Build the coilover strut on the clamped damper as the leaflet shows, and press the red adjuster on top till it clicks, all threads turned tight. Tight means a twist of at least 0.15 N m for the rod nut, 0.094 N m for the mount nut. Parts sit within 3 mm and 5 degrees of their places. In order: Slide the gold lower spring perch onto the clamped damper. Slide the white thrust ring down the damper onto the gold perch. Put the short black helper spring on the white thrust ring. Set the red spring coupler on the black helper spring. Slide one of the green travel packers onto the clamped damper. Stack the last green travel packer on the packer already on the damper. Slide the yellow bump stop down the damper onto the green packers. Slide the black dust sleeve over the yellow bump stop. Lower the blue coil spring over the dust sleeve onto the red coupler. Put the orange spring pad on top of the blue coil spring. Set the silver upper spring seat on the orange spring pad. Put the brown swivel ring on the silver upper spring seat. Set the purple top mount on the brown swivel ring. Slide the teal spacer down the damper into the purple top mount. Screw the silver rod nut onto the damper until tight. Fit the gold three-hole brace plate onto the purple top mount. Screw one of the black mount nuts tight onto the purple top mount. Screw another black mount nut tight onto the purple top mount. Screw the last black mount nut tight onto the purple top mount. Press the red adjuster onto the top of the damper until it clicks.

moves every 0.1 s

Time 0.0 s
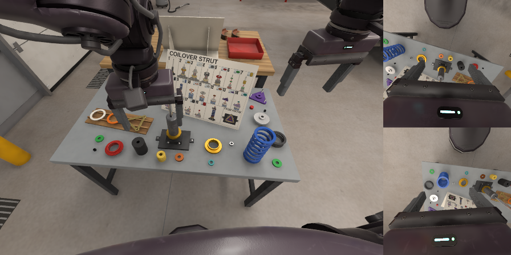C552 R568561326500600500401500489110e598491256 L477572308500600500401500488110e420484254

R499499499 L499500499
B501503498
B505511492
B510521484
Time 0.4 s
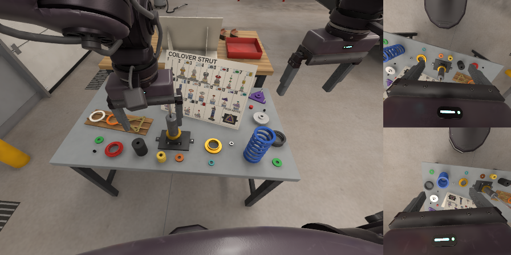C552 R567562326499600500401499489110e598491257 L477572308499600500401499488110e420484254

B514531477
L495500500 B518540472
B522548466
B525553462
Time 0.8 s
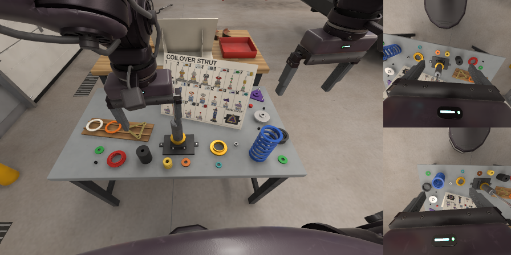C552 R567561326500600500401500489110e600491257 L477572308500600500401500488110e422484252

B527556459
B528557458
B528557458
B526554460
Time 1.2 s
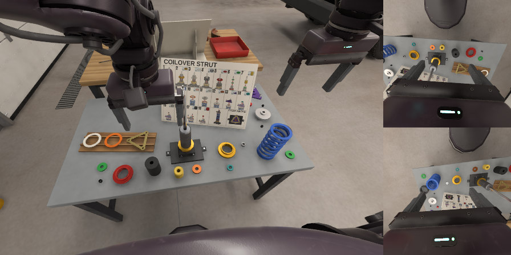C552 R568561326500600500401500489110e601491257 L478572308500600500401500488110e423484252

B524550463
B521544468
B517536473
R502500498 B512527480
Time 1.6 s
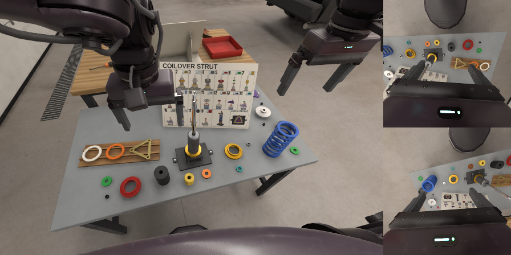C552 R568561326500600500401500489110e601491256 L478572308500600500401500488110e423484253

B507518487
B503508494
hold
hold
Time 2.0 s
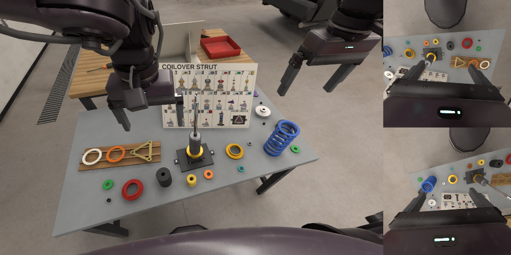C552 R568561325500600500401500489110e599491256 L478571308500600500401500488110e420484254

hold
L498500500
hold
hold
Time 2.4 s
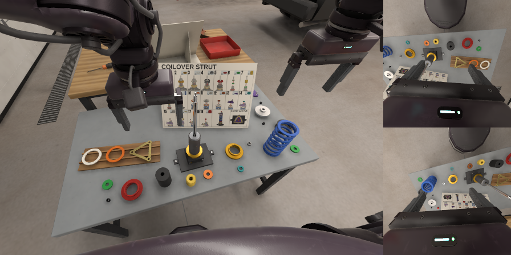C552 R568561326500600500401500489110e598491256 L477572308500600500401500488110e420484254

hold
hold
hold
R500502497499494500500e494496500 L496503498498494500500
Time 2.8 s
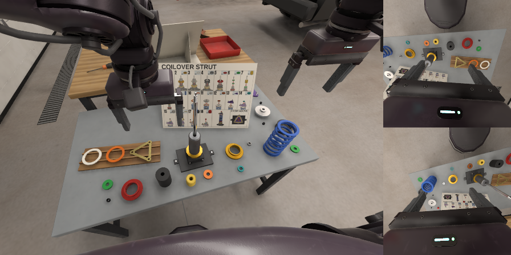C552 R568562326500600500401500487110e598491256 L477572308500600500401500487110e420484254

R502506495497487499500 L491509498495487499500
R506516492496480498500 L482522499493480497500
R510527489495473498500 L473535500492475496500
R513535487494470497500 L467543501491473496500
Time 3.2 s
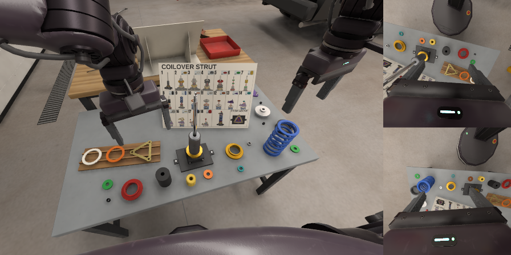C552 R572571322504600493411500454110e598491256 L468584308506599489411500455110e413489260

R515539486494470496500 L465544502491473495500
R516540486495469496500 L463542504492473494500e459537512
R517539487496469496500 L460540506493473493500e452550508
R516537489497469495500e505509513 L458537509494473492500e450559501
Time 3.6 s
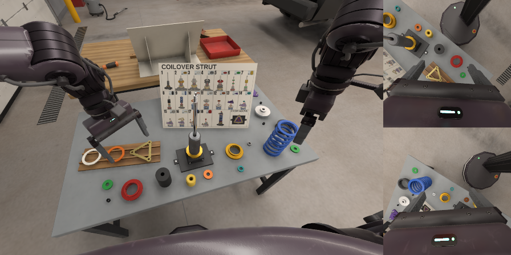C552 R580589317515598489443499418110e600493259 L452603311523596482437500422110e394507265

R515535492497469494500e510515517 L455533512495474492500e456557492
R514532495498469493500e506512516 L453530515495474492500e466549485
R514528497499469493500e501507513 L454527516496474491500e473543482
R512523500499469493500e505510512 L453525517498474491500e479537480
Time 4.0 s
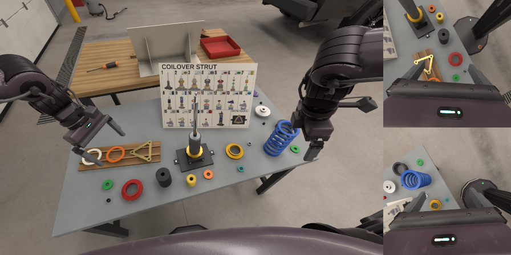C552 R586603315528596497488500401110e603498264 L431616318542590488474500404110e378530258

R510518504500470493500e505510511 L452525519499474490500
R509514507501470493500 L453525520499474490500
R507511510502469493500e504506504 L454526521500474490500
R504506513503469493500e510511501 L455529521502474490500
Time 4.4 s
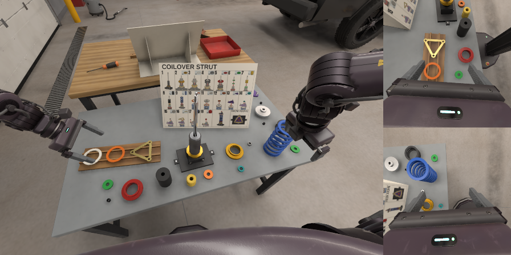C552 R589609319536592514536500407110e606502267 L410628328557582508514500401110e372541251

R501503514503469494500 L455531520503474491500
R498501516504469495500 L457533519504473491500
R497500517505469495500 L459535520505473491500
R494499518505469495500 L461537519506474491500
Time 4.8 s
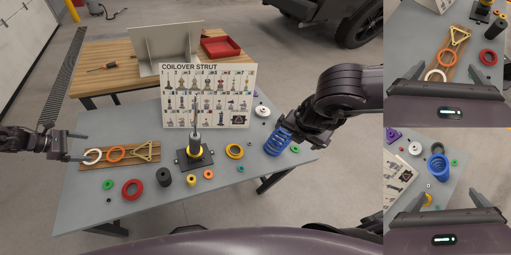C552 R588610327532588536575500434110e611505263 L390645337559572536552499415110e370551246

R490499519506469496500 L466536517507475492500
R487500518507469497500 L478530512506481494500
R485501518507469497500 L490521507504487497500
R483503517507469498500e512514484 L498509504503493499500
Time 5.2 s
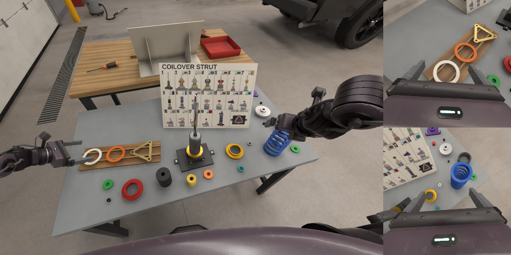C552 R581610336514582556597500476110e618511255 L380657341553565555572500431110e371561246

R481505516507469499500e510512486 L502501502
R478508515507469500500e509514492
R475512514507468501500e509517499
R473517513507468502500e510523506
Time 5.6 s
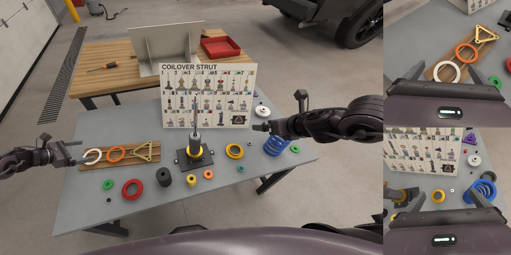C552 R571615343484576564597500524110e622517251 L380657341552565556573500431110e371562246

R472523511506468503500
R471532509505468503500
R472538507505469504500
R481538504504477504500
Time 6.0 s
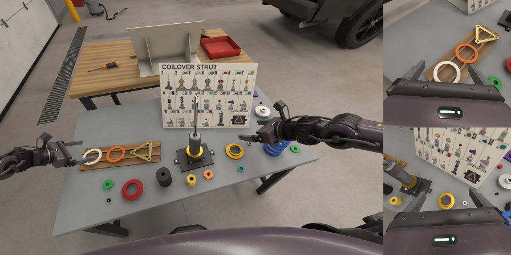C552 R558630348453569555576500565110e628539256 L380657341552565556573500431110e371561245

R490535501503484503500e504583487
R491533499502487502500e495572492
R489538500502487502500e489559501
R490547500502488502500
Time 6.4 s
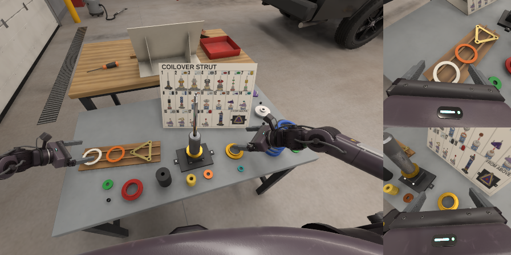C552 R554647349440566546561500579110e626569253 L380657341552565556573501431110e371561246

R493544499501491502500
R496533498500495501500
R499518498500498500500
R501506498
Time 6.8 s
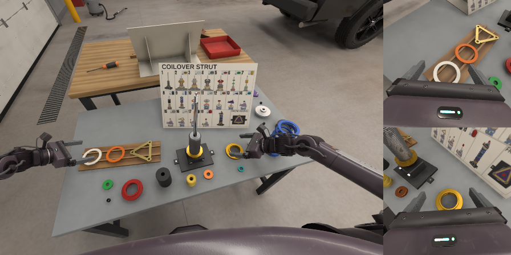C552 R552659348436565542555500584110e621582255 L380657341552565556573500431110e371561245

hold
R501500499500500500500
hold
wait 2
R501498499
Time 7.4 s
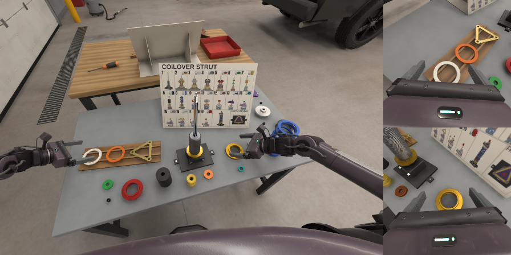C552 R552660348436565542555500584110e621582255 L380657341552564556573500431110e371561245

R502498499 L501498498
hold
hold
R500501499
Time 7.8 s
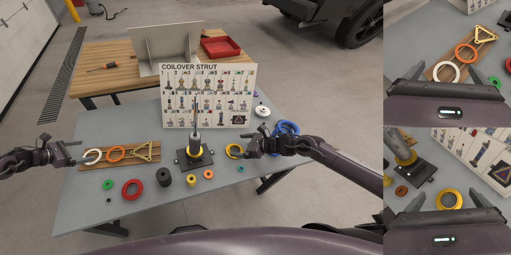C552 R553659348436565542555500584110e622582255 L380657341552564556573500431110e371561245

R500508499
R501516500
R501521500
R501522500
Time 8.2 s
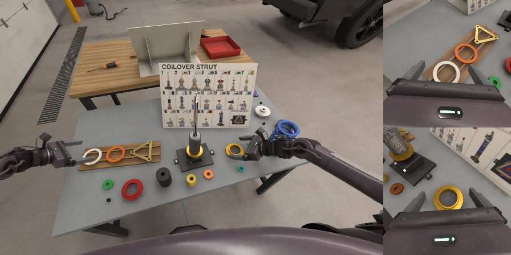C552 R553666349436565542555500584110e619586256 L380657341552565556573500431110e371561245

R500520499
R500515499
R501508499
hold
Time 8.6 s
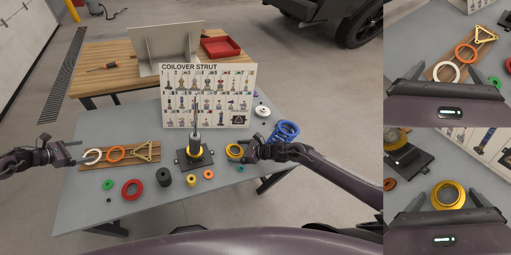C552 R553673349436565542555500584110e617590257 L381657341552565556573500431110e371561245

hold
hold
R500500499500500500460
R500500499500500500460
R500499499500500500460
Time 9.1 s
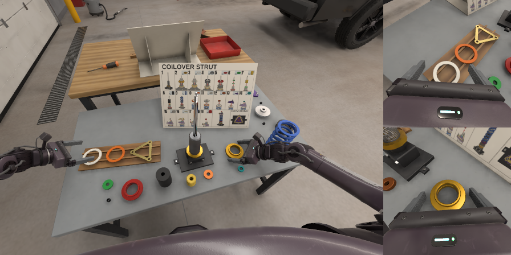C552 R553673349436565542555500584105e617590257 L380657341552564556573500431110e371561245

hold
R501499499500500500460
R501500499500500500490
R501494499500500500490
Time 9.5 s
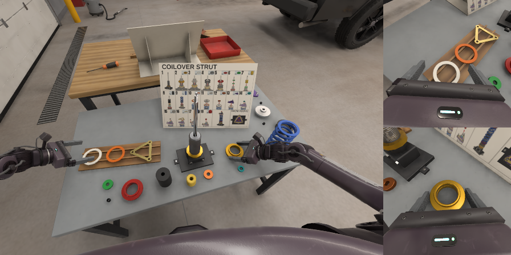C552 R553673348436565542555500584089e617590257 L381657341552564556573500431110e371561245

R501484500500500500490
R500469500
R500455499
R500447499
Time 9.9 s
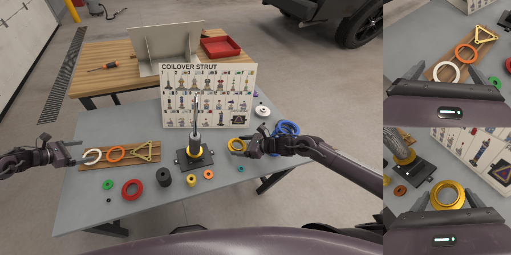C552 R553657349437565542555500583089e621582255 L380657341552564556573500431110e371561245

R499444499
R497443500500499501500
R497442500
R496442500
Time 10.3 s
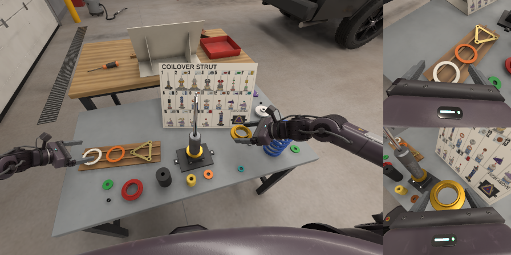C552 R551632349436565541555501584089e627566255 L380657341552564556573500431110e371561245

R495443499501499500500
R493443499501498500500
R491443499
R489444499500498500500
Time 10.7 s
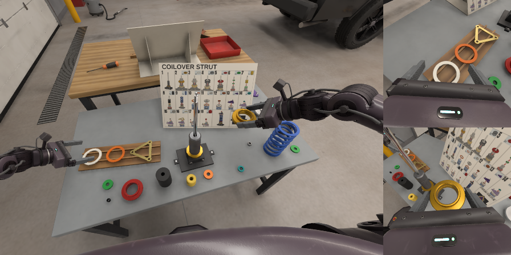C552 R548607349435565540553500585089e629553255 L381657341552564556573500431110e371561245

R486444497
R482446494500498501500
R478448490500497501500
R474452485500496500500
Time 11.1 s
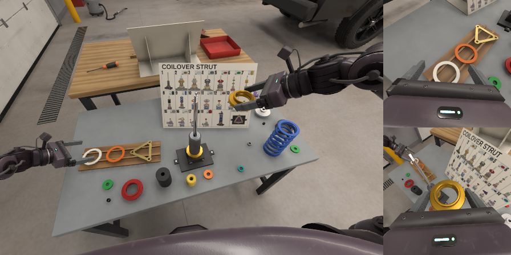C552 R539583347434565538550500587089e626561261 L380657341552565556573500431110e371561245

R469456479500496500500e486514533
R463461478500496500500e486502534
R458466480500496500500e485492536
R454471486501496501500e480488540
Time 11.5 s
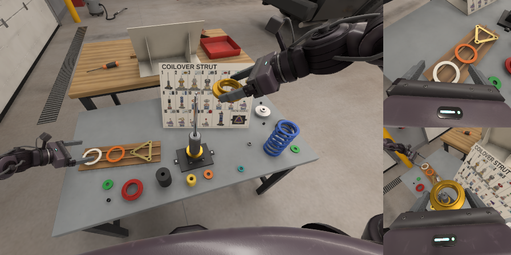C552 R522567338432565534545500589089e621562275 L381657341552564556573500431110e371561245

R452475496501496501500e474483544
R456484503500496500500e476481536
R466496507500497500500e481485525
R479507505501498501500
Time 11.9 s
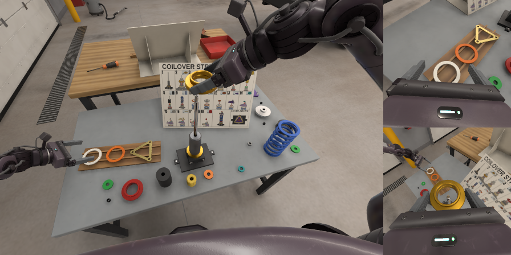C552 R504563340431565530540500591089e611554291 L381657341552564556573500431110e371561245

R491514502
R498513500 L502497499500500500500
hold
hold
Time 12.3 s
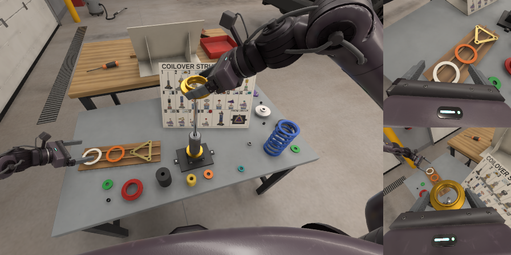C552 R502568340430565531540500592089e610556291 L381656341552564556573500431110e371561245

hold
hold
R502508500 L501507498
R502520501 L502515498
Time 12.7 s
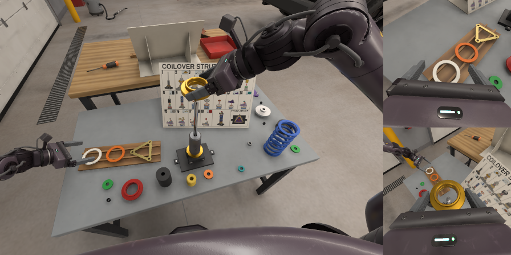C552 R502571341430565531540500592089e610557291 L381659341552565556573500431110e371561245

R502533501 L502519499
R501542500 L501521499
R501548498 L501519498
R502550498 L501514498
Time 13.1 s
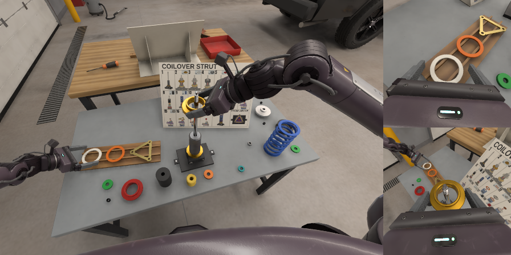C552 R502590341430565530540500592089e613564286 L381668340553564555573500431110e373567249

R502550498 L501506499
R502549499 L501501499
R502547499
R501544499
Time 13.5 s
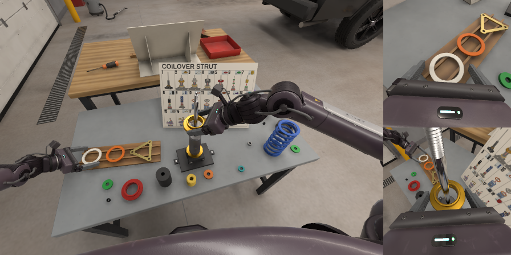C552 R502613341430565530540500592089e615571281 L381669340553564556573500431110e374569250

R501534498
R501522498
R501510499
hold
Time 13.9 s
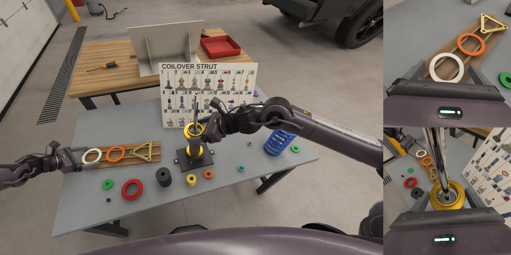C552 R502621341430564531540500592089e615575279 L381669340552564556573500431110e374569250

R501499499
hold
R501500499
R501504499
R501509498
R501511498
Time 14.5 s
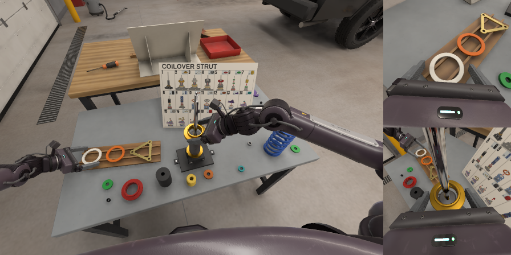C552 R502624341430565531540500592089e614575279 L381669340552564556573500431110e374569250

R501511499
R501512500
R501516499
R500525499
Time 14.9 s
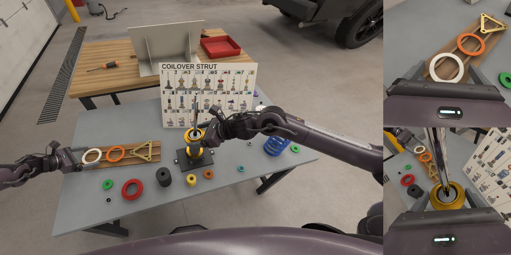C552 R502630341430564531540500592090e614578279 L381669341552564556573500431110e374569250

R500534499
R501550499
R500549499e490514502
R501530499500500500500
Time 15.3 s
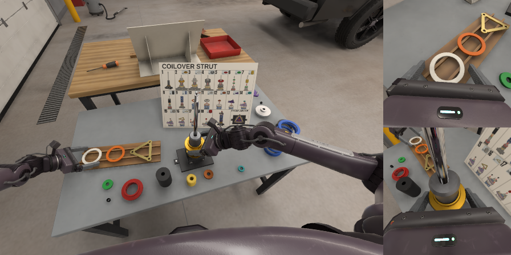C552 R502647341430565530540500592089e611583278 L381670340552565555573500431110e374569250

R501520499
R501514498
R501510498
R501505499
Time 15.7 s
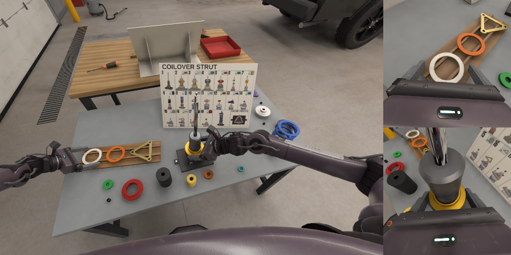C552 R502655341430565530540500592089e610586278 L381670340552564556573500431110e374569250

hold
hold
R501499499500500500520 L501498499500500500460
L501498499500500500460
L501499499500500500460
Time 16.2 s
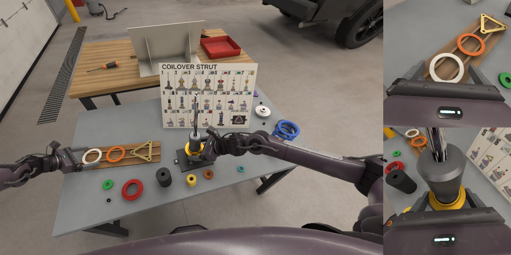C552 R502655341430565530540500592091e610586278 L381670340553564556573500431110e374569250

hold
L501499500500500500460
L501499500500500500460
R503499499 L501497499500500500490
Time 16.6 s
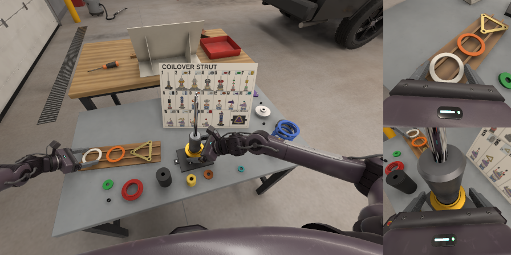C552 R502655341430565530540500592109e610586278 L381670341553564556573500431086e374569250

R511498496 L501489499500500500490
R520496491 L502479499500500500490
R530495486 L508470497501502500500
R536494484 L517465496500504500500
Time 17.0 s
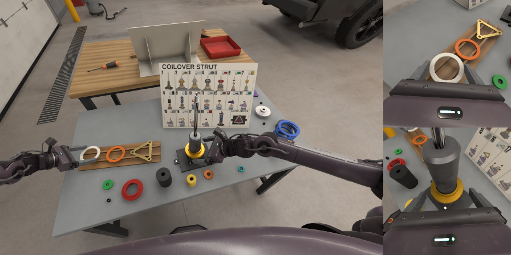C552 R510654337430565530540500592109e615581273 L382662340553564555572500431086e372564246

R535492490500502500500 L527459495500505500500
R532490498500505500500 L535455494500506500500
R537485508500508501500 L538454494500506500500
R545480515500510501500 L540454494500506500500
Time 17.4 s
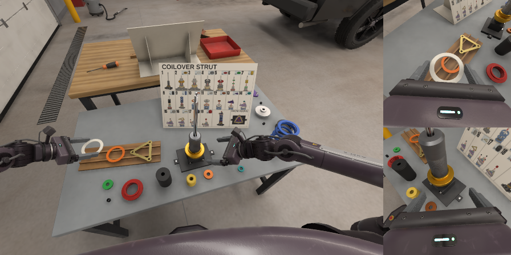C552 R526649337432565536547500588109e623571265 L396643338557564551566500425086e369555237

R548476519500510500500 L541455494500505500500
R549475523500511500500 L542456494500505500500
R548475524500511500500 L542456495500506499500
R548475524500510500500 L543457496500506499500
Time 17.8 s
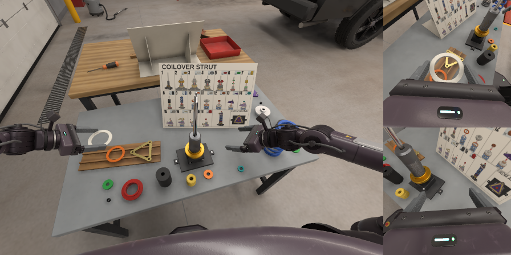C552 R547638346439565546561500580109e627559258 L414623336561564546560500420086e368552230

R548475524500510500500 L544458497500505500500
R547475524500510500500 L544459497500505500500
R547474524501510500500 L545460497500506500500
R548475523501510500500 L545461499500506500500e502490519
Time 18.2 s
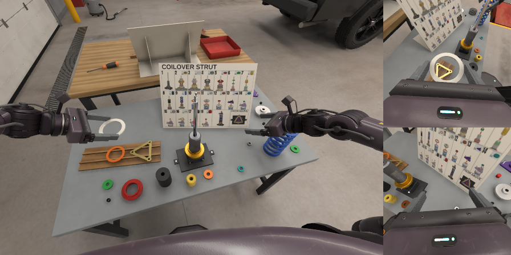C552 R568627357447564555572500569109e629551253 L434605335564564541554501416086e368550233

R548475524500510500500 L546461500500505500500
R547474524500511500500 L546462500500505499500
R547474523500511499500 L547464501500505499500
R547474523500510499500 L547463502500505500500
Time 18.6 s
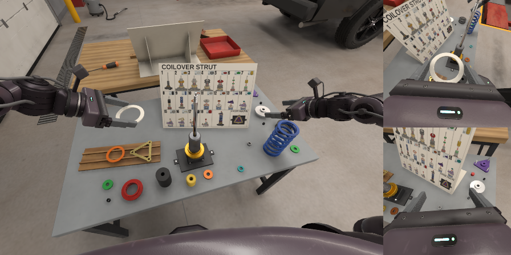C552 R590616368457564563582500557109e629548251 L455588335568564536547500412086e369545244

R548476523500510500500 L547464502500506500500e512481536
R548479523500511500500 L548466503500506499500e516480537
R545489521500510500500 L549467504500505499500e521480539
R541500519500509500500 L550469505500505500500e523480539
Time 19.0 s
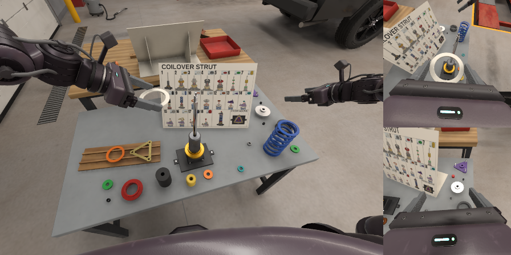C552 R611608379467565569590501543109e628552255 L477573337570565530539499408086e376536260

R535516517500508499500 L551472505501505500500e528481539
R528531514501507499500 L550477505501505500500e530483536
R520545509501506499500 L542488505501505499500e527489530
R515551506500505499500 L532501503500504499500
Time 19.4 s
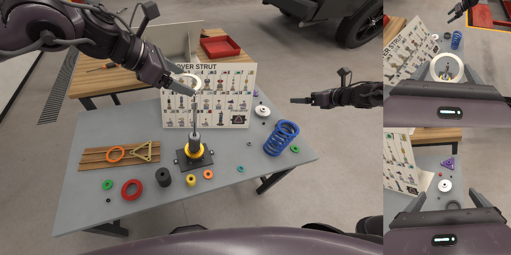C552 R625621385474564572594500533109e625560262 L498564340572565524532500405086e388529275

R509554503500504500500 L518511501500503499500
R505555502 L507516500
R502554500501501499500 L501510499
R501549499500502499500 L499503498
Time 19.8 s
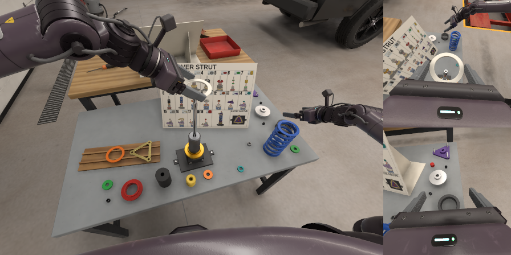C552 R628646387477564573595501530109e621571268 L504569340573564522529500404086e392531279

R500538498
R499525498
R499512498
hold
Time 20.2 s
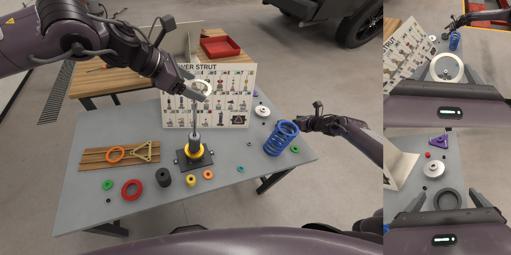C552 R628659387478565573596501529109e616578272 L504569340573564522529500404086e391530279

hold
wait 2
R499498499
R498498499 L498500499
hold
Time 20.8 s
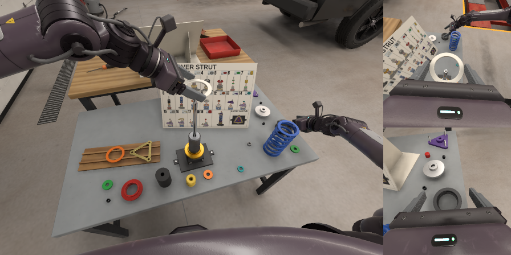C552 R628659387478565573596500529109e616578272 L504570340573564522529500404086e391531279

hold
hold
R498507498 L499510499
R498516499 L499523499
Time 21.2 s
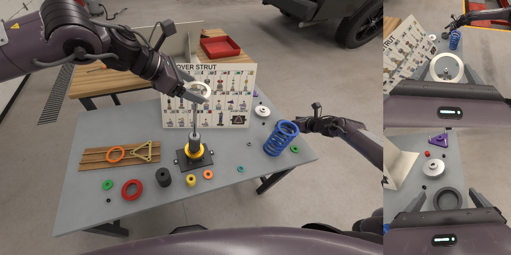C552 R628661387478565573596500529109e616579273 L504573341573564522529500404086e391531280

R497522500 L499535499
R498522499 L498542500
R498519498 L498546499
R499514498 L499546498e501518505
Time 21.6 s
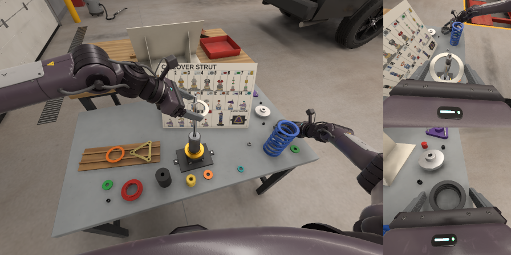C552 R628671387478565573596501529109e610584278 L504592340573564522529500404086e391540281

R499507498 L500546498e503518506
L499546498e504520506
L499547498
L499547499
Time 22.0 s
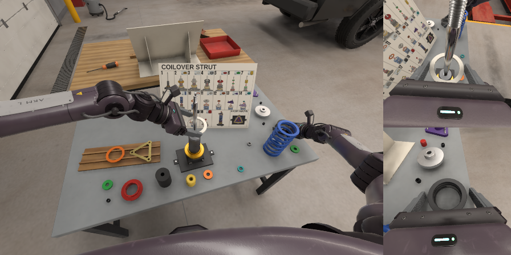C552 R628672387478565573596500529109e608586279 L504614340573564522529500404086e392548283

L499546499
L499546499
L499546499
L499546498
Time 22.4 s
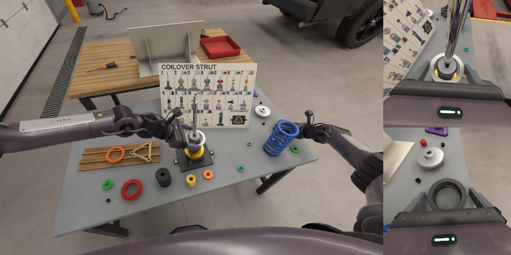C552 R628672387478565573596500529109e608586279 L504635340573564522529500404086e395559285

L498542499
L499536499
L499525499
L499516498e507506504
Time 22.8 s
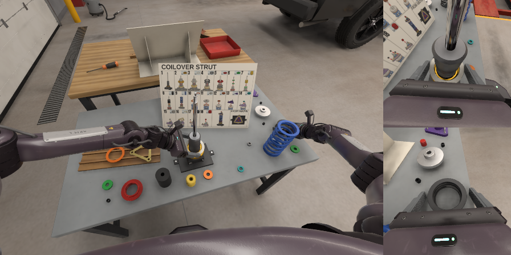C552 R628672387478565573596500529109e608585279 L504649340573564522529500404086e398567286

L499511499
L499509499
L499505499
hold
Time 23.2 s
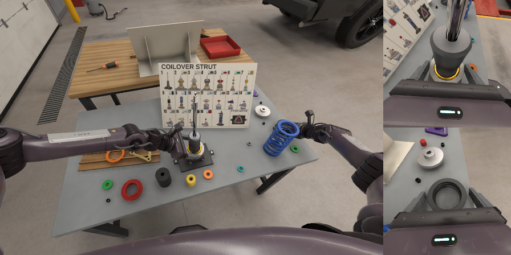C552 R628672387478565573596500529109e608585279 L504652340574564522529500404086e399568286

hold
hold
R498498499501500500460 L499501499500500501524
R499498499501500500460
R499499498500500500460
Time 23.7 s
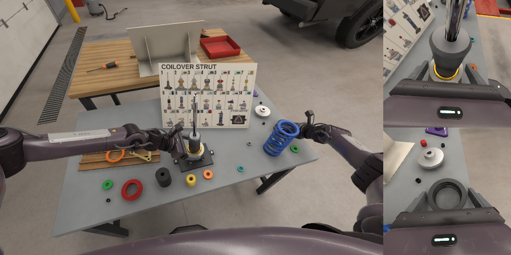C552 R628672387478564573596500529097e608586279 L504653340573564522529501404100e400568287

R499498499500500500460
R499498498500500500460
R499498498500500500490
R499496498500500500490 L497498498
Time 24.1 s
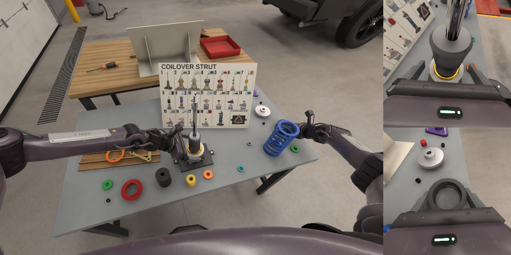C552 R628672387478564573596500529087e608586279 L504653340573565522529500404110e400568286

R499487498500500500490 L489497495
R499474498 L477496492
R497457497500499500500 L462493488
R495445497500497500500 L451492484
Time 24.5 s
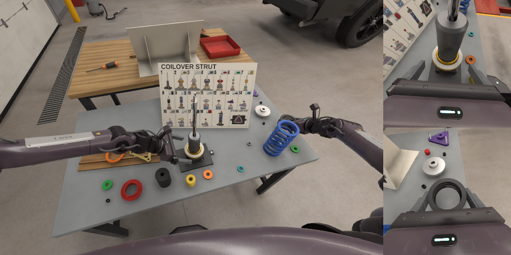C552 R627659387477565573596500530087e615579273 L491651336573565522529501404110e392566281

R492440497501496500500 L446491482500501499500
R488440497501496500500 L445492481
R483442495500495500500 L445493481500501500500
R478443495500493500500 L446494479500502500500
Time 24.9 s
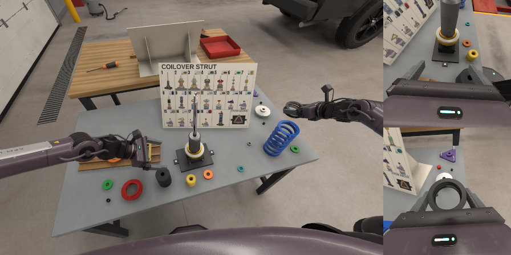C552 R621633385473565571593500536087e623566265 L467647329573564522528501404110e378560265

R471446494500492500500 L449497476500503500500
R465449492500491501500 L454501471499504500500e486490468
R459454491500490501500 L460508465500506500500e490491474
R454459490500489500500 L466514460500507500500e492498477
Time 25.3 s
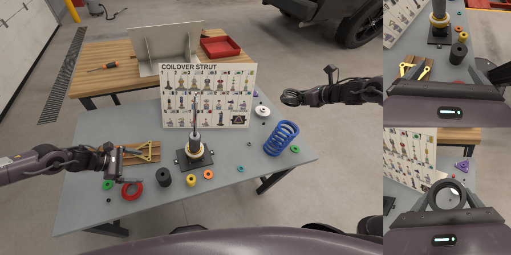C552 R605613382463565566587500549087e626557261 L447650315575564516521501402110e371555250

R450464489501489500500 L470517460500507500500e494504477
R448468488501488501500 L473518463500507500500e496505482
R446469488500488501500 L481519475499505500500
R445471487500488500500 L491519488499503500500
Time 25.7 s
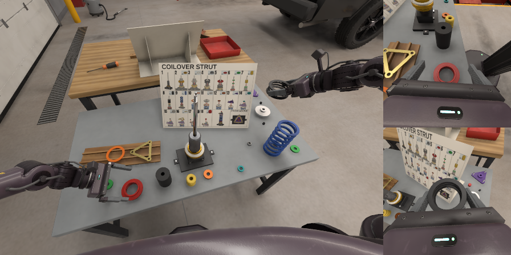C552 R582598378452565559577500563087e627556261 L438658302576564510512500401110e369557242

R446471488500488500500 L498512496
R447472487500488501500 L499503498
R447470485500487501500
R447471483500487500500e490503524
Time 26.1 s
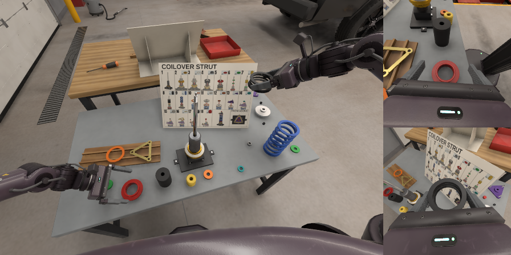C552 R558586372441565549564500577087e624558268 L437659301576564509512500401110e369557243

R448471483500487500500
R448472482500487500500
R448472480500487500500 L500500500
R449472477500487500500
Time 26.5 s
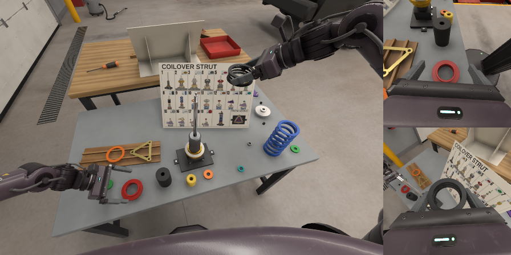C552 R535574364433565536547500588087e619558279 L437660301576564509512500401110e370557243

R451474474500486501500e483496525
R451475471500485501500e484488523
R452477468500484500500e484482521
R454481465500484500500e483486521
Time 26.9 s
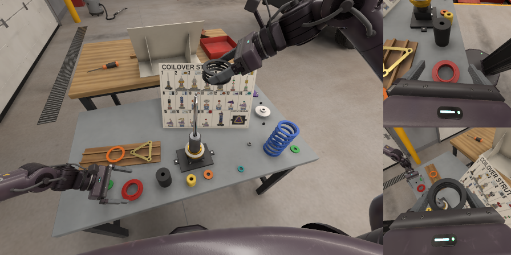C552 R513564351426565519525500597087e612554289 L437660301576564509512500401110e370558243

R459490467500485501500e486491516
R467500471500486501500e489494511
R480507480500490501500e494499506
R492512489500494500500
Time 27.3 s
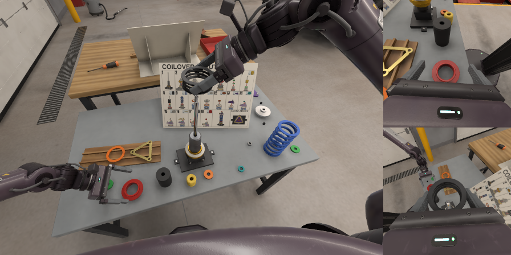C552 R501565341424565505508500600087e608550294 L437660301576564509512500401110e370557243

R498509495
hold
R501499499
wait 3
R502499499 L501499499
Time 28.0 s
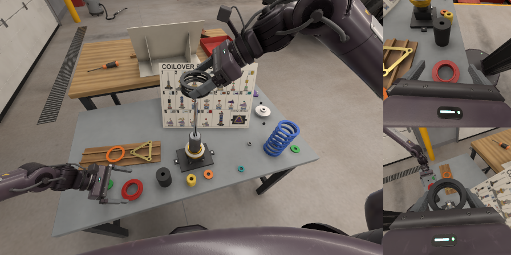C552 R500567340424565504506500600087e607551295 L437660301576564509512500401110e370557243

R503500499 L502499499
hold
hold
hold
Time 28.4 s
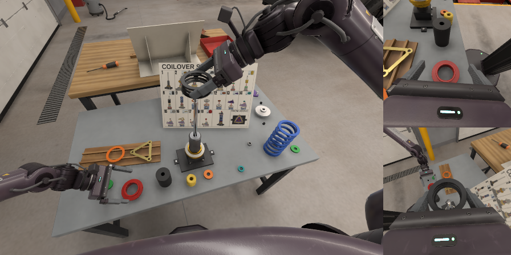C552 R501567340424565504506500600087e607551294 L438660301576564509512500401110e370557243

R501509499 L501508500
R501521500 L501516500
R502532500 L501521500
R502540499 L501522500
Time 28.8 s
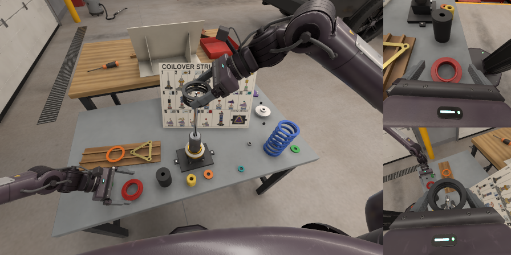C552 R501578340424565504506501600087e609555293 L438667302576564509511500401110e371560247

R501544498 L501519499
R501544499 L500514499
R501544498 L500507499
R501544498
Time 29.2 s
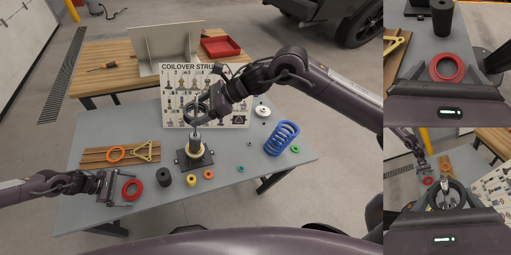C552 R501596340424565504506501600087e611562289 L438673301576564509512500401110e373564250

R501544499
R501544499
R501544499
R501544499
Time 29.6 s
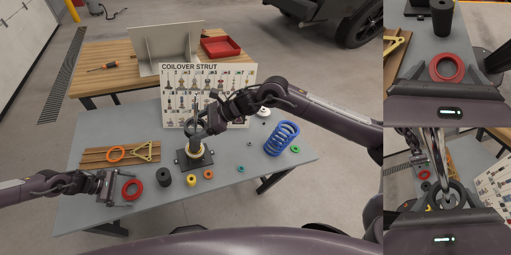C552 R501619340424565504506501600087e610569288 L438673302576564509512500401110e373564250

R501544499
R501544499
R501543499
R501539498
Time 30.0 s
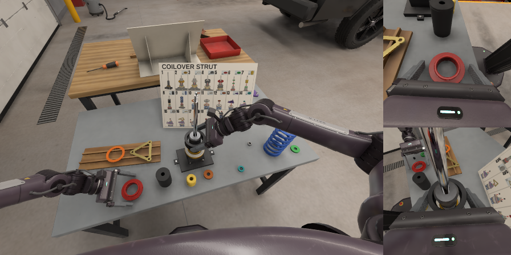C552 R501639340424565504506501600087e608576287 L438673302576564509512500401110e373564250

R501529499
R501520499
R501513499
R501510498
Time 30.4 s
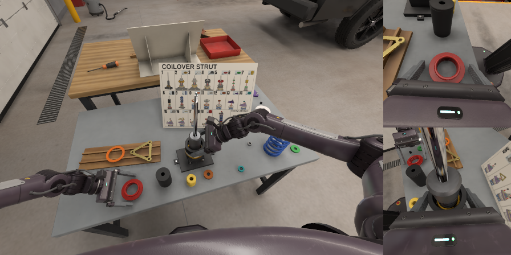C552 R501648340424565504506500600087e606580287 L438673302576564509512500401110e373564250

R501505499
R501501499
hold
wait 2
R500499499500500500518 L501500499500500500460
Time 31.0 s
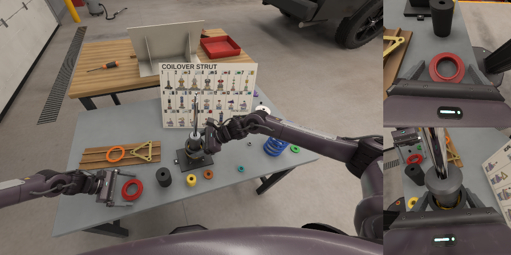C552 R501650340424565504506500600087e606580287 L438673302576564509512500401110e373564250

L501500499500500500460
L500499500500500500460
hold
L501499499501500500460
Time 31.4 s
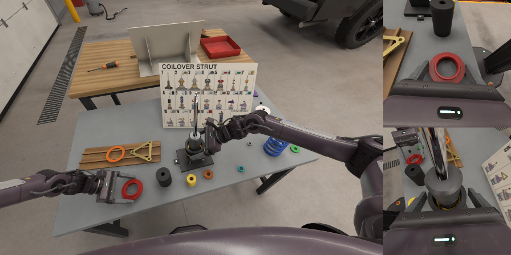C552 R501649340424565504506500600105e606580287 L438673302576564509512500401089e373564250

L501499499501500500460
R503500499 L501498499500500500490
R512498499 L500488499500500500490
R522496498 L500475499500500500490
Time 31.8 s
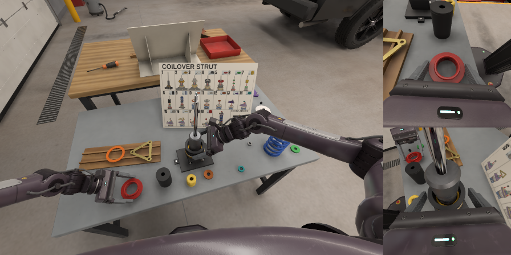C552 R504649340424565504506501600105e607580286 L438669301576564509512500401089e372563249

R534494496 L501460500
R543492496 L503449500
R547488499500503501500 L505443500500500500500
R548485502500507501500 L506441501500499500500
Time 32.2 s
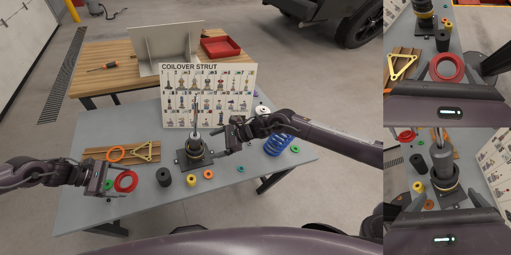C552 R523645340424564507510500600105e616573278 L439646302576564510513500401089e369555237

R549481504500509500500 L509441503
R551479505500509500500 L512442504
R552477506500508500500 L516443506500499500500
R552477505500508500500 L521445508500498500500
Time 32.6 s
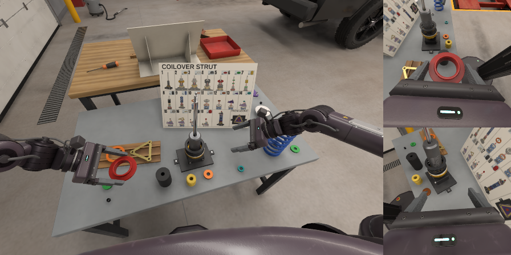C552 R546635342426565518523500597105e625562266 L445621305575565511515501401089e368552228

R552476505500509500500 L525448511500498499500
R552476505500509500500 L527449514500498499500
R552476506500509500500 L528450516500498499500e501489521
R552477506500509500500 L527451518500498500500e502484526
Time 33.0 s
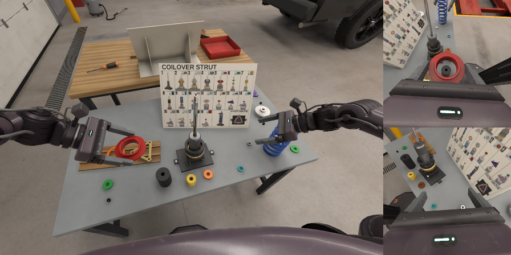C552 R569625345429565528537500593105e628552254 L457599312575565514518500402089e368549233

R552476505500509500500 L526452521500497500500
R552476505500509500500 L526453523500497499500
R552476505501508500500 L529454523500497499500
R552477505500508500500e501496492 L532457524501497500500
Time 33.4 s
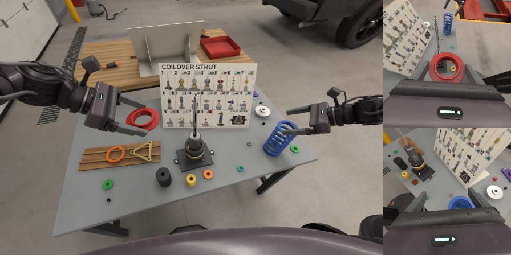C552 R590616347433565536548500588105e629545247 L468581321575565516522499402089e371541247

R552477505500509500500e500500495 L536462525501498500500e518477540
R552480505500509500500 L541467525500498499500e522476541
R548491505500508500500 L545474524500497499500e526480542
R542504504500508500500 L547481523501497500500e530482541
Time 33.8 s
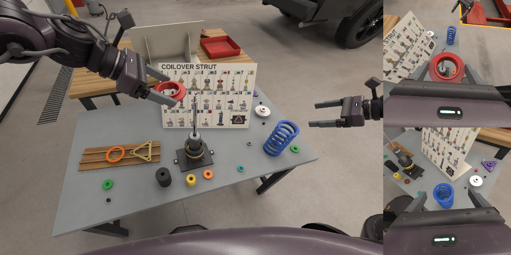C552 R616609350439564546560501580105e629545245 L489565333574565519526499403089e380531265

R535521503500507500500 L545491521501497500500
R529535502500505499500 L539499517
R520545501500504499500 L525508510501498499500
R514551500501504500500 L511514505
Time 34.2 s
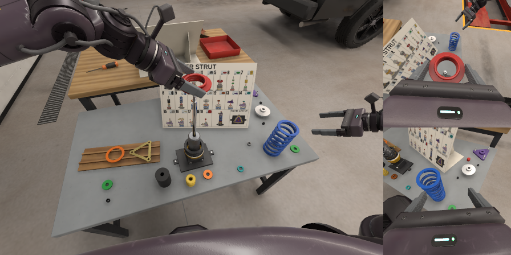C552 R627626351442564550566501575105e628549250 L504566340573565522529500404089e391527278

R508554499501503500500 L501510500
R505555499500502499500
R503554499
R502550499 L500499499
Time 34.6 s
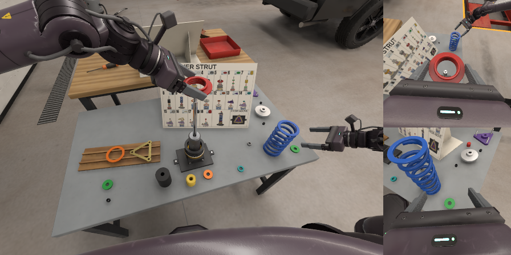C552 R631650351444565551568501574105e627559258 L504568340573564522529500404089e392528279

R500539499501501500500
R499525499
R498511499500501499500 L498499498
R498502499
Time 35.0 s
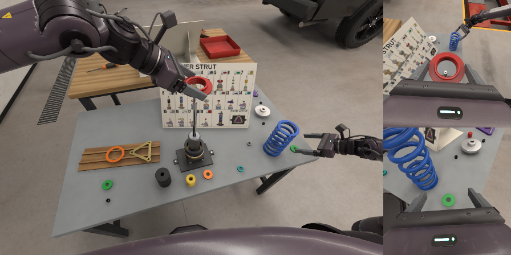C552 R630660351444564552568500573105e624568263 L504568340573564522529500404089e392528279

hold
hold
hold
hold
R498498499 L498499498
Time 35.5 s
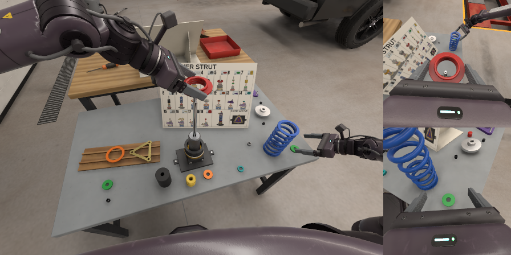C552 R631660351444565552569500573105e624568263 L505568340573564522529500404089e392528279

R497498499 L497499498
hold
hold
hold
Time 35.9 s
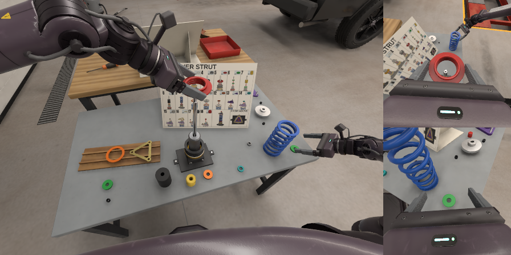C552 R630660351444565552569500573105e624567262 L504568340573564522529500404089e392528279

R499506499500500500461 L500508500
R499514499 L500519501
R499520500 L499533501
R499521500 L499543499
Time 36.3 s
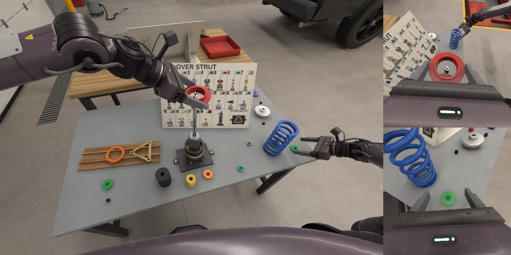C552 R630668352444565552568500573081e621572265 L504579341573565522529500404089e392532280

R499518499 L499548498e501518506
R499514499 L498549498
R499507499 L498550498
L499550499
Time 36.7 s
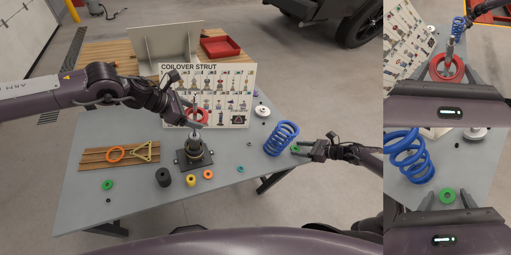C552 R630673352444565552569500573066e618579269 L504602341573564522529500404089e391541282

L499548499
L499543498
L498533498
L499522499
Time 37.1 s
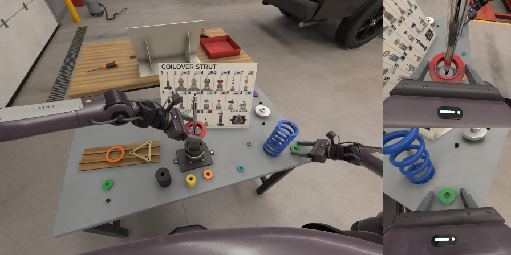C552 R630673352444565552569500573066e618579269 L504620341573564522529500404089e393551284

L499511499
R499499498
hold
hold
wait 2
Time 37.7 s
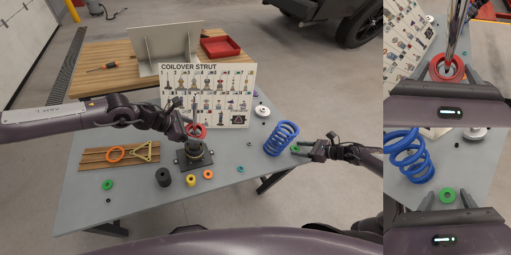C552 R630673352444565552569500573066e618579269 L504622341573564522529500404089e393552285

L499504499
L499510499e504501503
L499512498e505503505
L499511499
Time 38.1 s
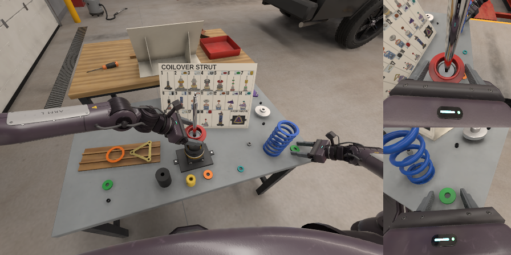C552 R630673352444565552569500573066e618578269 L504625341573564522529500404089e394553285

L499513499
L499517499
L499525499
L499533499
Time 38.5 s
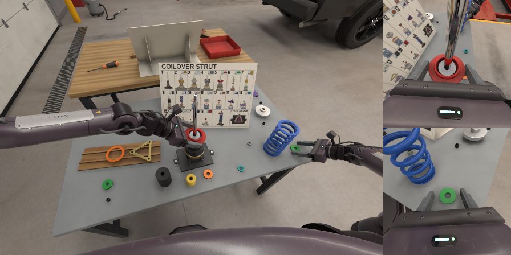C552 R630672352444565552569500573066e618578269 L505630342575562523528501404089e395556287

L498538499
L500520499
L500510499
L500508499
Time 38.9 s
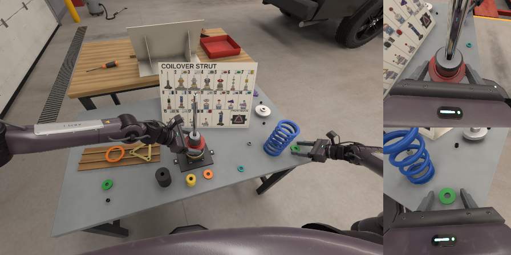C552 R630672352444565552569500573066e618578268 L504642341573565522529500404089e398562287

L500504499
hold
L500500499
hold
R499498499500500500460 L500499499500500500519
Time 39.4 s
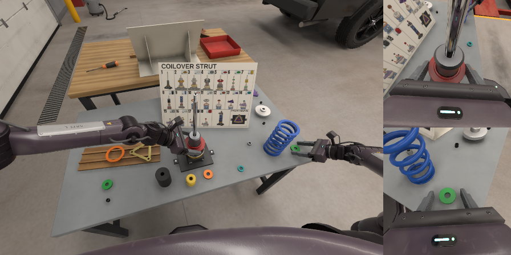C552 R630672352444565552569500573066e618578268 L504644341573565522529500404089e398562287

R499498499500500500460
R499499498500500500460 L500499499
R499499498500500500460
R499498499500500500460
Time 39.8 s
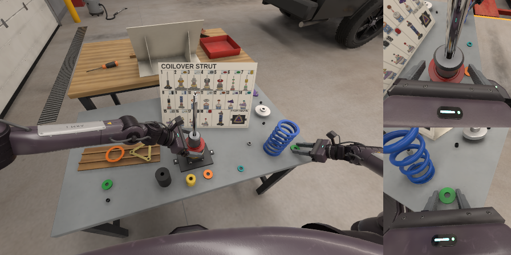C552 R630672352444565552569500573043e618578268 L504644341573565522529500404108e398562287

R498498499501500500490
R498496499501500500490 L497499498
R500487498500500500490 L489498496
R499475498 L479496493
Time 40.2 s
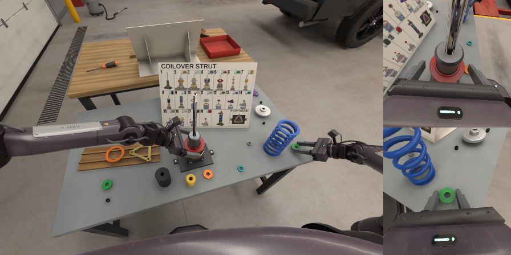C552 R630669352444564552569500573043e619576267 L501643340573565522529500404108e396562286

R498460498 L467494489
R497448498 L458494486
R497441498 L454496485500498499500
R495440498500499500500 L452500484500495499500e474491469
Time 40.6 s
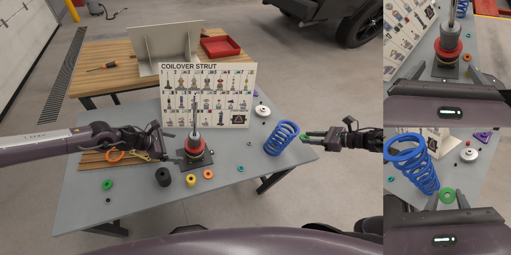C552 R630646352445565552569500573043e627560258 L483642334573564524531500405108e385559275

R493441497500498500500 L450505482500494500500e475493465
R491441497 L449507482500494500500
R487442497500498501500 L449509481500494500500
R483442497500498501500 L449509481500494500500
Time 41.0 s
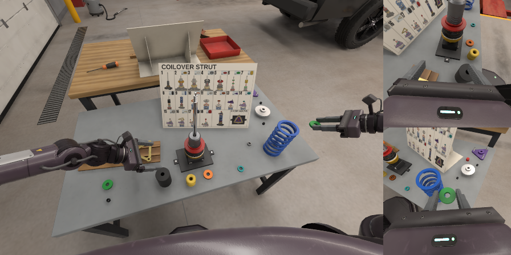C552 R625621351443564551567500574043e629548249 L460646327570564531540501408108e374557257

R477444496500497500500 L448509481500494500500
R471448494500497500500 L448510480500494500500
R462455494500497500500e500492485 L448510481499494500500
R455462493500496501500e500497488 L448509481500494500500
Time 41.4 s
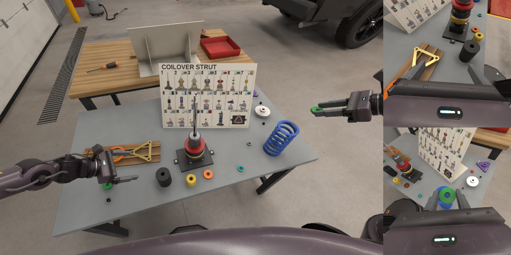C552 R611599349441565549564500577043e629542241 L437650319567564537549500413108e369556239

R449470492500495501500e500498490 L448510481500494500500
R445477491500495500500e500499492 L449511481500494500500
R444480491500495500500 L452512482500494500500
R444481491500495501500 L456514484500494500500
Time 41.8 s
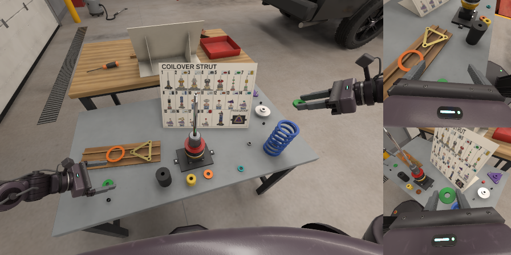C552 R587589346438565544558500581043e629541237 L415655311563564544557500418108e368554226

R444482490500495501500 L470515489500496500500
R444482490500496500500 L484515494500498500500
R444482491500496500500 L493509498
R444482491500495501500 L498503499500499500500
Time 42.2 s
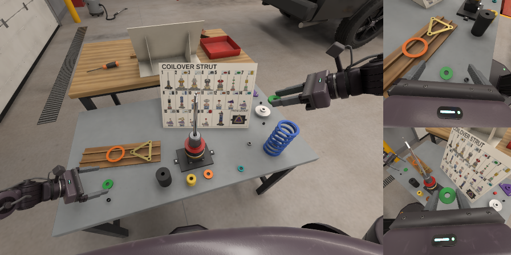C552 R561581342435565540552500585043e630543240 L408660308562564546559500419108e368555226

R444481490500495501500
R444481490500495500500
R444482490501495500500
R445483490501495500500e492514544
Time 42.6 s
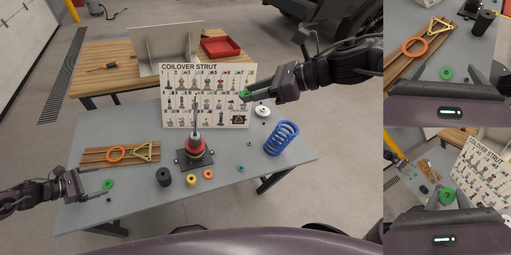C552 R536573338432565535546500589043e629549255 L408660308561564546560500420108e368555226

R447484491500495500500
R451485491500496500500
R462490492500497501500
R476495494500497501500
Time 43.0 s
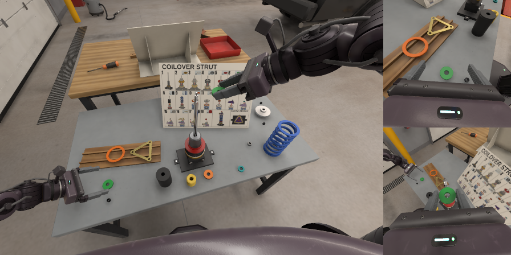C552 R518568335430565532541500591043e622553274 L408661308562564546560500420108e368555226

R489498496
hold
hold
hold
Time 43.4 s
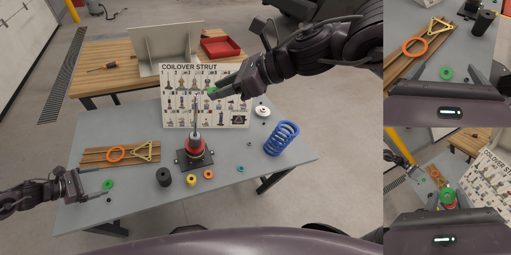C552 R515568335430564530540500592043e621553277 L408660308562564546560500420108e368555226

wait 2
R502500499 L502499500
R503500499
R502500499
hold
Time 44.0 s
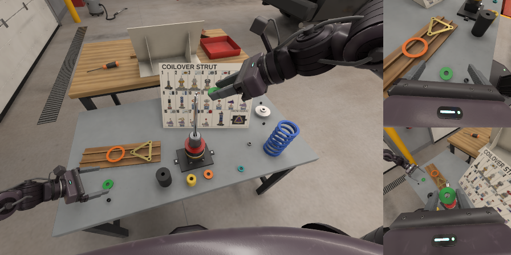C552 R515568335430564530540500592043e621553276 L408660308562564546560500420108e368555226

hold
R491500503 L501507499500500500460
R481501508 L501515499500500500460
R475501511 L500520500500500500460
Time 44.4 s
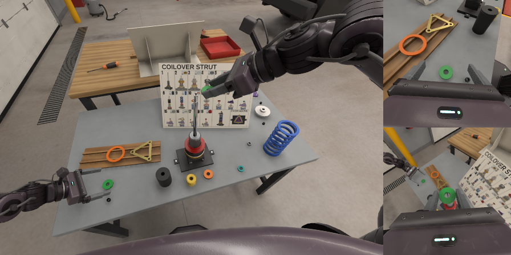C552 R510569338430564530540501592043e618554282 L409665309562564546560500420108e368556229

R474502511 L500522500e502512515
R481507507 L500519499
R491512503 L500514498500500501466
R498514500 L501506499
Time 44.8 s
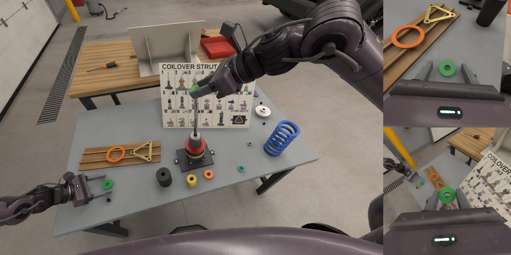C552 R502573341430564530540500592043e612556289 L409673308562564545559500420068e369561234

R501516498
R502517498
R501518499
R501519500
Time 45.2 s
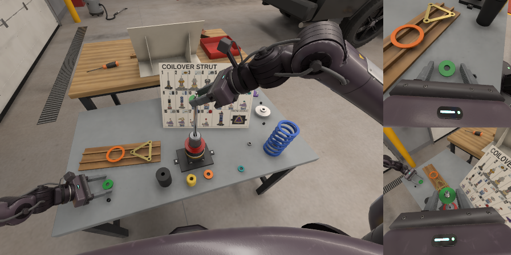C552 R502581341430564530540500592043e613559287 L409673308561565546559500420066e369561235

R501522499
R501531499e504507493
R501540499
R502545499
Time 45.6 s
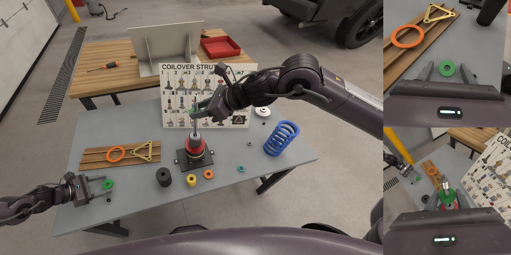C552 R502597341430565530540500592043e615563284 L409673308561565546560500420066e369561235

R502548499
R501548499
R501546499
R501538499
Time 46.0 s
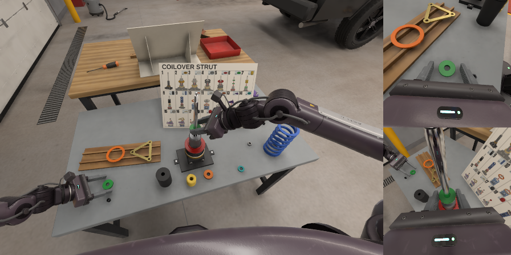C552 R502618341430564530540501592043e615570281 L409673308561565546559500420066e369561235

R501528499
R501519498
R501512498
R501506499
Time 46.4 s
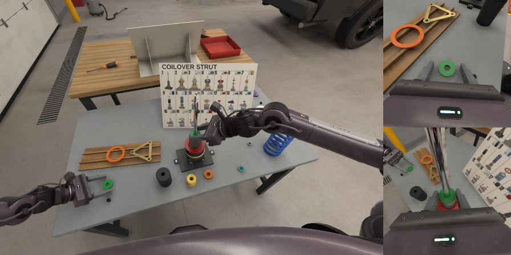C552 R502626341430564530540500592043e615573280 L409673308561565546559500420066e369561235

hold
hold
R501499499500500499521 L501500500500500500460
L501500500500500500460
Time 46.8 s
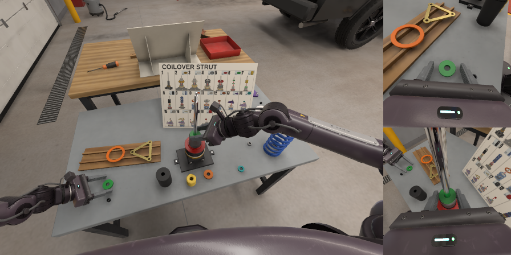C552 R502626341430565530540500592043e615573280 L409673309561565546559500420066e369561235

L501499499500500500460
hold
hold
L500499500500500500460
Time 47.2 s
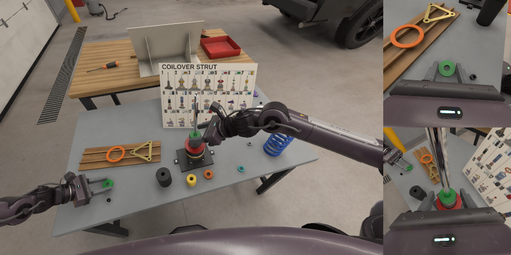C552 R502626341430565530540500592064e615573280 L409673308561565546560500420043e369561235

L500499500500500500460
L501499499500500500490
R506499497 L501494499500500500490
R516497493 L501484499500500500490
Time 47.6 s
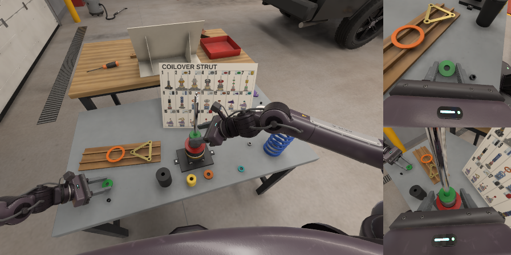C552 R504625340430565530540500592064e616573279 L409671308561565545560500420043e369560234

R526495488 L505474501
R533494484500500501500 L513467503500502500500
R527496481500501501500 L522461507500504500500
R512500477500502501500 L530456510500505500500
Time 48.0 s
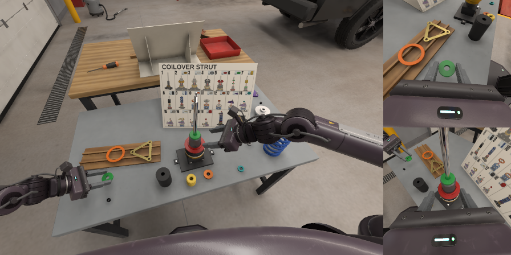C552 R515624333430564531541500591064e623565269 L415656311563564543557500418043e368555227

R494507472500504501500 L534455511500505500500
R479515465500506500500 L536455512500505500500
R471525463500507500500 L538455512500504500500
R469534468500507500500 L538455512500504500500
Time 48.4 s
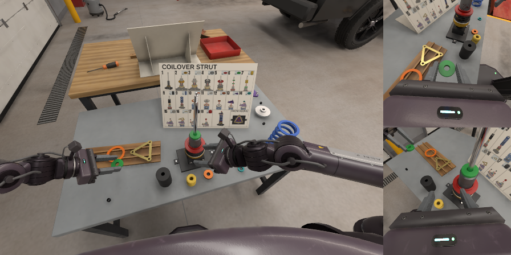C552 R506632318433564537549501587064e623569267 L432636316565565539551500414043e368553224

R473541475500506499500e483537510 L538455512500505499500
R479547482500505499500e481537507 L539456513500505499500
R486543489500503500500 L539456513500504500500
R494533494 L538455512500504500500
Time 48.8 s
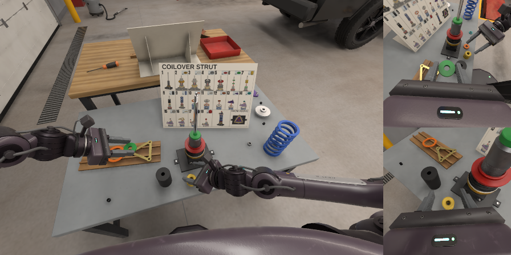C552 R497651312436565541554501584064e616584269 L449616322568565534545500411043e368552231

R499520498501501500500 L538455511500505500500
L538456512501505500500e505490533
R500501499 L539455512501504500500
L539455512500504500500
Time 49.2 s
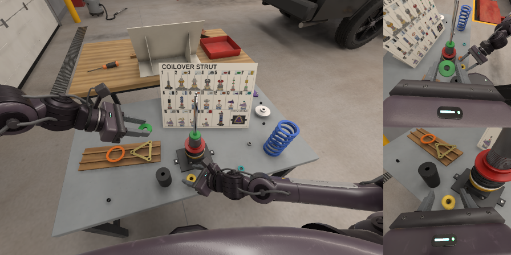C552 R497655311436565542555500583064e614587269 L466596328570565530539500408043e370548245

L538456512500504500500
L538455512500504499500
L537456512500504499500
L536459511501505500500
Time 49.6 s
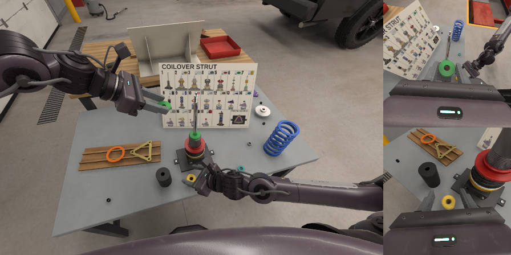C552 R497655311436565542555500583064e614587269 L482577334572564525533500406043e376541262

L531466509501504500500
L522477506500503500500e516485520
L512487503
L505494500
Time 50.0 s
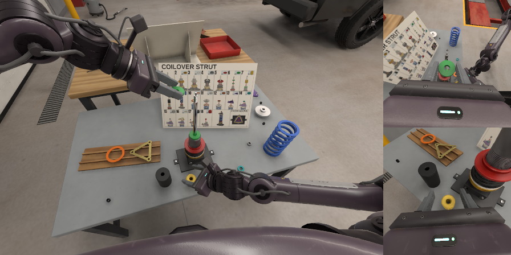C552 R496655311436565542555500583064e614587268 L491568336573565522529500404043e383535271

hold
L499500499
hold
hold
hold
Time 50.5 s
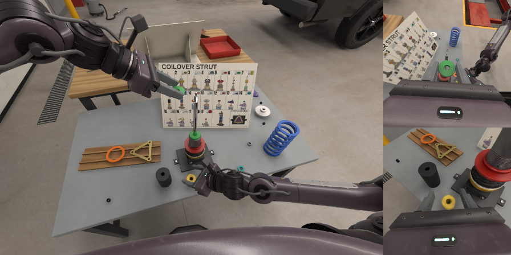C552 R497655311436565542555500583064e614587268 L491568336573564522529500404043e383535271

L499499499
hold
hold
hold
R501510499 L510500502
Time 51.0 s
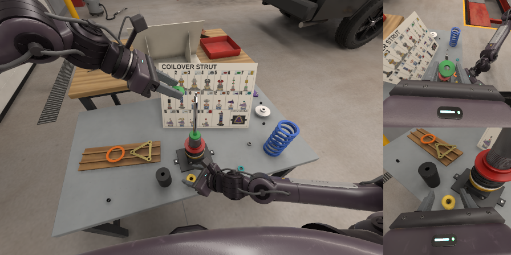C552 R497655312436565542555500583064e614587269 L491568337573564522529500404043e383535271

R501520499 L520501505
R501525499 L527502508
R501525499 L528502509
R500522499 L521506505
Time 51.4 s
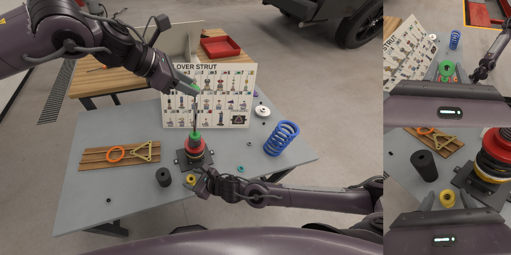C552 R497667311436565542555500583064e611592268 L502569340573565522529500404043e390534279

R500517499 L512510502
R500509498500500500500 L504514500
L500516499
L499517499
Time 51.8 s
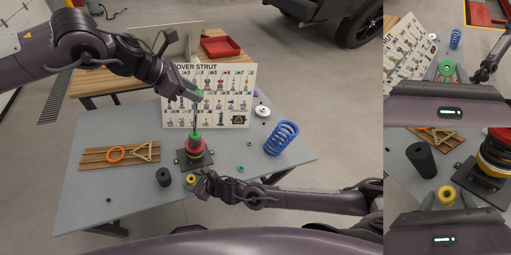C552 R497670311436564542555500583064e610594268 L505576341573564522529500404043e392537282

L500517499
L500518498
L500520498
L500529499
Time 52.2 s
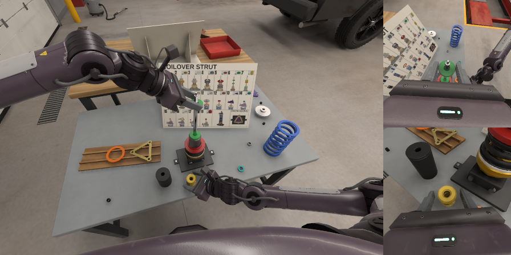C552 R497670311436565542555500583064e610594268 L505585341573565522529500404043e392540282

R500500500 L500538499e499514502
L500544499
L500546499
L500547499
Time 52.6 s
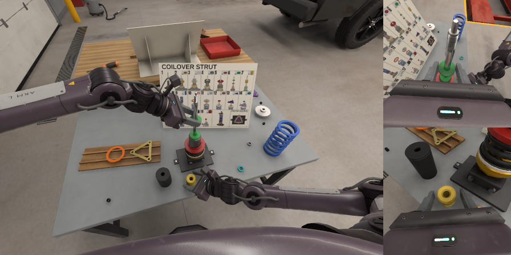C552 R497670311436565542555500583064e610594268 L505606341573564522529500404043e392548283

L500545499
L500538499
L500528499
L500519499
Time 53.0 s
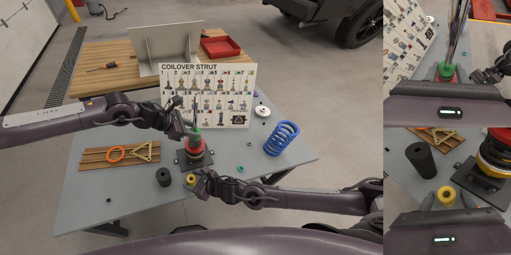C552 R497670311436565542555500583064e610594268 L505621341573564522529500404043e393556284

L500511499
L500505499
hold
hold
hold
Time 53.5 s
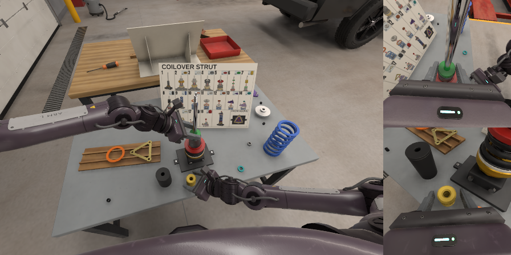C552 R497670311436565542555500583064e610594268 L505624341573564522529500404043e394558284

hold
R499499499
hold
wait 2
R500500499500500500460 L500499499500501500538
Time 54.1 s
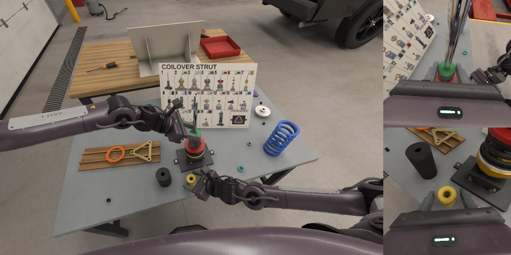C552 R497670311436565542555500583064e610594268 L505624341573564522529500404043e394558284

R500500499500500500460
R500499499500500500460
hold
R500499500500500500460
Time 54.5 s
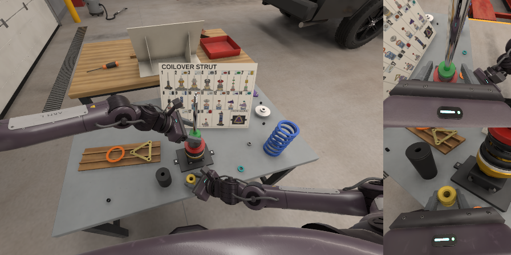C552 R497670311436565542555500583041e610594268 L505623341573564522528500404078e394558284

R500500500500500500460
hold
hold
R499494499 L494499497
R499483499 L484497494
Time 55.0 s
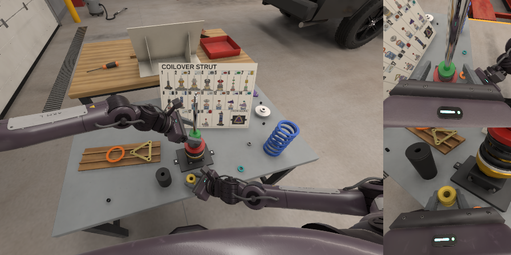C552 R497669311436565542555500583041e610593268 L504623341573564522528500404081e393558283

R500468500500499500500 L474495491
R502455501500497500500 L466494487500501500500
R505447505500495500500 L464500482500505500500e479493476
R508444509500494500500 L468511475500511500500e484494480
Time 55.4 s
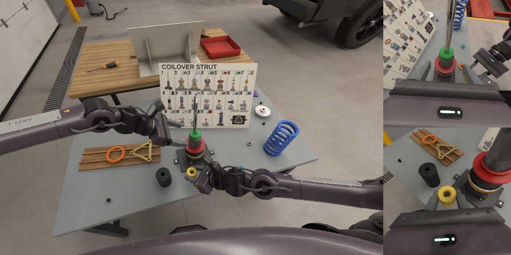C552 R498651313434564539552500586041e616584269 L490623335574564519525500403081e384556274

R510444512500493500500 L472521468500517500500
R512446514500492500500 L474529462500522500500
R514446516500491500500 L475534459500523500500
R515446516500491500500 L477534461500521500500
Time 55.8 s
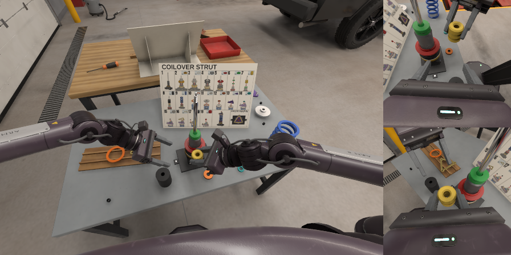C552 R503627319430564532541500591041e621570269 L478635319577564497495501400081e380556268

R515445517500491500500 L482531469500517500500
R514446517500491500500 L490526482500511500500
R515446517500491500500 L496518492499505501500
R515445518500491500500 L499507497
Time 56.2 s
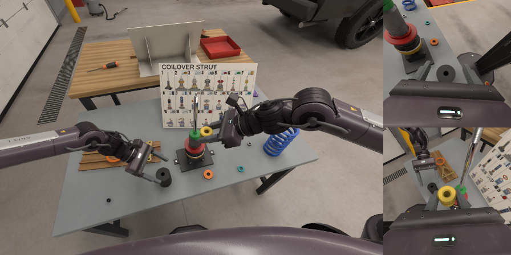C552 R510603327427565522529500596041e623561269 L473646311575564482477500403081e382558270

R515445517499491500500 L500500499500500500500
R514445516499491500500e493489516 L500499499
R514446516500491500500
R513449516500491500500
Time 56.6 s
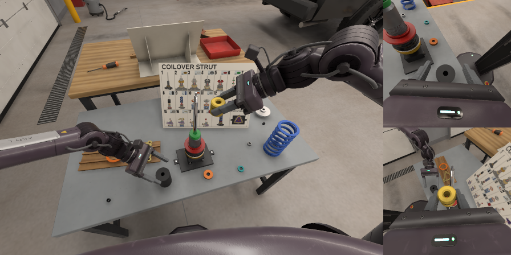C552 R517579334425565512516500599041e621555275 L473646310575564482477500403081e381558270

R511458513500492501500
R507471509500494501500
R504484504500496500500
Re498494505
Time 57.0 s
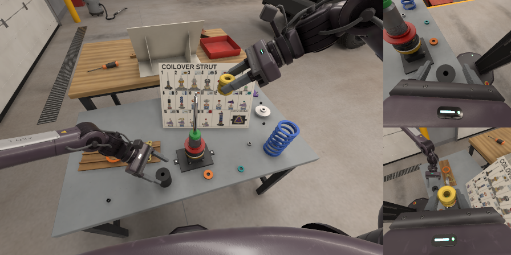C552 R521566339424565505506500600041e617552282 L473646310575564482477500403081e381558270

R500498499
R500499499
hold
hold
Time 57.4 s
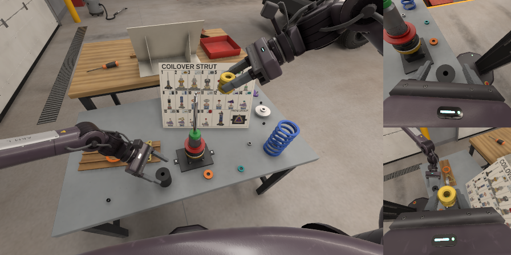C552 R521565339424565505506500600041e617551282 L473646310575564482477500403081e381558270

R489500500 L500507500
R479500500 L500515500
R472501501 L499520500
R469500501 L500521500
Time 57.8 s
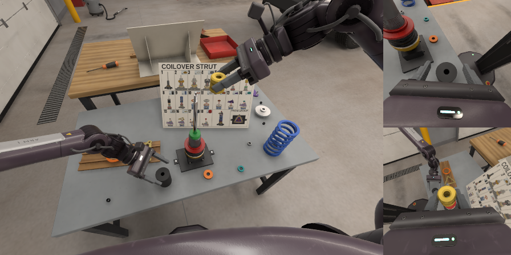C552 R513566339424565504506500600041e614551287 L472652311575564482477500403081e383561272

R469500501 L500520499
R472501501 L500518498
R481506500 L500515499
R490511499 L500512499
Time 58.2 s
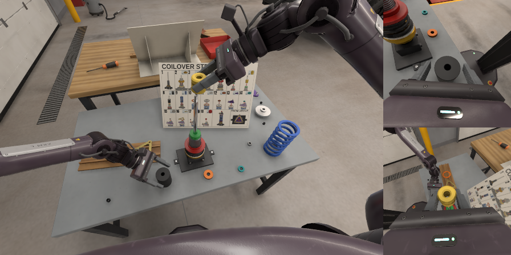C552 R502567340424565504506500600041e608552294 L473660311575564482477500403081e386565274

R497515498 L500507499
R500516499
R501516499
R500516499 L500499499
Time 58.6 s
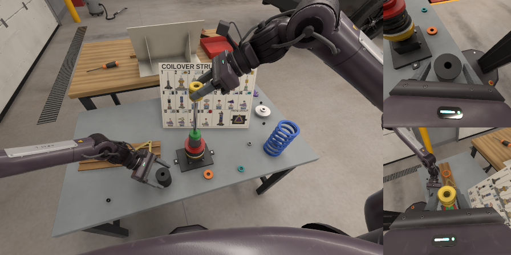C552 R500574340424565504506500600041e608555293 L473662311575564482477500403081e386566274

R500517499
R500519498
R500527498
R500536499
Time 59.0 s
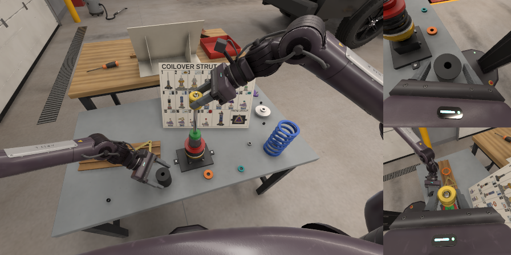C552 R500584340424565504506500600041e609559291 L473662311575564482477500403081e386566274

R500542500
R501545499
R500545499
R500544499
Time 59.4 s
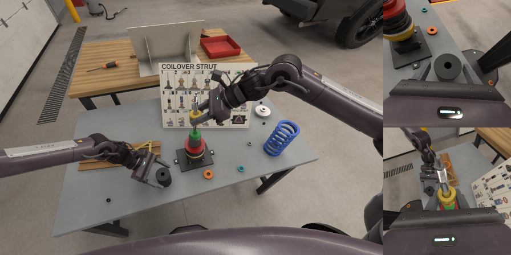C552 R500604340424565504506500600041e610565289 L473662311575564482477500403081e386566274

R500535499
R500525499
R500517499
R500511499
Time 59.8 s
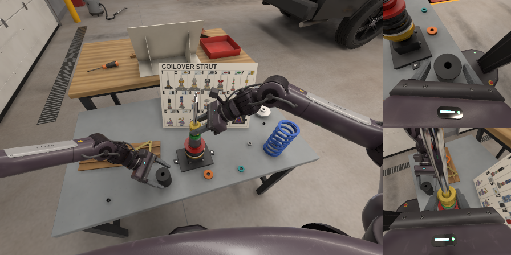C552 R500616340424565504506500600041e610570287 L473662311575564482477500403081e386566274

R500505499
hold
hold
R500500499500500500540 L500500499500500500460
R500500499500500500540 L500499499500500500460
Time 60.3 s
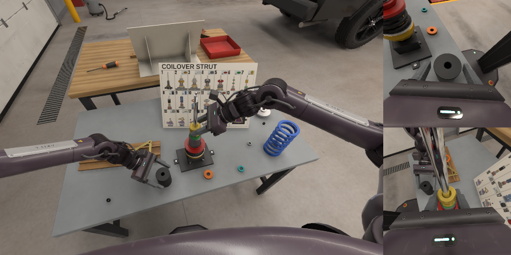C552 R500618340424564504506500600041e610570288 L473662311575564482477500403081e386566274

R500500499500500500540 L500499499500500500460
R500500499500500500540
R500500499500500500540 L500500500501500500460
R500499499500500500540 L500499500501500500460
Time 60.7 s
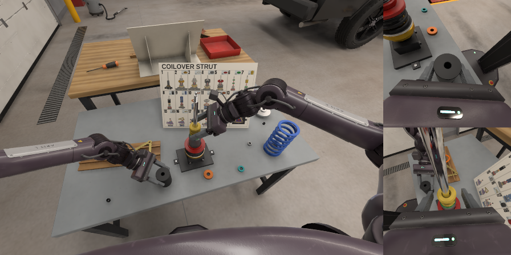C552 R500619340424564504506500600077e610570287 L473662311575564483477500403058e386566274

R500499499500500500540 L500499499500500500490
L500500499500500500490
L500500499500500500490
hold
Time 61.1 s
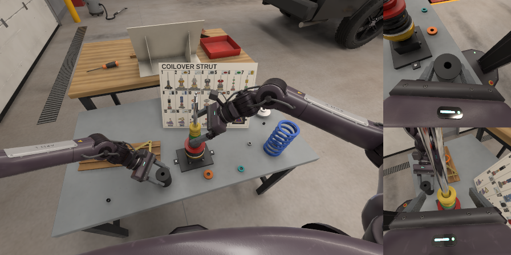C552 R500618340424564504506500600110e610570287 L473662311575564482477500403058e386566274

R506498498 L500494499
R517497498 L500484499
R531495497 L501470501500499500500e494484497
R544493498500502499500 L502457505500497500500
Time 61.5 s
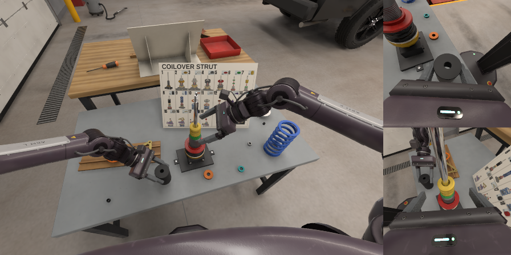C552 R511617340424565505507500600110e614568283 L473653311575564484479500402058e384562272

R553494501500505498500 L502450509500496500500
R557497504500508496500 L501446511500495500500
R559499507500509495500 L501445513500495500500
R559500508499510495500 L501445513500495500500
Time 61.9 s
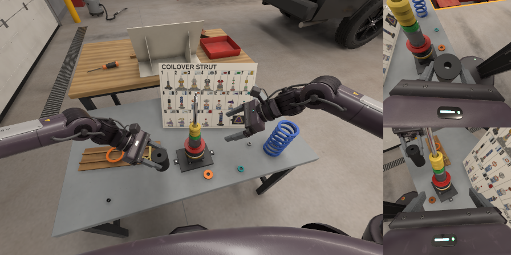C552 R536616343429569514519500598110e623560269 L473629317576565490487500401058e379553267

R559501509498510496500 L502446513500495499500
R559501509499510496500 L502446514500495499500
R560500509499510495500 L501445514500495500500
R560499509498510495500 L501445513500496500500e501481499
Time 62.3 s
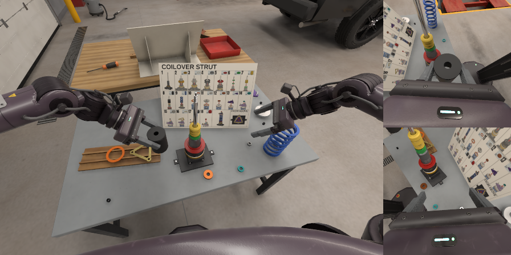C552 R563617347437574523534500594110e627554259 L474604324576565496495500400058e377546263

R559500508498510495500 L501446513500495500500e502481500
R559501508499510495500 L501445514500495500500e502482501
R557502508498510496500 L501446514500495500500
R554504507498510496500 L501446513500495499500
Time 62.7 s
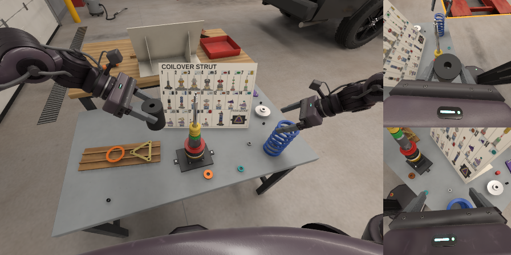C552 R590617351446578530549501587110e628551255 L475580330576565502503500400058e377538263

R543508506498508496500 L501447513500495499500
R527512503499506497500 L500450513500495500500
R512511501499503498500 L500459510500496500500
R504505499 L500471507500496500500
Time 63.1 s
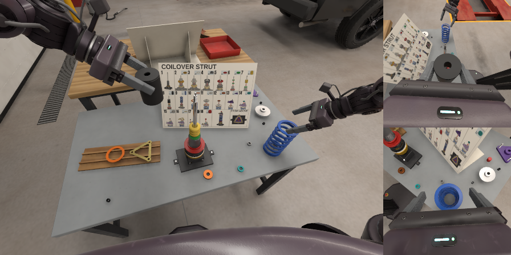C552 R600622352451581532555501584110e628552255 L475560336576564507510500400058e380531265

L499483504
R499498499 L498493501501499500500
L499498499
R499499499
hold
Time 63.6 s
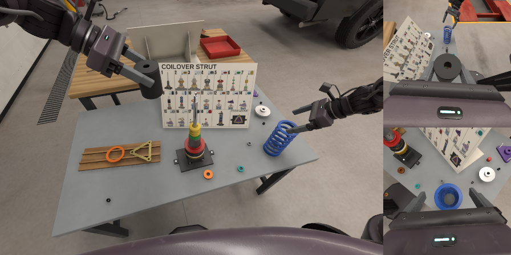C552 R601622352451581532555500584110e628552256 L475557337576565509511500401058e381530265

R499504499 L505500499
R499513499 L514500501
R499520500 L523500502
R499523500 L529500503
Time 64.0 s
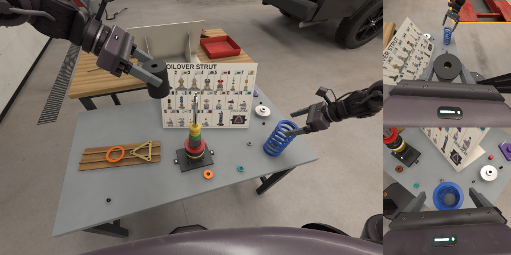C552 R601628353451581532555501584110e628553257 L481558338576565509511500401058e384529269

R499522499 L531501503
R499518498 L530501502e516495517
R499511499 L529500502
R499504498 L529499503
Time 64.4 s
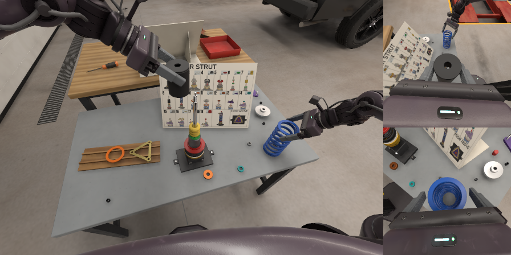C552 R600636353451581532555501584110e627555258 L495558339576565509511500401058e390527276

L527501502
R499499499 L521504501
L513513500
L504526499
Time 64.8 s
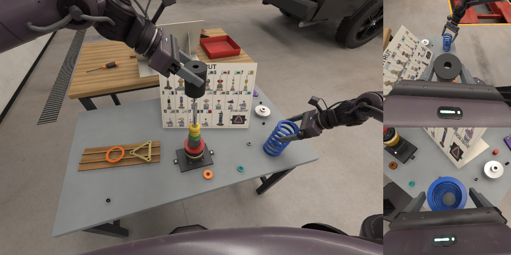C552 R600636353451581532555500584110e627555258 L505561341576565509511500401058e395528282

L499536499
L498540499
L499535498
L499525498
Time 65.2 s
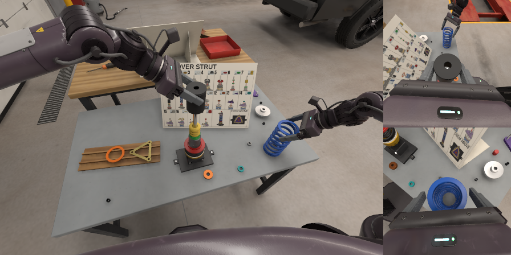C552 R600636353451581532555500584110e627555258 L506578341576564509511500401058e395535283

L499517499
L499515499
L499520498
L498528498
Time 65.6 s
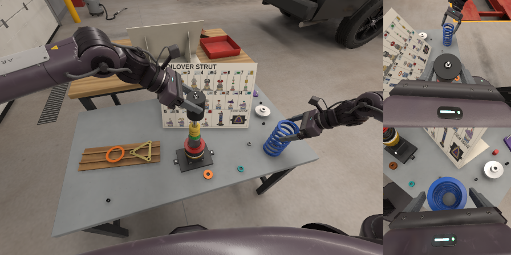C552 R600636353451581532555500584110e627555258 L506586341576565509511500401058e394539284

L499531499
L500526499e503509504
L500520499e502506503
L499515498e501506502
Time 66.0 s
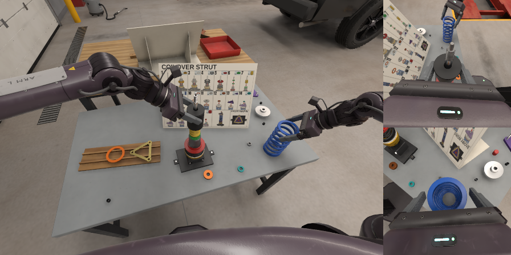C552 R600636353451581532555500584110e627555258 L506599341576565509511500401058e394544285

L500517499e501507503
L499524499
L500528499
L500525499
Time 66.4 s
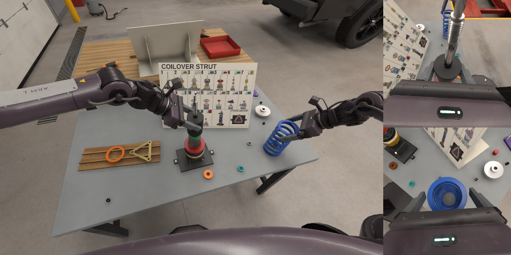C552 R600636353451581532555500584110e627555258 L505609341576565509511500401058e395548286

L500520498
L500515499
L500512499
L500510498
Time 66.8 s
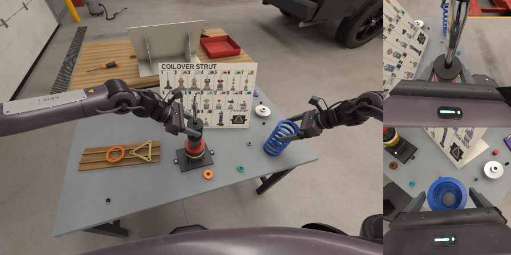C552 R600636353451581532555500584110e627555258 L505616341576565509511500401058e396551286

L500507499
L500503499
hold
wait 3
R499499498
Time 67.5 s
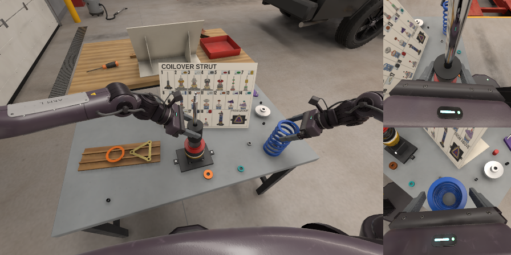C552 R600636353451581532555500584110e627555258 L505618341576564509511500401058e396552287

hold
hold
R499499499
hold
L499499499
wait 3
R499498499500500500460 L500499499500500500519
R499498499500500500460
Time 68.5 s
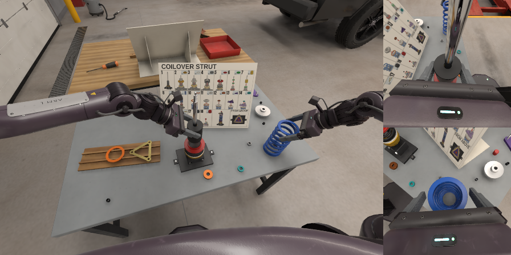C552 R600636353451581532555501584110e627555258 L505618341576565509511500401058e396552287

R499499499501500500460
hold
R500499498500501500460
R499499499500500500460
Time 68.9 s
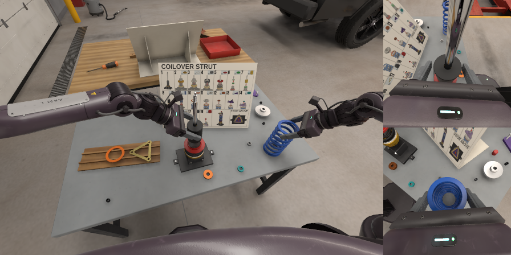C552 R600636353451581532555500583087e627555257 L505618341576565509511500401077e396552287

R499498498500500500490 L498499499
R499491498500500500490 L491499497
R499482498500500500490 L482497496
R499466498 L469494495500499499500
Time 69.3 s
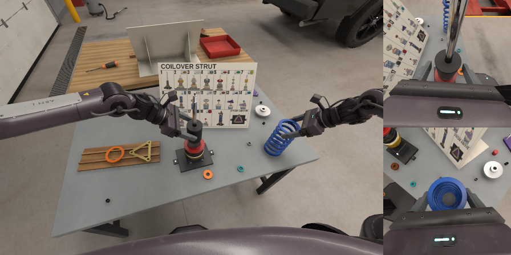C552 R600632352451581531555501583087e627554256 L500617340576565509512500401077e393552284

R500452495 L457493493500498499500
R503449487501501500500 L450492492500493500500
R506453480 L448491493500487500500
R510460472501501500500 L448490493500484500500
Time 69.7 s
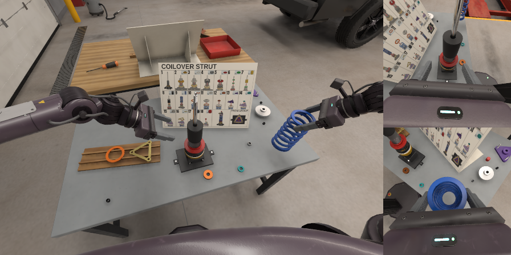C552 R602613346451581532556501583087e629548249 L478614337574564520526500403077e380550269

R512465467501502500500 L448490493500482500500
R512468464 L448490493500481500500
R512470463501501500500 L446490493500481500500
R513471462501502500500e494488466 L446490494500482500500
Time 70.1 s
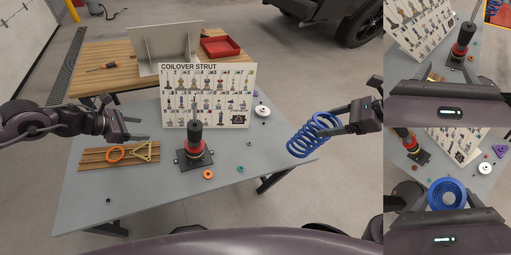C552 R608600330452581534558500581087e628538233 L454610335565564541553500415077e370550247

R513470462500502500500e493489467 L446491494500482500500
R513471462500502500500 L449491494500482500500
R513471463 L452491494500483500500
R512472464500501500500 L462494494500486500500
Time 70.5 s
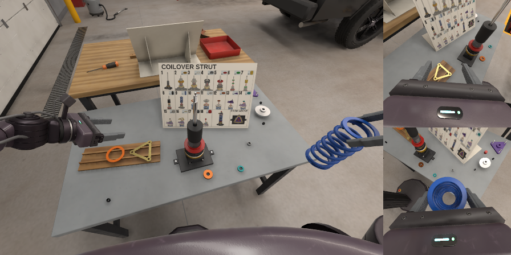C552 R614589314453581535560500580087e623533218 L433606333552564557574500432077e367551227

R511473466501502500500 L474496496500490500500
R509478473e485483479 L486498498500494500500
R506484481e488483487 L495499499
R503490489500500500500e494491495
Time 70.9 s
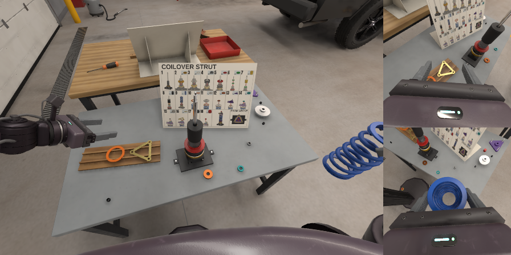C552 R618582304454581536562500579087e617526209 L428605333547564560578500438077e368551221

Re498497498
hold
hold
hold
hold
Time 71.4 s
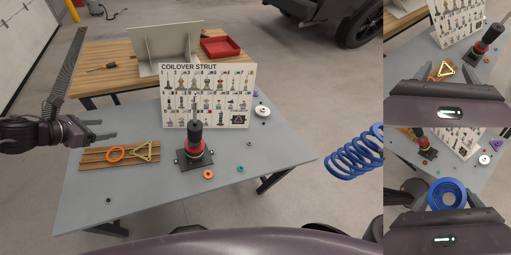C552 R618581304454581536562500579087e617525208 L428605333547564560578500438077e367551221

hold
R499496498 L498500498
hold
L498499498
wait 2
B500499501
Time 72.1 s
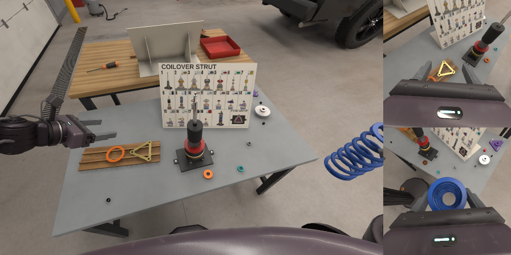C552 R618581304454581536562500579087e617525208 L428605333547564560578500438077e368551221

B501494506
B503486513
B505478520
B507471527
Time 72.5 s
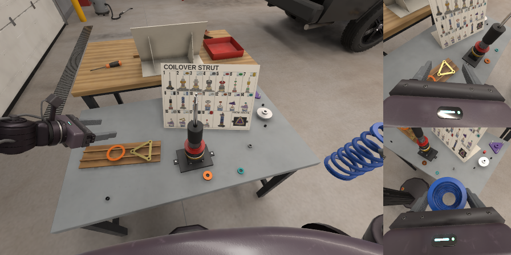C552 R618581304454581536562500578087e618525209 L428605333548564560578500438077e369551222

B509464534
B510457540
B511452545
B513448549
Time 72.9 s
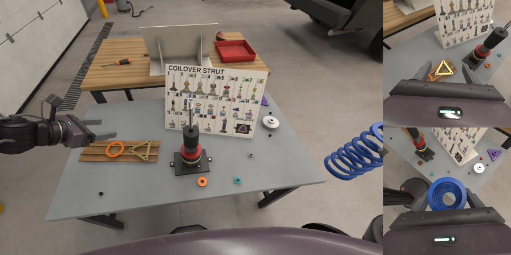C552 R618581304454581536562500579087e617525208 L428605333548564560578500438077e368551221

B514444552
B515441555
B516440557
B516439558
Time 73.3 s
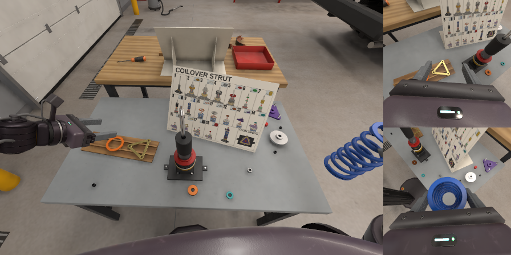C552 R618582304454581536562500579087e617525209 L428605333547564560578500438077e367551222

B516439558
B516440557
B515443554
L498500499 B514446551
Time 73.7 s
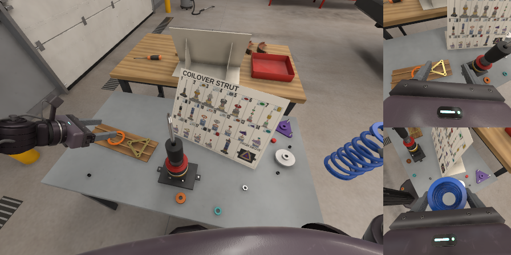C552 R617582304454581536562500579087e616525208 L427605333547564560578500438077e367551221

B512450547
B511455543
B509461537
B508467530
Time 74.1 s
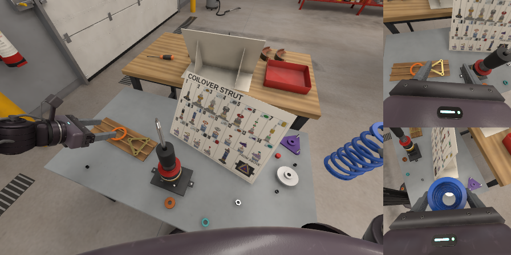C552 R617582304454581536562500579087e618525210 L427605333547564560578500438077e369551219

B506475524
B504482517
B502490510
hold
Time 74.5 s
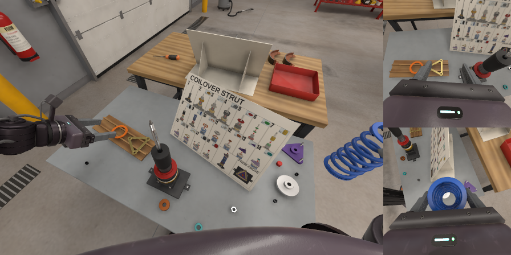C552 R617582303454581536562500579087e616525207 L427605333547564560578500438077e367551220

hold
hold
hold
hold
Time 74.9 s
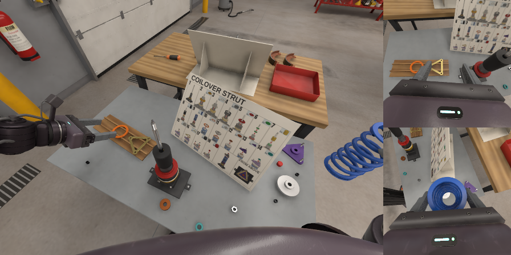C552 R618581304454581536562500579087e617525208 L428605333548564560578500438077e368551221

hold
hold
hold
R497487498 L495503505500495500533
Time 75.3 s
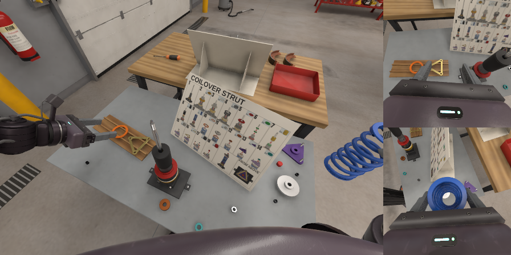C552 R618582304454581536562500579087e617525208 L428605333547564560578500438077e367551221

R494478499500499500500 L491509513500489500500
R484475500500498500500 L485521524500484500500
R472477502501497500500 L480532532500480500500
R462483504501496500500 L478538536501478500500
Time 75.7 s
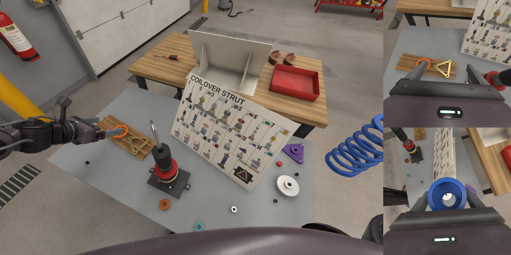C552 R611573305453582534560500580087e616524208 L422614344532565569591500458108e367552229

R455491504501496501500 L477540537501478500500
R453498503501496501500 L477540537500478500500
R454501503501496500500 L477539537500478500500
R454504503500496500500e511517511 L477540537501478500500e515514547
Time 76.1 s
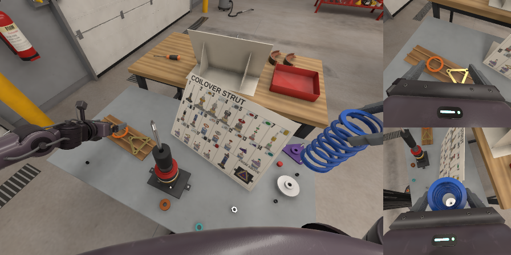C552 R591573307452581532555500584087e619530208 L413632361508565576599500490110e370557248

R453505503500496501500 L477540536501478500500
R453506503501496501500 L479539533501479500500
R454506502501496500500 L482539528500482500500
R454504501500496500500 L487531518500487500500
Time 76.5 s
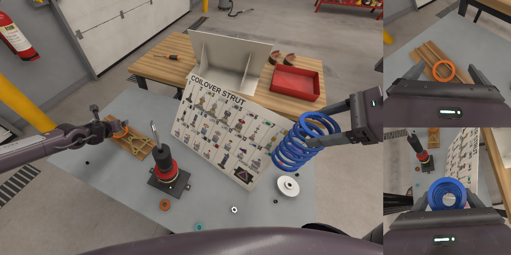C552 R570577309450581529550500587087e623536214 L404651376485565575598500520110e380566266

R453503501500496501500 L493522508501491500500
R453501501501496501500 L497511502
R453498500501495501500
R453493499500495500500
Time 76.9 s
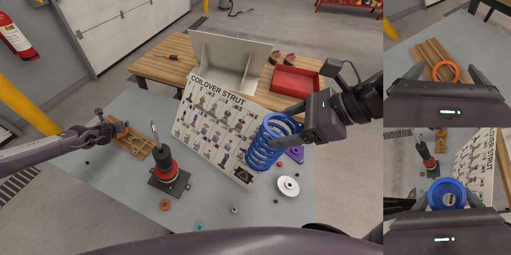C552 R549579310448581526544500590087e628540230 L402657378479564574596499528110e383570270

R454488498500494500500
R456481498501494501500
R458475496500494502500e484525583
R461469495500494501500e476507574
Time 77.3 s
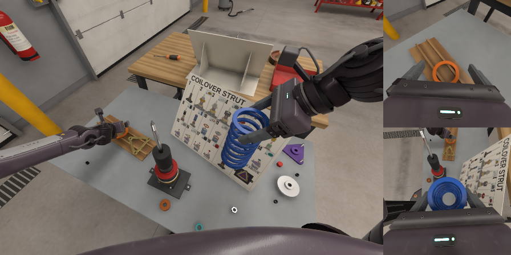C552 R530573309445581521536500593087e626551263 L402657378479564574596500528110e384570269

R464466495501494500500e474485557 Le501502502
R468462495501494500500e475471540
R470459496501495501500e477466529
R471459497501495501500e477463522
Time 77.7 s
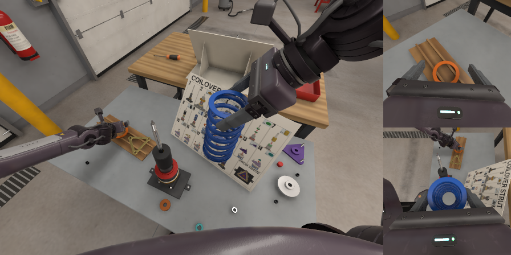C552 R517560308444581516529501596087e615540283 L402657378479564574596499528110e384569269

R472459498501495501500e478460514
R473458500501496501500e478459508
R473458500502496501500e478458502 L500499499
R472459500501496501500e478458497
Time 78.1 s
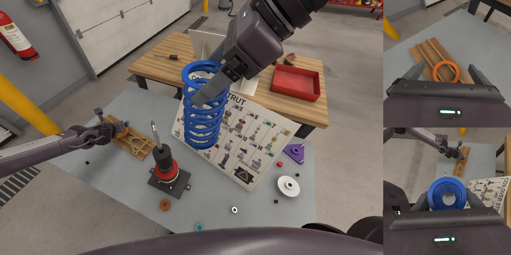C552 R502541308443581512521500598087e606521287 L402657378479564574596499528110e384569269

R472459501501496501500e476459494
R472460502501496501500e475460491
R471462503501496501500e473462489
R469466504502496501500e469468494
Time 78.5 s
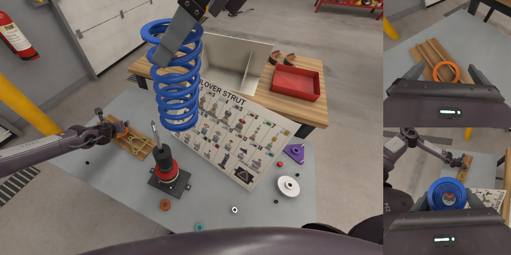C552 R489525310442581508514501599087e594503284 L402657378479564574596499528110e384569269

R468471504502496501500e466476500
R472485503501496501500e471487505
R478500503500497501500e480497508
R486515503500498501500e490506512
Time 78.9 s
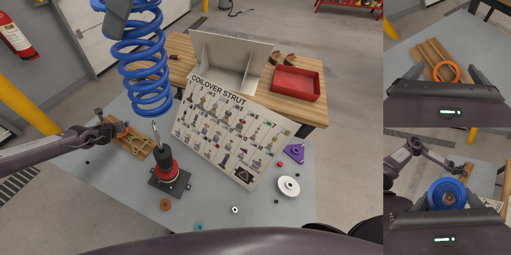C552 R476520313442581505508500600087e582497285 L403657378479564574596499528110e384569269

R492525501500498501500e499511514
R498524498e503512512
R501516497e503509508
R502506497e501504503
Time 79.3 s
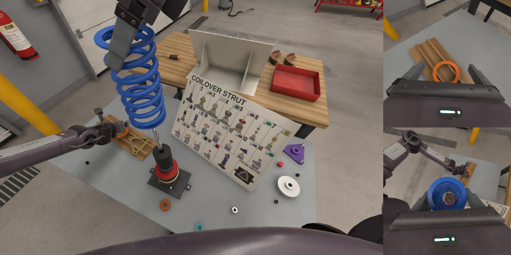C552 R472531313441581504507500600087e583501290 L402657378479564574596499528110e384569269

hold
hold
R502497499
hold
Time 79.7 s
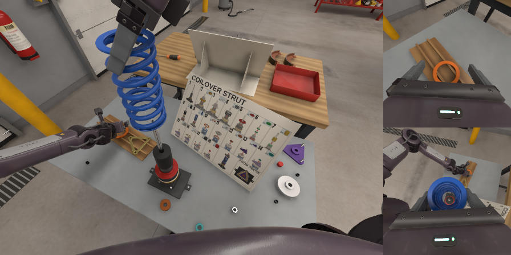C552 R472531313442581504507500600087e583502290 L402657378479564574596499528110e384569269

hold
R504496498 L502498499
R505496499 L503498500
R504497499 L503497500
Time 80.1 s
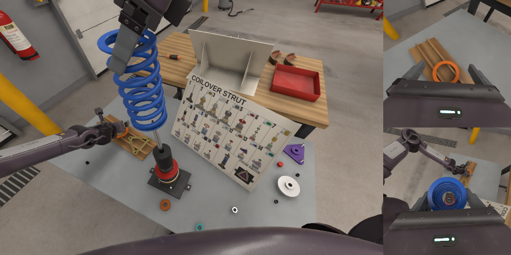C552 R473532313441581504507500600087e584502290 L403657378479564574596499528110e384569269

R503497499
hold
hold
R502505497500500499500 L500506498
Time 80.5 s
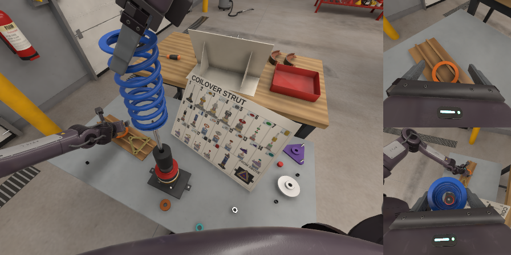C552 R473532313442581504507500600087e584502290 L403657378479564574596499528110e384569269

R503515497500500498500 L500514498
R503528498500500498500 L501519499
R503536499 L501521499
R503540498 L500518499
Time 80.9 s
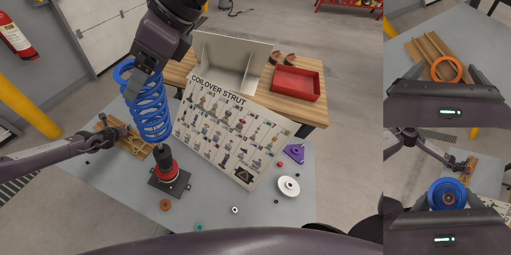C552 R473547313444583505507499600087e585506293 L403666378479564574596499528110e387573271

R502541498 L501513499
R502541497e504517510 L501506499
R502539497e503515508
R502531498e501513507
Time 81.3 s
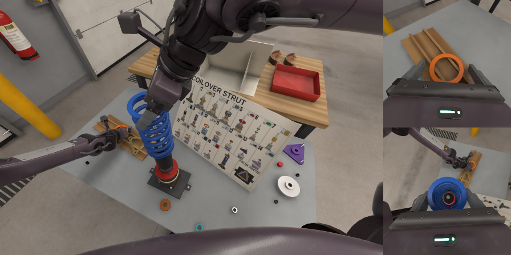C552 R473567313444583504507499600087e587514298 L403669378479564574596499528110e389576272

R502522498e500511506
R502514498e500508504
R503511498e500506503
R503515499e500508504
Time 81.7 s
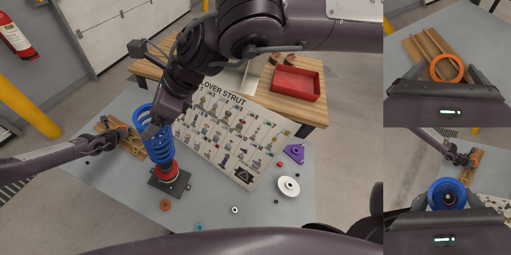C552 R473575313444583504507499600087e587518300 L403669378479564574596499528110e389576272

R502523499e499512506
R502532498e498515507
R502538498e498517508
R502538498e497517508
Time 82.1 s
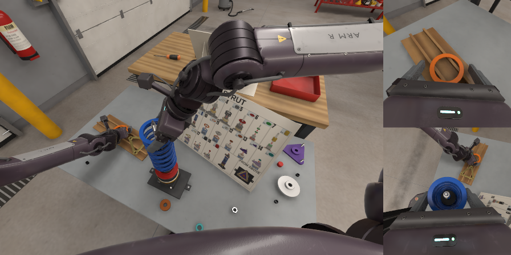C552 R473592313444583504507499600087e587524303 L403669378479564574596499528110e389576272

R502533498
R502523498
R502514498
R502508498
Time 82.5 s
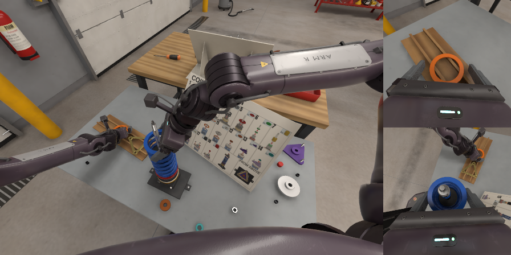C552 R473603313444583504507500600087e586530305 L403669378479564574596499528110e389575272

R502506498
R502502499
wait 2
R502498498
R502497499
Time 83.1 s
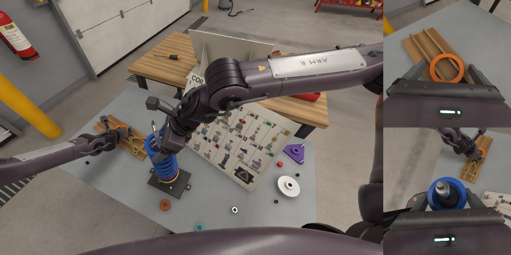C552 R473604313444582504507500600087e586531306 L403669378479564574596499528110e389576272

hold
hold
R501497499500500501500
R502497499
R502496498500500500500
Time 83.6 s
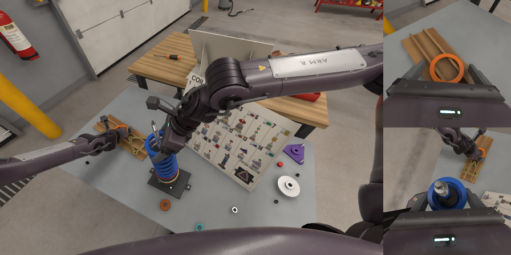C552 R474604313443582504507500600087e586532306 L403669378479564574596499528110e389576272

hold
hold
hold
R501499499501500500523 L501498498500500501460
L501498498500500501460
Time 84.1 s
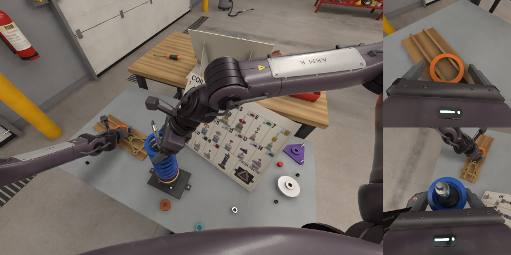C552 R473604313444583504507500600087e586531306 L403669378479564574596500528110e389575272

L501499499500500500460
L501499500500500500460
R502500499500500500500 L501499499500500500460
L500499499500500500490
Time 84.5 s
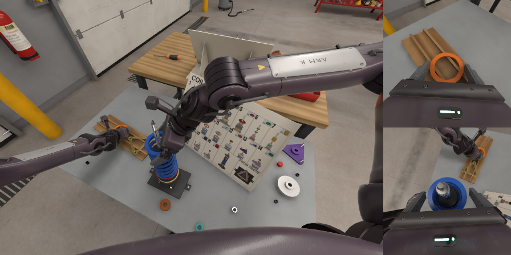C552 R473604313444583504507500600110e586531306 L403669378479564574596500528086e389576273

R503500499 L500497499500500500490
R512499498 L501489499500500500490
R524498497 L502479499500501500500
R540495496 L507470496500509500500
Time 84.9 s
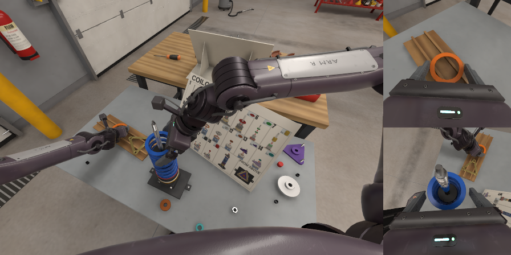C552 R479604313444583504507500600110e591532303 L403665378479564574596500527086e387573271

R551492496 L513464490500517500500
R555491501500502503500 L519458483500523500500
R554493508500504506500 L524454479500527500500
R549496516501507510500 L526453476500528500500
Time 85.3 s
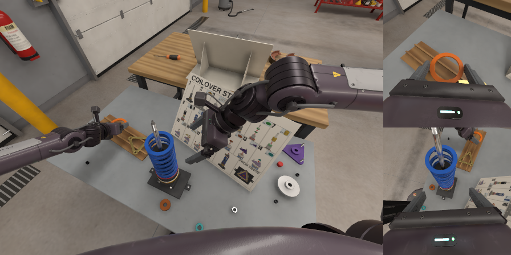C552 R501601314440580506510500599110e614538285 L410647372504564577600500495086e376562260

R544499521502509512500 L527453475500527500500
R548499515502509511500 L526452475500526500500
R553497505501507508500 L525452476500525499500
R556494497501506506500 L525451475500525499500
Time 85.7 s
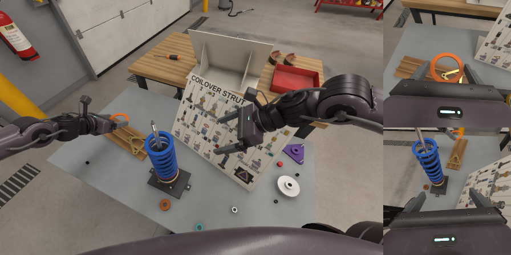C552 R523600320429569516523500597110e628549257 L421626361533564570590500457086e370554247

R557494492501506504500e507523437 L525451475499525500500
R557494489501505502500e501522444 L526451476499524500500
R557493489500504501500e496519454 L526452476500523500500
R558494488500503500500 L526454475500523500500
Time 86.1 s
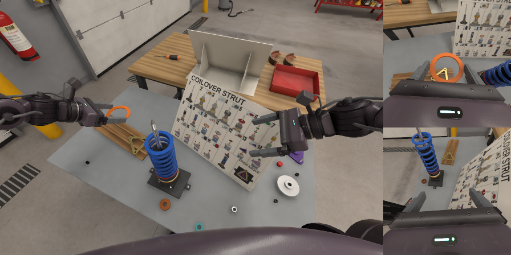C552 R549597317428565523530500595110e628559231 L432604351555564553569500428086e369549242

R557494488500503500500 L528454474499523500500e502487506
R557499487499503500500 L530455473499522500500e503484509
R557505487499503500500e494490477 L532456473500522500500
R554515487500503500500e496478479 L534459472500521500500
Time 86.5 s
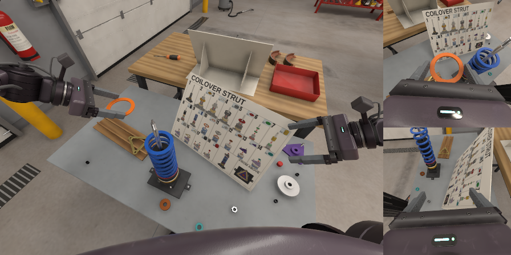C552 R574597311428564527535500594110e625560216 L445584339570564532541501409086e370543244

R550525488500502499500e496477487 L535461471499521500500
R543536490500502499500e500486496 L536463470499521500500
R534545492499502500500e502493503 L537466470500521499500
R526551493499502500500e504497507 L539471469500522499500
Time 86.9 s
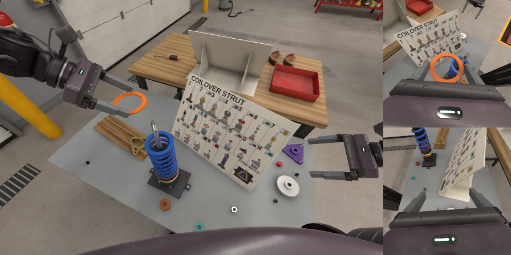C552 R593613307429564529538500593110e624553213 L461569326576564508510500401086e373537252

R519554494 L538478468499522500500
R514555496501501499500 L530490473499519500500
R510557497 L522503480500515499500
R505555498500501499500e506497528 L512512488500509499500
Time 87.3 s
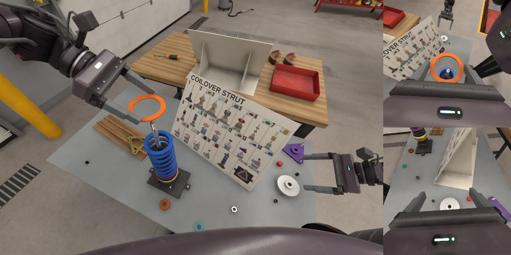C552 R600637305429564530539500592110e626553220 L475563315575564486481500402086e377532260

R502551498e507496532 L504516493500505500500
R500539498e504497529 L501510496500503500500
R500526499e503498523 L500503498
R500513499
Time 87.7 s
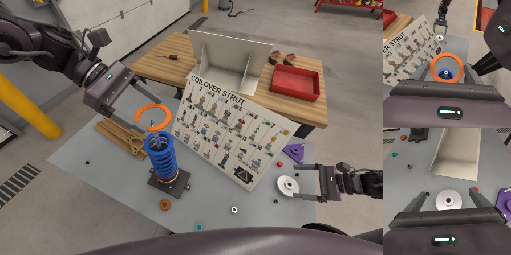C552 R601656304430564530539500592110e629551232 L477569313574564481476500403086e378533261

R499502499
hold
hold
hold
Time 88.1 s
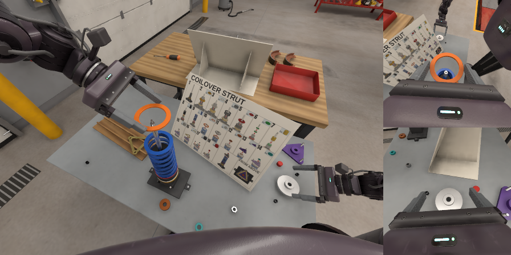C552 R601657304430564531540500592110e629551233 L477568313574564482476500403086e378533262

hold
R498499500 L498500499
R497499500500501500500 L497500499
R497499500
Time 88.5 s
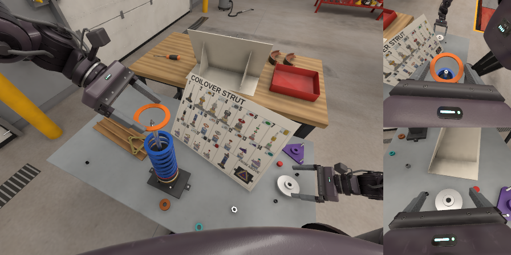C552 R601657304430564531540500591110e629551233 L476569313574564482476499403086e378533261

L498500498
R499499499 L499500498
hold
R499501499 L499501499
R500509499 L498508500
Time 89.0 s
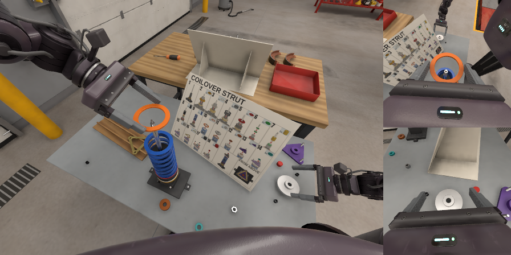C552 R600657305430564531541500591110e629551233 L476569313574564482476500403086e377533261

R500518500e501502521 L496516500
R500523500e501502529 L497527500
R500524499e500504531 L498536500
R500521499e498506529 L499539499
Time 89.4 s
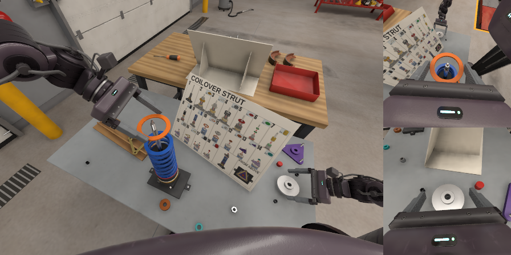C552 R601666305430564531540500592110e629553244 L475579314574564481476499403086e377536262

R499516499 L499536498
R499508499 L499528498
L498519498
L498512498
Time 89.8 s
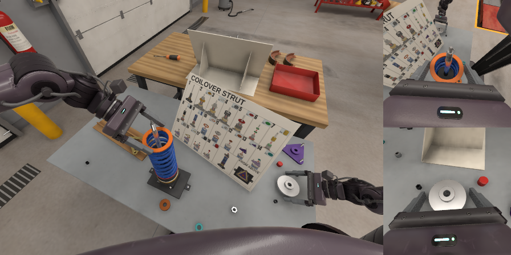C552 R601672305430564531540500591110e629555250 L475594313574564481476499403086e377540263

L499509499
hold
L499501499
hold
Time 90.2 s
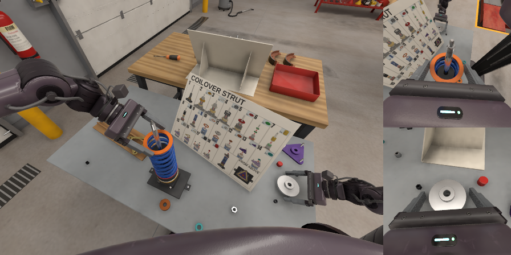C552 R601672305430564531541500591110e629555250 L475597314574564482476499403086e377541263

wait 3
R500499499
R500499498
hold
hold
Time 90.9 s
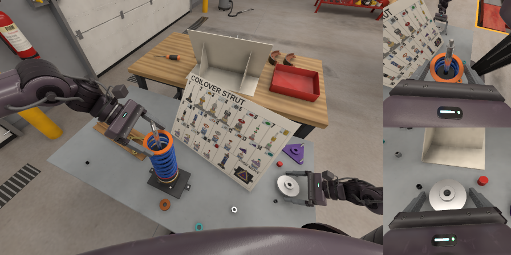C552 R601672304430564531541500591110e629555250 L475597314574564482476500403086e377541263

hold
R499499499500500500460 L500499499500500500520
R500499499500500500460
R500499499500500500460
hold
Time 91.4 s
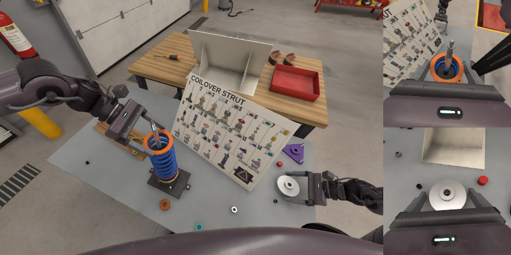C552 R601672304430564531541500591099e629555251 L475597314574564482476499403091e377541263

R499498499500500500460
R499498499500500500460
R499499500501500500490
R499499500501500500490
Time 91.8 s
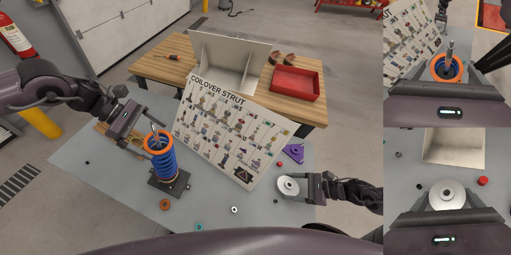C552 R601672304430564531541500591090e629555251 L475596314574564482476499403106e377541263

R499493499500500499490 L493499500
R499482499 L483498503
R499466499 L472495505
R498450499500499501500 L463493506
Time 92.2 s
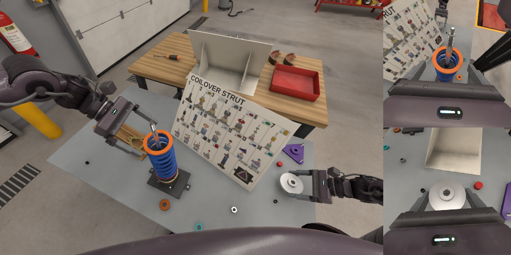C552 R601665304431565531541499591089e629552240 L468595315574564482477500403106e375541260

R497441499500498501500e498478465 L463497506500498500500
R496438500 L471503504500495500500
R494439500500498501500 L481515498500491500500
R492439500 L489530490500487500500
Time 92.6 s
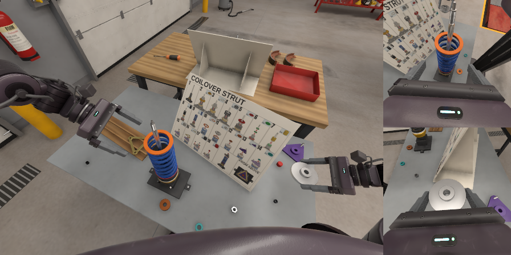C552 R599635304430565529538500592089e627542225 L455600317576564490487500401106e372542253

R489439500500498501500e492487476 L496541484500484500500
R485439501500497501500e493491480 L501546479501483500500
R480441502500496501500e494493486 L505548477501482500500
R474444503500496501500e496496487 L508548475500481500500
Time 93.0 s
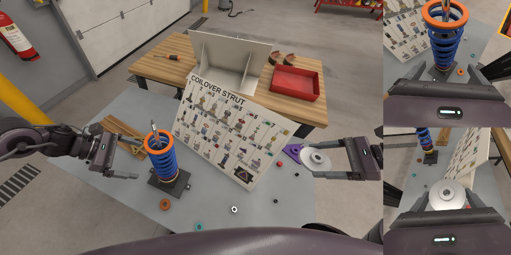C552 R592609306429565526534500594089e624537215 L457621308576564510514500401106e368550239

R466450504500495501500 L511547474500481500500
R458457504501494501500 L513545473500480500500
R451466505501493501500 L516544473500478500500
R446473505500493500500 L520542473501477500500
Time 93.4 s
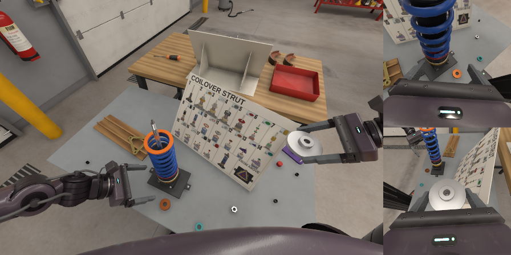C552 R573592308426565520525500597089e624538215 L463641297569564534544500410106e368555231

R443477505500492500500e510515524 L523540476501476500500e504519522
R443479506500492501500e511516532 L523539480500476500500e509531539
R444479506500493501500e510513539 L519535484500480500500e512540537
R444479506501493501500 L511528490500487500500e512536520
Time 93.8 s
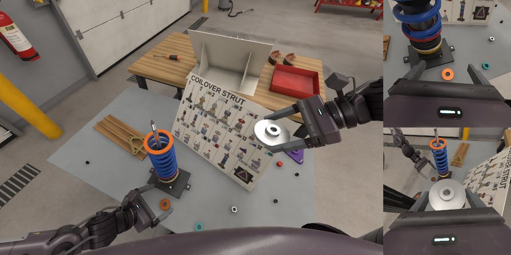C552 R547583311425565510514500599089e628544228 L472657288555564553570499428106e371567243

R443479505501492501500 L505517495501494500500e508523508
R443479504500492501500 L502507497501498500500
R443478505500493501500
R443479505501493500500
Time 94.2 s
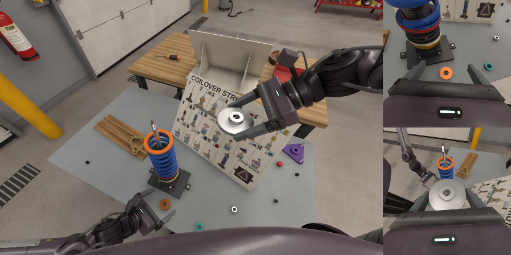C552 R522574314424565501502500600089e628549256 L473660288553564556572500431106e373574245

R445480505501492500500
R447480505500492501500e470500565
R455485503500494501500
R468491501501495500500
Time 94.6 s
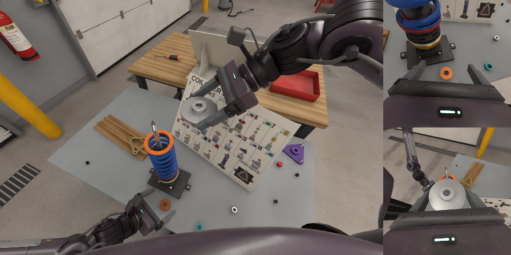C552 R501568316424565493491500600089e617550283 L473661288553564556572500431106e374574245

R483496499
R495498499500499501500
hold
hold
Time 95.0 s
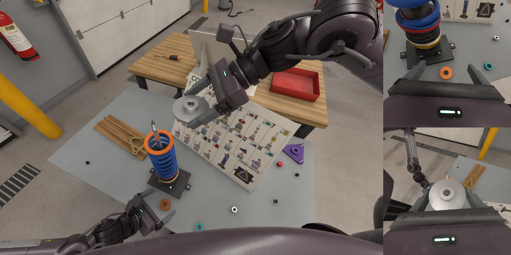C552 R498567316424564492489500599089e613550288 L473661288553564556572500431106e374574245

hold
hold
hold
R501499499
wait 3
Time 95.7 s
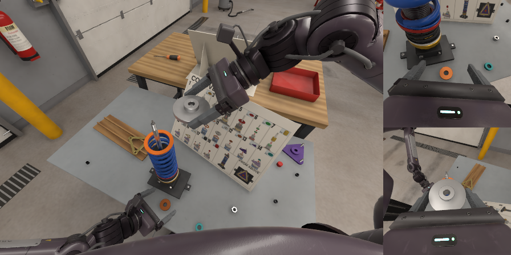C552 R498568316424564492489500599089e613550288 L473661288553564556572500431106e374574245

R490499497 L500507499500500500460e502506500
R480500496 L500516499e504512498
R473500496 L500520500
R470499495 L500521500
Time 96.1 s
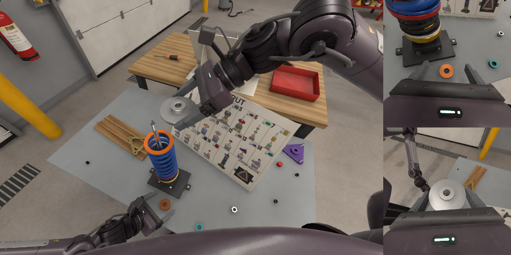C552 R488568315424564492489500599089e608550294 L473668288553564555572500431084e375578245

R469500495 L500519499
R470500495 L500515499
R474500495 L500508499
R479502496
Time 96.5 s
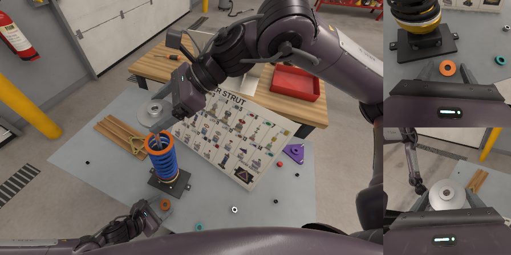C552 R476569314424565492489500599089e598549302 L473673288553564556572500431066e378582247

R488508497
R496514498
R501516498
R502516499
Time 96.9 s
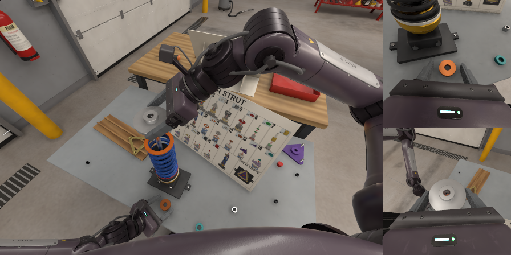C552 R473575313424564492489500599089e596552304 L473673288553564555572500431066e377582247

R501515499 L501499499
R501515499
R501519499
R501522499
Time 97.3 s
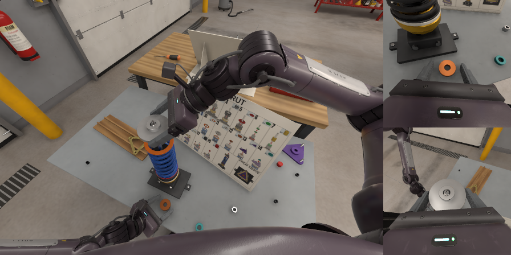C552 R473584313424564492489500599090e597556303 L474673288553564555572500431066e377582247

R501524498e502508498
R501525499
R501520499
R501514499
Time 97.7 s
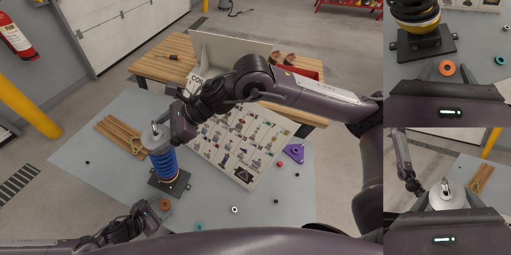C552 R473594313424564492489500599089e598560302 L474673288553564555572500431066e377582246

R501511498
R501508499
R501504499
hold
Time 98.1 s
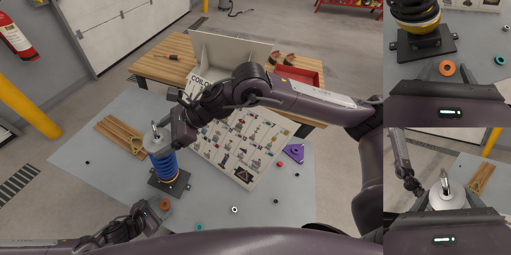C552 R473597313424564492489500599089e598562301 L473673288553564555572500431066e377582247

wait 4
L502499499
hold
hold
hold
R500500499500500500518 L500500499500500500460
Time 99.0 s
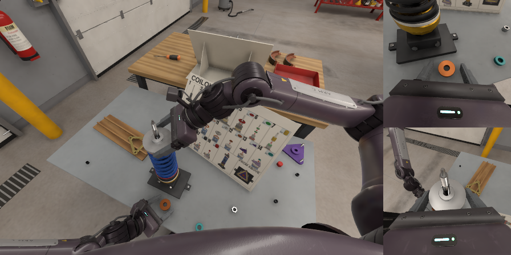C552 R473597313424564492489500599089e598562301 L474673288553564555572500431066e377582247

L500500499500500500460
L500500500500500500460
L500499500500500500460
L500499499500500500460
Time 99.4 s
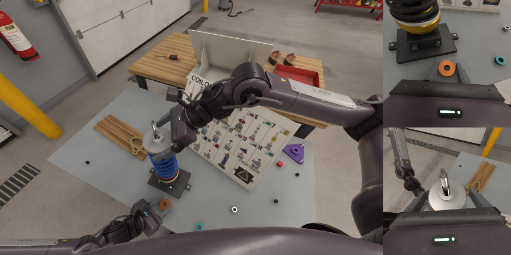C552 R473597313424564492489500599107e598562301 L474673288553564555572500431043e378582247

L501499499500500500490
R506498499 L501494499500500500490
R517497501 L501484499500500500490
R532495503 L497476502500502500500
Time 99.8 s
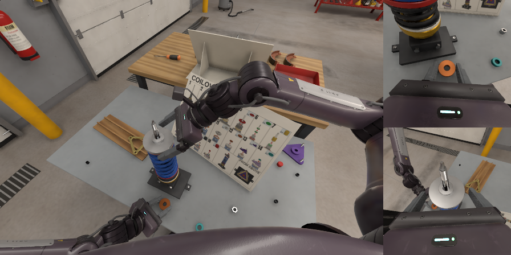C552 R479597314424564492489500599107e601561299 L474669288553564555572499431043e377580246

R546492504 L491471506501507500500
R554491505 L483466512501511500500e483462475
R557492505500501499500 L474462518500513500500
R558492506500502498500 L468460521500514500500
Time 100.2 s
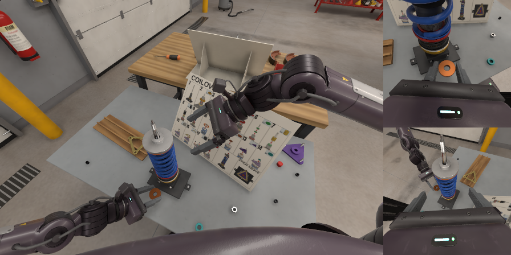C552 R502593317424565493491500600107e616557283 L464653295562564546559500420043e369564235

R559492507500503498500 L468458522500515500500
R559493506500503498500 L470456522500515500500
R559495506500504498500 L473454523500515500500
R559496506500504498500 L478451521499516500500
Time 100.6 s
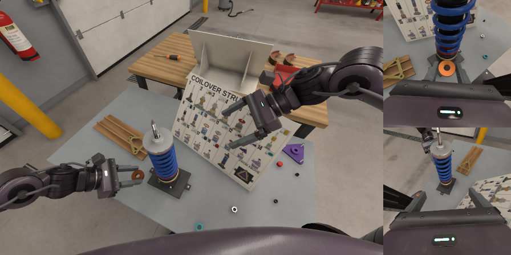C552 R529590320426567498497500600107e626552263 L452633304571564530539500408043e368554225

R560496507500505497500 L483448520499516500500
R560498507500506497500 L490445518500516500500
R559500506500507497500 L498443516500516500500
R560502506499508496500 L504443513500516500500
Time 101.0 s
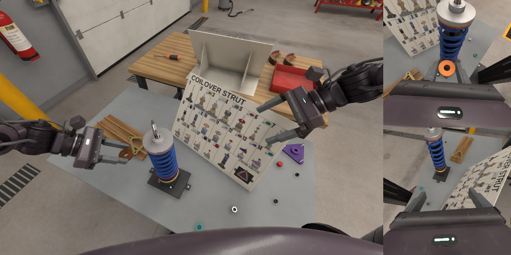C552 R555590323429570505507500600107e629548248 L448609312576564512516500401043e368552231

R560504506499509495500 L510442511500515500500
R560508506499512494500e501499485 L515442509500515499500e505486537
R560513506499515492500 L519442506500515499500
R558518507498518491500 L521445505500514500500
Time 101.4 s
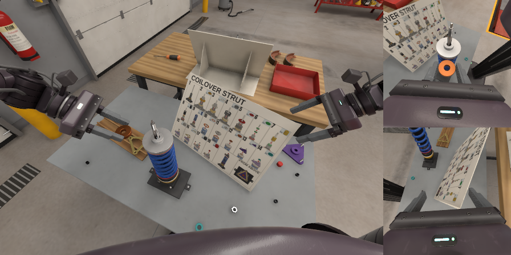C552 R582594326438577517527500596107e630546239 L455584315577564495494500400043e370547245

R557524507497521490500 L521450503500514500500e514477539
R554529509495524489500 L518460502500512500500
R550534510493527488500 L513474501500509500500
R544537513492528487500 L507486500500506499500
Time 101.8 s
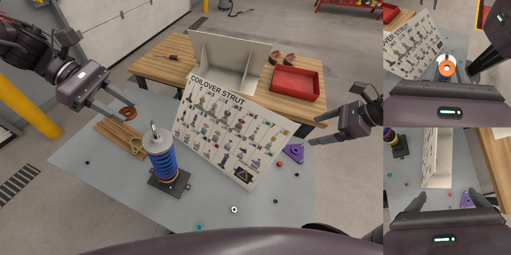C552 R605609330461587529561501579107e629544235 L462569317574564482477499403043e375538259

R538539515491528488500
R533542517489528489500 L499498499
R529545518487528490500
R526548520486527491500
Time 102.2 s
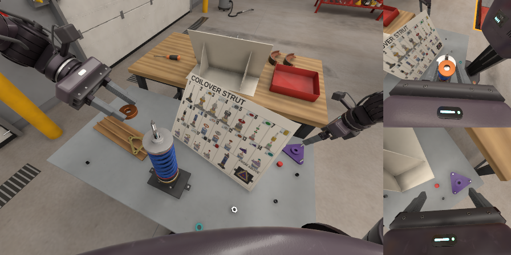C552 R621628338486596523588501547107e629547246 L462568317575564482476500403043e376537261

R524550521486526492500
R519550519486524493500
R514550515487521495500e478527557 L499500498
R509543510490516497500e477522547
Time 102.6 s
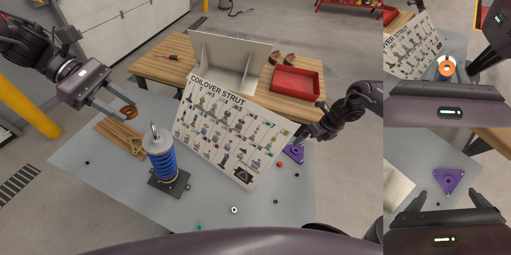C552 R629651345499600504599501515107e623559269 L462569316575564482476499403043e376538260

R504531506494510498500e481517532
R500519502497505498500e488510518
R499507500
hold
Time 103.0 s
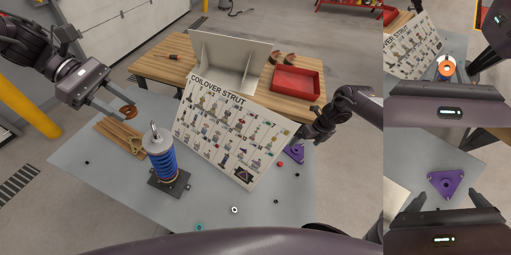C552 R630657346500600499600500508107e618563278 L462568316575564482476499403043e376537260

hold
hold
hold
hold
R498498499 L498499498
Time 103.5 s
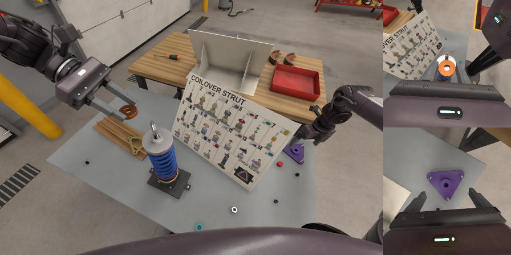C552 R630657346501600500600499508107e618563278 L462568316575564482476499403043e376537260

hold
hold
R499499499
L499500499
R499501499500500500460 L500500498
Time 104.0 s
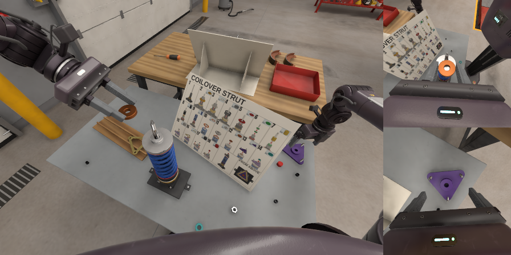C552 R630657347501600500600499508107e618563278 L462568316575564482476500403043e376537260

R498509499500500500460 L509500496
R498518500500500500460 L518500494
R499524500500500500460 L525500493
R499525499 L527501493
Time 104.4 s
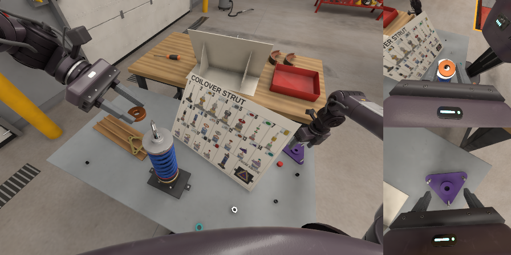C552 R629665347500600499600500508075e616566281 L469568315574564481476499403043e377538262

R499521499 L521505494
R499516499 L512510495
R498508498 L504513497
R499501498 L500515498
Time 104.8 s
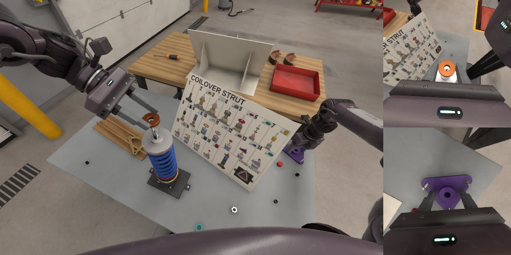C552 R629673347500600499600500508064e613570283 L476573313575564481476499403043e377541264

L499516499
L499516498
L499516499
L499516499
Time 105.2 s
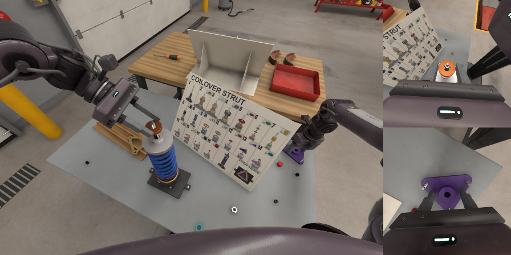C552 R629673347500600499600500508064e614570283 L476580313575564481476499403043e377544264

L499517498
L498518498
R499499499 L499514499e500502502
L499510499e500498501
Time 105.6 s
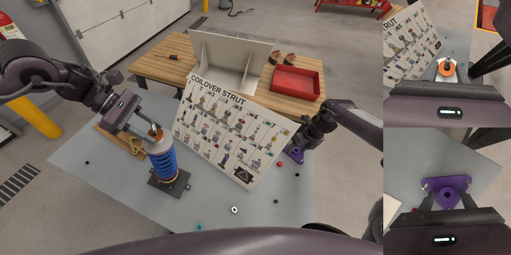C552 R629673347500600500600500508064e613570283 L476588313575564481476499403043e377546263

Le501501502
hold
L499500499
hold
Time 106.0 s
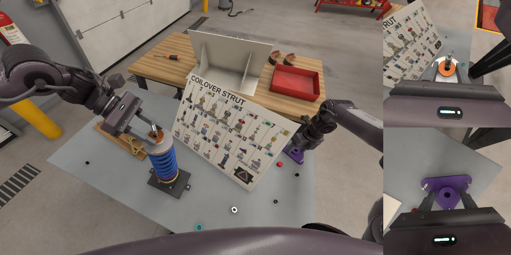C552 R629673347500600499600500508064e613570283 L476590313575564481476499403043e377546263

R499498499500500500460 L499501498500500500519
R499498499500500500460
R499499499501500500460
L500500499
hold
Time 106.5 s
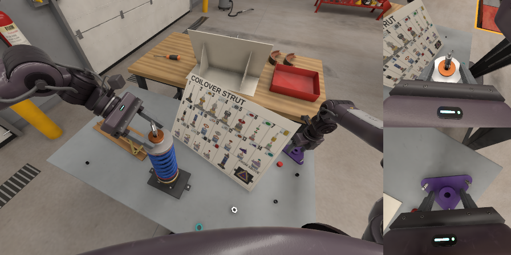C552 R629673347500600500600500508056e614570282 L476590313575564481476499403062e377546263

R499498498500500500460
R499498499500500500460
R499498499500500500490
R499497499500500500490 L497498499
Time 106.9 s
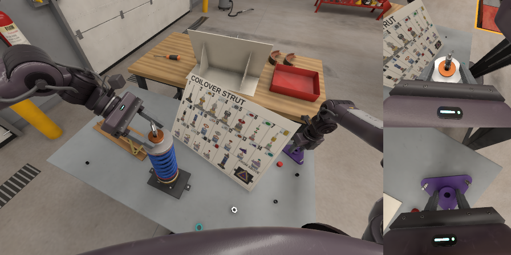C552 R629673347500600500600500508042e614570282 L476590313575564481476499403062e377546263

R499488499500500500490 L490492500
R499476500500497500500 L481484502
R496465507500488500500 L470476504501500500500
R491458515500478500500 L462473505
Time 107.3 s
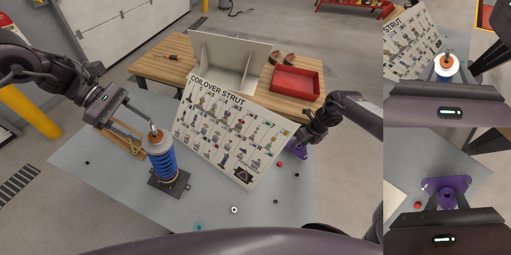C552 R628662350500600500598500521042e615566281 L466582315575564482477500403062e375544260

R486454524500472500500 L464482501500499500500
R482454530500469500500 L470496495
R479454532500468500500e477477532 L478514486500499500500
R477454531500468500500e473469534 L485529479500498500500
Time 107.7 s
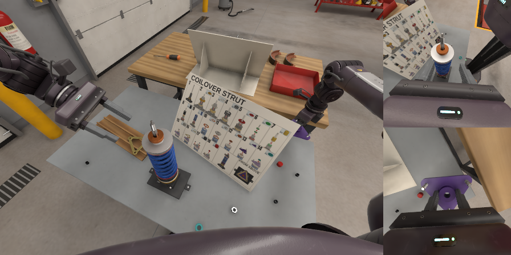C552 R620642363499600500577501564042e609557290 L454583311575564484479500402062e372543252

R475451529501469499500e471467529 L493541473500498500500e491513474
R472450526501469499500e468466526 L499548471500498500500e493510475
R468452521500470500500e468465522 L504551470500498501500e495512479
R466452516500471500500e471465515 L507551472500498501500e497513485
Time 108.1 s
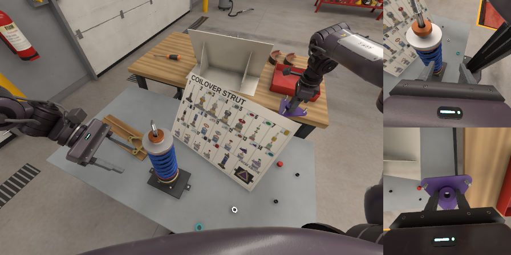C552 R608621374500600500539500592042e598541301 L455605299575564486482500402062e369549241

R463453509500472500500e476464508 L509551472500498500500
R459456504500473500500e479465503 L511551472500497500500
R456459497500475500500e483468499 L516549472500497500500
R453462492500477500500e485469496 L521546472501497500500
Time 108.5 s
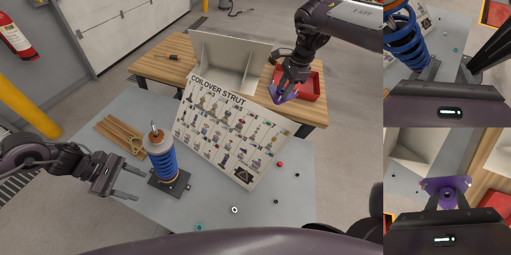C552 R589602376500600500499500600042e591525301 L462628287576564488485499401062e368553236

R451466488500479500500e487471494 L528542473501497500500
R451469484500480500500e487472492 L534538475500497500500
R450472481500482500500e487475492 L541533477500497500500
R449474480500483500500e485476492 L546528478
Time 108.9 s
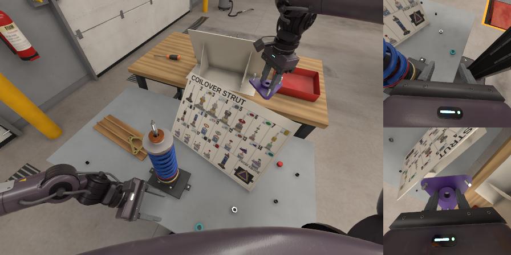C552 R567589369500600501469499595042e587512297 L478644277576564491489499401062e370560243

R449476478500484500500e483477492 L550524480501498500500
R449478476499485501500e484481493 L551522481500497500500
R449480474499485501500e483483494 L550521483500497500500
R449481474500486500500e480481492 L546521485
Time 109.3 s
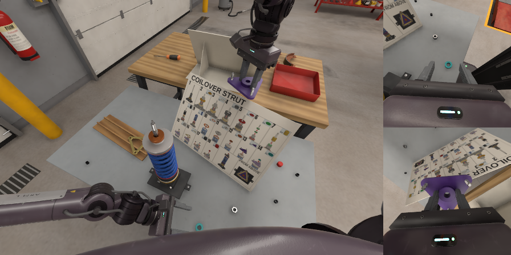C552 R544580359500600500447500585042e581503292 L500655268577564494492499400062e379574258

R449482473500487500500e479483493 L534519489501499500500
R449483472500487500500e480487496 L520515494
R448483472500487501500e479490497 L509508498500499500500
R448484472500487501500e474486492 L503502499
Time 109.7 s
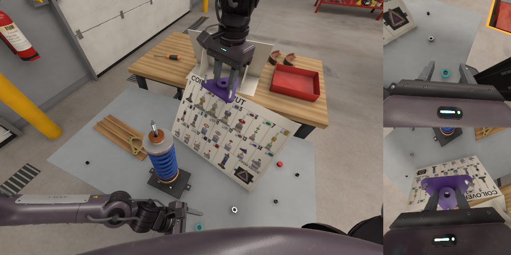C552 R521573347500600500431500572042e572496289 L508660266577564495494499400062e386583264

R449486471500487500500e471486491
R449486470500487500500e472490495
R449488470500487501500e472494497
R450489471500488501500
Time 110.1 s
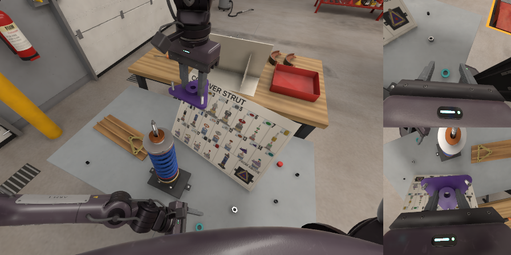C552 R498568335500600501418500557042e560490286 L508660266577564495494499400062e387584264

R452492471500488500500
R455495473500487500500
R467500480500489501500
R481503487500492501500
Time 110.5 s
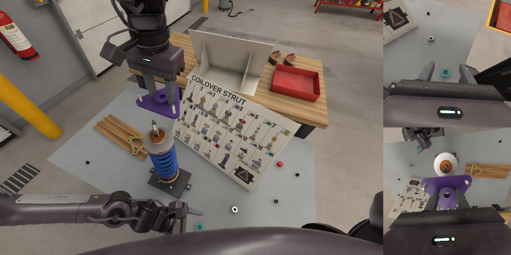C552 R481567325500600501409500542042e549489285 L508660266577564495494500400062e387584265

R493502494
R500500498500499500500
hold
hold
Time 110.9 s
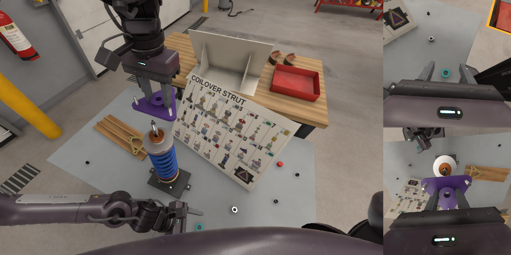C552 R479568324500600500408500540042e547490284 L508660266577564495494499400062e387584264

hold
hold
R503498499
R504499498 L502500500
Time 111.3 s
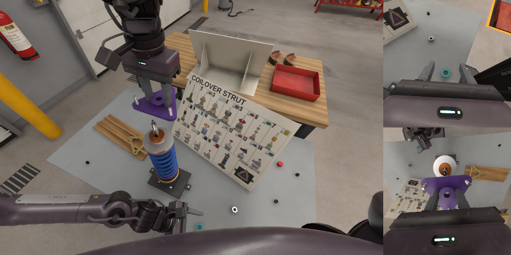C552 R479568324500600501408500540042e547490284 L508660266577564495494499400062e387584264

R503499498
hold
L501499499
hold
R500499496 L501502499501500500490
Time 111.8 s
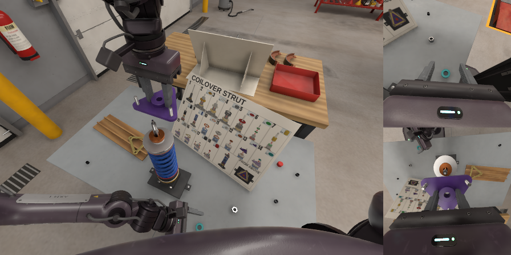C552 R479568324500600501408500540042e548490284 L509660267577564495494500400062e387584265

R497499488 L501509499
R494500480500499500500 L501516499500500500500
R492501476 L501520499
R492503477 L501521499
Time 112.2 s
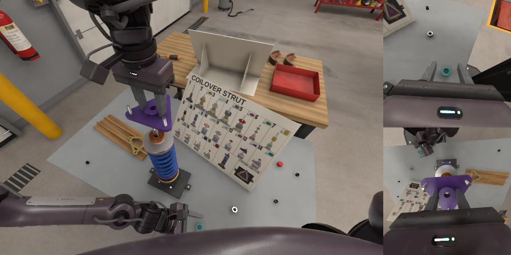C552 R476569316500600501408500539042e547489284 L509668266577564495493500400052e389587265

R496509486 L501518500
R499515494 L500514500
R501516499499500501500 L501507499
R502516499
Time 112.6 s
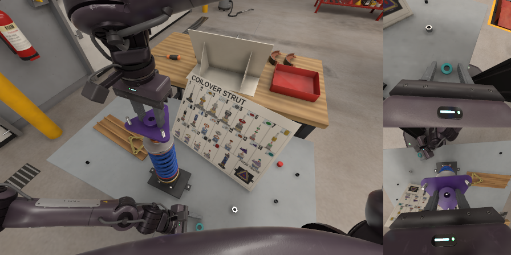C552 R475575313500600500408500539042e548492287 L509673267577564495494500400052e391589265

R502515498
R501515498
R501515499
R501514499
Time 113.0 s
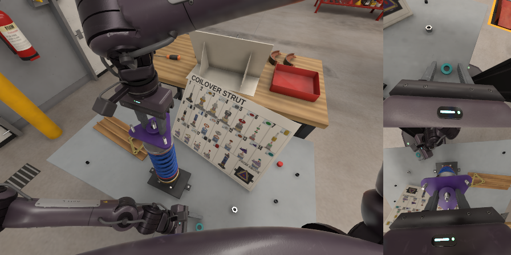C552 R475583313500600500408500539042e547495291 L509673266577564495494500400052e391589265

R501512499
R501508498
R501503498
hold
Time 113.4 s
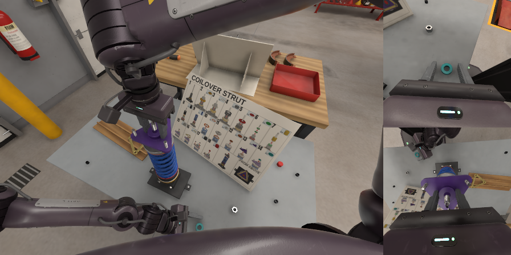C552 R475587313500600500408500539042e547496292 L509673266577564495494500400052e391589264

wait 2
R501499499500500500520 L500500499500500500460
L500500499500500500460
L501500499500500500460
hold
L501499500500500500460
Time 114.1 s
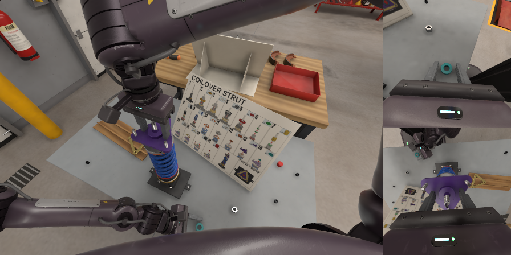C552 R475587313500600500408500539062e547496293 L509673266577564495494500400036e391590265

R501500499 L501499500500500501465
hold
R501492499 L501492499
R502480499 L500480499
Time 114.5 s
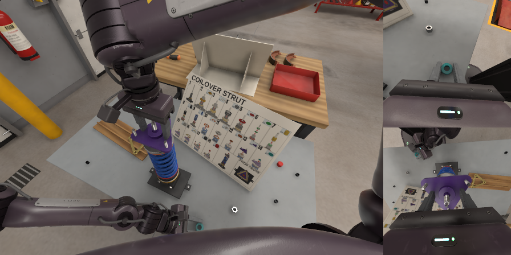C552 R475585313500600500408500539062e547496292 L509671266577564495494500400029e390589265

R505467498501502500500 L494468502
R509459497501505500500 L487460507500499500500
R518464495500509500500 L477459513500498500500
R529476493500511500500 L466462518500498500500
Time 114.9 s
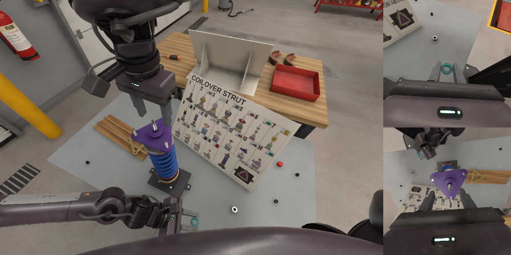C552 R479570312500600501411499546062e552490286 L502655270576564497496500400029e382578261

R542492492501514499500 L459466522
R551506491501516499500 L457469523500499500500
R553519491500517499500 L457470523500498500500
R551529490500517499500 L456470523
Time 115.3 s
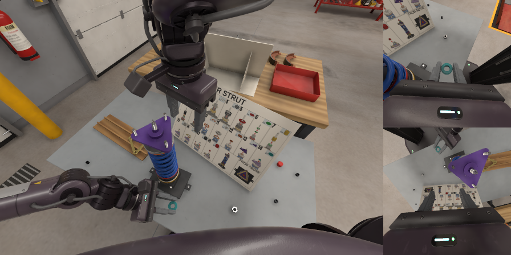C552 R499572309501600502425500566062e572492285 L483641280577564499498500400029e371563246

R546536491501517499500 L456469523500499500500
R541541492500517499500e533520506 L457466523500498500500
R535547493500517500500e526521507 L459464522
R529551494500518500500 L460462522499499500500
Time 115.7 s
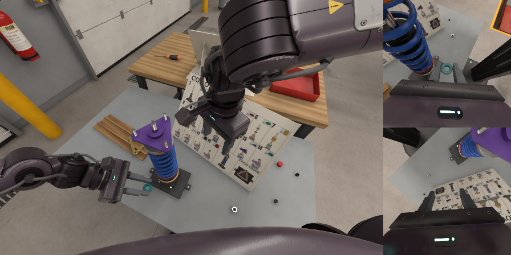C552 R518591306502600502445500583062e587502288 L464626291577564501501501400029e368554232

R524553494500518500500 L463459522499499500500
R520554494500517500500 L465457521500498500500
R517555491500517500500 L470454520
R515555488500518501500e502528517 L474451521500499500500
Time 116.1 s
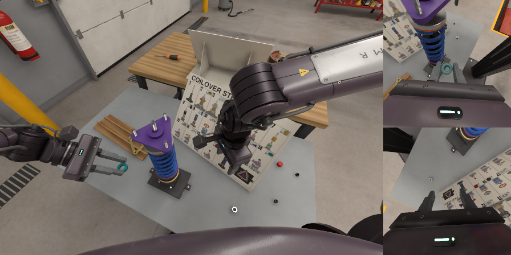C552 R527616303503600500470500595062e592514296 L448607300576564503503500400029e368551226

R515553485501519501500e507536516 L483449520500498500500
R517552481501519501500e514551514 L493447519500498499500
R519550476500519501500e521558507 L509448517499498499500
R520548472500519501500e522556499 L526451514500498500500
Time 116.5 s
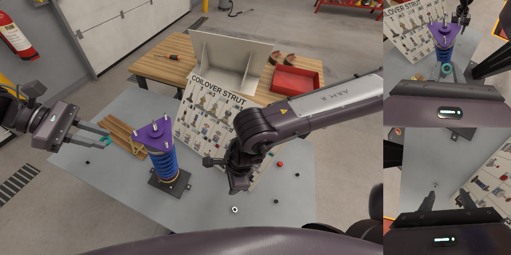C552 R534639294501600500499500600062e598535301 L445584308577564505507500400029e368548231

R520545470501519501500e523555492 L537459510500497500500
R519542470501518501500e524550483 L542467506e504489526
R515534476501515500500e519538482 L537478503501498500500e504491520
R509525485501511500500e513526487 L528488501501498500500
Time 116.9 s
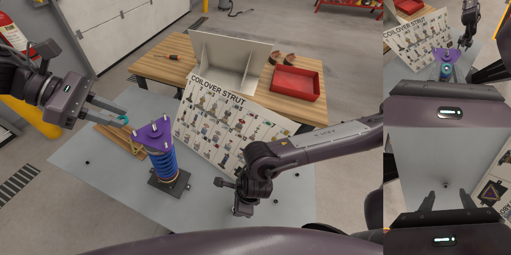C552 R541658282501600500526500597062e606556295 L461569312576565508510500401029e369544242

R504515493500506500500e507516491 L515495500
Re504505497 L504499499
hold
hold
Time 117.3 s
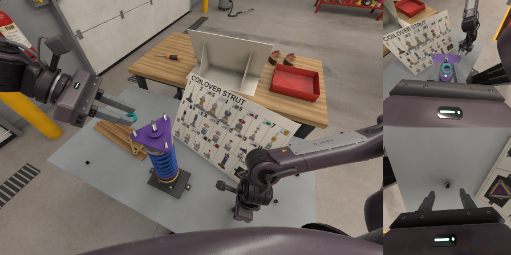C552 R542662281501600500531500595062e608560293 L465568312576564509511500401029e370544244

hold
hold
R500500499
R499500499
hold
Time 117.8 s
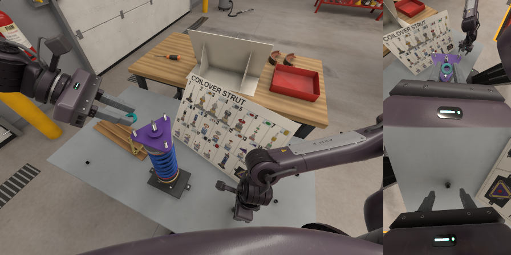C552 R542662281501600500531500595062e608560293 L465568312576564508511500401029e370544244

hold
hold
R500500499 L510500500
L519500502
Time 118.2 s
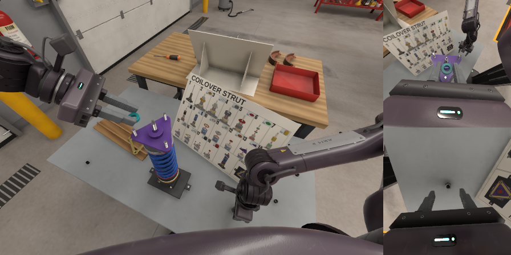C552 R542662281501600500531500595062e608561293 L468568313576564508511500401029e370544245

R500500500 L524501503
L525501503
L518505501
L510511500
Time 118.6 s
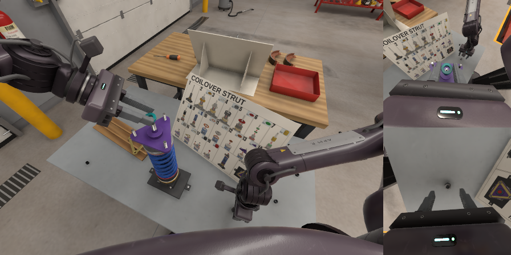C552 R542662281501600500531500595062e607561293 L476571314576564508511500401029e372543252

L504514499
L500514499
L499515499
L500515499
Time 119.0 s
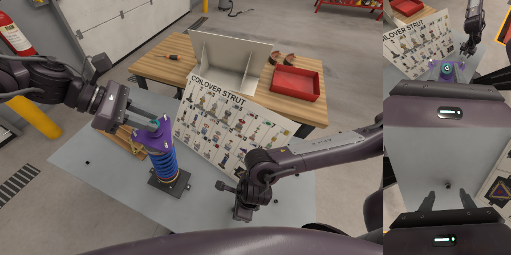C552 R542662281501600500531500595062e607561293 L477578314576564508511500401029e372545253

L501514498
L500512498
L500507499
hold
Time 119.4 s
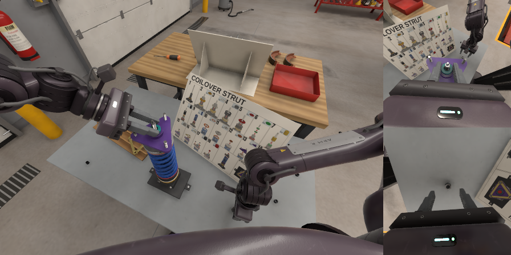C552 R542662281501600500531500595062e608561293 L477582314576564509511500401029e372547252

hold
R501507500500502500479
R501515500500504500500
R502520500500504500500
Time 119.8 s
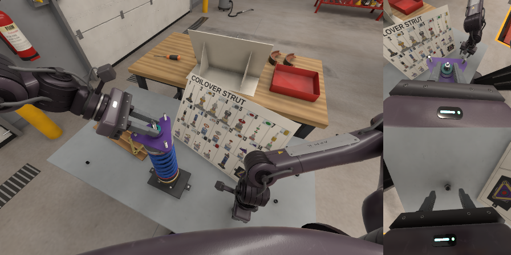C552 R542667281501600500535500594051e607562293 L477582314576564508511500401029e372547252

R501522500500503501500
R501519500501502501500
R501514500
R500508500500501500500
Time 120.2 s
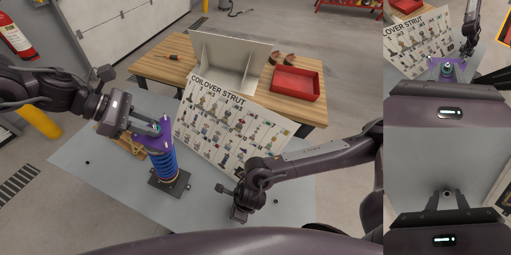C552 R542674281500600500537499593041e607566293 L477582314576564508511500401029e372547252

hold
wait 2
R501499499500500500460 L501500499500500500531
hold
hold
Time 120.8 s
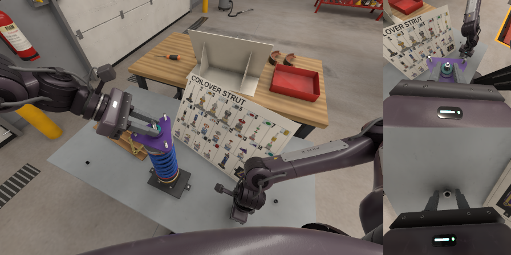C552 R542675281500600500537500593041e606567293 L477582314576564508511500401029e372547252

R500500500
hold
hold
hold
hold
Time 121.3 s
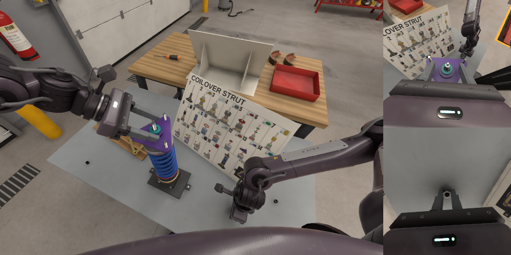C552 R542675281500600500538500593018e606567293 L477582314576564508511500401060e372547252

R500494499 L496496498
R500484499500499500500 L488489498
R498475504500496500500 L477481497500499501500
R493469512500489500500 L466475496500498502500
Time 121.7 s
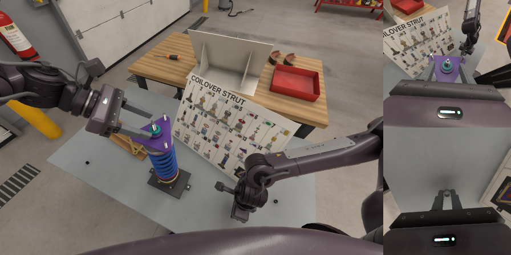C552 R542668282500600500535500594018e607564293 L471577313576565509512500401060e371546248

R487465521500483500500e487477515 L461476499499497503500
R481462530500480499500e481475521 L461486505499495505500
R477460534500479499500e480476519 L463501512498492508500e501493497
R476458531500479500500e480474517 L466517519497490511500
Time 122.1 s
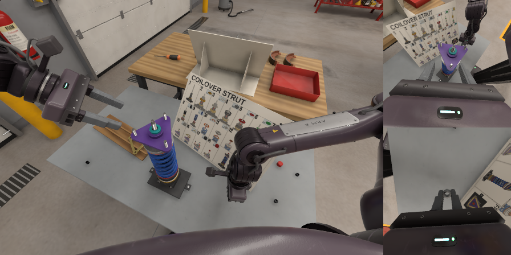C552 R534651295500600500506500600018e601553300 L454572316570570514520499402060e370544242

R476455525500479500500e478465515 L472530524497489512500
R477451517500479500500e477455511 L477541526497488513500
R477448510500480500500e478448505 L480546527496487513500
R479447504500482500500e480448498 L482548528495487512500
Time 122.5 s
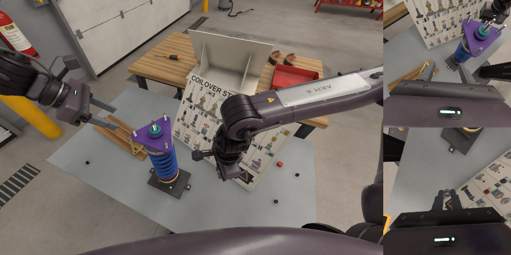C552 R523630303500600500474500597018e592534304 L443588328553583521537499407060e371543248

R480446499500483500500e483452492 L485549527495487512500
R480446496500483500500e484455488 L487549527495487512500
R480446494499484500500e486461486 L488549526494487512500
R479446494499484500500e486461482 L488550526493487511500
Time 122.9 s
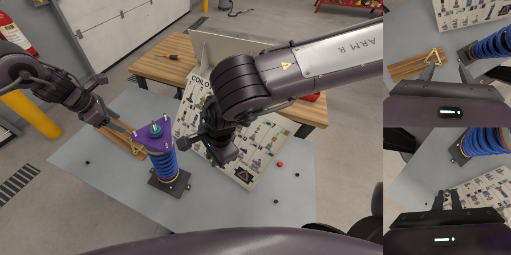C552 R514605302500600501450500587018e585513299 L436610340533592521555499416060e376545261

R478447495500484500500e484463480 L490550526493487511500
R476448496500484500500e483468482 L491550525493486511500
R473449499499483501500e479467478 L492551524492486510500
R471450504499482500500e474469477 L493551523492487509500
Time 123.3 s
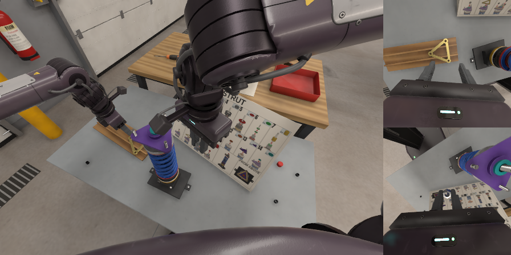C552 R503582301500600500429500571018e577497289 L431633352515598513571499429060e388549278

R468454509500481500500e468475482 L495550521492487509500
R465458514500481500500 L496549519492488508500
R464466519500481500500 L498541514494491506500
R464477522500480501500 L500531507496494504500
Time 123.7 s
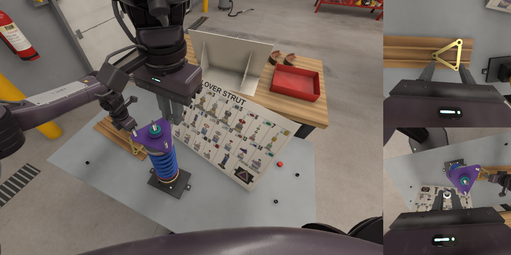C552 R487564307500600500412500547018e560487281 L429654360502600502582499442060e406558292

R469492520501482501500 L501518502498496502500
R477509516501486500500 L501507499
R486519510500490500500
R494522505500494501500
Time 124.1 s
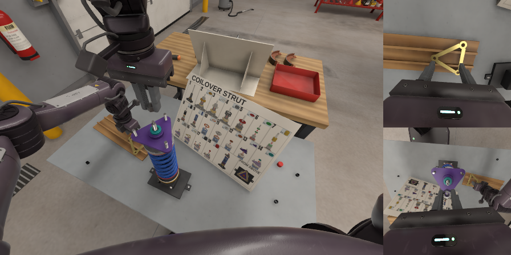C552 R476565315501600500403501526018e547488281 L429659361501600500584499445060e411561294

R499517502501497501500
R502508500 L502498499500500501500
L501498499
R501499498
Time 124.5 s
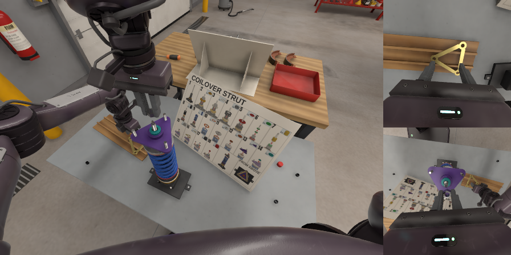C552 R475570316500600500403500523018e547490284 L429659361500600500584500445060e411561294

hold
hold
hold
R503499499
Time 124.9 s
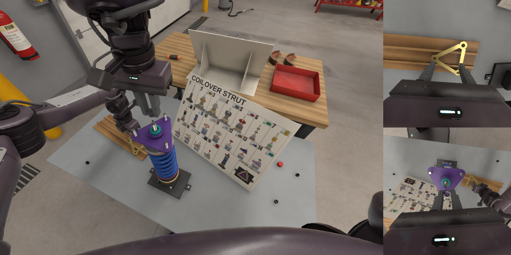C552 R475570316500600500403500523018e547490284 L429659361500600500584500445060e411561294

hold
hold
hold
R501500499
R501502497
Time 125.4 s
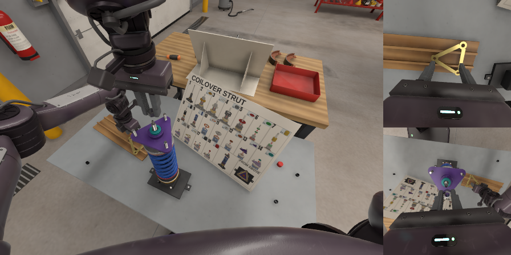C552 R476570316500600500403500523018e547489284 L429659361500600500584500445060e411561294

R501504496
R501504496
R501504496
R501504496
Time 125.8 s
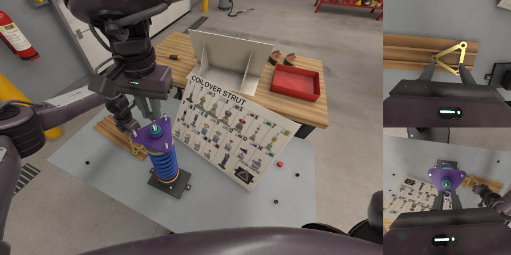C552 R475572315500600500403500523018e548490285 L429659361500600500584500445060e411561294

R501504496
R501504496
R501504496
R501504497
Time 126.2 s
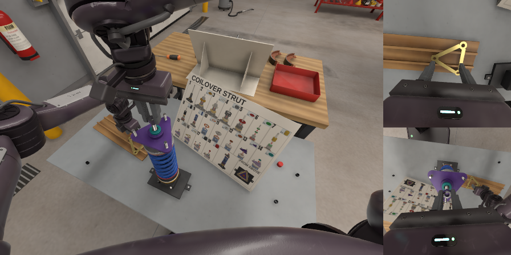C552 R475574313500600500403500523018e548491286 L429659361500600500584500445060e411561294

R502504498
R502505499
R501505499
R501504499
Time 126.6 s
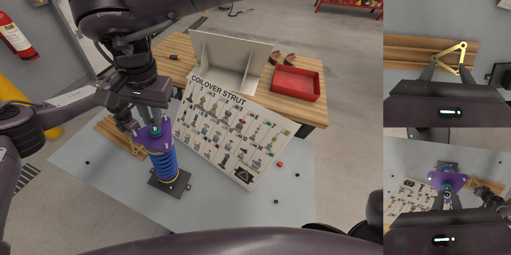C552 R475577313500600500403500523018e548492287 L429659361500600500584500445060e411561294

R501504499
R501505499
R501505499
R502504499
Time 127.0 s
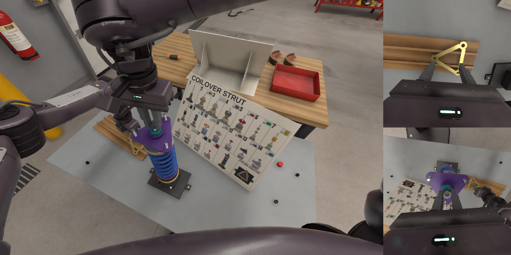C552 R475579313500600500403500523018e548493288 L429659361500600500584500445060e411561294

R502504499
R501504499
R501499499
hold
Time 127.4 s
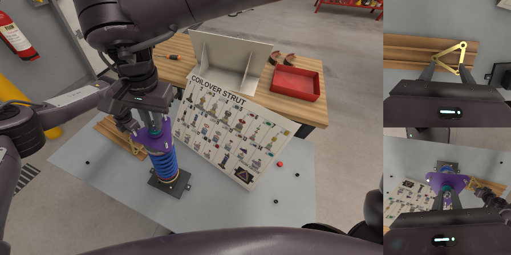C552 R475580313500600500403500523018e548493289 L429659361500600500584500445060e411561294

hold
hold
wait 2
R501499499500522500500
R501499499500545500500
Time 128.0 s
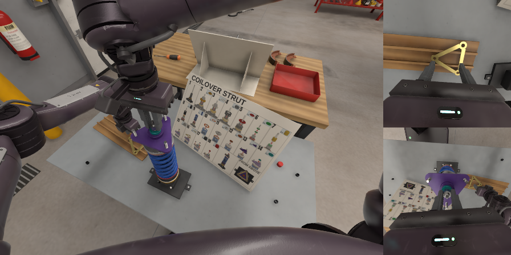C552 R475580313500600500407500537018e548494289 L429659361500600500584500445060e411561294

R501499499500552500500
R501499499500552501500e500507508
R501499499500552501500e499503503
R501499499500552500500e498500500
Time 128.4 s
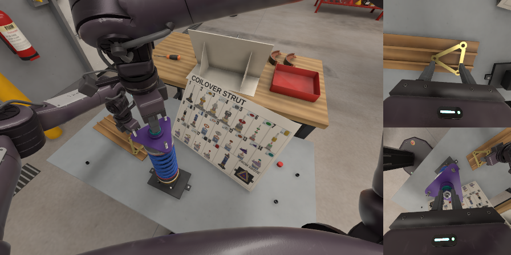C552 R475580313500600500462500593018e548497293 L429659361500600500584500445060e411561294

R501499499500552500500e498501501
R501499499501551500500e499501501
R501499499500552500500e498500499
R501499499500552500500e498501500
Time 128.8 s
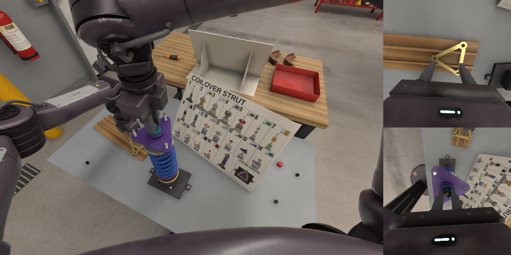C552 R475580313500600500540500592018e548497292 L429659361500600500584500445060e411561294

R501499499501552500500e498500500
R501499500500552500500e498501501
R501499500500552500500e498501500
R501499500501552500500e498500499
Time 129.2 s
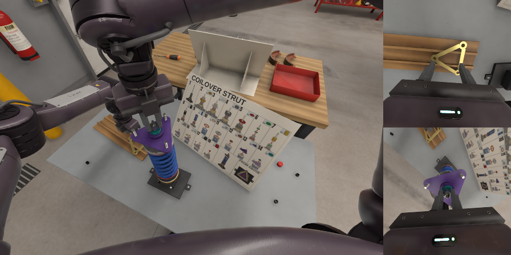C552 R475580313500600499594500534018e548497293 L429658361500600500584500445060e411561294

R501499500501552500500e498501501
R502499500500552500500e499501502
R502499500500552500500e498502502
R502499500501552500500e498500500
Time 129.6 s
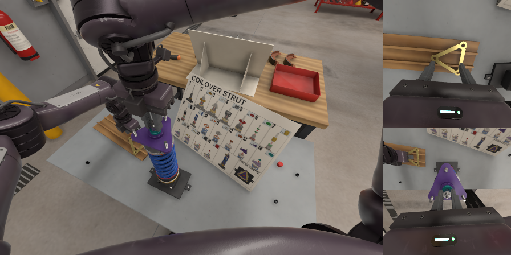C552 R475580313500600499590500456018e548497293 L429659361500600500584500445060e411561294

R502499499500552500500e498501500
R502499499500552500500e497501500
R502499499500552499500e497500499
R502499499500552500500e497501501
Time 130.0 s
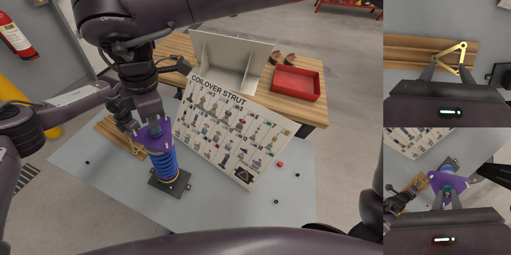C552 R475580313500600500531500405018e549497293 L429658361500600500584500445060e411561294

R502499499500552500500e498500500
R502499499500552500500e497502502
R502499499500552500500e498501501
R502499499500549500500
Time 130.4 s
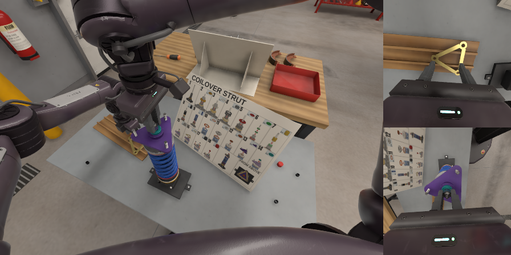C552 R475580313499600500453500412018e549497293 L429658361500600500584500445060e411561294

R502499499500530500500e498503503
hold
R502499499500501500500
hold
R502499499500500500511
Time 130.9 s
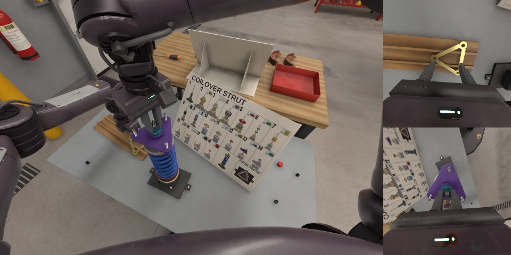C552 R476580313500600500431500428018e549498294 L429659361500600500584500445060e411561294

hold
hold
hold
hold
hold
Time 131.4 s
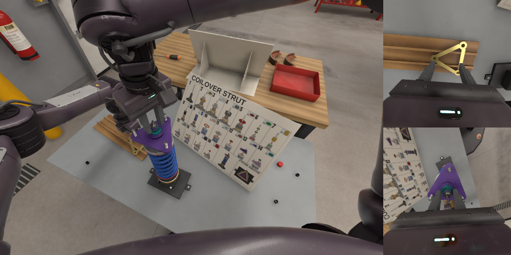C552 R476580313500600500431500428029e549498294 L429659361500600500584500445060e411561294

R500500498500496500500
R500500498500477500500
R501500499500458500500
R502499499500450500500e497490489
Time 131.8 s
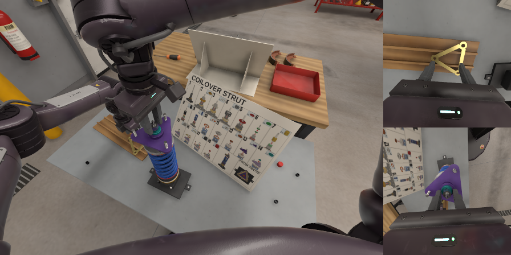C552 R475580313500600500459500409029e548496292 L429659361500600500584500445060e411561294

R502499499500448500500
R501499499500448500500
R501499499500448500500e495490487
R501499499500448500500
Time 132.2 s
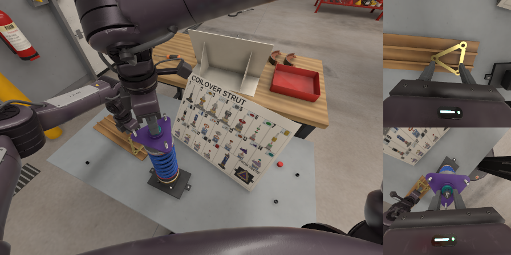C552 R475580313500600499538499407029e547491286 L429659361500600500584500445060e411561294

R502500499500448500500
R502500499500448501500e496491486
R501499499500448501500
R501499498500449500500
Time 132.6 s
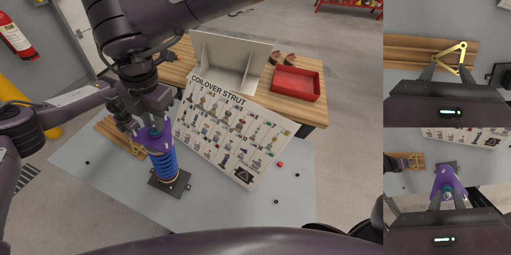C552 R475580313500600499593499463029e545487279 L429659361500600500584500445060e411561294

R501499499500449500500
R501499499500448501500e497498495
R502499499500448501500e499500500
R502499500500448500500e499501502
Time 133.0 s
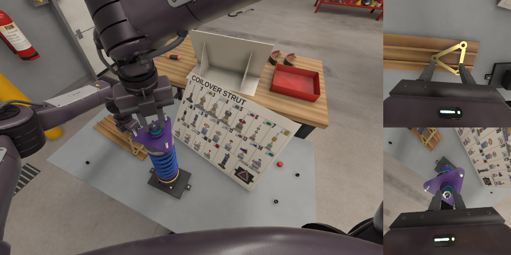C552 R476580313500600500591500541029e544485276 L429659361500600500584500445060e411561294

R501499499500448500500e498502502
R500500498500448500500e498501501
R501499499500448501500e499501502
R502499499500449501500e500501503
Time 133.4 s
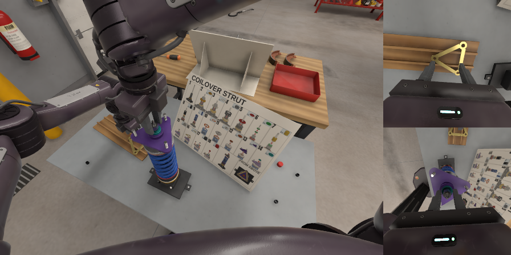C552 R475580313500600500533500594029e544485276 L429659361500600500584500445060e411561294

R502500499500449500500e499502503
R501500499500448500500e498502503
R501499499500448500500e498501501
R501499499500448500500e498500500
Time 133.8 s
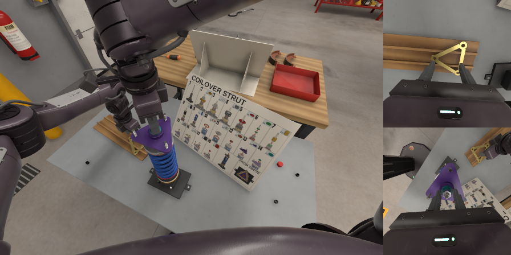C552 R475580313500600500455500590029e544485276 L429659361500600500584500445060e411561294

R501500499500448500500e499501502
R501500499500448500500e499502502
R501499499500452500500e498501500
R501499499500470500500
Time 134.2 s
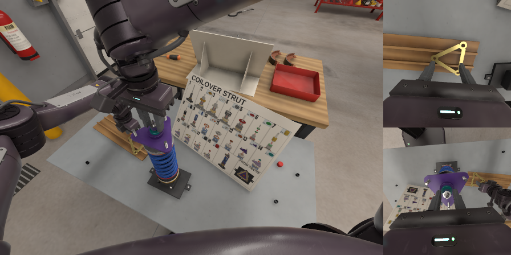C552 R475580313500600500405500532029e544485276 L429659361500600500584500445060e411561294

hold
R502500498500499500500
R502499499
R501499499500500500471
hold
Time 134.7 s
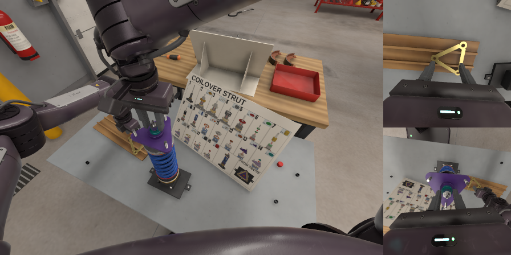C552 R475580313500600500403500523029e544485275 L429659361500600500584500445060e411561294

hold
hold
hold
hold
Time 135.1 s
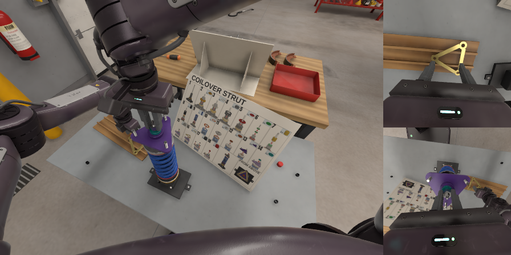C552 R475580313500600500403500523018e544485275 L429659361500600500584500445060e411561294

R501499499500504501500
R501499499500522501500
R501499499500542500500
R501499499500551500500
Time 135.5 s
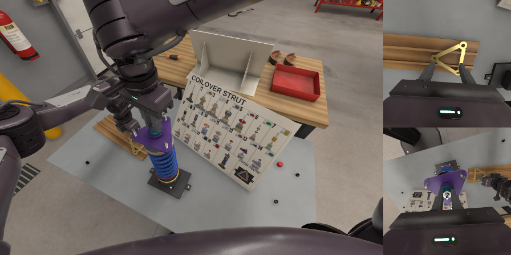C552 R475580313500600500422500563018e545486278 L429659361500600500584500445060e411561294

R501499499501552500500
R502499499501552500500
R502499499500552500500
R502499499500552500500
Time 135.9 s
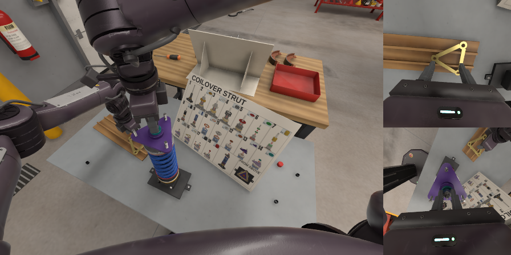C552 R476580313500600500481500598018e547490285 L429659361500600500584500445060e411561294

R501499499501552500500
R501500499500552500500
R501500499500551500500e500510511
R502500499501551500500
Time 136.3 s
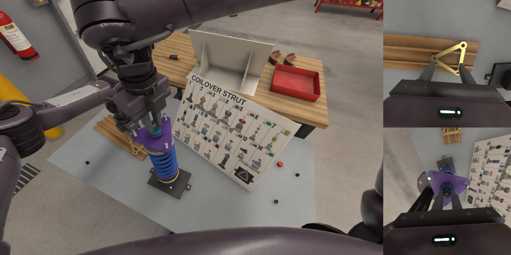C552 R475580313500600500565500576018e548495291 L429658361500600500584500445060e411561294

R502500499500552500500e499507507
R502500499500552500500e498503504
R502500499501552500500e498500501
R502500499500552500500e498503502
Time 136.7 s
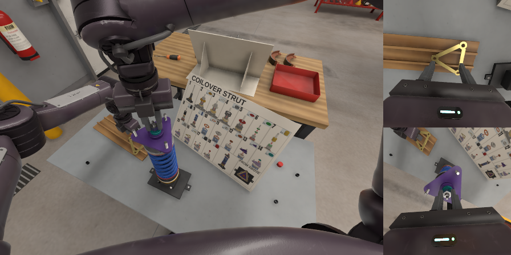C552 R475581313500600500600500505018e548497293 L429659361500600500584500445060e411561294

R502500499500552500500e498502501
R502500499500552500500e498501501
R502500499500552500500e497501501
R502500499500552500500e497500500
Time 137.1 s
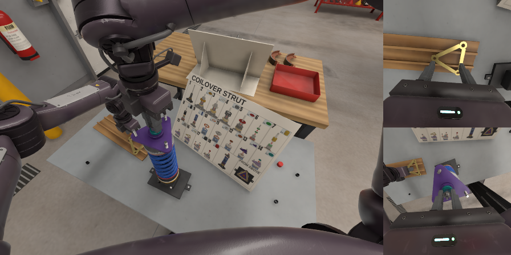C552 R476581313500600500573500431018e549497293 L429659361500600500584500445060e411561294

R502500499500552500500e497501501
R502500499500552500500e497501500
R502500499500552500500e497501501
R502500499500552500500e497501501
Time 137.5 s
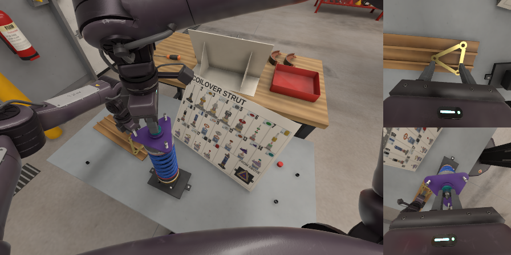C552 R476581313500600500501500400018e549497293 L429659361500600500584500445060e411561294

R501500499500552500500e498503503
R501500499500552500500e497503502
R501500499500548500500
R502500499500529500500
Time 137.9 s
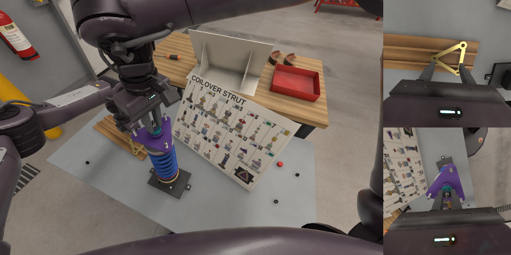C552 R475581313500600500434500425018e549498294 L429659361500600500584500445060e411561294

R502499499500510500500
hold
hold
R501499499500500500511
hold
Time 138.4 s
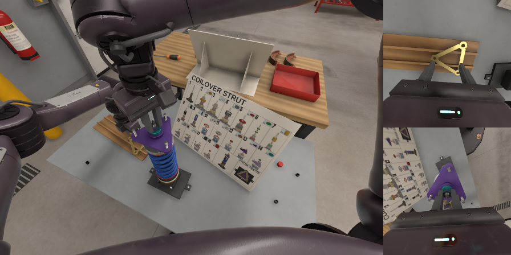C552 R475581313500600500431500428018e549499295 L429658361500600500584500445060e411561294

hold
hold
R501500499500496500500
R502500499500477500500e498494494
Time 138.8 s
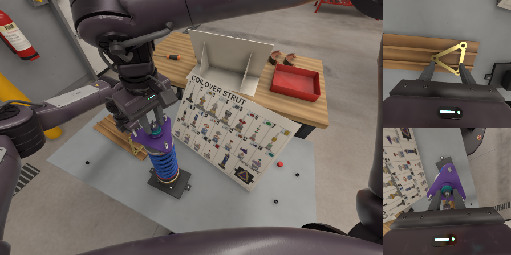C552 R475581313500600500436500423029e549499295 L429659361500600500584500445060e411561294

R502499499500457500500
R501499498500450500500
R501500498500449500500e496490489
R501500499500448500500
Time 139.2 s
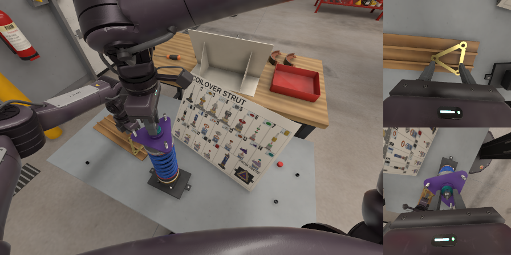C552 R475581313500600500508500400029e548494290 L429659361500600500584500445060e411561294

R501499499500448500500
R502499499500448500500e496490486
R502499499500448500500
R501499499500448501500
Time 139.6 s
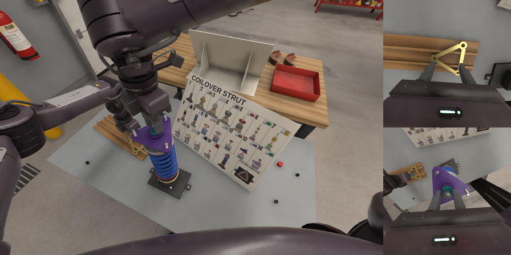C552 R476581313501600500578499437029e546489283 L429659361500600500584500445060e411561294

R501499499500448501500e495492486
R502499499500449500500
R502499499500448500500
R501499499500448500500e496497494
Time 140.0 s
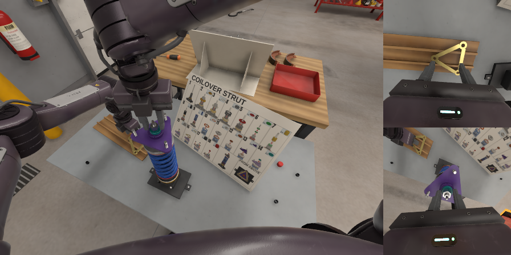C552 R476580313501600500599499512029e544485277 L429658361500600500584500445060e411561294

R501500499500448500500e498500501
R501500499500448501500e499501502
R501499499500448501500e499500501
R501499499500449500500e498500500
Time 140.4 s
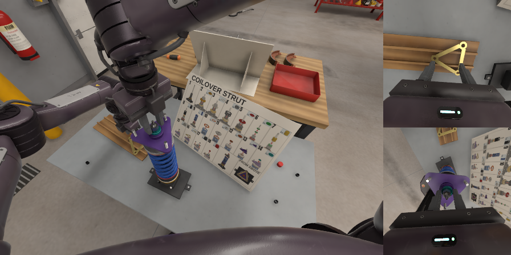C552 R475581313500600500560500580029e544485276 L429659361500600500584500445060e411561294

R501499499500449500500e498501502
R501499499500448500500e499502502
R501500499500448500500e499501501
R501500499500448500500e498501500
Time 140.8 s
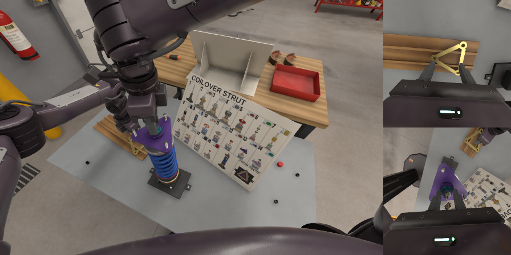C552 R475581313500600500484500599029e544485276 L429659361500600500584500445060e411561294

R502499499500448500500e499501502
R502499499500448500500e500502504
R501500499500448500500e500502504
R501500499500448500500e498501501
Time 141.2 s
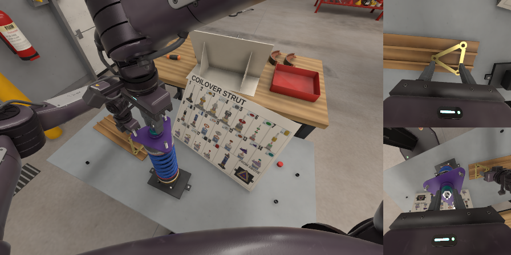C552 R475581313500600500418500557029e544485276 L429659361500600500584500445060e411561294

R501499499500452500500e499501501
R501499498500471500500
R501499498500490500500
hold
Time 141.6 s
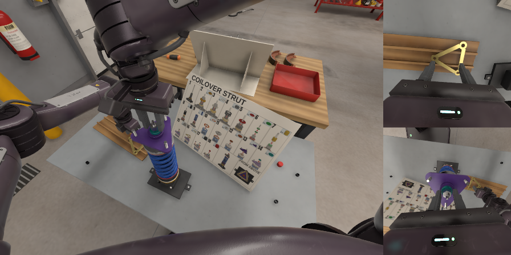C552 R475580313500600500403500523029e544485276 L429659361500600500584500445060e411561294

hold
R501500499500500500471
hold
hold
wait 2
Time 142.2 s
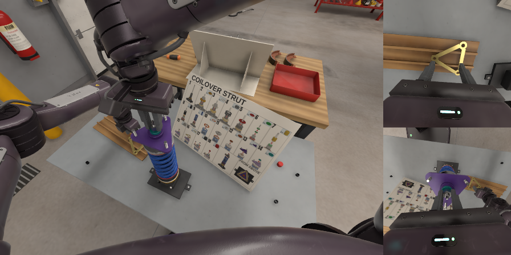C552 R475581313500600500403500523018e544485276 L429659361500600500584500445060e411561294

hold
R501499499500504501500
R501499499500523501500
R501499499500542500500
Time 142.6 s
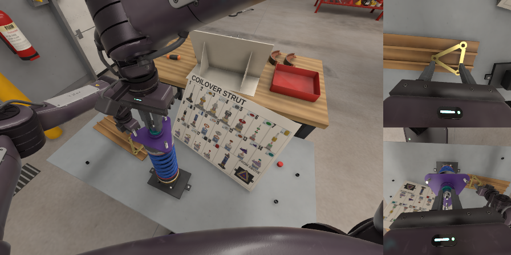C552 R475581313500600500408500538018e545486277 L429659361500600500584500445060e411561294

R501499499500550500500
R501499499500552500500
R501499499500552500500
R501499499500552500500
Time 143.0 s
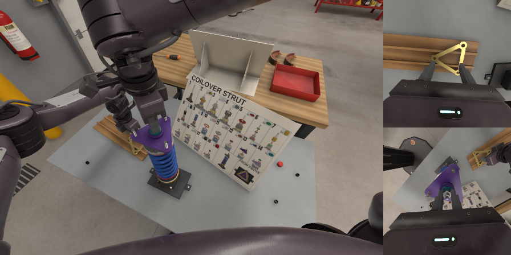C552 R475581313500600500453500588018e546490284 L429658361500600500584500445060e411561294

R501499499500552500500
R501499499500552500500
R501499499500552500500
R501499499500552500500
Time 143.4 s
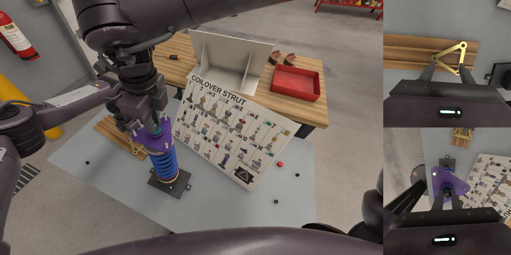C552 R475581313500600500531500595018e548495290 L429658361500600500584500445060e411561294

R501499499501552500500e500509510
R501499499501552500500e499503503
R501499499500552500500e499503502
R502499499500552500500e498501501
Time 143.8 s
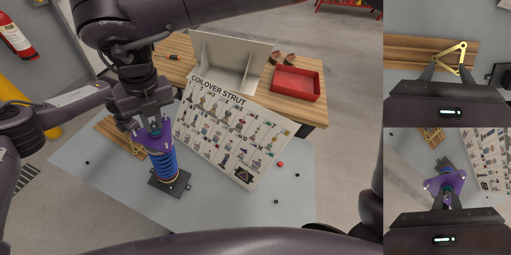C552 R475581313500600500594500534018e548497293 L429659361500600500584500445060e411561294

R502499499500552500500e498501501
R502499499500552500500e498501501
R502499499500552500500e498500499
R502499499500552500500e498500500
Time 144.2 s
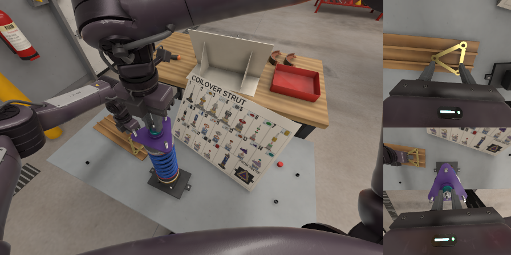C552 R475581313500600499590500456018e549497293 L429659361500600500584500445060e411561294

R502499499500551500500e497500500
R502499499500552500500e498501501
R502499499500552500500e497501501
R502499499500552500500e498502502
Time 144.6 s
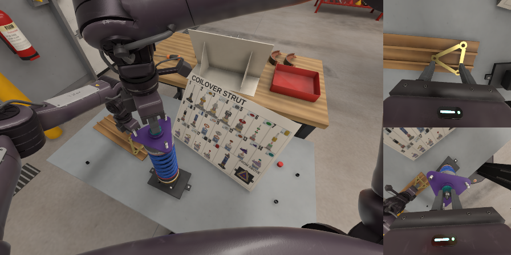C552 R476581313500600500531500405018e549497293 L429659361500600500584500445060e411561294

R502499499500552500500e497502501
R502499499500552500500e497500500
R502499499500552500500e498501501
R502499499500549500500
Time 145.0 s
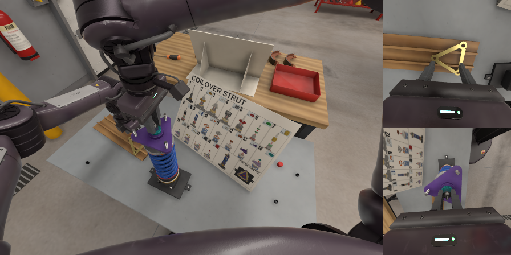C552 R476581313500600500453500412018e549498294 L429659361500600500584500445060e411561294

R502499499500530500500
hold
R502499499500501500500
hold
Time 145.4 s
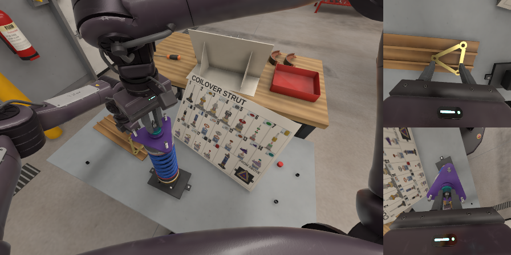C552 R476581313500600500431500428018e549499295 L429659361500600500584500445060e411561294

R502499499500500500511
hold
hold
hold
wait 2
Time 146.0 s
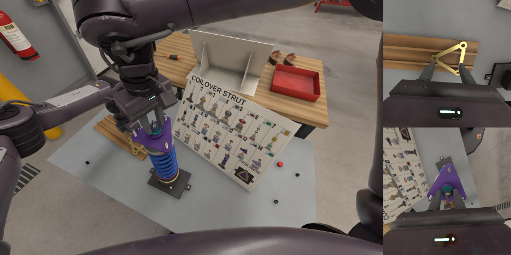C552 R476581313500600500431500428029e549499295 L429659361500600500584500445060e411561294

R500500499500496500500
R500500498500477500500e497495495
R501500498500458500500
R502499499500450500500
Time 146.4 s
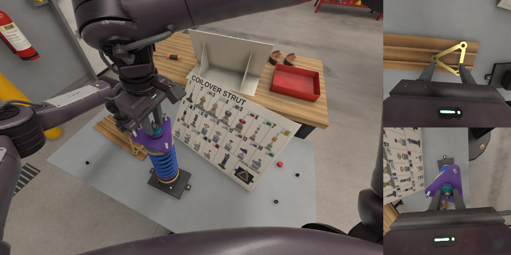C552 R475581313500600500459500409029e549497293 L429659361500600500584500445060e411561294

R502499499500448500500e496489488
R501499499500448500500
R501499499500448500500
R501499499500448500500e496490487
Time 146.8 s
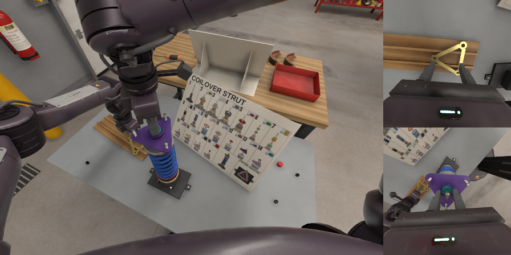C552 R475581313500600499537499407029e547492288 L429659361500600500584500445060e411561294

R502499499500448501500
R502499499500448501500
R501500499500448500500e493491485
R501500499500448500500
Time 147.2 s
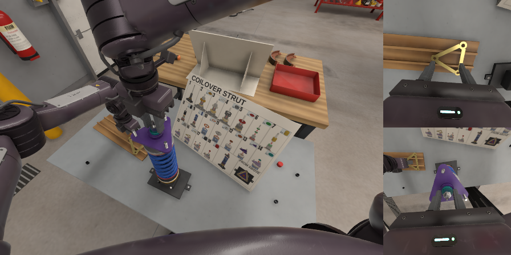C552 R475581313500600499593499463029e545488281 L429659361500600500584500445060e411561294

R501499499500448500500
R501499499500449501500
R502499499500449501500e498499498
R502499499501448500500e499502502
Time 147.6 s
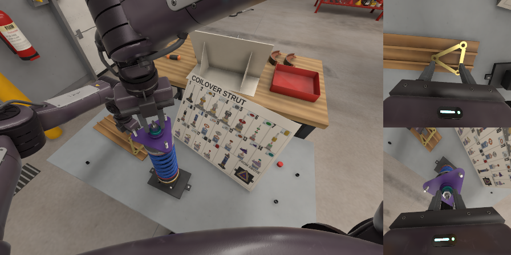C552 R476581313501600500591500541029e544485277 L429659361500600500584500445060e411561294

R501499499500448500500e498501502
R501499499500448500500e498501502
R501500499500448501500e499501502
R501500498500448500500e499501501
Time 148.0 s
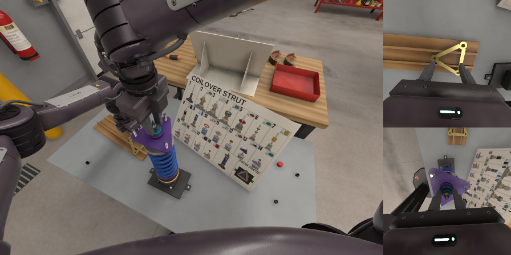C552 R476581313500600500533500594029e544485276 L429659361500600500584500445060e411561294

R501499499500448500500e498501500
R501499499500448500500e499501501
R501499499500448500500e499501502
R501500499500448500500e499501501
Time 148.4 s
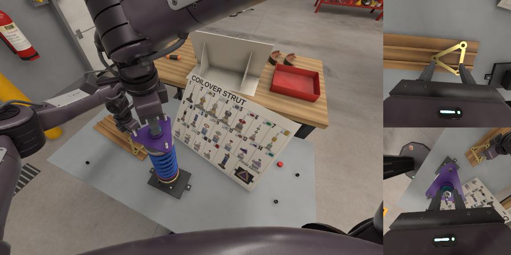C552 R475581313500600500464500593029e544485276 L429659361500600500584500445060e411561294

R501500499500448500500e499502503
R502499499500449500500e499502503
R501499499500452500500
R501499499500470500500
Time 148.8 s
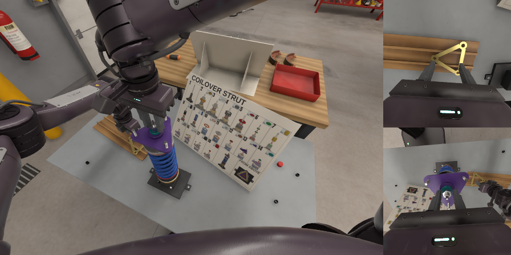C552 R475581313500600500405500532029e544485275 L429659361500600500584500445060e411561294

hold
hold
R502500499
R502500499500500500471
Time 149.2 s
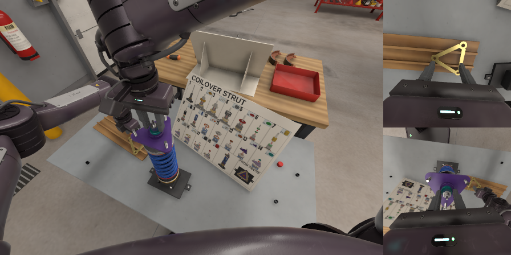C552 R475581313500600500403500524029e544484275 L429659361500600500584500445060e411561294

hold
hold
hold
hold
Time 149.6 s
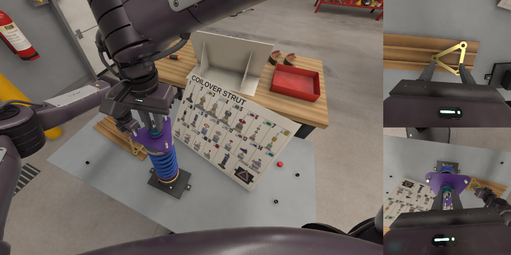C552 R475581313500600500403500523019e544484274 L429659361500600500584500445060e411561294

hold
R501499499500504500500
R501499499500523500500
R501499499500542500500
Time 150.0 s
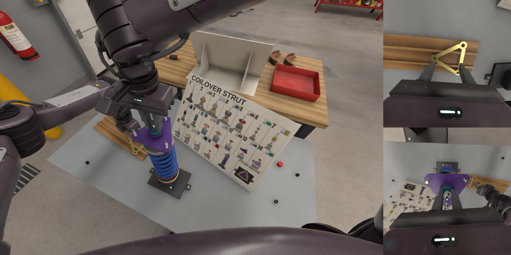C552 R475581313500600500408500538018e544485276 L429659361500600500584500445060e411561294

R501499499500550500500
R501499499500552500500
R501499499500552500500
R501499499500552500500
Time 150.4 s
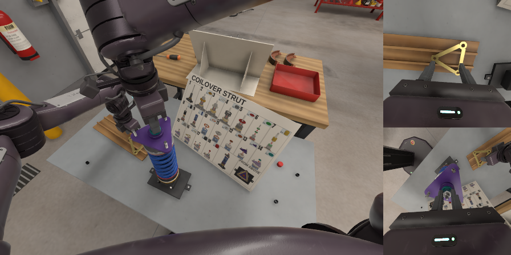C552 R475581313500600500462500593018e546489283 L429659361500600500584500445060e411561294

R501499499500552500500
R501499499500551500500
R501499499500551500500
R501499499501552500500
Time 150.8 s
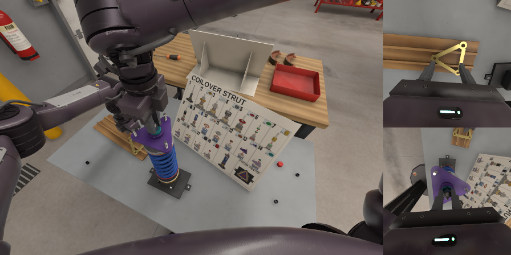C552 R476581313500600500540500592018e548494289 L429659361500600500584500445060e411561294

R501499500501552500500e500510511
R501499500500552500500
R501499500500552500500e499504505
R501499500501552500500e499502502
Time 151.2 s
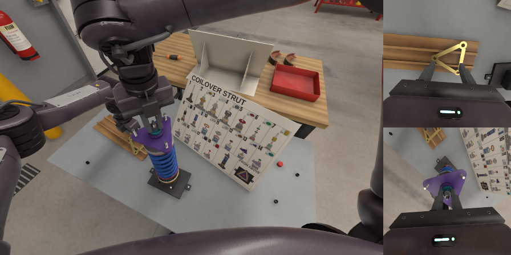C552 R475581313501600500590500544018e548497293 L429659361500600500584500445060e411561294

R501499500501552500500e499501500
R501499500500552500500e499501500
R502499500500552500500e499500500
R502499500500552500500e498499499
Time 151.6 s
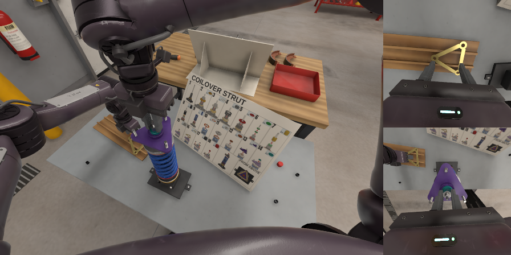C552 R475581313500600499590500456018e548498294 L429659361500600500584500445060e411561294

R502499500500552500500e498501501
R502499500500552500500e498500500
R502499500500552500500e498501501
R502499499500551500500e498501500
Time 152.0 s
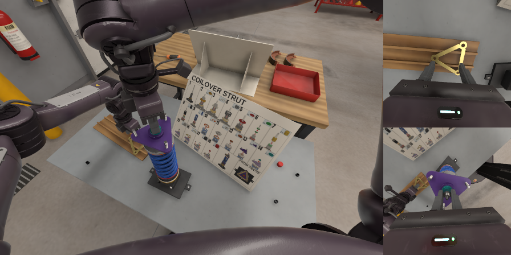C552 R475581313500600499530499405018e549498294 L429659361500600500584500445060e411561295

R502499499500552500500e498501500
R502499499500552500500e498500500
R502499499500552500500e497499500
R502499499500548500500e497500500
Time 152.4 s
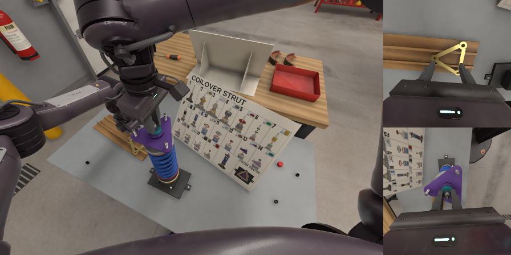C552 R475581313499600500452500412018e549498294 L429659361500600500584500445060e411561294

R502499499500529500500
R502499499500510500500
hold
hold
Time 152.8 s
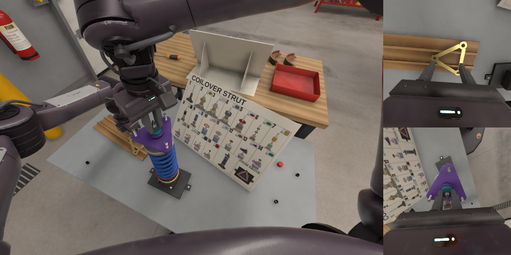C552 R475581313499600500431500428018e549498294 L429659361500600500584500445060e411561294

R502499499500499500511
hold
hold
hold
hold
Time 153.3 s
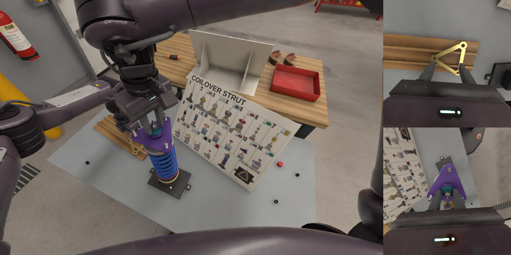C552 R476581313499600500431500428029e549498294 L429659361500600500584500445060e411561294

hold
R501500498500496500500
R501500498500478500500
R501500499500458500500e495491491
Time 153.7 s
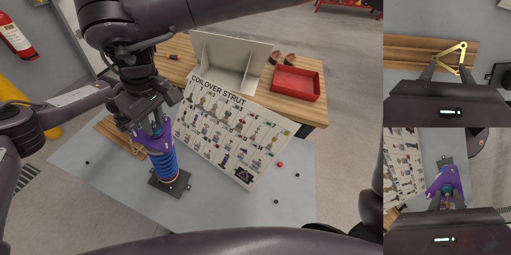C552 R475582313500600500450499413029e549497293 L429659361500600500584500445060e411561294

R501499499500450500500
R501499498500448500500
R502499499500448500500e495490487
R502499499500448500500
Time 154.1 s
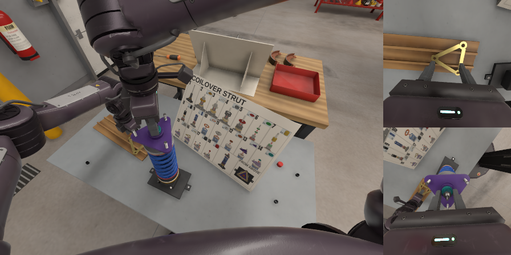C552 R476581313500600499528499404029e547492287 L429659361500600500584500445060e411561294

R501499499500448500500
R501499499500448500500e495491486
R501499499500449501500
R502500499500448501500
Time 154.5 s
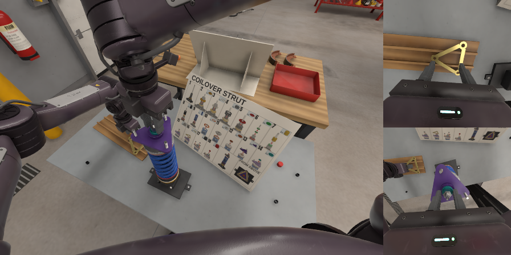C552 R475581313500600499589499454029e546488281 L429659361500600500584500445060e411561294

R502500499500448500500e493492486
R501499499501448500500
R501499499501449501500e498499498
R501499499500449501500e501503505
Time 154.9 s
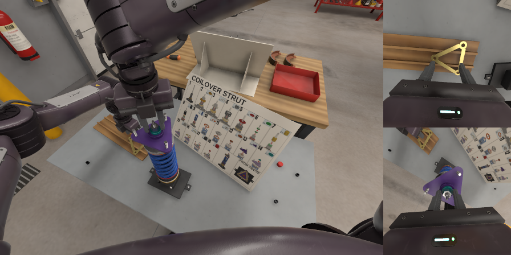C552 R476582313500600500595500532029e544485277 L429659361500600500584500445060e411561295

R502500500500448500500e499502503
R502499500500448500500e497501501
R501499498500448500500e498501502
R501499498500448500500e498501501
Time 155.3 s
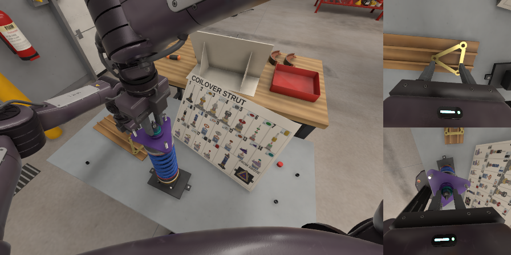C552 R476582313500600500543500590029e544485277 L429659361500600500584500445060e411561294

R501499499500448500500e498501500
R501499499500448500500e498501501
R501500499500448500500e499501502
R501500499500448500500e499501502
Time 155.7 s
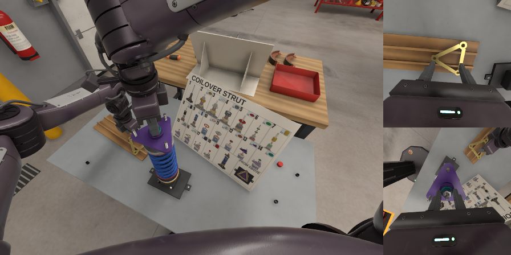C552 R475582313500600500464500593029e544485276 L429659361500600500584500445060e411561294

R501499499500448500500e499501501
R501499499500448500500e499501502
R501500499500448500500e500502504
R501500499500452500500
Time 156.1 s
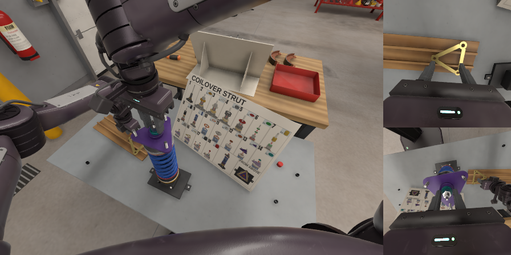C552 R475582313500600500408500540029e544485277 L429659361500600500584500445060e411561294

R502499499500471500500
R502499498500490500500
hold
hold
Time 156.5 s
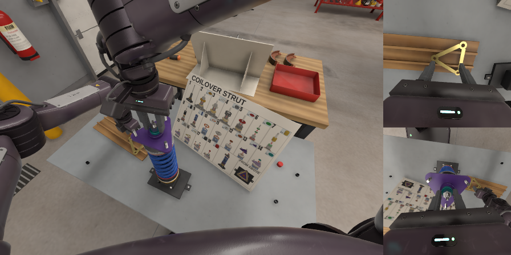C552 R476582313500600500403500523029e544484275 L429659361500600500584500445060e411561294

R501499500500501500471 L501499499500500500540
L501499499500500500540
L501499498500500500540
L501499498500500500540
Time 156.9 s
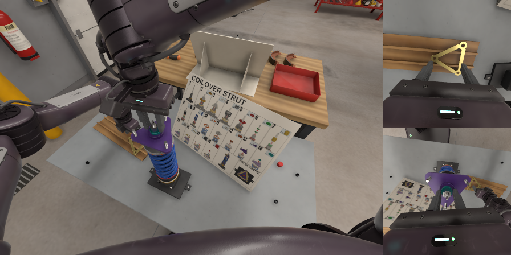C552 R475581313500600500403500524026e544485275 L429659361500600500584500445076e411561294

L501498499500500500540
L501498499500500500526
hold
hold
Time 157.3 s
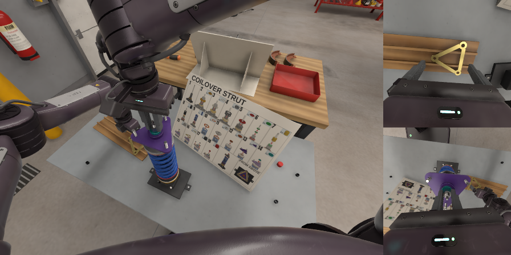C552 R475581313500600500403500524018e544485275 L429659361500600500584500445110e411561294

hold
hold
R501500498500503500500 L501501498
R501500498500521500500 L500508498
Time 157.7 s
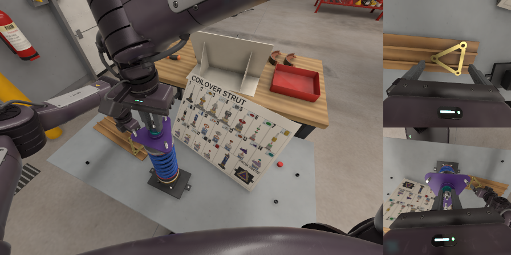C552 R475581313500600500405500530018e544485275 L429659361500600500584500445110e411561294

R501500499500541500500 L500516497
R501500499500549500500 L501520497
R501500499500551500500 L501520498
R501500499500551501500 L500517498
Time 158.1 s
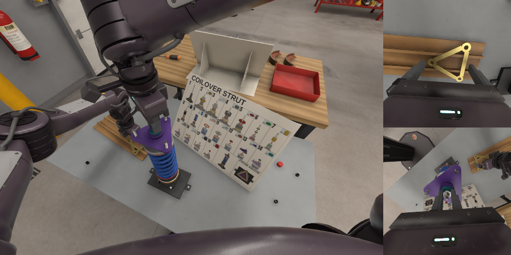C552 R476581313500600500451500587018e545488281 L428668360500600500584499445110e414566295

R501500499500551501500 L500513498
R501500499500550500500 L501506499
R501500499500550500500
R501500499500551500500
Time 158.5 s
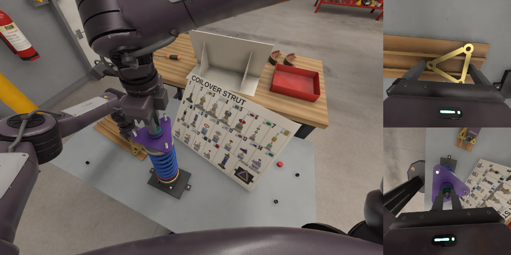C552 R476582313500600500527500596018e547492288 L428671360500600500584499445110e416568295

R501500499500551500500
R501500500501551500500
R501500500501550500500
R501500500500550500500e499505505
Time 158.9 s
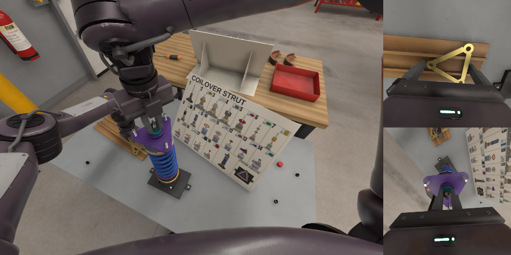C552 R475582313500600500587500550018e548498294 L428671361500600500584500445110e416568295

R501500500500551500500e498501501
R501500500501551500500e498500499
R501500500501550500500e498502501
R502500500500550500500e498501500
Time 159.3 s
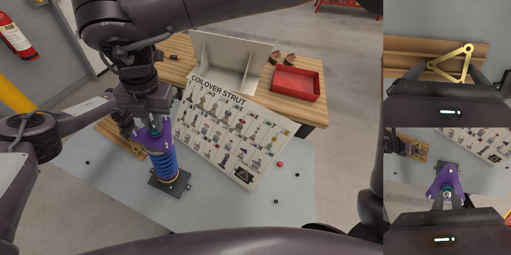C552 R475582313500600499596500474018e548498294 L428671361500600500584500445110e416568295

R502500500500551500500e498500500
R502500500500551499500e498500500
R502500500500550499500e497499500
R502500500500550499500e498501501
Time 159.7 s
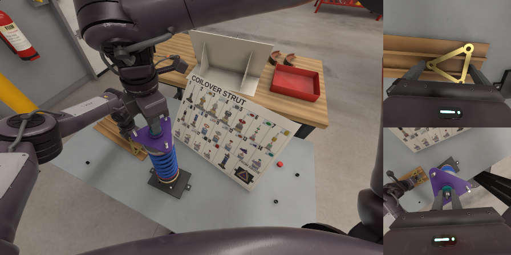C552 R475582313500600499550500413018e548498294 L428671361500600500584500445110e416568295

R502500500500551499500e498501501 L501499498
R502500500500551500500e498502501
R502500499500551500500e498500499
R502500499500552500500e498502501
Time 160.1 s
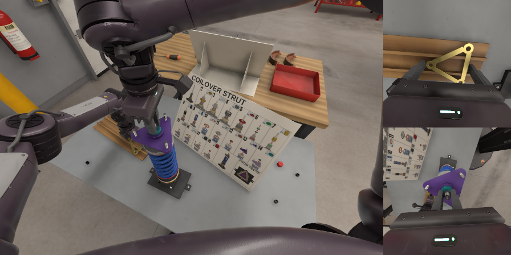C552 R475582313499600500475500403018e549498294 L428671360500600500584500445110e415568295

R502500499500548500500e498500500
R502500499500530500500
R502500499500512500500
hold
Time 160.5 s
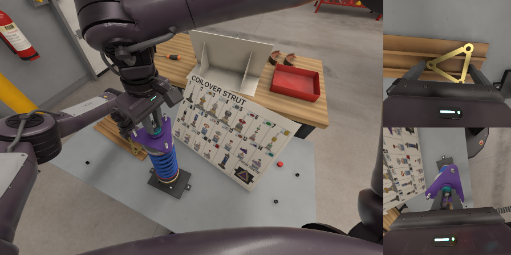C552 R475582313499600500442500418020e549498294 L428671360500600500584500445110e415568295

R501500499500501500500
hold
hold
hold
L501498498
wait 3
R501500499500500500517 L501499499500500500460
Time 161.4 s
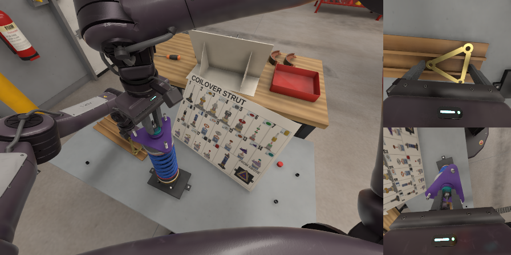C552 R475582313500600500442500418020e549498294 L428671360500600500584500445110e415568295

L501499499500500500460
L501499498500500501460
hold
L501499498500500500460
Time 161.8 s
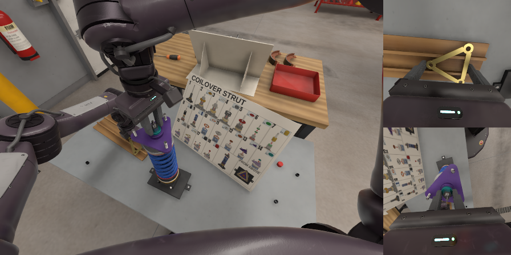C552 R475582313500600500442500418034e548498294 L428671360500600500584500445104e415568295

L501499498500500500490
R501493499 L501493498501500500490
R502482499 L501483498501500500490
R504472498500498500500e500487486 L502469498500503500500
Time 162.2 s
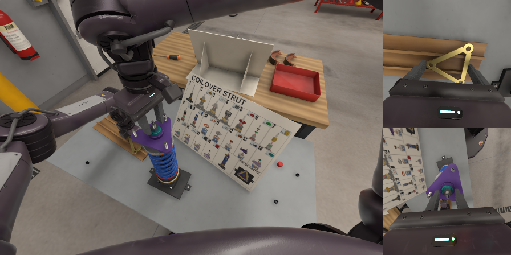C552 R476578313500600500442500418037e549496292 L429668360500600501584500445104e413566294

R507465498500495500500e501479476 L504455495499508500500
R515468499500491500500e506479475 L508447493500511500500
R525481499500487499500e515486483 L512445492500514500500e491464498
R535498499500484499500e525495493 L515445491499516500500e498457500
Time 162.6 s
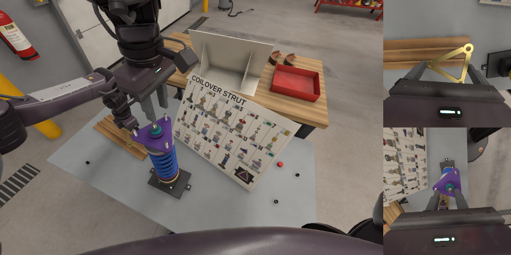C552 R482566313501600500454500411037e554488283 L432646358500600501574500432104e406552293

R545514500499482499500e534503503 L516445491499516500500e502454499
R550525499499482498500 L516445491499517500500e505456497
R550531497500482498500 L516445492500517500500e508458496
R547534495500483499500 L515445493500517500500e513458495
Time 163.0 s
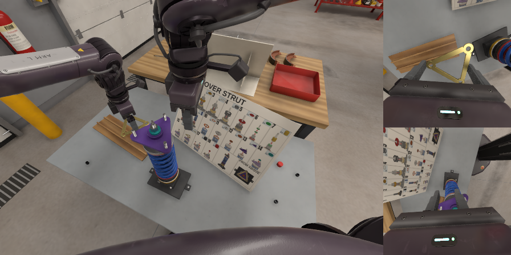C552 R502576313503600499480500402037e570490283 L438622354500600501554500416104e406532290

R545536494500484499500 L513444495500518500500e516460495
R544538494500484498500 L513443496499518500500e519461493
R543539494500484498500 L514444496499518500500e522463492
R542539492500485499500e532525507 L515446493500518500500e522464488
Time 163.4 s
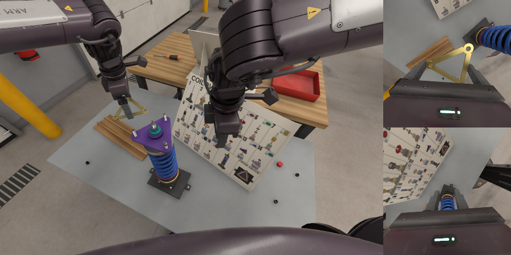C552 R522594311505600500506499400037e584496283 L444597353501600500528500404104e412514286

R541539491501485499500e536534511 L517447488500518500500e521465485
R541540489501484499500e536538509 L521450482500518501500e521466482
R540540487500484499500e534536502 L524455475500518501500e519469479
R539540485500484499500e534539497 L527461469500517500500e513474479
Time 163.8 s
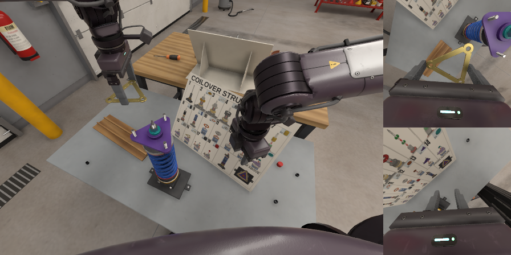C552 R540612306505600501530499404037e601512285 L453575346500600501500501400104e419498276

R538539484501483499500e535542491 L529467464499516499500e512475476
R537539484501482499500e537547483 L531473461499516500500e510478476
R537540483501482500500e538554473 L532479458500516500500e505485480
R537540482501481500500e536558460 L531489460500514500500
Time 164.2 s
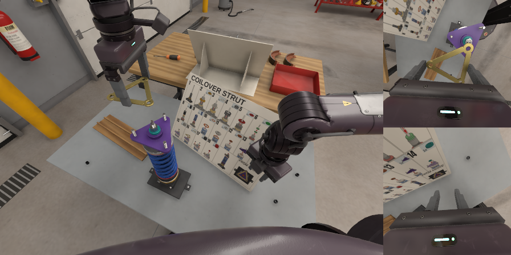C552 R554628300505600503551500414037e618534277 L465564331500600501478501402104e422489265

R538539482501480499500e532554448 L527501464499513499500
R539537484500478499500e523542437 L519514472499510499500
R540536485500477500500e516528436 L511525483500507499500
R543534489500475500500e508511442 L505529491500504499500
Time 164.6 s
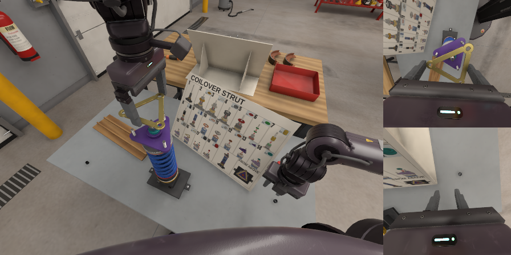C552 R574648292503600504579500438037e628554251 L476569317500600500460500408104e418489265

R548531496499471500500 L501526496
R550525506499469500500 L499517499e497511512
R549517516500469500500 L500506499500500500500
R547509525499469500500 L499500499
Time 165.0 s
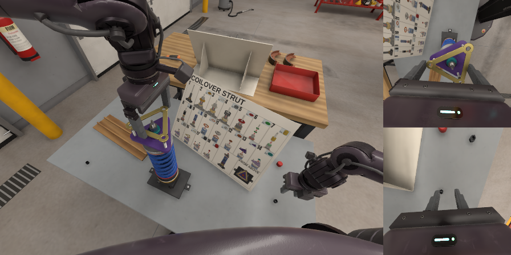C552 R596659295501600504598500479037e629553237 L476577317500600500459500409104e417493269

R545503532498470500500
R541500537499471500500
R537499538499473500500
R529501532499477499500
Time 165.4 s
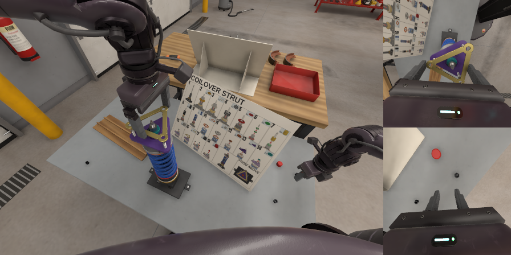C552 R615660310499600501597501523037e629553247 L476576317500600500459500409104e416493269

R518504522499482499500
R509504512500489499500
hold
R499500499
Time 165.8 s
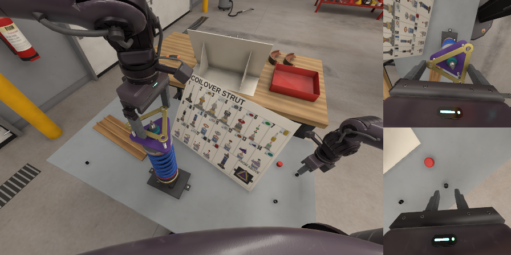C552 R621662317500600500592500540037e628553254 L476576316500600500459500409104e416493269

hold
R499499499500500500500
hold
L499500499
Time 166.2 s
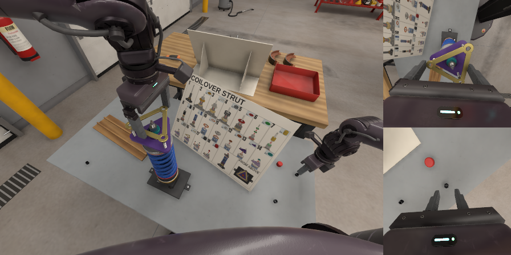C552 R620662317500600500592500540037e628553255 L476576316500600500459500409104e416493269

L498500499
L497500499
hold
hold
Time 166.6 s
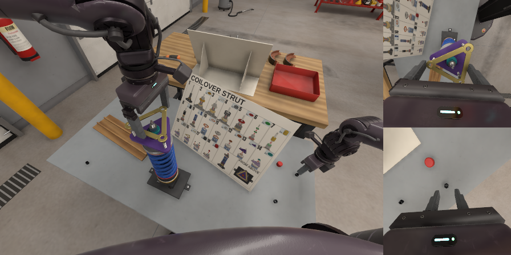C552 R620662317500600500592500540037e628553255 L476577317500600500459500409104e416493269

hold
L499500499
L499502499
L499504499500499500500
L499505499500498500500
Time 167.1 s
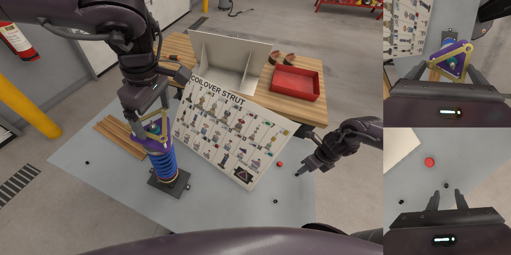C552 R620662317500600500592500540037e628553255 L476578317500600500460500408104e416494269

L499505499
L499504499500499500500
L499504499
L499504499
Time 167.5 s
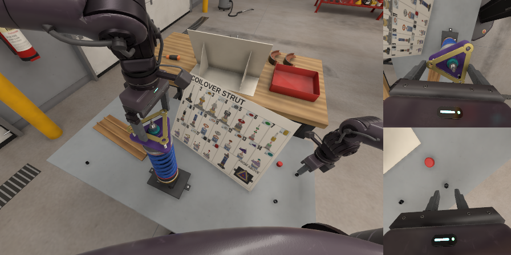C552 R620662317500600500592500540037e628553255 L476581317500600500461500408104e416495271

L499504498
L499504498
L499504499
L499504499
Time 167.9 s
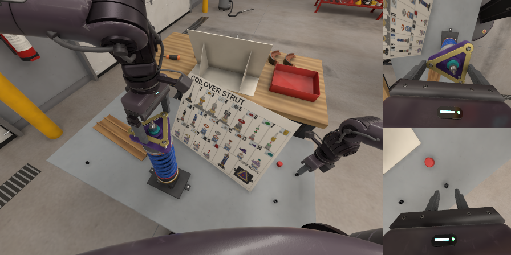C552 R620662317500600500592500540037e628553255 L476583317500600500461500408104e415495272

L499504499
L499504499
L499505498
L499505498
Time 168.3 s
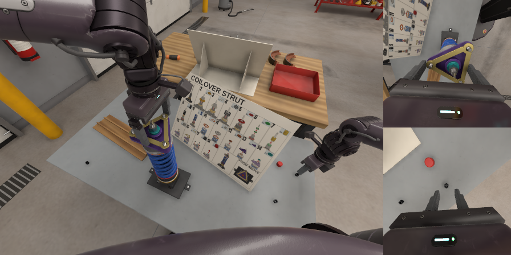C552 R620662317500600500592500540037e628553255 L476585317500600500461500408104e415496273

L499504499
L499504499
L499504498
L499504498
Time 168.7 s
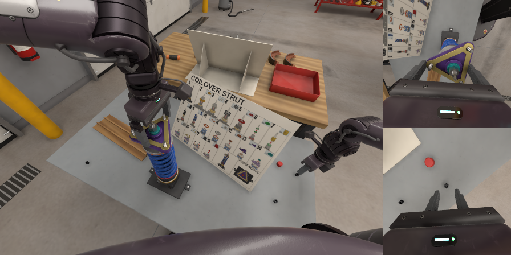C552 R620662317500600500592500540037e628553255 L476587317500600500461500408104e415497273

L499505498
L499499499
hold
hold
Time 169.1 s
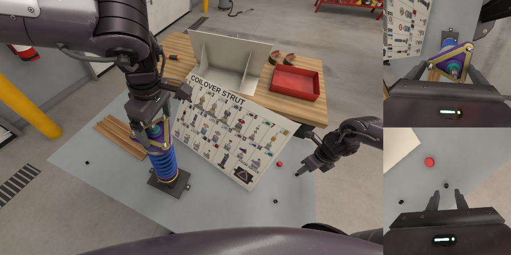C552 R620662317500600500592500540037e628553255 L476587317500600500461500408104e415497274

hold
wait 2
R499506499500506500500
R498513499500511500500
R498518500500512500500
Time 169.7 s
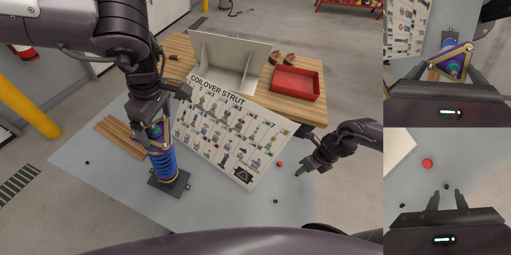C552 R620665317500600500595500532037e627553256 L476587317500600500461500408104e415497274

R498521499500511500500
R499519499501507500500
R499514499
R499507499
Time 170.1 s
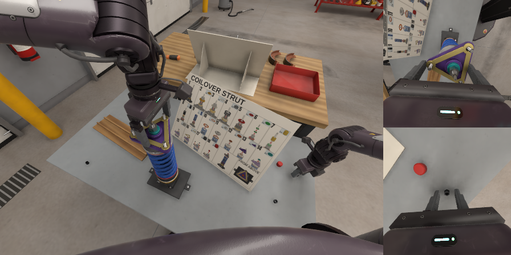C552 R620674317500600500598500521037e626555261 L476587317500600500461500408104e415497274

hold
hold
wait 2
R498499499
R497498499
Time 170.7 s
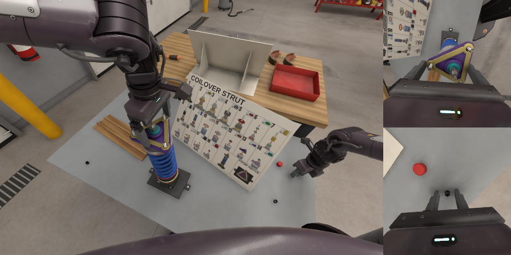C552 R619675317500600500598500521037e626555261 L476587317500600500461500408104e415497274

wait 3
R500499499500500500463 L499500498500500500510
hold
R499499499
hold
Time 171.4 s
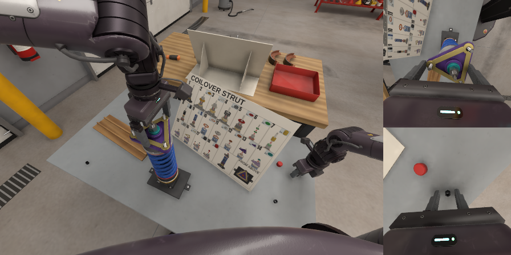C552 R619674317500600500598500521032e626555261 L476587317500600500461500408104e415497273

hold
hold
hold
hold
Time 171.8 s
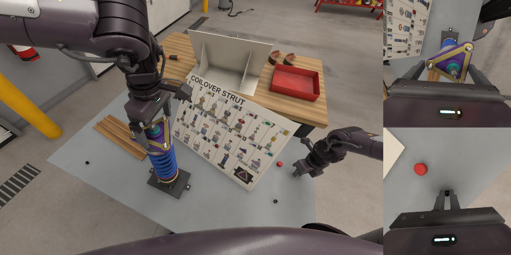C552 R619674317500600500598500521012e626555261 L476587317500600500461500408110e415497274

R499495499 L499495499
R499487499 L499486499
R500479502500498499500 L498475499501498500500
R499474510500492499500 L495463500501494499500
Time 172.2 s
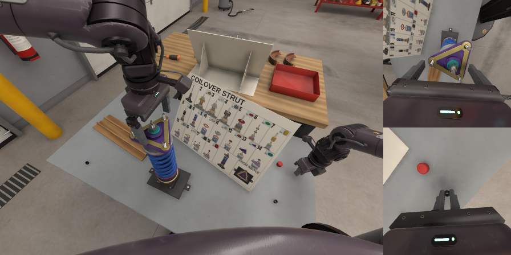C552 R619669318500600501597500523012e627554258 L475581317500600500462500407110e415495271

R498472520500486500500 L490460502500490499500
R497469534500483500500 L481469506499485499500
R496467544499482500500 L472483510499481498500e495493486
R493467547499482500500 L461497514500477498500e487499488
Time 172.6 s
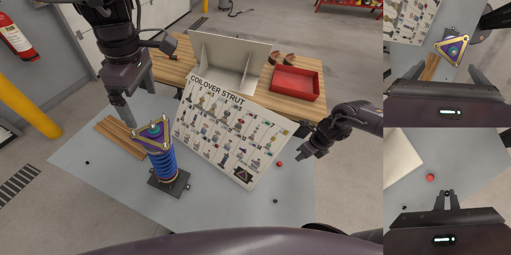C552 R618656332500600500589500546012e624553266 L468568320502600500483500401110e413491264

R492467547500482499500e482491540 L454508516500474498500e479509495
R491467547500481499500e478489541 L452518515500473497500e475516500
R489467546500481500500e475489542 L453524515501474497500
R487468544500481500500 L454528515501475498500
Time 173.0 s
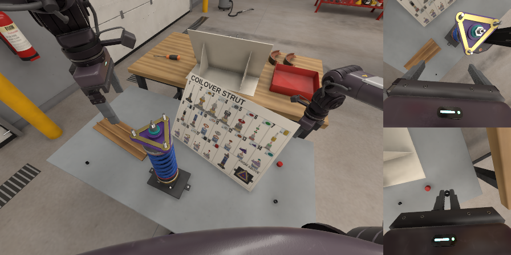C552 R615642353500600500572500570012e616548283 L447575328506600501524500403110e402498262

R486467544501480500500 L456531514501476499500e477525506
R482466542500479500500 L457533513501476500500
R477465538500478499500e452482539 L458534512501476499500
R471463533501476499500e451481533 L459535512501476499500
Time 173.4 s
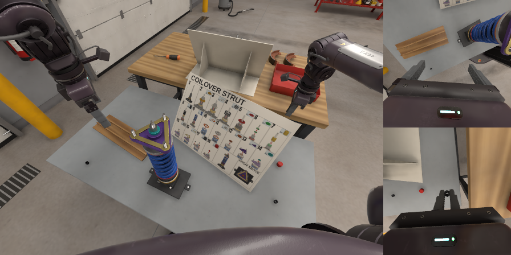C552 R607628372500600499546501589012e599542300 L428590334507600505558500419110e391508263

R466460526501475500500e454481525 L459537510501476500500
R460463515500475500500e464477515 L461538509501476501500e487528508
R456465505500475499500e476475506 L463540507500475501500e487533509
R453468496500475500500e485474499 L464541505500475501500e488532508
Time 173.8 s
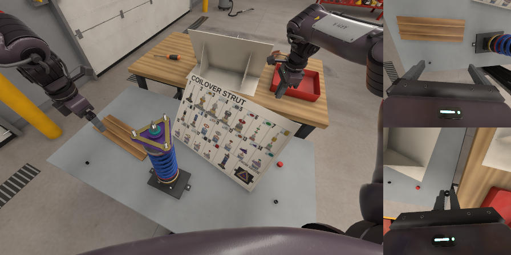C552 R590611381500600500508500600012e586530305 L411608339504600507585500447110e385520265

R452470489500476501500e490472495 L464542503500475501500e490532506
R452473483500478500500 L465543500499474500500e492532506
R452476479500479500500 L466543497499474500500e494532506
R452477476499479500500e490476492 L467544495499474501500
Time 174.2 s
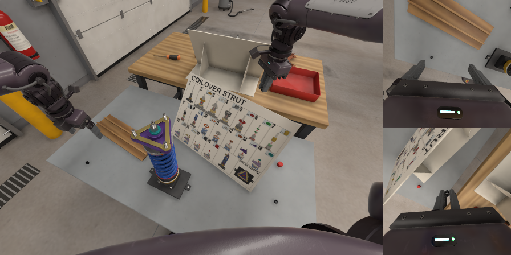C552 R569599375500600501473499596012e585518301 L395627340501600506599500484110e381534266

R452479474499480500500e488476492 L469544493498473501500e498529506
R453480473500481501500e489482494 L469544491498473500500e498530506
R453481473500481501500e487483493 L471545489498473500500
R453482472499481501500e482480493 L475543490498474500500
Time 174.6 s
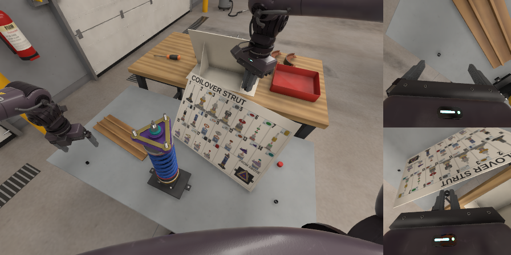C552 R547589364500600501445499583012e582508296 L381648336499600502596500526110e380546267

R453483471499481500500 L480538491499477500500
R453484471500481500500 L488529493500484500500
R453484471500481501500 L494518495500490500500
R453484471500481501500e475484494 L499507498
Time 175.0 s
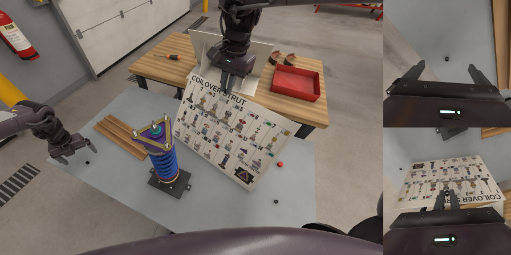C552 R526582352500600501422500563012e575501293 L375662333500600500586500551110e381554269

R453485471499481500500e470482491
R453486471499481500500e470487493
R453487471500480501500
R453488472500480501500
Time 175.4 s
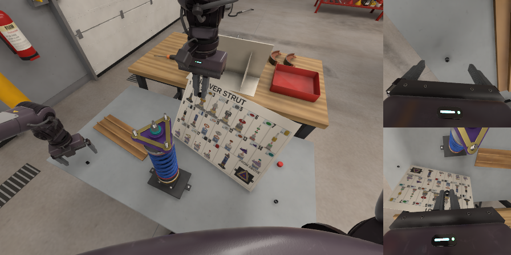C552 R504576339500600500407500537012e563494289 L375663334500600500586500552110e381554269

R454491472500480500500
R455495473500479500500
R462499476500481501500e471495492
R475505483500486501500e480495492
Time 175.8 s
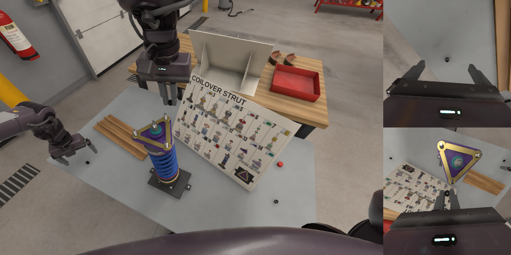C552 R484574328500600500400500507012e550491286 L375663334500600500586500551110e382554269

R488507491500490501500e488499496
R498504497e494501500
R502501499
hold
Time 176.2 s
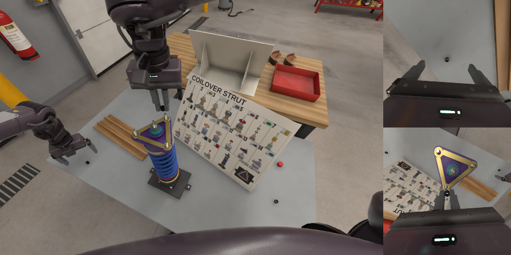C552 R480576326500600500400500498012e548490285 L375662334500600500586500551110e381554270

R501499499500500500500
hold
hold
hold
hold
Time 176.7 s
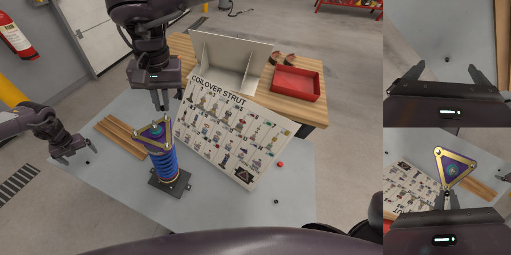C552 R480576326500600500400500498012e548490285 L375662334500600500586500551110e381554270

R503500499 L503498499
L503497499
hold
R502500498
hold
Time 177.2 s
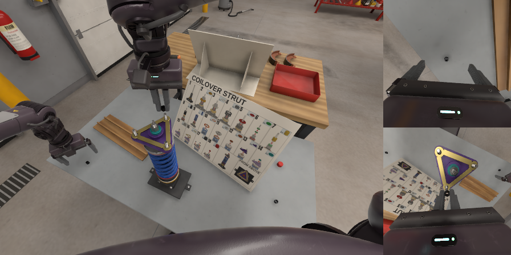C552 R481576326500600500400500498012e548490285 L375662334500600500586500551110e381554269

hold
R501500499
R502502499
R502504499
R502504499
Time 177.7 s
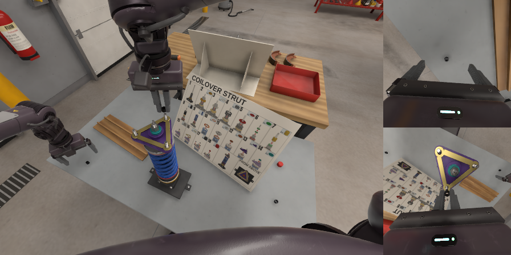C552 R481577326500600500400500498012e548490285 L375662334500600500586500551110e381554269

R502504499
R502505499
R502505499
R501504499
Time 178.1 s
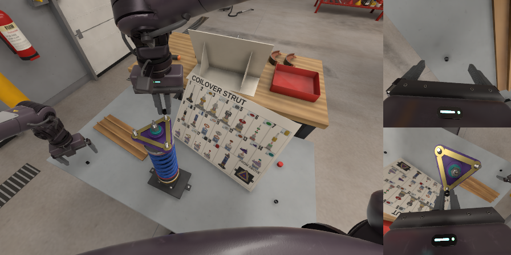C552 R481580326500600500400500498012e549491286 L375662334500600500586500551110e381554269

R501504499
R501505499
R502506499
R502505499
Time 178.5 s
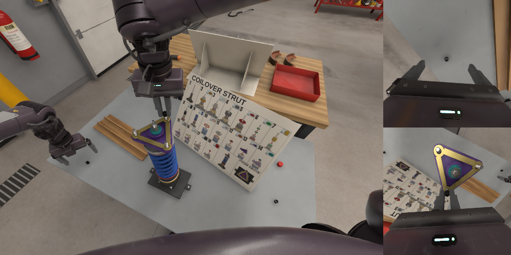C552 R481582326500600500400500498012e549492288 L375662334500600500586500551110e381554270

R501505499
R501505499
R502505499
R502504499
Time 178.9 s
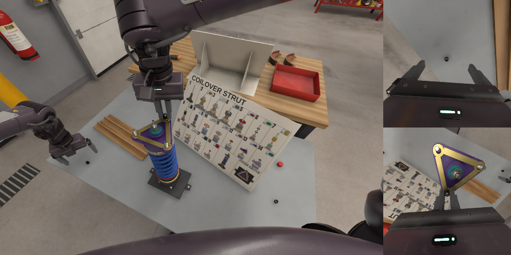C552 R481584326500600500400500498012e548493289 L375662334500600500586500551110e381554269

R501499499
hold
hold
hold
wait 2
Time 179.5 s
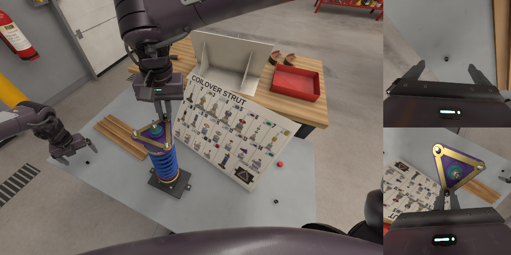C552 R481584326500600500400500498012e548493289 L375662334500600500586500551110e381554269

R502499499500522500500
R502499499500545500500
R502499499500552500500
R502499499500552500500
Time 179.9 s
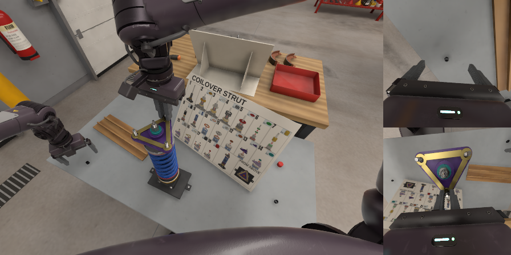C552 R481584326500600500413500550012e550496292 L375662334500600500586500551110e381554269

R502499499500552500500
R502499499500552500500
R502499499500552500500e498506505
R502499499500551500500e496502501
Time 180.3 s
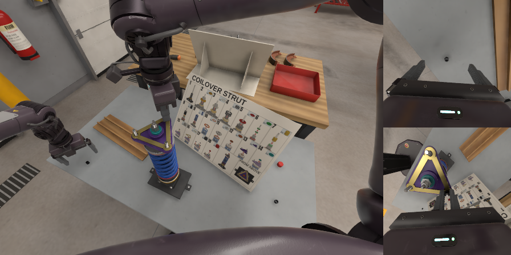C552 R481584326500600500476500597012e551500296 L375662334500600500586500551110e381554269

R502499499500552500500e496500500
R502499499500552500500e496499500
R502499499500552500500e496501501
R502499499500552500500e495501500
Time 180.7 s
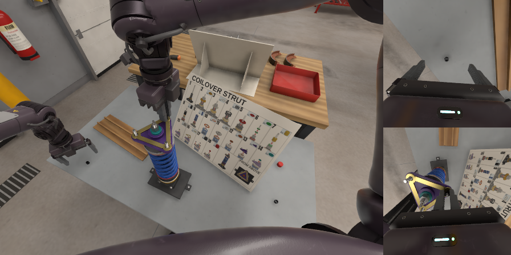C552 R481585326500600500553500585012e551500296 L375662334500600500586500551110e381554269

R502499499500552500500e495501500
R502499499500552500500e495501500
R502499499500552500500e495500500
R502499499500551500500e496501501
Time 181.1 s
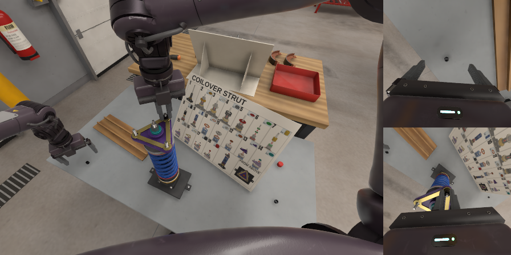C552 R481585326500600500598500520012e551500296 L375662334500600500586500551110e381554269

R502499499500552500500e495501500
R502499499500552500500e495501501
R502499499500552500500e496501501
R502499499500552500500e495501500
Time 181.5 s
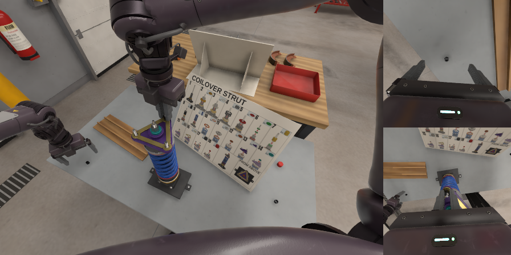C552 R481585326500600500583500444012e551500296 L375662334500600500586500551110e381554269

R501499499500552500500e496502501
R501499499500552500500e496500500
R501499499500552500500e496501501
R501499499500552500500e497501501
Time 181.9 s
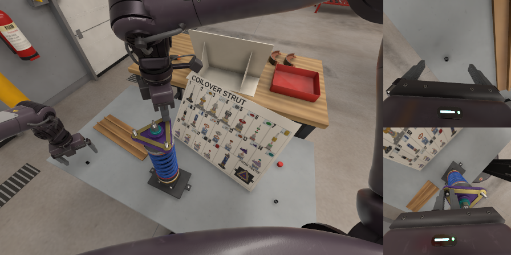C552 R481585326500600500517500401012e551500297 L375662334500600500586500551110e381554269

R501499499500552500500e497500500
R501499499500548500500e497501501
R501499499500529500500
R501499499500510500500
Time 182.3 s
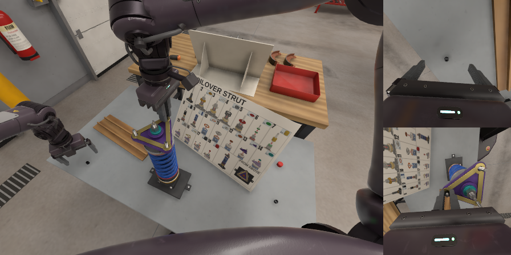C552 R481585326500600500453500412012e551501297 L375662334500600500586500551110e381554269

hold
hold
R501499499500500500510
hold
hold
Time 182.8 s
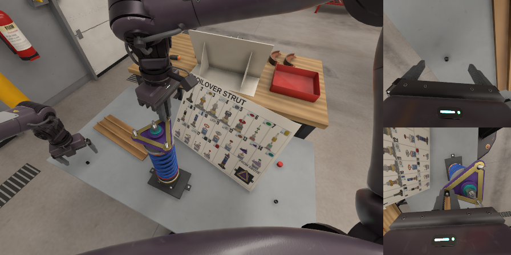C552 R481585326500600500451500413014e551501297 L375662334500600500586500551110e381554269

hold
R502500499500496500500
R502500499500477500500
R502499498500458500500e495491491
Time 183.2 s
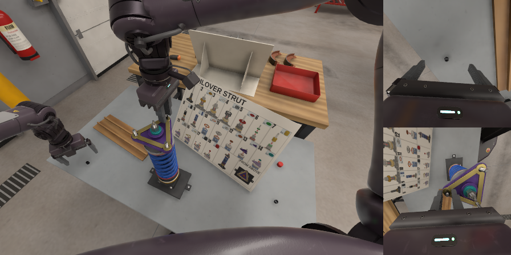C552 R481585326500600500466500406022e550500296 L375662334500600500586500551110e381554269

R502499498500450500500
R501499499500448500500
R501500499500448500500e493490488
R501500499500448500500
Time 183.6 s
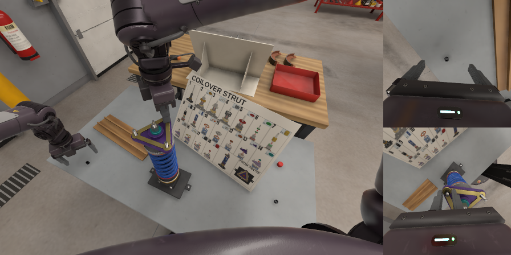C552 R481585326501600500543500410022e549495291 L375662334500600500586500551110e381554269

R502499499500448500500
R502499499500448501500e493491487
R501499499500448501500
R501499499500449500500
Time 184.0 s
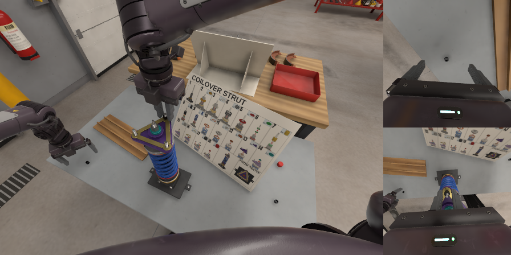C552 R481585326500600500595500469022e546490285 L375662334500600500586500551110e381554269

R501499499500449500500
R501500499500448500500e495497496
R502500499500448500500e498500501
R502500499500448500500e499502502
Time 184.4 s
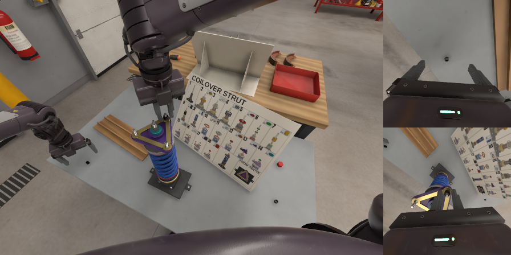C552 R481585326501600500588499547022e545488282 L375662334500600500586500551110e382554270

R501499499500448501500e499502501
R501499499500448501500e498500500
R501499499500449500500e497501502
R501499499500449500500e497502503
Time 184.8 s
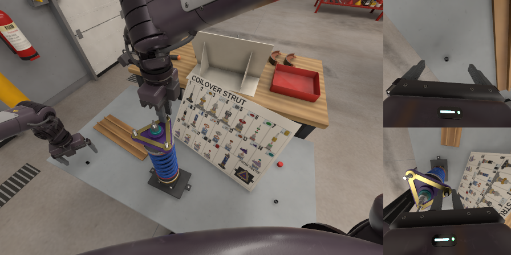C552 R481585326500600500528500596022e545488282 L375662334500600500586500551110e381554269

R501500499500448500500e498502502
R502500499500448500500e498502502
R501499498500448500500e497501501
R501499498500448500500e498501501
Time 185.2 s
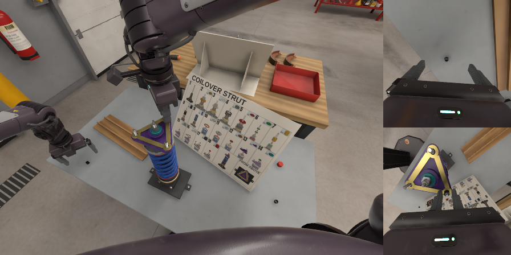C552 R481585326500600500450500587022e545488282 L375662334500600500586500551110e381554269

R502499499500448500500e498502502
R501499499500448500500
R501499499500448500500
R501499499500452500500
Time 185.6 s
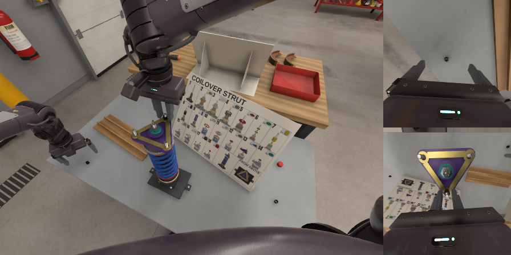C552 R481585326500600500403500524022e543487279 L375662334500600500586500551110e381554269

R501499499500470500500
R502500499
hold
hold
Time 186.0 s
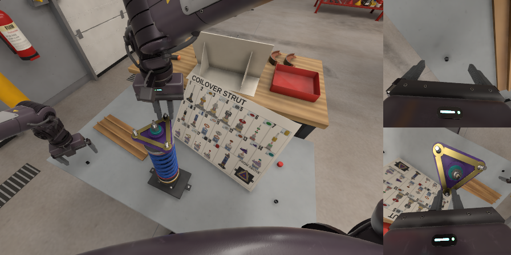C552 R481585326500600500400500498022e542486277 L375662334500600500586500551110e381554270

R501499499500500500478
hold
hold
hold
hold
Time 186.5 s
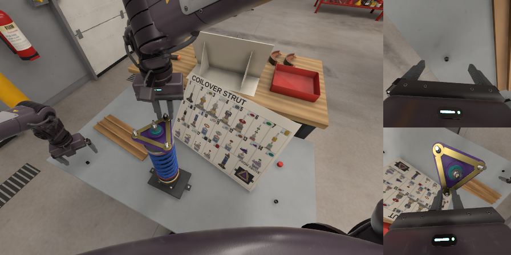C552 R481585326500600500400500497022e542486277 L375662334500600500586500551110e381554269

hold
hold
hold
R502500499500504501500
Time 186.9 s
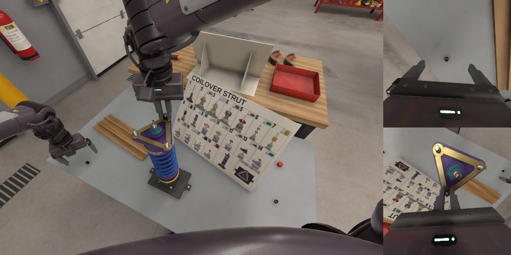C552 R481585326500600500400500498012e542486277 L375662334500600500586500551110e381554269

R502500499500523501500
R502500499500542500500
R501500499500550500500
R501500499500552500500
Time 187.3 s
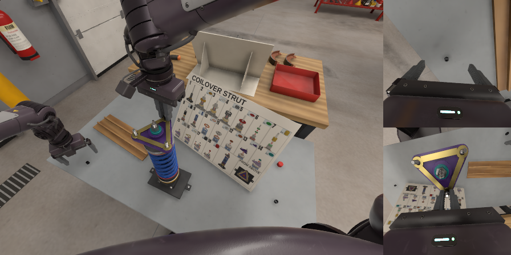C552 R481585326500600500419500558012e545488281 L375662334500600500586500551110e381554270

R501500499500552500500
R501500499500552500500
R501500499500552500500
R501500499500552500500
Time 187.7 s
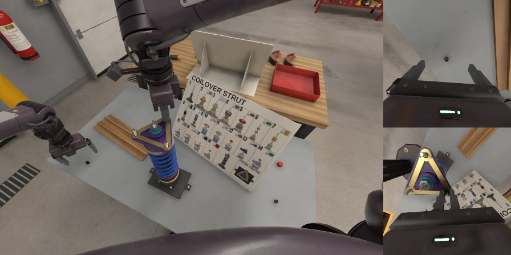C552 R481585326500600500486500599012e548492288 L375662334500600500586500551110e381554270

R501500499500552500500
R501500499500552500500
R501500499500551500500
R501500499501551500500
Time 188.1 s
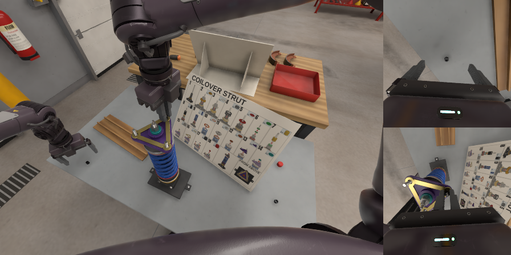C552 R481585326500600500561500579012e550497294 L375662334500600500586500551110e381554270

R501500500501552500500e500510510
R501500500500552500500
R501500500500552500500e498504503
R501500500501552500500e497499498
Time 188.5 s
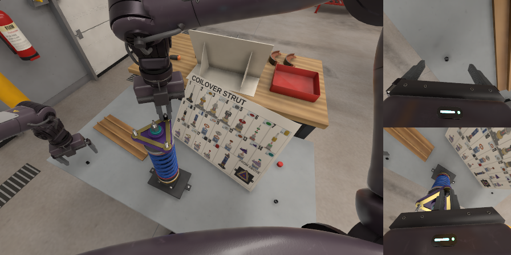C552 R481585326500600499599500510012e550501297 L375662334500600500586500551110e381554270

R501500500501552500500e497501500
R502500500500552500500e497500500
R502500500500552500500e497501500
R502500500501552500500e497501501
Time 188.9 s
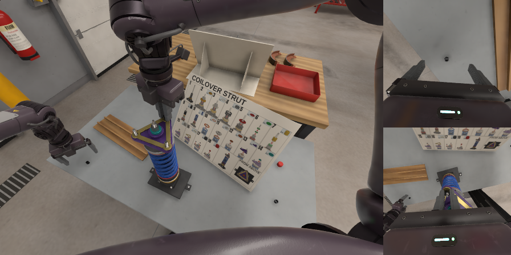C552 R481585326500600499583500444012e551501297 L375662334500600500586500551110e382554270

R502500500501552500500e497500500
R502500500500551500500e497501501
R502500499500552500500e496500500
R502500499500552500500e497501500
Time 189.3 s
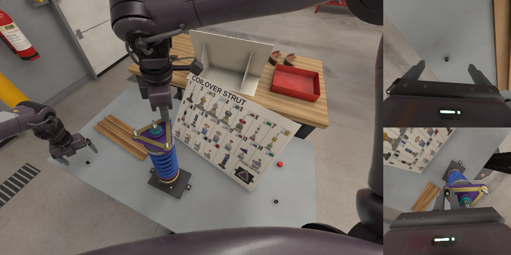C552 R481585326500600500506500400012e551501297 L375662334500600500586500551110e382554270

R502500499500552500500e497501500
R502500499500548500500e497501501
R502500499500529500500
R502500499500510500500
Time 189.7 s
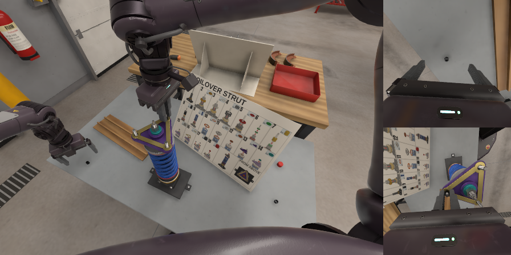C552 R481585326500600500452500412012e551501297 L375662334500600500586500551110e382554269

hold
hold
R502500499500500500510
hold
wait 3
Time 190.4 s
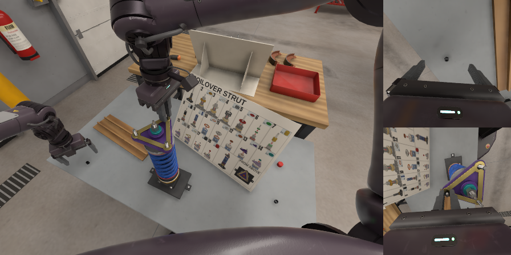C552 R481585326500600500452500412020e551501297 L375662334500600500586500551110e382554269

hold
R501499498500496500500
R501499498500477500500
R501499499500458500500e493490490
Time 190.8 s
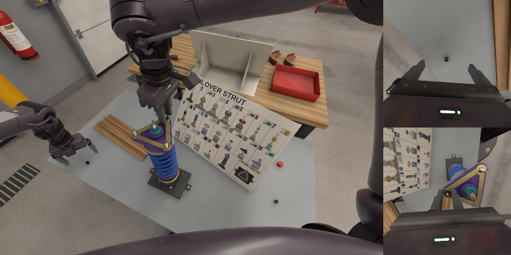C552 R481585326500600500458500409022e551500296 L375662334500600500586500551110e381554269

R501499499500450500500
R501499498500448500500
R502499499500448500500
R502499500500448500500e493489487
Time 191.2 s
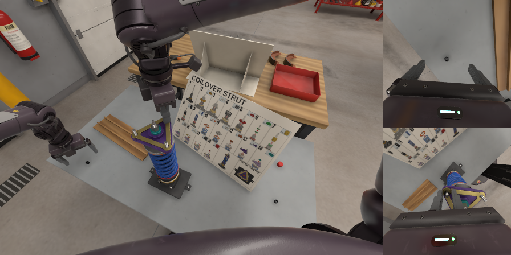C552 R481585326501600500543499410022e549495291 L375662334500600500586500551110e381554269

R501499499500448501500
R501499498500448501500
R502500499500448500500e491492487
R501500500501449500500
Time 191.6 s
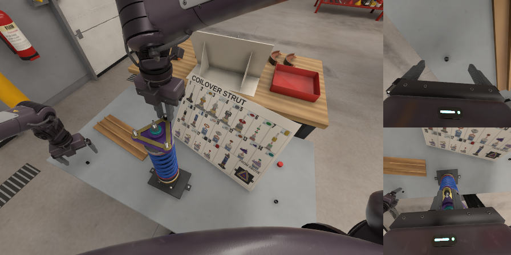C552 R481585326501600499595499469022e546490285 L375662334500600500586500551110e381554269

R501499499501449500500
R502499498500448500500e496498496
R501499499499448500500e498501501
R501500500500448501500e498502502
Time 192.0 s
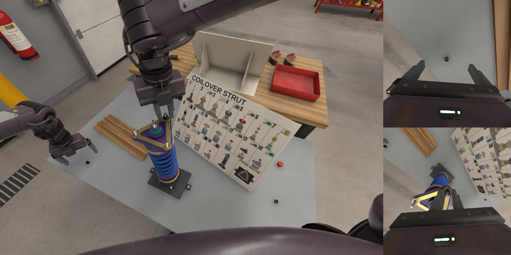C552 R481585326501600500589499546022e545488282 L375662334500600500586500551110e381554270

R501500499500448501500e499501502
R502499498500448500500e498502503
R501499499500448500500e497502502
R501499499500448500500e497501501
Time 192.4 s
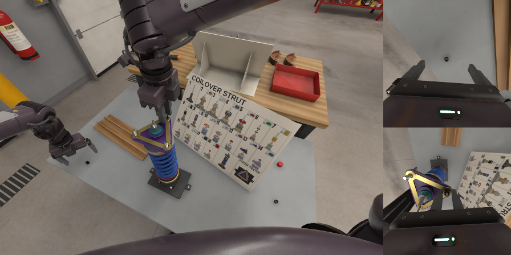C552 R481585326500600500528500596022e545488282 L375662334500600500586500551110e381554269

R501499499500448500500e498501502
R501500499500448500500e498502502
R501500499500448500500e498503503
R502499499500449500500e498502502
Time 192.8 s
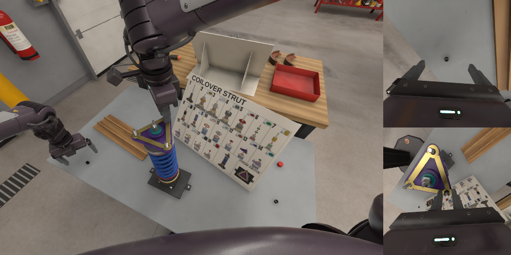C552 R481585326500600500450500586022e545488282 L375662334500600500586500551110e381554269

R502499499500449500500e497500500
R501499499500448500500
R501499499500448500500
R501499498500452500500
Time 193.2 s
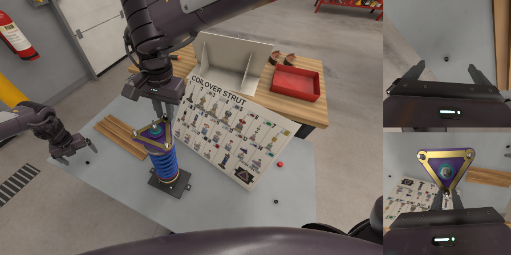C552 R481585326500600500403500524022e543487279 L375662334500600500586500551110e381554269

R501499498500470500500
R502500499
hold
hold
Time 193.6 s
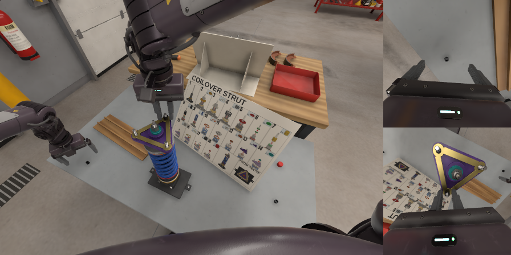C552 R481585326500600500400500498022e542486277 L375662334500600500586500551110e381554270

R501499499500500500478
hold
hold
hold
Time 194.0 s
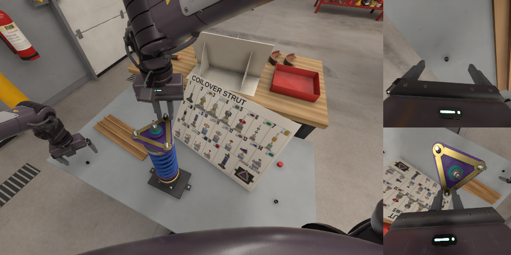C552 R481585326500600500400500498022e542486277 L375662334500600500586500551110e381554270

hold
hold
R502500499500504501500
R501500499500522501500
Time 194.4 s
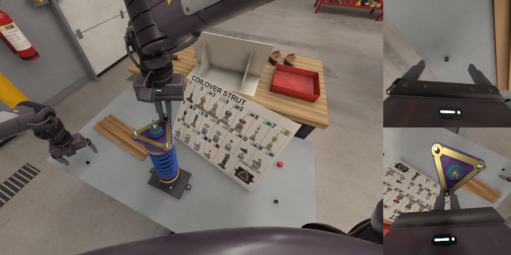C552 R481585326500600500400500505012e543486277 L375662334500600500586500551110e382554270

R501500499500542500500
R501500499500550500500
R501500499500552500500
R501500499500552500500
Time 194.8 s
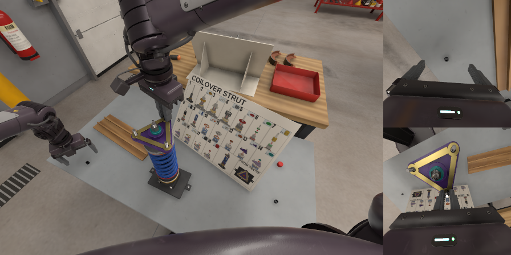C552 R481585326500600500432500573012e545489283 L375662334500600500586500551110e381554270

R501500499500552500500
R501500499500552500500
R501500499500552500500
R501500499500552500500
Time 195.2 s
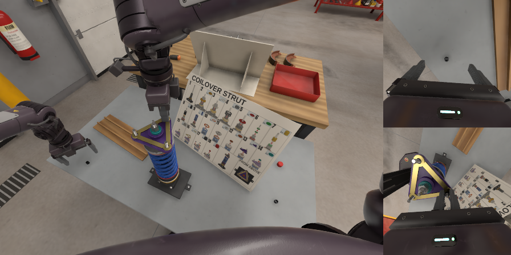C552 R481585326500600500506500600012e548493289 L375662334500600500586500551110e381554270

R501500499500551500500
R501500499501551500500
R501500499501552500500
R501500499500552501500
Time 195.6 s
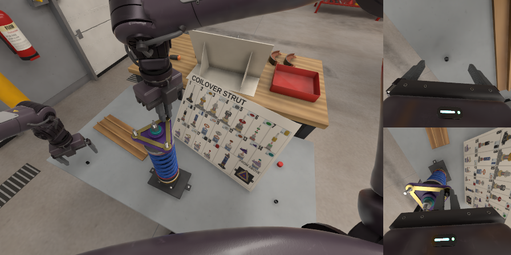C552 R481585326500600500576500565012e550499295 L375662334500600500586500551110e381554269

R501500499500552501500e500509508
R501500499500552500500e497503502
R501500500500552500500e496500500
R502500500500552500500e497501501
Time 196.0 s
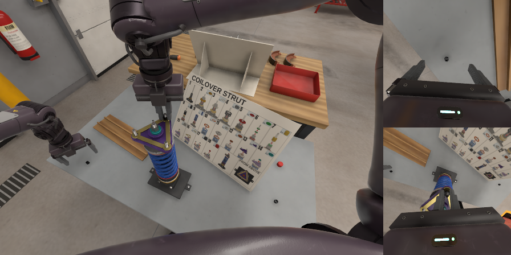C552 R481585326500600500600500491012e551501297 L375662334500600500586500551110e381554270

R502500500500552500500e497501500
R502500499500552500500e497502501
R502500499500552500500e496501501
R502500499500552500500e496500500
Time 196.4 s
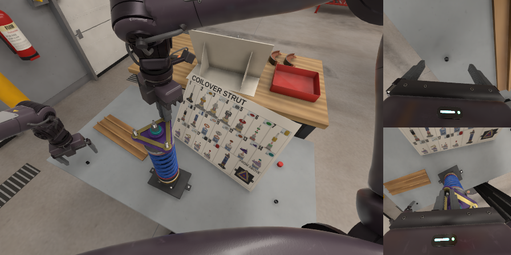C552 R481585326500600500562500422012e551501297 L375662334500600500586500551110e381554269

R502500499500552499500e496502501
R502500499500552499500e496501500
R502500499500552500500e496501501
R502500499500552500500e497501501
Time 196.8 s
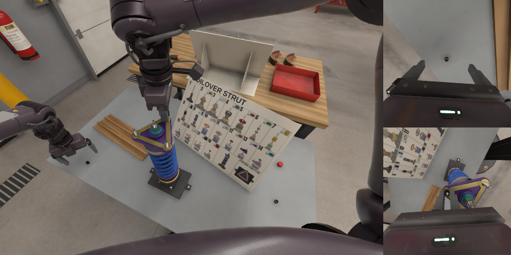C552 R481585326500600500487500401012e551501297 L375662334500600500586500551110e381554269

R502500499500548500500e497501501
R502500499500530500500
hold
hold
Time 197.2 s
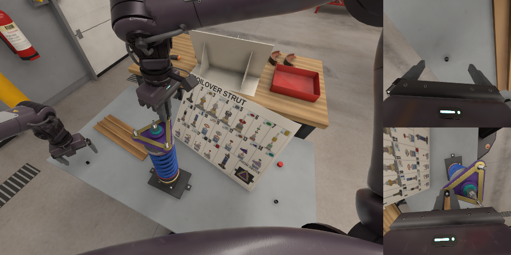C552 R481585326500600500452500412012e551501297 L375662334500600500586500551110e382554269

hold
R502500499500500500510
hold
hold
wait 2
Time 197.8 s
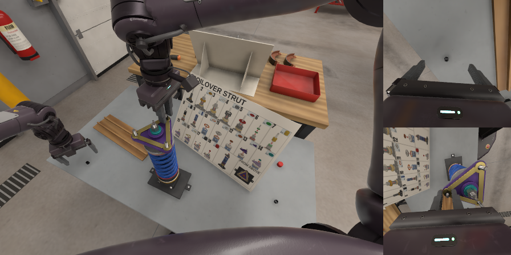C552 R481585326500600500452500412022e551501297 L375662334500600500586500551110e381554269

hold
R500499498500488500500
R501499499500468500500e494493492
R502499499500455500500
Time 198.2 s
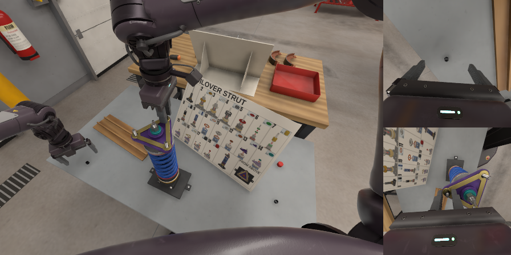C552 R481585326500600499482500402022e550499295 L375662334500600500586500551110e381554269

R501499499500452500500
R501499499500451500500e493490490
R502499499500451500500
R502499499500451501500
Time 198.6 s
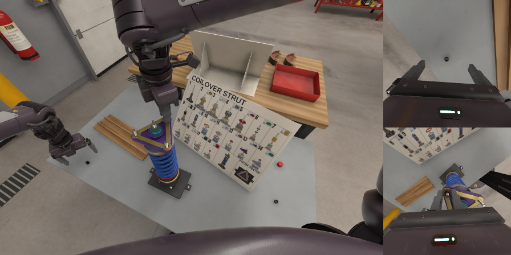C552 R481585326501600499555499416022e548495291 L375662334500600500586500551110e381554269

R501500499500451501500e493491488
R501500499501451500500
R501499498501451500500
R501499499500451500500
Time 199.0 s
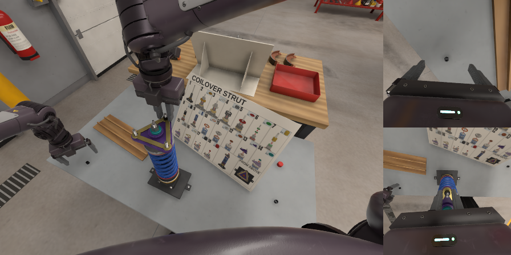C552 R481585326501600500598500478022e546490285 L375662334500600500586500551110e381554269

R502499499500451500500
R502499499500452501500e495497495
R501499499500452501500e498501500
R501500499500451500500e498503503
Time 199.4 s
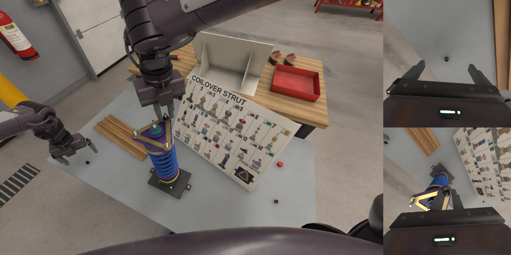C552 R481585326500600500586500551022e545488282 L375662334500600500586500551110e381554270

R501500499500451500500e497502503
R501499499500451500500e497501501
R502499499500451500500e497501501
R502499499500451500500e498502502
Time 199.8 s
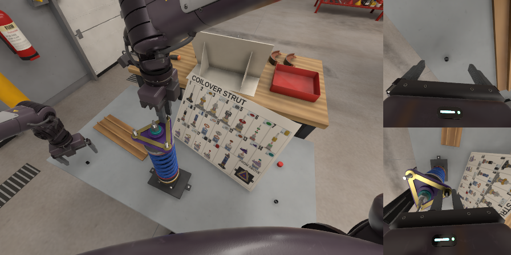C552 R481585326500600500527500596022e545488282 L375662334500600500586500551110e381554269

R501499499500451500500e498502502
R501500499500451500500e497502501
R501500499500451500500e497501502
R501499499500462500500
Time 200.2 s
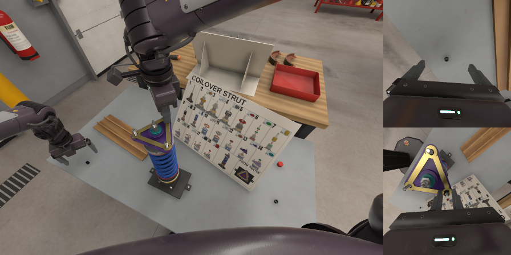C552 R481585326500600500455500590022e545488282 L375662334500600500586500551110e381554269

R501499499500482500500
hold
hold
hold
R501499499500501501478 L501499499500500500460
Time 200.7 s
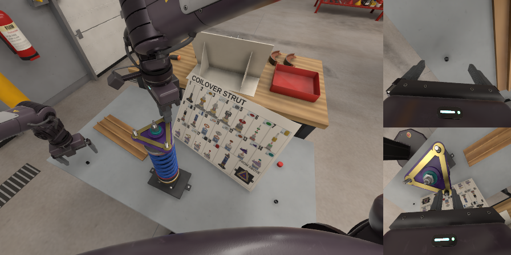C552 R481585326500600500448500585022e544488281 L375662334500600500586500551110e381554269

L501499499500500500460
R502500498500500500500 L501498499500500500460
hold
L501499499500500500460
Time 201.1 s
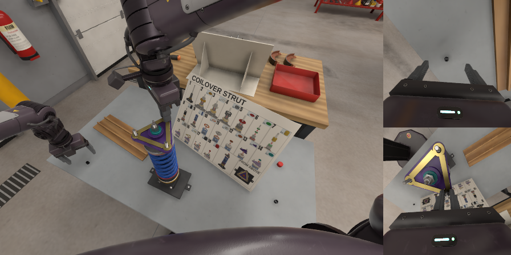C552 R481585326500600500448500585012e545488281 L375662334500600500586500551085e381554270

L501499499500500500460
L501499499500500500460
L501499499500500500472
hold
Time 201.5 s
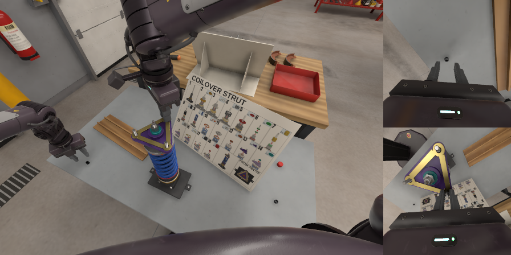C552 R481585326500600500448500585012e545488281 L375662334500600500586500551035e382554270

hold
R501499499500512500500 L501502498500496501500
R501500499500533500500 L501507498500488501500
R501500499500546500500 L501513497501482500500
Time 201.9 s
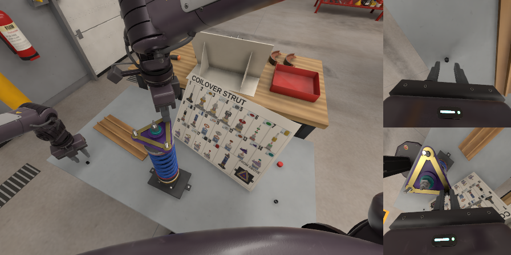C552 R481585326500600500479500598012e546489283 L375665334499600500579501562035e382555270

R501500499500550500500 L501519497501479500500
R501500499500551500500 L501521497500483500500
R501500499500551500500 L501520498500491500500
R501500499500551500500 L501514499
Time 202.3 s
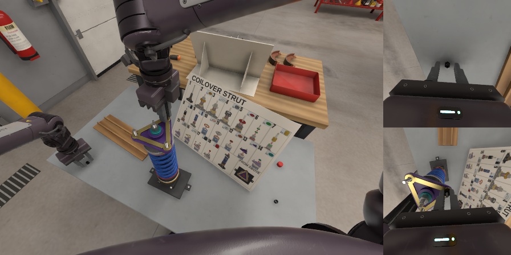C552 R481585326500600500555500584012e548494289 L375674333500600500564500577035e383561271

R501500499500551500500 L501505499
R501500500500550500500
R501500500500550500500e500511510
R501500500501551500500
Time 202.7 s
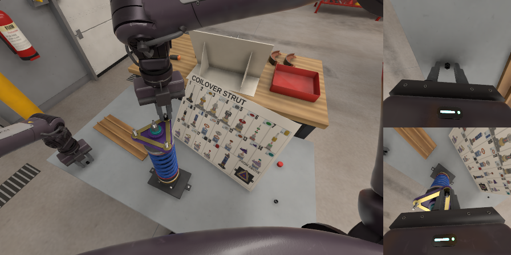C552 R481585326500600500595500531012e550498295 L375675333500600500565500576035e384562272

R501500500501551500500
R501500500500551500500e499505504
R502500500500551500500e498499499
R502500500501551500500e498500500
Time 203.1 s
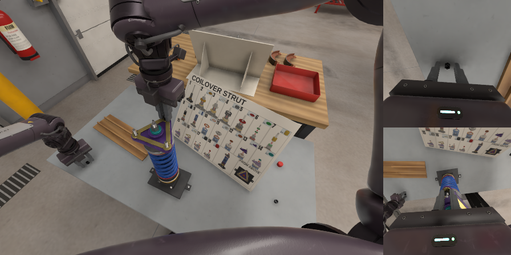C552 R481585326500600499584500445012e551501297 L375675333500600500565500576035e384562272

R502500500501551500500e497500500
R502500499500551500500e497501501
R502500499500551500500e497501500
R502500499500551500500e497501500
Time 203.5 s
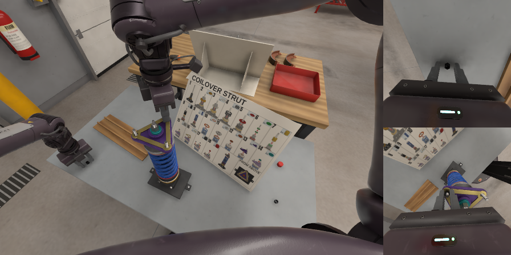C552 R481585326500600500520500402012e551500297 L375675333500600500565500576035e384562271

R502500499500551500500e497501501
R502500499500540500500
R501500499500519500500
hold
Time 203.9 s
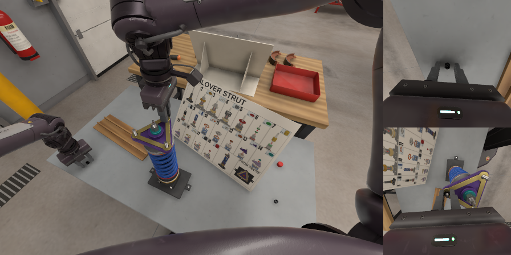C552 R481585326500600500475500403014e551501297 L375675333500600500565500576035e384562272

hold
R501500499500500500521 L501499499500500500465
hold
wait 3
R501499499
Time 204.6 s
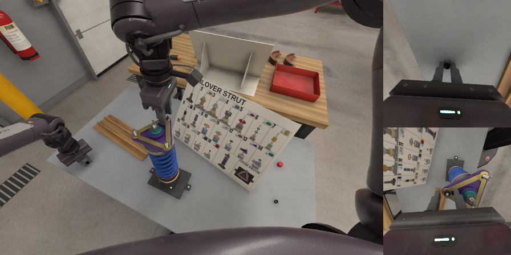C552 R481586326500600499475500403035e551501297 L375675333500600500565500576013e384562271

hold
hold
R501498499 L501497499
R501489499e496492492 L501488499
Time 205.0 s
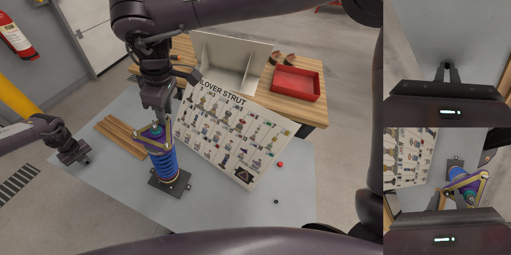C552 R481585326500600500475500403035e551501297 L375675333500600500565500576012e384562271

R502478499e495484485 L502476500500498500500
R505470498501495500500e498483483 L510462501500492500500
R509469499500489500500e501485484 L520453504500486500500
R519478500500484501500e510488487 L530452507499483500500
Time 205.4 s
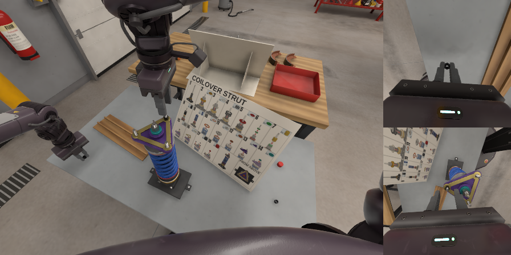C552 R483574326500600500483500401035e551494290 L380660334500600501555500583012e381555268

R528492501500479501500 L538455508499481500500
R536508501500474501500 L542457508499480500500
R541519500500471502500 L543458507500480500500e507478510
R543529497500470501500 L544458503500480500500e510468512
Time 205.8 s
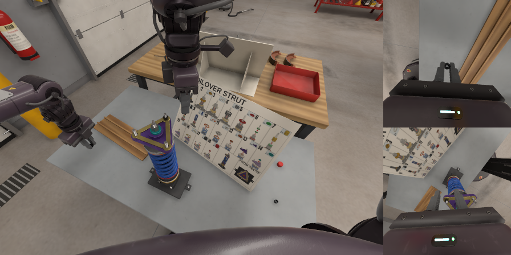C552 R497576326498600500522500402035e565492287 L397640338500600500528500596012e381547269

R542536494499470501500 L543457499499480500500e512465511
R538540491499470501500 L541457495499480500500e513466509
R535543489500470501500e527517508 L539456493500480499500e512468505
R531545486500470501500e526524513 L538455489500480499500e513465502
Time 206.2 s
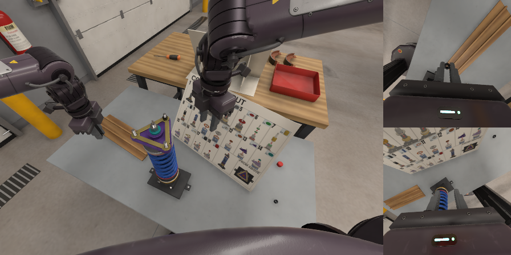C552 R514594323497600497564500423035e579498288 L415621337500600500497500600012e385532271

R529546483500470501500e527533517 L537455486499480500500e515463500
R529545481500471500500e528537516 L536454484499480500500e516464498
R530544479500471500500e526537512 L535454483499480500500e516465495
R531543478500472500500e528541508 L535455480500480500500e518465492
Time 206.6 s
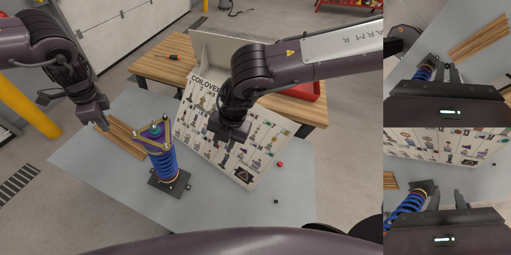C552 R527615315498600495591500459035e592513294 L430601330499600500467500594012e391516269

R533541477501473500500e530541503 L535456479500480499500e519465489
R536538478501474500500e532540495 L535456478499479499500e521466488
R538536479501474500500e534540486 L536457478499478499500e522469488
R541533479501475500500e537540476 L538461478500477499500e523472488
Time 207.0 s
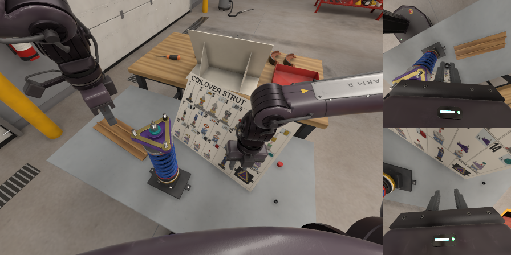C552 R542632306500600496600500499035e607531291 L445581321500600500438500578012e399500262

R544530480501477500500e538537465 L538466478500476500500e520478491
R546528481502478500500e537536455 L533479480499478500500e514489499
R546527483502478500500e534534446 L525494485499482499500
R546526484501478500500e527529440 L514507491500488499500e503502505
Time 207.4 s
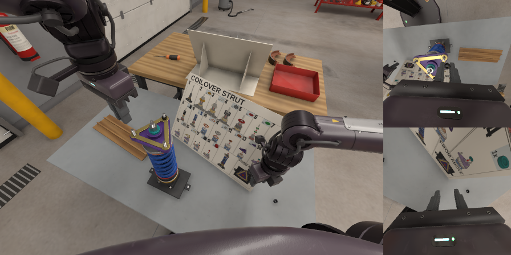C552 R562646298500600498594501533035e623547271 L459572313499600499416500554012e404494261

R546525484501479500500 L506514495500493499500e498506509
R545525484501480500500 L501510497
R541525486502481500500 L499504499
R530521490501484500500e504499475
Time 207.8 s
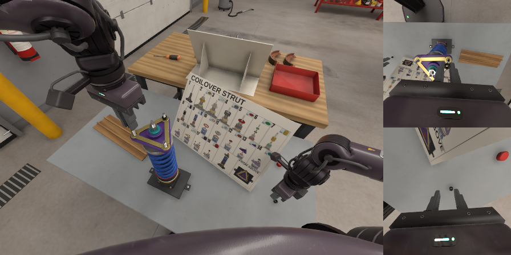C552 R583658291500600499580500560035e629554245 L461576312500600499412501548012e404496263

R517516494501488500500e501495493
R506509498
hold
R499499499500499500500
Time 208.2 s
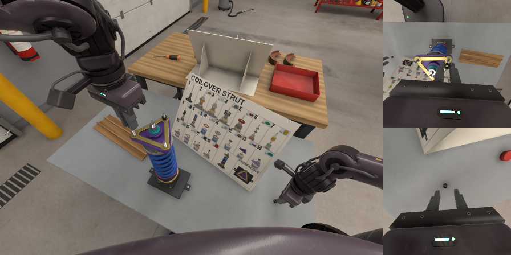C552 R587662290500600500573500568035e629552243 L461576312500600499413501549012e404496263

hold
hold
hold
hold
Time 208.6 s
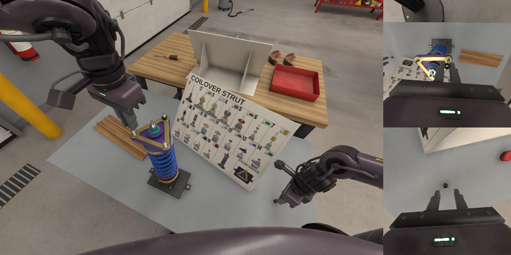C552 R587662290500600500572500569035e629553243 L461576312500600499413500549012e404496263

R498499499 L498500498
R496499499 L497500498
L497500499
hold
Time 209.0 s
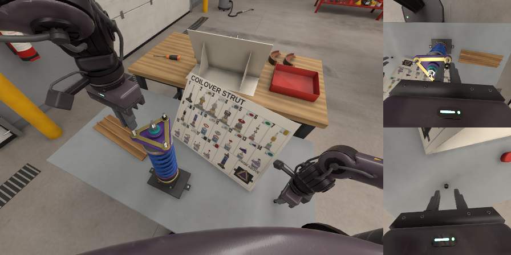C552 R586662290500600500572500569035e629553244 L461576312500600499413500549012e403496263

hold
hold
L499501499
L499503499
L499505499
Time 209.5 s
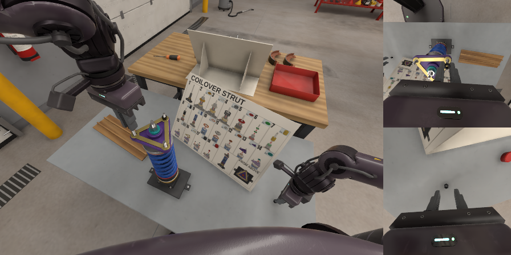C552 R586662290500600500572500569035e629553244 L461577312500600499413500549012e403497263

L499505499
L499504499
L499504499
L499505499
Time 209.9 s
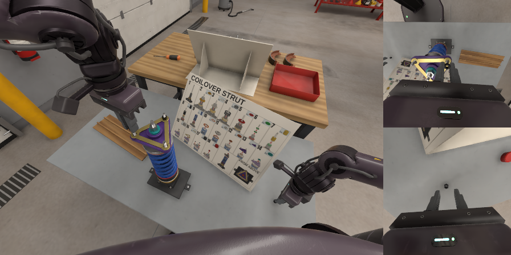C552 R586662290500600500572500569035e629553244 L461580312500600499413500548012e403498264

L499505499
L500505499
L500505498
L499505498
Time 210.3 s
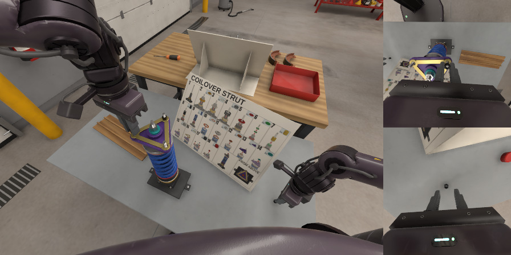C552 R586662290500600500572500569035e629553244 L461582312500600499413500549012e403499265

L499505499
L499505499
L499505499
L499505499
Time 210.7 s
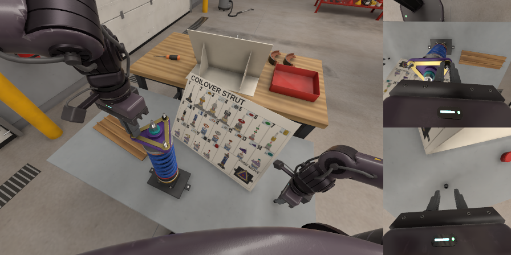C552 R586662290500600500572500569035e629553244 L461585312500600499413500549012e402500266

L499504498
L499499499
hold
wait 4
L500500498500522500500
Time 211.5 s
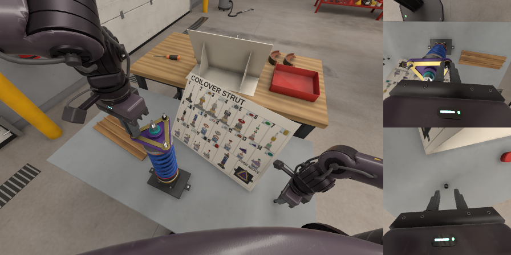C552 R586662290500600500572500569035e629553244 L461585312500600499413500549012e402500266

L500500498500544500500
L499500498500551499500e506492495
L499500498500552500500
L499500498500552500500
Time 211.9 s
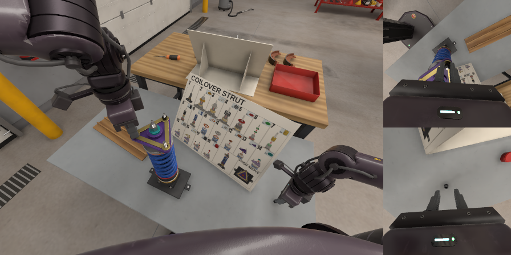C552 R586662290500600500572500569035e629553244 L461585312500600500468500595012e404497264

L499500498500552500500e506493495
L499500499500552500500e503498499
L499500499500552500500
L499500499500552499500
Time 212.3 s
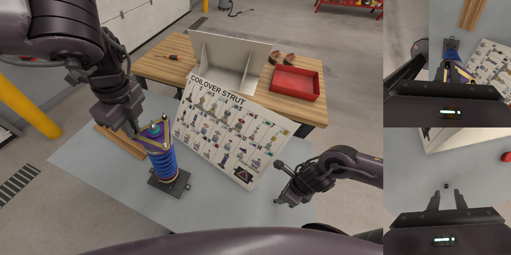C552 R586662290500600500572500569035e629553244 L461585312499600500546500589012e405495263

L499500499500552500500e500501502
L499500499500552500500
L499500499500552500500e500501502
L499500499500552500500
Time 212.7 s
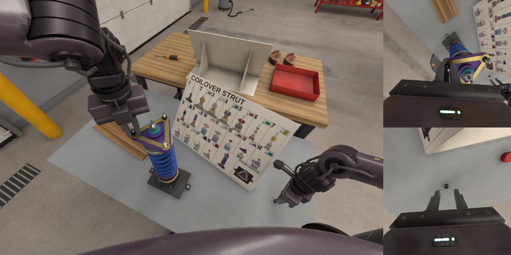C552 R586662290500600500572500569035e629553244 L461585312499600500593501537012e405495263

L500500499500551499500
L500500499500552499500e498503503
L500500499500552500500
L500500499500552500500
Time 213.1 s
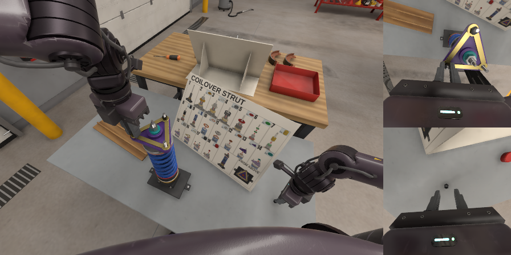C552 R587662290500600500572500569035e629553244 L461585312499600500587501451012e405495263

L500500499500552499500e498503502
L500500499500552499500
L500500499500552500500
L500500499500552500500e499502502
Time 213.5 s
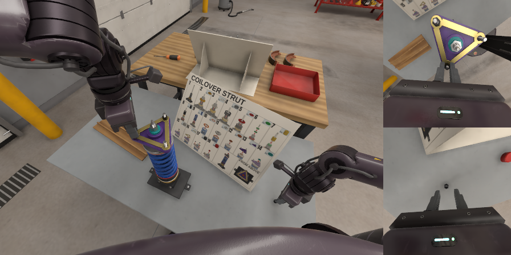C552 R587662290500600500572500569035e630553244 L461585312500600500524500403012e406495262

L500500499500552499500
L500500499500552499500e500501502
L500500498500552500500e500501503
L500500498500552500500
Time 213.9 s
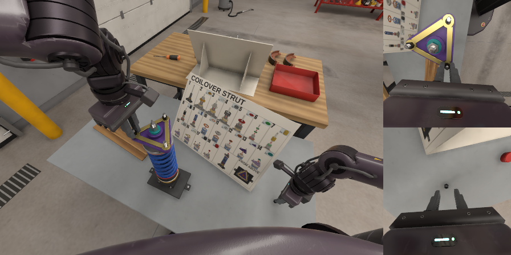C552 R587662290500600500572500569035e629553244 L461585312500600500456500410012e405495263

L500500498500548500500
L500499498500530500500
hold
hold
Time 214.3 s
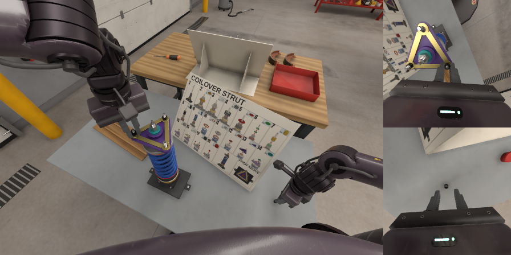C552 R587662290500600500572500569035e629553244 L461585312500600500414500448012e406494262

hold
L500499498500500500510
hold
hold
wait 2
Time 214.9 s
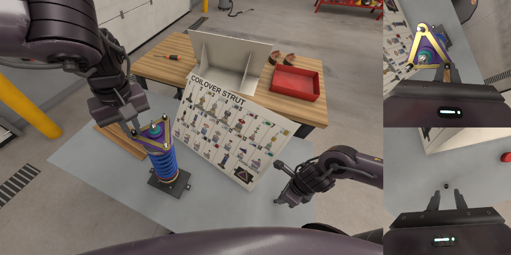C552 R587662290500600500572500569035e629553244 L461585312500600500414500449020e406494262

hold
L499500499500487500500
L498500499500466500500
L498500499500453499500
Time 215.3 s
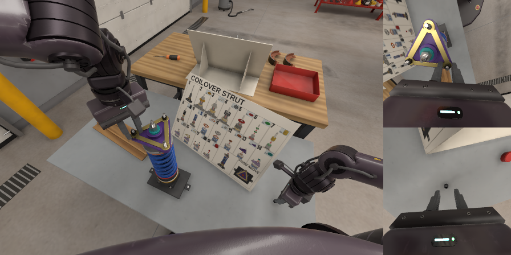C552 R586662290500600500572500569035e629553244 L461585312500600500423500436022e405495263

L499500499500449499500e496507505
L499499499500448500500
L499499499500448501500
L500500499500448500500
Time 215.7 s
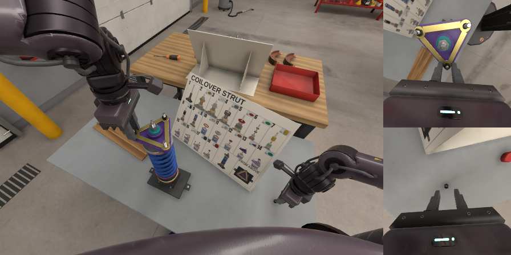C552 R586662290500600500572500569035e629553244 L461585312500600500502500400022e403498265

L499500499500448500500e497506506
L499500499500448500500
L499499498501448500500e501500501
L499500498501448500500e503497498
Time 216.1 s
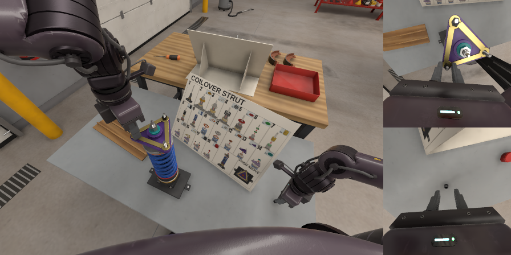C552 R586662290500600500572500569035e629553244 L461585312500600500573500432022e402500267

L499499498500448500500
L499499499500448500500e502499501
L499500500500448500500e503497500
L499500498500448500500
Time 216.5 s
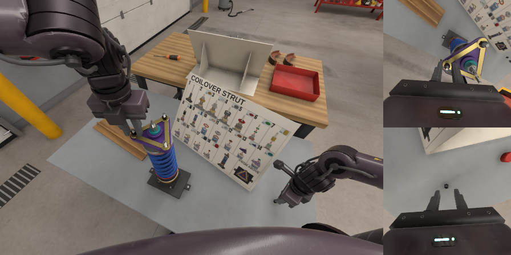C552 R586662290500600500572500569035e629553244 L461585312499600500600500506022e402500267

L499500498500448500500e501499501
L499500499500448500500e503496499
L499499499500448500500
L499499499500448500500e501500501
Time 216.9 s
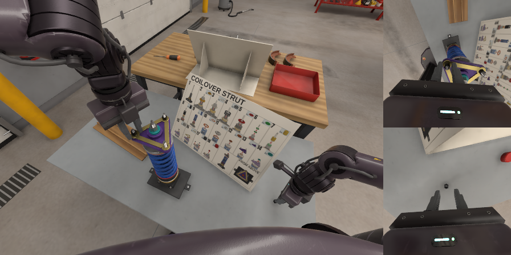C552 R586662290500600500572500569035e629553244 L461585312499600500565501576022e402501267

L499500499500448500500e503497499
L500500498500448500500
L500499498500449500500e501500501
L499499499500448500500e502497499
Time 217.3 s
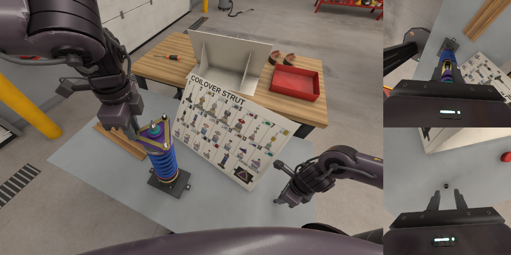C552 R586662290500600500572500569035e629553244 L461585312500600499490501600022e402500267

L499500499500448500500
L499500499500448500500e499502502
L498500499500448500500e502497498
L499499498500460500500
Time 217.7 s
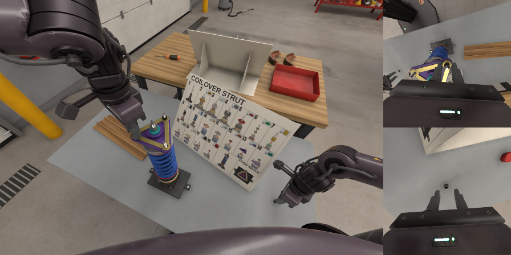C552 R586662290500600500572500569035e629553244 L461585312500600499421500562022e402500267

L500499498500482500500
L499500499500496500500
L499500499
hold
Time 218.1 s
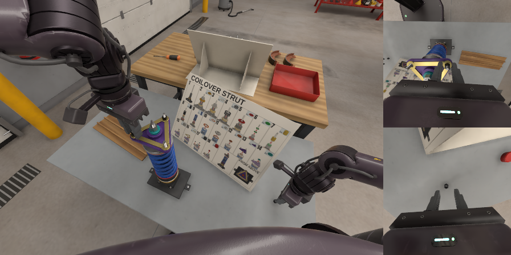C552 R586662290500600500572500569035e629553244 L461585312500600499412500548022e402501267

L499499499500500500478
hold
hold
hold
hold
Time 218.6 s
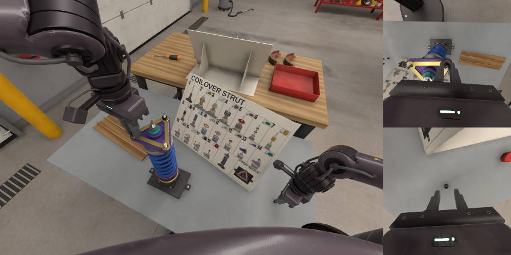C552 R586662290500600500572500569035e629553244 L461585312500600499412500548012e402500267

hold
L499500498500512500500
L499500498500534499500e504495496
L499500498500548499500
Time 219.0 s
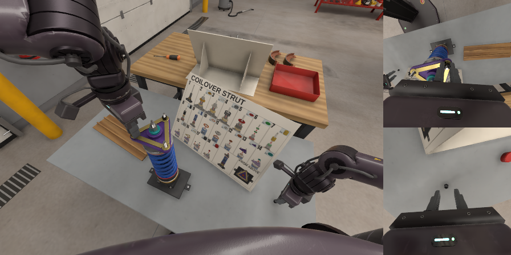C552 R586662290500600500572500569035e629552244 L461585312500600499434501575012e403499266

L499500498501551500500
L499500498500552500500e507491496
L499500498500552500500
L499500499500552500500
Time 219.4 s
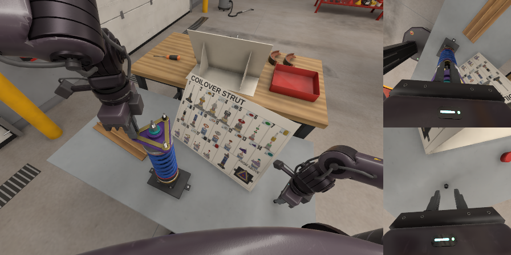C552 R586662290500600500572500569035e629553244 L461585312499600499508501600012e405496264

L499500499500552500500e502500500
L499500499500552500500
L499500499500552500500
L499500499500552499500e499501502
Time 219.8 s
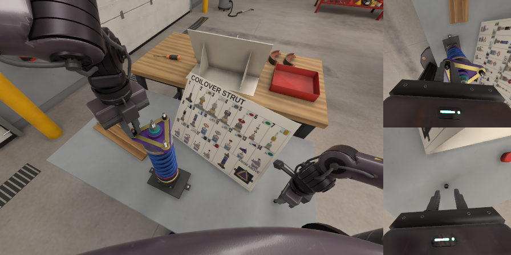C552 R586662290500600500572500569035e629553244 L461585312499600500577501563012e406495263

L499500499500551499500
L499500499500552499500e499502502
L499500499500552500500
L500500499500552500500
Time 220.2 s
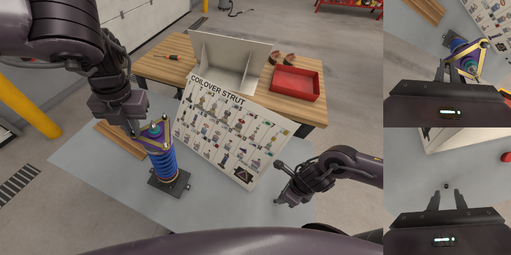C552 R586662290500600500572500569035e629553244 L461585312499600500599501488012e406495263

L500500499500552499500e498503503
L500500499500552499500
L500500499500552499500e499501501
L500500499500552499500e498503502
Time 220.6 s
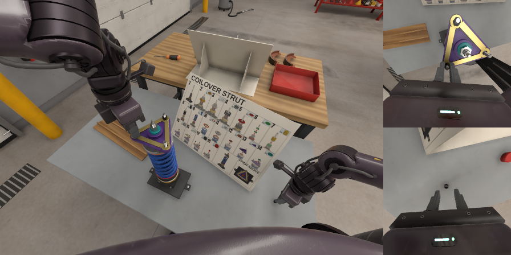C552 R587662290500600500572500569035e629553244 L461585312500600500560500420012e405495263

L500500499500552499500
L500500499500552499500e499502502
L500500499500552500500
L500500499500552500500
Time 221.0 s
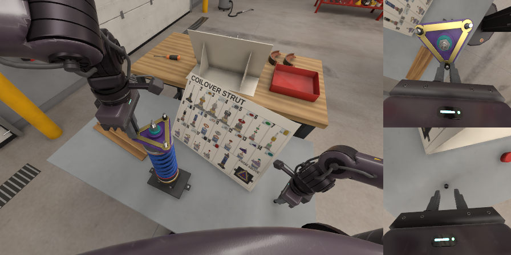C552 R587662290500600500572500569035e630553244 L461585312500600500484500401012e405495263

L500500499500552499500e499502502
L500500498500552499500
L500500498500552500500
L500500498500540500500
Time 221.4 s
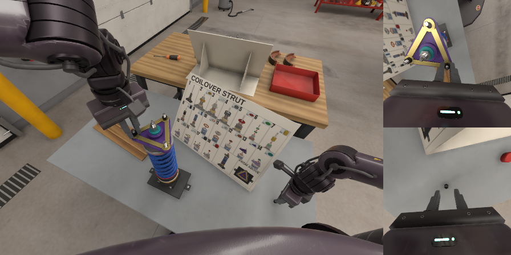C552 R587662290500600500572500569035e630553244 L461585312500600500419500441012e406494262

L500500498500518500500
L500500498500504500500
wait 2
L500500498500500500510
hold
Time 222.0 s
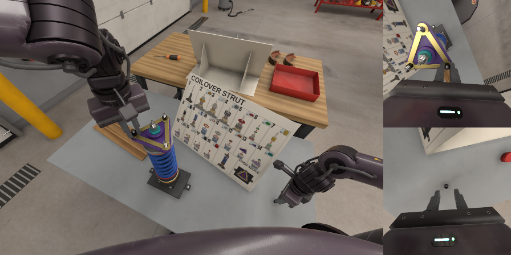C552 R587662290500600500572500569035e629553244 L461585312500600500414500449012e406494261

hold
hold
hold
hold
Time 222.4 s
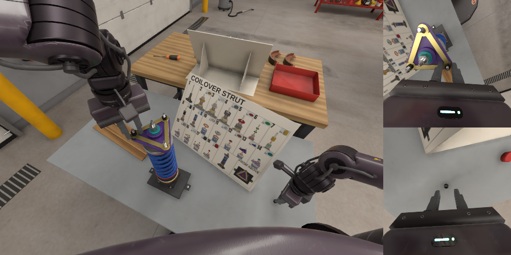C552 R586662290500600500572500569035e629553244 L461586312500600500414500449022e406494262

L498499499500487500500
L499499499500466500500
L499500499500453500500
L499500499500449500500
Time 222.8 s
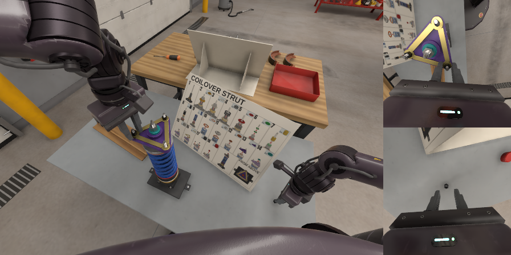C552 R586662290500600500572500569035e629553244 L461586312500600500444500417022e405496264

L499499499500448499500
L499499499500448500500
L499500499500448500500e498506506
L500500499501448500500
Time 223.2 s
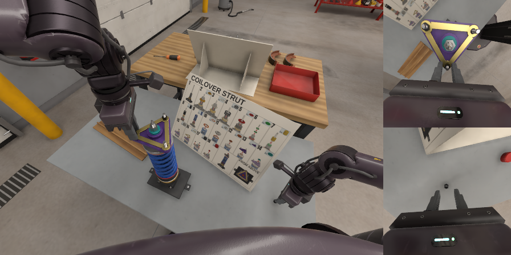C552 R586662290500600500572500569035e629553244 L461586312500600500522500402022e402500266

L499500498501448500500
L499500498500448500500e502498500
L499500499500448500500
L499499499500448500500e501501502
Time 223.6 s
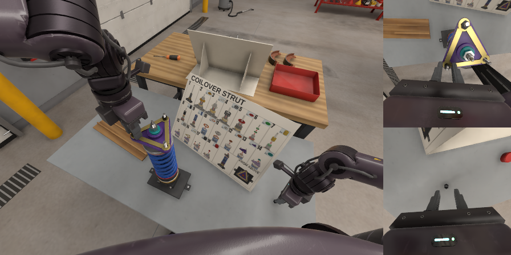C552 R586662290500600500572500569035e629553244 L461586312500600501585501448022e402501267

L499499499500448500500e503497499
L499499499500448500500
L499500498500448500500e500502503
L499500498500448500500e503497499
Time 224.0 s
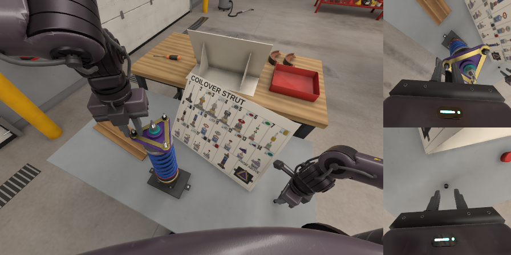C552 R586662290500600500572500569035e629553244 L461586312500600500597500526022e402501267

L499500499500448500500e503498499
L499499498500448500500
L499499499500448500500e502498500
L499500499500448500500
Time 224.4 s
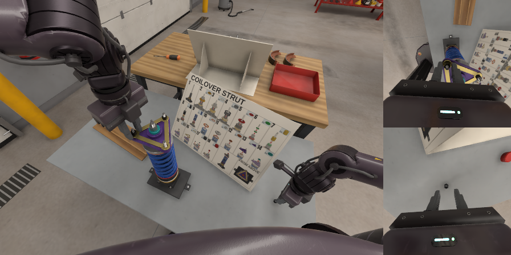C552 R586662290500600500572500569035e629553244 L461585312500600500548500588022e402500267

L499500498500448500500e499503504
L499500499500448500500e501499500
L499500499500448500500e503498499
L499499498500448500500
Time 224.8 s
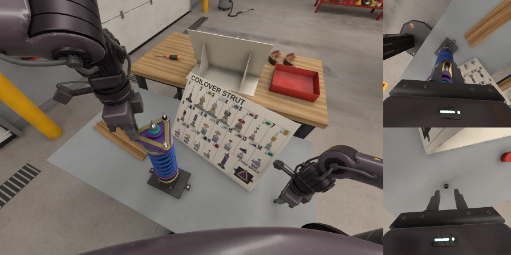C552 R586662290500600500572500569035e629553244 L461586312500600499470501595022e402500267

L499499499500448500500e500500501
L499500499500448500500e502497499
L500499498500461500500
L500499499500482500500
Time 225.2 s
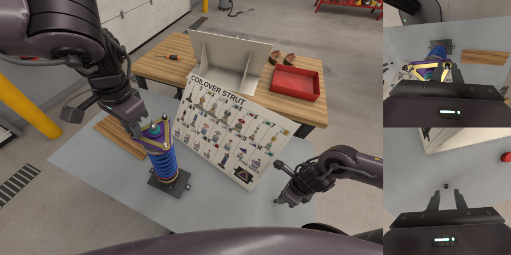C552 R586662290500600500572500569035e629553244 L461585312500600499414500552022e402500267

hold
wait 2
L499500498500500500478
hold
hold
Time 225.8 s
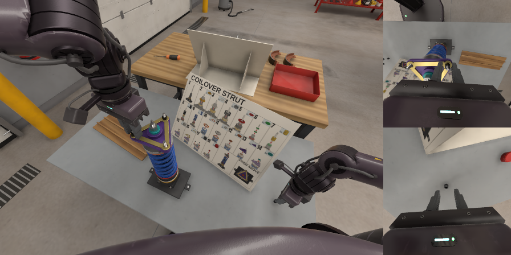C552 R586662290500600500572500569035e629553244 L461585312500600499412500548022e402501267

hold
hold
hold
L500499498500512499500
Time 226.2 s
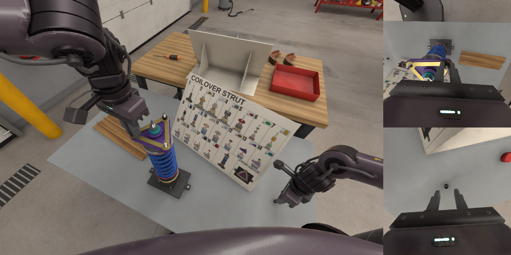C552 R587662290500600500572500569035e629553244 L461585312500600499412500548012e402501267

L499499498500534499500e503495497
L499499498500548500500
L499499498500551500500e506492495
L499499499500552500500
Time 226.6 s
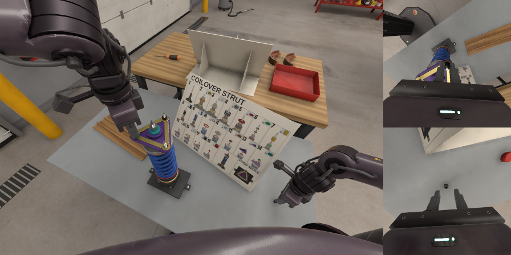C552 R587662290500600500572500569035e629553244 L461585312500600499458501591012e404498265

L499499499500552500500e506492495
L499499499500552499500
L499499499500552499500e502498499
L499499499500552500500
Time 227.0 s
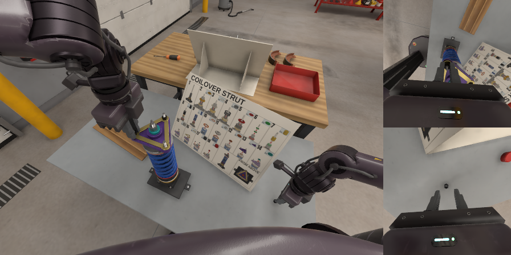C552 R586662290500600500572500569035e629553244 L461586312499600499537501593012e405496263

L499499499500552500500
L499499499500552500500e499502503
L499499499500552500500
L499499499500552499500
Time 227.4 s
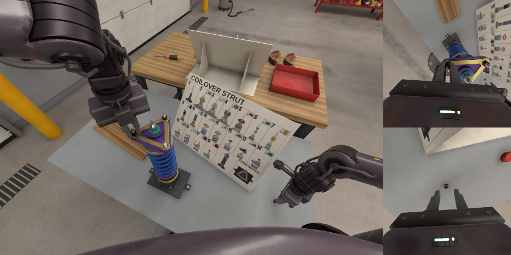C552 R586662290500600500572500569035e629553244 L461586312499600500593501537012e405495263

L500499499500552499500e499502502
L500499499500552500500
L500499499500552500500e500502502
L500499499500552500500
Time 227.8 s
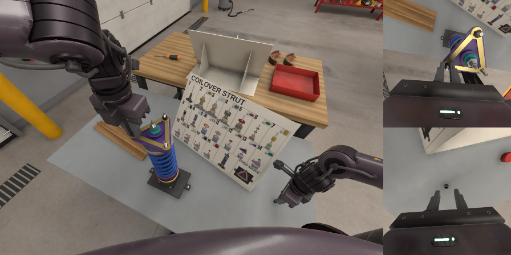C552 R587662290500600500572500569035e629553244 L461586312500600500591501459012e405496263

L500499499500552500500
L500499499500552499500e498502502
L500499499500552499500
L500499499500552499500e500500501
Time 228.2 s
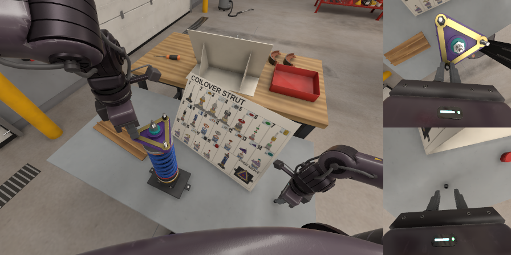C552 R587662290500600500572500569035e630553244 L461586312500600500534500406012e405495263

L500499499500552500500e499502502
L500499499500552500500
L500499499500552499500e499501502
L500499499500552499500
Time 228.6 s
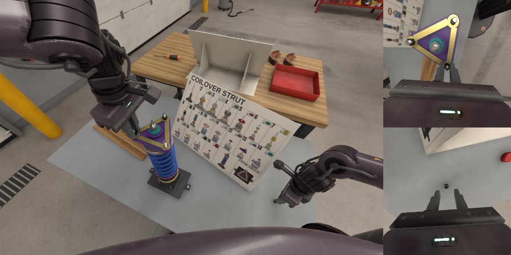C552 R587662290500600500572500569035e629553244 L461586312500600500456500410012e405496263

L500499498500552500500
L500499498500540500500
L500499498500518500500
hold
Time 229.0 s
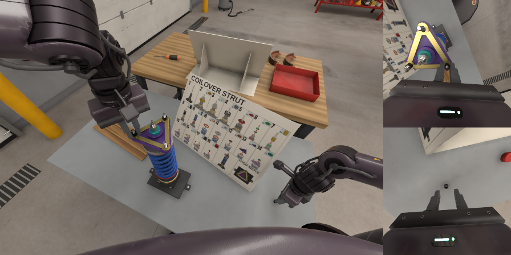C552 R587663290500600500572500569035e629553244 L461586312500600500415500448012e406494262

hold
L500499498500500500510
hold
hold
hold
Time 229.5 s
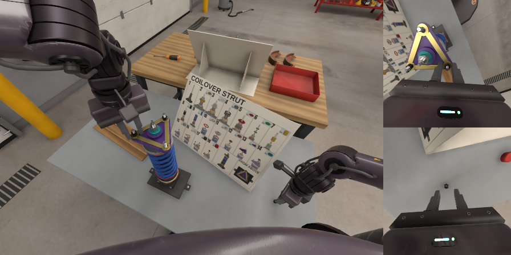C552 R587663290500600500572500569035e629553244 L461586312500600500414500448022e406494262

L499500499500496500500
L498500499500479500500
L498500499500460500500
L499500499500452500500
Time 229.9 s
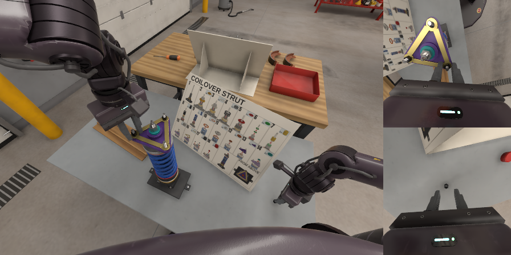C552 R586663290500600500572500569035e629553244 L461586312500600500435500424022e405496263

L499500499500451500500
L499499499500451500500
L499499499501451500500e497506504
L499500499501451500500
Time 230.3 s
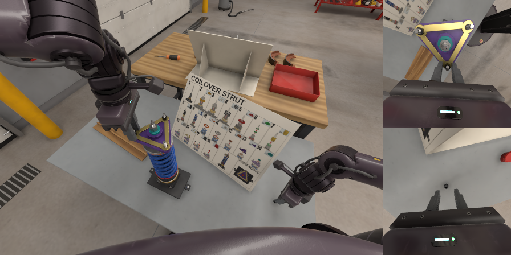C552 R586662290500600500572500569035e629553244 L461586312500600500506500400022e403499266

L499500498500451500500
L499499499500451500500e499504504
L499500499500451500500e503497499
L500500498500451500500
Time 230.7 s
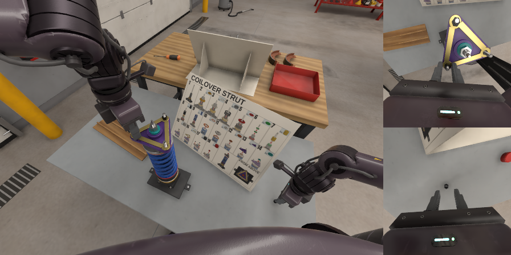C552 R586662290500600500572500569035e629553244 L461586312500600500573500432022e402500267

L499499498500451500500e499503503
L499499499501451500500e502497499
L499500499501451500500e503496499
L499500498500451500500
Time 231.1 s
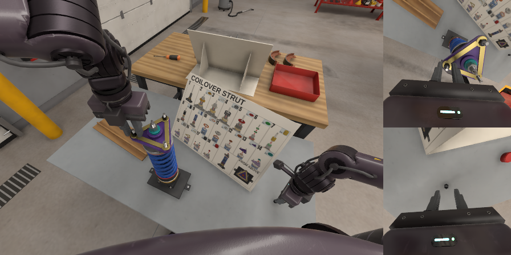C552 R586662290500600500572500569035e629553244 L461586312499600501600501501022e402500267

L499499499500451500500e502499500
L499500499500451500500e503497499
L499499498500451500500
L499499498500451500500e501500501
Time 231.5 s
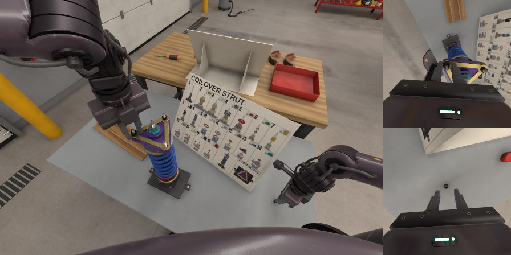C552 R586662290500600500572500569035e629553244 L461586312499600500572500569022e402501267

L499500499500451500500e503497499
L499500499500451500500
L499499499500454500500e498505504
L499500499500472500500
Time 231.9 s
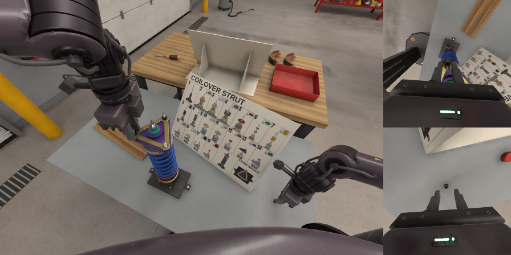C552 R586662290500600500572500569035e629553244 L461586312499600499506501600022e402501268

L499500499500491500500
hold
L499499498
L499499498500500500478
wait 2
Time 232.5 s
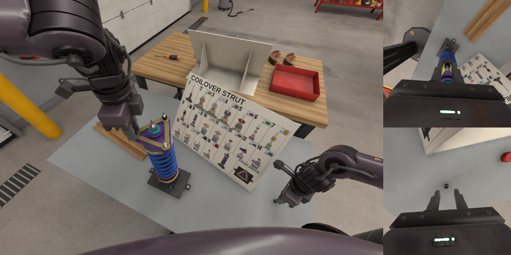C552 R586662290500600500572500569035e629553244 L461586312499600499498501600022e402501268

hold
hold
hold
R499500499500501500500 L500500499500504500500
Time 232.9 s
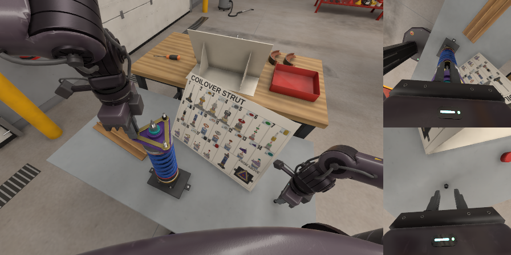C552 R586662290500600500572500569035e629553244 L461586312499600499498501600012e402501268

R499507498500505500500 L500500499500522500500
R499514498500510500500 L499500499500541499500e503494496
R499519498500511500500 L499500499500549499500
R499521498501509500500 L499500499500551500500
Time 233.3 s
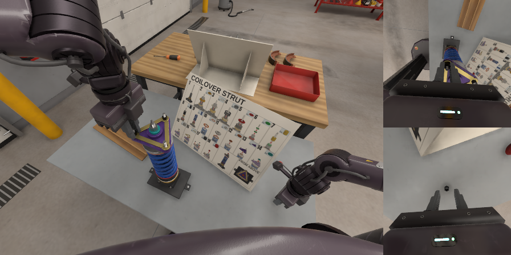C552 R586668289500600500580500560035e629553248 L461586312500600499548501587012e403499266

R499519498501506500500 L499500499500551500500e505492495
R499514499 L499500499500551500500
L499500499500551500500
R499501499 L500500499500551499500e505493495
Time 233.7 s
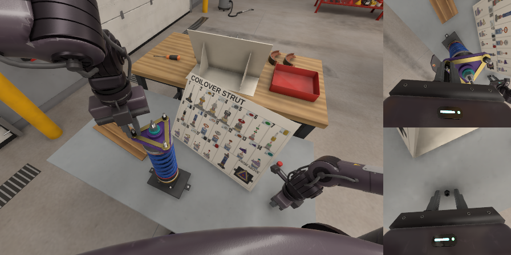C552 R586675289500600500583500555035e628554253 L461586312499600500596501527012e405496264

L500500499500551499500e501498499
L500500499500551500500
L500500499500550500500e500500500
L500500499500550499500e497504502
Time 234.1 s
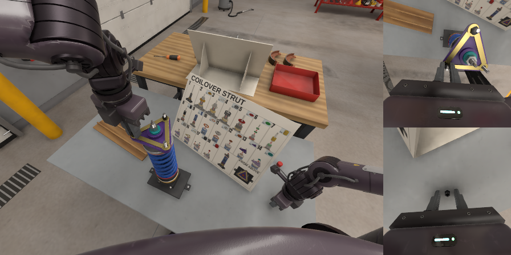C552 R586675289500600500583500555035e629554253 L461586312499600500591501459012e406495263

L500500499500551499500
L500500499500551499500
L500500499500551499500e498502502
L500500499500551499500
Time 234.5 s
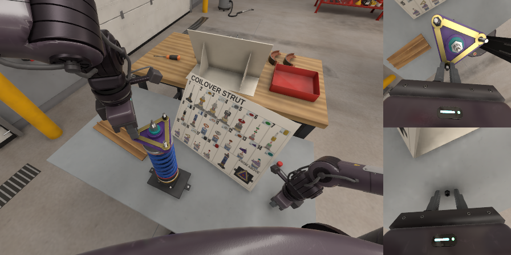C552 R586675289500600500583500555035e628554253 L461586312500600500527500404012e405495263

L500500499500551499500e499502502
L500500499500551500500e498502502
L500500499500551500500
L500500499500548499500
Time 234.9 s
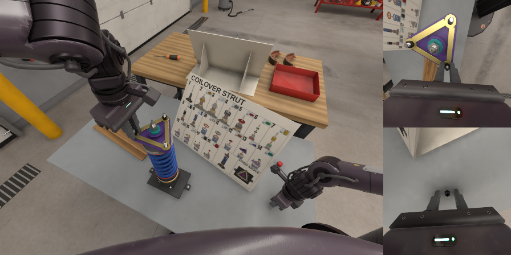C552 R586675289500600500583500555035e629554253 L461586312500600500460500408013e406495263

L499500499500530499500
L499500499501511500500
hold
hold
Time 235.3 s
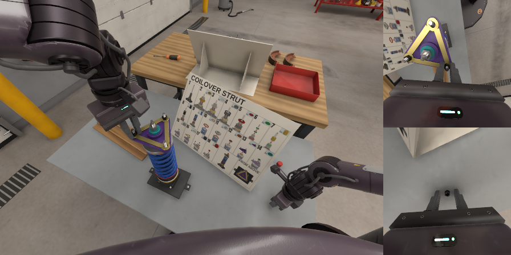C552 R586675289500600500583500555035e628554253 L461586312500600500430500429014e406494262

R500499499500500500465 L499500499500500500517
hold
hold
hold
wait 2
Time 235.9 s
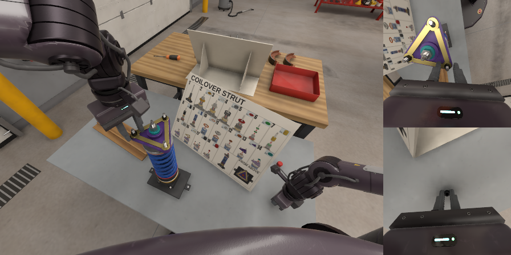C552 R586675289500600500583500555013e628554253 L461586312500600500430500429031e406494262

hold
hold
R499498499 L499497499
R499489500 L499489499
R498478500500498499500 L499481499
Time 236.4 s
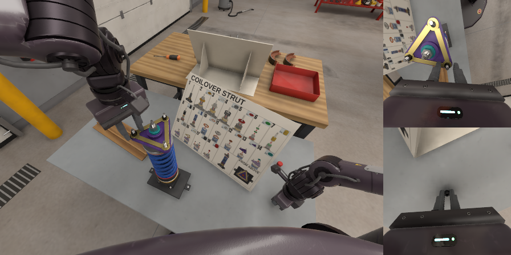C552 R586673289500600500583500555012e629554251 L461584312500600500430500429031e406494261

R489473501500493500500 L497478499499496499500e498498496
R478472503500488500500 L493480500498491497500e492505500
R463473508500484500500 L484488505496484494500
R451475511499481499500 L474495510494477492500
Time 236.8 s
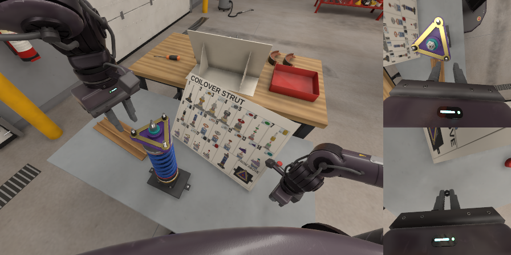C552 R576661292499600501573500569012e628553254 L457576314505600497440501420031e401496260

R446477512499480499500 L467502513494474491500
R445479511500480500500e476506559 L465507514495473490500
R445479509500480500500e471505559 L464513513497472489500
R446477507500480500500e464500558 L464517512498472490500
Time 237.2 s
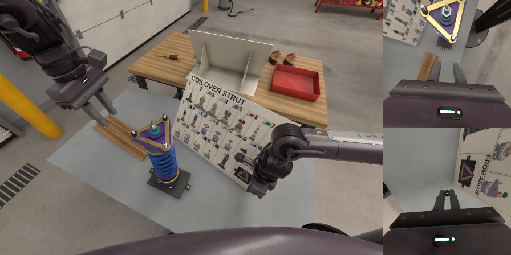C552 R553651296500600500548500588012e619555279 L443579320523597495479500402031e389506256

R447473507500479500500e458487556 L463522512499472490500
R450470506500477501500e452468550 L462525512501472491500e469541484
R455463504500476500500e453455538 L459528510502471492500e471545480
R461457502500475500500e458452524 L457528508502471493500e475545475
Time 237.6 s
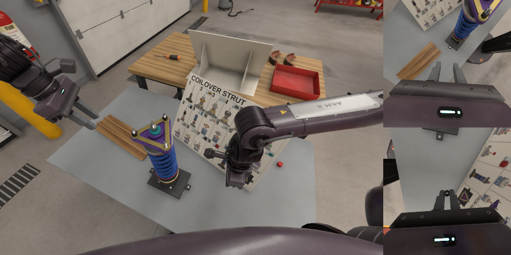C552 R531637299500600500515500599012e599543300 L426591325536593508523500403031e376523247

R468452499500475500500e467449510 L455528505503471494500e480544472
R474448497499475500500e475448499 L454526502503471495500e485541469
R478446496499475500500e483456492 L455523500503472496500e489536470
R481444496500475501500e488456484 L457519499503474497500
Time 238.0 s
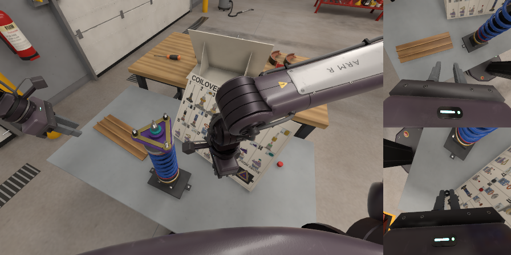C552 R518614299501600500476500597012e588520302 L405603327537589528563499422031e369542234

R482444497500475501500e490459481 L469513499503480498500
R482445498499475500500e488465481 L483507499502487499500
R479446500499475500500e484463478 L494502500501493500500
R474447502500474500500e479465479
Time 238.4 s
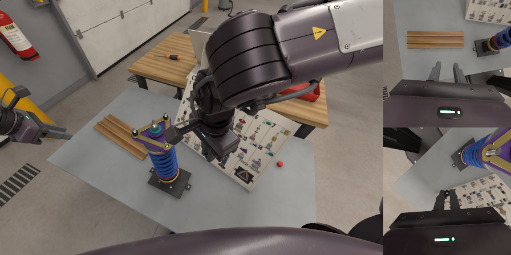C552 R509590299500600500440500580012e582502292 L395607328531587539578499438031e368548227

R469450503500473500500e472472484 L501499499
R465455504499473500500e467477487
R463465505499473500500e463480489
R464478506500474501500e463486492
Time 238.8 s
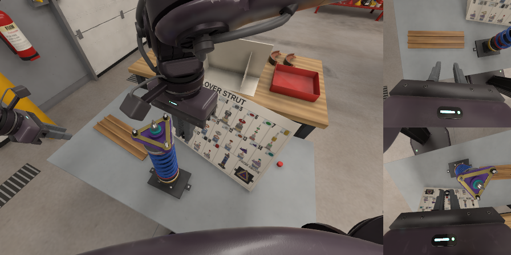C552 R494570301501600500413501549012e568491285 L395607328531587539579499438031e368548226

R471497506501479501500
R481512504500485501500
R491520502500490501500
R497520501500494501500
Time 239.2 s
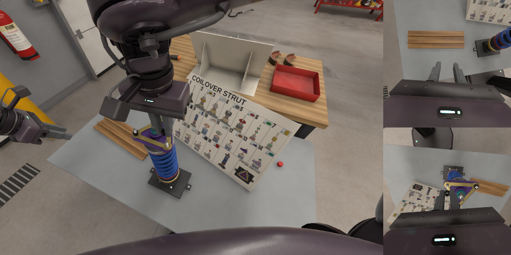C552 R484573303500600500403500525012e559491286 L395607328531587539578499438031e369548226

R500513499
hold
hold
R501499499
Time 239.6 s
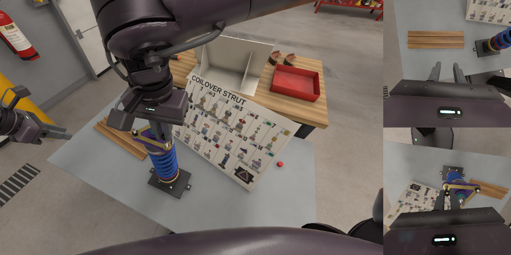C552 R483577303500600500403500523012e559492288 L395607327531587539578500438031e369548226

hold
hold
R503500499 L502499499
R504500499 L503499499
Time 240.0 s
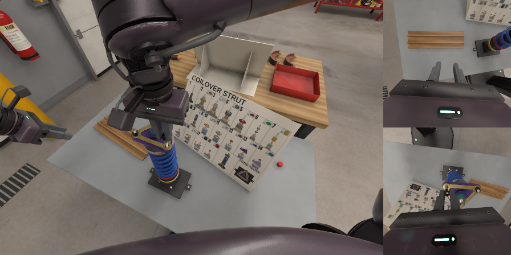C552 R484577303500600500403500523012e559492288 L396607327531587539578499438031e369548226

hold
hold
hold
R501500499 L501499499
R501502499
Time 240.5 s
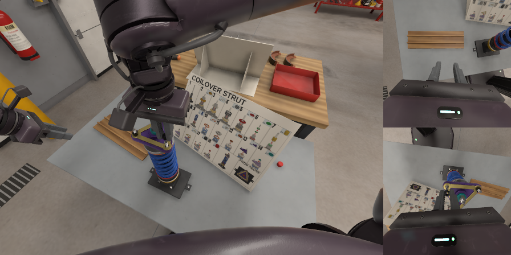C552 R484577303500600500403500523012e559492288 L396607328531587539578500438031e369548226

R502503499
R502504499
R501504499
R501504499
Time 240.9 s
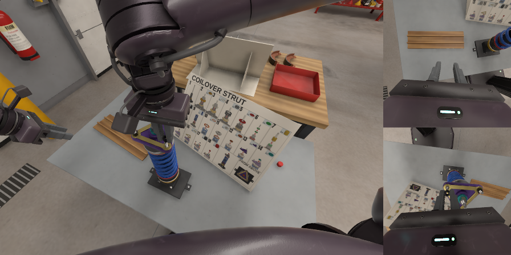C552 R484579303500600500403500523012e559493289 L396607328531587539578500438031e368548226

R501504498
R501505498
R501505499
R501505499
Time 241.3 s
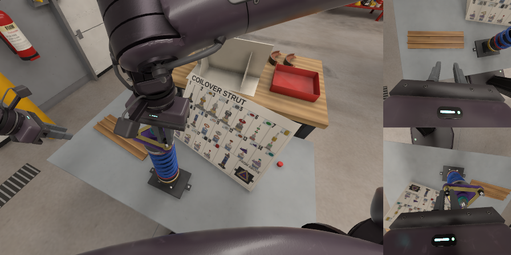C552 R484581303500600499403500523012e559494290 L396607328531587539578500438031e369548227

R502505500
R502505499
R502505499
R502505499
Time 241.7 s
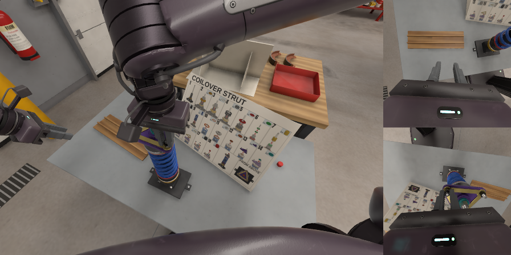C552 R484584303500600499403500523012e559495291 L396607328531587539578500438031e369548227

R502505500
R501505500
R502504500
R502499500
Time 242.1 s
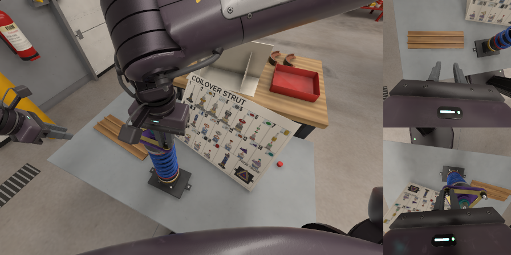C552 R484585303500600500403500523012e558495292 L396607328531587539578500438031e369548227

hold
hold
hold
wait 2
R502499500501522500500
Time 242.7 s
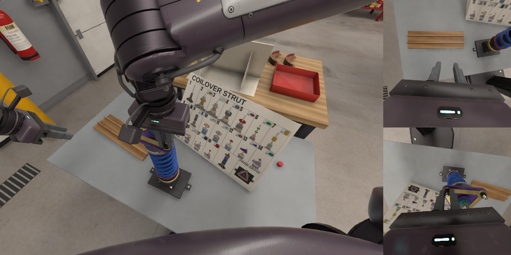C552 R484585303500600499403500523012e558495292 L396607328531587539578500438031e369548227

R502500500501545500500
R502500500500552500500
R502500500500552500500
R502500500500552500500e497501501
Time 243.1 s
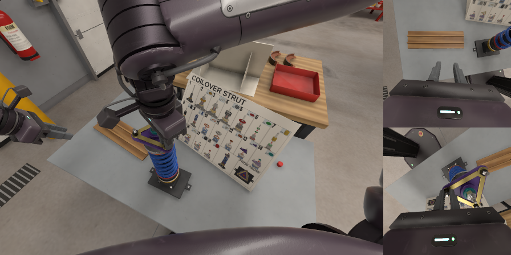C552 R484585303500600500444500583012e559500296 L396607328531587539578500438031e369548227

R502500500500552500500
R501500500501552500500e497499500
R501499501500552500500e497498498
R501500501500552500500e497498497
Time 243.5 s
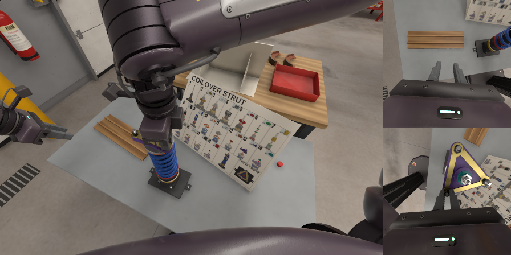C552 R484585303500600499521501598012e558499296 L396607328531587539578500438031e368548227

R501500501501552500500e497499499
R501500501501552499500e497501501
R502500501500552500500e497499499
R502500501501552500500
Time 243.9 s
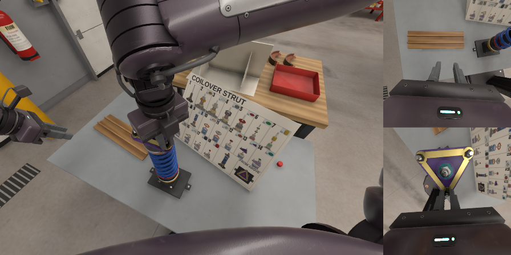C552 R484585303500600499585501553012e559499296 L396607328531587539578500438031e369548227

R502500501501552500500e497499500
R502499501500552500500e497499499
R502499501501552499500e497499499
R502499502501552499500e497499499
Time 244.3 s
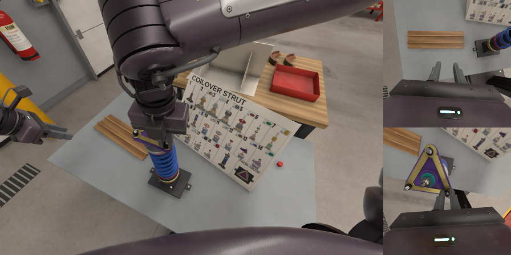C552 R484585303500600499597500476012e559499296 L396607328531587539578500438031e369548227

R502500501500553500500e498501501
R503500501501553500500e498499499
R503500501501552499500
R503500501500552499500e497499499
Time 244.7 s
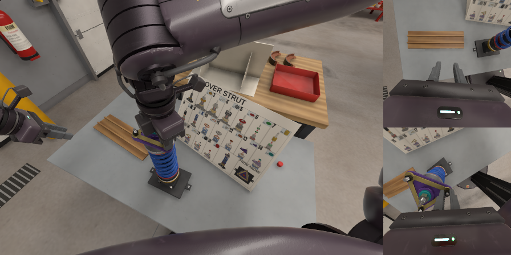C552 R484585303500600500549500413012e559500297 L396607328531587539578500438031e369548227

R503500501500552500500e498498498
R503500501501552500500e498499499
R503500501500552500500e497499500
R503499500500552500500
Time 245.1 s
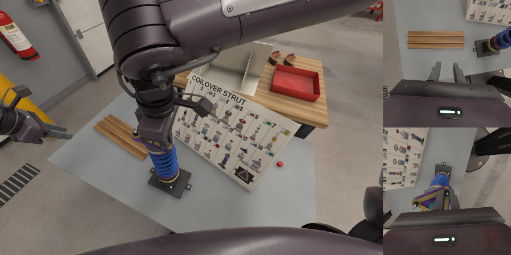C552 R484585303499600499472499404012e559499296 L396607328531587539578500438031e369548227

R503499500500549499500e497504503
R503499500500530499500
R503499500501510500500
hold
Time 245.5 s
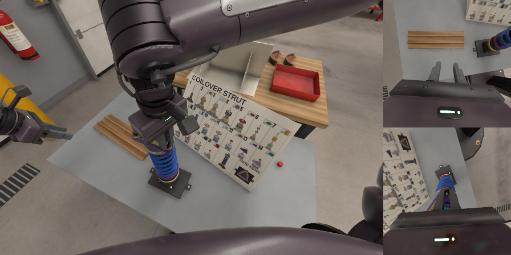C552 R484585303500600500431499427012e559500297 L396607328531587539578500438031e369548227

hold
R502499499500500500500
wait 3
R501499499500500500500
hold
hold
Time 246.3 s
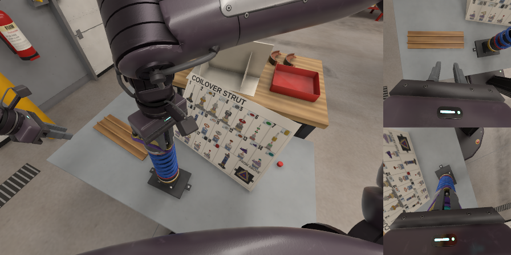C552 R484585303500600500430499428012e559500297 L396607328531587539578500438031e369548226

hold
R501499499500500500510
hold
hold
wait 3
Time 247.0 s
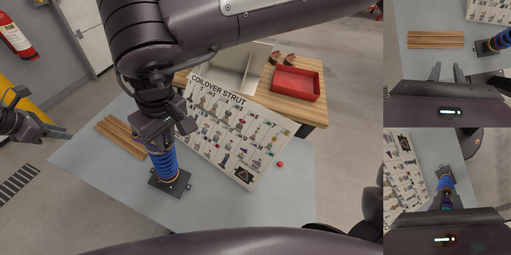C552 R484585303500600499430499428022e558500297 L396607328531587539578500438031e369548226

R502500499
R502500499501485500500
R502500499501463500500
R502499499500451500500e497490491
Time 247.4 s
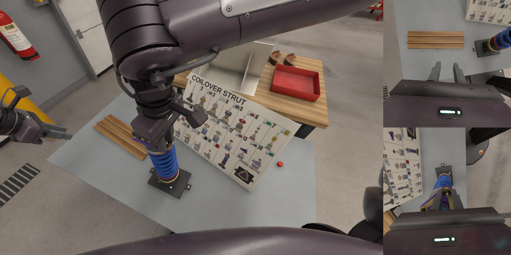C552 R484585303500600500461500408022e558499296 L396607327531587539578500438031e369548226

R502499499500448500500
R502499499500448500500
R501500499500448500500e496490489
R501500499500448500500
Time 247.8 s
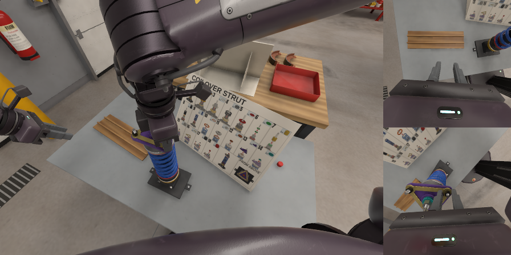C552 R484585303500600500540500408022e558495291 L396607327531587538578499438031e368548226

R501499499500448500500
R501499499500448500500e496490488
R502500499500448500500
R502499499500448501500
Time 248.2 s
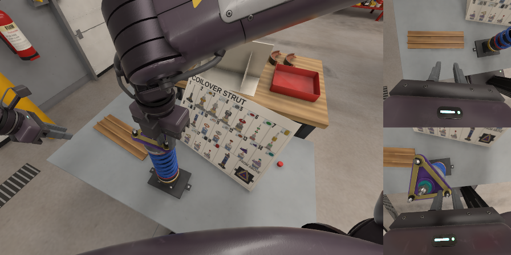C552 R484585303501600500594499465022e557490286 L396607328531587539578500438031e369548226

R501499499500448501500e496491487
R501499499500448500500
R501499499501449500500
R501500499500449500500e494492487
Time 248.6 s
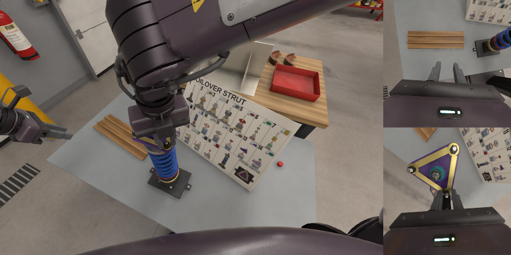C552 R484585303500600500590500543022e555486280 L396607328531587539578500438031e369548227

R502500499500448500500e496496493
R502499500500448501500
R501499500500448501500e499500501
R501500499500448500500e498502504
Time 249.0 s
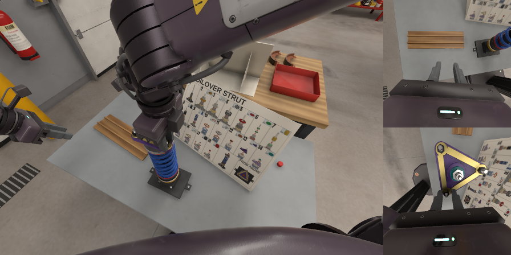C552 R484585303500600500531500595022e554485277 L396607328531587539578500438031e368548227

R501500499500448500500e497500501
R501499499500449500500e498500501
R501499498500448500500e498500500
R501500499500448500500e498501501
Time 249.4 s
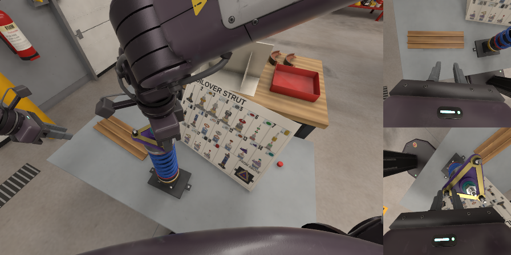C552 R484585303500600500453500588022e554485277 L396607328531587539578499438031e369548227

R502500499500448500500e498501502
R501499499500448500500e498500500
R501499499500449500500e498501501
R501499499500462500500
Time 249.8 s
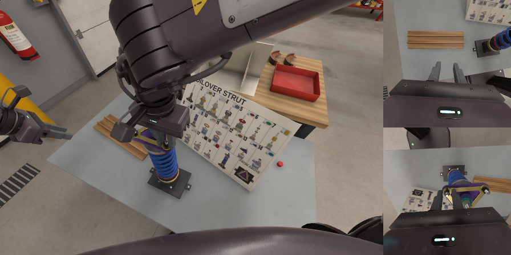C552 R484585303500600500405500531022e554485277 L396607328531587539578500438031e369548227

R501500499500483500500
hold
hold
R502499499500501500478
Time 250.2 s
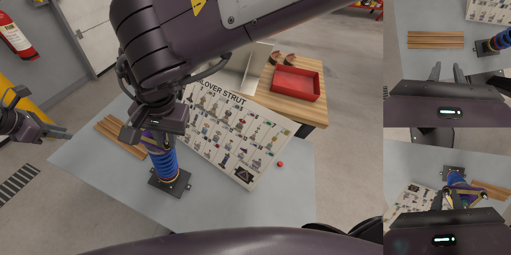C552 R484585303500600500403500523022e554484277 L396607328531587539578500438031e369548227

hold
hold
hold
hold
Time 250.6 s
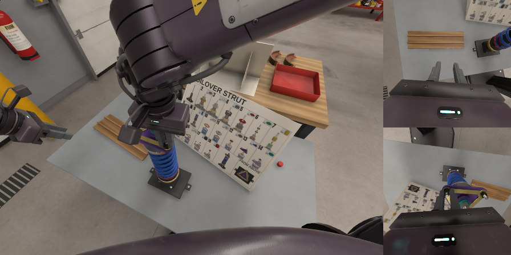C552 R484585303500600500403500523012e554484277 L396607328531587539578499438031e369548226

R501500499500514500500
R501500499500535500500
R501500499500548501500
R501500499500552501500
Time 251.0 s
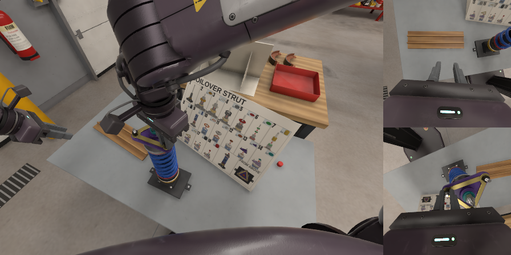C552 R484585303500600500430500571012e556487281 L396607328531587539578500438031e368548227

R501500499500552500500
R501500499500552500500
R500500500500552500500
R500500500500552500500
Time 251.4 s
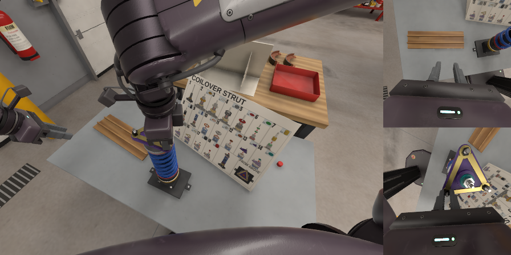C552 R484585303501600500503500600012e557491288 L396607328531587539578500438031e368548227

R500500500501552500500e500509511
R500500501501552500500
R500500501501552501500
R500500501501552501500
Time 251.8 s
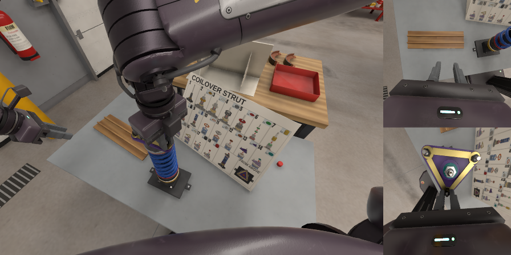C552 R484585303500600500574500567012e558496293 L396607328531587539578500438031e368548227

R501500501501552500500e499508509
R501500502501552500500
R501500502501552500500e499502502
R501500502501552500500e498500499
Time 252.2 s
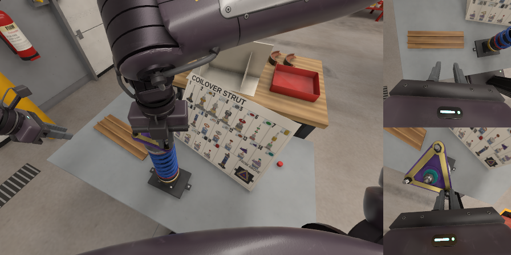C552 R484585303500600499600500493012e558499296 L396607328531587539578500438031e369548227

R502500502501552500500e498499499
R502500502501552500500e498499499
R502500502501552500500e498501502
R503500502500552500500e497499499
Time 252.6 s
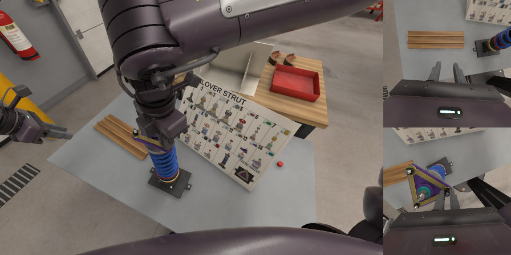C552 R484585303500600499564500424012e559500296 L396607328531587539578500438031e369548227

R503500501500552500500
R503500501501552499500e497499499
R503500501500552499500e496498498
R503500501500552499500e497499499
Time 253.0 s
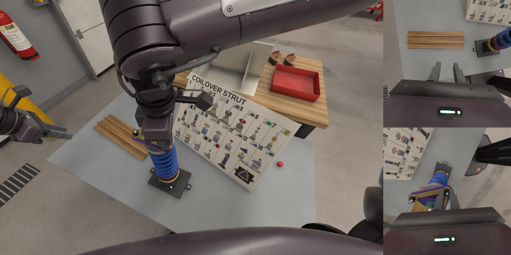C552 R484585303499600499490499401012e559499296 L396607328531587539578500438031e369548227

R503500500500552499500e497499499
R503500500500552499500
R503500500500538499500
R503500499500517499500
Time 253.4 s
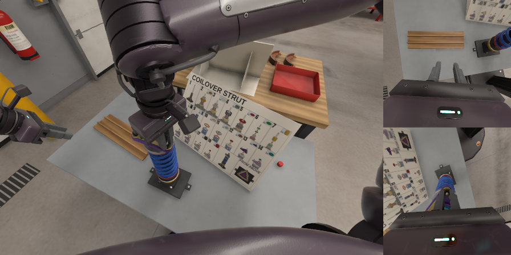C552 R484585303500600499432499427012e559501297 L396607328531587539578499438031e369548227

hold
hold
R503499499501499500510
hold
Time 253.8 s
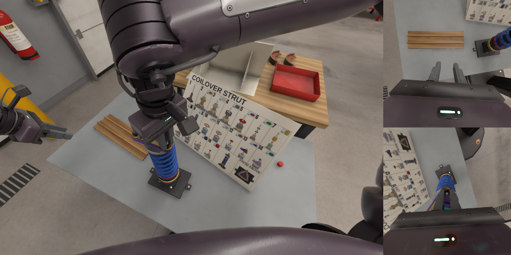C552 R484585303499600500431500427012e559501297 L396607328531587539578499438031e369548226

hold
hold
hold
hold
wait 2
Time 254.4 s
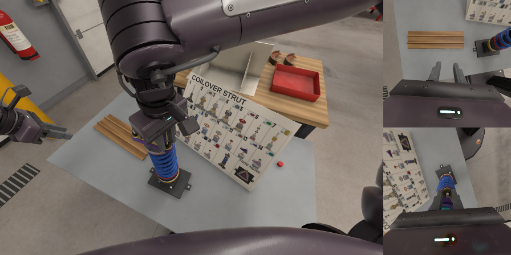C552 R484585303500600500431500427022e559501297 L396606328531587539578500438031e369548226

R501500499500495500500
R500500499500475500500e496493495
R500500499500456500500
R501499499500449500500
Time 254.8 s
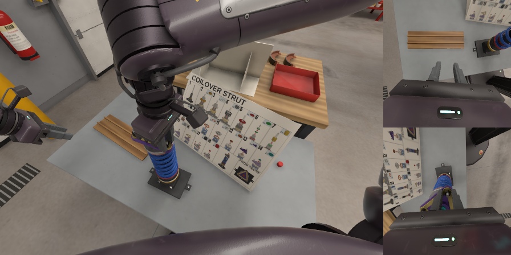C552 R484585303500600500453500412022e558499295 L396607328531587539578499438031e369548226

R502499499500448500500e497490489
R502500499500448500500
R501499499500448500500
R501499499500449500500e496489489
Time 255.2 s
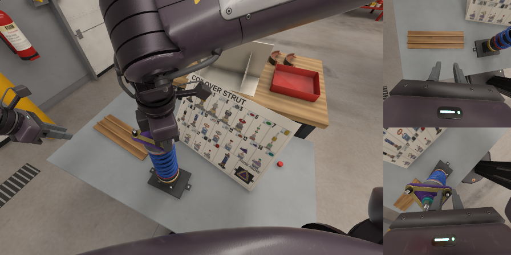C552 R484585303500600499540499408022e558494291 L396607328531587539578500438031e368548226

R501500499500449500500
R502499499500448500500
R502499499500448501500e497491487
R501499499500448501500
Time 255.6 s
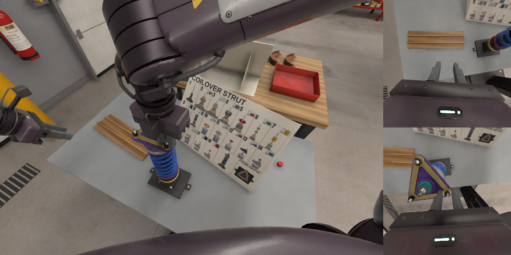C552 R484585303500600499594500465022e557490285 L396607328531587538578499438031e369548226

R501499499500448500500
R501500499501448500500e494491487
R501500499500448501500
R502499499500449500500
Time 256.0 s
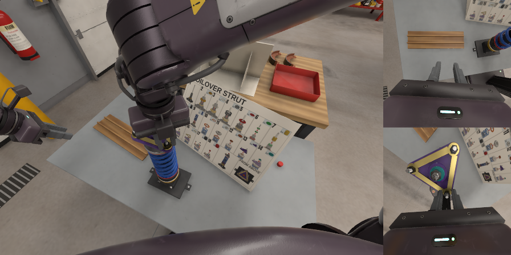C552 R484585303500600500590500544022e555486280 L396607328531587539578500438031e369548227

R502499499500449500500e496496493
R501499499500448501500e497499498
R501500499500448501500e498500500
R501500499500448500500e498501502
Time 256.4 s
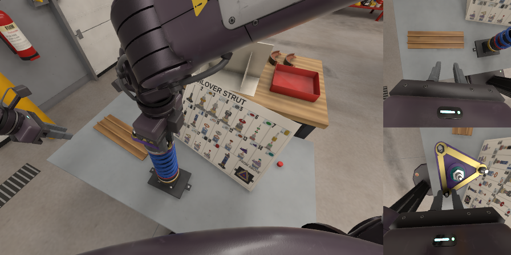C552 R484585303500600500531500595022e554485277 L396607328531587539578500438031e369548227

R501499499500448500500e497500500
R501499499500448500500e498501501
R502500499500448500500e498501501
R501500499500448500500e498501501
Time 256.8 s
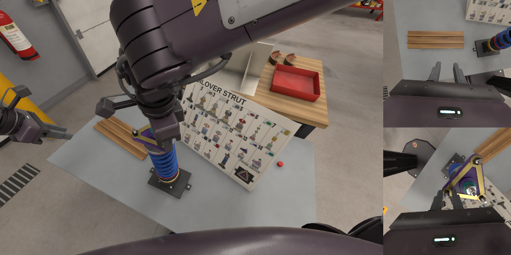C552 R484585303500600500453500588022e554484277 L396607328531587539578500438031e369548227

R501499499500448500500e499502503
R501499499500448500500e498501503
R501499499500453500500e498501502
R502500499500473500500
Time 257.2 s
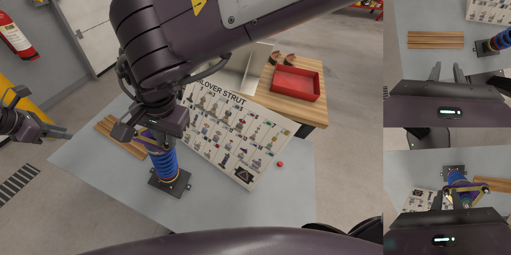C552 R484585303500600500405500530022e554485278 L396607328531587539578500438031e369548227

R501500499500492500500
R501499499
R501499499500500500500
hold
R502500499500500500478
hold
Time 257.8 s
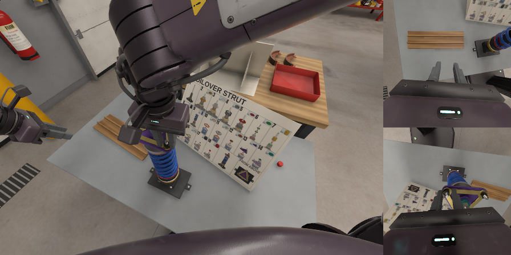C552 R484585303500600500403500523022e554485278 L396607328531587539578500438031e369548227

R501499499
hold
hold
hold
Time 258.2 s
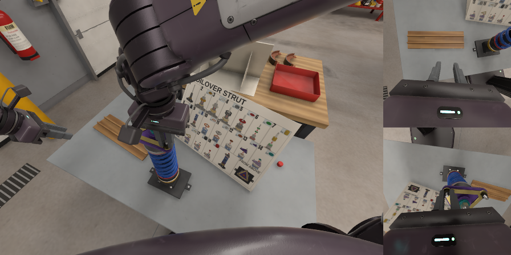C552 R484585303500600500403500523012e554485278 L396607328531587539578500438031e369548227

R501499499500505500500
R501500499500525500500
R501500499500543501500
R501500499500550501500
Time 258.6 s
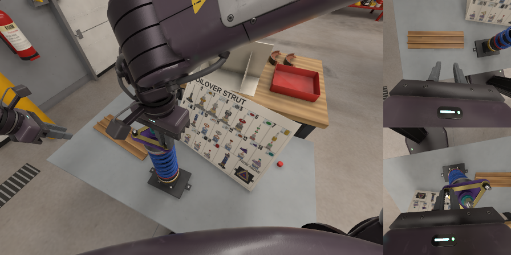C552 R484585303500600500417500556012e555487281 L396607328531587539578500438031e369548227

R501500499500552500500
R501500499500552500500
R501500499501552500500
R500500500501552500500e500508511
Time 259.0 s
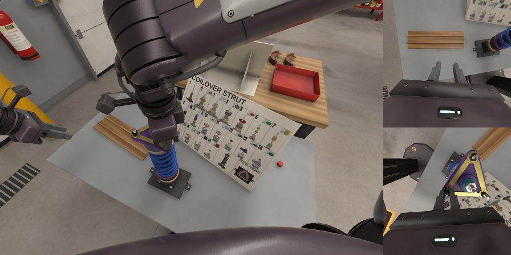C552 R484585303500600500483500599012e557491287 L396607328531587539578500438031e368548227

R500500500500552500500
R500500500500552500500
R500500500501552500500
R500500501501552500500e500509510
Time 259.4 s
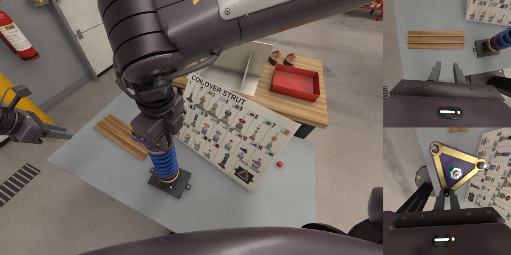C552 R484585303501600500559500581012e557496293 L396607328531587539578500438031e368548227

R501500501501552501500
R501500501501552501500
R501500501501552500500e498505505
R501500501500552500500e497499499
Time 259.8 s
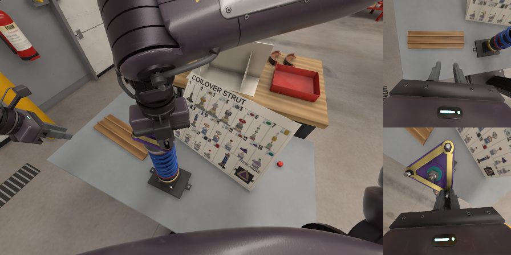C552 R484585303500600500599500513012e558499296 L396607328531587539578500438031e369548227

R501500501500552500500
R502500501501552500500e498499499
R502500501501552500500
R502500501501552499500e497498499
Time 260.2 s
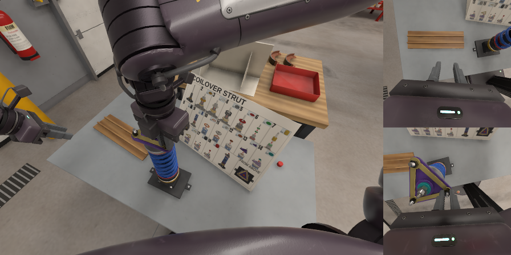C552 R484585303500600500578500438012e559500297 L396607328531587539578500438031e369548227

R502500501500552499500e497497498
R502500501500552500500e498500500
R503500501500552500500e498499499
R503500500500552500500
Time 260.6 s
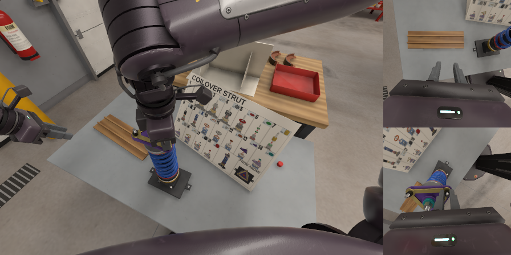C552 R484585303500600500509500400012e559499296 L396607328531587539578500438031e369548227

R503500500500552499500e497499499
R503500500500552499500
R503500500500547500500e498504504
R503500500500527500500
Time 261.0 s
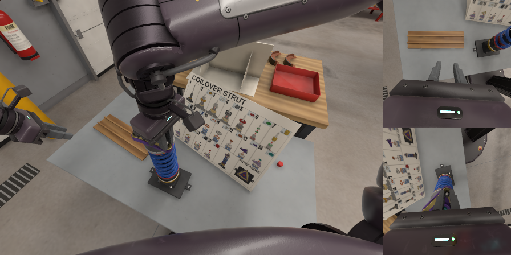C552 R484585303500600500437500422012e559501297 L396607328531587539578500438031e369548227

hold
R502499499500501500500
hold
hold
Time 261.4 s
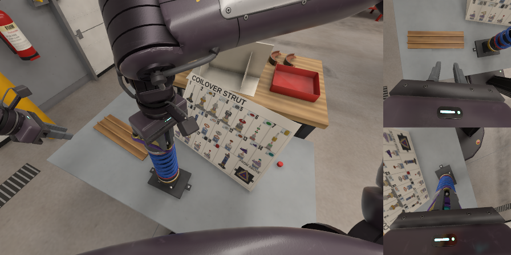C552 R484586303500600500431499427012e559501297 L396607328531587539578500438031e369548227

R502499499500500500510
hold
hold
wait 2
R502500499
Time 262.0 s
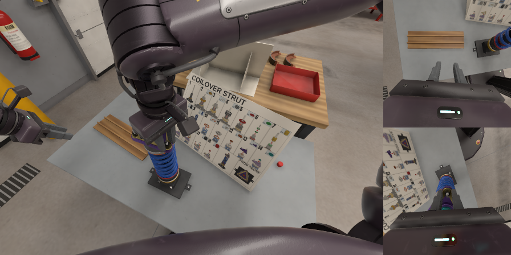C552 R484585303500600500431500428022e559501297 L396607328531587539578500438031e368548226

R501500499500495500500
R501500499500476500500
R501499499501459500500
R501499499501452500500e497491491
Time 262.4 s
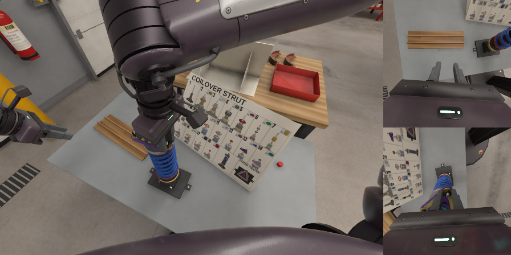C552 R484585303500600500459500409022e558499296 L396607327531587539578499438031e369548226

R501500498500451500500
R501500498500451500500e497490490
R501499499500451500500
R502499499500451500500
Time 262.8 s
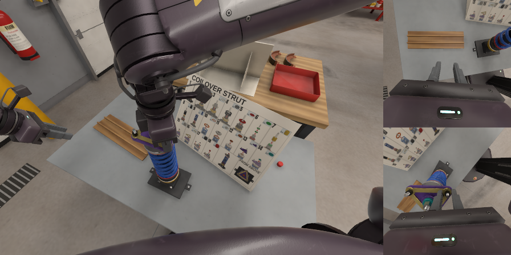C552 R484585303500600500534500406022e558495291 L396607328531587539578500438031e369548226

R501499499500451500500e497491489
R501499500500451500500
R502500499500451500500
R501500499500451501500e496490489
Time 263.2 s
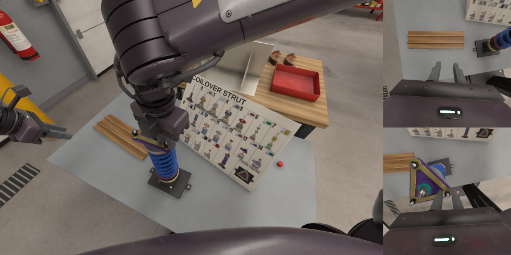C552 R484585303501600500590499455022e557491287 L396607328531587539578500438031e369548227

R501499499500451501500
R502499499500451500500
R501500499500451500500
R501499499500451500500e494492486
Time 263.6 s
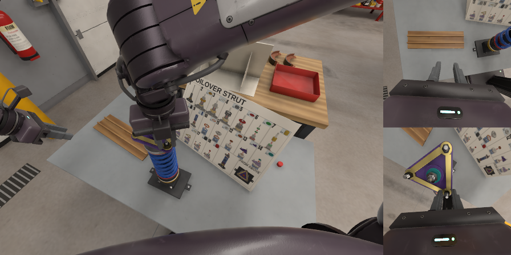C552 R484586303500600500596500530022e555487281 L396607328531587539578500438031e369548227

R501499499500451500500
R501499499500451501500e497497494
R502499499500451501500e499500500
R502500500500452500500e498501501
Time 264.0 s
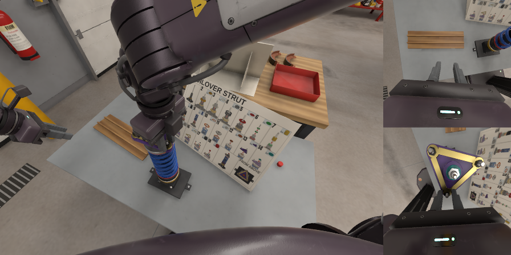C552 R484585303500600500557500582022e554485278 L396607328531587539578500438031e369548227

R501500500500452500500e498502503
R501499499500451500500e498500501
R501499498500455500500e499501503
R501500498500474500500
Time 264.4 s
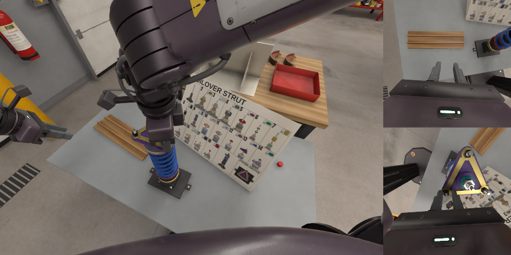C552 R484585303501600500478500598022e554485278 L396607328531587539578500438031e369548227

hold
hold
R501499499500500500478
hold
hold
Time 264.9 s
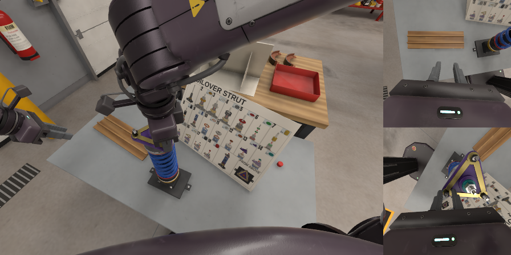C552 R484585303501600500471500596022e554485278 L396607328531587539578500438031e369548226

hold
hold
hold
hold
R502500500501514501500
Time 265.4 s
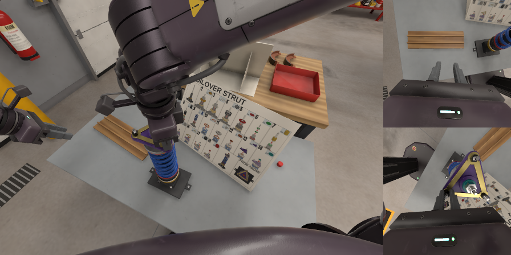C552 R484585303501600499471501596012e554485278 L396607328531587539578500438031e369548227

R502500500501535501500
R502500500500547500500
R501500500500551500500
R501500500500551500500
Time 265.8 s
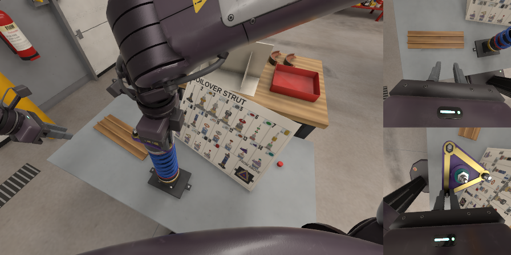C552 R484585303500600500535500594012e556489284 L396607328531587539578500438031e369548227

R501500500500551500500
R501500500500551500500e500509511
R501500500500551500500
R501500500501551500500
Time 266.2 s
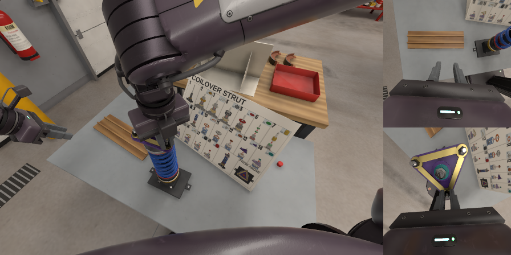C552 R484585303500600500591500541012e557493290 L396607328531587539578500438031e369548227

R501500500501551500500
R501500500500551500500e499509510
R501500500500551500500
R501500500500551500500
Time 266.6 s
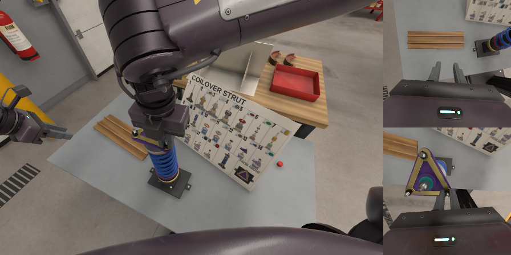C552 R484585303500600500593500464012e558497294 L396607328531587539578500438031e369548227

R501500500500550500500e499509509
R501500500500551500500e498501501
R501500500500551500500e498500500
R501500500501550500500e498500500
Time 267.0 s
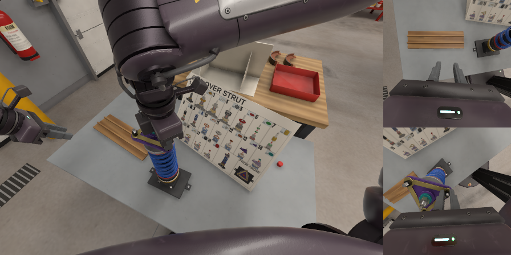C552 R484586303500600499541500409012e558499296 L396607328531587539578500438031e368548227

R501500500500551500500e498499500
R501500500500551500500e498501501
R501500500500551500500e498500499
R501500500500538500500
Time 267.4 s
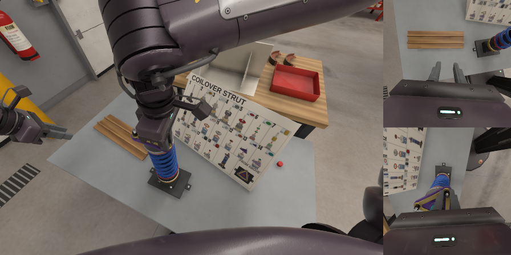C552 R484585303500600499465499406014e558499296 L396607328531587539578500438031e368548227

R502500500501517500500
hold
R502500500500501500500
hold
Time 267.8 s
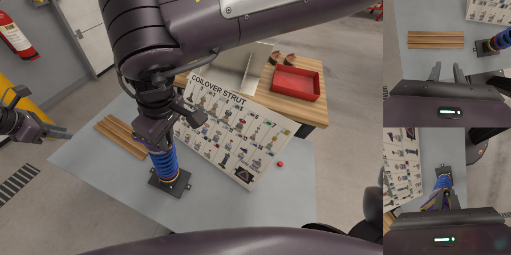C552 R484585303500600500451500413014e559500296 L396607328531587539578500438031e369548227

R502500500500500500524
hold
hold
hold
R501499498
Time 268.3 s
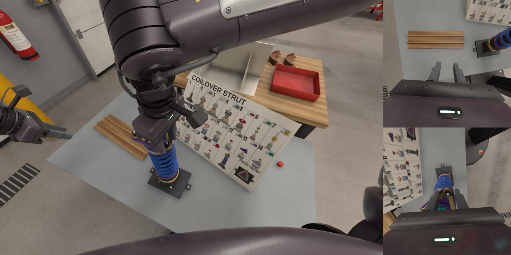C552 R484586303500600500451500413038e558500296 L396607328531587538578500438031e368548226

hold
hold
R501493499
R501483499
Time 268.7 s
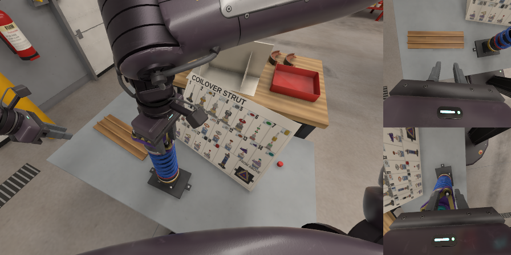C552 R484584303500600500451500413038e559499296 L396607328531587539578500438031e369548226

R502480500500498500500e500487487
R504483502500495499500e499483483
R514488510499489498500e502485484
R527492523499482497500
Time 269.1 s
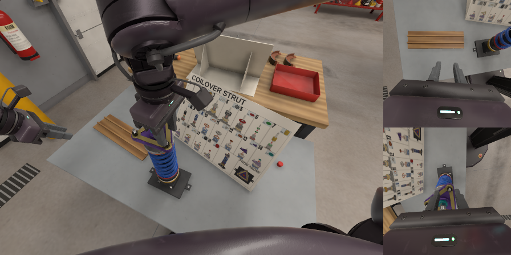C552 R487577305502600499459500409038e560493289 L396607328531587539578500438031e369548227

R538494534499479496500
R544497539499478495500
R546500539499478495500
R547502538500479496500
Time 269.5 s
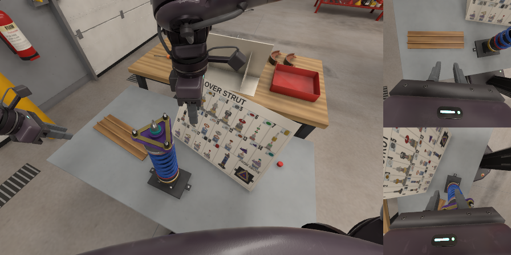C552 R505576322509600498492499400038e565490285 L396607328531587538578500438031e368548226

R548503538501480496500
R549504538502480495500
R549506537502480495500
R549507536502479495500
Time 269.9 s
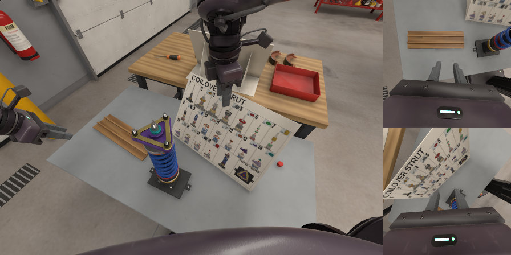C552 R526578339514599503523500403038e569490284 L396607327531587539578500438031e368548226

R550507535502479495500e514509508
R551509534503479495500e521515511
R553512532503478495500e526518510
R553512529503477496500e531520507
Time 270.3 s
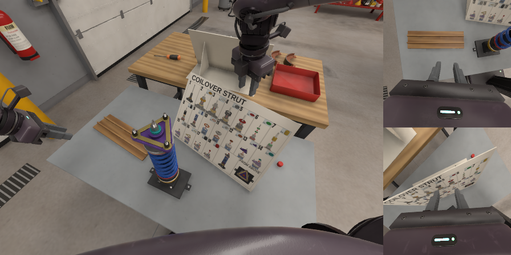C552 R548582354519598511553500415038e578495286 L396607327531587539578499438031e368548226

R553514525504476496500e537522504
R554516522505475495500e543528500
R554519519506473496500e549536495
R554521515506472497500e553544489
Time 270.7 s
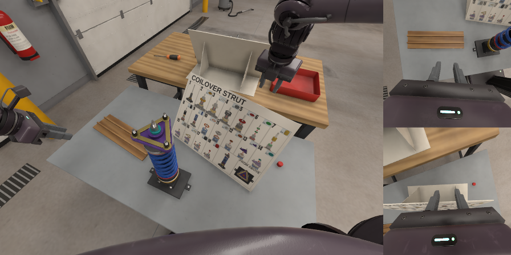C552 R571589364517595524582500442038e598508285 L396607327531587539578499438031e368548226

R553522509506471497500e554551481
R551524503507470497500e551556472
R547525497507469498500e544558465
R541525491507468499500e534554461
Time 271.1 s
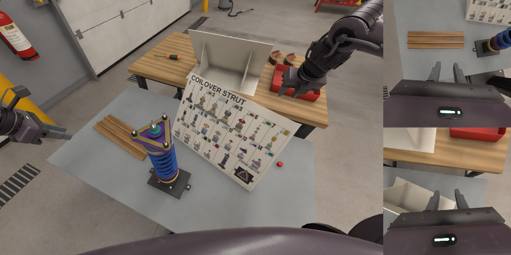C552 R593600366506592539599501485038e620532272 L395607327531587539578500438031e368548226

R534525486506469500500e525546459
R527524481506469500500
R521523477506468501500
R513523474505468502500
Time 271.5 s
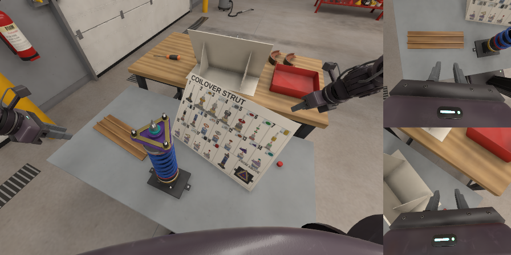C552 R605610360487589544596500527038e628550255 L395607328531587539578500438031e368548226

R507524471504468502500
R502524469504468502500
R498528467504468502500
R494534465503468503500
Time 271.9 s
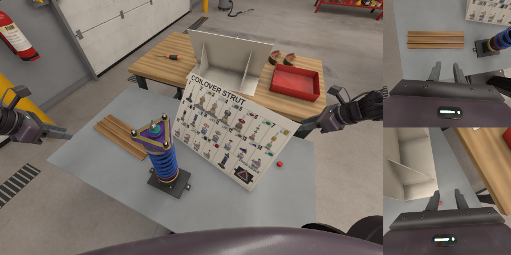C552 R607623345461585536568500574038e629556246 L395607328531587539578500438031e368548227

R493542466502470503500
R492548471501474502500
R492552477501479502500
R494553484501484502500
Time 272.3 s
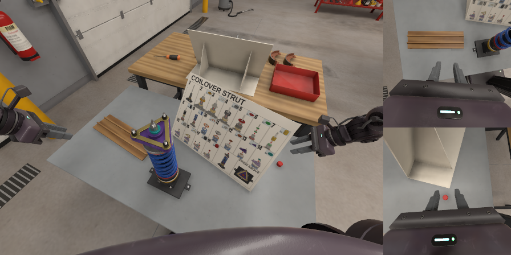C552 R604645333446582519533500594038e629553252 L395607328531587539578500438031e368548227

R497545490500490501500e494501528 Le500498501
R499532495500495500500
R499518497
R499505499501500500500
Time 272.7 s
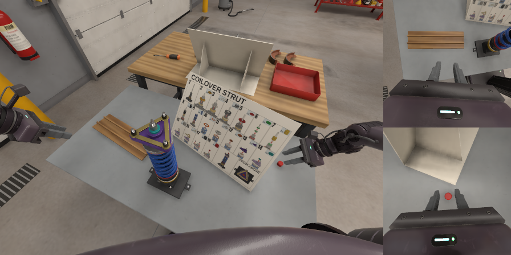C552 R603659330443581513523500597038e627553261 L395606328531587539578500438031e368547226

R500500499
hold
hold
hold
hold
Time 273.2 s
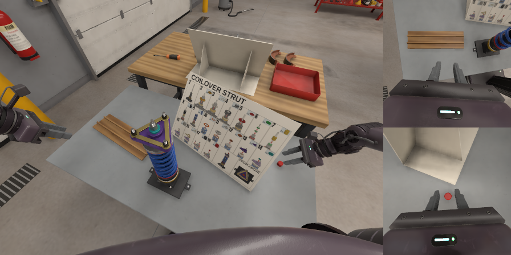C552 R603660330443581514523500597038e627553261 L395606328531587539578500438031e368547226

R498499499
hold
hold
R500500500
R500506500
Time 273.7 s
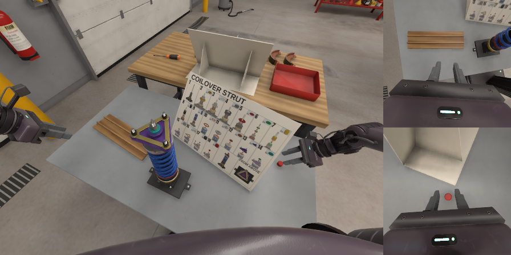C552 R603660331443581514523500597038e627553261 L395606328531587539578500438031e368547226

R500514499
R499520499
R499521499e496512512
R500518499
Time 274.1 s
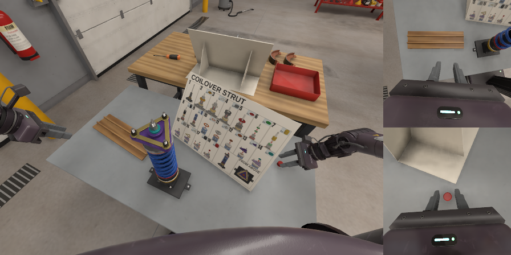C552 R602668331443581513523500597038e625556266 L395606328531587539578500438031e368547226

R501514498
R500507500
R500502499
hold
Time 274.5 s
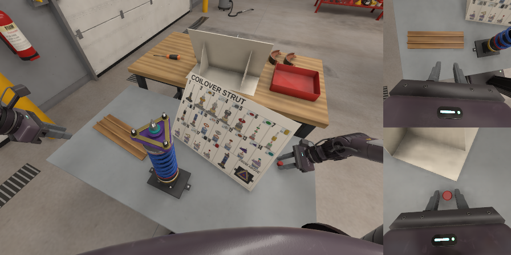C552 R603672330443581514523500597038e624558268 L395606328531587539578500438031e368547226

hold
R500499500500500500462
hold
hold
hold
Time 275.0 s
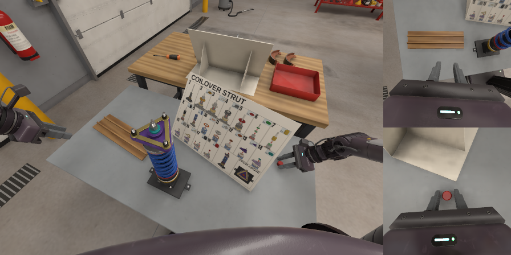C552 R603672331443581513523500597027e624558268 L395606328531587539578500438031e368547226

hold
hold
R500493499
R500482499
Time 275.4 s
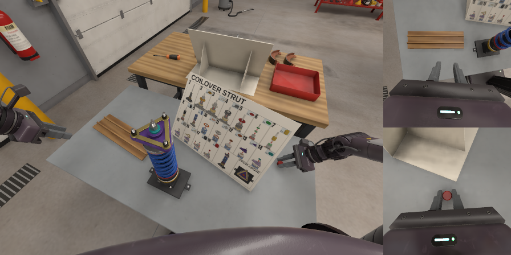C552 R603671331443581513523500597023e625558267 L395606328531587539578500438031e368547226

R499467498
R498453496
R497445491
R494442486500501500500
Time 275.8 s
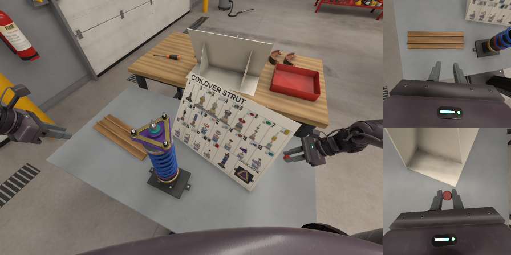C552 R602652329444581514524499597023e628553255 L395606328531587539578500438031e368547226

R490444480
R485448473499501501500e503504459
R479452470499501501500e499508459
R472456469500501501500e496505460
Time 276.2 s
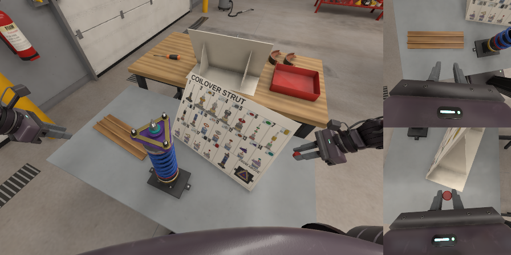C552 R596629319444581516526499597023e629554235 L395606328531587539578500438031e368547227

R466460471499502501500e496495467
R460462477e497493478
R455462487499501500500
R452462497500502500500
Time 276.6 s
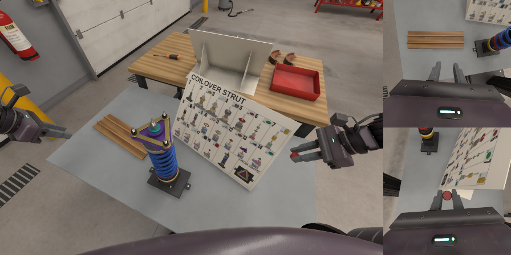C552 R579611310445582517529500596023e628553224 L395606328531587539578500438031e368547227

R452463504
R453464510500501501500
R454465513
R454465515500501501500
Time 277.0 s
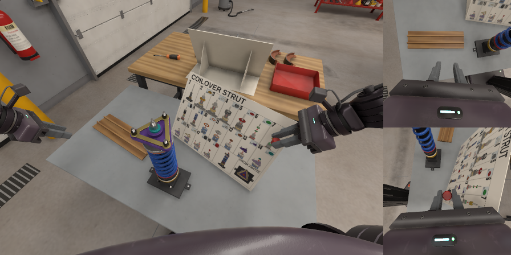C552 R558595314445582518531500595023e630552236 L395606328531587539578500438031e368547227

R453466516500502501500
R453467516
R453467515501501501500e489482554
R452467514501502501500e483476552
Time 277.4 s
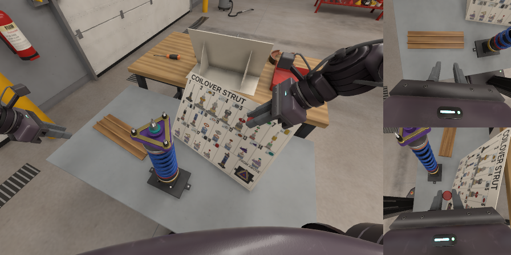C552 R537581321445582519533500594023e627546260 L395606328531587539578500438031e368547227

R451468512
R450470509500502500500
R448473502
R447475496501502501500
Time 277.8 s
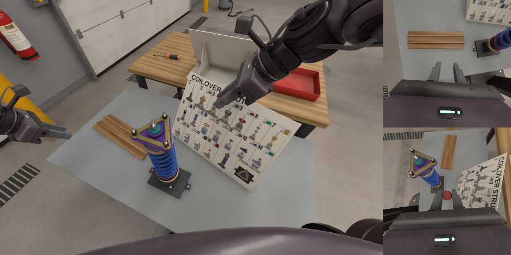C552 R514568325446582520535500594023e616534282 L395606328531587539578500438031e368547226

R447478488501502501500e464474533
R448484479500502500500e461473529
R452493475500502500500e462479525
R458503473500502501500e465486521
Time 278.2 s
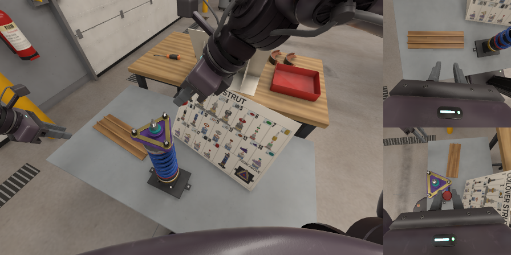C552 R490561318447582522538500592023e599523295 L396606327531587539578500438031e368547226

R470511476e474493515
R485516484
R496514492
hold
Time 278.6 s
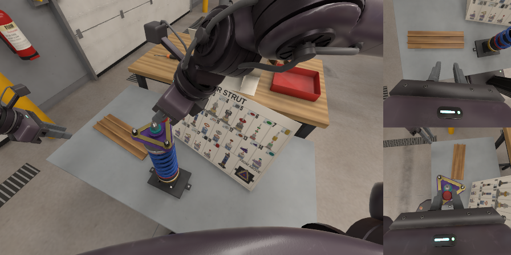C552 R481566311447581523539500592023e592522300 L396606328531587539578499438031e369547226

R501500499500501500500
hold
hold
R500500500
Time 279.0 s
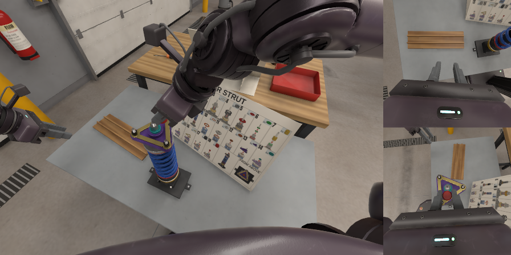C552 R481567311447581523540500592023e591522300 L396606328531587539578500438031e368547226

R499501501
R497501501
R496500501
R496500501
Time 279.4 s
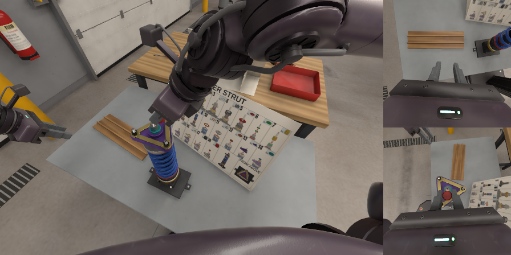C552 R479568312447581523540500592023e589521301 L396606328531587539578500438031e368547226

R497501501
R497501501
R496500501
R496500501
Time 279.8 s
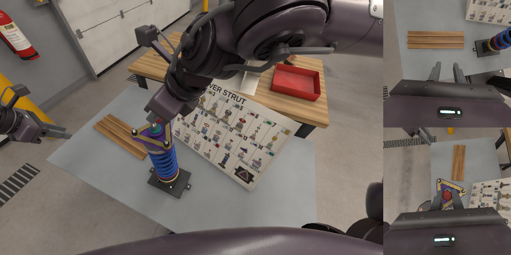C552 R477568313447581523540500592023e587521302 L396606328531587539578500438031e368547226

R496500501
R496500501
R497501501
R497501501
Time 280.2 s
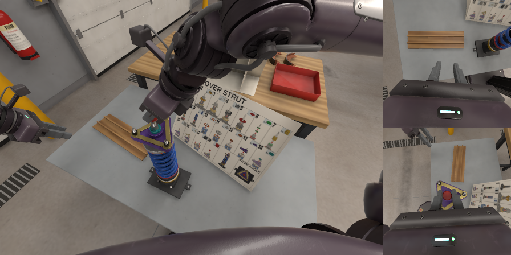C552 R475569314447581523540500592023e585521303 L396606328531587539578500438031e368547226

R497501501
R499502500
R500504499
R501504499
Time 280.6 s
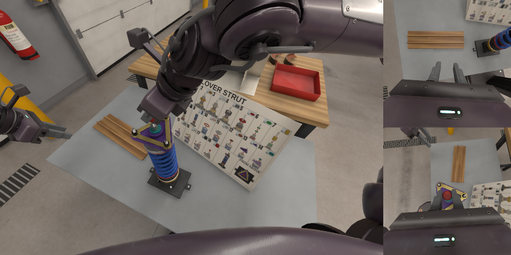C552 R474570314447581523540500592023e584522304 L396606327531587539578500438031e368547226

R502504499
R502504499
R501505499
R501505499
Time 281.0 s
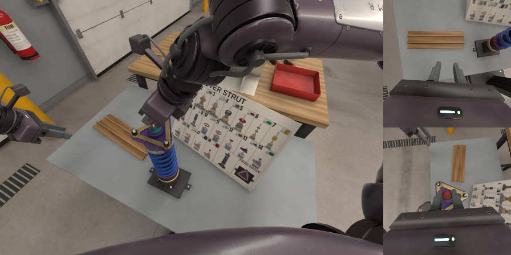C552 R474572314447581523540500592023e584523305 L396606328531587539578500438031e368547226

R501505499
R501506499
R501508499
hold
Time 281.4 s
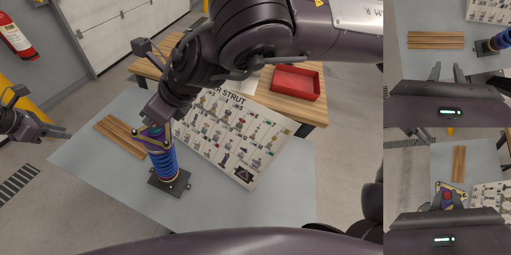C552 R474573315446581524540500592023e584524305 L395606328531587539578500438031e368547227

R501500500500500500500
hold
hold
R501500499500500500500
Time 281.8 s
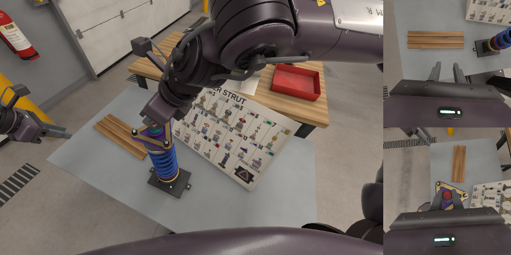C552 R474573314446581524540500592023e585523305 L396606328531587539578500438031e368547227

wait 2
R500499499
R500498499
hold
R500498499500500500500
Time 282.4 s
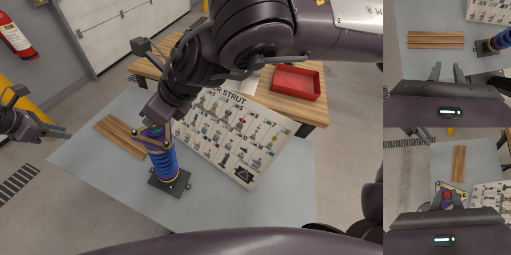C552 R474573314447581523540500592023e584523305 L396606328531587539578500438031e368547226

hold
hold
R501499499
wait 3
R501499499500500500540
R501499499500500500540
R501499499500500500540
R501499499500500500540
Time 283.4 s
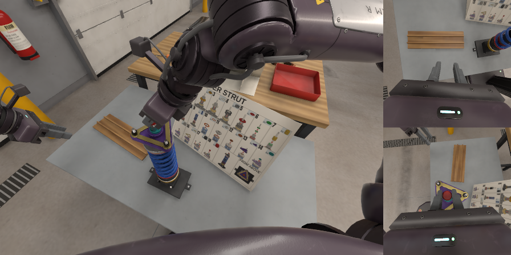C552 R474573314447581523540500592023e584523305 L396606327531587539578500438031e368547226

R501499499500500500540
R501500499500500500540
hold
hold
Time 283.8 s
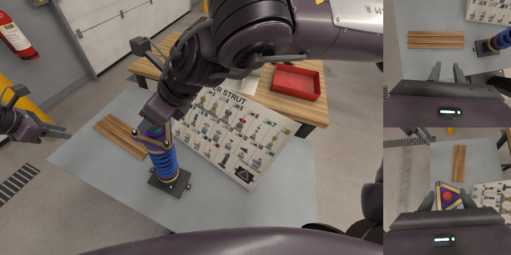C552 R474573314447581523540500592063e584523305 L396606327531587539578500438031e368547226

hold
hold
R503496498
R507489496
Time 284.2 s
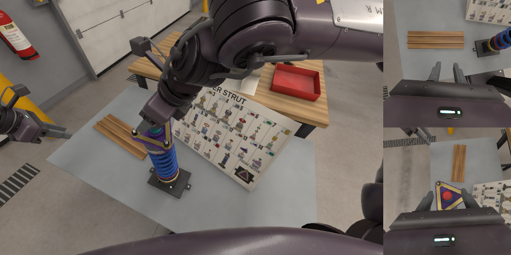C552 R474572314447581523540500592069e584523304 L396606327531587539578500438031e368547226

R513482494
R518475493
R524473493
R533477496
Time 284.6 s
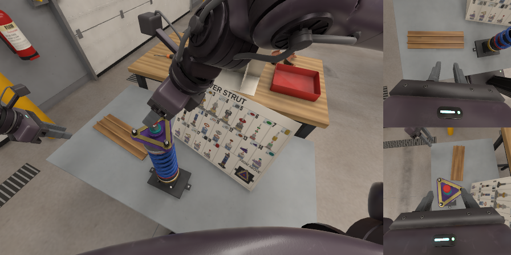C552 R480564312447581523540500592069e591521300 L396606327531587539578499438031e368547226

R540482500e535502476
R546486504e540502468
R548487505e538508468
R546488505
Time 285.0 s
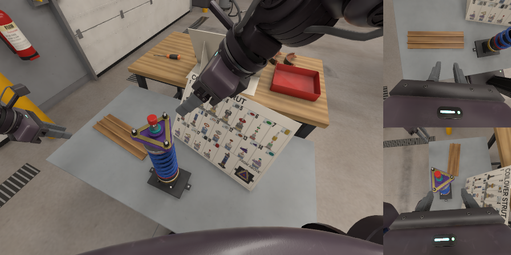C552 R500555313446581523540500592069e608523287 L396606328531587539578500438031e368547226

R539491504
R528493503e516505481
R517495502e510499485
R508498500
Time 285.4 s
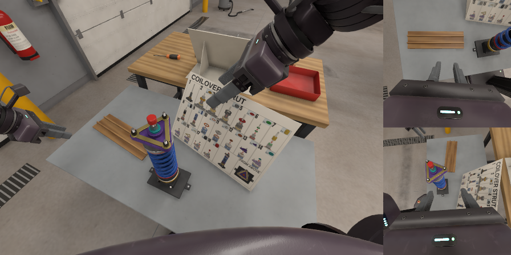C552 R513552315446581523540500592069e616526277 L395606328531587539578500438031e368547226

hold
hold
hold
hold
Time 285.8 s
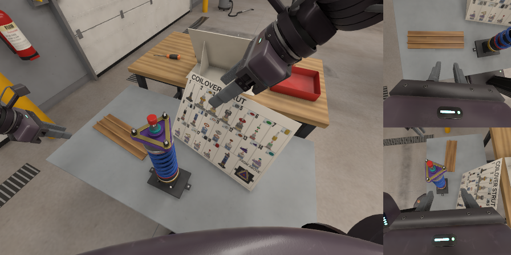C552 R514552315447581523540500592069e616526277 L395606328531587539578500438031e368547226

hold
R502499498
hold
hold
hold
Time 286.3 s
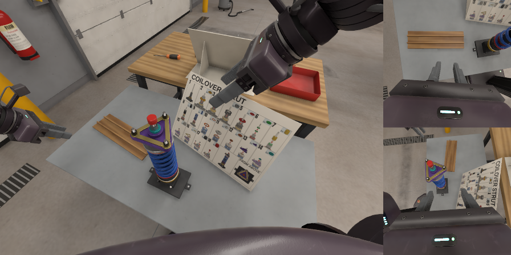C552 R514552315447581523540500592069e616526277 L395606328531587539578500438031e368547226

hold
hold
hold
hold
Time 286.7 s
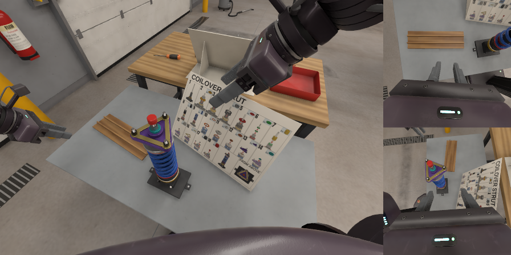C552 R514552315447581523540500592069e616526277 L395606328531587539578500438031e368547226

hold
hold
hold
hold
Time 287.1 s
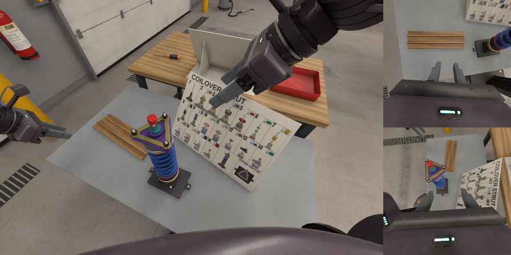C552 R514552315447581523540500592069e616526277 L395606328531587539578500438031e368547226

done
